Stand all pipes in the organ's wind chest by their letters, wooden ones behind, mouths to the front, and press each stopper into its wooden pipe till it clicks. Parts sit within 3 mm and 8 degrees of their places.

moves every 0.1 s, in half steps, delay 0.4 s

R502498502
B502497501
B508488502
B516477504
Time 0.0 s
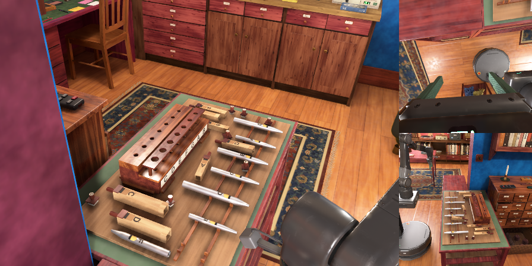C535 R544653329500600500545500590110e615552369

B523466505
B528457507
B532452508
B534449509
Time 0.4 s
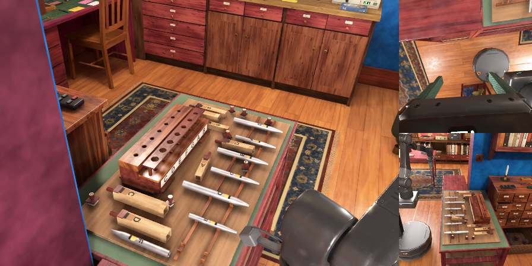C535 R544653332500600501544499590110e615552371

B534449509
B532452508
B529458507
B523466506
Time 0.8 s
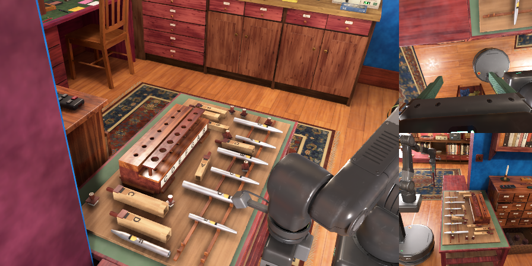C535 R542653353500600500542500591110e613552391

B516476505
B509487502
R503500496
hold
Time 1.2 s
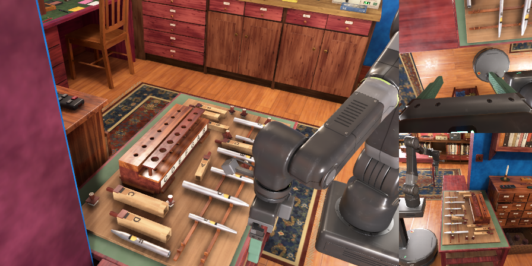C535 R539653372500600500540500592110e609552415

hold
hold
hold
hold
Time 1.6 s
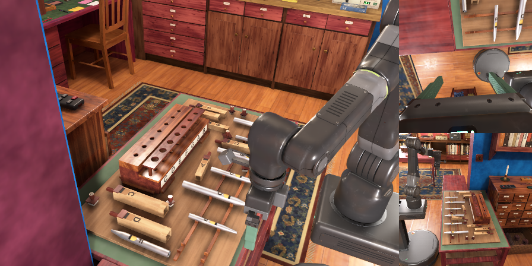C535 R538653379500600500540500592110e608552423

hold
hold
hold
hold
hold
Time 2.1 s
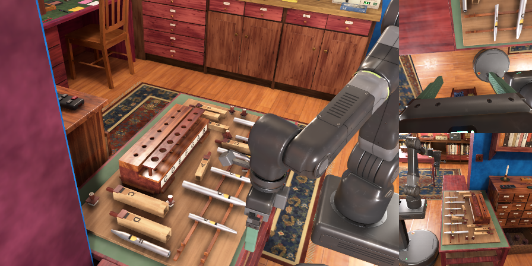C535 R538653379500600500540500592110e608552422

hold
R501498506
R500496514
R495492536500500498500
R491486559503498496460
R487480589503498494460
R485476611503498494460
R483472625503500494500
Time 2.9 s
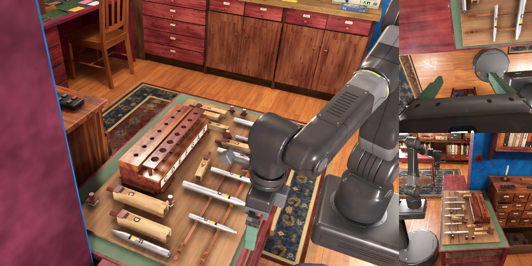C535 R538653380500600500539500592110e608552423

R484472631503502492460
R484472631503502492474
R484472631501502492500
R482470631501504494500
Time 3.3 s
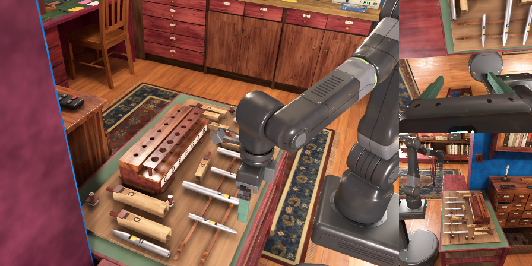C535 R535649398504600501538497592095e609550430

R482470631501504496500
R482470631499504496500
R482472631497504495500
R482472631497502495500
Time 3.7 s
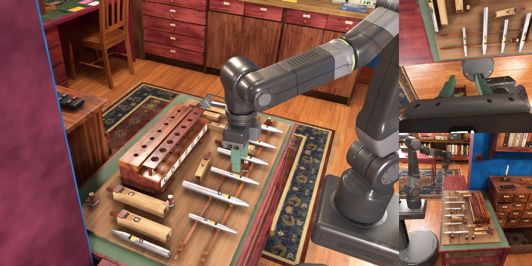C535 R531643425509600502539494592048e610549437

R483472629
R481470629498500500500
R481472629496500499500
R483474627496498499500
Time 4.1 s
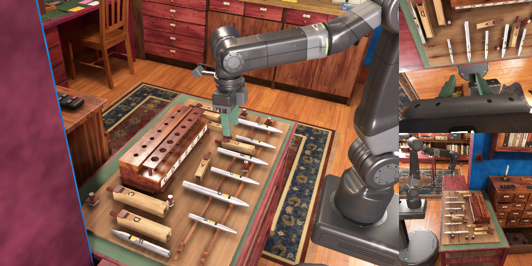C535 R527637453513599499542495591048e606550442

R484474619498496502500
R489478598
R493484572500498502500
R496490540500498502500
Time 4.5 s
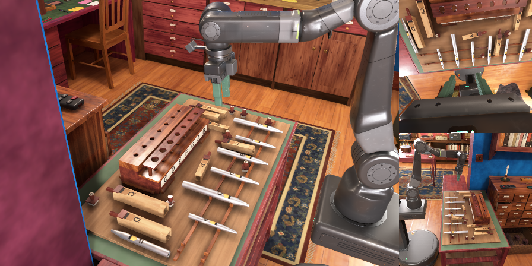C535 R522631481514599496542498591048e598552450

R500494516
R501498504
hold
hold
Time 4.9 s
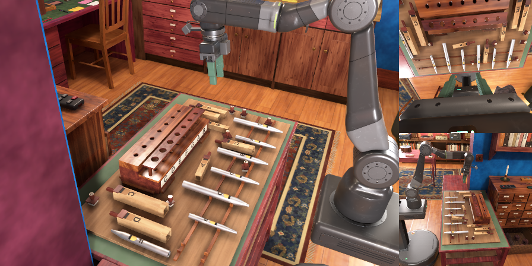C535 R519627501514599494540500591048e590556458

hold
hold
R502498498
R505496497
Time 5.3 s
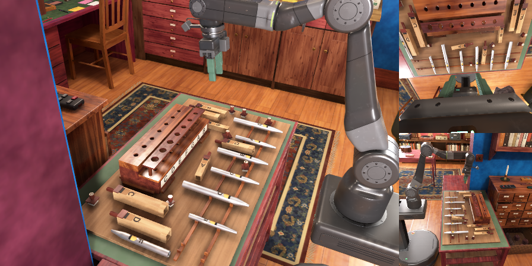C535 R519626505513599494540500592048e589557460

hold
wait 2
R502502502
R503508509500500502500
R504526525499500506500
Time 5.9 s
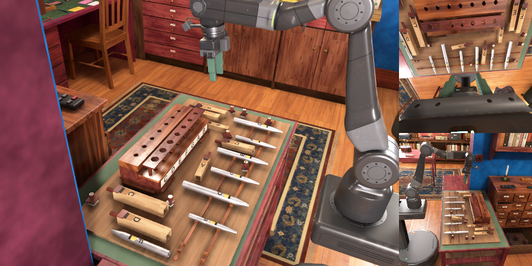C535 R519626504513599494540500592048e590556459

R507546546499502510490
R512568569500502514500
R512584583502502516500
R513592589504502517500
R515594591506502517500
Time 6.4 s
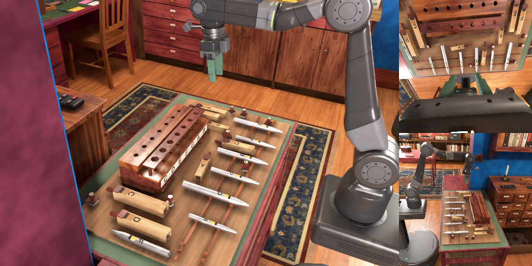C535 R519629507511599494540501592048e589557461

R515594591506502517500
R513594589508502517500
R513596589509502518500
R513596589512502516500
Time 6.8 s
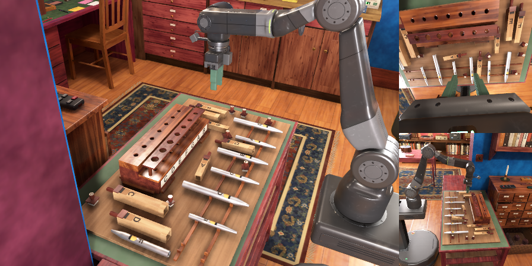C535 R521646524500600494541505591038e587560469

R511598589512502516500
R510600584514500514500
R509600576514500512500
R509596564513500508500
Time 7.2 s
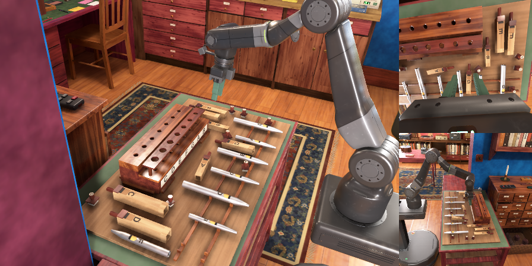C535 R523664541489599498541507591038e583566481

R505578545509500505500
R502556525
R501530508504500503500
R498512502
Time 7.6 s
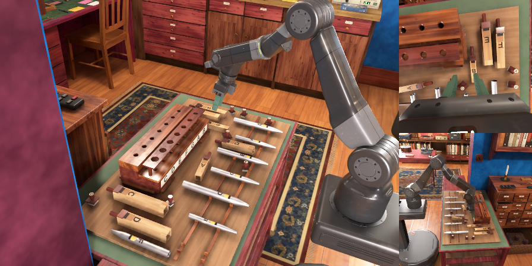C535 R525689562477597507541503591038e578576495

hold
hold
hold
hold
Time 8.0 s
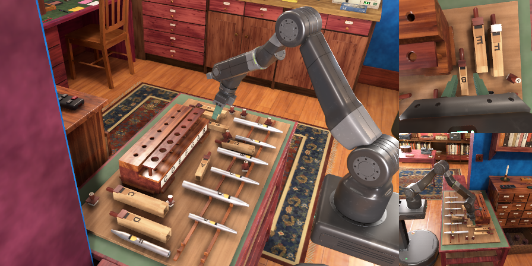C535 R526702569475596511541501591038e575583502

hold
hold
R501496496
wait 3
R500504498
R499510496
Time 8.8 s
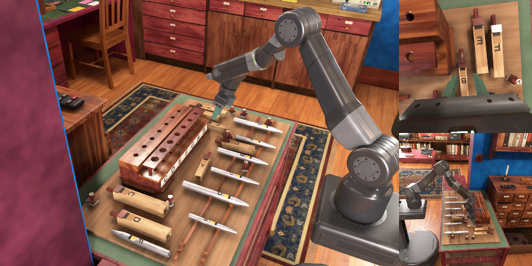C535 R525702569475596511541500591038e575584502

R495526491
R494540489
R495546491
R499540496
R502524498
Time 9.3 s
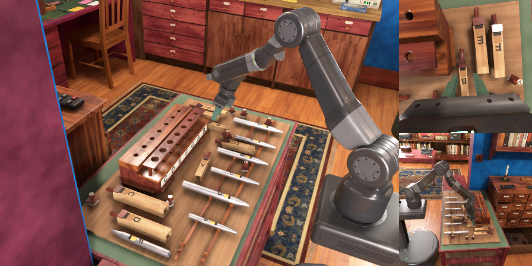C535 R525704569475596511541500591038e574584503

R502510498
R502502498
hold
R500498498500500500478
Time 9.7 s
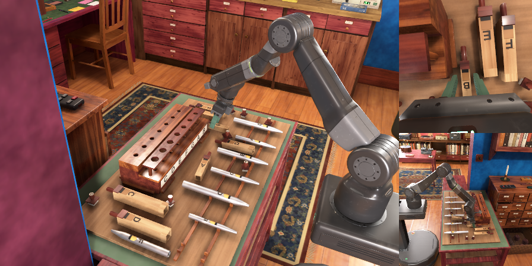C535 R524713568475596511541500591038e571589505

hold
hold
hold
hold
hold
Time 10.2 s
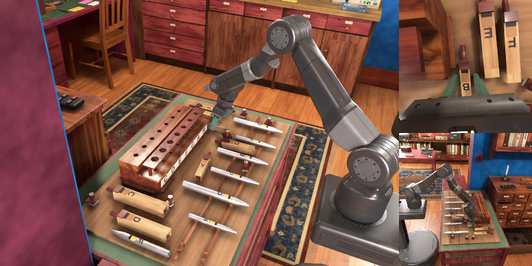C535 R524715568475596511541500591038e570590506

R500498498500500500492
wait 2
R502496498
R502492498
R502480500
R504464501
R502442502504500501500
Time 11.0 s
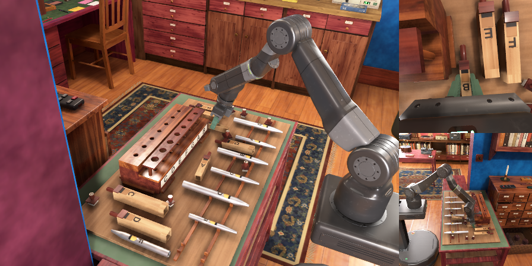C535 R524715568475596511541500591021e570590506

R500424502508496503500
R492408497514486504500
R485402492519474505500
R482414487528460500500
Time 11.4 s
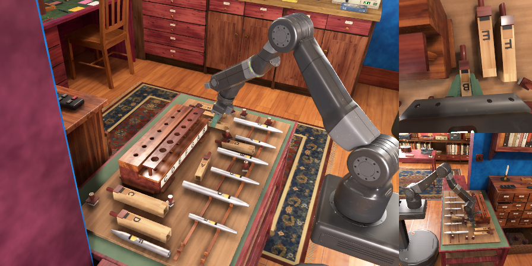C535 R524711568475596511541500591021e571588505

R482432485535446495500
R480446487540438490500
R481456489542436488500
R483464489543434486500
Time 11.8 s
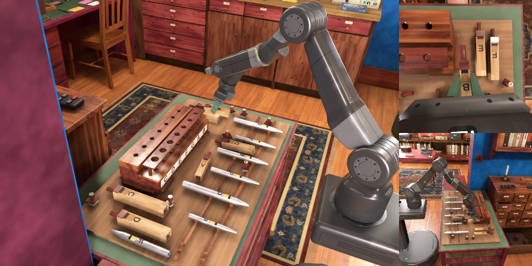C535 R522692568470594518532492595021e577578497

R485468492543434484500
R485470492543436482500
R485472490543438482500
R483472491545442486500
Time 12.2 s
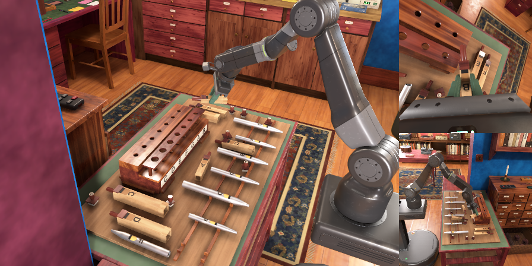C535 R518680566465589530488464593021e580571488

R481472491548446493500
R479470491548454505500
R477468490544462517500
R477468490544466519500
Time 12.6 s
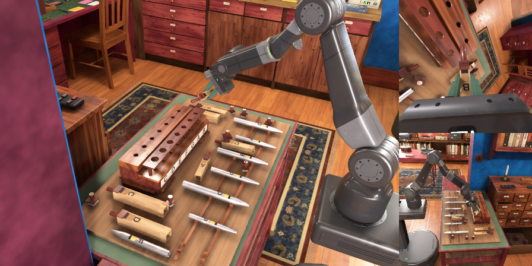C535 R515674564459583539443444560021e582567484

R477468490548466515500
R479470489554462504500
R482474487558458491500
R482478487559456483500
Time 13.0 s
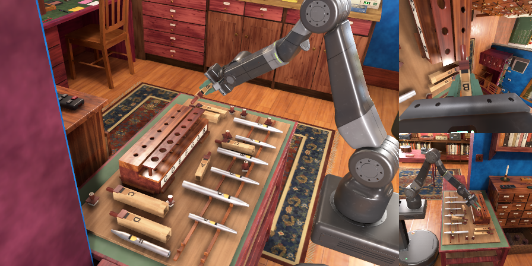C535 R510668562442566548431429515021e584565481

R481480489562458479500
R479482491564460477500
R477484490566462480500
R473490494562464481500
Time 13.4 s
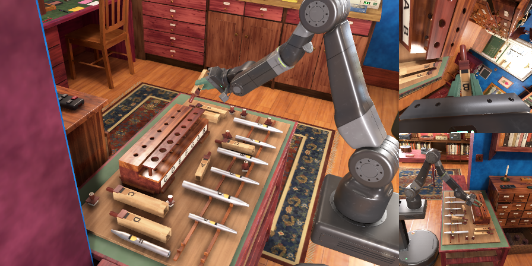C535 R506662561427546551436428474021e583566482

R468498499555468484500
R458508508540478490500
R454516513525486494500
R457520514512494498500
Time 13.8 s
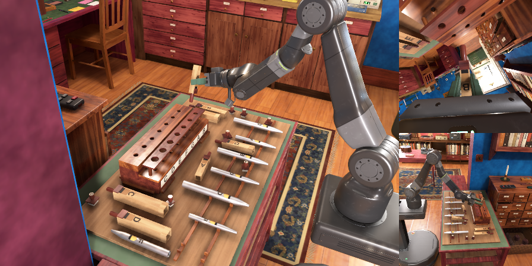C535 R501658559418535546443462427021e582567484

R468518513504498501500
R481512507
R492504501
hold
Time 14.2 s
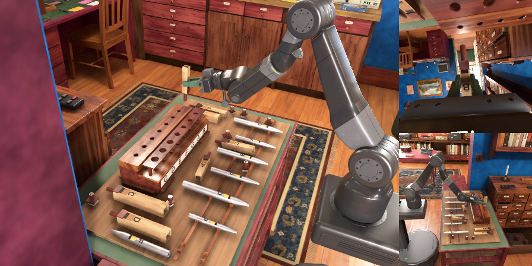C535 R491660560412528539459498409021e577573489

R500498498
hold
hold
R502508498
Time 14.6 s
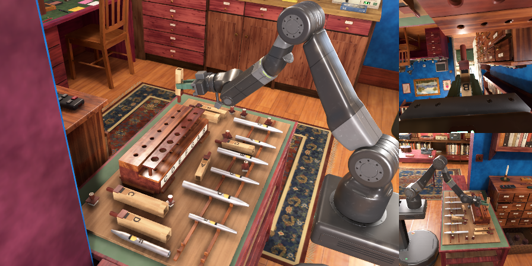C535 R486663562412527539460500409021e573577491

R502520498500500498500
R502534498
R502542498
R502540498
R502528498
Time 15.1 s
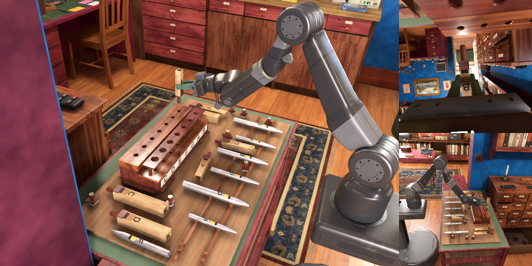C535 R486665562412528539459500409021e572578492

R501518496
R501510496
hold
R502500498
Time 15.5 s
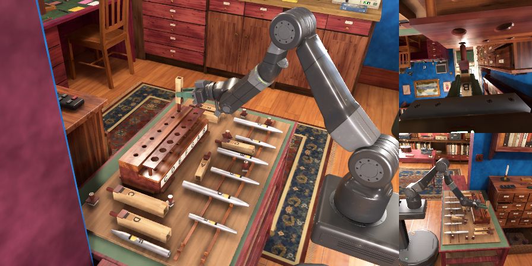C535 R486673562412528539459500409021e569582494

hold
hold
hold
hold
hold
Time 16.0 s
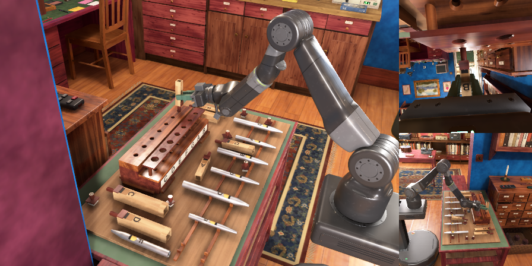C535 R486675562412528539459500409021e568584495

hold
R504500499
R502502498
R503508496
R503512496
R502516498
R502516498
R503510496
R503504496
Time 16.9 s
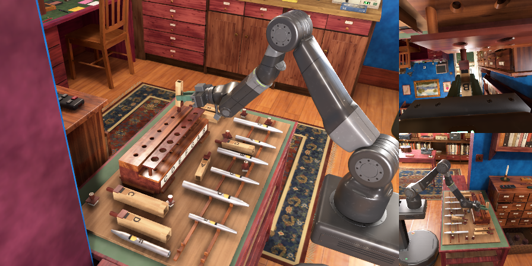C535 R486676562412528539459500409021e567585496

hold
hold
R502500498500500500510
hold
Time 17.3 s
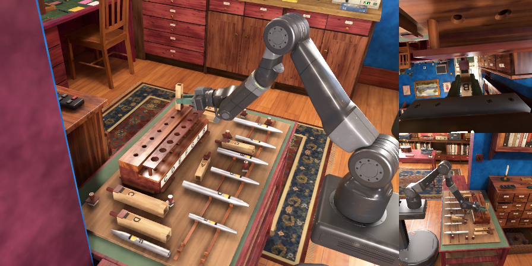C535 R486680562412528539459500409021e566587497

hold
hold
hold
hold
R503496496
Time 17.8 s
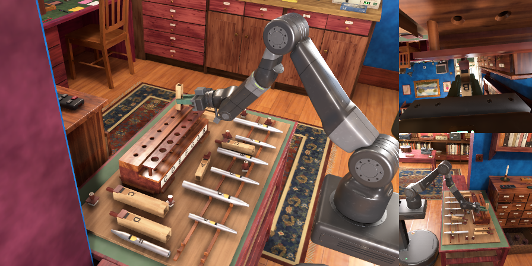C535 R486680562412527539459500409021e566587497

R505496495
R513492492
R526488488
R539486480498500498500
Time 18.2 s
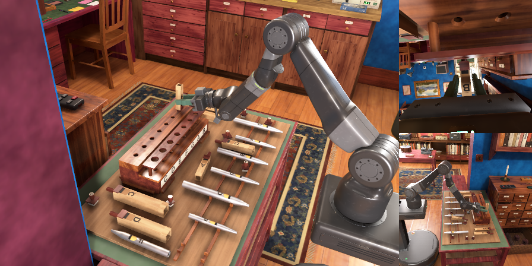C535 R487680562412528539459500409031e566587497

R547484469
R544484450493500495500
R531490426483500489500
R515496399476500482525
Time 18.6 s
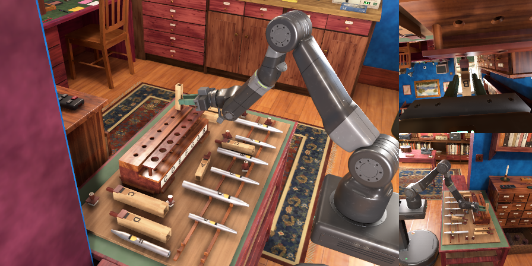C535 R489679561412528539459500409031e567585496

R496504378473500476500
R483510368472498473500
R476514365474496472500
R474516367481494467500
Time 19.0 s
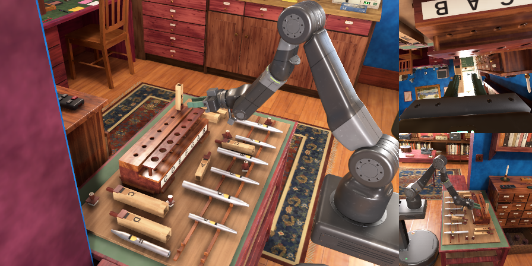C535 R499676548414537536459495409031e573576490

R470516366487488464500
R468518366492484462500
R467520370497482463500
R465522371499484464500
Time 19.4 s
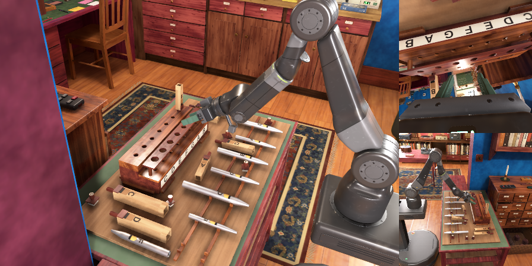C535 R495679520424559526458486410056e575567472

R463526371499488464500
R460530375497494467500
R455534380492500471500
R450540391492508473500
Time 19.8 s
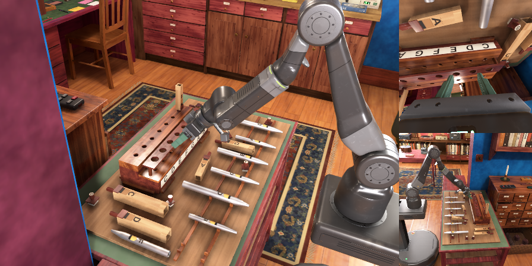C535 R489682495439577516465491407056e574564458

R446548405493510477500
R450552430495510481500
R462548458496508487500
R477536480497506493500
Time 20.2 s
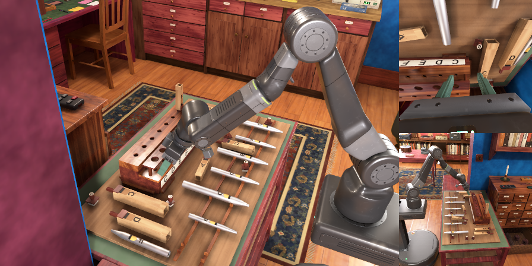C535 R479690465462592512467498406056e565569444

R489518492
R498504500
hold
hold
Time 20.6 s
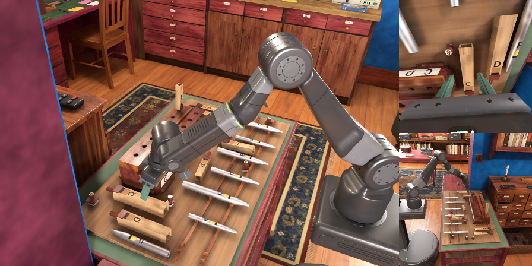C535 R469701452475596512460501408056e552581436

hold
hold
hold
R502498502
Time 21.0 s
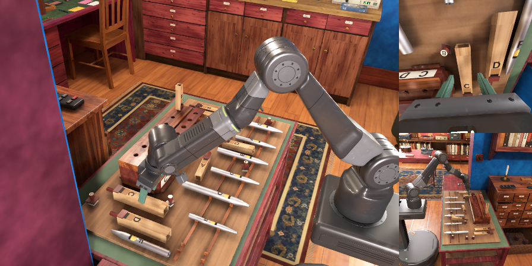C535 R468703451475596511460500409056e550584435

R501498504
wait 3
R502504500
R502510500
R500526502
R500540502
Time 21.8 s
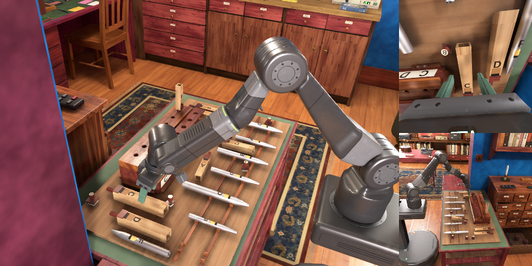C535 R467703452475596511460500409056e550584436

R500544502
R502538500
R504522501
R504510501
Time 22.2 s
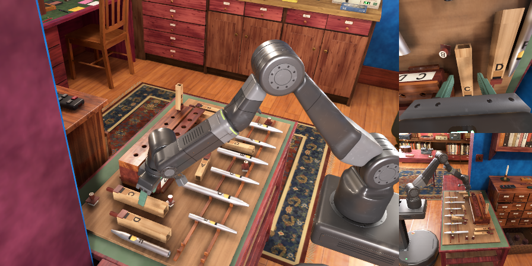C535 R467707452475596511460500409056e548585435

R502502500
hold
hold
R502498500500500500472
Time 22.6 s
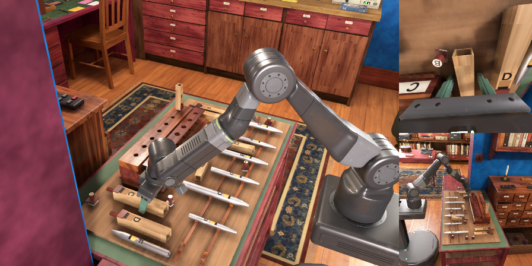C535 R467714452475596511460500409056e544590435

hold
hold
hold
hold
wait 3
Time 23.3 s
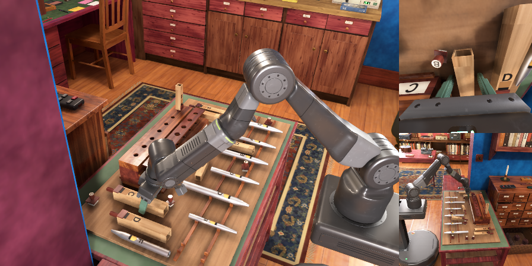C535 R467715451475596511460500409056e544591435

hold
R502498502500500500490
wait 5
R502496500
R502492500
R502480500
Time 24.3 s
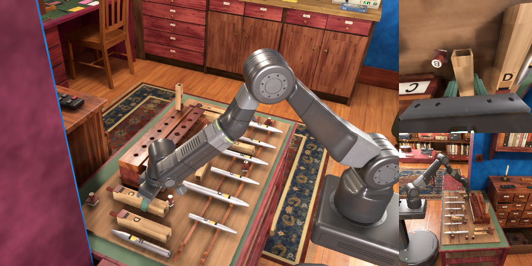C535 R467715452475596512460500409034e544591435

R502468502
R503448505499502504500
R502430510497506506500
R503410519492514511500
R504402525487522516500
R508406529479536521500
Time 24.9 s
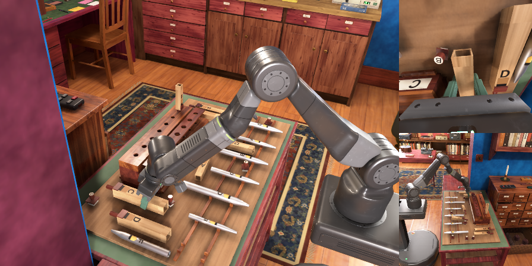C535 R467711452475596511460500409034e545589435

R506416529468548524500
R504430525460556522500
R503440523456560522500
R501446520455562519500
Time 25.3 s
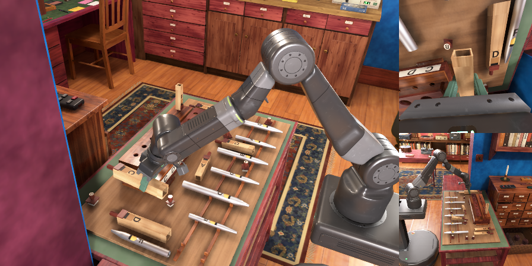C535 R467694455469595509451492413034e555578439

R501448518455560519500
R501452518453560517500
R499454518451560517500
R499456518451558517500
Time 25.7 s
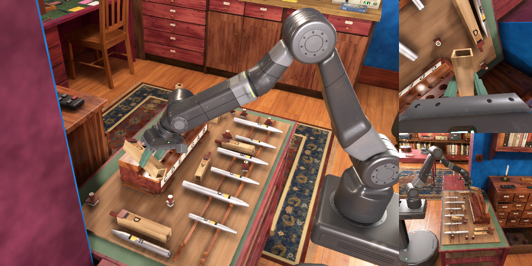C535 R468678461455589499425461446034e566569444

R499458518449556517500
R499458518447556516500
R499460518447556516500
R499460518449556517500
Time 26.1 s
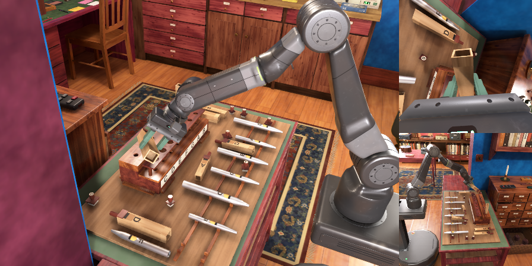C535 R467668465441581492419441501034e573564448

R497460522451554519500
R496458526458552524500
R496456528467552529500
R496454530479550533500
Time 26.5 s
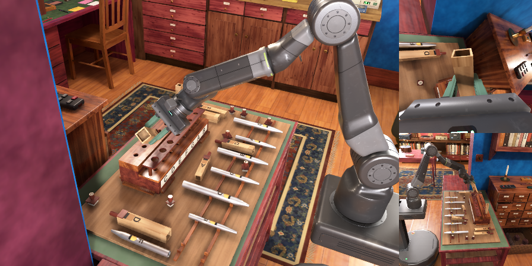C535 R467659469428569490439444556034e579561451

R495454532489548535500
R495456534485550534500
R495464532475548533500
R489476533467542529500
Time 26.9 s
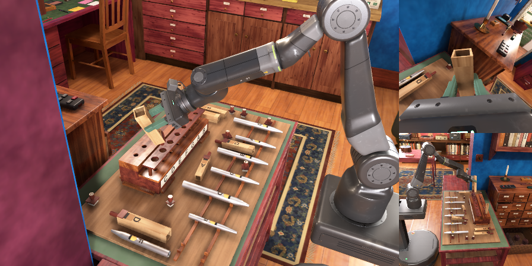C535 R465650474415553501477461589034e583558451

R479488531466534527500
R467502529473524518500
R462514525482514511500
R464518521
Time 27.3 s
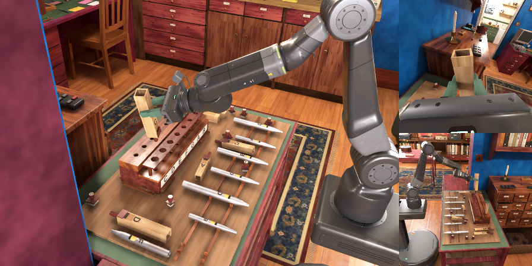C535 R464642481410534528520475595034e584558448

R474514514
R485506508
R495502503
hold
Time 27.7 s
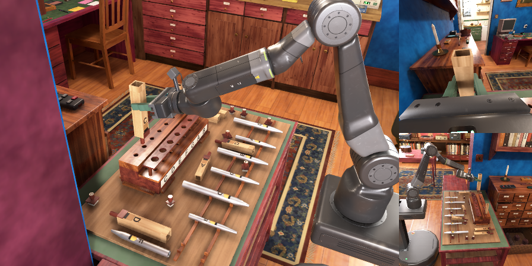C535 R458642487412528539539497592034e576562449

R502498500
hold
hold
R502502500
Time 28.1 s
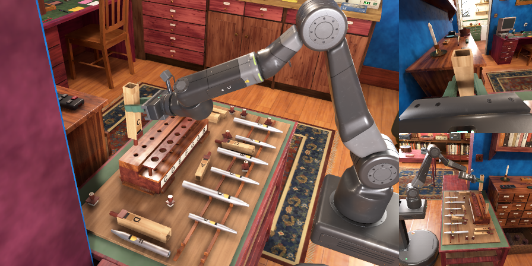C535 R452645489412528539540499591034e572564450

R502508500
R502522500500500502500
R502534500
R502542498
R502538498
R502534498
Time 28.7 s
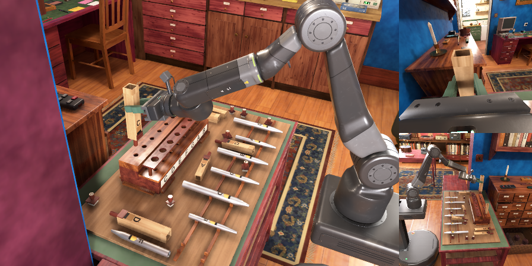C535 R452646489412528539540499592034e571565450

R504530501
R504528501500502500500
R502524500
R502512500
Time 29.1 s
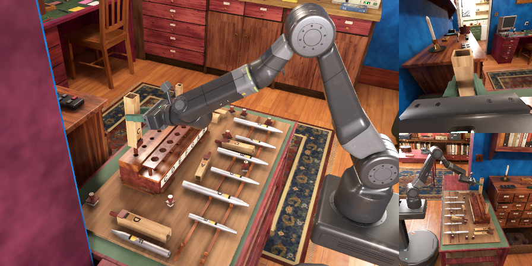C535 R452654489412527539540500592034e566569450

R504504501
R504500501
hold
hold
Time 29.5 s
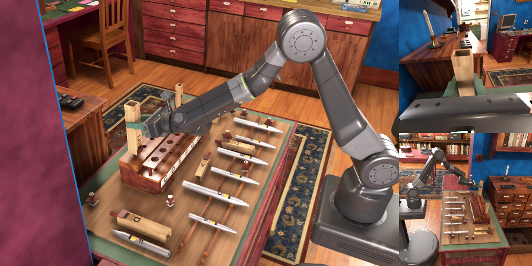C535 R452661489412527539541500591034e562572449

R502500500500500500510
hold
hold
hold
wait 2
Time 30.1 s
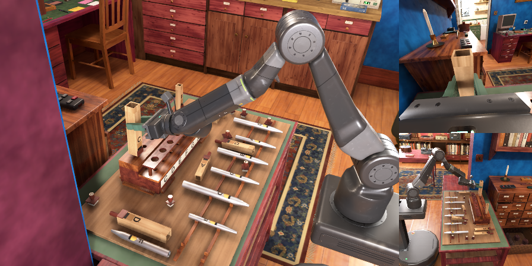C535 R452661489412527539541500591034e561572449

R504496501
R506496499
R515494496
R526492490
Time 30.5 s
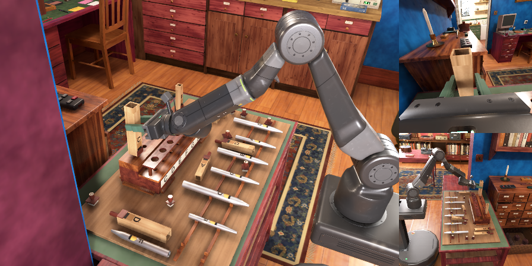C535 R452662489412527539541500591044e561572449

R541488484500498498500
R552484479503496496500
R562490481510492489500
R565502486519482479500
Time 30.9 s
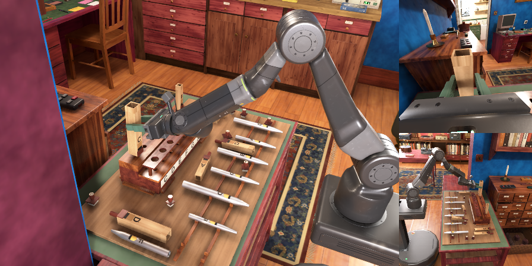C535 R453661489412527539541500591044e562572449

R565516496525472467503
R566530508527464457500
R564542518520462450500
R565552522506468446500
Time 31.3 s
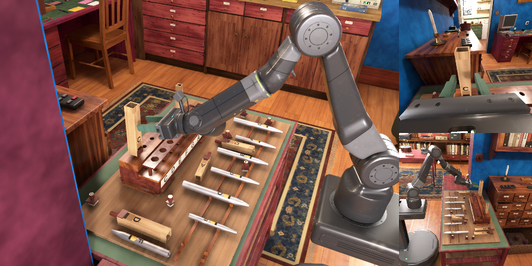C535 R464659485412529537538496592044e569566447

R565556522498474445500
R565554524496474445500
R565554526504470446500
R561550527516460448500
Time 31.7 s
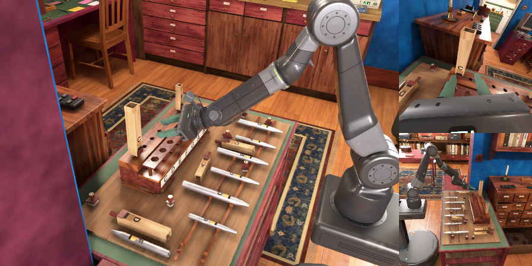C535 R477665486416550523509471595046e578561451

R557550525526452447500
R555546526530448450500
R553546526530448450500
R550546528530448450500
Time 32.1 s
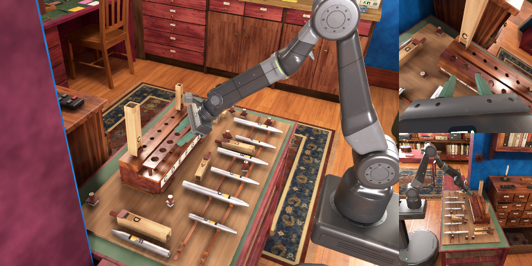C535 R491677491440579508477473594047e580560457

R546548527528448450500
R544550529524450449500
R539548524519458456500
R528542516513470468500
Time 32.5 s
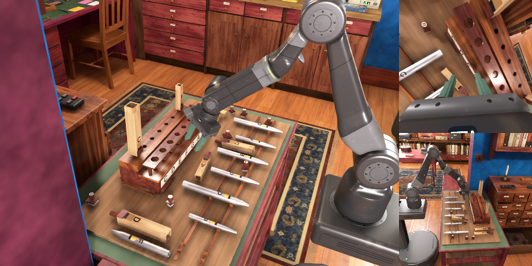C535 R501686497466594508439472574047e574564459

R517530509509484479500
R507516505505494491500
R504506501
R502500500500500500500
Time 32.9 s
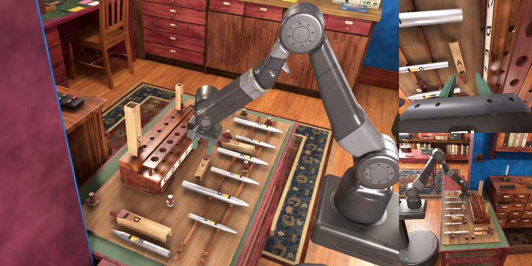C535 R512699504500598522407492537047e564572461

hold
hold
R502498498
hold
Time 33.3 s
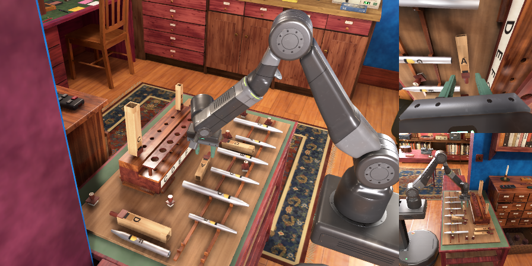C535 R514703505508596526404500530047e560575461

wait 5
R500504498
R500512498
R502526498500498500500
R504540501
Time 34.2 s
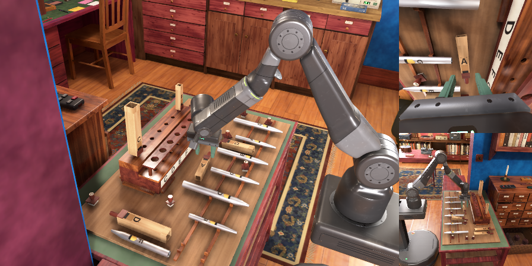C535 R514703505508596526404500530047e560575461

R502544500
R502538500
R502524498
R502512498
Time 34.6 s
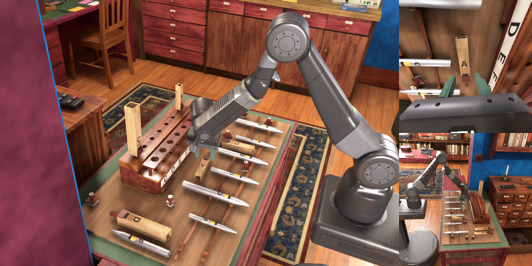C535 R514707505508596526404500529047e558577462

hold
hold
R502498500500500500471
hold
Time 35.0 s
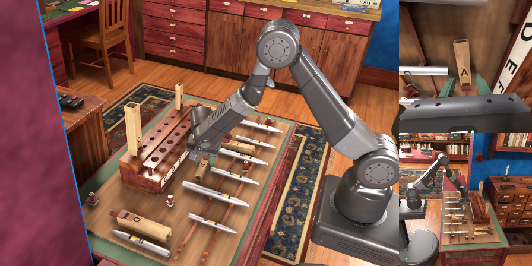C535 R514714505508596526404500529047e553582463

hold
hold
hold
hold
R500498500500500502492
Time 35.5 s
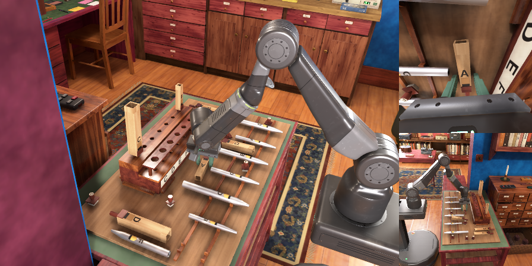C535 R514715505508596526404500529027e553582463

hold
R502500498500500500500
hold
hold
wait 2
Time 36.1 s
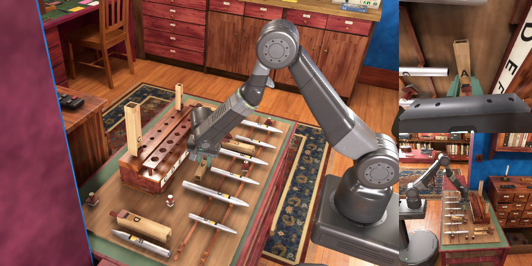C535 R514715505507596526404500529023e553582463

R502498500
R502494500
R502484500
R500472500500502502500
R499456504501508508500
R497444510500514514500
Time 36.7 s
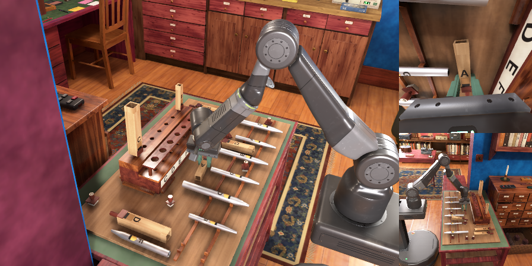C535 R514715505508596526404500529023e553582463

R493436517500526526500
R488434526501540536500
R485438532497550544500
R484442536495556550500
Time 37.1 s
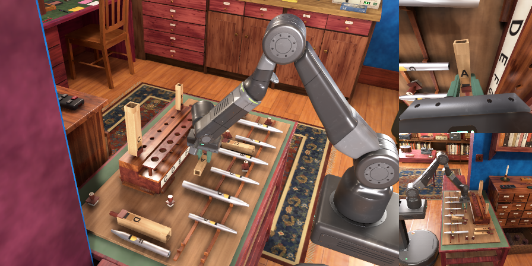C535 R513709505506596526405497531023e557578462

R482446540492556553500
R482448542490554555500
R479448543489546557500
R477446547489538561500
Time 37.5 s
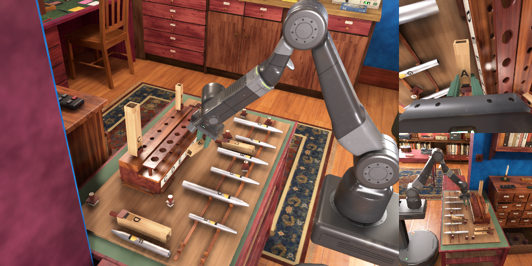C535 R510694511486596526425473560023e568569463

R472444548492528564500
R472442550494520566500
R474440551492520566500
R476442551486524565500
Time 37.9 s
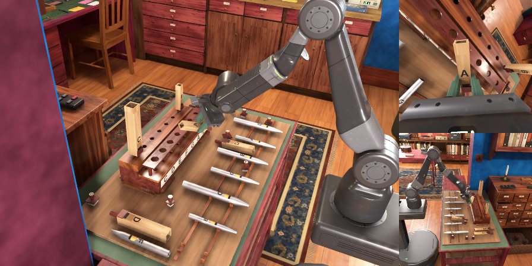C535 R505683521457586529468456584023e577564466

R474446551476526563500
R472454552469528560500
R466466552468524554500
R457480546471518544500
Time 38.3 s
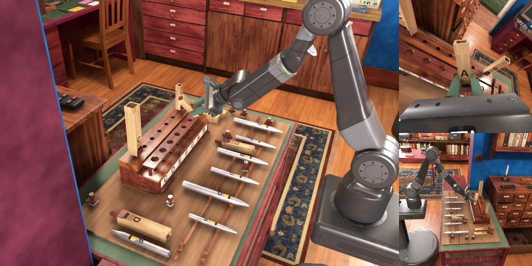C535 R499671532427560533506457590023e581563471

R454498540479512531500
R453510533487508518500
R460516522
R472514512498500502500
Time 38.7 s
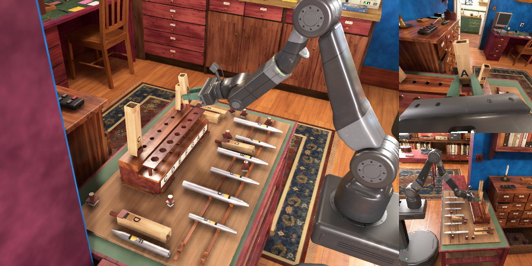C535 R492662543414535538536487593023e578567478

R485508506
R494502501
hold
hold
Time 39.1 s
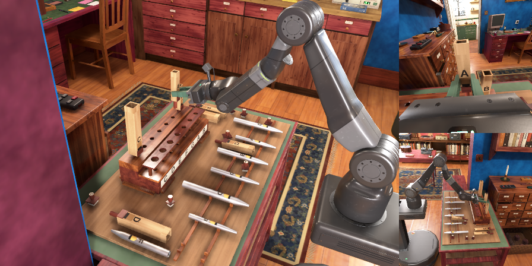C535 R482665550412528539541500591023e570575484

hold
hold
R502502498
R502508498
R502522500
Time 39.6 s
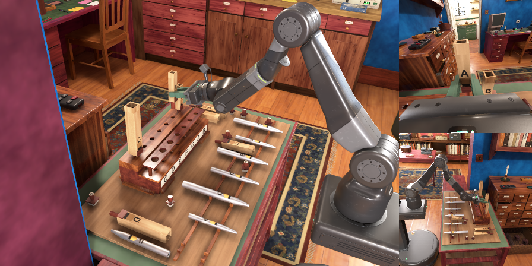C535 R480666550412528539540500591023e568577484

R500536500
R500542498502500500500
R503540496
R502534498
R502530498
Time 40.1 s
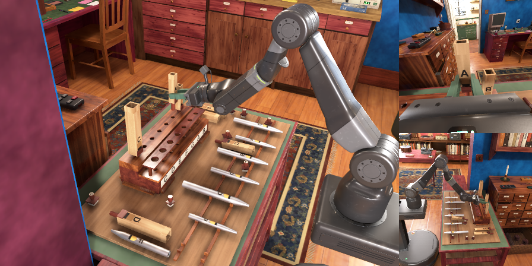C535 R481668550412528539540500591023e567578485

R502526498
R502522498
R500512498
R500506498
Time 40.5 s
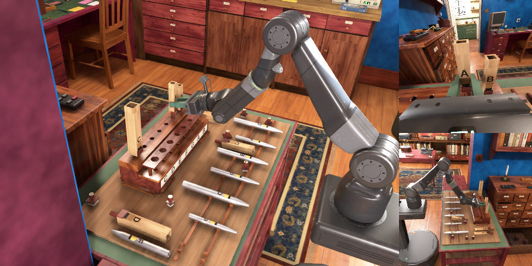C535 R481676550412528539540500591023e563583488

hold
hold
R502502498498500500510
hold
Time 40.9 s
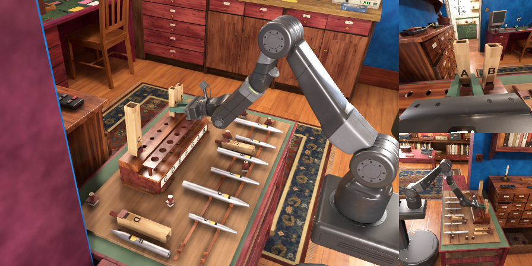C535 R481682550412528539540500591023e560587490

hold
hold
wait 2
R502496498
R504496499
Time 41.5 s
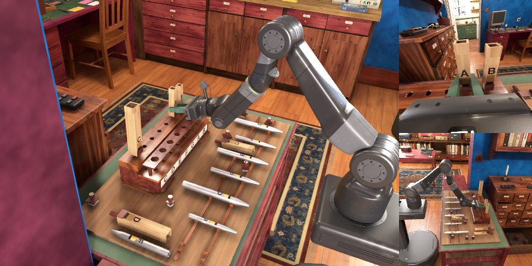C535 R480682550412527539540500591023e560587490

R509494495
R518492491
R529490484
R540486476500500498500
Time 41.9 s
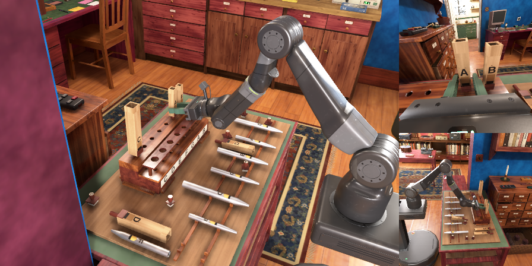C535 R480683550412528539540500591033e560587490

R542484460495500495500
R535486441489498494500
R519490416481496489515
R500496393474494482500
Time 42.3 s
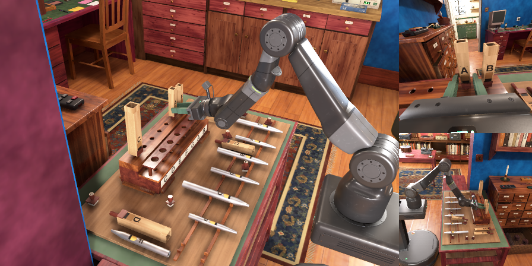C535 R484682548412528539540500591033e562585489

R484500376471492477500
R475506371471492475500
R469510368474492472500
R465512367480490469500
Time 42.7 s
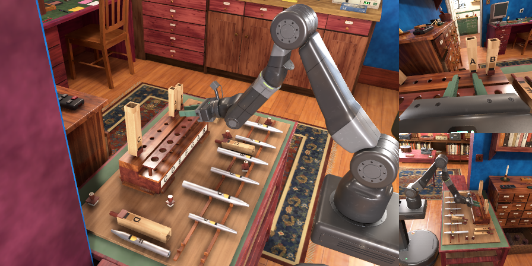C535 R491679536413535535539506592033e567576482

R463510369489486466500
R465514369493484465500
R465514369497484465500
R465516371499486465500
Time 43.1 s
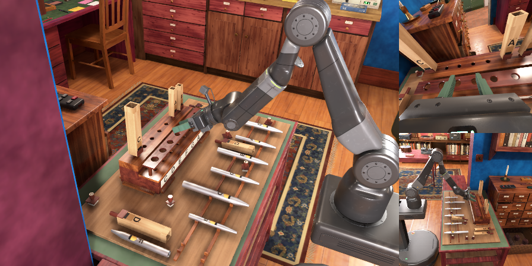C535 R487680509421557521537517591048e570568466

R465520369499490465500
R463522371497496467500
R462526377496504471500
R465532382496508473500
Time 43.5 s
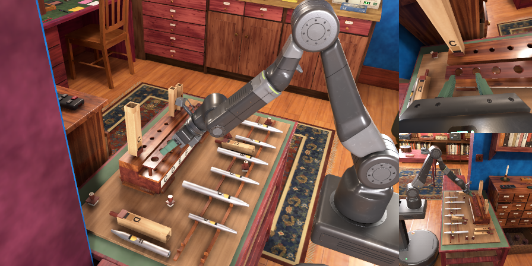C535 R479683481436576510531514594048e569567452

R470540392498510475500
R473546409499512480500
R482546433500510484500
R490538458501506490500
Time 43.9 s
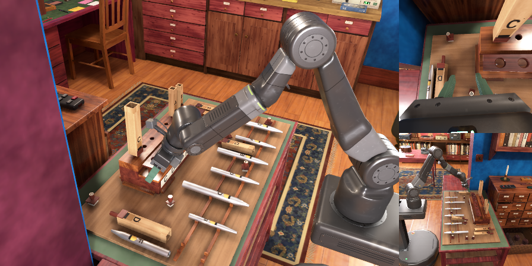C535 R470688453456590508531507595048e562572438

R495524479501502496500
R499512492
hold
R504500503500500500500
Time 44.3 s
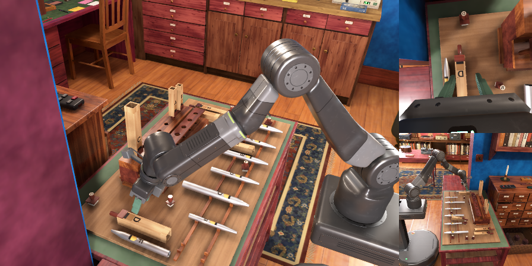C535 R465698433472595511540501592048e552583426

hold
R502498500
hold
hold
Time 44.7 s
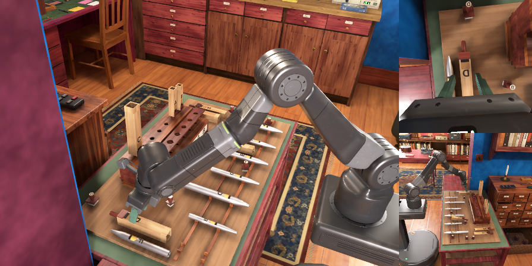C535 R464702430474596511541500591048e549586424

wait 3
R504498503
hold
R502496502
hold
hold
R504502503
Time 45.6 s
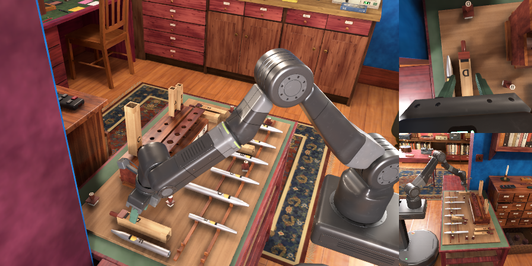C535 R464702430474596512541500591048e549586424

R504510503
R502526500
R502540500498500500500
R502544500
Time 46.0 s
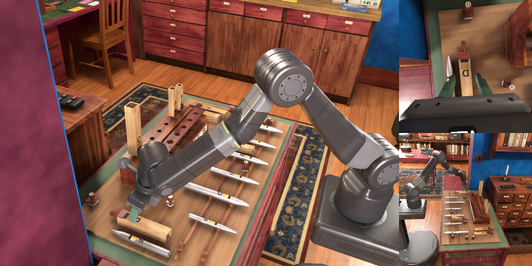C535 R464702430474596512541500591048e549586424

R502536502500500500500
R502522500
R502510500
hold
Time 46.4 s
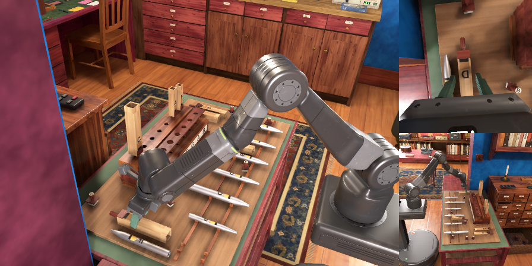C535 R464709430475596511541500591048e547589424

hold
R504498501500500500478
hold
R502498500
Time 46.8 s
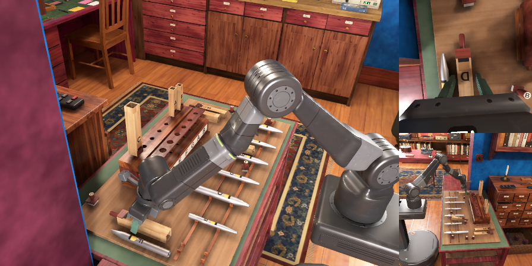C535 R464713430475596511541500591048e545592423

hold
hold
hold
hold
R502498502500500500492
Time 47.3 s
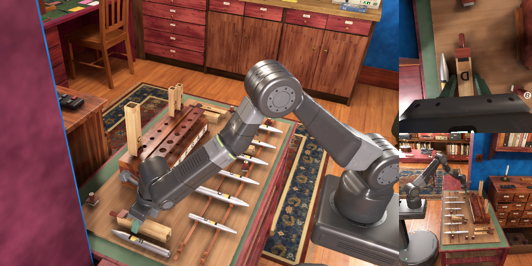C535 R464713430475596511541500591034e545592423

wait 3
R502496500
R502492500
R502480500
R504468503
R504450511500502502500
R507434523497506504500
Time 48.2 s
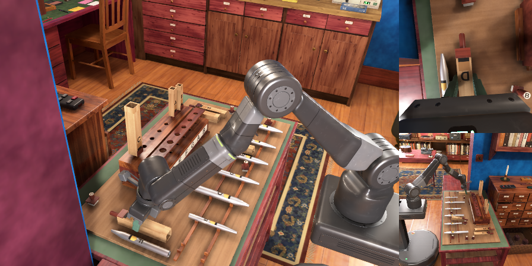C535 R464713430475596511541500591031e544592423

R512420540493516507500
R516416555488528512500
R519422564480542515500
R517432563473552518500
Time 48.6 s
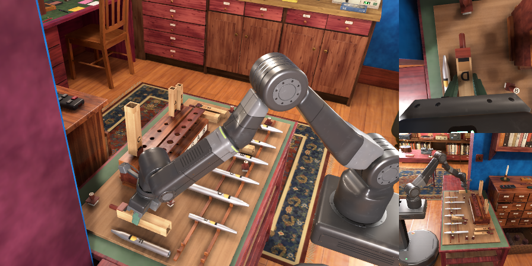C535 R464705432474596511542500591031e547588424

R513444559467560519500
R513452550463566519500
R511458546461566518500
R510460544461566518500
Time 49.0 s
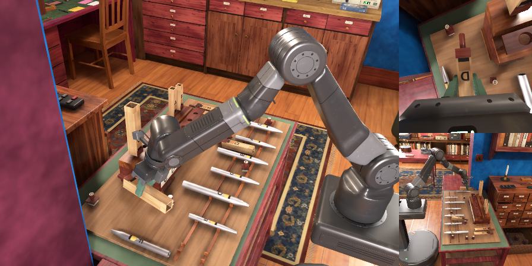C535 R467688444468594507562516577031e557577432

R508464542461566518500
R506464539459564518500
R508466540457564518500
R508468540457562518500
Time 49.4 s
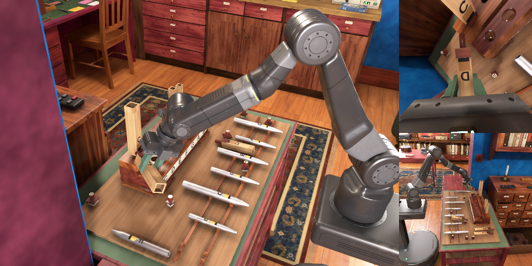C535 R469679455456590499585542532031e565569440

R506468539457562520500
R504468541456560522500
R504466543461556529500
R501464547471552534500
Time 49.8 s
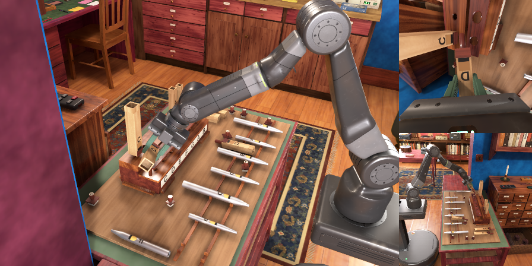C535 R470671463444583496580554474031e572564446

R502462551482546540500
R502460553487542545500
R504462553485542544500
R504464553477544543500
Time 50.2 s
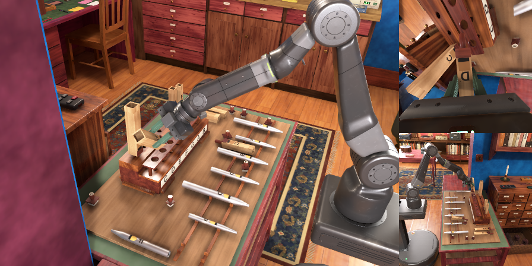C535 R470665473428570500548550428031e577561449

R503470549465544541500
R501476547456544538500
R493484545454540534500
R484492542459534530500
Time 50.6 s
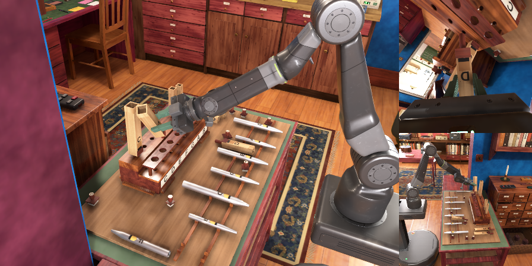C535 R470656484413546519506548412031e579560450

R470506538470522522500
R461516533482512513500
R464518523493506507500
R474516514
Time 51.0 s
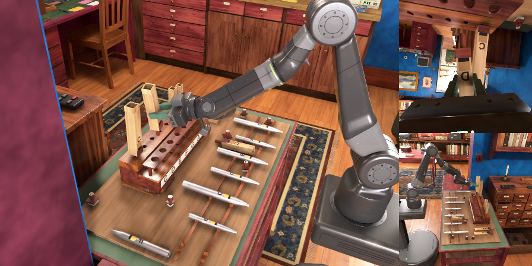C535 R469652494411531535468514406031e577562451

R485508508500500500500
R493504503
hold
R502498500
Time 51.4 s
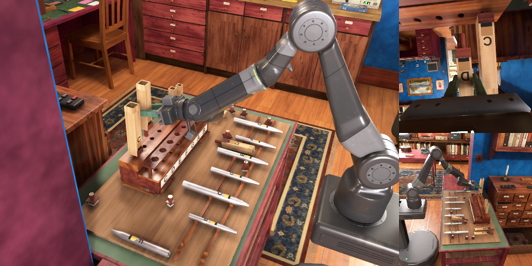C535 R461656500412527539459500409031e569567454

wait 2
R502502500
R502508500
R502522498
R502534498
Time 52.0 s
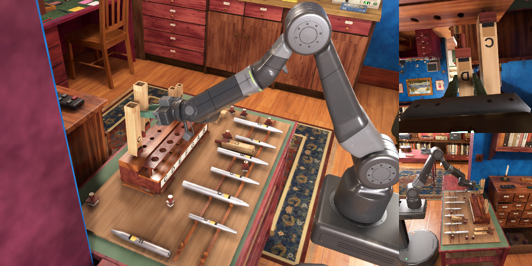C535 R459657501412528539460500409031e566569455

R502540498
R502540500
R504536501
R502532498500502502500
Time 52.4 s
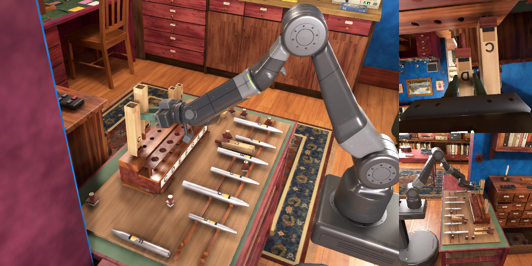C535 R459661501412528539460500409031e565570455

R502528500
R502522500
R502510500
R502504500
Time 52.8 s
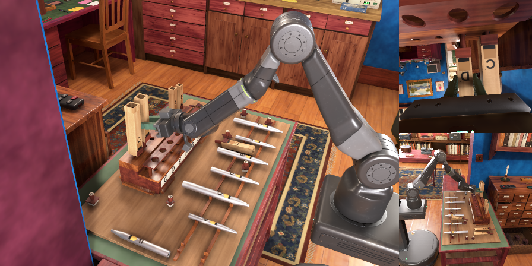C535 R459669501412528539460500409031e559575455

hold
hold
R502500500500500500510
hold
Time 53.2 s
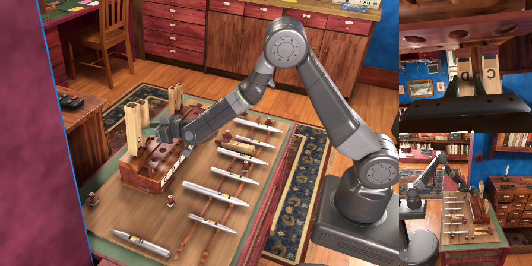C535 R459673501412527540459500409031e555578456

hold
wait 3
R504496499
hold
R511494496
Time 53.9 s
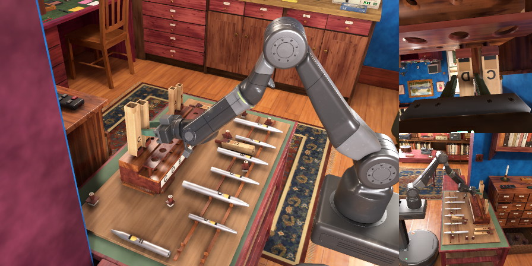C535 R459674501412527540459500409041e555578456

R522492491
R537488485500498500500
R549486481500498498500
R565488486499498494500
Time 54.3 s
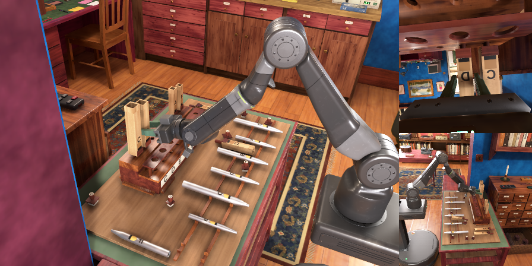C535 R459674501412527540459500409041e555578456

R580494496498496486500
R595508514497496477507
R608522533495494467500
R616532548490496460500
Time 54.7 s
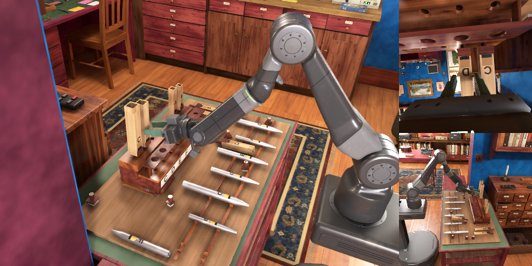C535 R465672499412528539460500409041e559574454

R621538559486500457500
R620544563484504457500
R619548567480510459500
R603544556479514463500
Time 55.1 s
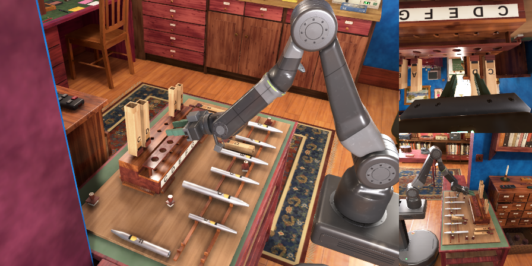C535 R486673501417543535463505407041e571566456

R576532544484512473500
R552524530487508482500
R544522527488506486500
R545522525488508486500
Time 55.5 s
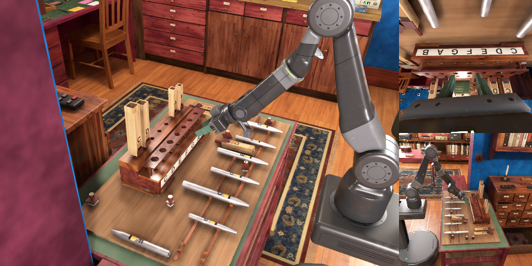C535 R508681512432567531463506407048e582561464

R554530528487508480500
R571544537482510473500
R573552539482508473500
R556546529487506478500
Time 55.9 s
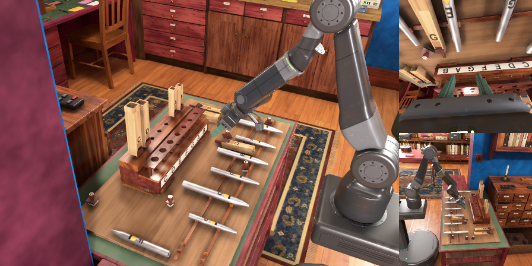C535 R524689522450583526457502410048e585561470

R532530515492502485500
R516514504
R506506501500502498500
hold
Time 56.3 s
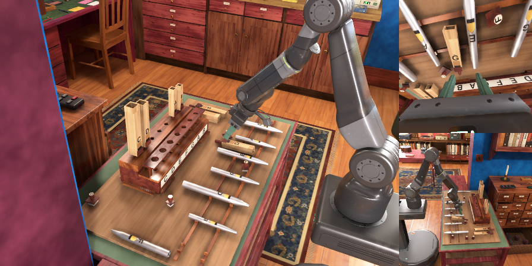C535 R538698530467593518451499413048e584564479

hold
hold
hold
hold
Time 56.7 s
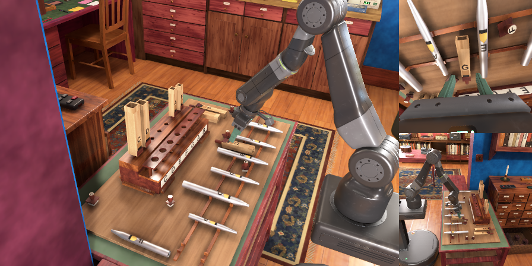C535 R542702532473595515450499413048e582567482

R501498496
hold
R501498496
hold
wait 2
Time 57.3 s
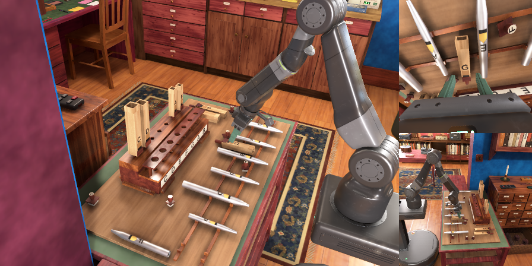C535 R542703532474595515449500414048e582567482

R502502498
R502510498
R500526500
R500540500500498498500
R502544498
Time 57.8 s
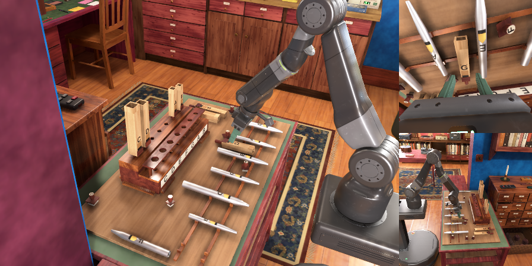C535 R542703531474595515449500414048e582567482

R502538498500500500500
R502524498
R502510498
R500502498
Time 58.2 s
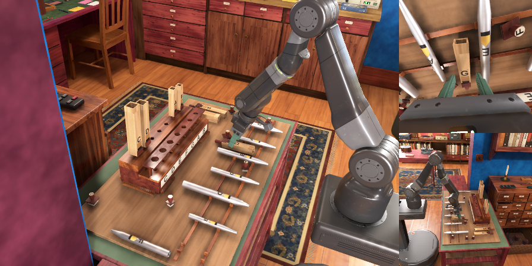C535 R542709532474596515450500413048e578570485

hold
hold
R502498498500500500472
hold
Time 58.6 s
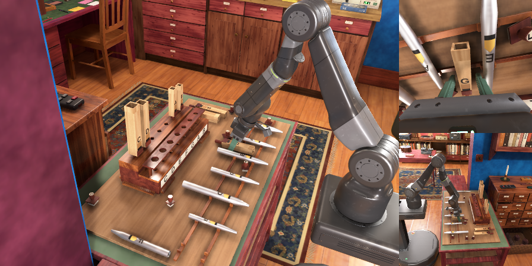C535 R542714532474595515450500414048e575574488

hold
hold
hold
hold
R500500498500500500492
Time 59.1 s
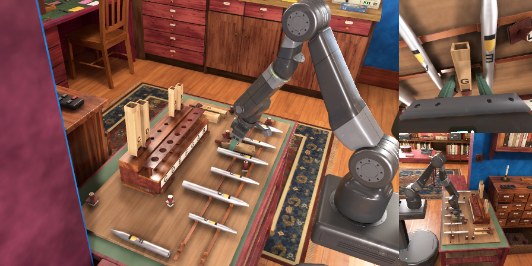C535 R542714531474595515450500414048e575574488

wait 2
R500496498
R500492498
R500480500
R500466500502496500500
R496450499506488501500
R490440499512476502500
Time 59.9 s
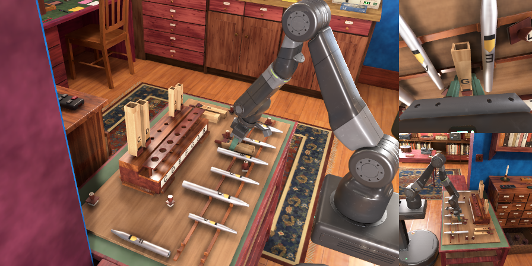C535 R542714531474596515450500414025e575574488

R480438499518458501500
R470442499527444498500
R464448499531434497500
R464452499533430495500
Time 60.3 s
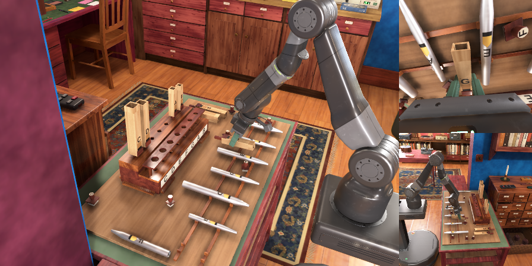C535 R541707532474595516453501412025e579570484

R464456501535430493500
R462458500537430493500
R462460498537430493500
R460460498539432494500
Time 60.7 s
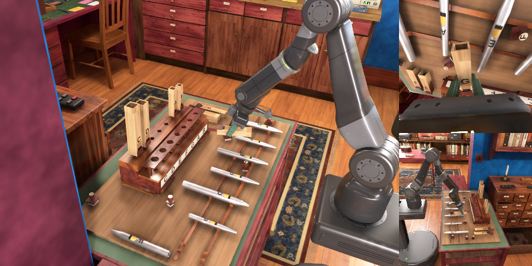C535 R535695532467592521491519402025e584564477

R458460500545436497500
R455460501548442501500
R451456503549450511500
R449454502552454518500
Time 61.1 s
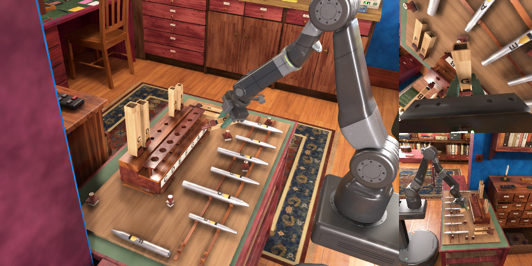C535 R527686532459588526541543420025e586561473

R451454501554454514500
R454456499556456504500
R456460497557454494500
R456462497561452487500
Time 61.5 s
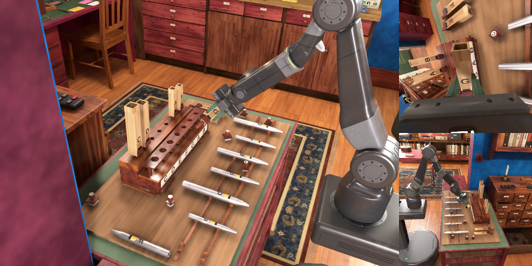C535 R517677532445576534566565463025e587560470

R456464499563454483500
R455466501563456483500
R453468501564456481500
R451470501564458481500
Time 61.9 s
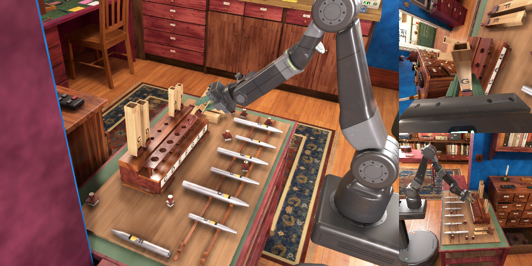C535 R507669532429559540567574509025e586560469

R447476504561462483500
R442486509555468484500
R441502515540476488500
R443512518525486494500
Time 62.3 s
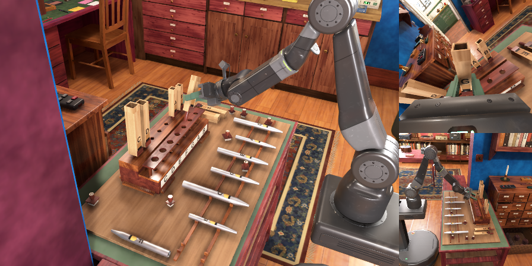C535 R496661533421548539560544567025e583561469

R453518519512494498500
R463518515
R480512509
R491504503
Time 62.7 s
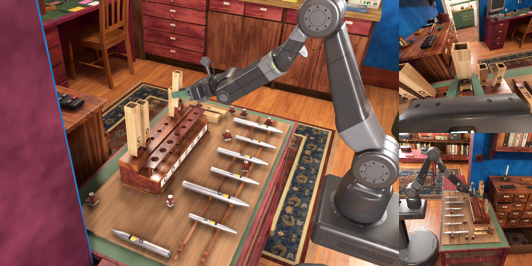C535 R483659534417542537543506590025e577565471

hold
hold
hold
R502502498
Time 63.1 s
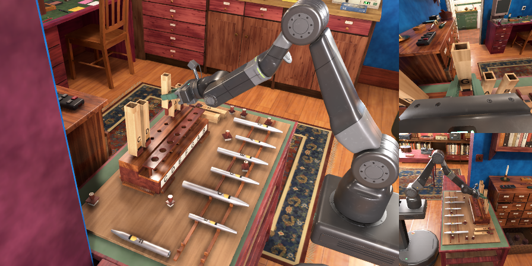C535 R474663538417541537541500591025e570571474

R502508498
R502524498
R502536498
R502542498502498500500
R502538498
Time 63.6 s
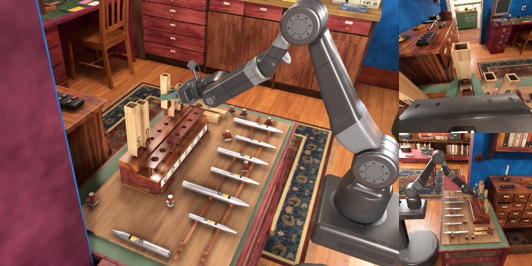C535 R474663538417541537541500591025e570571474

R502534500
R502530500
R502528498
R502522498
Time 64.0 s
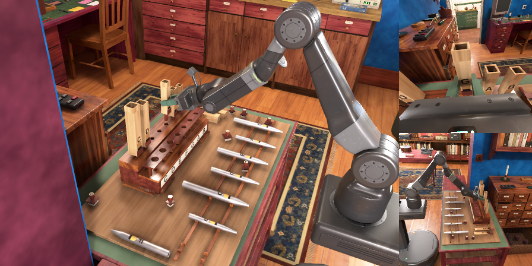C535 R474669538417541537541500591025e566575476

R500512498
R500504498
R502500498
hold
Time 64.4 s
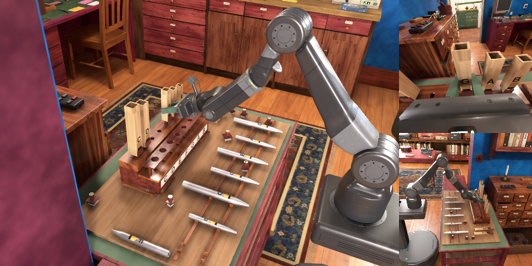C535 R474677538416541537540500592025e562579478

hold
R502500498498500500510
hold
hold
hold
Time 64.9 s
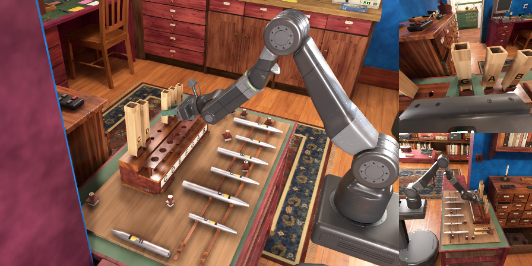C535 R474679538416540537540500592025e561580479

hold
hold
hold
R504496499
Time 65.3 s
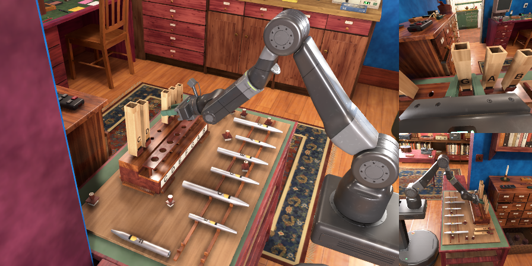C535 R474679538416541537540500592035e561580479

R511494496
R520490491
R530484486500502500500
R543478484498504500500
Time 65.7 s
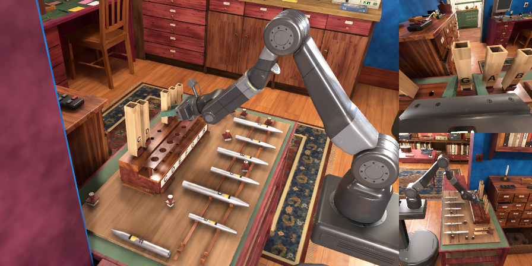C535 R474679538416541537540501592035e561580479

R550476487490508502500
R553480498479514505500
R548488515465524505500
R544496533452534507500
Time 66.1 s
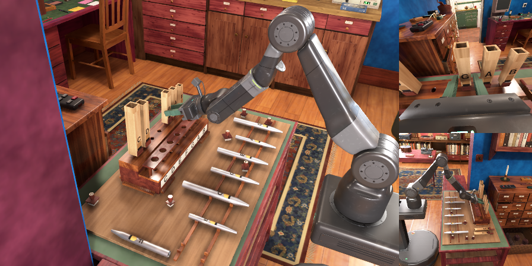C535 R479677536417541537541501591035e564577478

R540504546449540502500
R536510554451540493500
R532512555454536485500
R532512555459536480500
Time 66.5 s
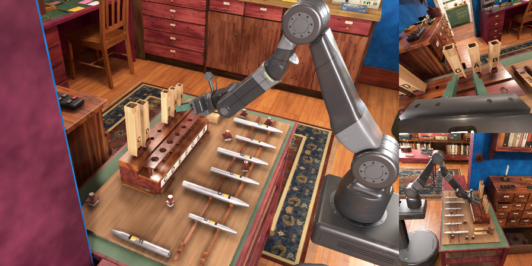C535 R490674537421546540553520582035e571571476

R534512556458538482500
R532510557457546491500
R528512553455554501500
R527512551456560508500
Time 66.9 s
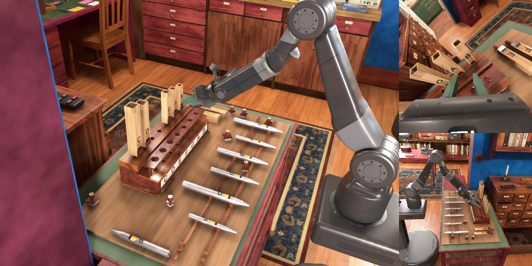C535 R496676548434563541573539556035e575569478

R523512550460564512500
R521512550459566514500
R521512550461568514500
R519514549463568515500
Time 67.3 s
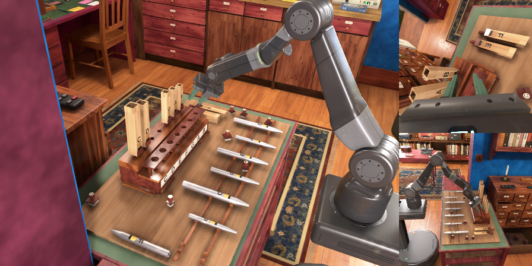C535 R503679561454581536588547507035e575571484

R519516549463570515500
R519516549464570513500
R519518549466570513500
R519522549466570513500
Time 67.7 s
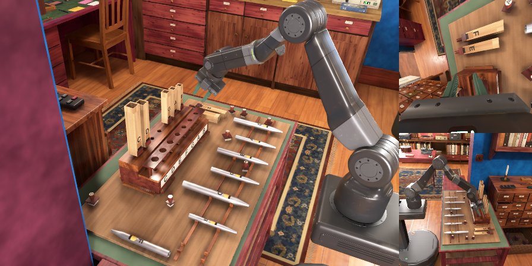C535 R507682573463587531573548451035e574577492

R519526551466570511500
R517530551466570509500
R515536547468568509500
R516544543473562506500
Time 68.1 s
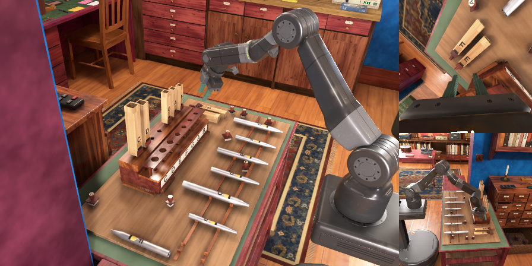C535 R511686584469592524531534411035e573584501

R513546532477548505500
R509540520486532502500
R505526509492518501500
R502512502
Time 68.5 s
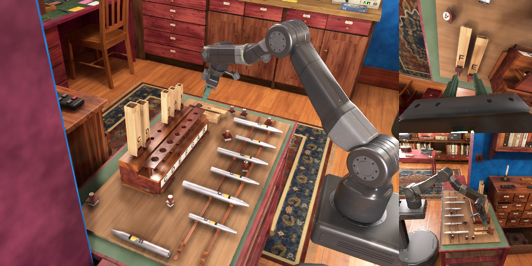C535 R514694595473595516480510403035e571596512

R502502500500502500500
hold
hold
hold
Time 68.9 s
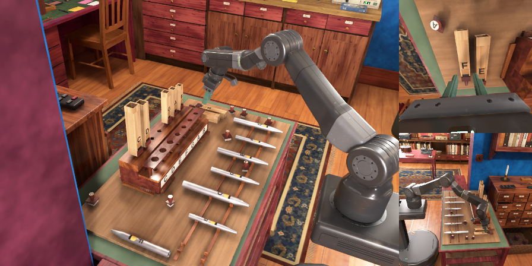C535 R515702599475596511460500408035e570605518

R501502496
R501510496
R503526496
R503540496
R500542498
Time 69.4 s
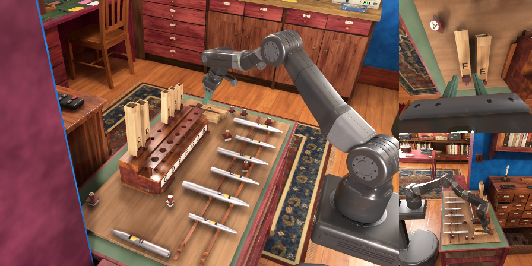C535 R516702600475596511459500409035e570606518

R500536498
R501522496
R502510498
hold
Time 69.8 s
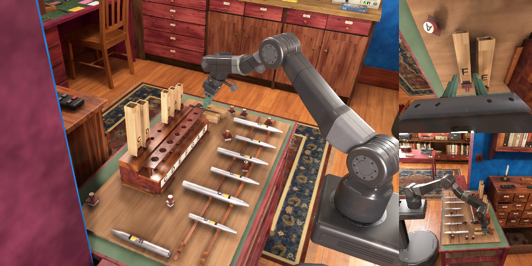C535 R516709599475596511459500409035e569608519

hold
R501496496500500500486
hold
R500498498
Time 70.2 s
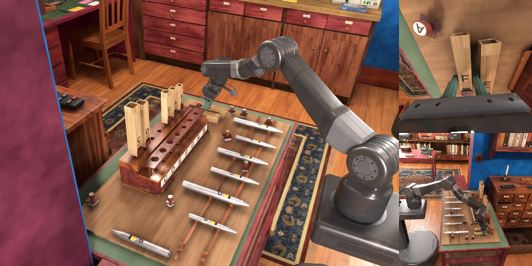C535 R516714599475596511459500409035e568612520

hold
hold
hold
hold
R500498498500500500492
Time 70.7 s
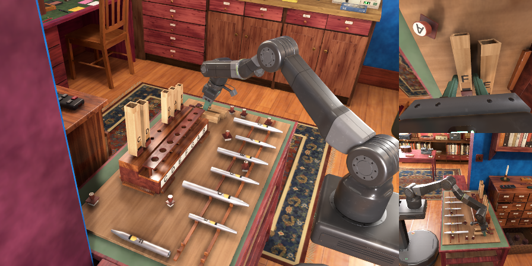C535 R516714599475596511459500409034e568612520

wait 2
R501496496
R501492496
R502482498
R504470499
R508450499504496501500
R513432496508490501500
R518420489514478502500
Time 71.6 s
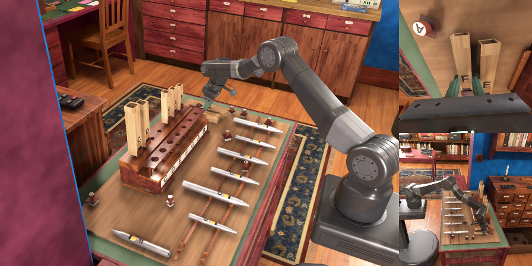C535 R516713599475596511459500409027e568611520

R519414479520466501500
R514416464527450498500
R503424452531438495500
R494438445533432493500
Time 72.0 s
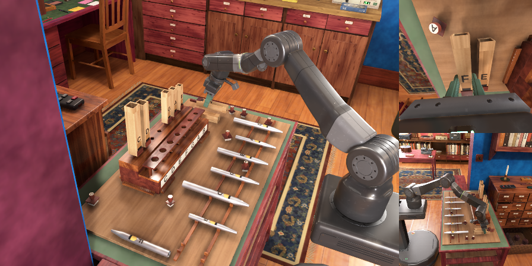C535 R517704599474596513463502407027e570605518

R487448439536432491500
R481454436538432492500
R477458436538430492500
R477464436540432490500
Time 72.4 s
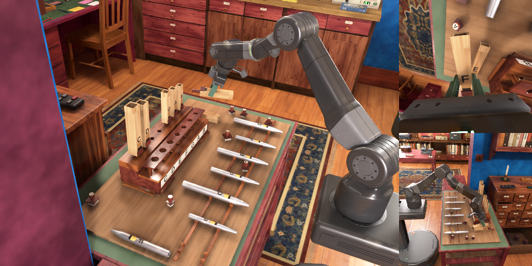C535 R520687593469593521497521402027e576587508

R473466435540432488500
R471468435542434488500
R471470435544434488500
R469472435546436491500
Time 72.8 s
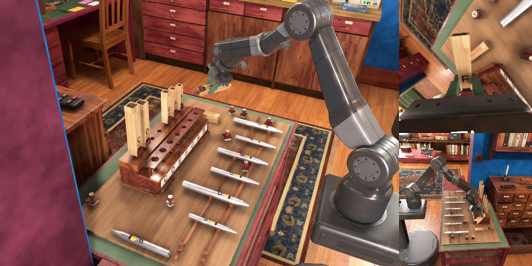C535 R517678581463588528540542419027e580575496

R465472434546440493500
R461472434549448497500
R460472431550456505500
R456470429549464513500
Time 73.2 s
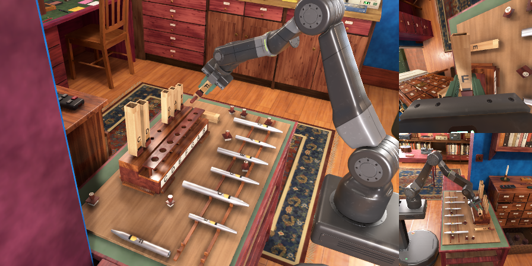C535 R511671568454582534575556465027e582568485

R456470429550470518500
R456472427552468516500
R454472426555466508500
R452476428559462499500
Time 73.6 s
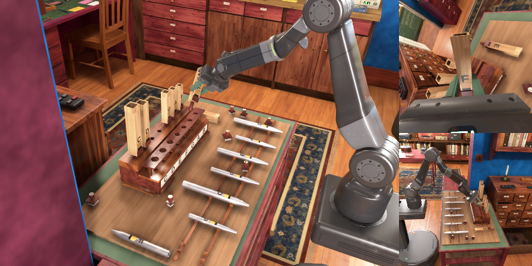C535 R502664552439568540579556525027e584563476

R452482432562462493500
R448492444558468491500
R443502459550474491500
R442512481535482495500
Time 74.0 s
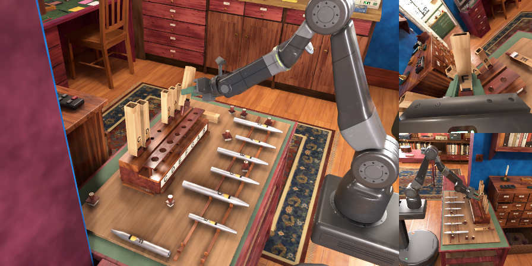C535 R492659536422544545563546563027e582562469

R446520498521488497500
R458520508
R472514510504498501500
R487508506
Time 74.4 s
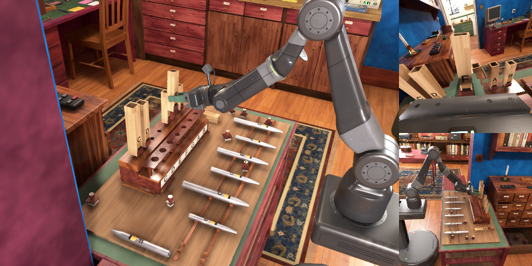C535 R481657524414531541545510589027e575565465

R495504503
hold
hold
hold
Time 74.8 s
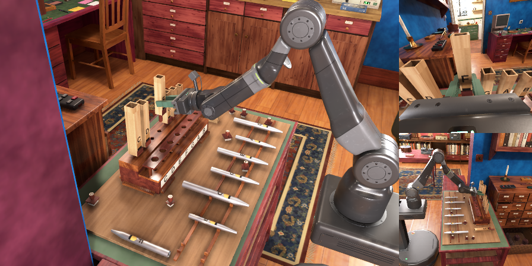C535 R471661524412528539541501591027e567571468

R500502500
R500508500
R502522498
R502534498
R502540500500500498500
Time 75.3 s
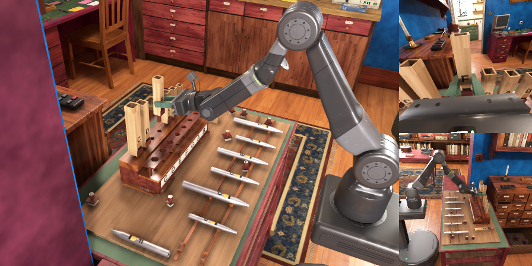C535 R470662525412527539540500591027e566572468

R502540500
R502536498
R502532498
R502526498
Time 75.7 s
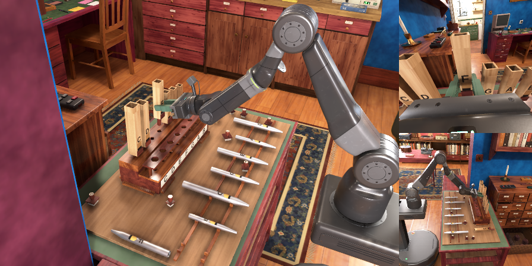C535 R470666525412527539541500591027e563575469

R502522500
R502512498
R502506498
hold
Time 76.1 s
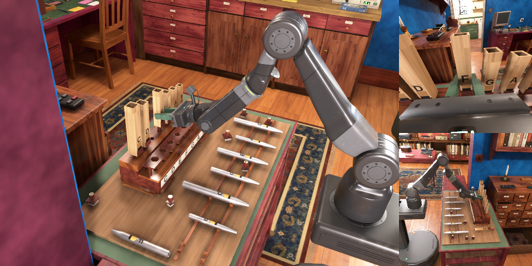C535 R470675525412528539541500591027e558579471

hold
R502500500500500500510
hold
hold
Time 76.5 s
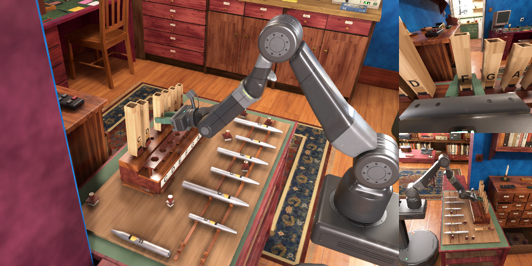C535 R470678525412528539541500591027e556582472

hold
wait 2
R502496498
R505496497
R509496495
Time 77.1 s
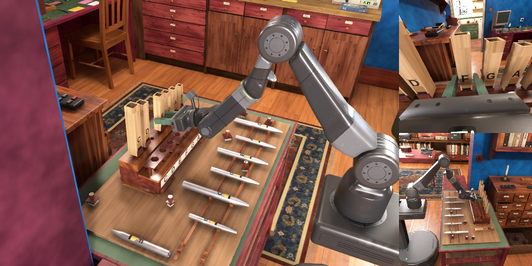C535 R470679525412528539541500591036e556582472

R520492491
R532488487
R547484483496502499500
R555482482490504500500
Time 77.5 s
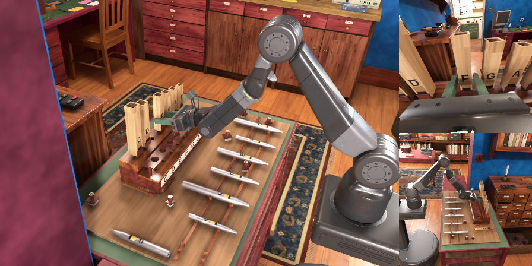C535 R470679525412528539541500591037e556582472

R557484494475510502500
R557488513461518506500
R550492530446526508500
R542496541436532509515
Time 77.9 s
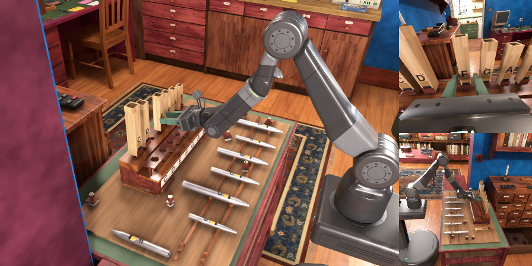C535 R475677523412528539541500591037e560578470

R537500548434538508500
R535502550436540507500
R533504551442538497500
R532508553447532486500
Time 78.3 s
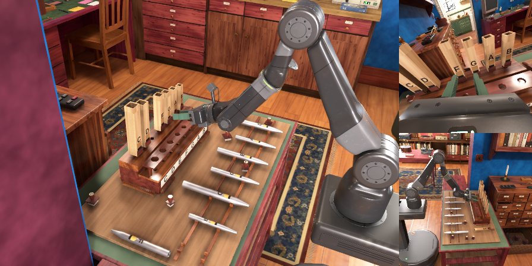C535 R487674524415535541549521584037e568571470

R533508551453528479500
R535508552457528477500
R535506552456536483500
R533508551453548491500
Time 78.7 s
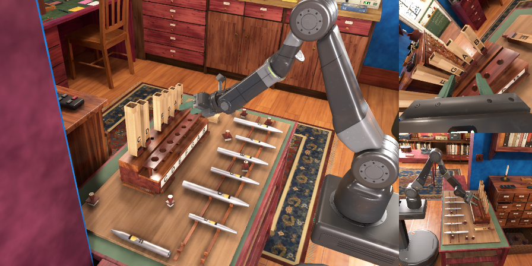C535 R494675534425552542567557548049e575567473

R527508551452558497500
R525510548455564501500
R523512550459566502500
R523512550459568502500
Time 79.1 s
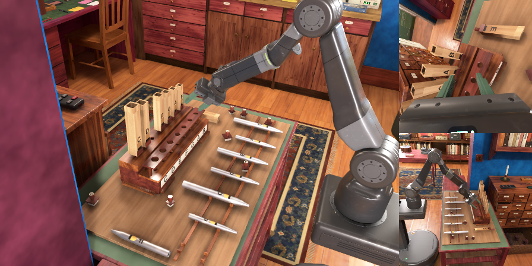C535 R501677546444575535582556511052e578567478

R521514552461570502500
R519516551463570503500
R517520551465572501500
R514522553468572499500
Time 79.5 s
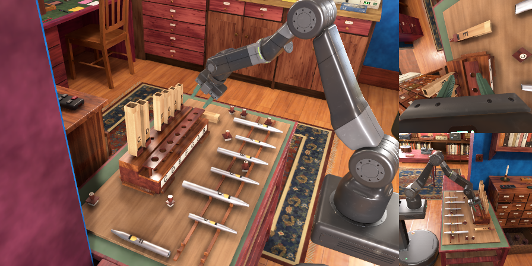C535 R506679557459587528575549456052e577571486

R512528554470572496500
R508536556472572496500
R500552555476568496500
R492562551481560495500
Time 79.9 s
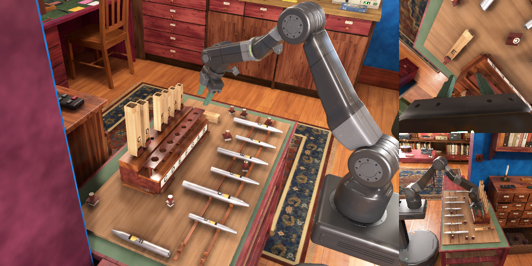C535 R511683571472594518533527410052e573579495

R488560539486542496500
R488550525492526497500
R493530509
R496512501500504500500
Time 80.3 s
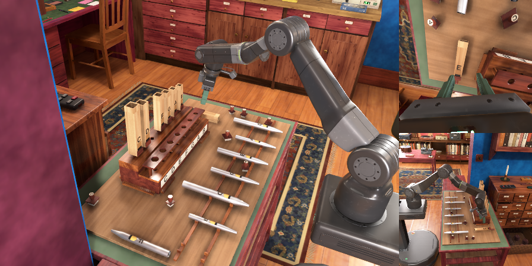C535 R512692583483598509483506402052e568594507

R500500498
hold
hold
R500498498
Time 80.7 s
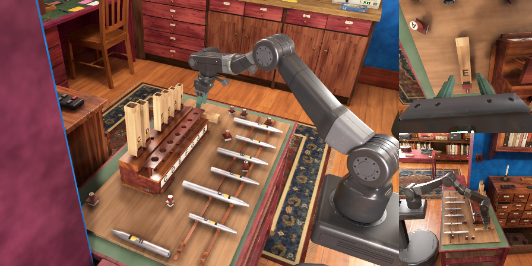C535 R509703589488599505461500408052e563608514

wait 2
R500502498
R500510498
R501526496
R501540496500498500500
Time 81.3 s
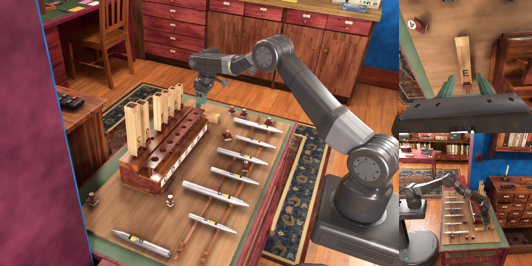C535 R509703590487599505461500408052e563608514

R500542498
R502536498
R502524498
R500510498
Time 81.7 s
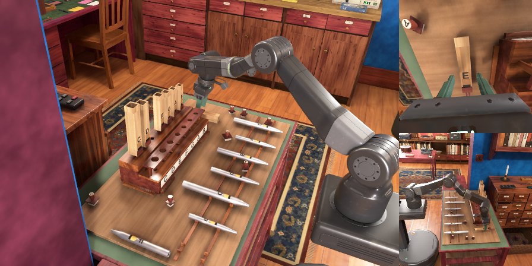C535 R509708589487599505461500408052e562610515

R500502498
hold
R501498496500500500472
hold
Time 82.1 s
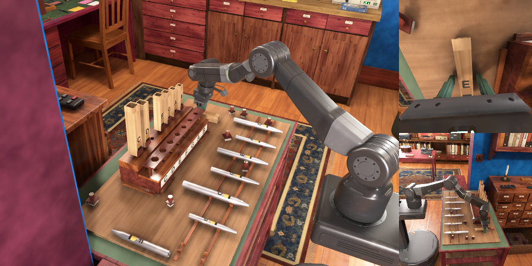C535 R509715590487599505461500408052e561614516

hold
hold
hold
R502498498
hold
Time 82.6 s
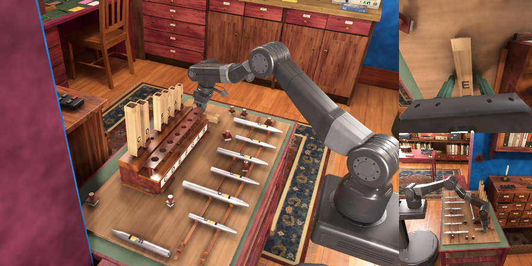C535 R509715589487599505461500408052e561615516

R502498498500500500492
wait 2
R500494498
R500490498
R502476498
R505462497
R519442495502498500500
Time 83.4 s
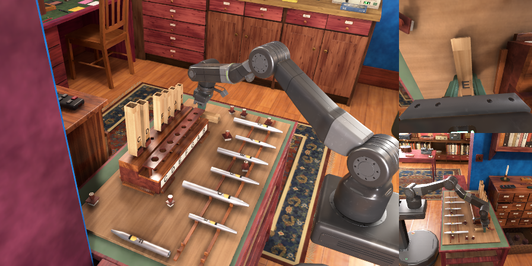C535 R509715589487599505461500408029e561615516

R534430489504492501500
R546418477508478503500
R548416461511462506500
R536420449517446507500
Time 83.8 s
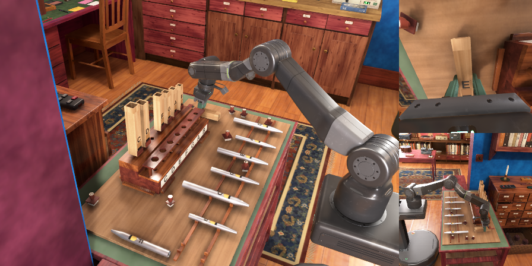C535 R510711589487599505461500408029e562612515

R519430440523434508500
R501440438529430506500
R489446436531430507500
R481454436534428505500
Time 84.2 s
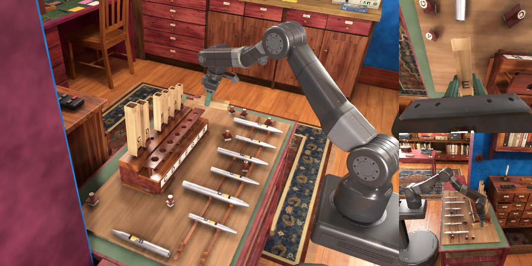C535 R518695585484598508477504403029e570594509

R479458438536430503500
R475460438538432502500
R471462437540432502500
R467466438544432501500
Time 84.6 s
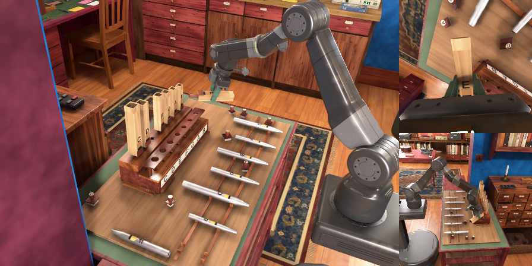C535 R519681572472594517526525407029e578576496

R465468438546436501500
R461468437548440501500
R459466437550446505500
R457466439551458514500
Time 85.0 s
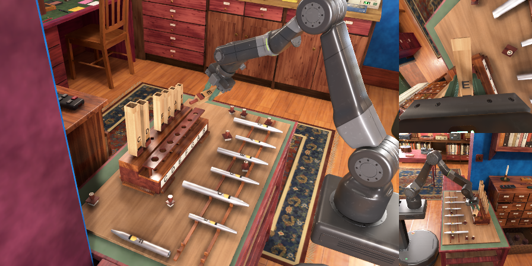C535 R514673559458587525566548442029e583567484

R455468439549470522500
R453468438549476524500
R453468438547476523500
R453468438554474514500
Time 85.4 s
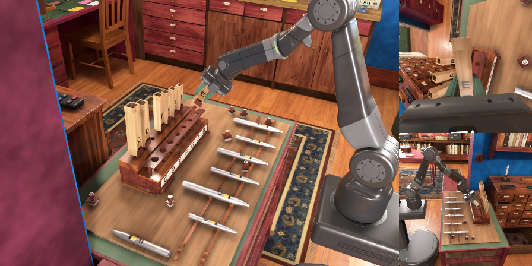C535 R506666546443576533579561496029e586561474

R449470434562468505500
R447472435569466496500
R445476435572468493500
R442482441570472492500
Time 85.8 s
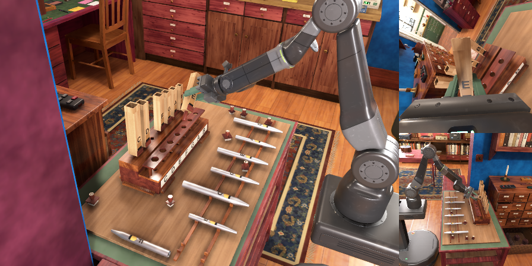C535 R497661535427554542567567531029e585560467

R437488448566476494500
R434500468553484496500
R435514488535490497500
R445520504518496499500
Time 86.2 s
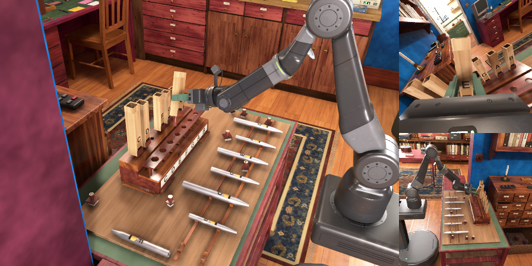C535 R484654519415529543552538577029e579562461

R458520512
R476514511
R491508507
R498500502
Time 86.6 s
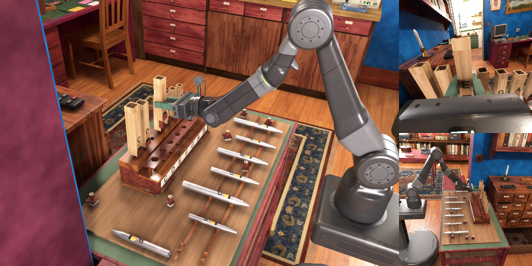C535 R472654511410516541542505591029e568569460

hold
R502498500502498500500
hold
hold
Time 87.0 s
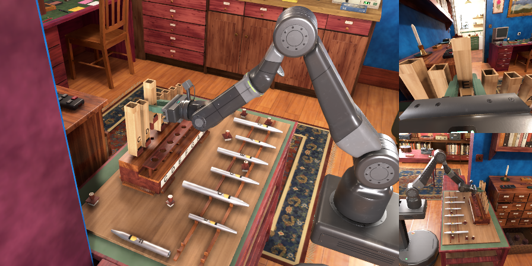C535 R463658513410514541541500591029e562573461

hold
hold
hold
hold
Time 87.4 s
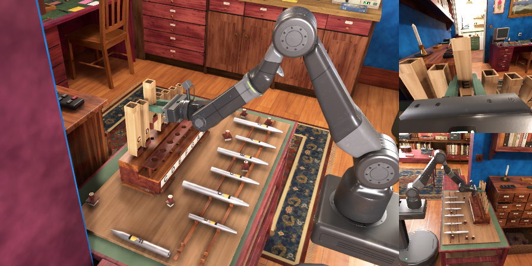C535 R463658513409514540540500592029e562574462

hold
R504502501
R504510501
R502524498
R502536498
R502540500
R502540500
R502536500
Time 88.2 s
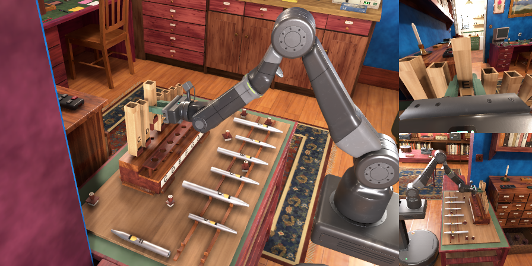C535 R463660514409514540540500591029e561574462

R502532498
R504528501
R502522500
R502512500
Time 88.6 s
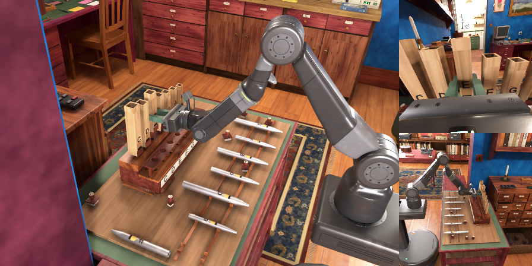C535 R463669514409514540540500592029e556579463

R502506498
hold
hold
R502500500498500500510
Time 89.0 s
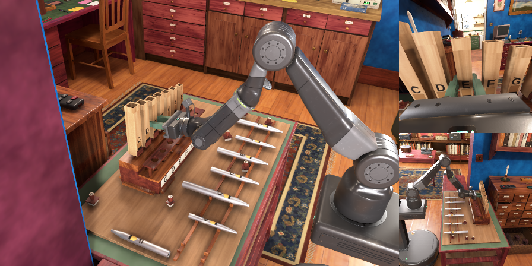C535 R463675514409514540540500592029e552584464

hold
hold
hold
hold
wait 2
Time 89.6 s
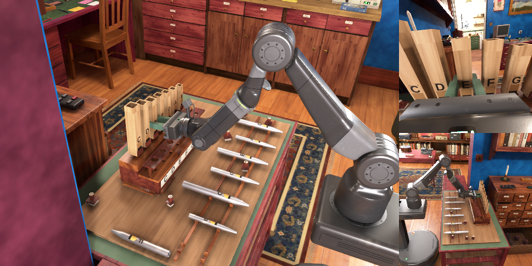C535 R463675514409514540540500591029e551584464

R504498499
R509498497
R517494492
R526492488
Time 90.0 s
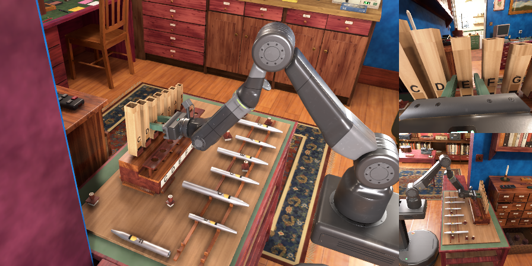C535 R463675514409514540540500591039e551584464

R541490482500500498500
R552490476499500496500
R565496469492498487500
R576504467485496476500
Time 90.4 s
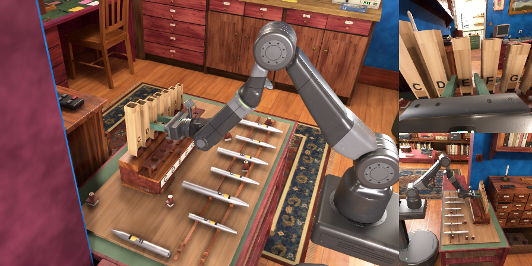C535 R465675513409514540540500591039e552584464

R586514466477494464500
R590526465471494453500
R592534467470494447500
R590536467470496443500
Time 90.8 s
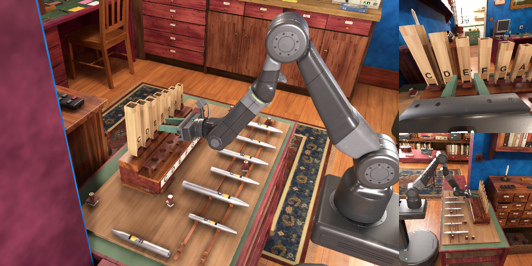C535 R478674507410522538539501592039e558577461

R588538469470496441500
R586538468472496441500
R587540471473496439500
R587540471473498437500
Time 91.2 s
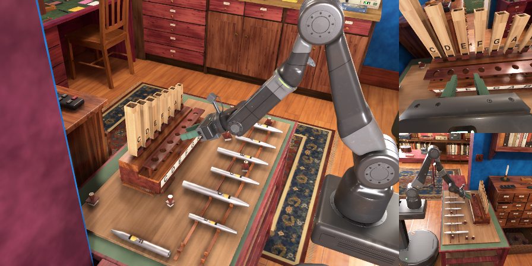C535 R497680500423558527537506593039e574564459

R585542470474498433500
R585544472474500429500
R579542475478500432500
R568542480481500436500
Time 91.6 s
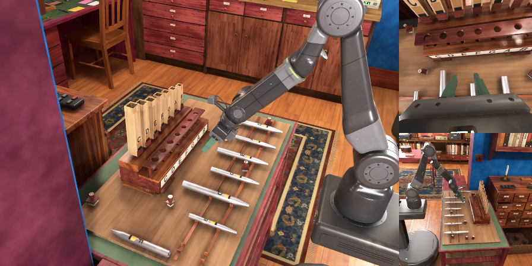C535 R516688494456589510538508592039e583559458

R548536487487500452500
R531528493493500469500
R517516494496498483500
R509508497
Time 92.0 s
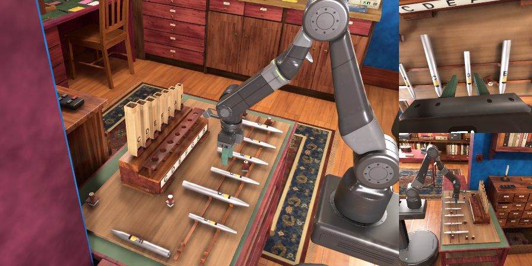C535 R532696489499600495540505591039e577563460

hold
hold
hold
hold
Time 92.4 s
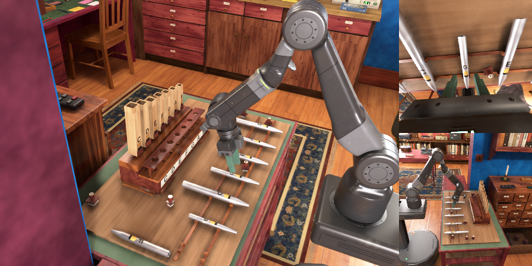C535 R539703487525596489540500592039e567569463

hold
R500500500
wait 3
R500504500
R500510500500502500500
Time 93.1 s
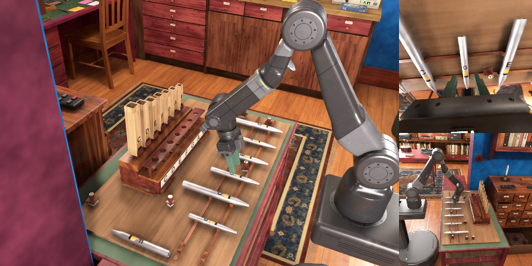C535 R539703487525596489540500592039e567570463

R500526500
R502540500
R502544498
R502538498
R502524500
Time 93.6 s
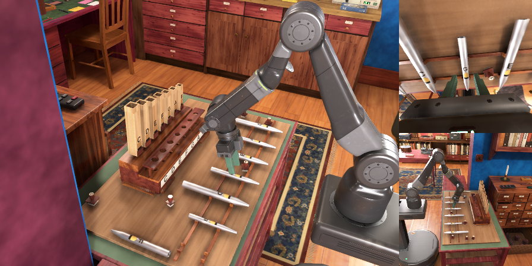C535 R539704487525596489541500591039e566571463

R502512500
hold
hold
R500498500500500500474
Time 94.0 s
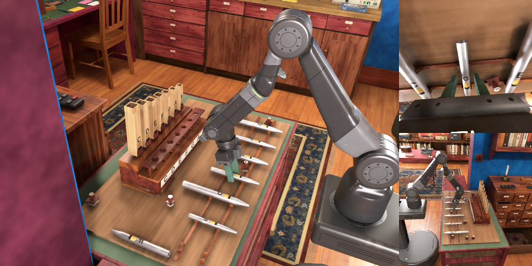C535 R539714487525596489541500591039e560576465

hold
hold
hold
hold
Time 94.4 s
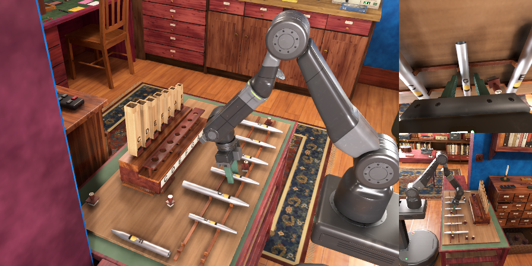C535 R539715487525596489541500591039e559577466

hold
R502498498500500500494
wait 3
R502496500
R502492500
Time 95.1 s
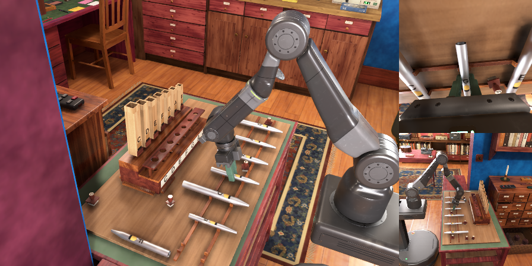C535 R539715487525596489541500591017e559577466

R502478500500500502500
R500460502501500504500
R491442509504502515500
R481428517508502527500
R469418532515502547500
R457412546523504562500
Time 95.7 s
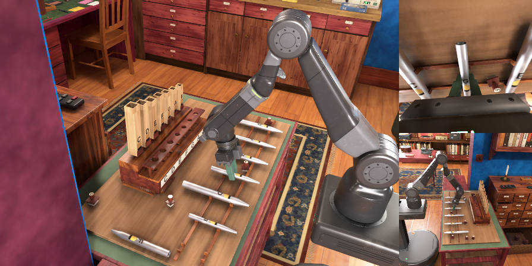C535 R539713487525596489541500591017e560576465

R449410557528504571500
R444410562532506572500
R442410566534508570500
R441410568536508568500
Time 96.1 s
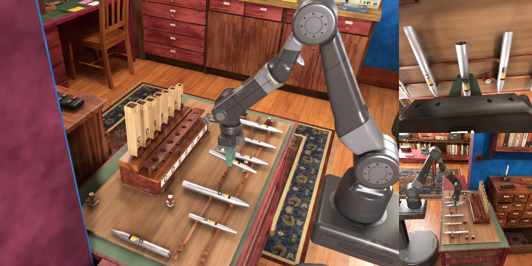C535 R534698491504600495542503591017e575564462

R439412570537508566500
R439414572537508564500
R437422571538508558500
R433436569535508552500
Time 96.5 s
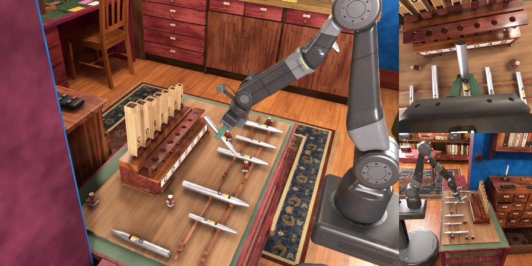C535 R522679504454587517543506590017e594555458

R430466560527506536500
R434496549517504523500
R444514534508502511500
R459520520503502505500
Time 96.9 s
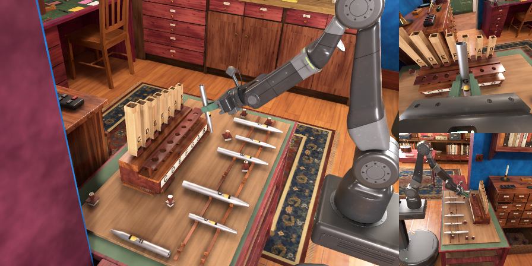C535 R509660519423550539546503589017e594555460

R474514508
R490506502
R498500502
hold
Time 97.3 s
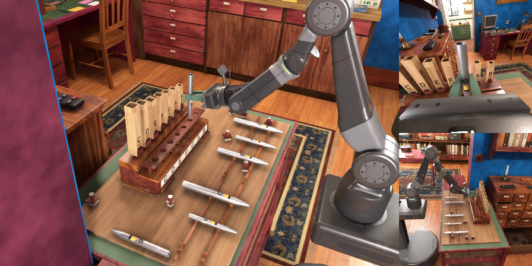C535 R495657530416528547549500587017e580562467

hold
hold
R502502498
R502508498
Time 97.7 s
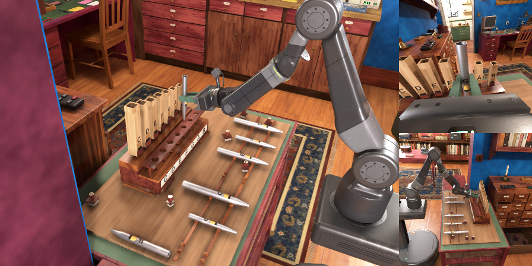C535 R491659531416528547549500587017e576565469

R500524498
R500540498502498500500
R500552498
R502554498
R502552498
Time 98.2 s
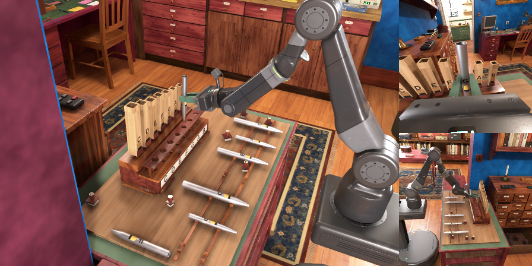C535 R491660531416528547549500587017e576565469

R502548498
R502538498
R502528498
R502516500
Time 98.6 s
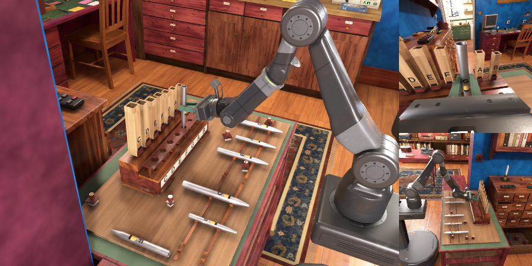C535 R491671531416528547549500587017e568572473

hold
hold
R502500498500500500510
hold
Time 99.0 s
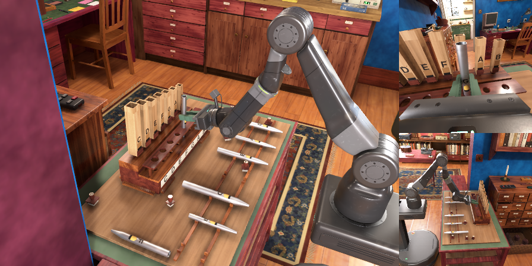C535 R491679531416528547549500587017e562578475

hold
hold
hold
hold
hold
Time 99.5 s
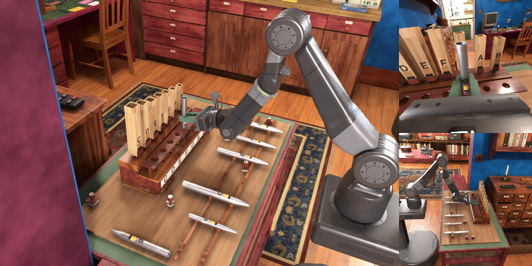C535 R491680531416527547548500587017e561578476

R504498499
R509496495
R520492487
R536488479
R549484473498500498500
R559486470497500493500
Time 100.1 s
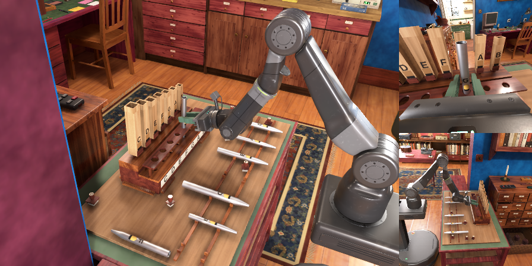C535 R491681531416527547549500587027e561578476

R572494468491498480500
R581508470485496465516
R585520472483496455500
R584530476480496446500
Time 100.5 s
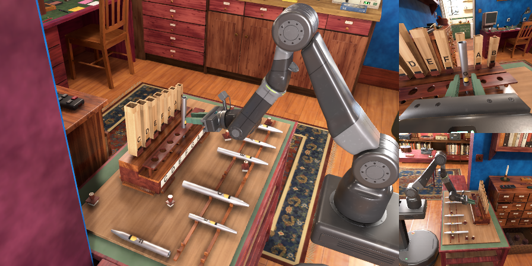C535 R499678526416529546548500587027e565575474

R582536482474498445500
R577536483470500447500
R571538484471502449500
R567536486473502451500
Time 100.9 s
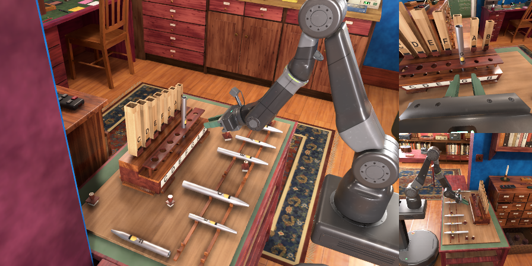C535 R517681520427555540546496589029e578564469

R567540488472500447500
R569548486468498443500
R561552487470496447500
R546548489476496458500
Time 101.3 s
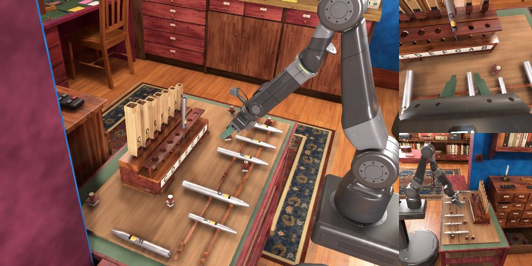C535 R531688517451582528544497590043e588558467

R529536494484496473500
R515520496492498487500
hold
hold
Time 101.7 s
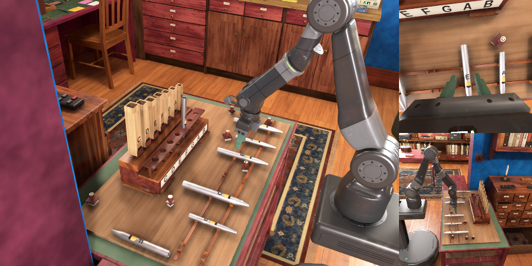C535 R546699515490599505542499591043e584562472

hold
R500500500
R502504498
R502510498
R502526498
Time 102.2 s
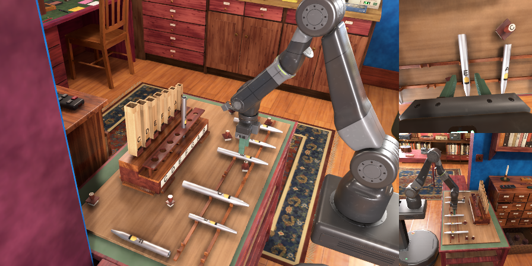C535 R549703514500600500541500591043e579566476

R502542498502500498500
R502544498
R500538498
R502524500
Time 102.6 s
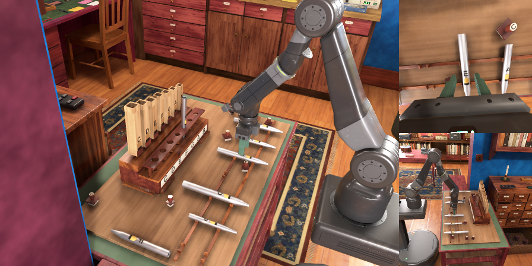C535 R549705514500600500541500591043e578566476

R502510500
R502502498
hold
hold
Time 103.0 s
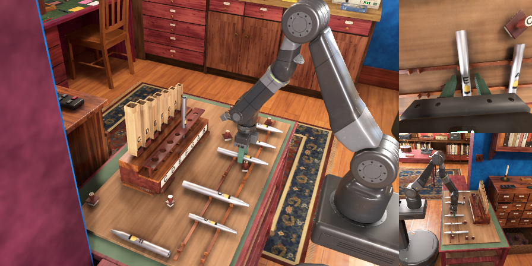C535 R549713514501600501541499591043e572572480

R500498500500500500473
hold
hold
hold
hold
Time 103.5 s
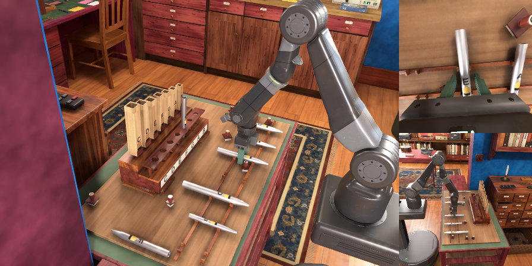C535 R549715514501600501541499591043e571573480

hold
hold
hold
R502500498500500500494
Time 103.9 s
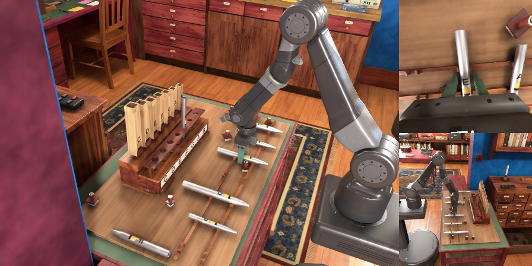C535 R549715514501600501541499591026e571573480

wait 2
R502496498
R500490498
R500474500502500502500
R496458499503500505500
R484438496506500515500
R467422491512502530500
R444410485521502548500
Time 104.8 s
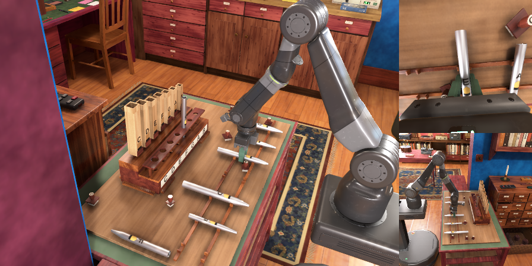C535 R549714514501600501541499591020e572572480

R424406482529498561500
R412408481535494566500
R408410480535492566500
R406410478533492566500
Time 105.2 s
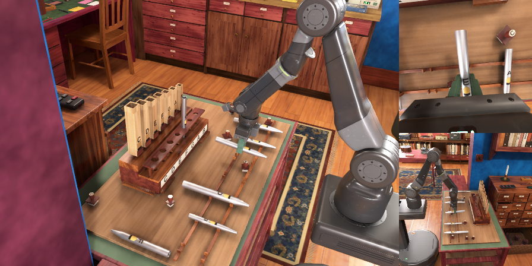C535 R545702513489599506541499591020e581564473

R405410476533496566500
R403410473529500565500
R402414477527504565500
R399420483525506564500
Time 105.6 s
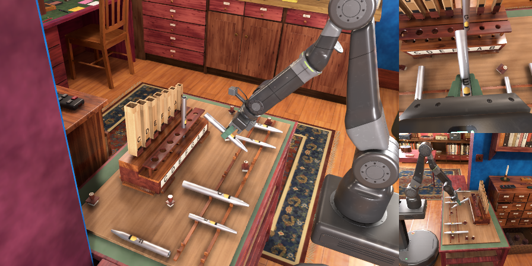C535 R527682510445580526539497592020e593556461

R401434489523510560500
R409464500519510545500
R420492510514508530500
R437512517506504517500
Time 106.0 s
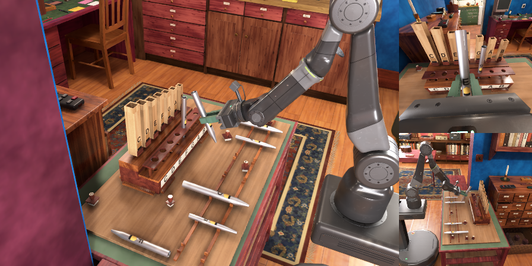C535 R507663504416539539541497591020e588557456

R453520517
R474514512
R489508504
R498502502
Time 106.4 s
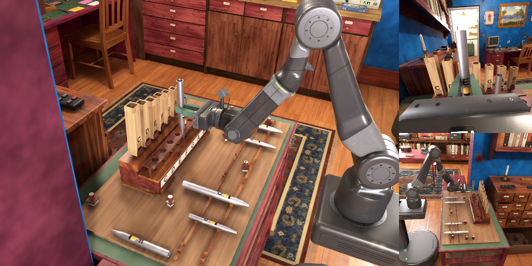C535 R487654504412503547547499588020e569567455

R500500500
hold
hold
R502502500
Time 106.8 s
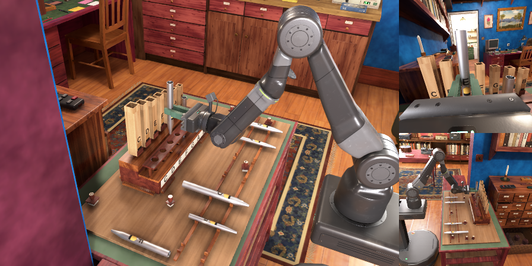C535 R480657507412500548548500588020e563572457

R502508500
R502524500502502500500
R502540500
R500552500
R502554500500502500500
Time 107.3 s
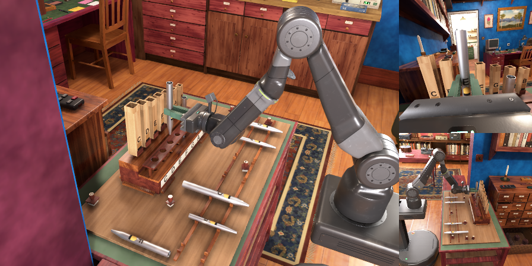C535 R479658507412500548548500588020e562572457

R504554499
R502548498
R502538500
R502528500
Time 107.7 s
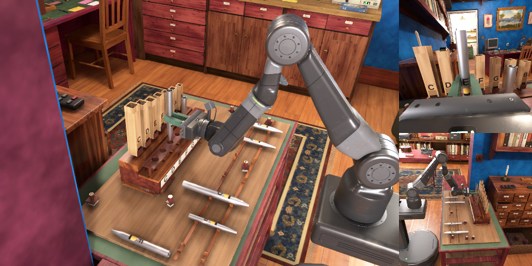C535 R479664507413500549549500587020e556578458

R502516500
R502506500
hold
hold
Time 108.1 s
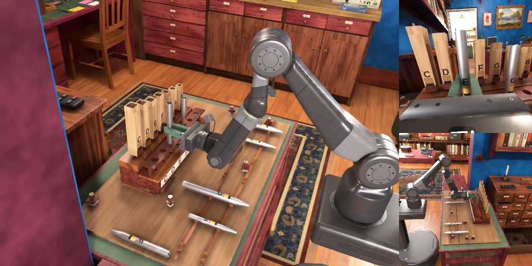C535 R479676507413500549549500587020e548587459

R502500500500500500510
hold
hold
hold
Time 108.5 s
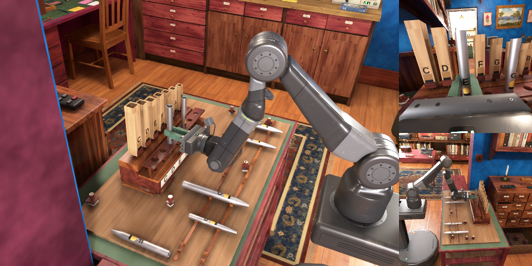C535 R479679507413500549549500587020e546589459

hold
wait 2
R504498499
R511496496
R520494489
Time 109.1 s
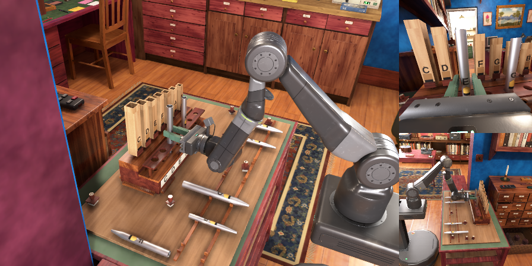C535 R479679507413500549549500587030e546589459

R531492482
R542490478500500498500
R555490482497498491500
R568496490493498481500
R578504506489498468509
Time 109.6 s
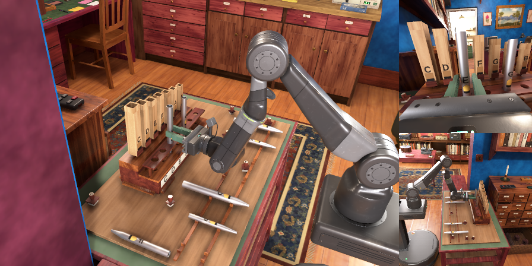C535 R482678505413500549549500587030e547588459

R586512523486496457500
R592520536483496451500
R592526544482496447500
R592528546480498444500
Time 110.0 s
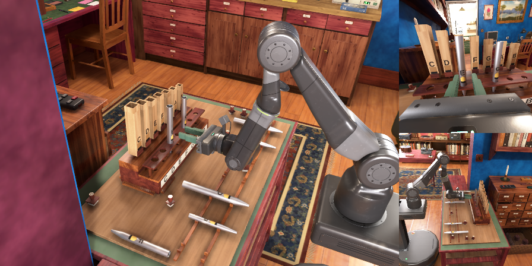C535 R495678502413511548548498588030e552581457

R592528550480500446500
R592528550476504448500
R589528552471508451500
R588528550469510453500
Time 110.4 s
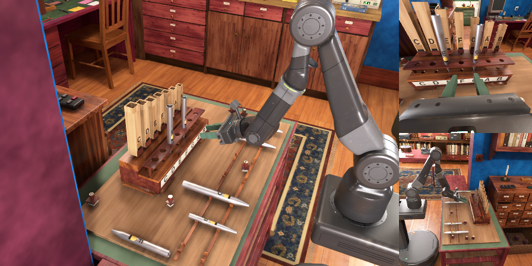C535 R514682511423547542543491590039e571567463

R588530550469510451500
R586532549467506451500
R588534550466502446500
R582536547468498447500
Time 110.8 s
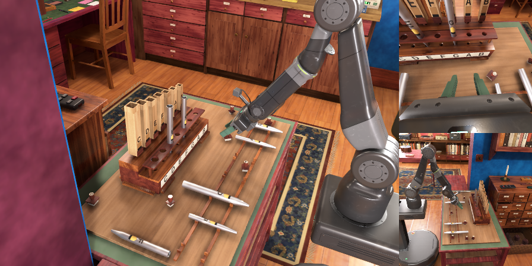C535 R533688522448579532543492590039e587559468

R577538540469496449500
R562536530474496458500
R541530520482498469500
R523522510491498482500
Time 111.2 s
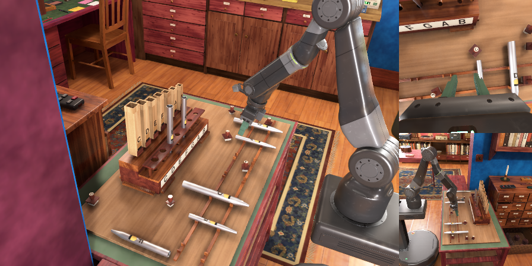C535 R551695533483598512543497590039e589561478

R510512501
R502504498498500498500
hold
R500500498
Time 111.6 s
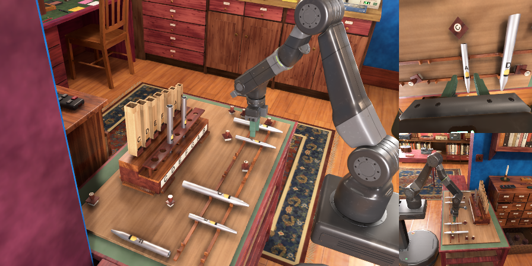C535 R563702540511599495541500591039e584570491

hold
hold
hold
hold
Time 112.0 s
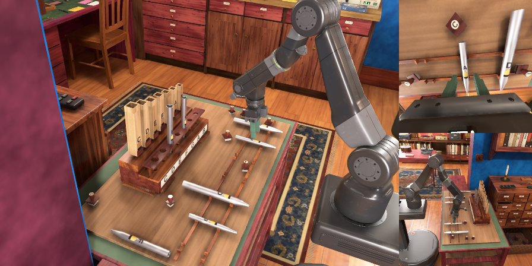C535 R564703540513599494540500591039e582572493

hold
R501498496
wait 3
R501502496
R501510496498500502500
R503526496495500503500
R502540498493500503500
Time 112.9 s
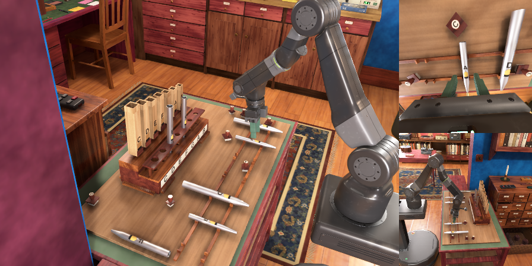C535 R563703540513599494540500591039e582572493

R500544498
R500538498
R500524498
R502510498
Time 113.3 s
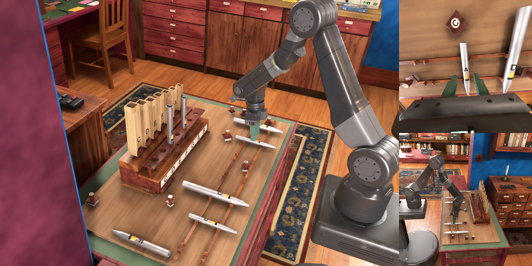C535 R564708539511599492540503591039e581574495

R500502498
hold
R500498498500500502473
hold
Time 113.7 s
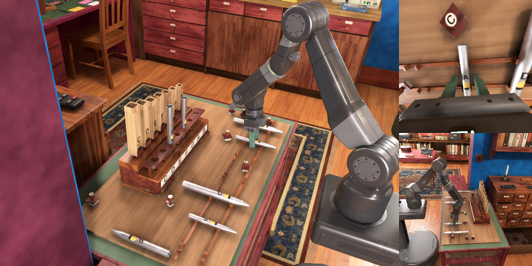C535 R563715539511599490540504591039e578579499

R502498498500500500500
hold
hold
hold
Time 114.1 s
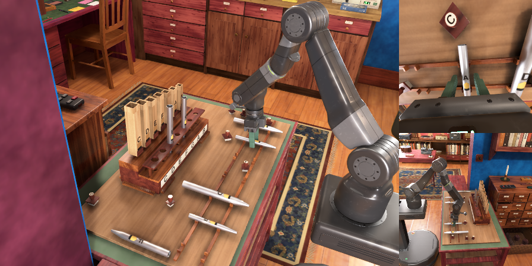C535 R563715539510599490540505591039e578579499

hold
hold
R500498498500500500494
hold
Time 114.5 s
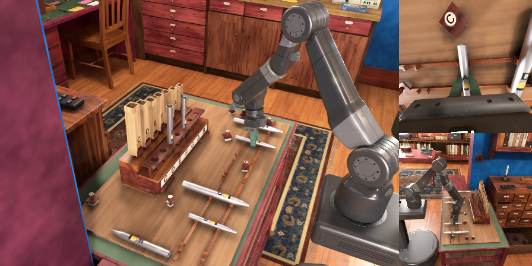C535 R564715539511599490540505591016e578579499

hold
R500496498
R500492498
R500482498
R498470498502500502500
R492452499509500507500
R482436501518502513500
R464422501531502525500
R445414502539504536500
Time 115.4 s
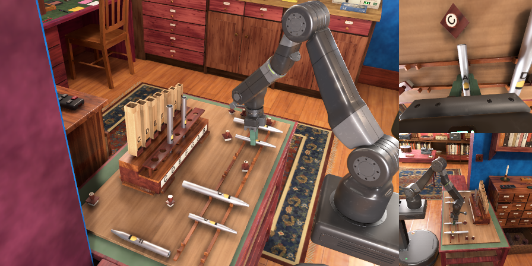C535 R563713539511599490540505591016e578578498

R429412501545504547500
R421416500546502556500
R417418500544496559500
R417420498539492561500
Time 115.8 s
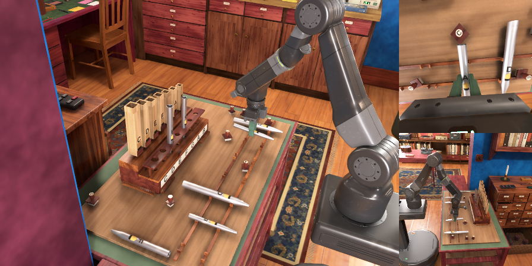C535 R559701540500600503541497591016e585568488

R417422498535492560500
R415422497533492560500
R410424495527492563500
R410430495521492564500
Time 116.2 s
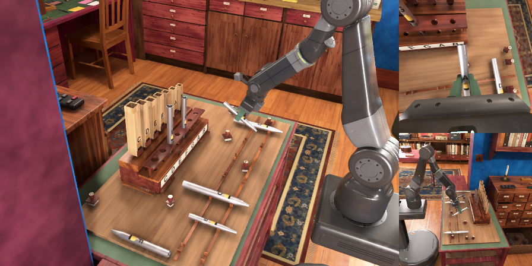C535 R542682540463586534546485588016e594558473

R409442498513492561500
R410458505508490554500
R419484512505492537500
R433508516503496523500
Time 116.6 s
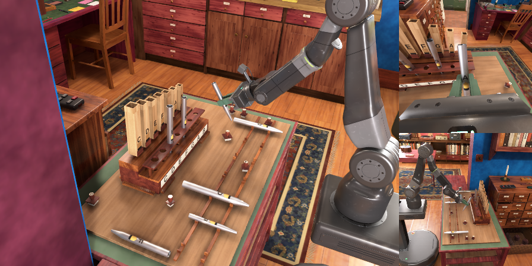C535 R524665539429551548548486587016e593557470

R449516515
R466516513
R485510508
R495506503500498500500
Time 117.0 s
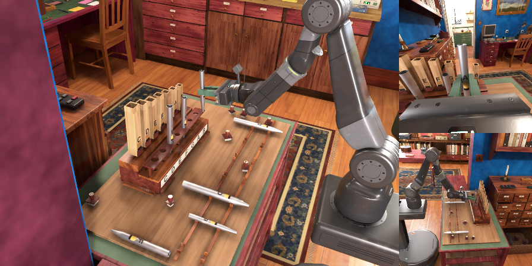C535 R505657540413518545546498589016e581565477

hold
hold
R500498498
hold
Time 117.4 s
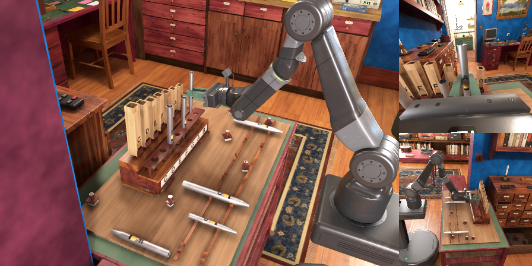C535 R496660543412514545545500589016e574571480

hold
R502502498500502500500
R502508498
R502524500500502500500
R500540500500504502500
R500552500
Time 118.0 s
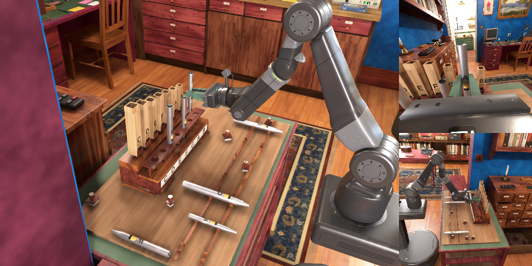C535 R496660543411514544544500590016e574571481

R502556498
R502554498
R502550498
R502540498
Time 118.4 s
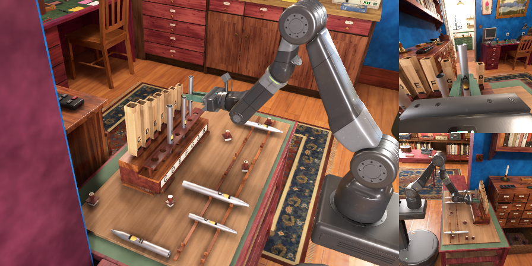C535 R496665543412514546546500589016e570574482

R502526498
R500514498
R500506498
hold
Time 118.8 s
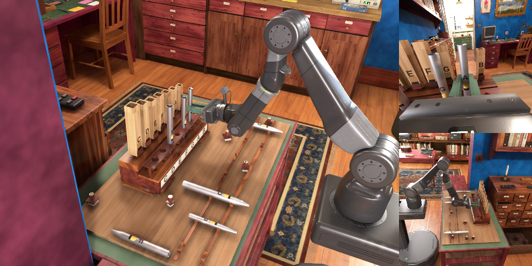C535 R496677543412514546547500588016e562583487

hold
R500498498500500500510
hold
hold
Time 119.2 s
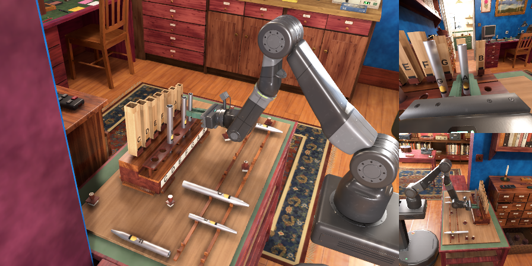C535 R496682543412514546547500588016e560586489

hold
hold
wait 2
R504498499
R509498495
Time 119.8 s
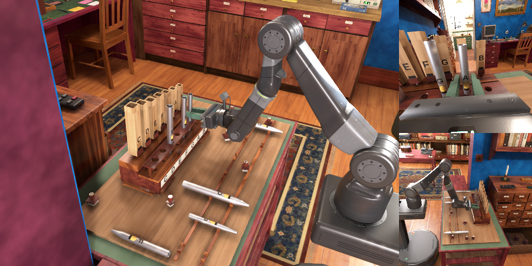C535 R496682543412514546547500588026e560586489

R520494489
R533492481
R545488470498500498500
R551488459495500495500
R546494434485496490500
R538502411474494482512
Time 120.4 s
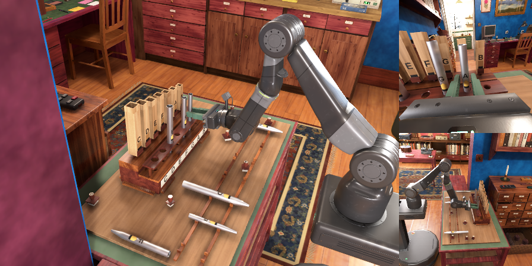C535 R499681542412514546547500588026e561586488

R527510385464492472500
R518518369456492467500
R511522360455492463500
R507524357455492461500
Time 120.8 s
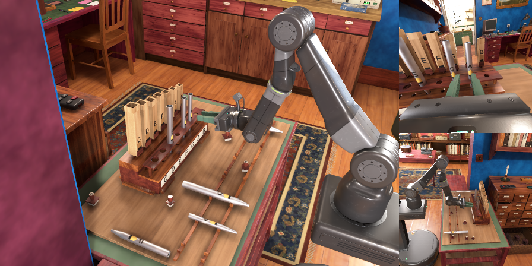C535 R509680531413523543545504589026e565579484

R505524357462490458500
R505526359471486453500
R505528359481480449500
R505528359488474446500
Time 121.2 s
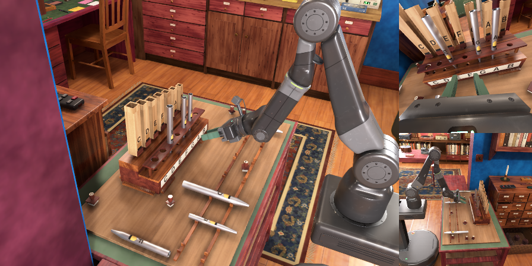C535 R513684503421555527544521587038e574565466

R505530359490476444500
R505530359494482445500
R506534367496490445500
R506538382496498447500
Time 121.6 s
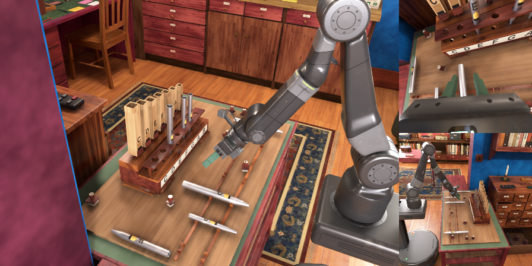C535 R514690473444582506542522588038e582559450

R504540408498502457500
R503536438500502472500
R503524468500502484500
R502510488
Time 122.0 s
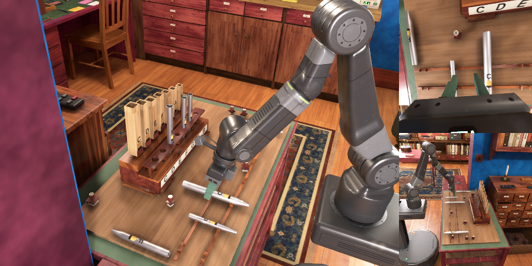C535 R516697444481598500539508592038e578561437

R502502498
hold
hold
hold
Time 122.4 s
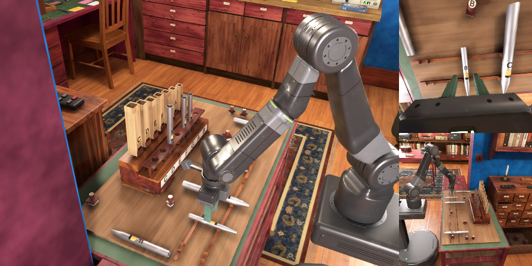C535 R517704433500600500541500591038e569568429

hold
R501498504
R503498505
hold
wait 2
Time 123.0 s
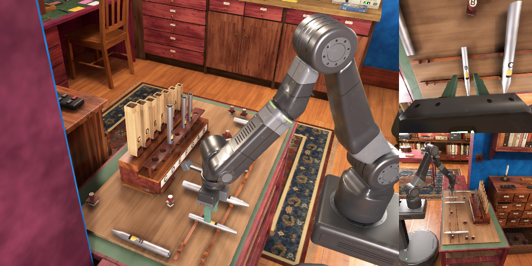C535 R517704433500600500541500591038e568568428

R502504502
R502512502
R504528503498498500500
R506540503
R504544503
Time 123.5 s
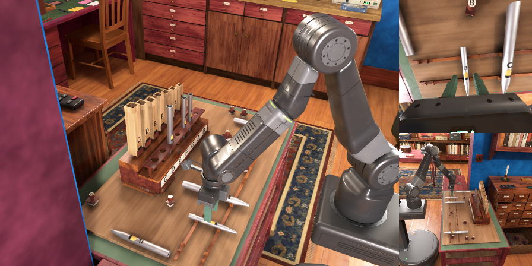C535 R517704433500600500541500591038e568568429

R502538500
R502524500
R502510500
hold
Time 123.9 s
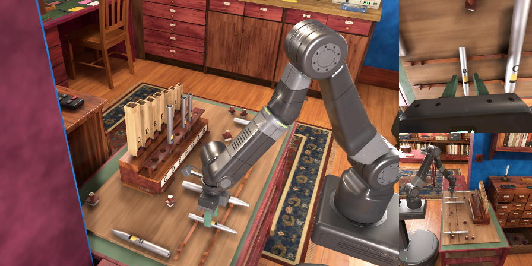C535 R517710433500600499540501592038e564571428

hold
R502498502500500502473
hold
hold
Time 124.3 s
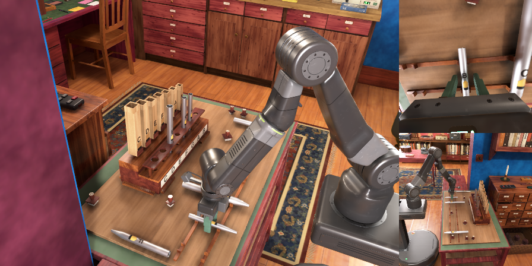C535 R517716433500600499540501592038e560575427

hold
hold
R504500503
hold
R504500503500500500495
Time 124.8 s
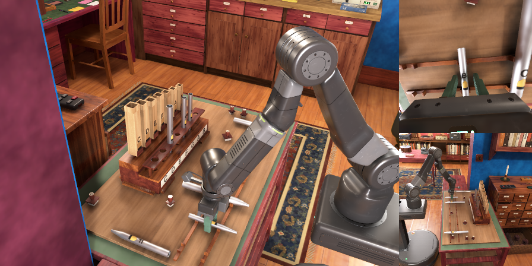C535 R517716434499600499540501592027e560575427

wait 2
R504496503
R504492503
R503478505
R503464509500500502500
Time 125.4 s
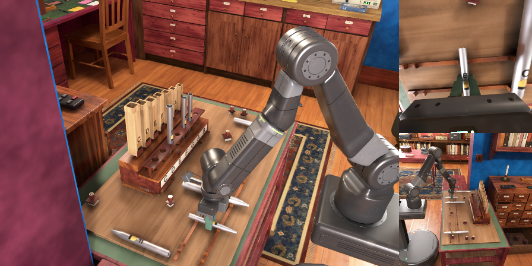C535 R517716433499600499540502592015e560575427

R501446520499500508500
R500434538499500518500
R498430568499500530500
R498432595502500541500
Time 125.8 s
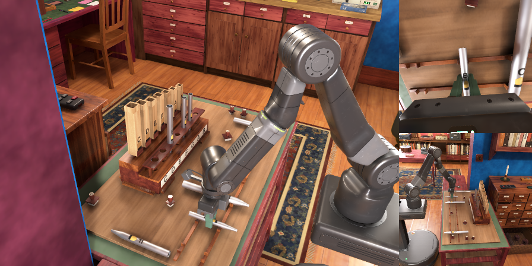C535 R517713434499600499540501592015e561573428

R497434613505504545500
R498438621507512550500
R499440625506520552500
R499440627506524552500
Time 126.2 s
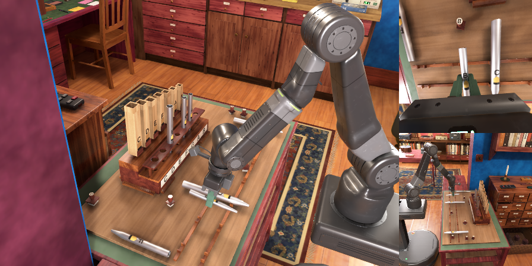C535 R516699445482598498539509592015e573564435

R498440631509524550500
R500442637515524549500
R501442642521520546500
R499444639528516543500
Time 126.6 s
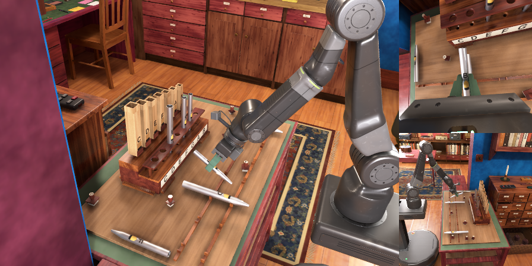C535 R516687467452588504542519589015e587556446

R500446637534512540500
R500446635539510536500
R498446635543508535500
R496450633544508533500
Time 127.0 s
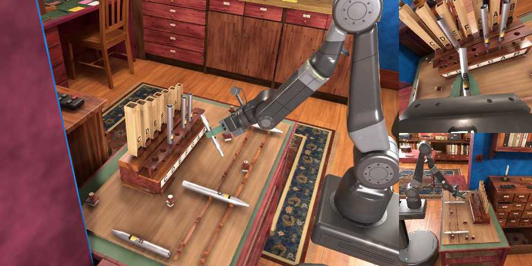C535 R515673499424561523547527584015e591555456

R491458628544508531500
R482470617540508528500
R470490595531506521500
R458508566520504513500
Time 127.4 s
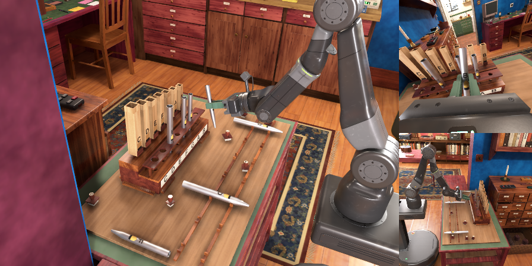C535 R514663525415534539547517587015e587560469

R456518540
R463520521504500503500
R476512509
R490506502
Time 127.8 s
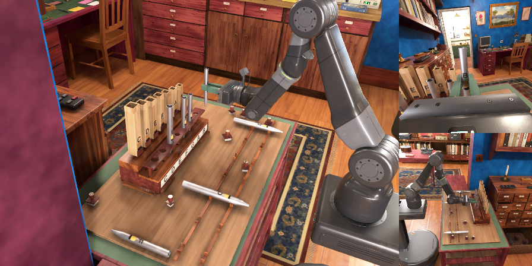C535 R510657550413505549549502587015e578570486

R498502500
hold
hold
R500498498
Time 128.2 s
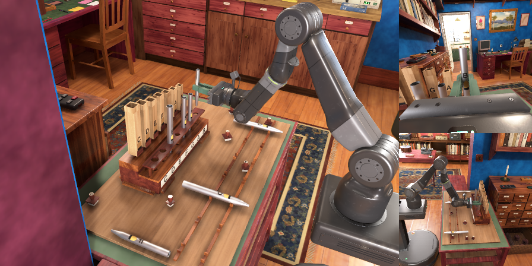C535 R502661556413499549549500587015e572578491

hold
hold
R501498496
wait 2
R503496496
hold
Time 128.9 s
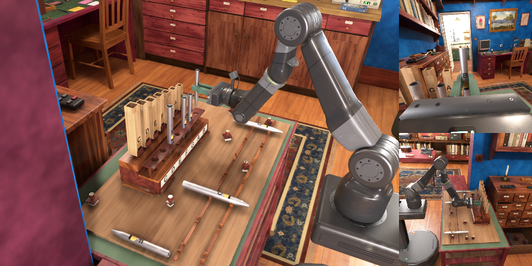C535 R501661556413500550550500587015e571578491

hold
R500502498
R500510500500502500500
R502524500500504500500
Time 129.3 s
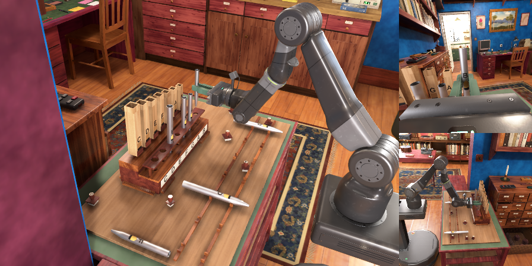C535 R501661556413500550550500587015e571578491

R502540498500506500500
R500550498500506500500
R500556498
R502554498
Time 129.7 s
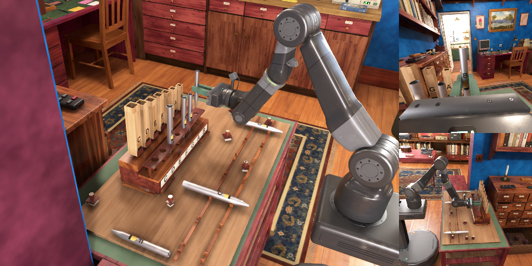C535 R501662556414500550550500586015e570579491

R502548498
R500538498
R500528498
R502514498
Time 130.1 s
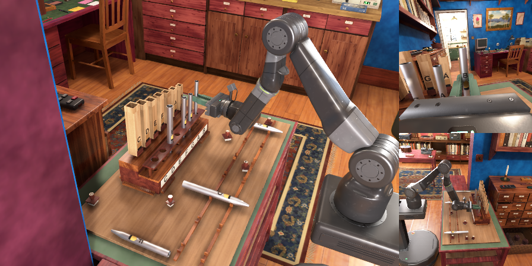C535 R501674556415500553553500585015e564586494

R502504498
hold
hold
hold
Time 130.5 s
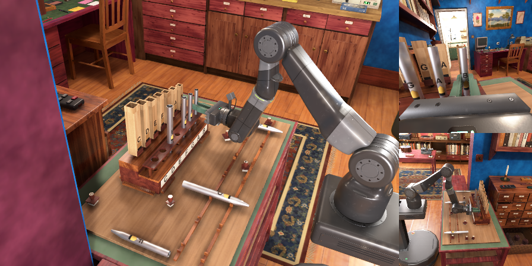C535 R501682556415500553553500585015e560594498

R500498498500500500510
hold
hold
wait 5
R503498496
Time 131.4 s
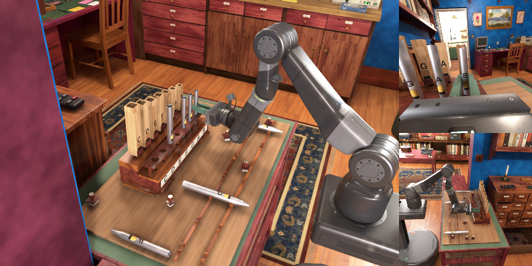C535 R501682556415500553553500585015e559594498

R505498495
R511496492
R522494485
R536490477500500498500
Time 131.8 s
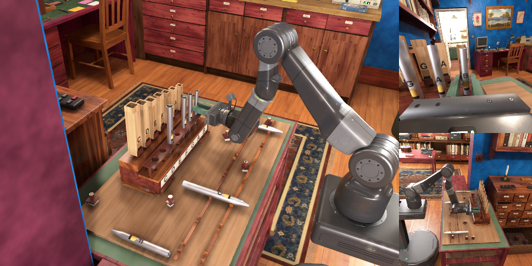C535 R501682556415500553553500585025e559594498

R547488473501502496500
R558490474498502490500
R567496482493504477500
R574502495492506462520
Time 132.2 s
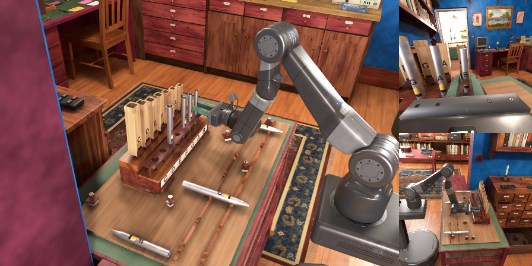C535 R504682554415500553553500585025e560593498

R576512507489508450500
R574518517486508443500
R572520521485506441500
R569520523484504443500
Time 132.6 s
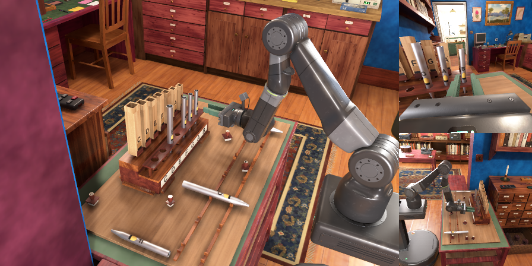C535 R516680550417509554554496584025e566585496

R569520525480504446500
R569522523475508452500
R566522520470510455500
R564522520466510456500
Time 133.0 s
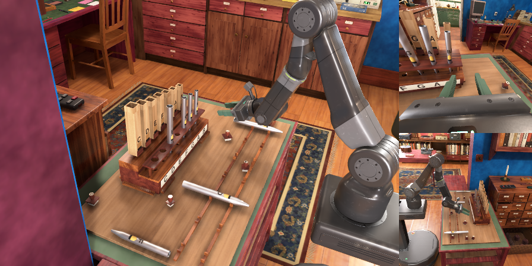C535 R532684553430545556554482582045e581571490

R565520522464508456500
R569522523462506454500
R568524520460502454500
R564528518458498455500
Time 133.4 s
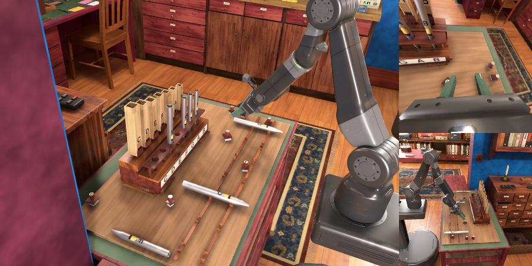C535 R546689559455575548550477583045e590565487

R560532515458496459500
R551534512462494468500
R538532506471496477500
R524524502480498485500
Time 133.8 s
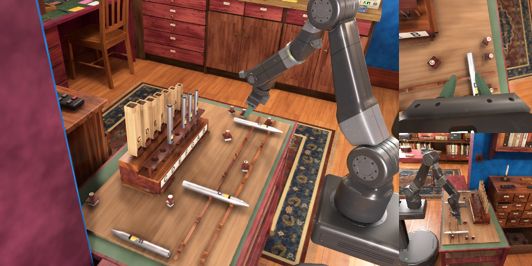C535 R560694564486596526546484587045e591567493

R512512498
R505504497498500498500
hold
hold
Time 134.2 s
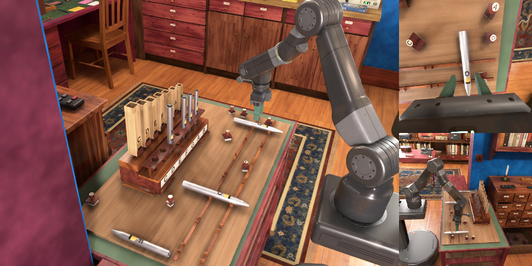C535 R570701567509600499541498591045e588578506

hold
R500504498
R500510498
R500526498498500502500
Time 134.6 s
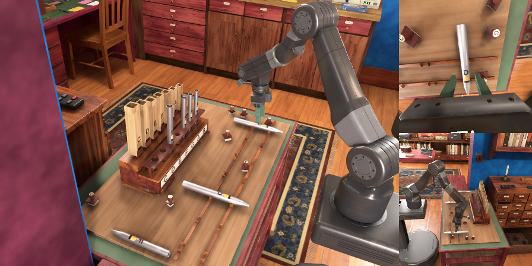C535 R572703567513599494540500592045e587580508

R502542498
R502546498
R500538498500502500500
R500524498
R502510498500500500500
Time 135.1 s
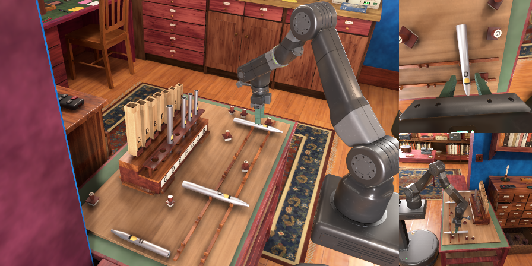C535 R572706567512599494540501591045e586582509

R502502498
hold
R500498498500500500473
hold
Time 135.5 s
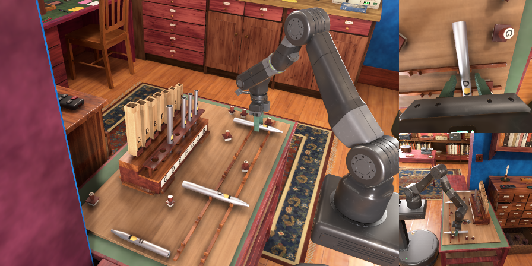C535 R572714567512599493541502591045e584587513

hold
hold
hold
hold
hold
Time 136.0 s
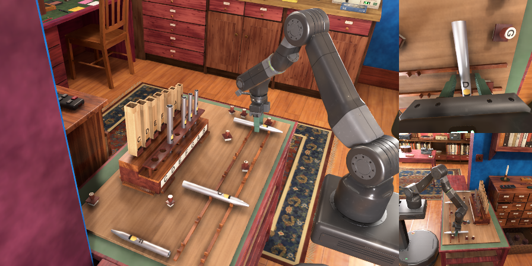C535 R572715567512599493541502591045e584587513

R500498498500500500494
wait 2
R500496498
R500490498
R500474498
R497460493502500502500
R484444483507500509500
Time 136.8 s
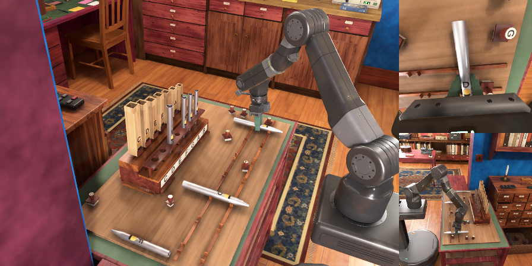C535 R572715567512599493541502591022e584587513

R468432469511502518500
R445426449518504529500
R425428432523506538500
R415432420524506542500
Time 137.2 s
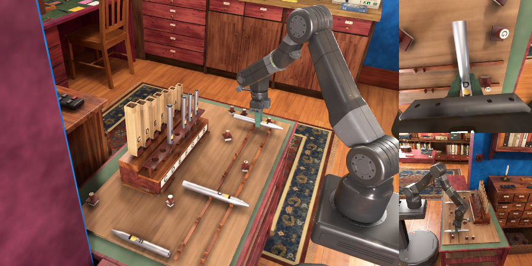C535 R572710567512599493541502591022e585584511

R411436418524506544500
R408438415524506544500
R408438415526502544500
R408438415528496543500
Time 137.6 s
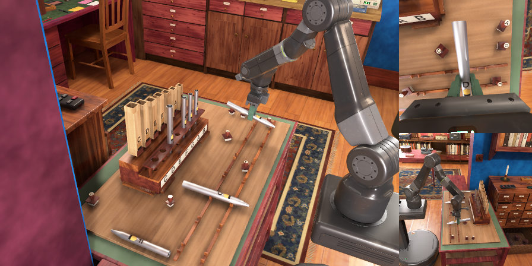C535 R558693555488599508544498590022e590569495

R408440415531490539500
R406440413533486537500
R404440411533482537500
R403440408529484539500
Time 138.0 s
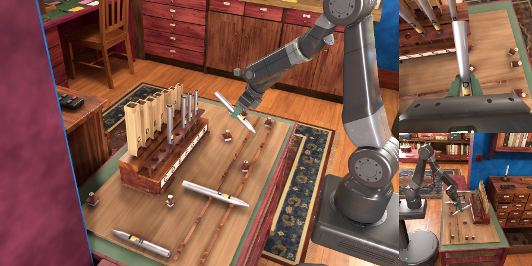C535 R538680537458587526547496588022e595558475

R399438408524490542500
R399440408517494545500
R400444412511498548500
R399452420505502547500
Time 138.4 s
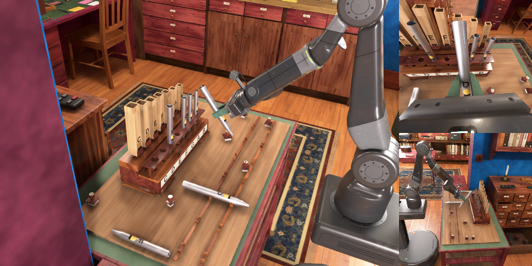C535 R519668519433563538540488591022e597554461

R401464432504504543500
R411484458503504531500
R423504484501504520500
R441516505500502510500
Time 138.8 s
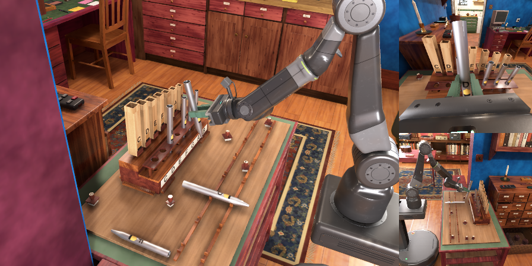C535 R498656500415533542542492591022e591555453

R457520514
R476514513
R491506505
R500500500
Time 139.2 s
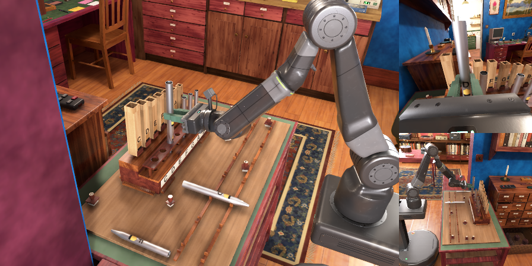C535 R481653492412516545545499589022e575562448

hold
hold
hold
R502498500500500502500
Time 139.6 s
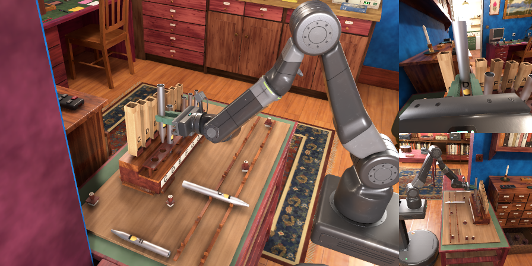C535 R474657494412514545545499589022e569567449

hold
R502502500
R502508500
R502524500
R502540502
R502552500
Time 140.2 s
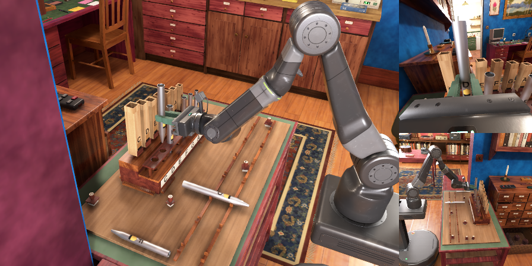C535 R474657494412514545545500589022e568567449

R502556500500500502500
R504554501
R504550501
R502538498
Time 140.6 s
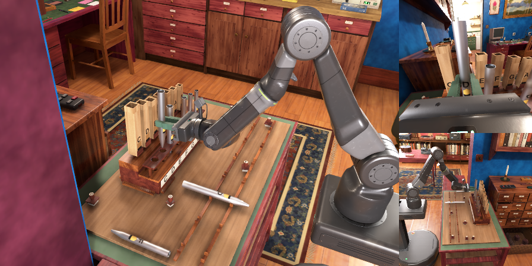C535 R474663494412514545545500589022e564570450

R502526498
R502514500
hold
R502500500
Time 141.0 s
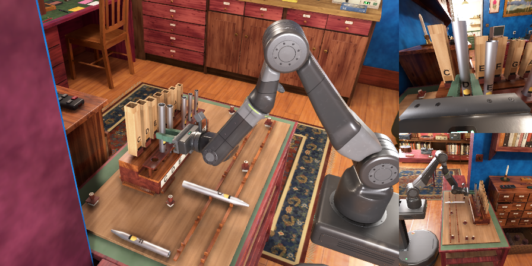C535 R474675494412513545545500589022e554579451

hold
hold
hold
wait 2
R502500502
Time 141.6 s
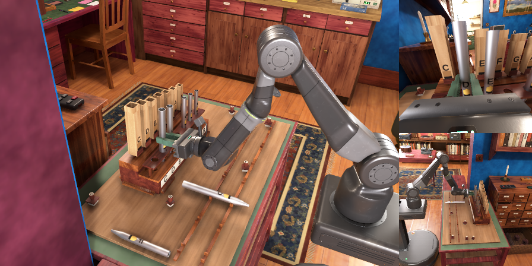C535 R474678494412513545545501589022e551582451

hold
hold
R502500502500500500510
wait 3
R504496499
hold
R511496496
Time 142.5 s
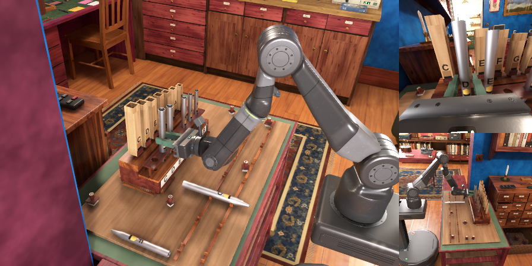C535 R474678494412514545545501589031e551582451

R520494489
R533492483
R546490477498500498500
R555492470493496493500
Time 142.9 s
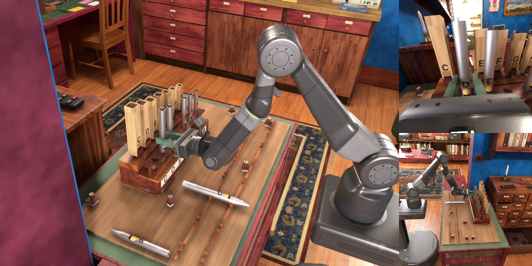C535 R474678494412513545545501589032e551582451

R558496462484492485500
R561506459473488476515
R561516455465484466500
R559526454460484460500
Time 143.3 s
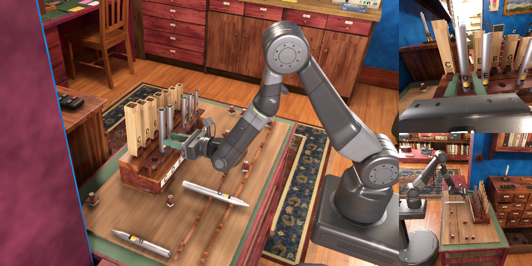C535 R482676490412515544545501589032e554579449

R555530456460486454500
R553530459465488450500
R552530463470490447500
R550532463474490445500
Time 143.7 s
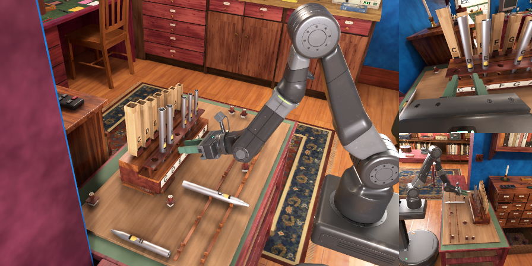C535 R495679481414541530537512592045e567568447

R548532463476492444500
R548536463479492440500
R552538465482492435500
R551540469488494433500
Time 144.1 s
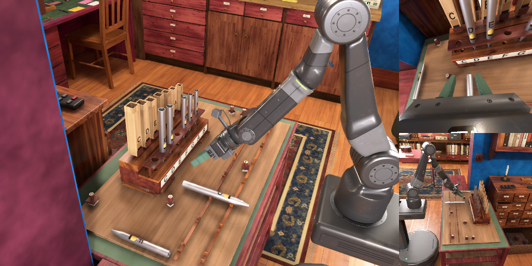C535 R506686472434575509536521591047e581559448

R548542475494496434500
R539540482498496445500
R528534488502498462500
R517522492501498478500
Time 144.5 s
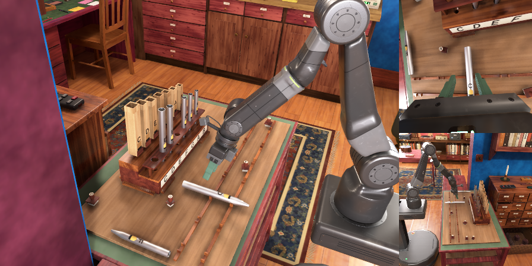C535 R517694465474597494540516590047e581559448

R510512498500500490500
R504504501501500496500
hold
hold
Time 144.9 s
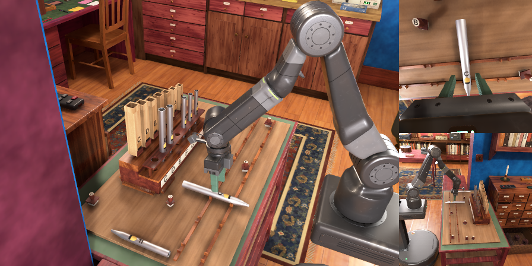C535 R524701462508600494541502591047e569566447

hold
R502504500500500502500
R502510500
R504526501502500502500
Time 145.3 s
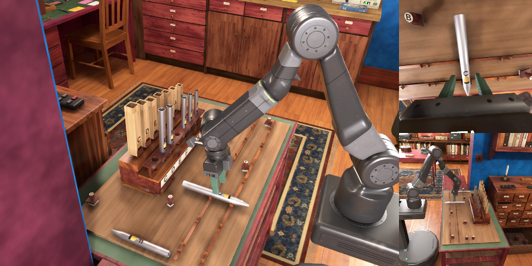C535 R525703462513599495541500591047e566568446

R504540501503498505500
R502544500
R502538500
R502526500
R502512500
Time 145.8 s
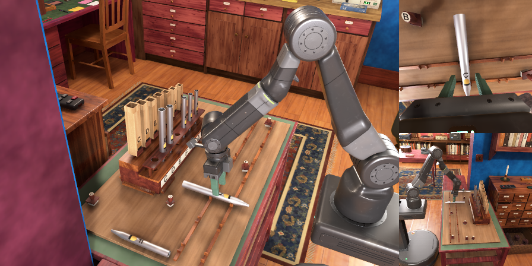C535 R525706462512599495541500591047e564569446

hold
hold
R502498500500500500473
hold
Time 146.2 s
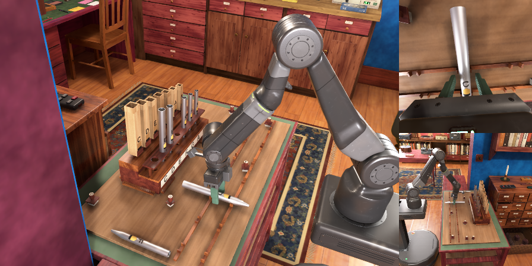C535 R525714462510599496540499592047e559574446

hold
hold
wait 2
R504500501500500500494
hold
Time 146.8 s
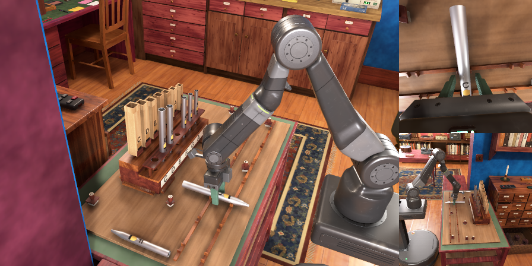C535 R525715462510599496540499592045e558574446

hold
R504498501
R502494500
R502484502
R500472502499500504500
R494454501498500512500
R486436500495500519500
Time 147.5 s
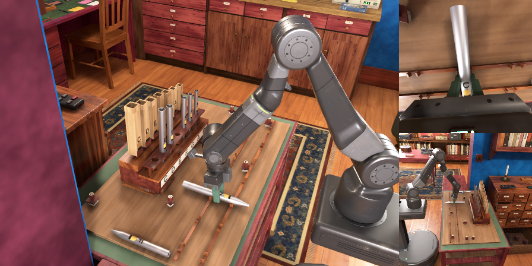C535 R525714462510599496540499592023e559574446

R471422502495500536500
R455414505494500554500
R442410511500498567500
R435410516507500572500
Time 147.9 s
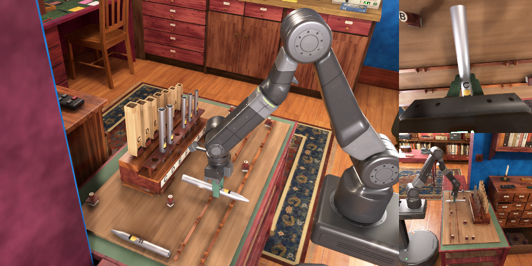C535 R524707462505600495540503592023e563570446

R434412522516504571500
R436414525522508570500
R434416524528510567500
R433416526533512564500
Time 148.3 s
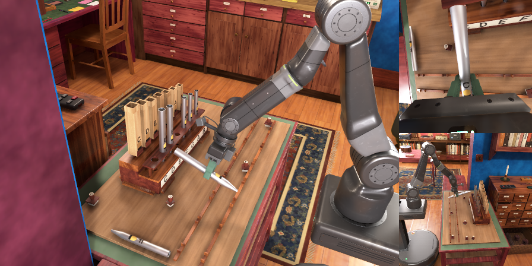C535 R515691463471595492536519592023e581559447

R429414530537516560500
R424416533542520557500
R424432535542524547500
R428452538535526534500
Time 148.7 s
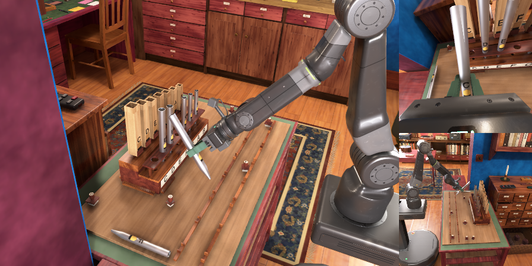C535 R500673468427568507529522593023e591555446

R434480537525522522500
R443502532514514512500
R458514524
R473514516502502502500
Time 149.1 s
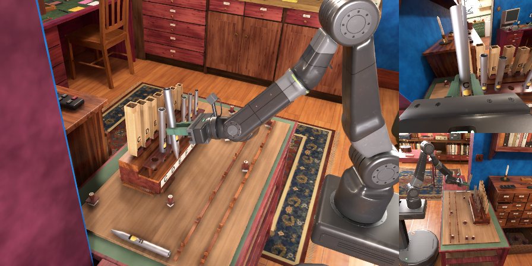C535 R482655475410525536538505592023e583558443

R487508508
R493502503
hold
hold
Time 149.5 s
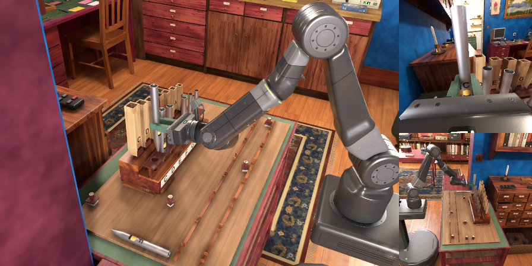C535 R471655481412514545546500589023e569566443

hold
R502502500
R502508500
R502524500502502502500
R502538500
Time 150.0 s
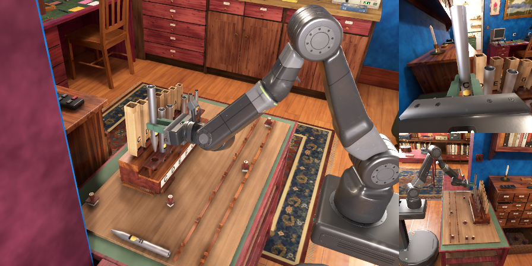C535 R469656482412514546546500589023e567568443

R502550500502502502500
R504554501
R504554499
R502548500
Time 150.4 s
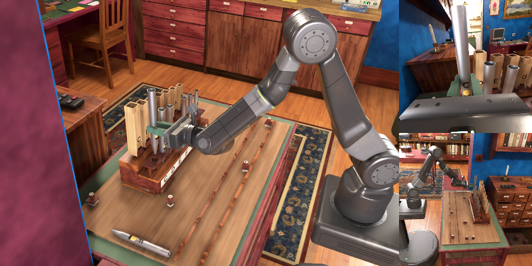C535 R469659482412513546547500588023e564569443

R502538500
R502528500
R504514501
R502506500
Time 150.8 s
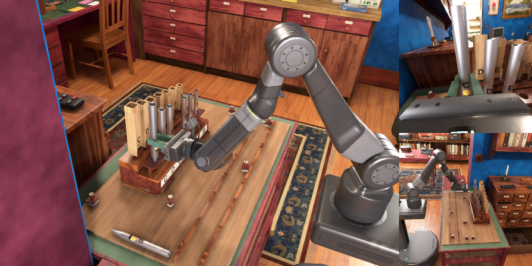C535 R469672482413512547548500588023e555577442

hold
hold
R504500501500500500510
hold
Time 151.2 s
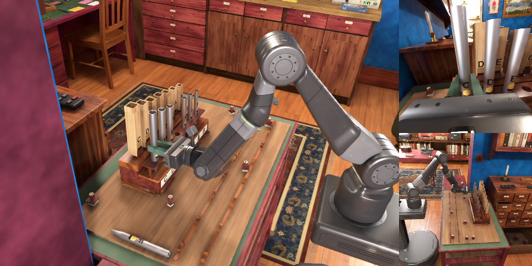C535 R468678482413512547548500588023e550582442

hold
hold
hold
hold
R506496499
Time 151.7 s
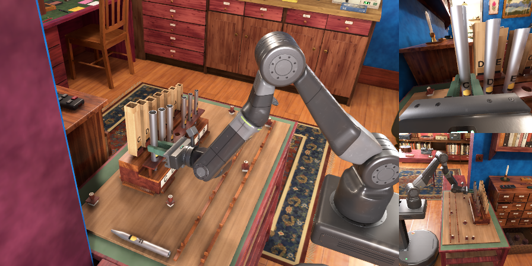C535 R469678482413512547548500588032e550583442

R515494494
R524492487
R536490477498498500500
R541490468496496499500
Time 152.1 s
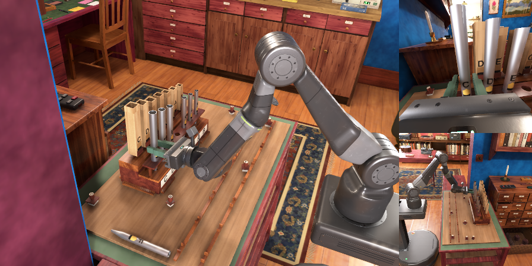C535 R469678482413512547548500588033e550583442

R539492455488488496500
R529498440477480492509
R514508421462472484500
R498518405451464476500
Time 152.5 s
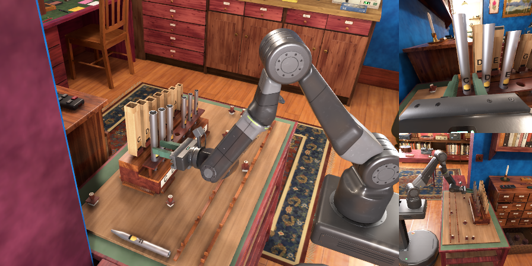C535 R474676478412513546547501588033e552580440

R489526397448464468500
R484532394452468458500
R482532404463476450500
R482532416476480448500
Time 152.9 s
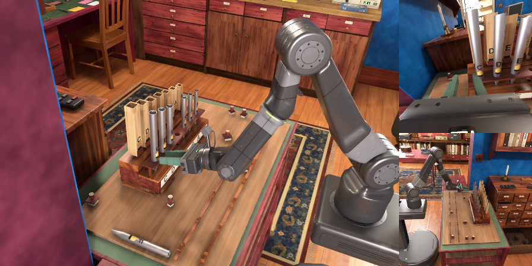C535 R479677466408525531535513593033e560573437

R483530425488484448500
R484532429498488445500
R483534423504494446500
R484540421510498447500
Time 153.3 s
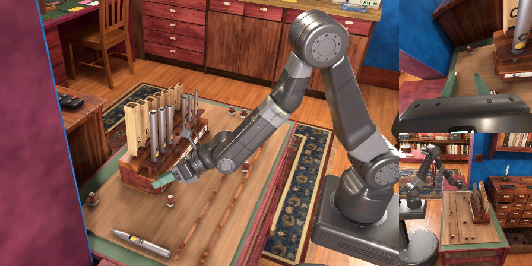C535 R476684442420560495522537590042e567568435

R484544433519506452500
R484544447526510463500
R489538464524510477500
R493528479516508486500
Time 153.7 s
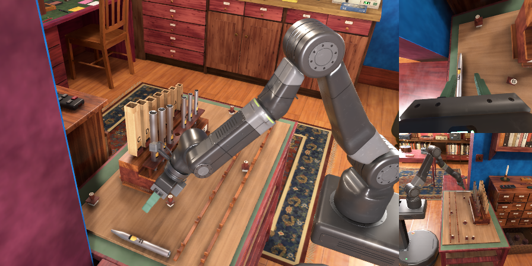C535 R472692426451586490530527592042e564571430

R498514490507504493500
R502506498502502498500
R504502501
hold
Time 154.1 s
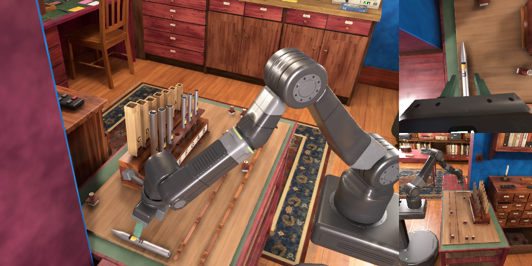C535 R468701415473596509540503592042e554583418

hold
hold
R502502500
R504510501498500500500
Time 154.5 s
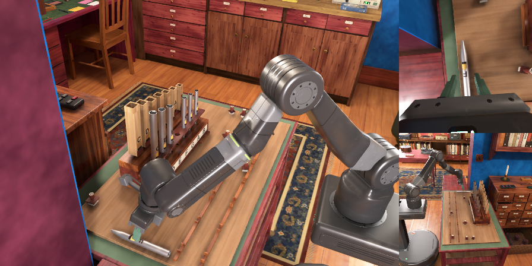C535 R468703415475596511541500591042e552586416

R504526501
R504540501496498501500
R504544499
R504538501
R502524500
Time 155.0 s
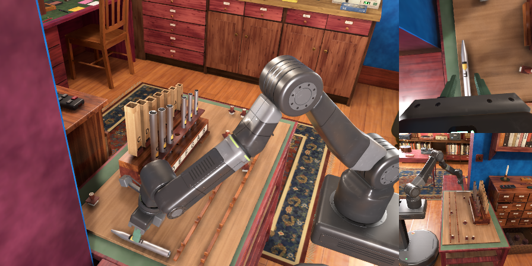C535 R468704414475596511541501591042e551586416

R502510500
hold
hold
R502498502500500500473
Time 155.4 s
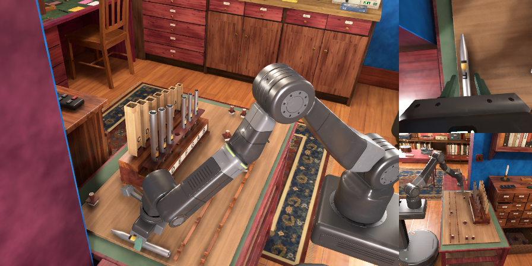C535 R468713414474596509540502592042e548591415

hold
hold
hold
hold
hold
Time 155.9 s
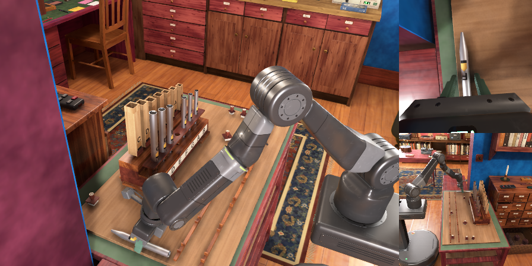C535 R468715414474596509540502592042e547592415

hold
R502496500500500500494
hold
R502498500
hold
R502498500
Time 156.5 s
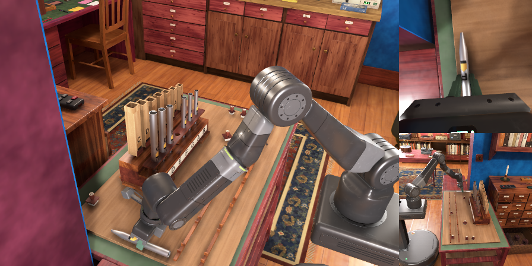C535 R468715414474596509540502592019e547592415

R502494500
R502488500
R504474503500502502500
R505460505498504502500
R510444514491514503500
R516434525485528506500
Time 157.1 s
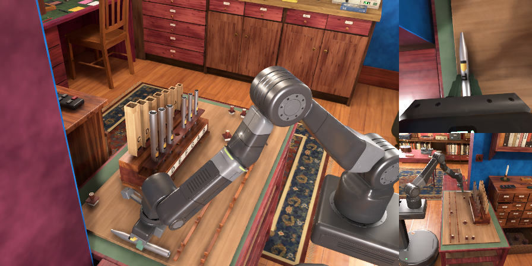C535 R468715414475596509540502592019e547592415

R526434540474546510500
R533440551468558511500
R537448560464566511500
R537452562464568511500
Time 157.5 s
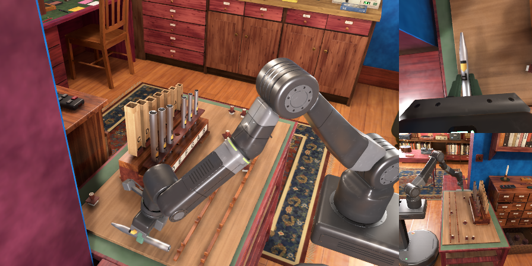C535 R469708415474596508543504590019e551587417

R535454562464570511500
R533456562462570510500
R533458562462568512500
R533458564464568513500
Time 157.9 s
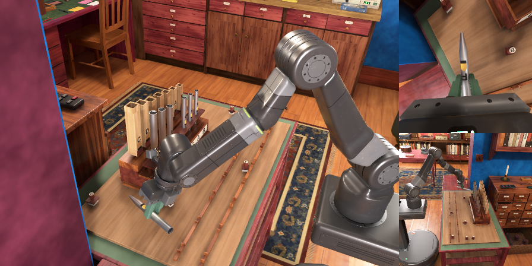C535 R475694426467595498575527561019e561574427

R533458566463568515500
R532458568465566519500
R533454576472560528500
R534450586480554535500
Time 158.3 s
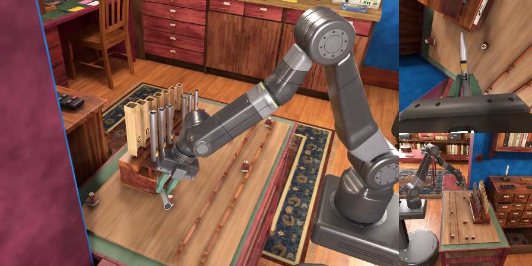C535 R481686438458591492590542513019e571565436

R534446596488550543500
R535444600493546547500
R535448600489550545500
R532454596478554541500
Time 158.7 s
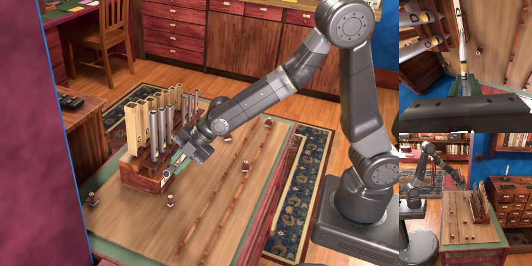C535 R488676454440580494572550452019e582558443

R527458589468556538500
R524462584460556536500
R520466584458556538500
R513468585458554540500
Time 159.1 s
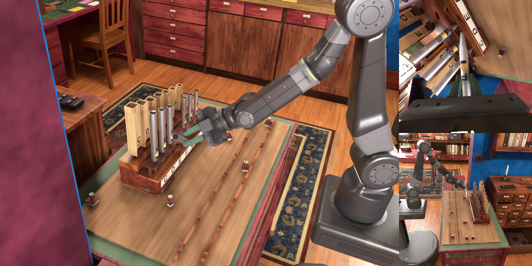C535 R495664475419557513530561427019e592554447

R501472585460550540500
R485480585466544537500
R465496574475532529500
R453510558485520520500
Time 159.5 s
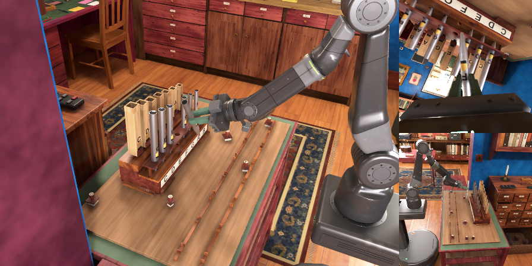C535 R500655494415540535481538410019e595553450

R452518539495510509500
R458522524499504504500
R474514512
R489506504
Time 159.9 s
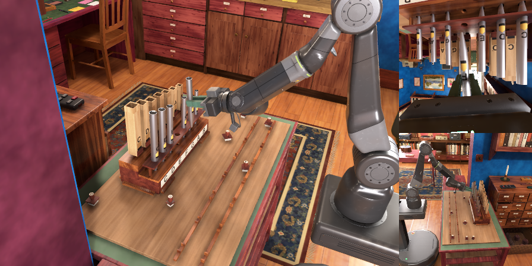C535 R497652512420530552446505416019e588556455

hold
hold
hold
R500502498
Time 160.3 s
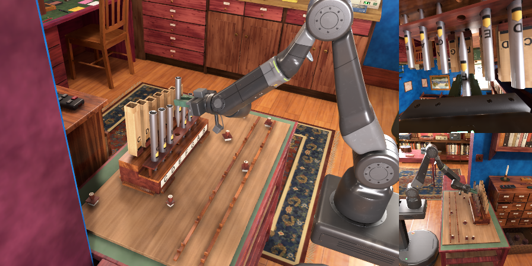C535 R487656518422527556442500418019e578562459

R500508498
R502524498
R502540498
R502550498502500500500
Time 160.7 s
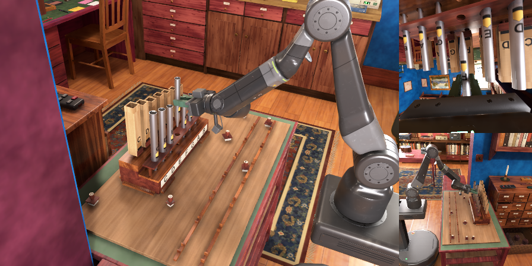C535 R487656518421527555442500418019e578562459

R502556498
R502554498
R502548500
R504538501
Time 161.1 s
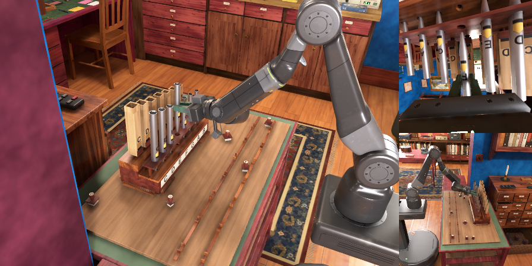C535 R487663518421527555442500418019e573565460

R504528499
R502514500
R502506500
R502500500
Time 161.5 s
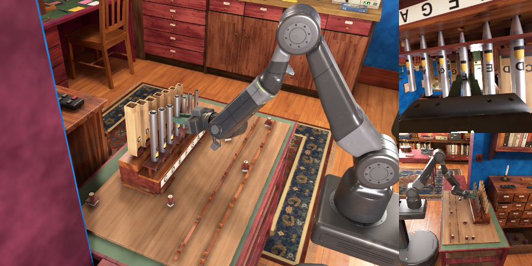C535 R487673518421527556442500418019e564572462

hold
hold
R502500500500500500510
hold
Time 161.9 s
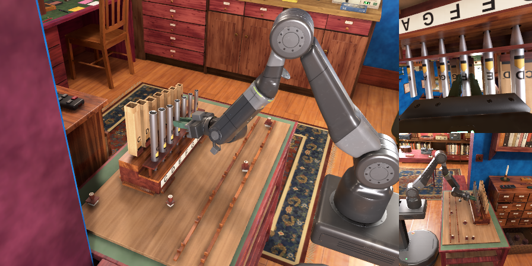C535 R487677518421527556442500418019e560575463

hold
hold
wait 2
R502498498
R503498496
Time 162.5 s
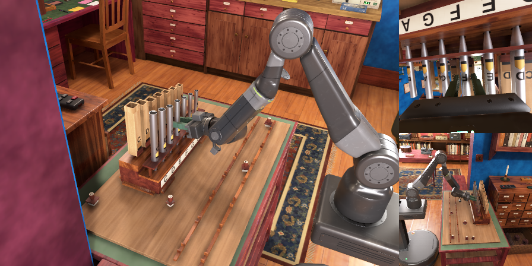C535 R487678518421527556442500418029e560575463

R509496493
R518492489
R527488480
R537486471500498498500
R540488462505494491500
R537490455511486481500
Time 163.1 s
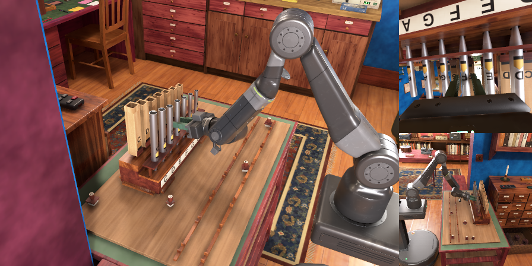C535 R487678518421527556442500418029e561575463

R526496449518476472500
R512504445528466462500
R500510445535458455508
R496512447537454453500
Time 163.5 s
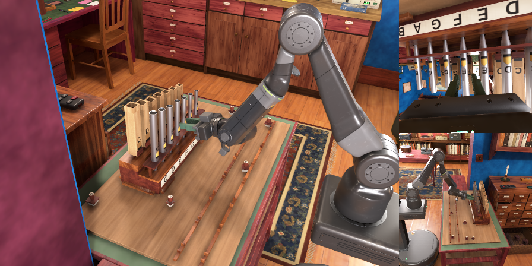C535 R495675512421528555444503417029e565570459

R492514448537452455500
R487516450537448455500
R487518452533448456500
R487520452523450457500
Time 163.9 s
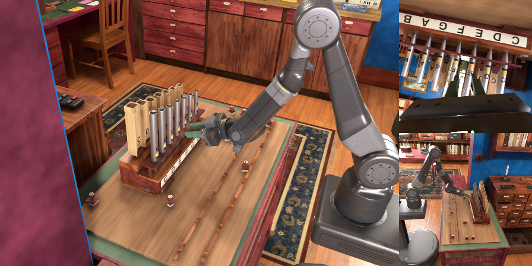C535 R498676500419540542470533411029e572565455

R486522447511454457500
R488522448503460456500
R490520448501458456500
R492520448506454458500
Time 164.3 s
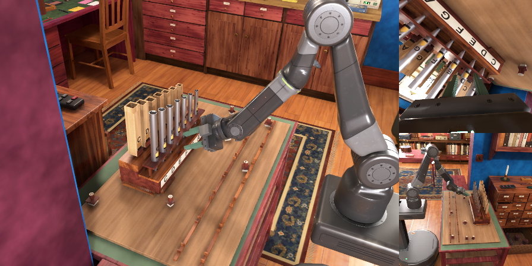C535 R496679491421555528512557419037e576562453

R491518450512446463500
R492518456519438468500
R492516460522432475500
R492518462524428477500
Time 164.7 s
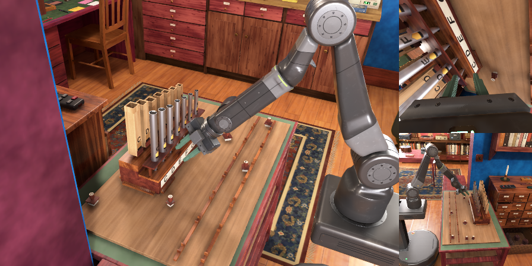C535 R493684480437577509555553435037e576562452

R491518464521426479500
R491520464521426479500
R491522466519426479500
R489524466518428476500
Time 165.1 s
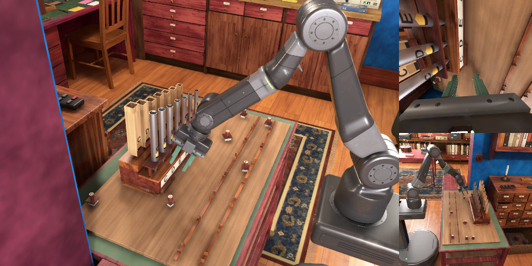C535 R490689469460592496590538479037e571565450

R490528470515432478500
R492530473513436480500
R495530479509450483500
R496526485506466487500
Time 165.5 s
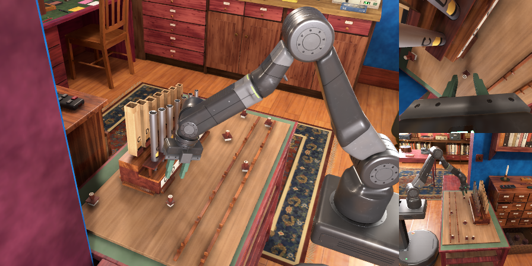C535 R488693461479598494591522536037e563570446

R499518494503480492500
R502508498
R502500500500498500500
hold
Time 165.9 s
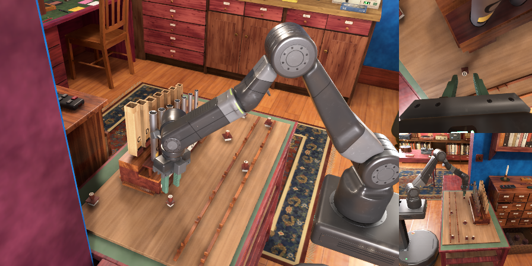C535 R486699456495600498569505572037e554578442

R502500500
hold
hold
hold
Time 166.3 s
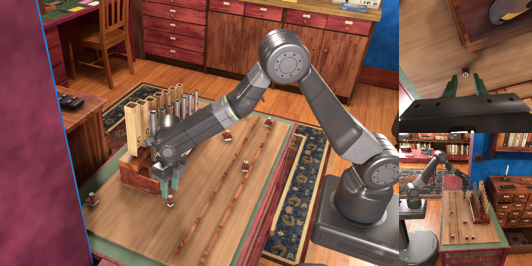C535 R485703454500600500560500580037e552581441

R502500500500502500500
R504506501500504500500
R504518501500508500500
R504530501500510500500
R502534500500508500500
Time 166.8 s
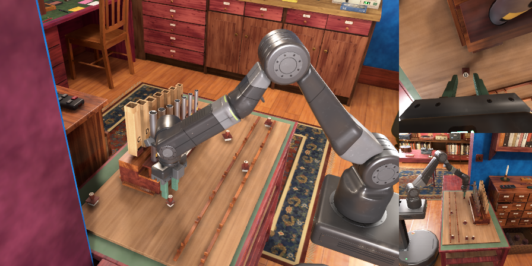C535 R485703454500600500560500580037e552581441

R502530500500504502500
R504520501
R504508503
hold
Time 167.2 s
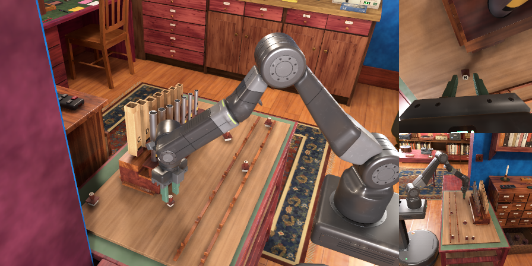C535 R486708454500600500564500577037e550583440

R502498500
R502498500500502500464
hold
R502498500500500500500
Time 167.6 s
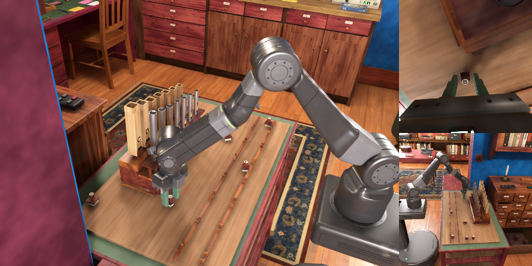C535 R486712454500600500565500576037e548585440

hold
hold
hold
hold
hold
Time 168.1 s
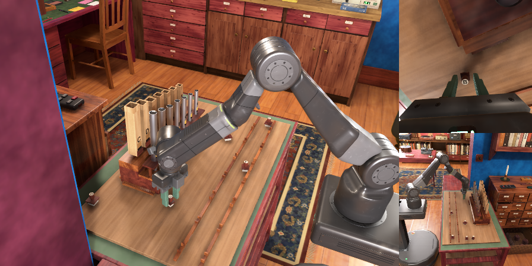C535 R486712454500600500566500575037e548585440

R502496500
R502490500
R504474501
R506456503
R517436509500498500500
R532422519500496498500
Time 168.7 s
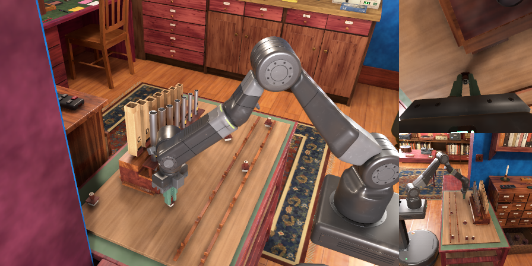C535 R486712454500600500566500576014e548585440

R544412541501494496500
R549410564499492494500
R548414586497492493500
R542420597499492492500
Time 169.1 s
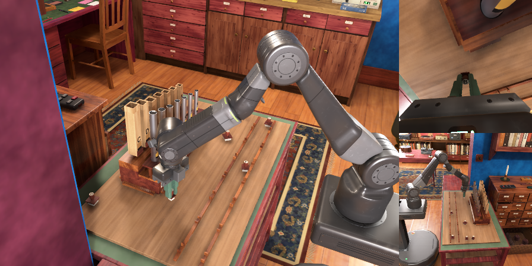C535 R487703455500600500565500576014e553580441

R537424605499494492500
R530430610497494493500
R525434613497494493500
R523438615497494493500
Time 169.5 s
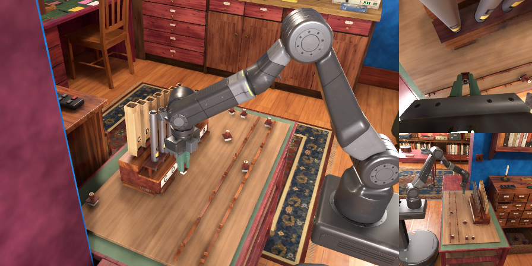C535 R496684468503600499561499579014e565569448

R519440618497494495500
R512444619496492497500
R506450620498492500500
R500454621498492500500
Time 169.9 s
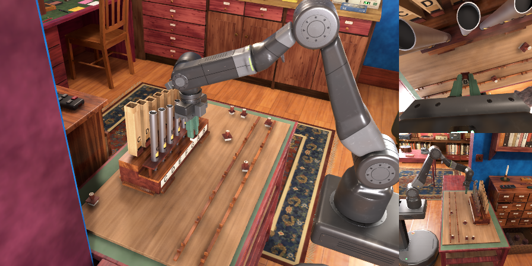C535 R503669491508600497557498582014e571566458

R492460622498492502500
R486468621499490504500
R477478612501490506500
R469488600503492509500
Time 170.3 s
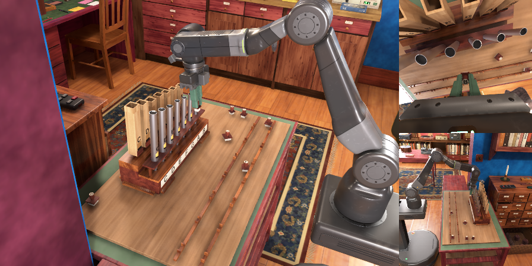C535 R505657517511599495552499585014e571569470

R456502588505492509500
R450512575507492509500
R452520553507494509500
R461520533507498509500
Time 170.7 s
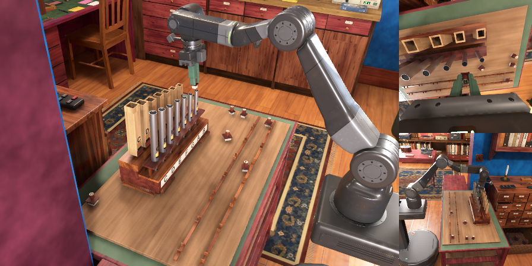C535 R501650543509599494546501589014e564580485

R478514515
R491506505
R498502500502500502500
hold
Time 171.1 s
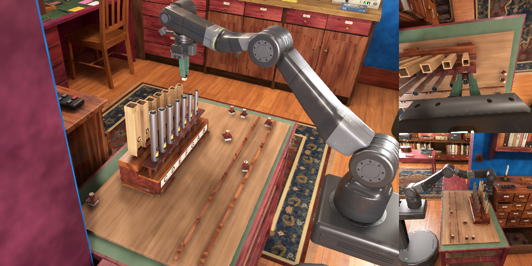C535 R491652560503600498541501591014e555597496

hold
hold
hold
hold
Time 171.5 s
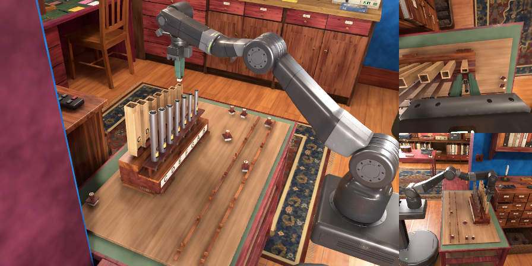C535 R487655562500600500541500591014e553601497

hold
R501498494
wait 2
R502498498
hold
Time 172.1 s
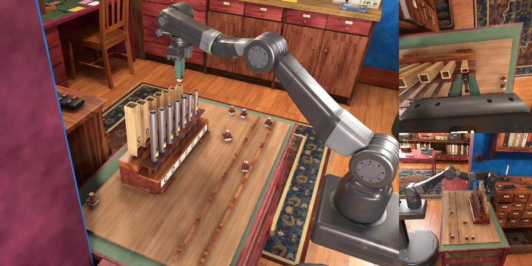C535 R487655562500600500541500591014e553601497

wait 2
R503502496
R503508496500498500500
R503512496
R500516498
R500518498
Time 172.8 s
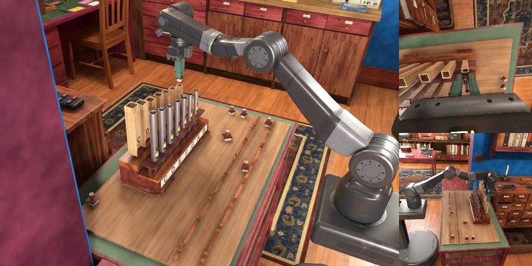C535 R487655562500600500541500591014e553601497

R502518498
R503512496
R502506498
hold
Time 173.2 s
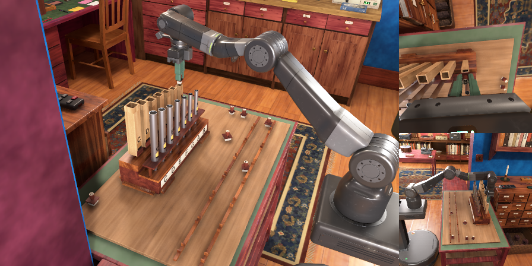C535 R487657562500600500540500592014e553600497

hold
hold
R501506496
R500514498
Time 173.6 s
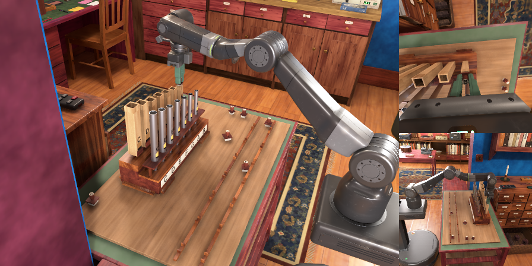C535 R487661562500600500540500592014e553600496

R500524500
R498532500
R498542500
R498546500
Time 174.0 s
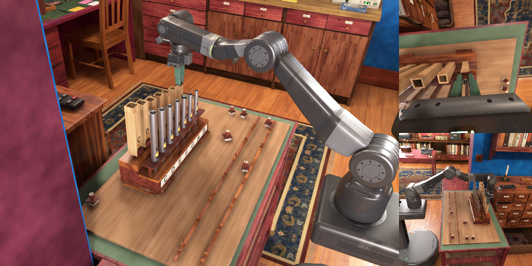C535 R487662562500600500540500591014e553600496

R498546500498498498500
R498542500
R500528500
R500512498498500498500
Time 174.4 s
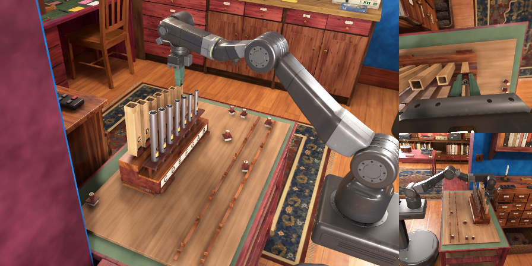C535 R487662562499600501540500591015e553601497

R503500496
R503488496
R505486497
hold
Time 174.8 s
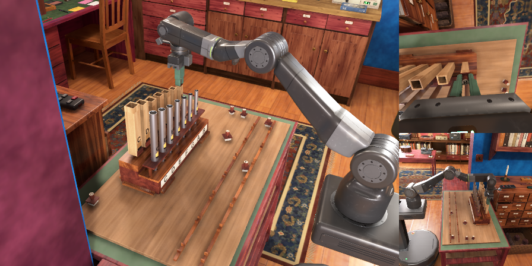C535 R487662562499600501540500592015e553601497

hold
hold
hold
R503502496
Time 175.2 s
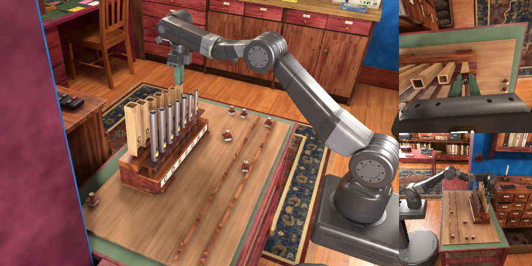C535 R487661562500600500540500592014e553601496

R503506496
R503506496
R503504496500500500510
hold
hold
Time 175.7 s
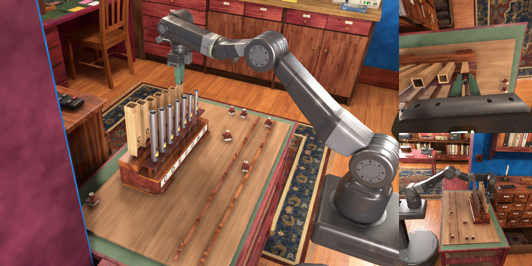C535 R487661562500600500540500592014e554600496

hold
hold
hold
hold
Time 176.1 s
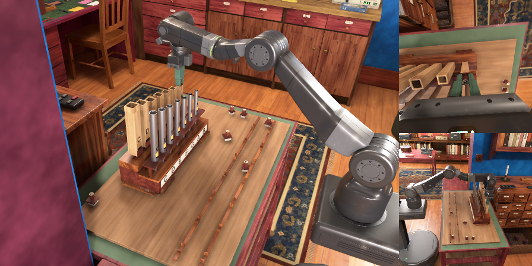C535 R487662562499600501540500592014e554599496

R502496498
R502492498
R502484498
R504472501
R513462506500504500500
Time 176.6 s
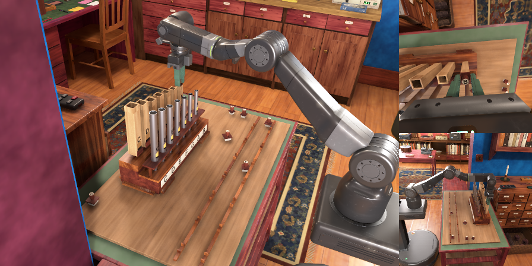C535 R487662562500600500540500592024e554600496

R528460516502508502512
R550474530502514502500
R570496543502520502500
R585528551500524500500
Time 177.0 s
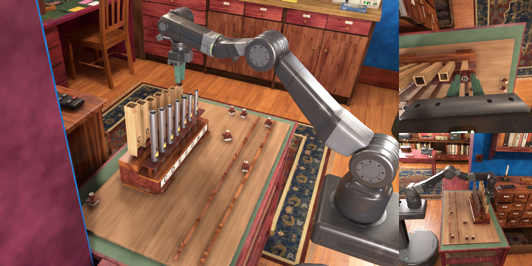C535 R488658562500600500540500592024e554600496

R595552555498526500500
R595568555498526498500
R593574552500526498500
R591580552500526500500
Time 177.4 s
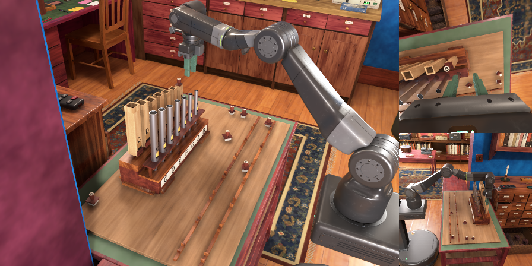C535 R500655570498600501551500586036e560594499

R590582550500526500500
R586586549500524498500
R580588546502522498500
R571586539500520500500
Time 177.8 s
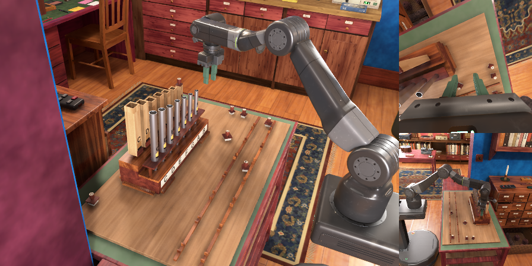C535 R520670583499600500567500574036e569591506

R560580531500518500500
R543562521500512500500
R527542510500508500500
R512522504
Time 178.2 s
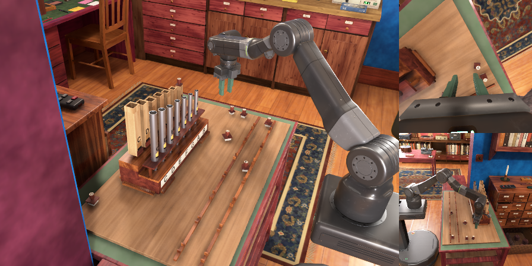C535 R538690594500600500579500561036e575596515

R504508499
hold
hold
R500498498
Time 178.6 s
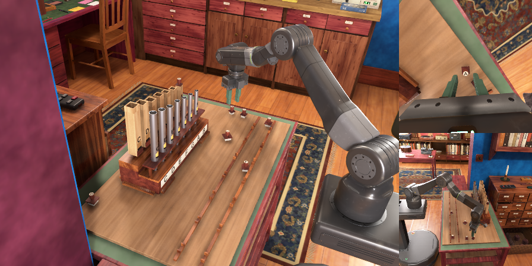C535 R546702598500600499584501554036e578602521

hold
R500498498
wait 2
R500500498
R500506498500498500500
R498518498500494500500
R498530498500492500500
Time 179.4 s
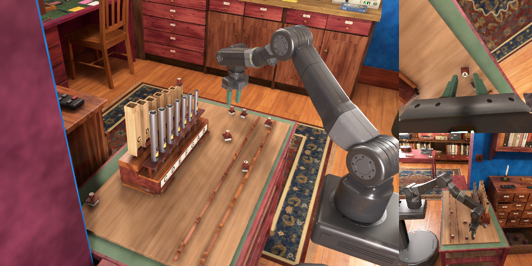C535 R546703599500600500584500554036e577603522

R498532498
R501528496502498500500
R501518496
R501508496
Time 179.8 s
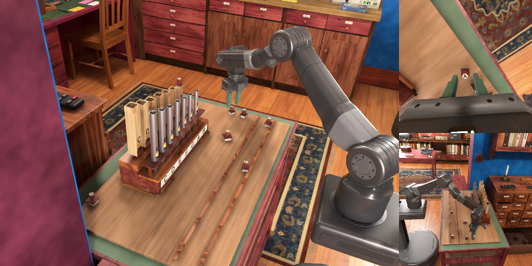C535 R545706599500600499582500557036e577604522

R500500498
hold
R502498498500500500464
hold
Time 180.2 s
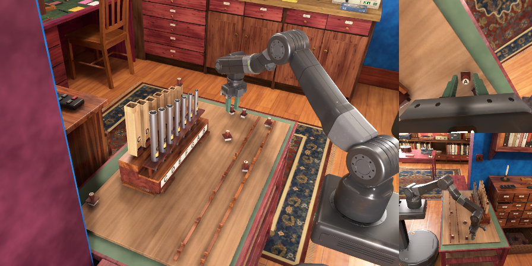C535 R545712598500600500582500558036e576607524

R500496498
R500496498
hold
hold
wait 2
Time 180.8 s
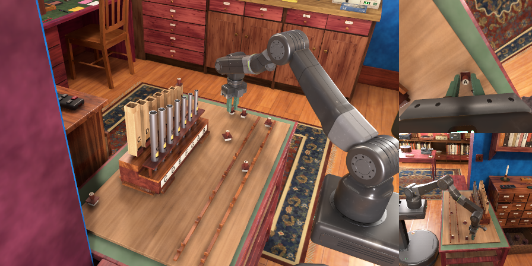C535 R545712599500600500582500558016e576607524

R500496498
R500494498
R500484498
R499470496
R493452491500498500500
R486436484500496500500
R474420470500492500500
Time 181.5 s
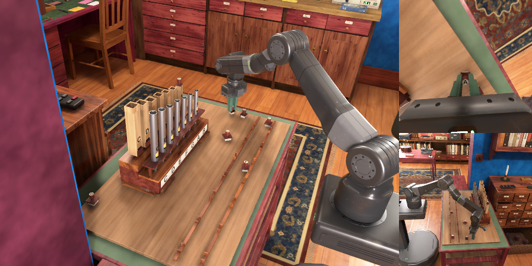C535 R545711599500600500582500558014e576607524

R460410456498488498500
R446406443498484498500
R437406434498482498500
R432408429496480497500
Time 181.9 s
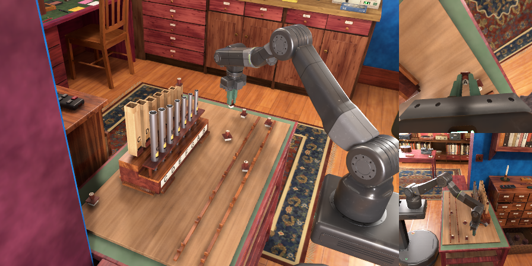C535 R543700596500600500580500560014e577602521

R428412426496480497500
R426416428498480500500
R424420428498478500500
R418422427498478500500
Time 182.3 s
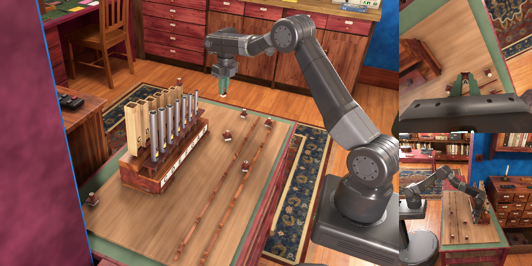C535 R531680584502600499572499569014e574591510

R412428428500478500500
R407438431502478502500
R407450435502480502500
R409470448502482502500
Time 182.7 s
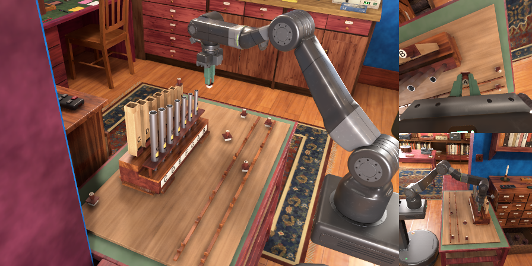C535 R517664570503600498562500579014e569585499

R417490461501484504500
R439506477499490504500
R461512488500494502500
R482510495
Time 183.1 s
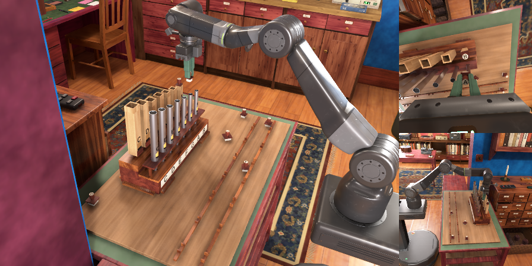C535 R497651556503600499549499587014e561587491

R494504497
hold
hold
hold
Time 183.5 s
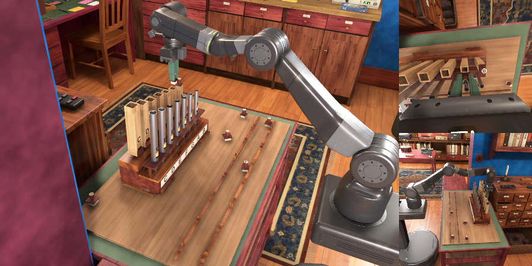C535 R483651550501600500541500591014e552596489

hold
R502500498
R502502498
R502508498502500502500
R502512498
R502514498
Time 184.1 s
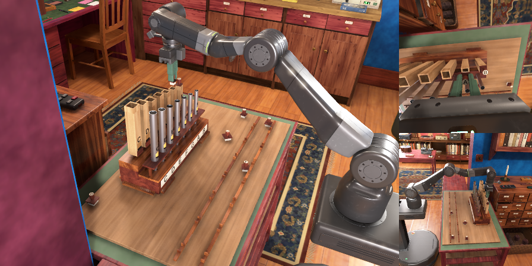C535 R482652550501600500541500591014e552597489

R500518498500498500500
R500516498
R503512496
R503506496
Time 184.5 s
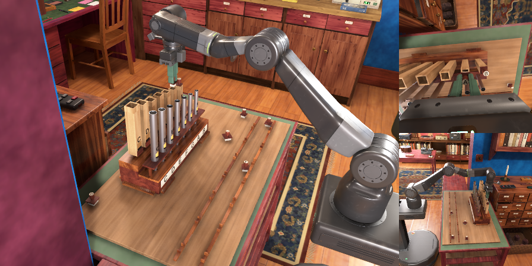C535 R482654550500600500541500591014e552595489

R500502498
hold
hold
hold
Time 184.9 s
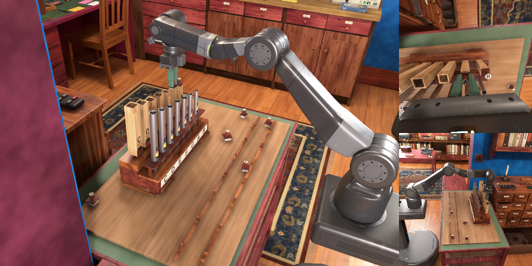C535 R482658549500600500540500592014e552596489

R502506498
R502514498
R500524500
R500532502
R498542502
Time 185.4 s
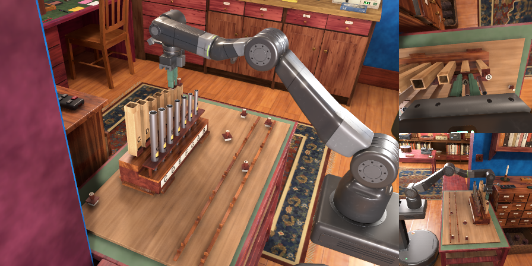C535 R481658550500600500540500592014e552596489

R498548500
hold
R498542500
R500528500
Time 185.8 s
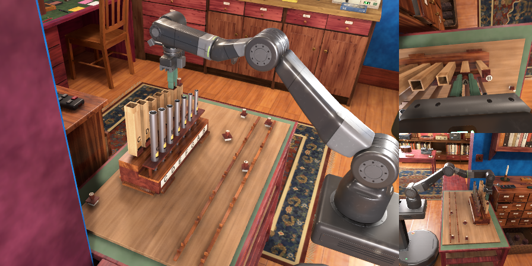C535 R481659550499600501540500592015e552596489

R502512498
R503500496
R505490497
R505486497500500500500
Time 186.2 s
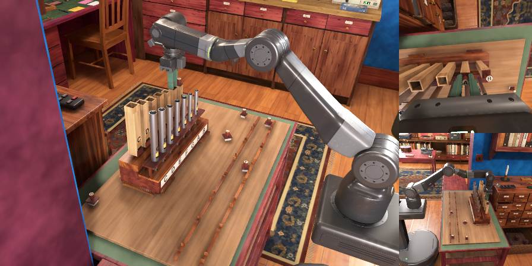C535 R481660550499600501540499592015e552597489

hold
hold
hold
R502502498
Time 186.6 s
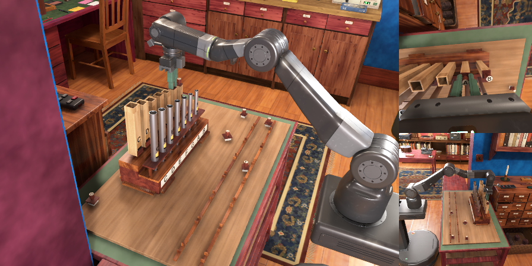C535 R481659550500600500540500592014e552596489

R502506498
R502506498
R502504498500500500510
hold
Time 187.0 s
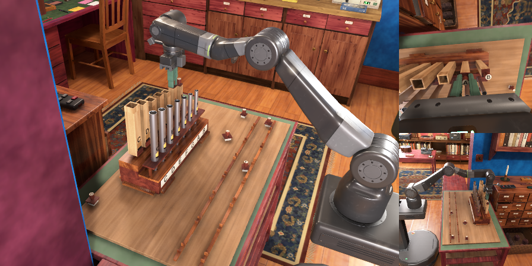C535 R481658550499600501540500592014e552595489

hold
hold
hold
R503496496
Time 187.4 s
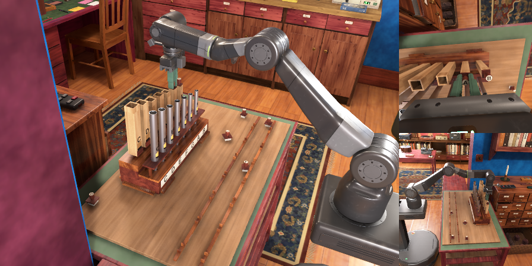C535 R481659550499600500540500592014e552595489

R503492496
R502482498
R504470501
R517460509
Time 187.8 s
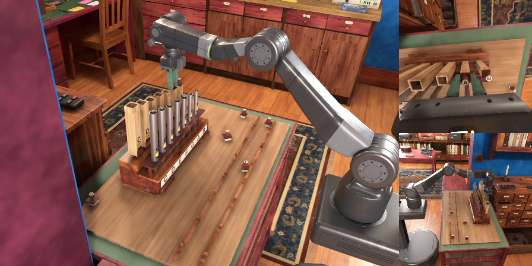C535 R482659550500600500540500592024e552595489

R532456517502502502512
R558474531
R583496543
R597524551500502500500
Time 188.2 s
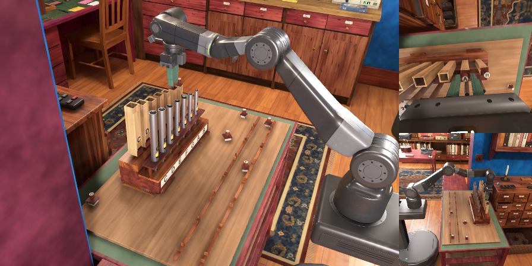C535 R482656550500600500540500592024e553595489

R605544554500504498500
R605558554498506498500
R603562552
R603566552500504498500
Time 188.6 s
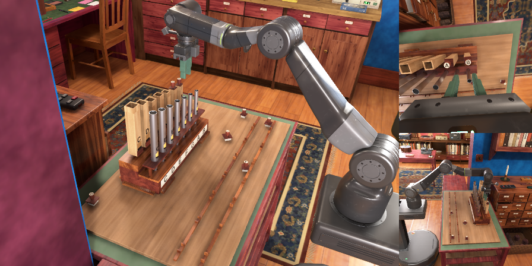C535 R496651558498600501541500591036e560588491

R602568550500506498500
R598572549500506500500
R596574549502506500500
R594576549502506500500
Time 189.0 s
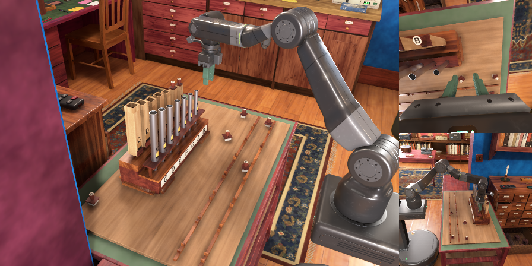C535 R515663569499600500544500590036e571583497

R590580546
R583580541500504500500
R572576533500504500500
R551560524500504498500
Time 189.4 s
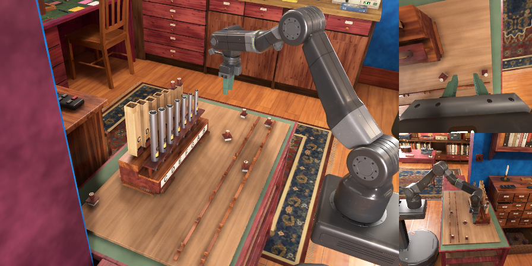C535 R537679581500600500547500588036e578584505

R532544513
R516524504
R506508499
R502500498
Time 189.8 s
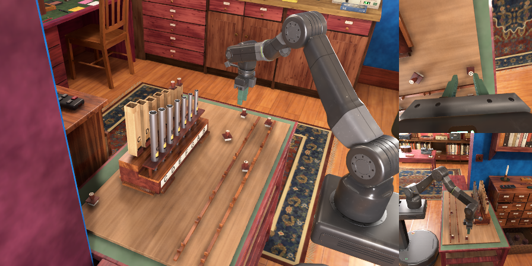C535 R554696590499600500550501587036e583590516

hold
R500498498
hold
hold
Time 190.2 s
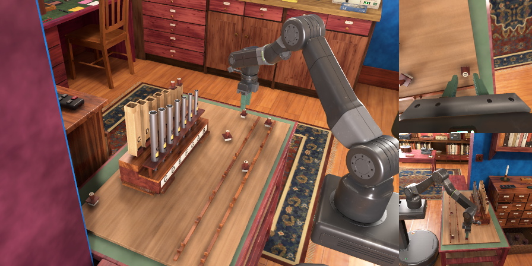C535 R559703592500600500551500586036e584593519

R500500498
R500506498
R500518498
R500530498500498500500
R500534498
R500528498
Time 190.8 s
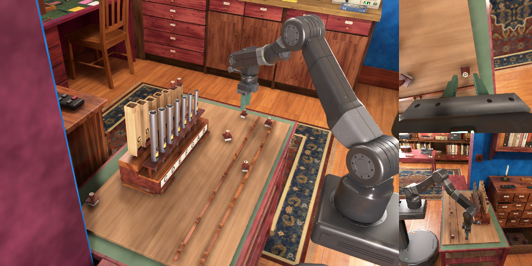C535 R558703592500600500551500586036e584593519

R501518496
R501508496
hold
hold
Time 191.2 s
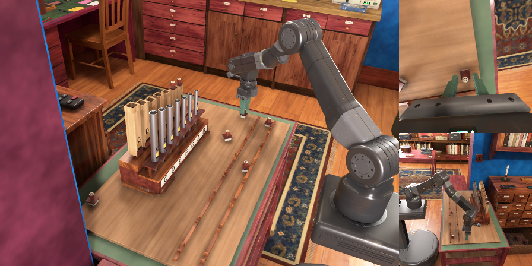C535 R558710593500600500550500587036e583597521

R500498498502500502464
hold
R502498498500500500500
hold
hold
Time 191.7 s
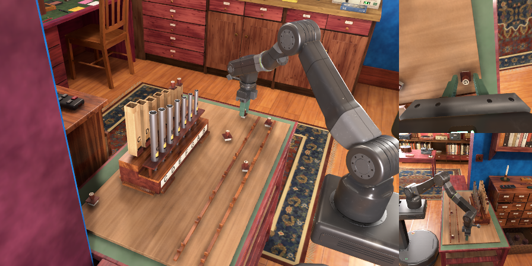C535 R558712592500600500550500587036e582598522

hold
hold
hold
hold
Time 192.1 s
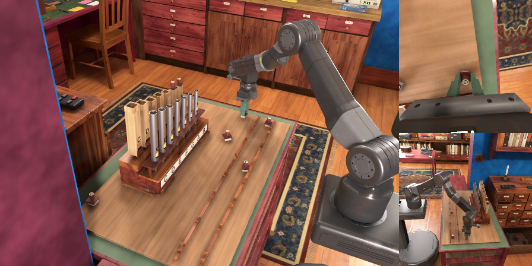C535 R558712592500600500550500587015e582598522

hold
R500494498
R500492498
R500482498
R499470496
R491450491
R482434483500498500500
R464420468
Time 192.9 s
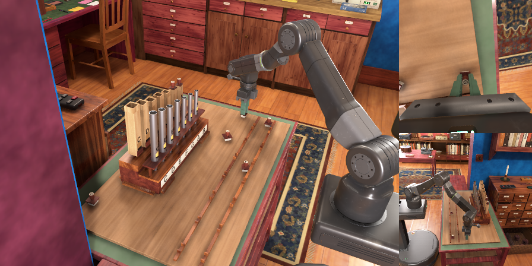C535 R558711593500600500550500587014e582597521

R448414454498498500500
R434412442498496498500
R425414434496496497500
R419416431496496497500
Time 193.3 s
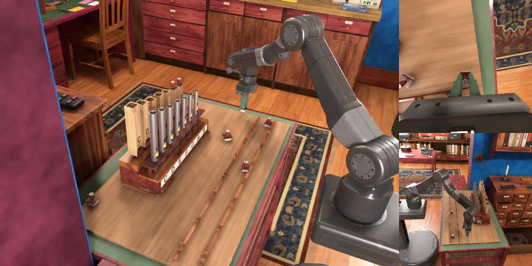C535 R556702591500600500550500587014e583592518

R419418431498496498500
R417422431498496498500
R413424430498496500500
R411428430498496500500
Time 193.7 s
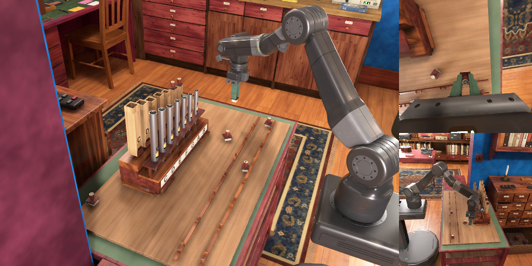C535 R543683579501600499548500588014e580583506

R409430430500496500500
R407434431500496500500
R403438433
R398446436502498502500
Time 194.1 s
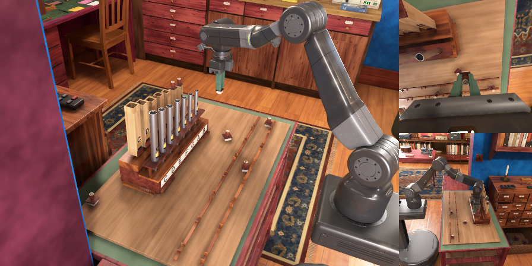C535 R527668566503600498545501589014e575578495

R396458440503496505500
R400476451
R409492462501498504500
R431508477
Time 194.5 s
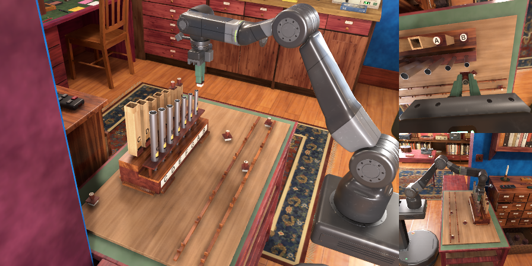C535 R504652550503600498543501590014e567578486

R457512488
R481510495
R496504499
R502500500502500502500
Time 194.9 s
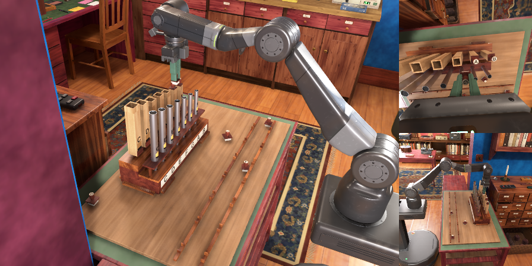C535 R482646539501600500541500591014e555587482

hold
hold
hold
hold
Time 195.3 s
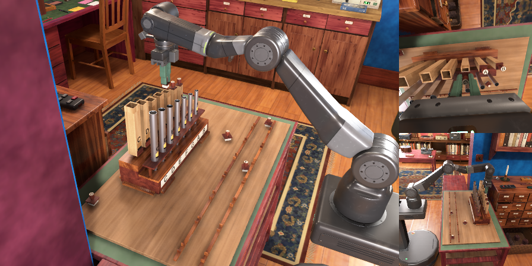C535 R476649537500600500541500591014e551593482

hold
hold
R502500500
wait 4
R502500498
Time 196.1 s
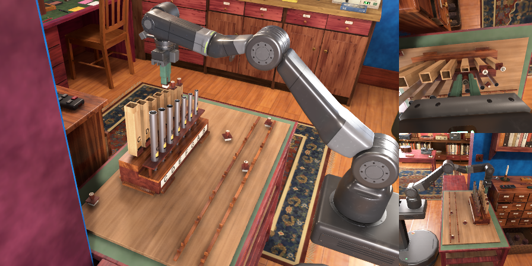C535 R476649537500600500541500591014e551592482

R502508498
R502514498
R502518498
R502518498
R503516496
R502512498
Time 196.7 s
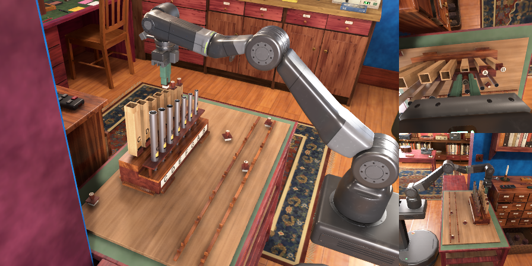C535 R476650538500600500541500591014e551592482

R502506498
hold
R502500498
hold
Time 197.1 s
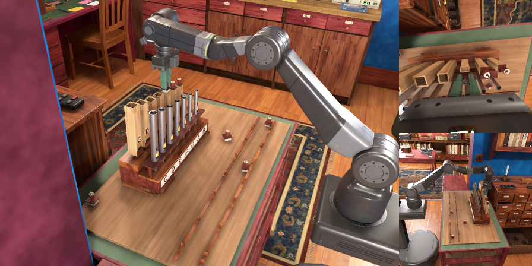C535 R476654537500600500541500591014e551592482

hold
hold
R502506498
R500514498
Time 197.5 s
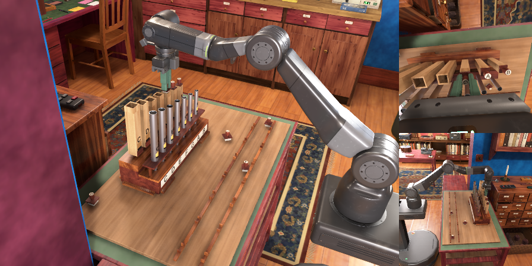C535 R476655537500600500541500591014e551592482

R500522500
R498532502
R498540502
R498544502
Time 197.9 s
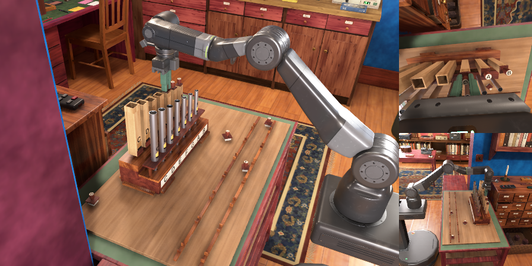C535 R476656537500600500541500591014e551592482

R498546502
R498542502
R500528500
R500512498
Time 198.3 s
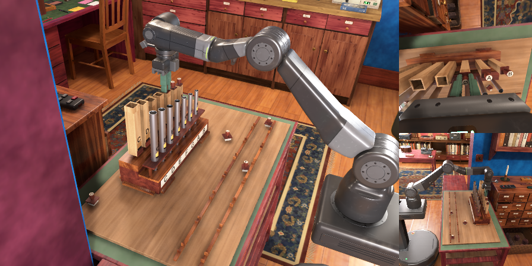C535 R476657537499600501541500591015e551593482

R502500498
R504488499
R504486499
R505488497
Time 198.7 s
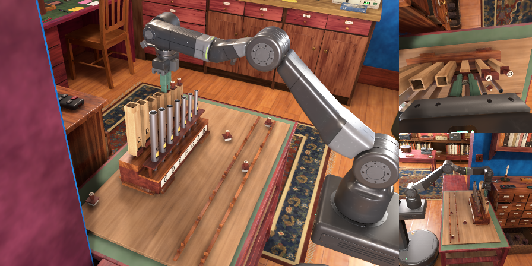C535 R476657537499600501541500591015e551593483

hold
hold
hold
R502502498
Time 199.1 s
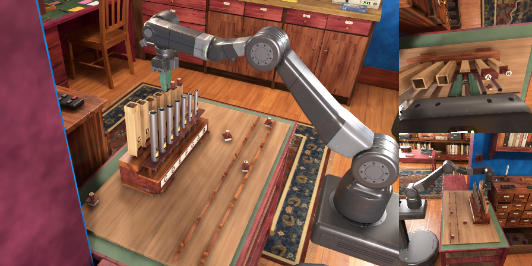C535 R476655538500600500541500591014e551592482

R502506498
R502506498
R502504498500500500510
hold
hold
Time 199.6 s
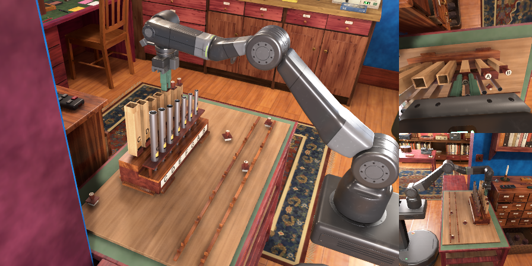C535 R476655537499600500541500591014e551592482

hold
hold
hold
hold
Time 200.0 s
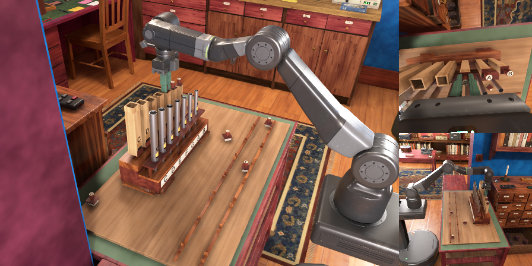C535 R476656537499600501541500591014e551592482

R502496498
R502494498
R502484500
R500470498
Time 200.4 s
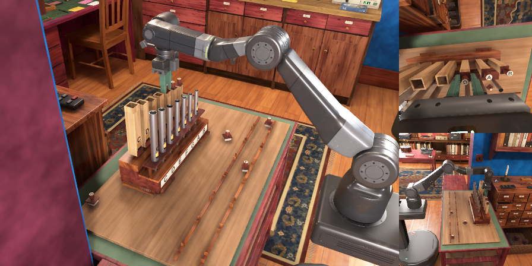C535 R476656537499600500541500591024e551592482

R497450493501500504500
R492432487503498507500
R480420471506498511500
R465420452508498515512
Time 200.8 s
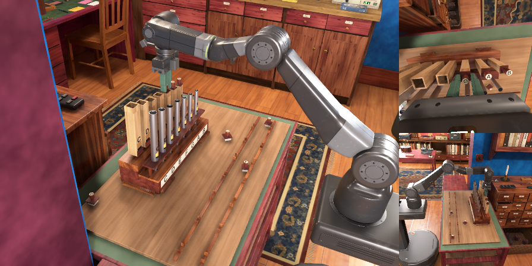C535 R476655537499600500541500591024e551592482

R448436429508496515500
R436458414508496515500
R430484400506494513500
R429504396502494510500
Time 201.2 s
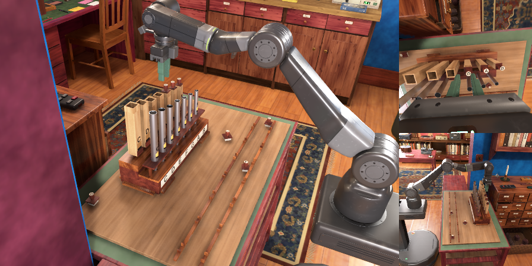C535 R474642535495600503540500592024e553589479

R427522394501496508500
R429536394501496506500
R431548397501496506500
R434554401501498506500
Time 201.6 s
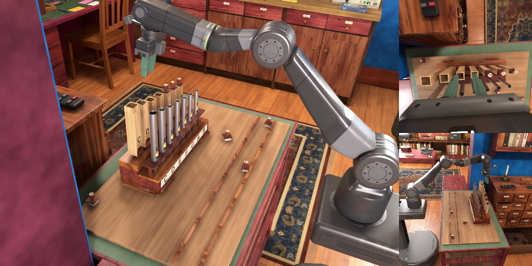C535 R461632517484598508537499593036e552585469

R437562406499498506500
R439568408499498506500
R443578410499498506500
R448584415
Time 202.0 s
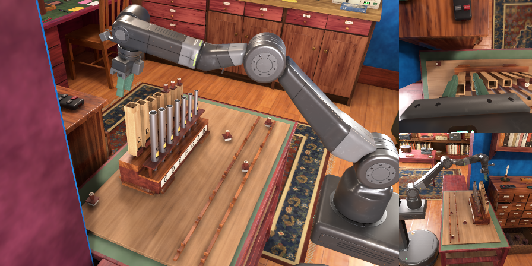C535 R445640494479597508534500594036e545590458

R455592424497500504500
R460600431
R470608445500500500500
R480612459501502496500
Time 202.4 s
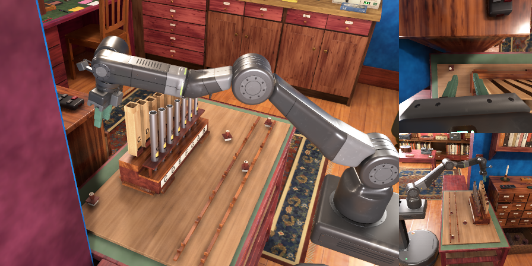C535 R431655473475596508533501594036e537601448

R494610475499502494500
R504600488499502494500
R508574499499502494500
R510550501501502496500
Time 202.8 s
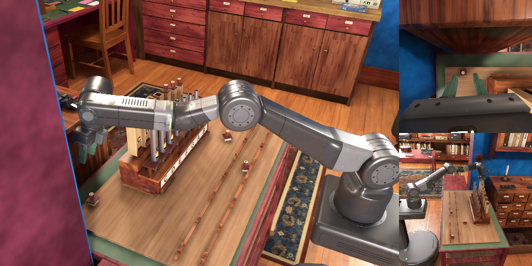C535 R423674459474596507533502594036e529616440

R508526503
R506508501500500500500
hold
hold
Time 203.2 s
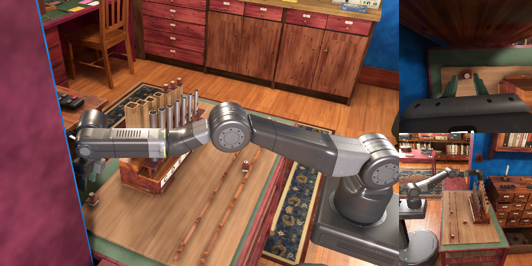C535 R422697454479597507535501594036e525629438

hold
hold
R504496503
hold
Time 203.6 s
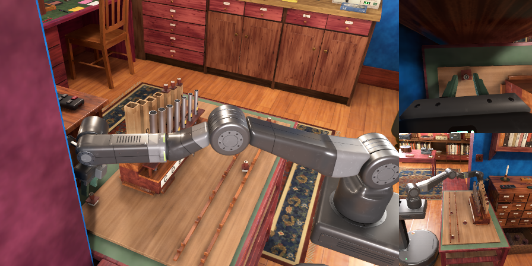C535 R422702454480598508535500594036e525630438

R504496503
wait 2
R504500503
R504506503
R506518501
R506530501
R506532501500502500500
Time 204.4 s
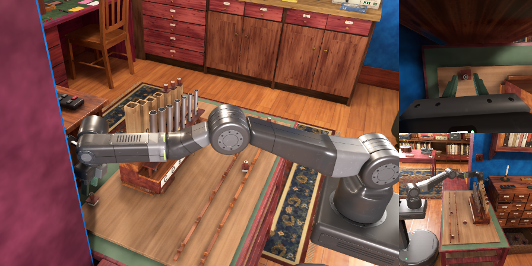C535 R422702455480598508535500594036e525630438

R504530501
R504520501
R504508501
R502500500
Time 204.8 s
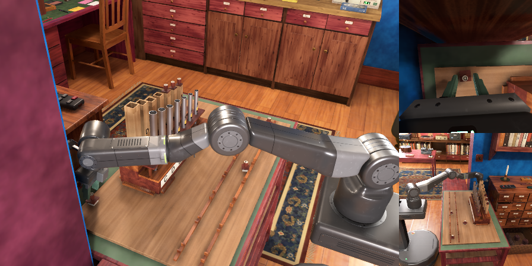C535 R423707455480598508535500594036e525631438

R502498500
hold
R504496501500500500464
hold
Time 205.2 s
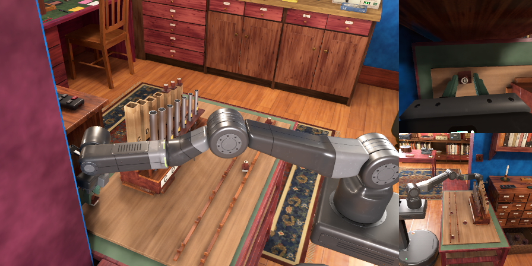C535 R423711455481598508536500593036e524633438

hold
hold
hold
hold
hold
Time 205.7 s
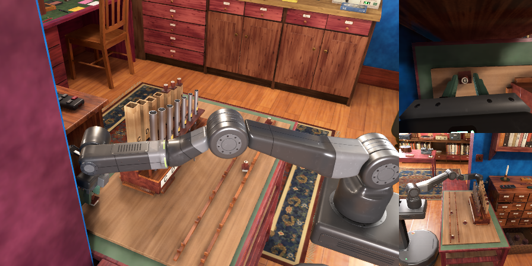C535 R423711455481598508536500593036e524633438

hold
R502494500
R502490500
R502476500
R502456500
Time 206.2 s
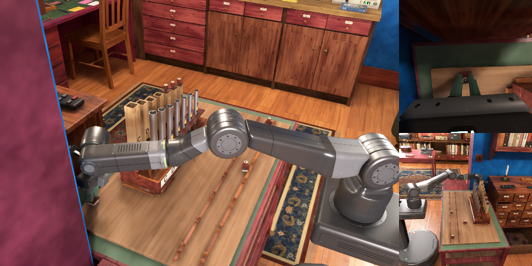C535 R423711455481598508536500593014e524633438

R501432494500498502500
R501412490499496504500
R509392497499496506500
R519380511499496506500
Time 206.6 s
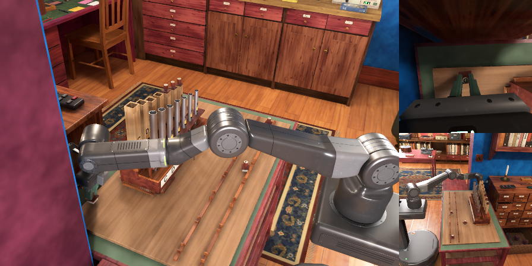C535 R423708455481598508536500593014e524632438

R528374527499498506500
R536376540
R543380549500502502500
R546386556499502504500
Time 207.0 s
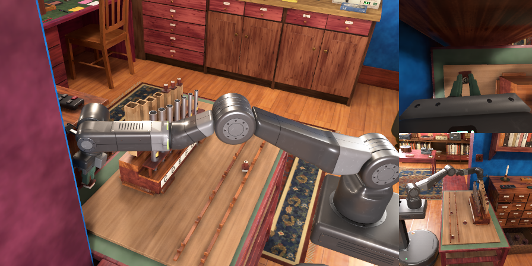C535 R423688454477597507534501594014e527621438

R549390562501502504500
R553394567501502504500
R554398571501504504500
R557404575499504504500
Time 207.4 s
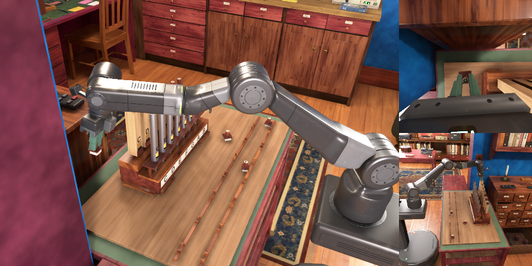C535 R431662463474596507534503594014e536602442

R562416582500506502500
R566434587502506500500
R564474584501506494500
R560512574498506488500
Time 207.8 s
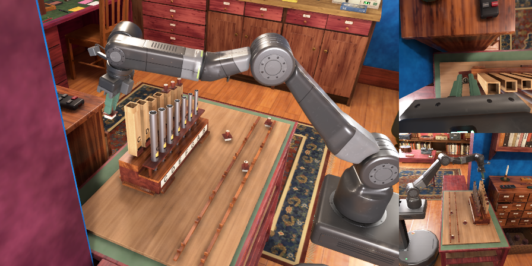C535 R442639477471595508535503593014e547586449

R543542551498506486500
R526552526498504488500
R513540510
R506518503501500496500
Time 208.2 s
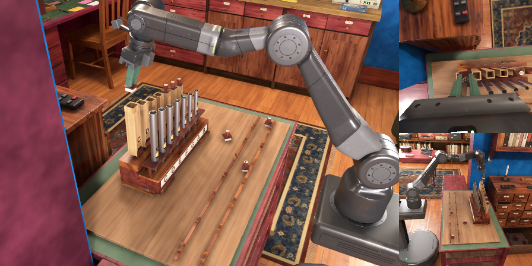C535 R455630496473596509540503592014e557577456

hold
R502500498500500500500
hold
hold
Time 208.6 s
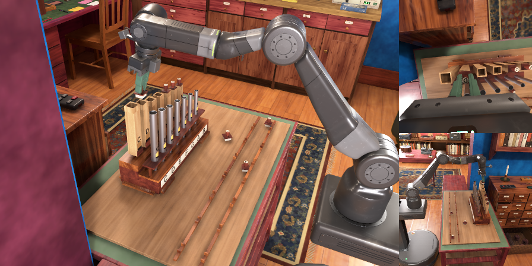C535 R459639501481598508542501591014e556578460

hold
hold
hold
R502498498
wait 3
R502500498
R502502498
R502508498
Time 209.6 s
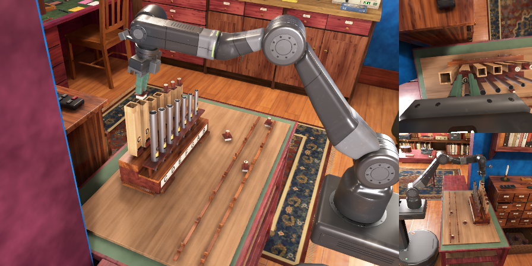C535 R459639501481598508542500591014e556578460

R500512498500498500500
R500516498
R502518498
R504516499502500500500
R502512498
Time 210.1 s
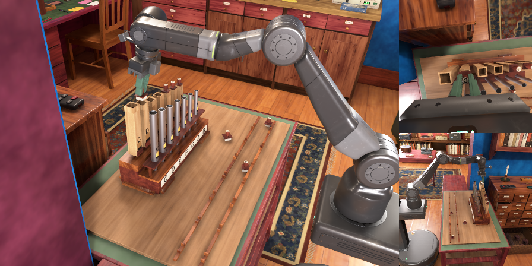C535 R459640501481598508542500591014e556578460

R502506500
R502504500
hold
hold
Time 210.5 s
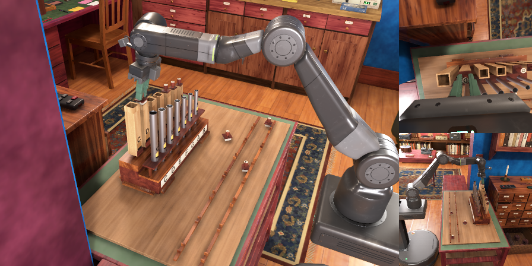C535 R459644501481598508541500591014e556579460

hold
R502506500
R502514500
R500524502
R498534500
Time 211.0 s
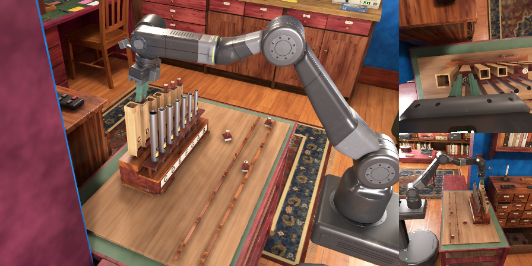C535 R459645501481598509541500591014e556579460

R498542502
R498546502
hold
R500540500
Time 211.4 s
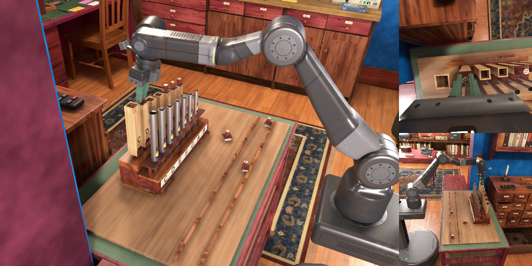C535 R459646501480598509541500591015e555579460

R500528500
R502512498
R504498499
R506488499
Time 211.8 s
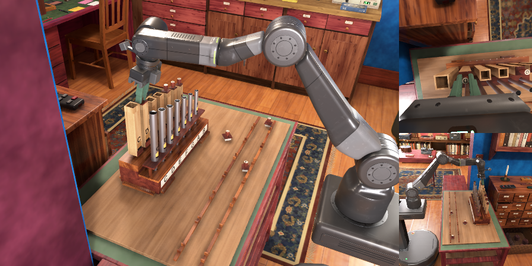C535 R459647501479597509541500591014e555579460

R506486499
R506488499
R504494499
hold
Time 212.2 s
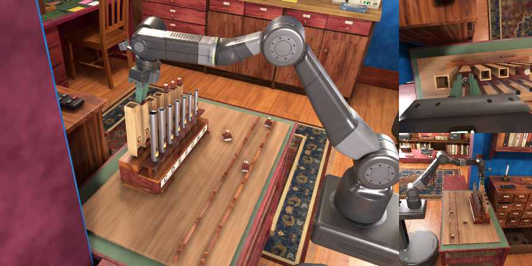C535 R459647501481598509541500591014e555579460

hold
R504502501
R504506501
R504506499
R502504498500500500510
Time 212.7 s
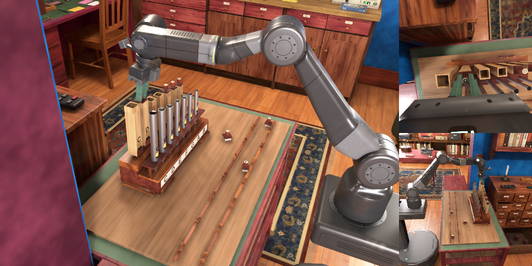C535 R459645501481598509541500591014e556579460

hold
hold
hold
hold
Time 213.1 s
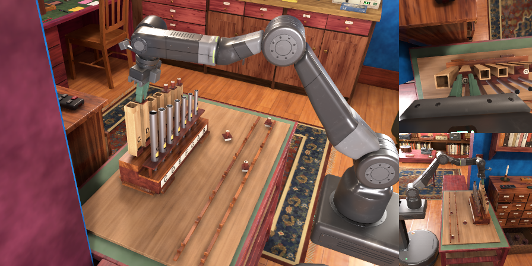C535 R459646501481598509541500591014e556579460

R504496501
R506490499
R508476499
R516464500498502500500
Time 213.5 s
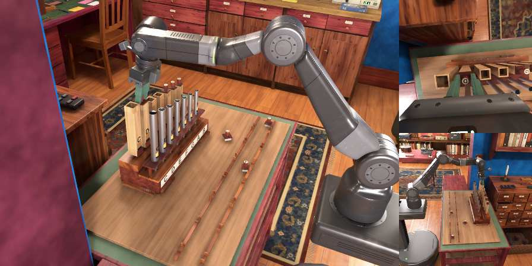C535 R459647501481598509541500591024e556579460

R535464511498508498500
R559472525498514498500
R585496543497522495500
R603518558495528495512
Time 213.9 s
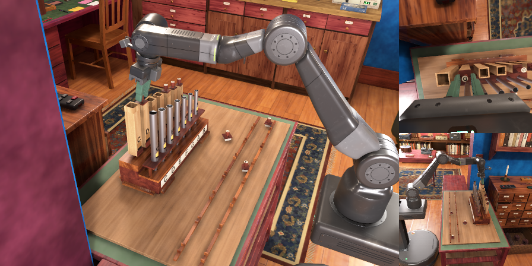C535 R460644500481598509541500591024e556578460

R610536563493532493500
R612542563493534493500
R612546563493536493500
R610546563495536495500
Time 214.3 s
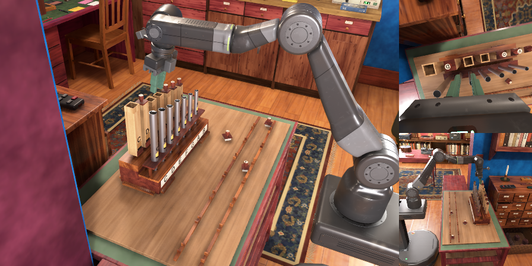C535 R471640506484598509550500586024e564571461

R608548565495538495500
R608548563495538495500
R608552563497538495500
R608552563497540495500
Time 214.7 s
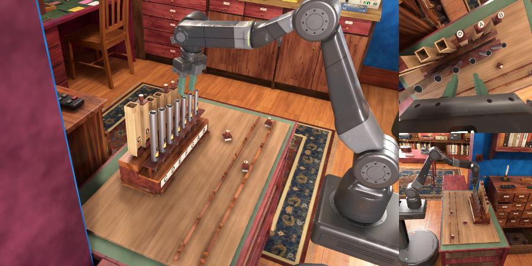C535 R498650522491599507573502569036e575565467

R606552562496540497500
R604554562496540497500
R604554560496540497500
R604554560496542497500
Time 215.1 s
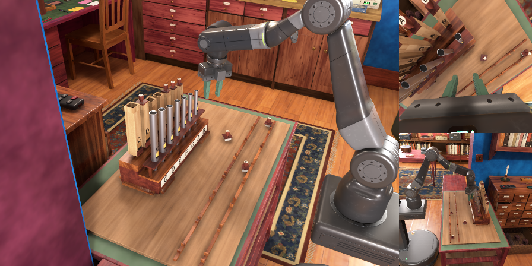C535 R521661536496600505589502545036e582563473

R604556562498542498500
R602558562498542498500
R600560560500542500500
R600560560500542500500
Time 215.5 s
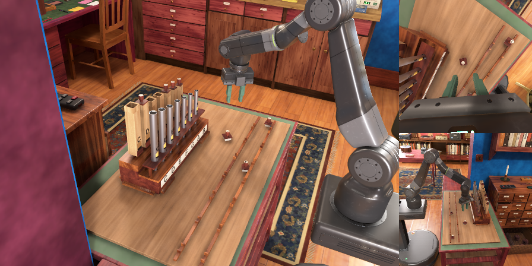C535 R543673550498600502599501516036e587564483

R597562555500540500500
R587564552500536500500
R569560539498528500500
R549548526498520500500
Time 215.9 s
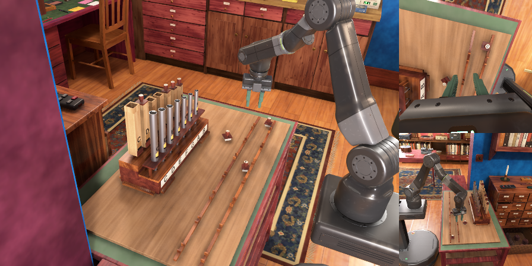C535 R565687564499600501599501483036e592569495

R525528512500510498500
R510510503
R502502498
hold
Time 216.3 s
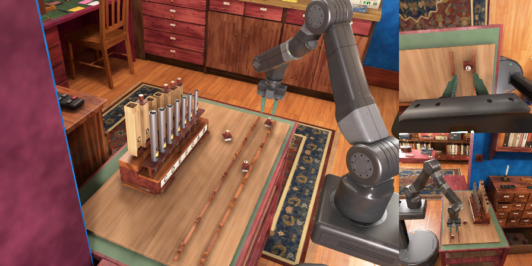C535 R582700575499600499592500460036e596576509

hold
hold
hold
hold
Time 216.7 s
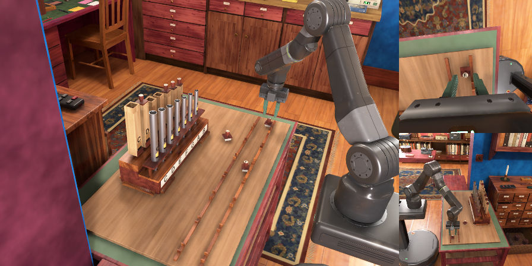C535 R584703576500600500591500457036e597579512

R499498496
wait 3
R500500498500502500500
R500506498500504500500
R501518496500506500500
R503530496502508500500
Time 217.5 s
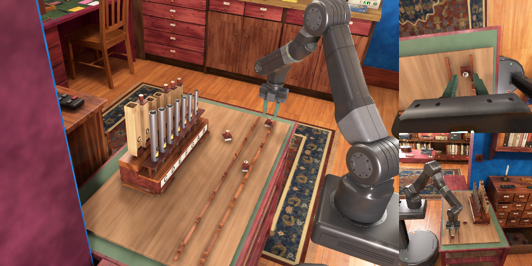C535 R583703576500600500591500458036e597579512

R502532498502506500500
R500528498500504500500
R500518498
R500508498
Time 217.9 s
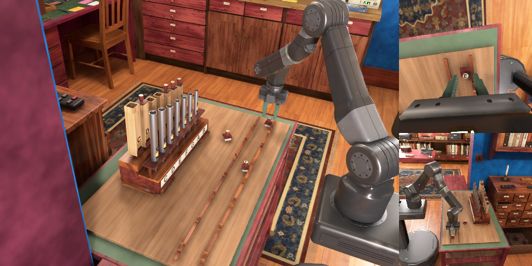C535 R583706576500600500589500454036e596580513

hold
hold
R501498496500500500464
hold
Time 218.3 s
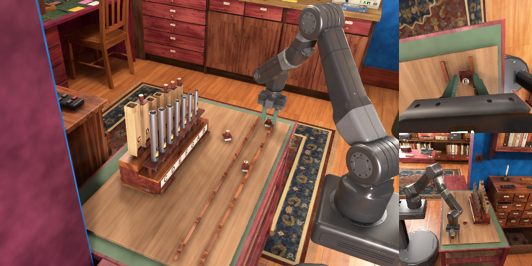C535 R583712576500600500588500452036e595583516

hold
hold
hold
hold
hold
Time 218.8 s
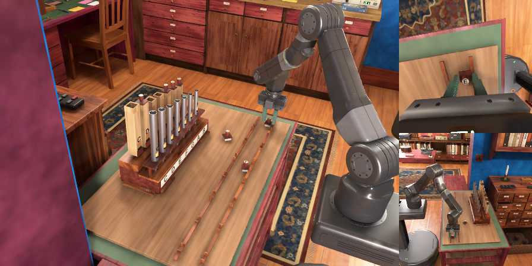C535 R583712576500600500588500452033e594583516

hold
R502496498
R502492498
R500480498
R496466497502498502500
R485448492502494502500
R472434484500488500500
R448424470498476498500
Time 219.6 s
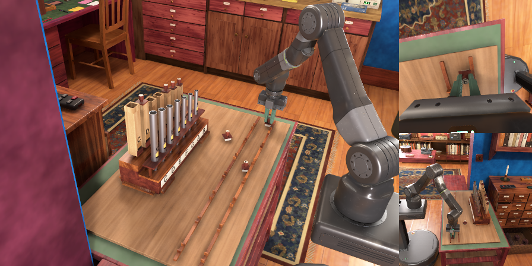C535 R584711576500600500588500452014e595583516

R425422458498466498500
R410424450498462500500
R405426447498458500500
R401430447496456499500
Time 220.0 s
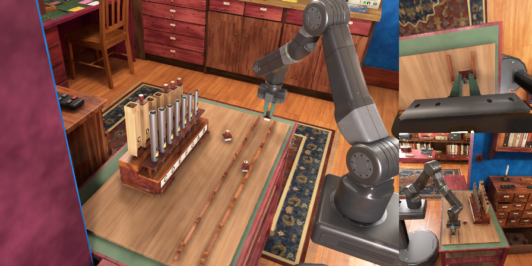C535 R580701574499600500590501456014e596577510

R399432444496456499500
R397436444498456500500
R397436444498454500500
R397438444498454500500
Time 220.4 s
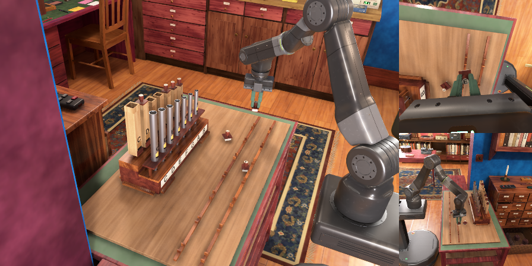C535 R562685565501600499599499483014e591570497

R395438444498456500500
R395440444498458502500
R396442442500458502500
R393444443500458502500
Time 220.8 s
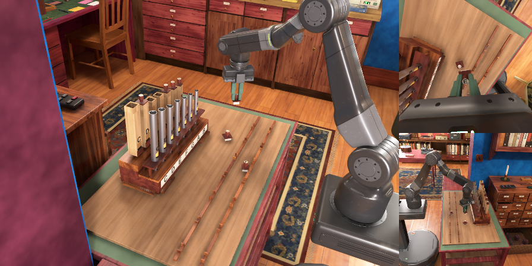C535 R543673554502600498599498512014e585567487

R393444443500458502500
R391448443500458502500
R392450441501458504500
R392454441501460504500
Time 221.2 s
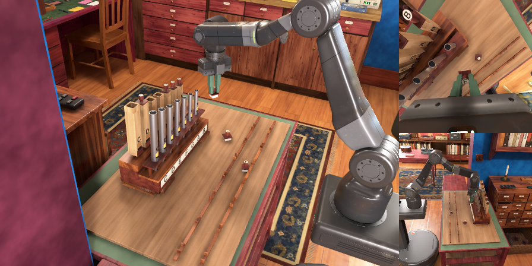C535 R517658540503600498588498548014e577568480

R393460443501462504500
R397476446501464504500
R410490452499468504500
R435504464500476502500
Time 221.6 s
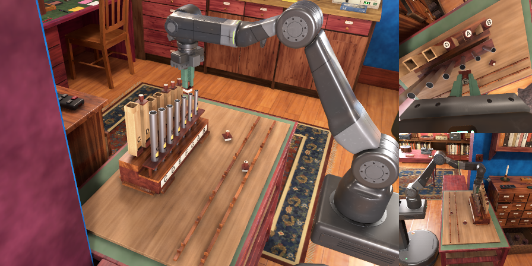C535 R493647528502600499568499573014e566574474

R459514476500486502500
R482512487500492502500
R495506495
R502500500500500500500
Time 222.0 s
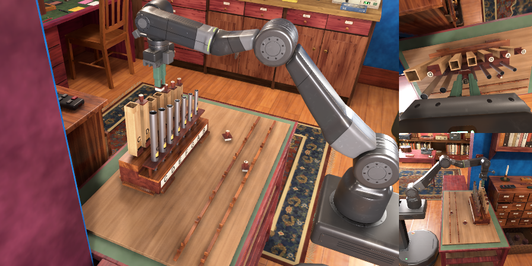C535 R473641517500600501548499587014e552585470

hold
hold
hold
hold
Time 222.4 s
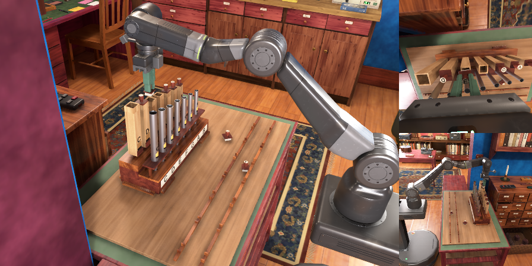C535 R465643512500600500539500592014e548590469

R504500501
hold
R504498501
hold
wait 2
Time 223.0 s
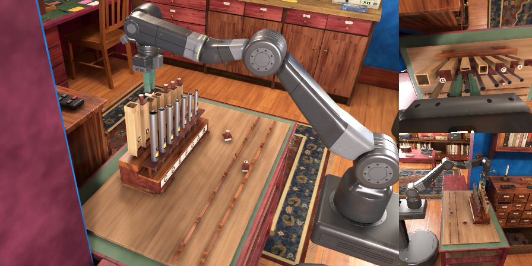C535 R465644513500600500540500592014e547590469

R502500500
R502502498
R502508498500502500500
R504512499
R504516499500502500500
R504518499
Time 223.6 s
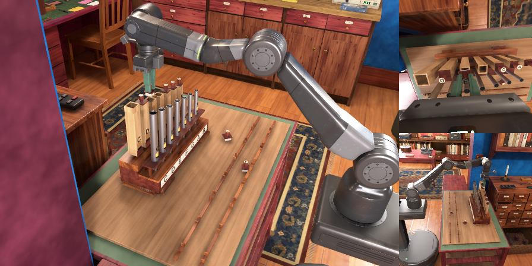C535 R465644513500600500540500592014e548590470

R502516498500502500500
R502514500
R502508500
hold
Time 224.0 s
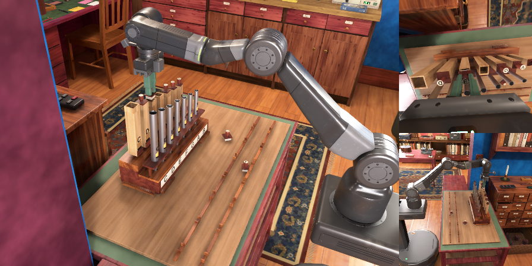C535 R466647513500600500541500591014e548590469

hold
R502506498
R502516500
R500524500
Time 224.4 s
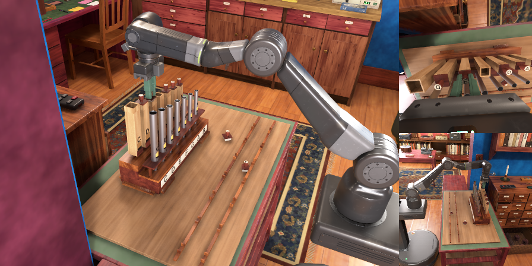C535 R466650513500600500541500591014e548590470

R498532502
R498542502500500500500
R498548502
hold
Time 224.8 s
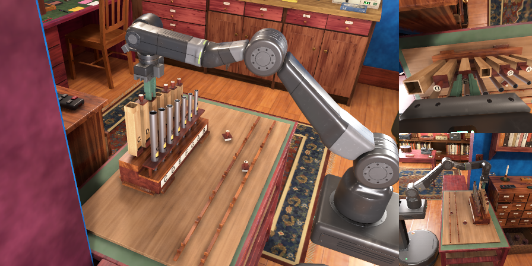C535 R466651513500600500541500591014e548590469

R498542500
R500528500
R500512500
R502500498
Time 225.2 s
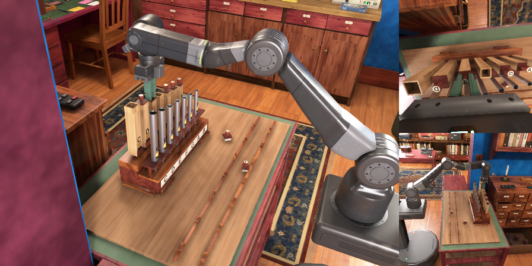C535 R466651513499600500541500591015e547590470

R504490499
R506486499
hold
R504494499
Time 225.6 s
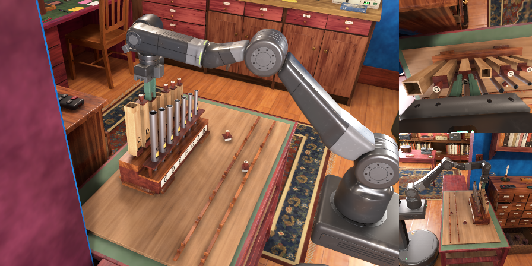C535 R465651513499600500541500591015e548590470

hold
hold
R502502498
R504506499
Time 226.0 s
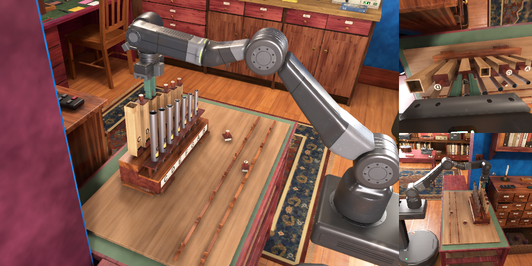C535 R466650513499600500541500591014e548590470

R504506499
R502502500500500500510
R502502500
hold
hold
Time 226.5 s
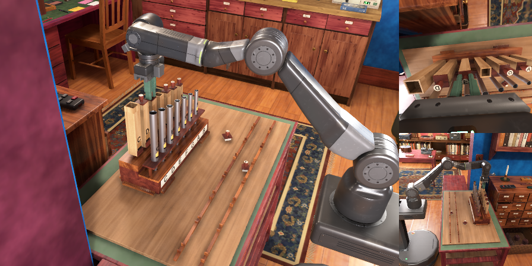C535 R466651513499600500541500591014e548589469

hold
R502498498
hold
R502494498
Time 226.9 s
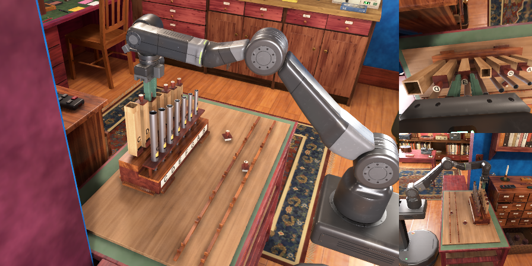C535 R466651513499600500541500591024e548590469

R502490500
R504476501
R506464499
R517454496500498502500
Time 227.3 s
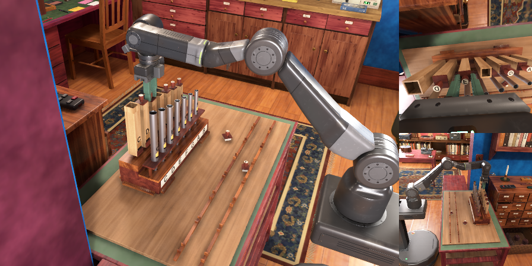C535 R466651513500600500541500591024e548590469

R527456494502496502500
R548472493502494502500
R560496491500492502512
R572518491500492500500
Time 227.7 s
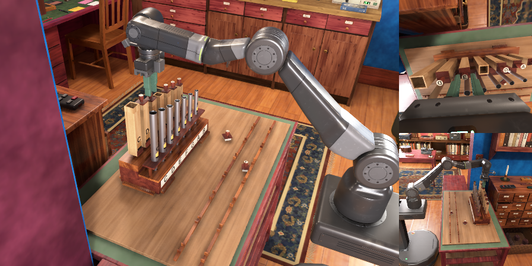C535 R466646513499600500541500591024e549589469

R577532487500490500500
R583544486500490500500
R587550487502490500500
R591556485502490500500
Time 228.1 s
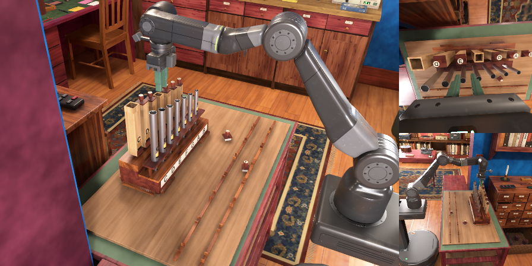C535 R477642511497600501537500593024e558578467

R595562484502490502500
R599570485502488502500
R601574485502488502500
R604580483500490500500
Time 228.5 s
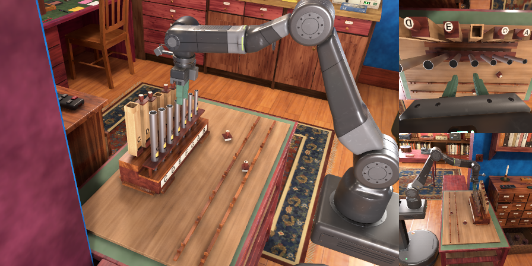C535 R494652509497600501530500596036e571567464

R604582483500490500500
R602584483502490500500
R600586483500492498500
R595588484499492496500
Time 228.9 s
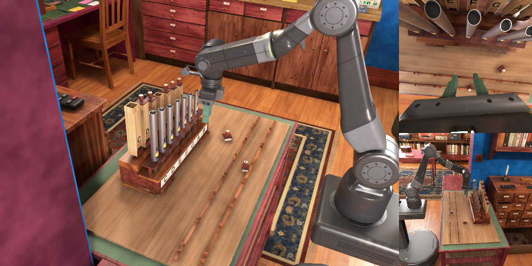C535 R516668506495600502521499598036e583560462

R587588487499494494500
R567576488499496494500
R544558490499496496500
R525534494499498496500
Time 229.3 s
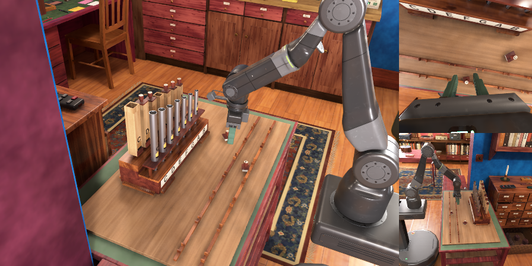C535 R535684503495600502515499599036e587558462

R510514498
hold
hold
hold
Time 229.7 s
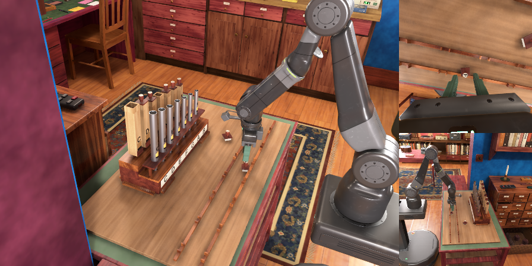C535 R549701501499600501511500599036e581562467

hold
hold
R500498498
hold
hold
R500500500
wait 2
R502502498
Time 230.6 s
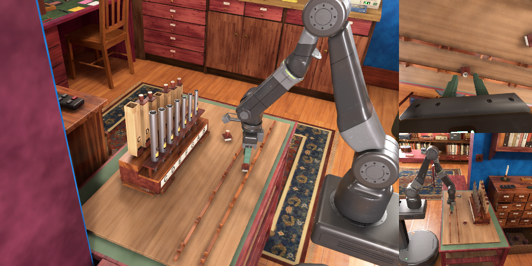C535 R550703500500600500511500599036e580563468

R502506498
R502518498
R502530500
R502536500
R502532498
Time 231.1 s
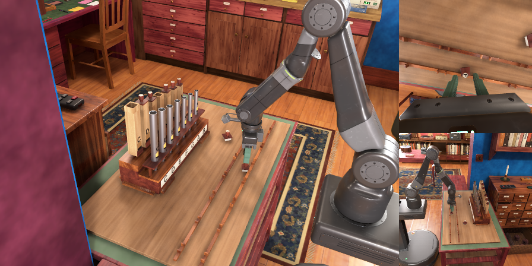C535 R550703501500600500511500599036e580563468

R502520498
R500508498
hold
hold
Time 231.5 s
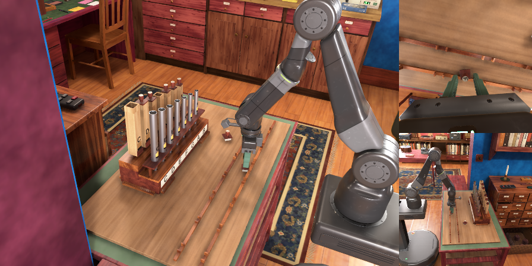C535 R550709501500600500511500599036e575566470

R502498500500500500464
hold
hold
hold
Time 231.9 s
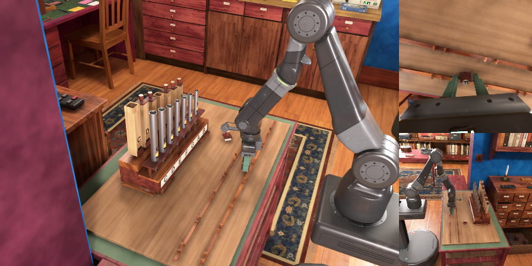C535 R550712500500600500511500599036e573568471

hold
hold
hold
hold
R502496498
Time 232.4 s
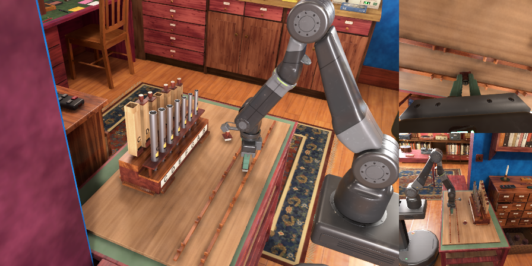C535 R550712501500600500511500599014e573568471

R502492498
R500478498
R498462500500500502500
R487440504501502504500
R474422508501504504500
R454410513501506504500
R434402520501508504500
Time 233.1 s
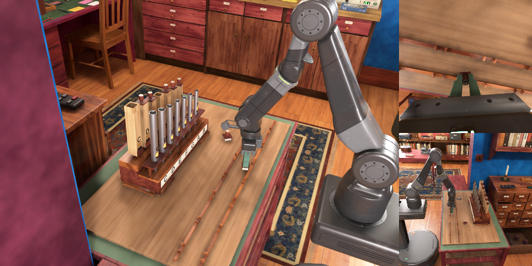C535 R550709501500600500511500599014e574567471

R419400524502508502500
R413402525500510500500
R411406525498510498500
R409410527498510498500
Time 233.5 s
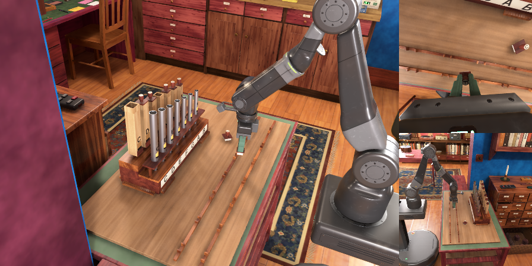C535 R543692503497600501515499599014e585560465

R409414527498510498500
R411420527499512496500
R413426527499512496500
R415434526498510498500
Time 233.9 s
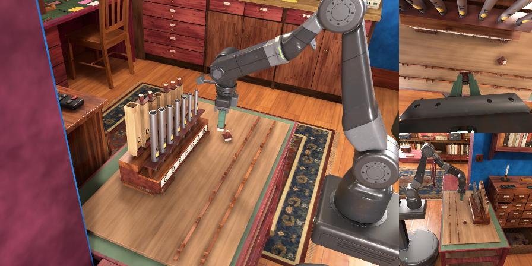C535 R523670508498600501522499598014e587558463

R417442526498510498500
R421450527498510498500
R423460525500508500500
R425470525502508502500
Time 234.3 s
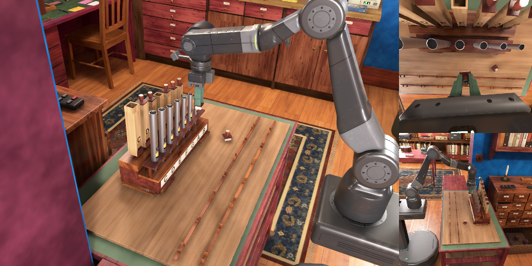C535 R506655513500600500529500596014e578563465

R427484525502508502500
R432498524502506502500
R444512520502504502500
R461518514
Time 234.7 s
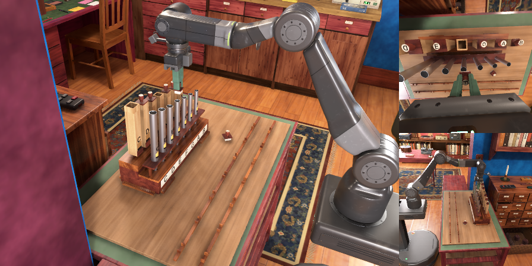C535 R486643519502600499536500593014e565573470

R481514507500502502500
R493508503
hold
hold
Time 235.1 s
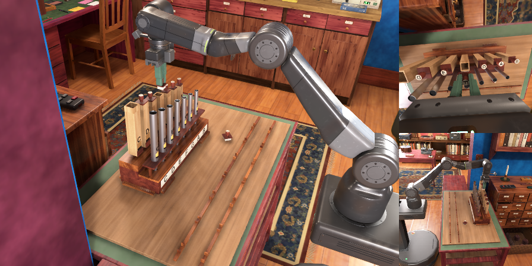C535 R472644524501600500540499592014e552587475

hold
hold
hold
hold
hold
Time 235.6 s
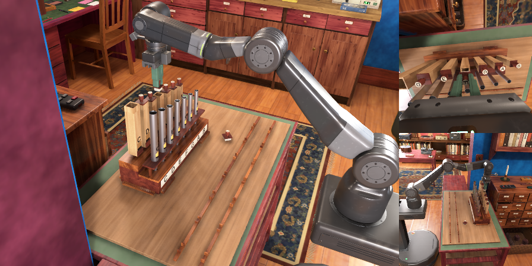C535 R471645525500600500541500591014e549591476

R502500498
R502502498
R502506498
R502512498502498502500
R502518498
R502518498
R502516498
R502512498
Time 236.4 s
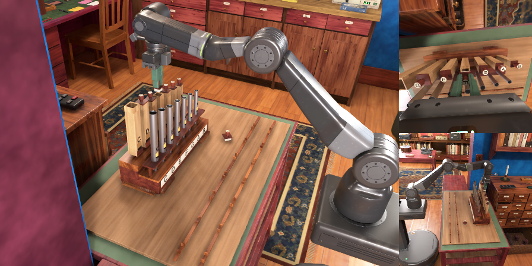C535 R471646525500600500541500591014e549591476

R502506498
R502502498
hold
hold
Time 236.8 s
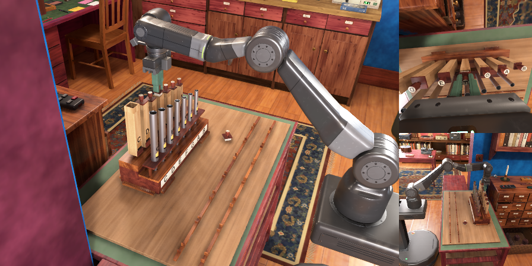C535 R471651525500600501540500592014e550590475

hold
R502506500
R502514500
R500524500
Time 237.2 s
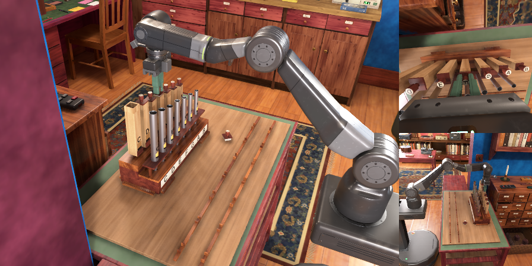C535 R471652525500600501540500592014e550590475

R498532500
R498542502
R498546502
hold
R498542500
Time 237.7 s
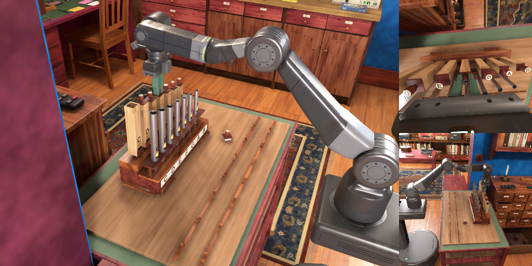C535 R471653525499600501540500592014e550590476

R500528500
R500512498
R502500498
R504490499
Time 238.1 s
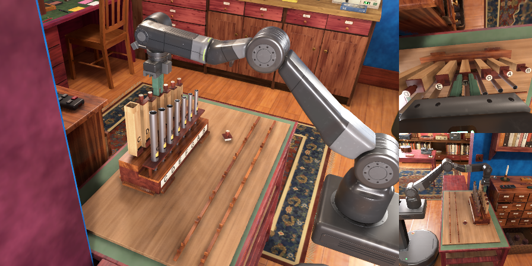C535 R471653525498600501540500592015e549591476

R504486499
hold
hold
hold
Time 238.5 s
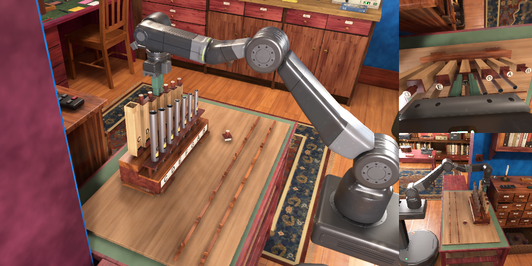C535 R470653525499600501540500592015e549591476

R504502499
R504506499
R502506498
R502504498500500500510
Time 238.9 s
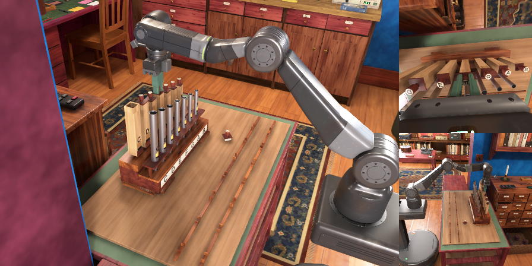C535 R470652525499600501540500592015e550590475

hold
hold
hold
hold
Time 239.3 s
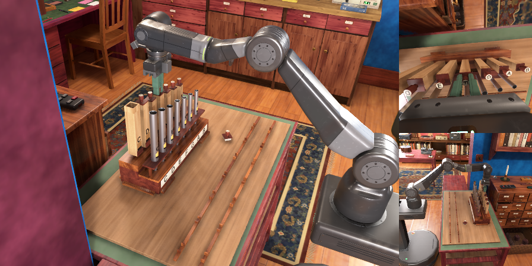C535 R471653525499600501540500592014e550590475

hold
hold
R502496498
R502492498
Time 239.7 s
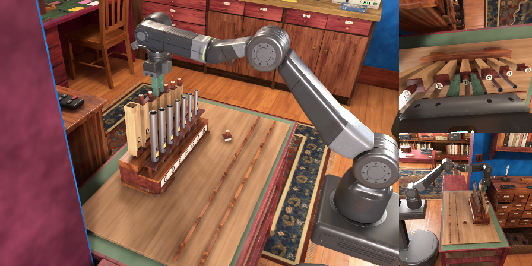C535 R471653525499600501540500592024e550590475

R504480499
R506468501
R518460503498494502500
R531462507498488502500
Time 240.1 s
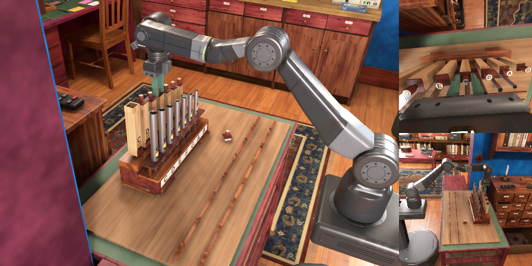C535 R471653525499600501540500592024e550590475

R553478512497482504500
R573498515497476506512
R588518519495472507500
R596534521495470507500
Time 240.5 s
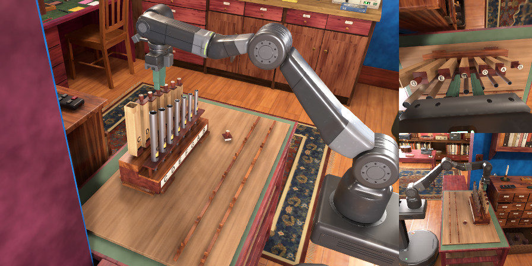C535 R473646525498600500537501593024e552588475

R601548525497468510500
R605554526498468512500
R609560527502470512500
R607568528504472513500
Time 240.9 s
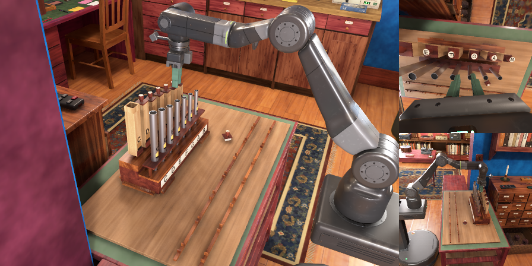C535 R489648529494600496519505598024e564576476

R601576529504474513500
R595582530504476511500
R584590531507478509500
R574596531507480507500
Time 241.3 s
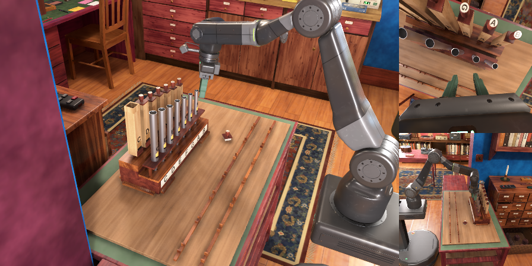C535 R508658535488599494498506600036e578567478

R554602528506484503500
R535600525504488501500
R515584519500492498500
R504560513500494498500
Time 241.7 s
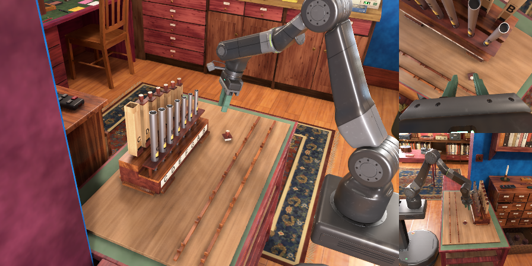C535 R531679543479598494478501598036e585566484

R499532506
R500512500
hold
hold
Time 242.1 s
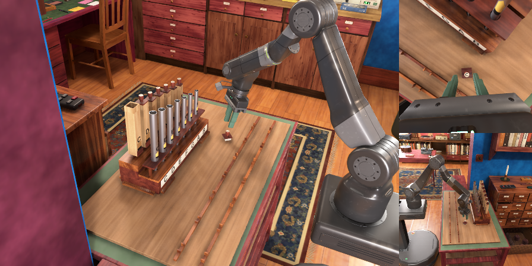C535 R537698548479598494470500595036e581574495

hold
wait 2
R499498496
hold
hold
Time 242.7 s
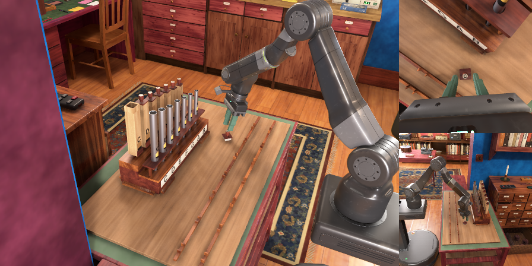C535 R537702549480598494469500595036e579577497

hold
R500502498
R500506498500502500500
R500518498
R500528498500504500500
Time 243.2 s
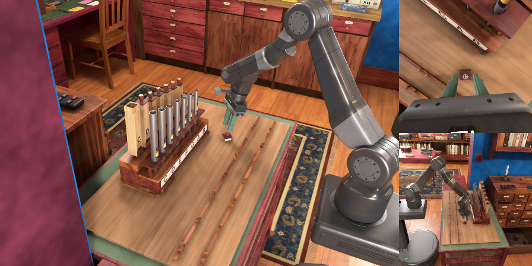C535 R536702549480598494469500595036e579576497

R501534496
R503530496
R502518498500500500500
R502508498
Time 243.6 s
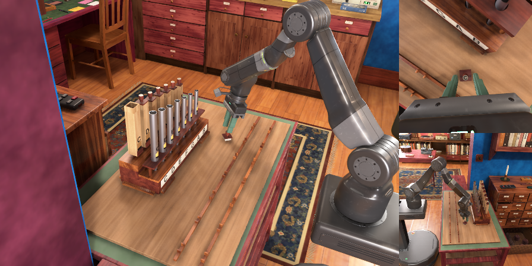C535 R536705549480598494470500595036e578578498

R500502498
hold
R500498498500500500464
hold
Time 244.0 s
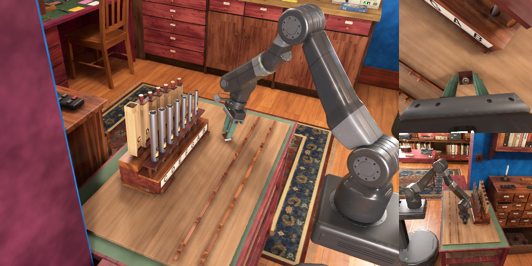C535 R536711549480598494471500596036e576581500

hold
hold
hold
hold
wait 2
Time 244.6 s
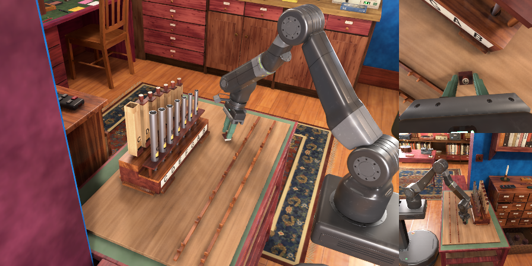C535 R536711549480598494471500596028e576581500

R500496498
R500492498
R500482498
R503470496
R502450486500502500500
R500432476498504498500
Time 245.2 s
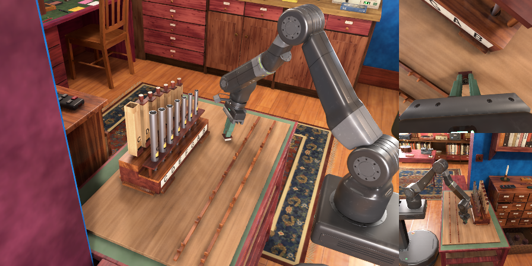C535 R536711549480598494471500596014e576581500

R490418460497508495500
R476412444497510495500
R459408433497512495500
R444408429497512495500
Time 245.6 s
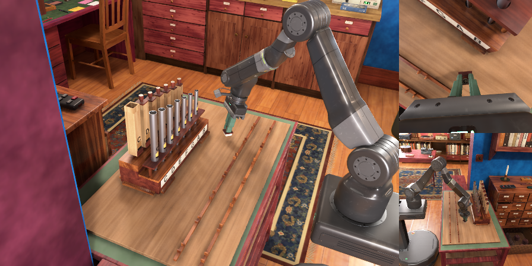C535 R536705548480598494472500596014e578577497

R434410429499514496500
R427412432499514496500
R425414434501516496500
R421418433500516498500
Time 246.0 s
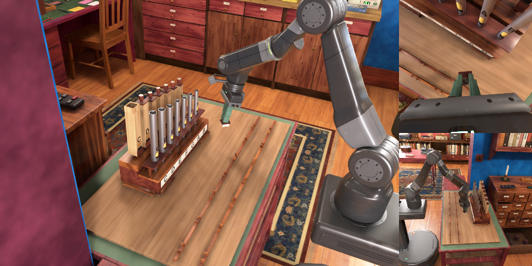C535 R530684535483598493480503598014e583567484

R417420435500518498500
R414420437502520498500
R412424438504522501500
R410426440504522503500
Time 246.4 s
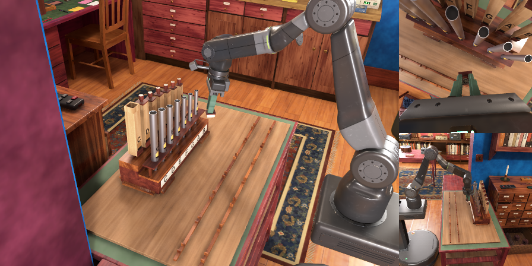C535 R514665520486599495492504600014e583562471

R404430441502524502500
R401434443502526502500
R397442446503528505500
R396452450503528507500
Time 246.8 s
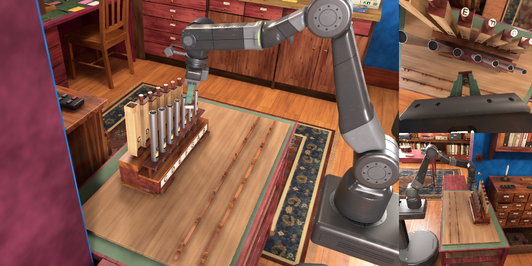C535 R497650508486599499505502600014e580562463

R401470459503526509500
R413488473503522509500
R436504484501516506500
R459512492499510504500
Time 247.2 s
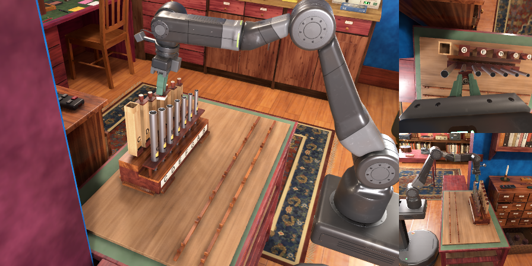C535 R473635494485599505527500596014e569567457

R480508499
R496504501
hold
hold
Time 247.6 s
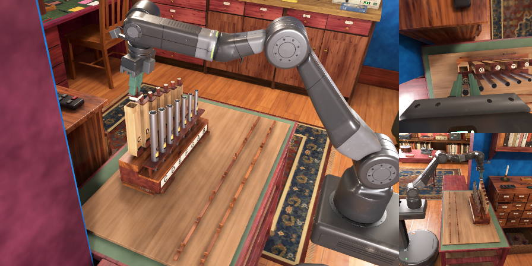C535 R456634488481598509541500591014e556578454

hold
hold
hold
R504498503
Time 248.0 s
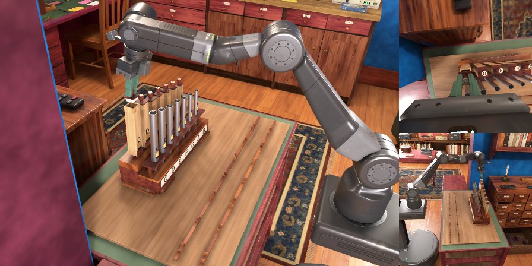C535 R454635488481598508542500591014e553580454

hold
hold
R504498501
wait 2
R502500500
R502502500
R502508498
R502512498
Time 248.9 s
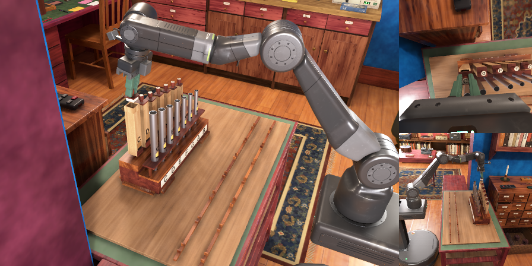C535 R454635489481598508542500591014e553580455

R502516500
R502518500
R502516500
R502512498
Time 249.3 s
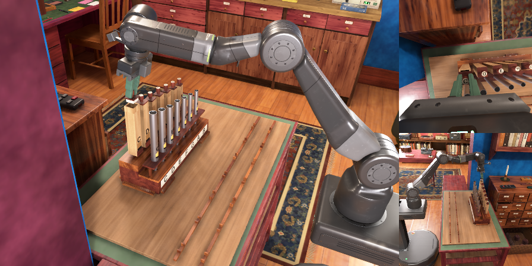C535 R454636488481598508542500591014e553580455

R502508500
hold
hold
hold
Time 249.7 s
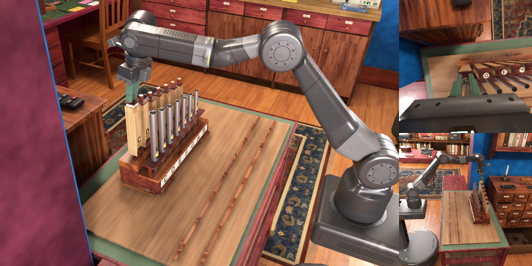C535 R454640488481598508542500591014e553580454

R504506501
R502514500
R500524500
R500532500
R498540500
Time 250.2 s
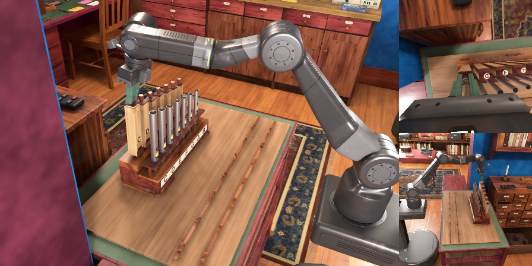C535 R454641488481598508542500591014e553580455

R498546502
hold
R498542500
R498528500
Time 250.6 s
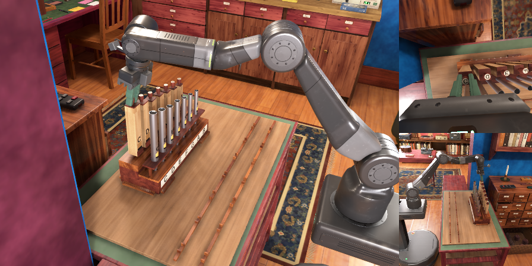C535 R454642489479597509542500591015e553580455

R500512500
R502498498
R506488499
R506486499500498498500
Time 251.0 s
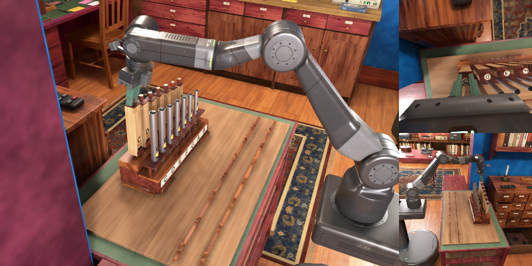C535 R454643489479597509542501591014e553580455

R506488499
hold
hold
hold
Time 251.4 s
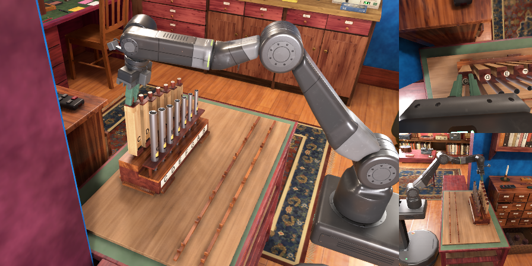C535 R453642489480598509541500591014e553580454

R504502501
R504504501
R504506501
R504504501500502500510
hold
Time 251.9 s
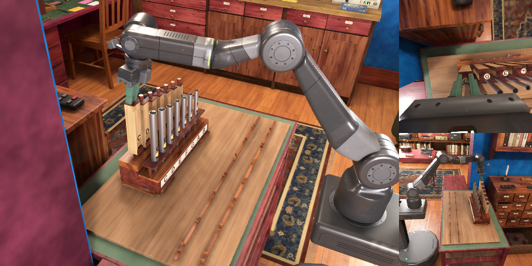C535 R454641488480598509541500591014e553580454

hold
hold
hold
hold
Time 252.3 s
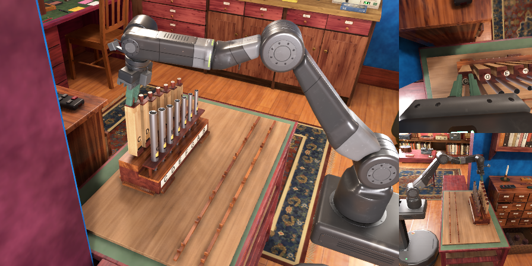C535 R454642488480598509541500591014e553580454

hold
R504496499
R504488499
R509472497
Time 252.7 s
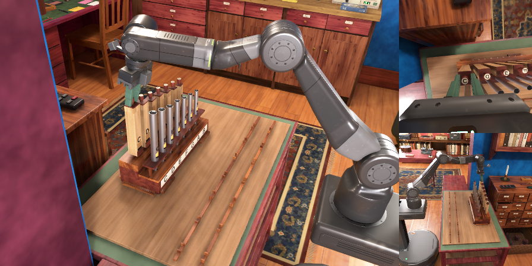C535 R454642489480598509542500591024e553580454

R515456496500498500540
R533442499502498502540
R552438502503500507540
R576444507503500509540
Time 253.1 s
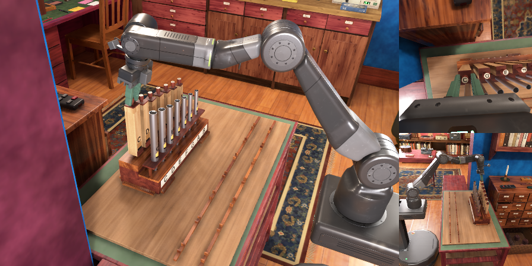C535 R454641488481598509542500591024e554580454

R589460511503500509540
R589478515503500509538
R579488512503500507500
R553494508
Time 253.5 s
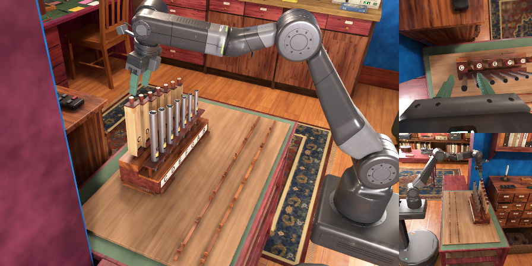C535 R462629488477597510541500591065e561572453

R528498504502500500500
R510500501
hold
hold
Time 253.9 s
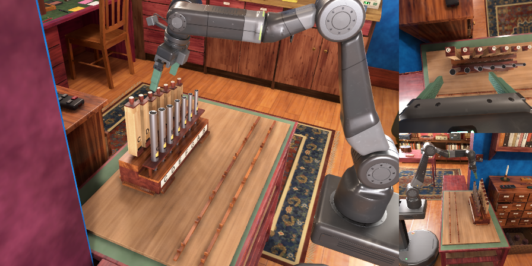C535 R480624491472595512541501591110e581559452

hold
hold
hold
hold
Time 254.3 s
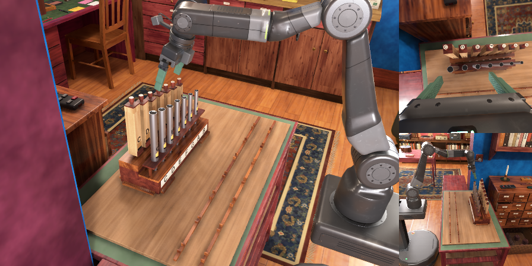C535 R482624492472595513541500591110e584558452

hold
hold
hold
hold
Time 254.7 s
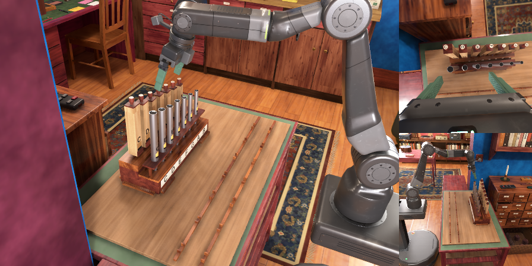C535 R482624492472595513541500591110e584558452

hold
hold
hold
hold
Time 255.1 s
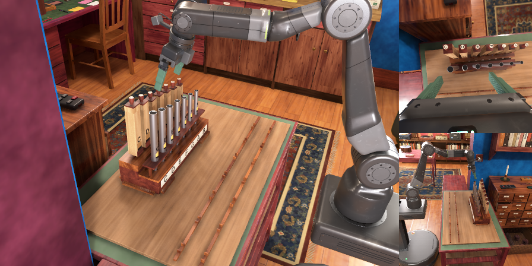C535 R482624492472595513541500591110e584558452

done
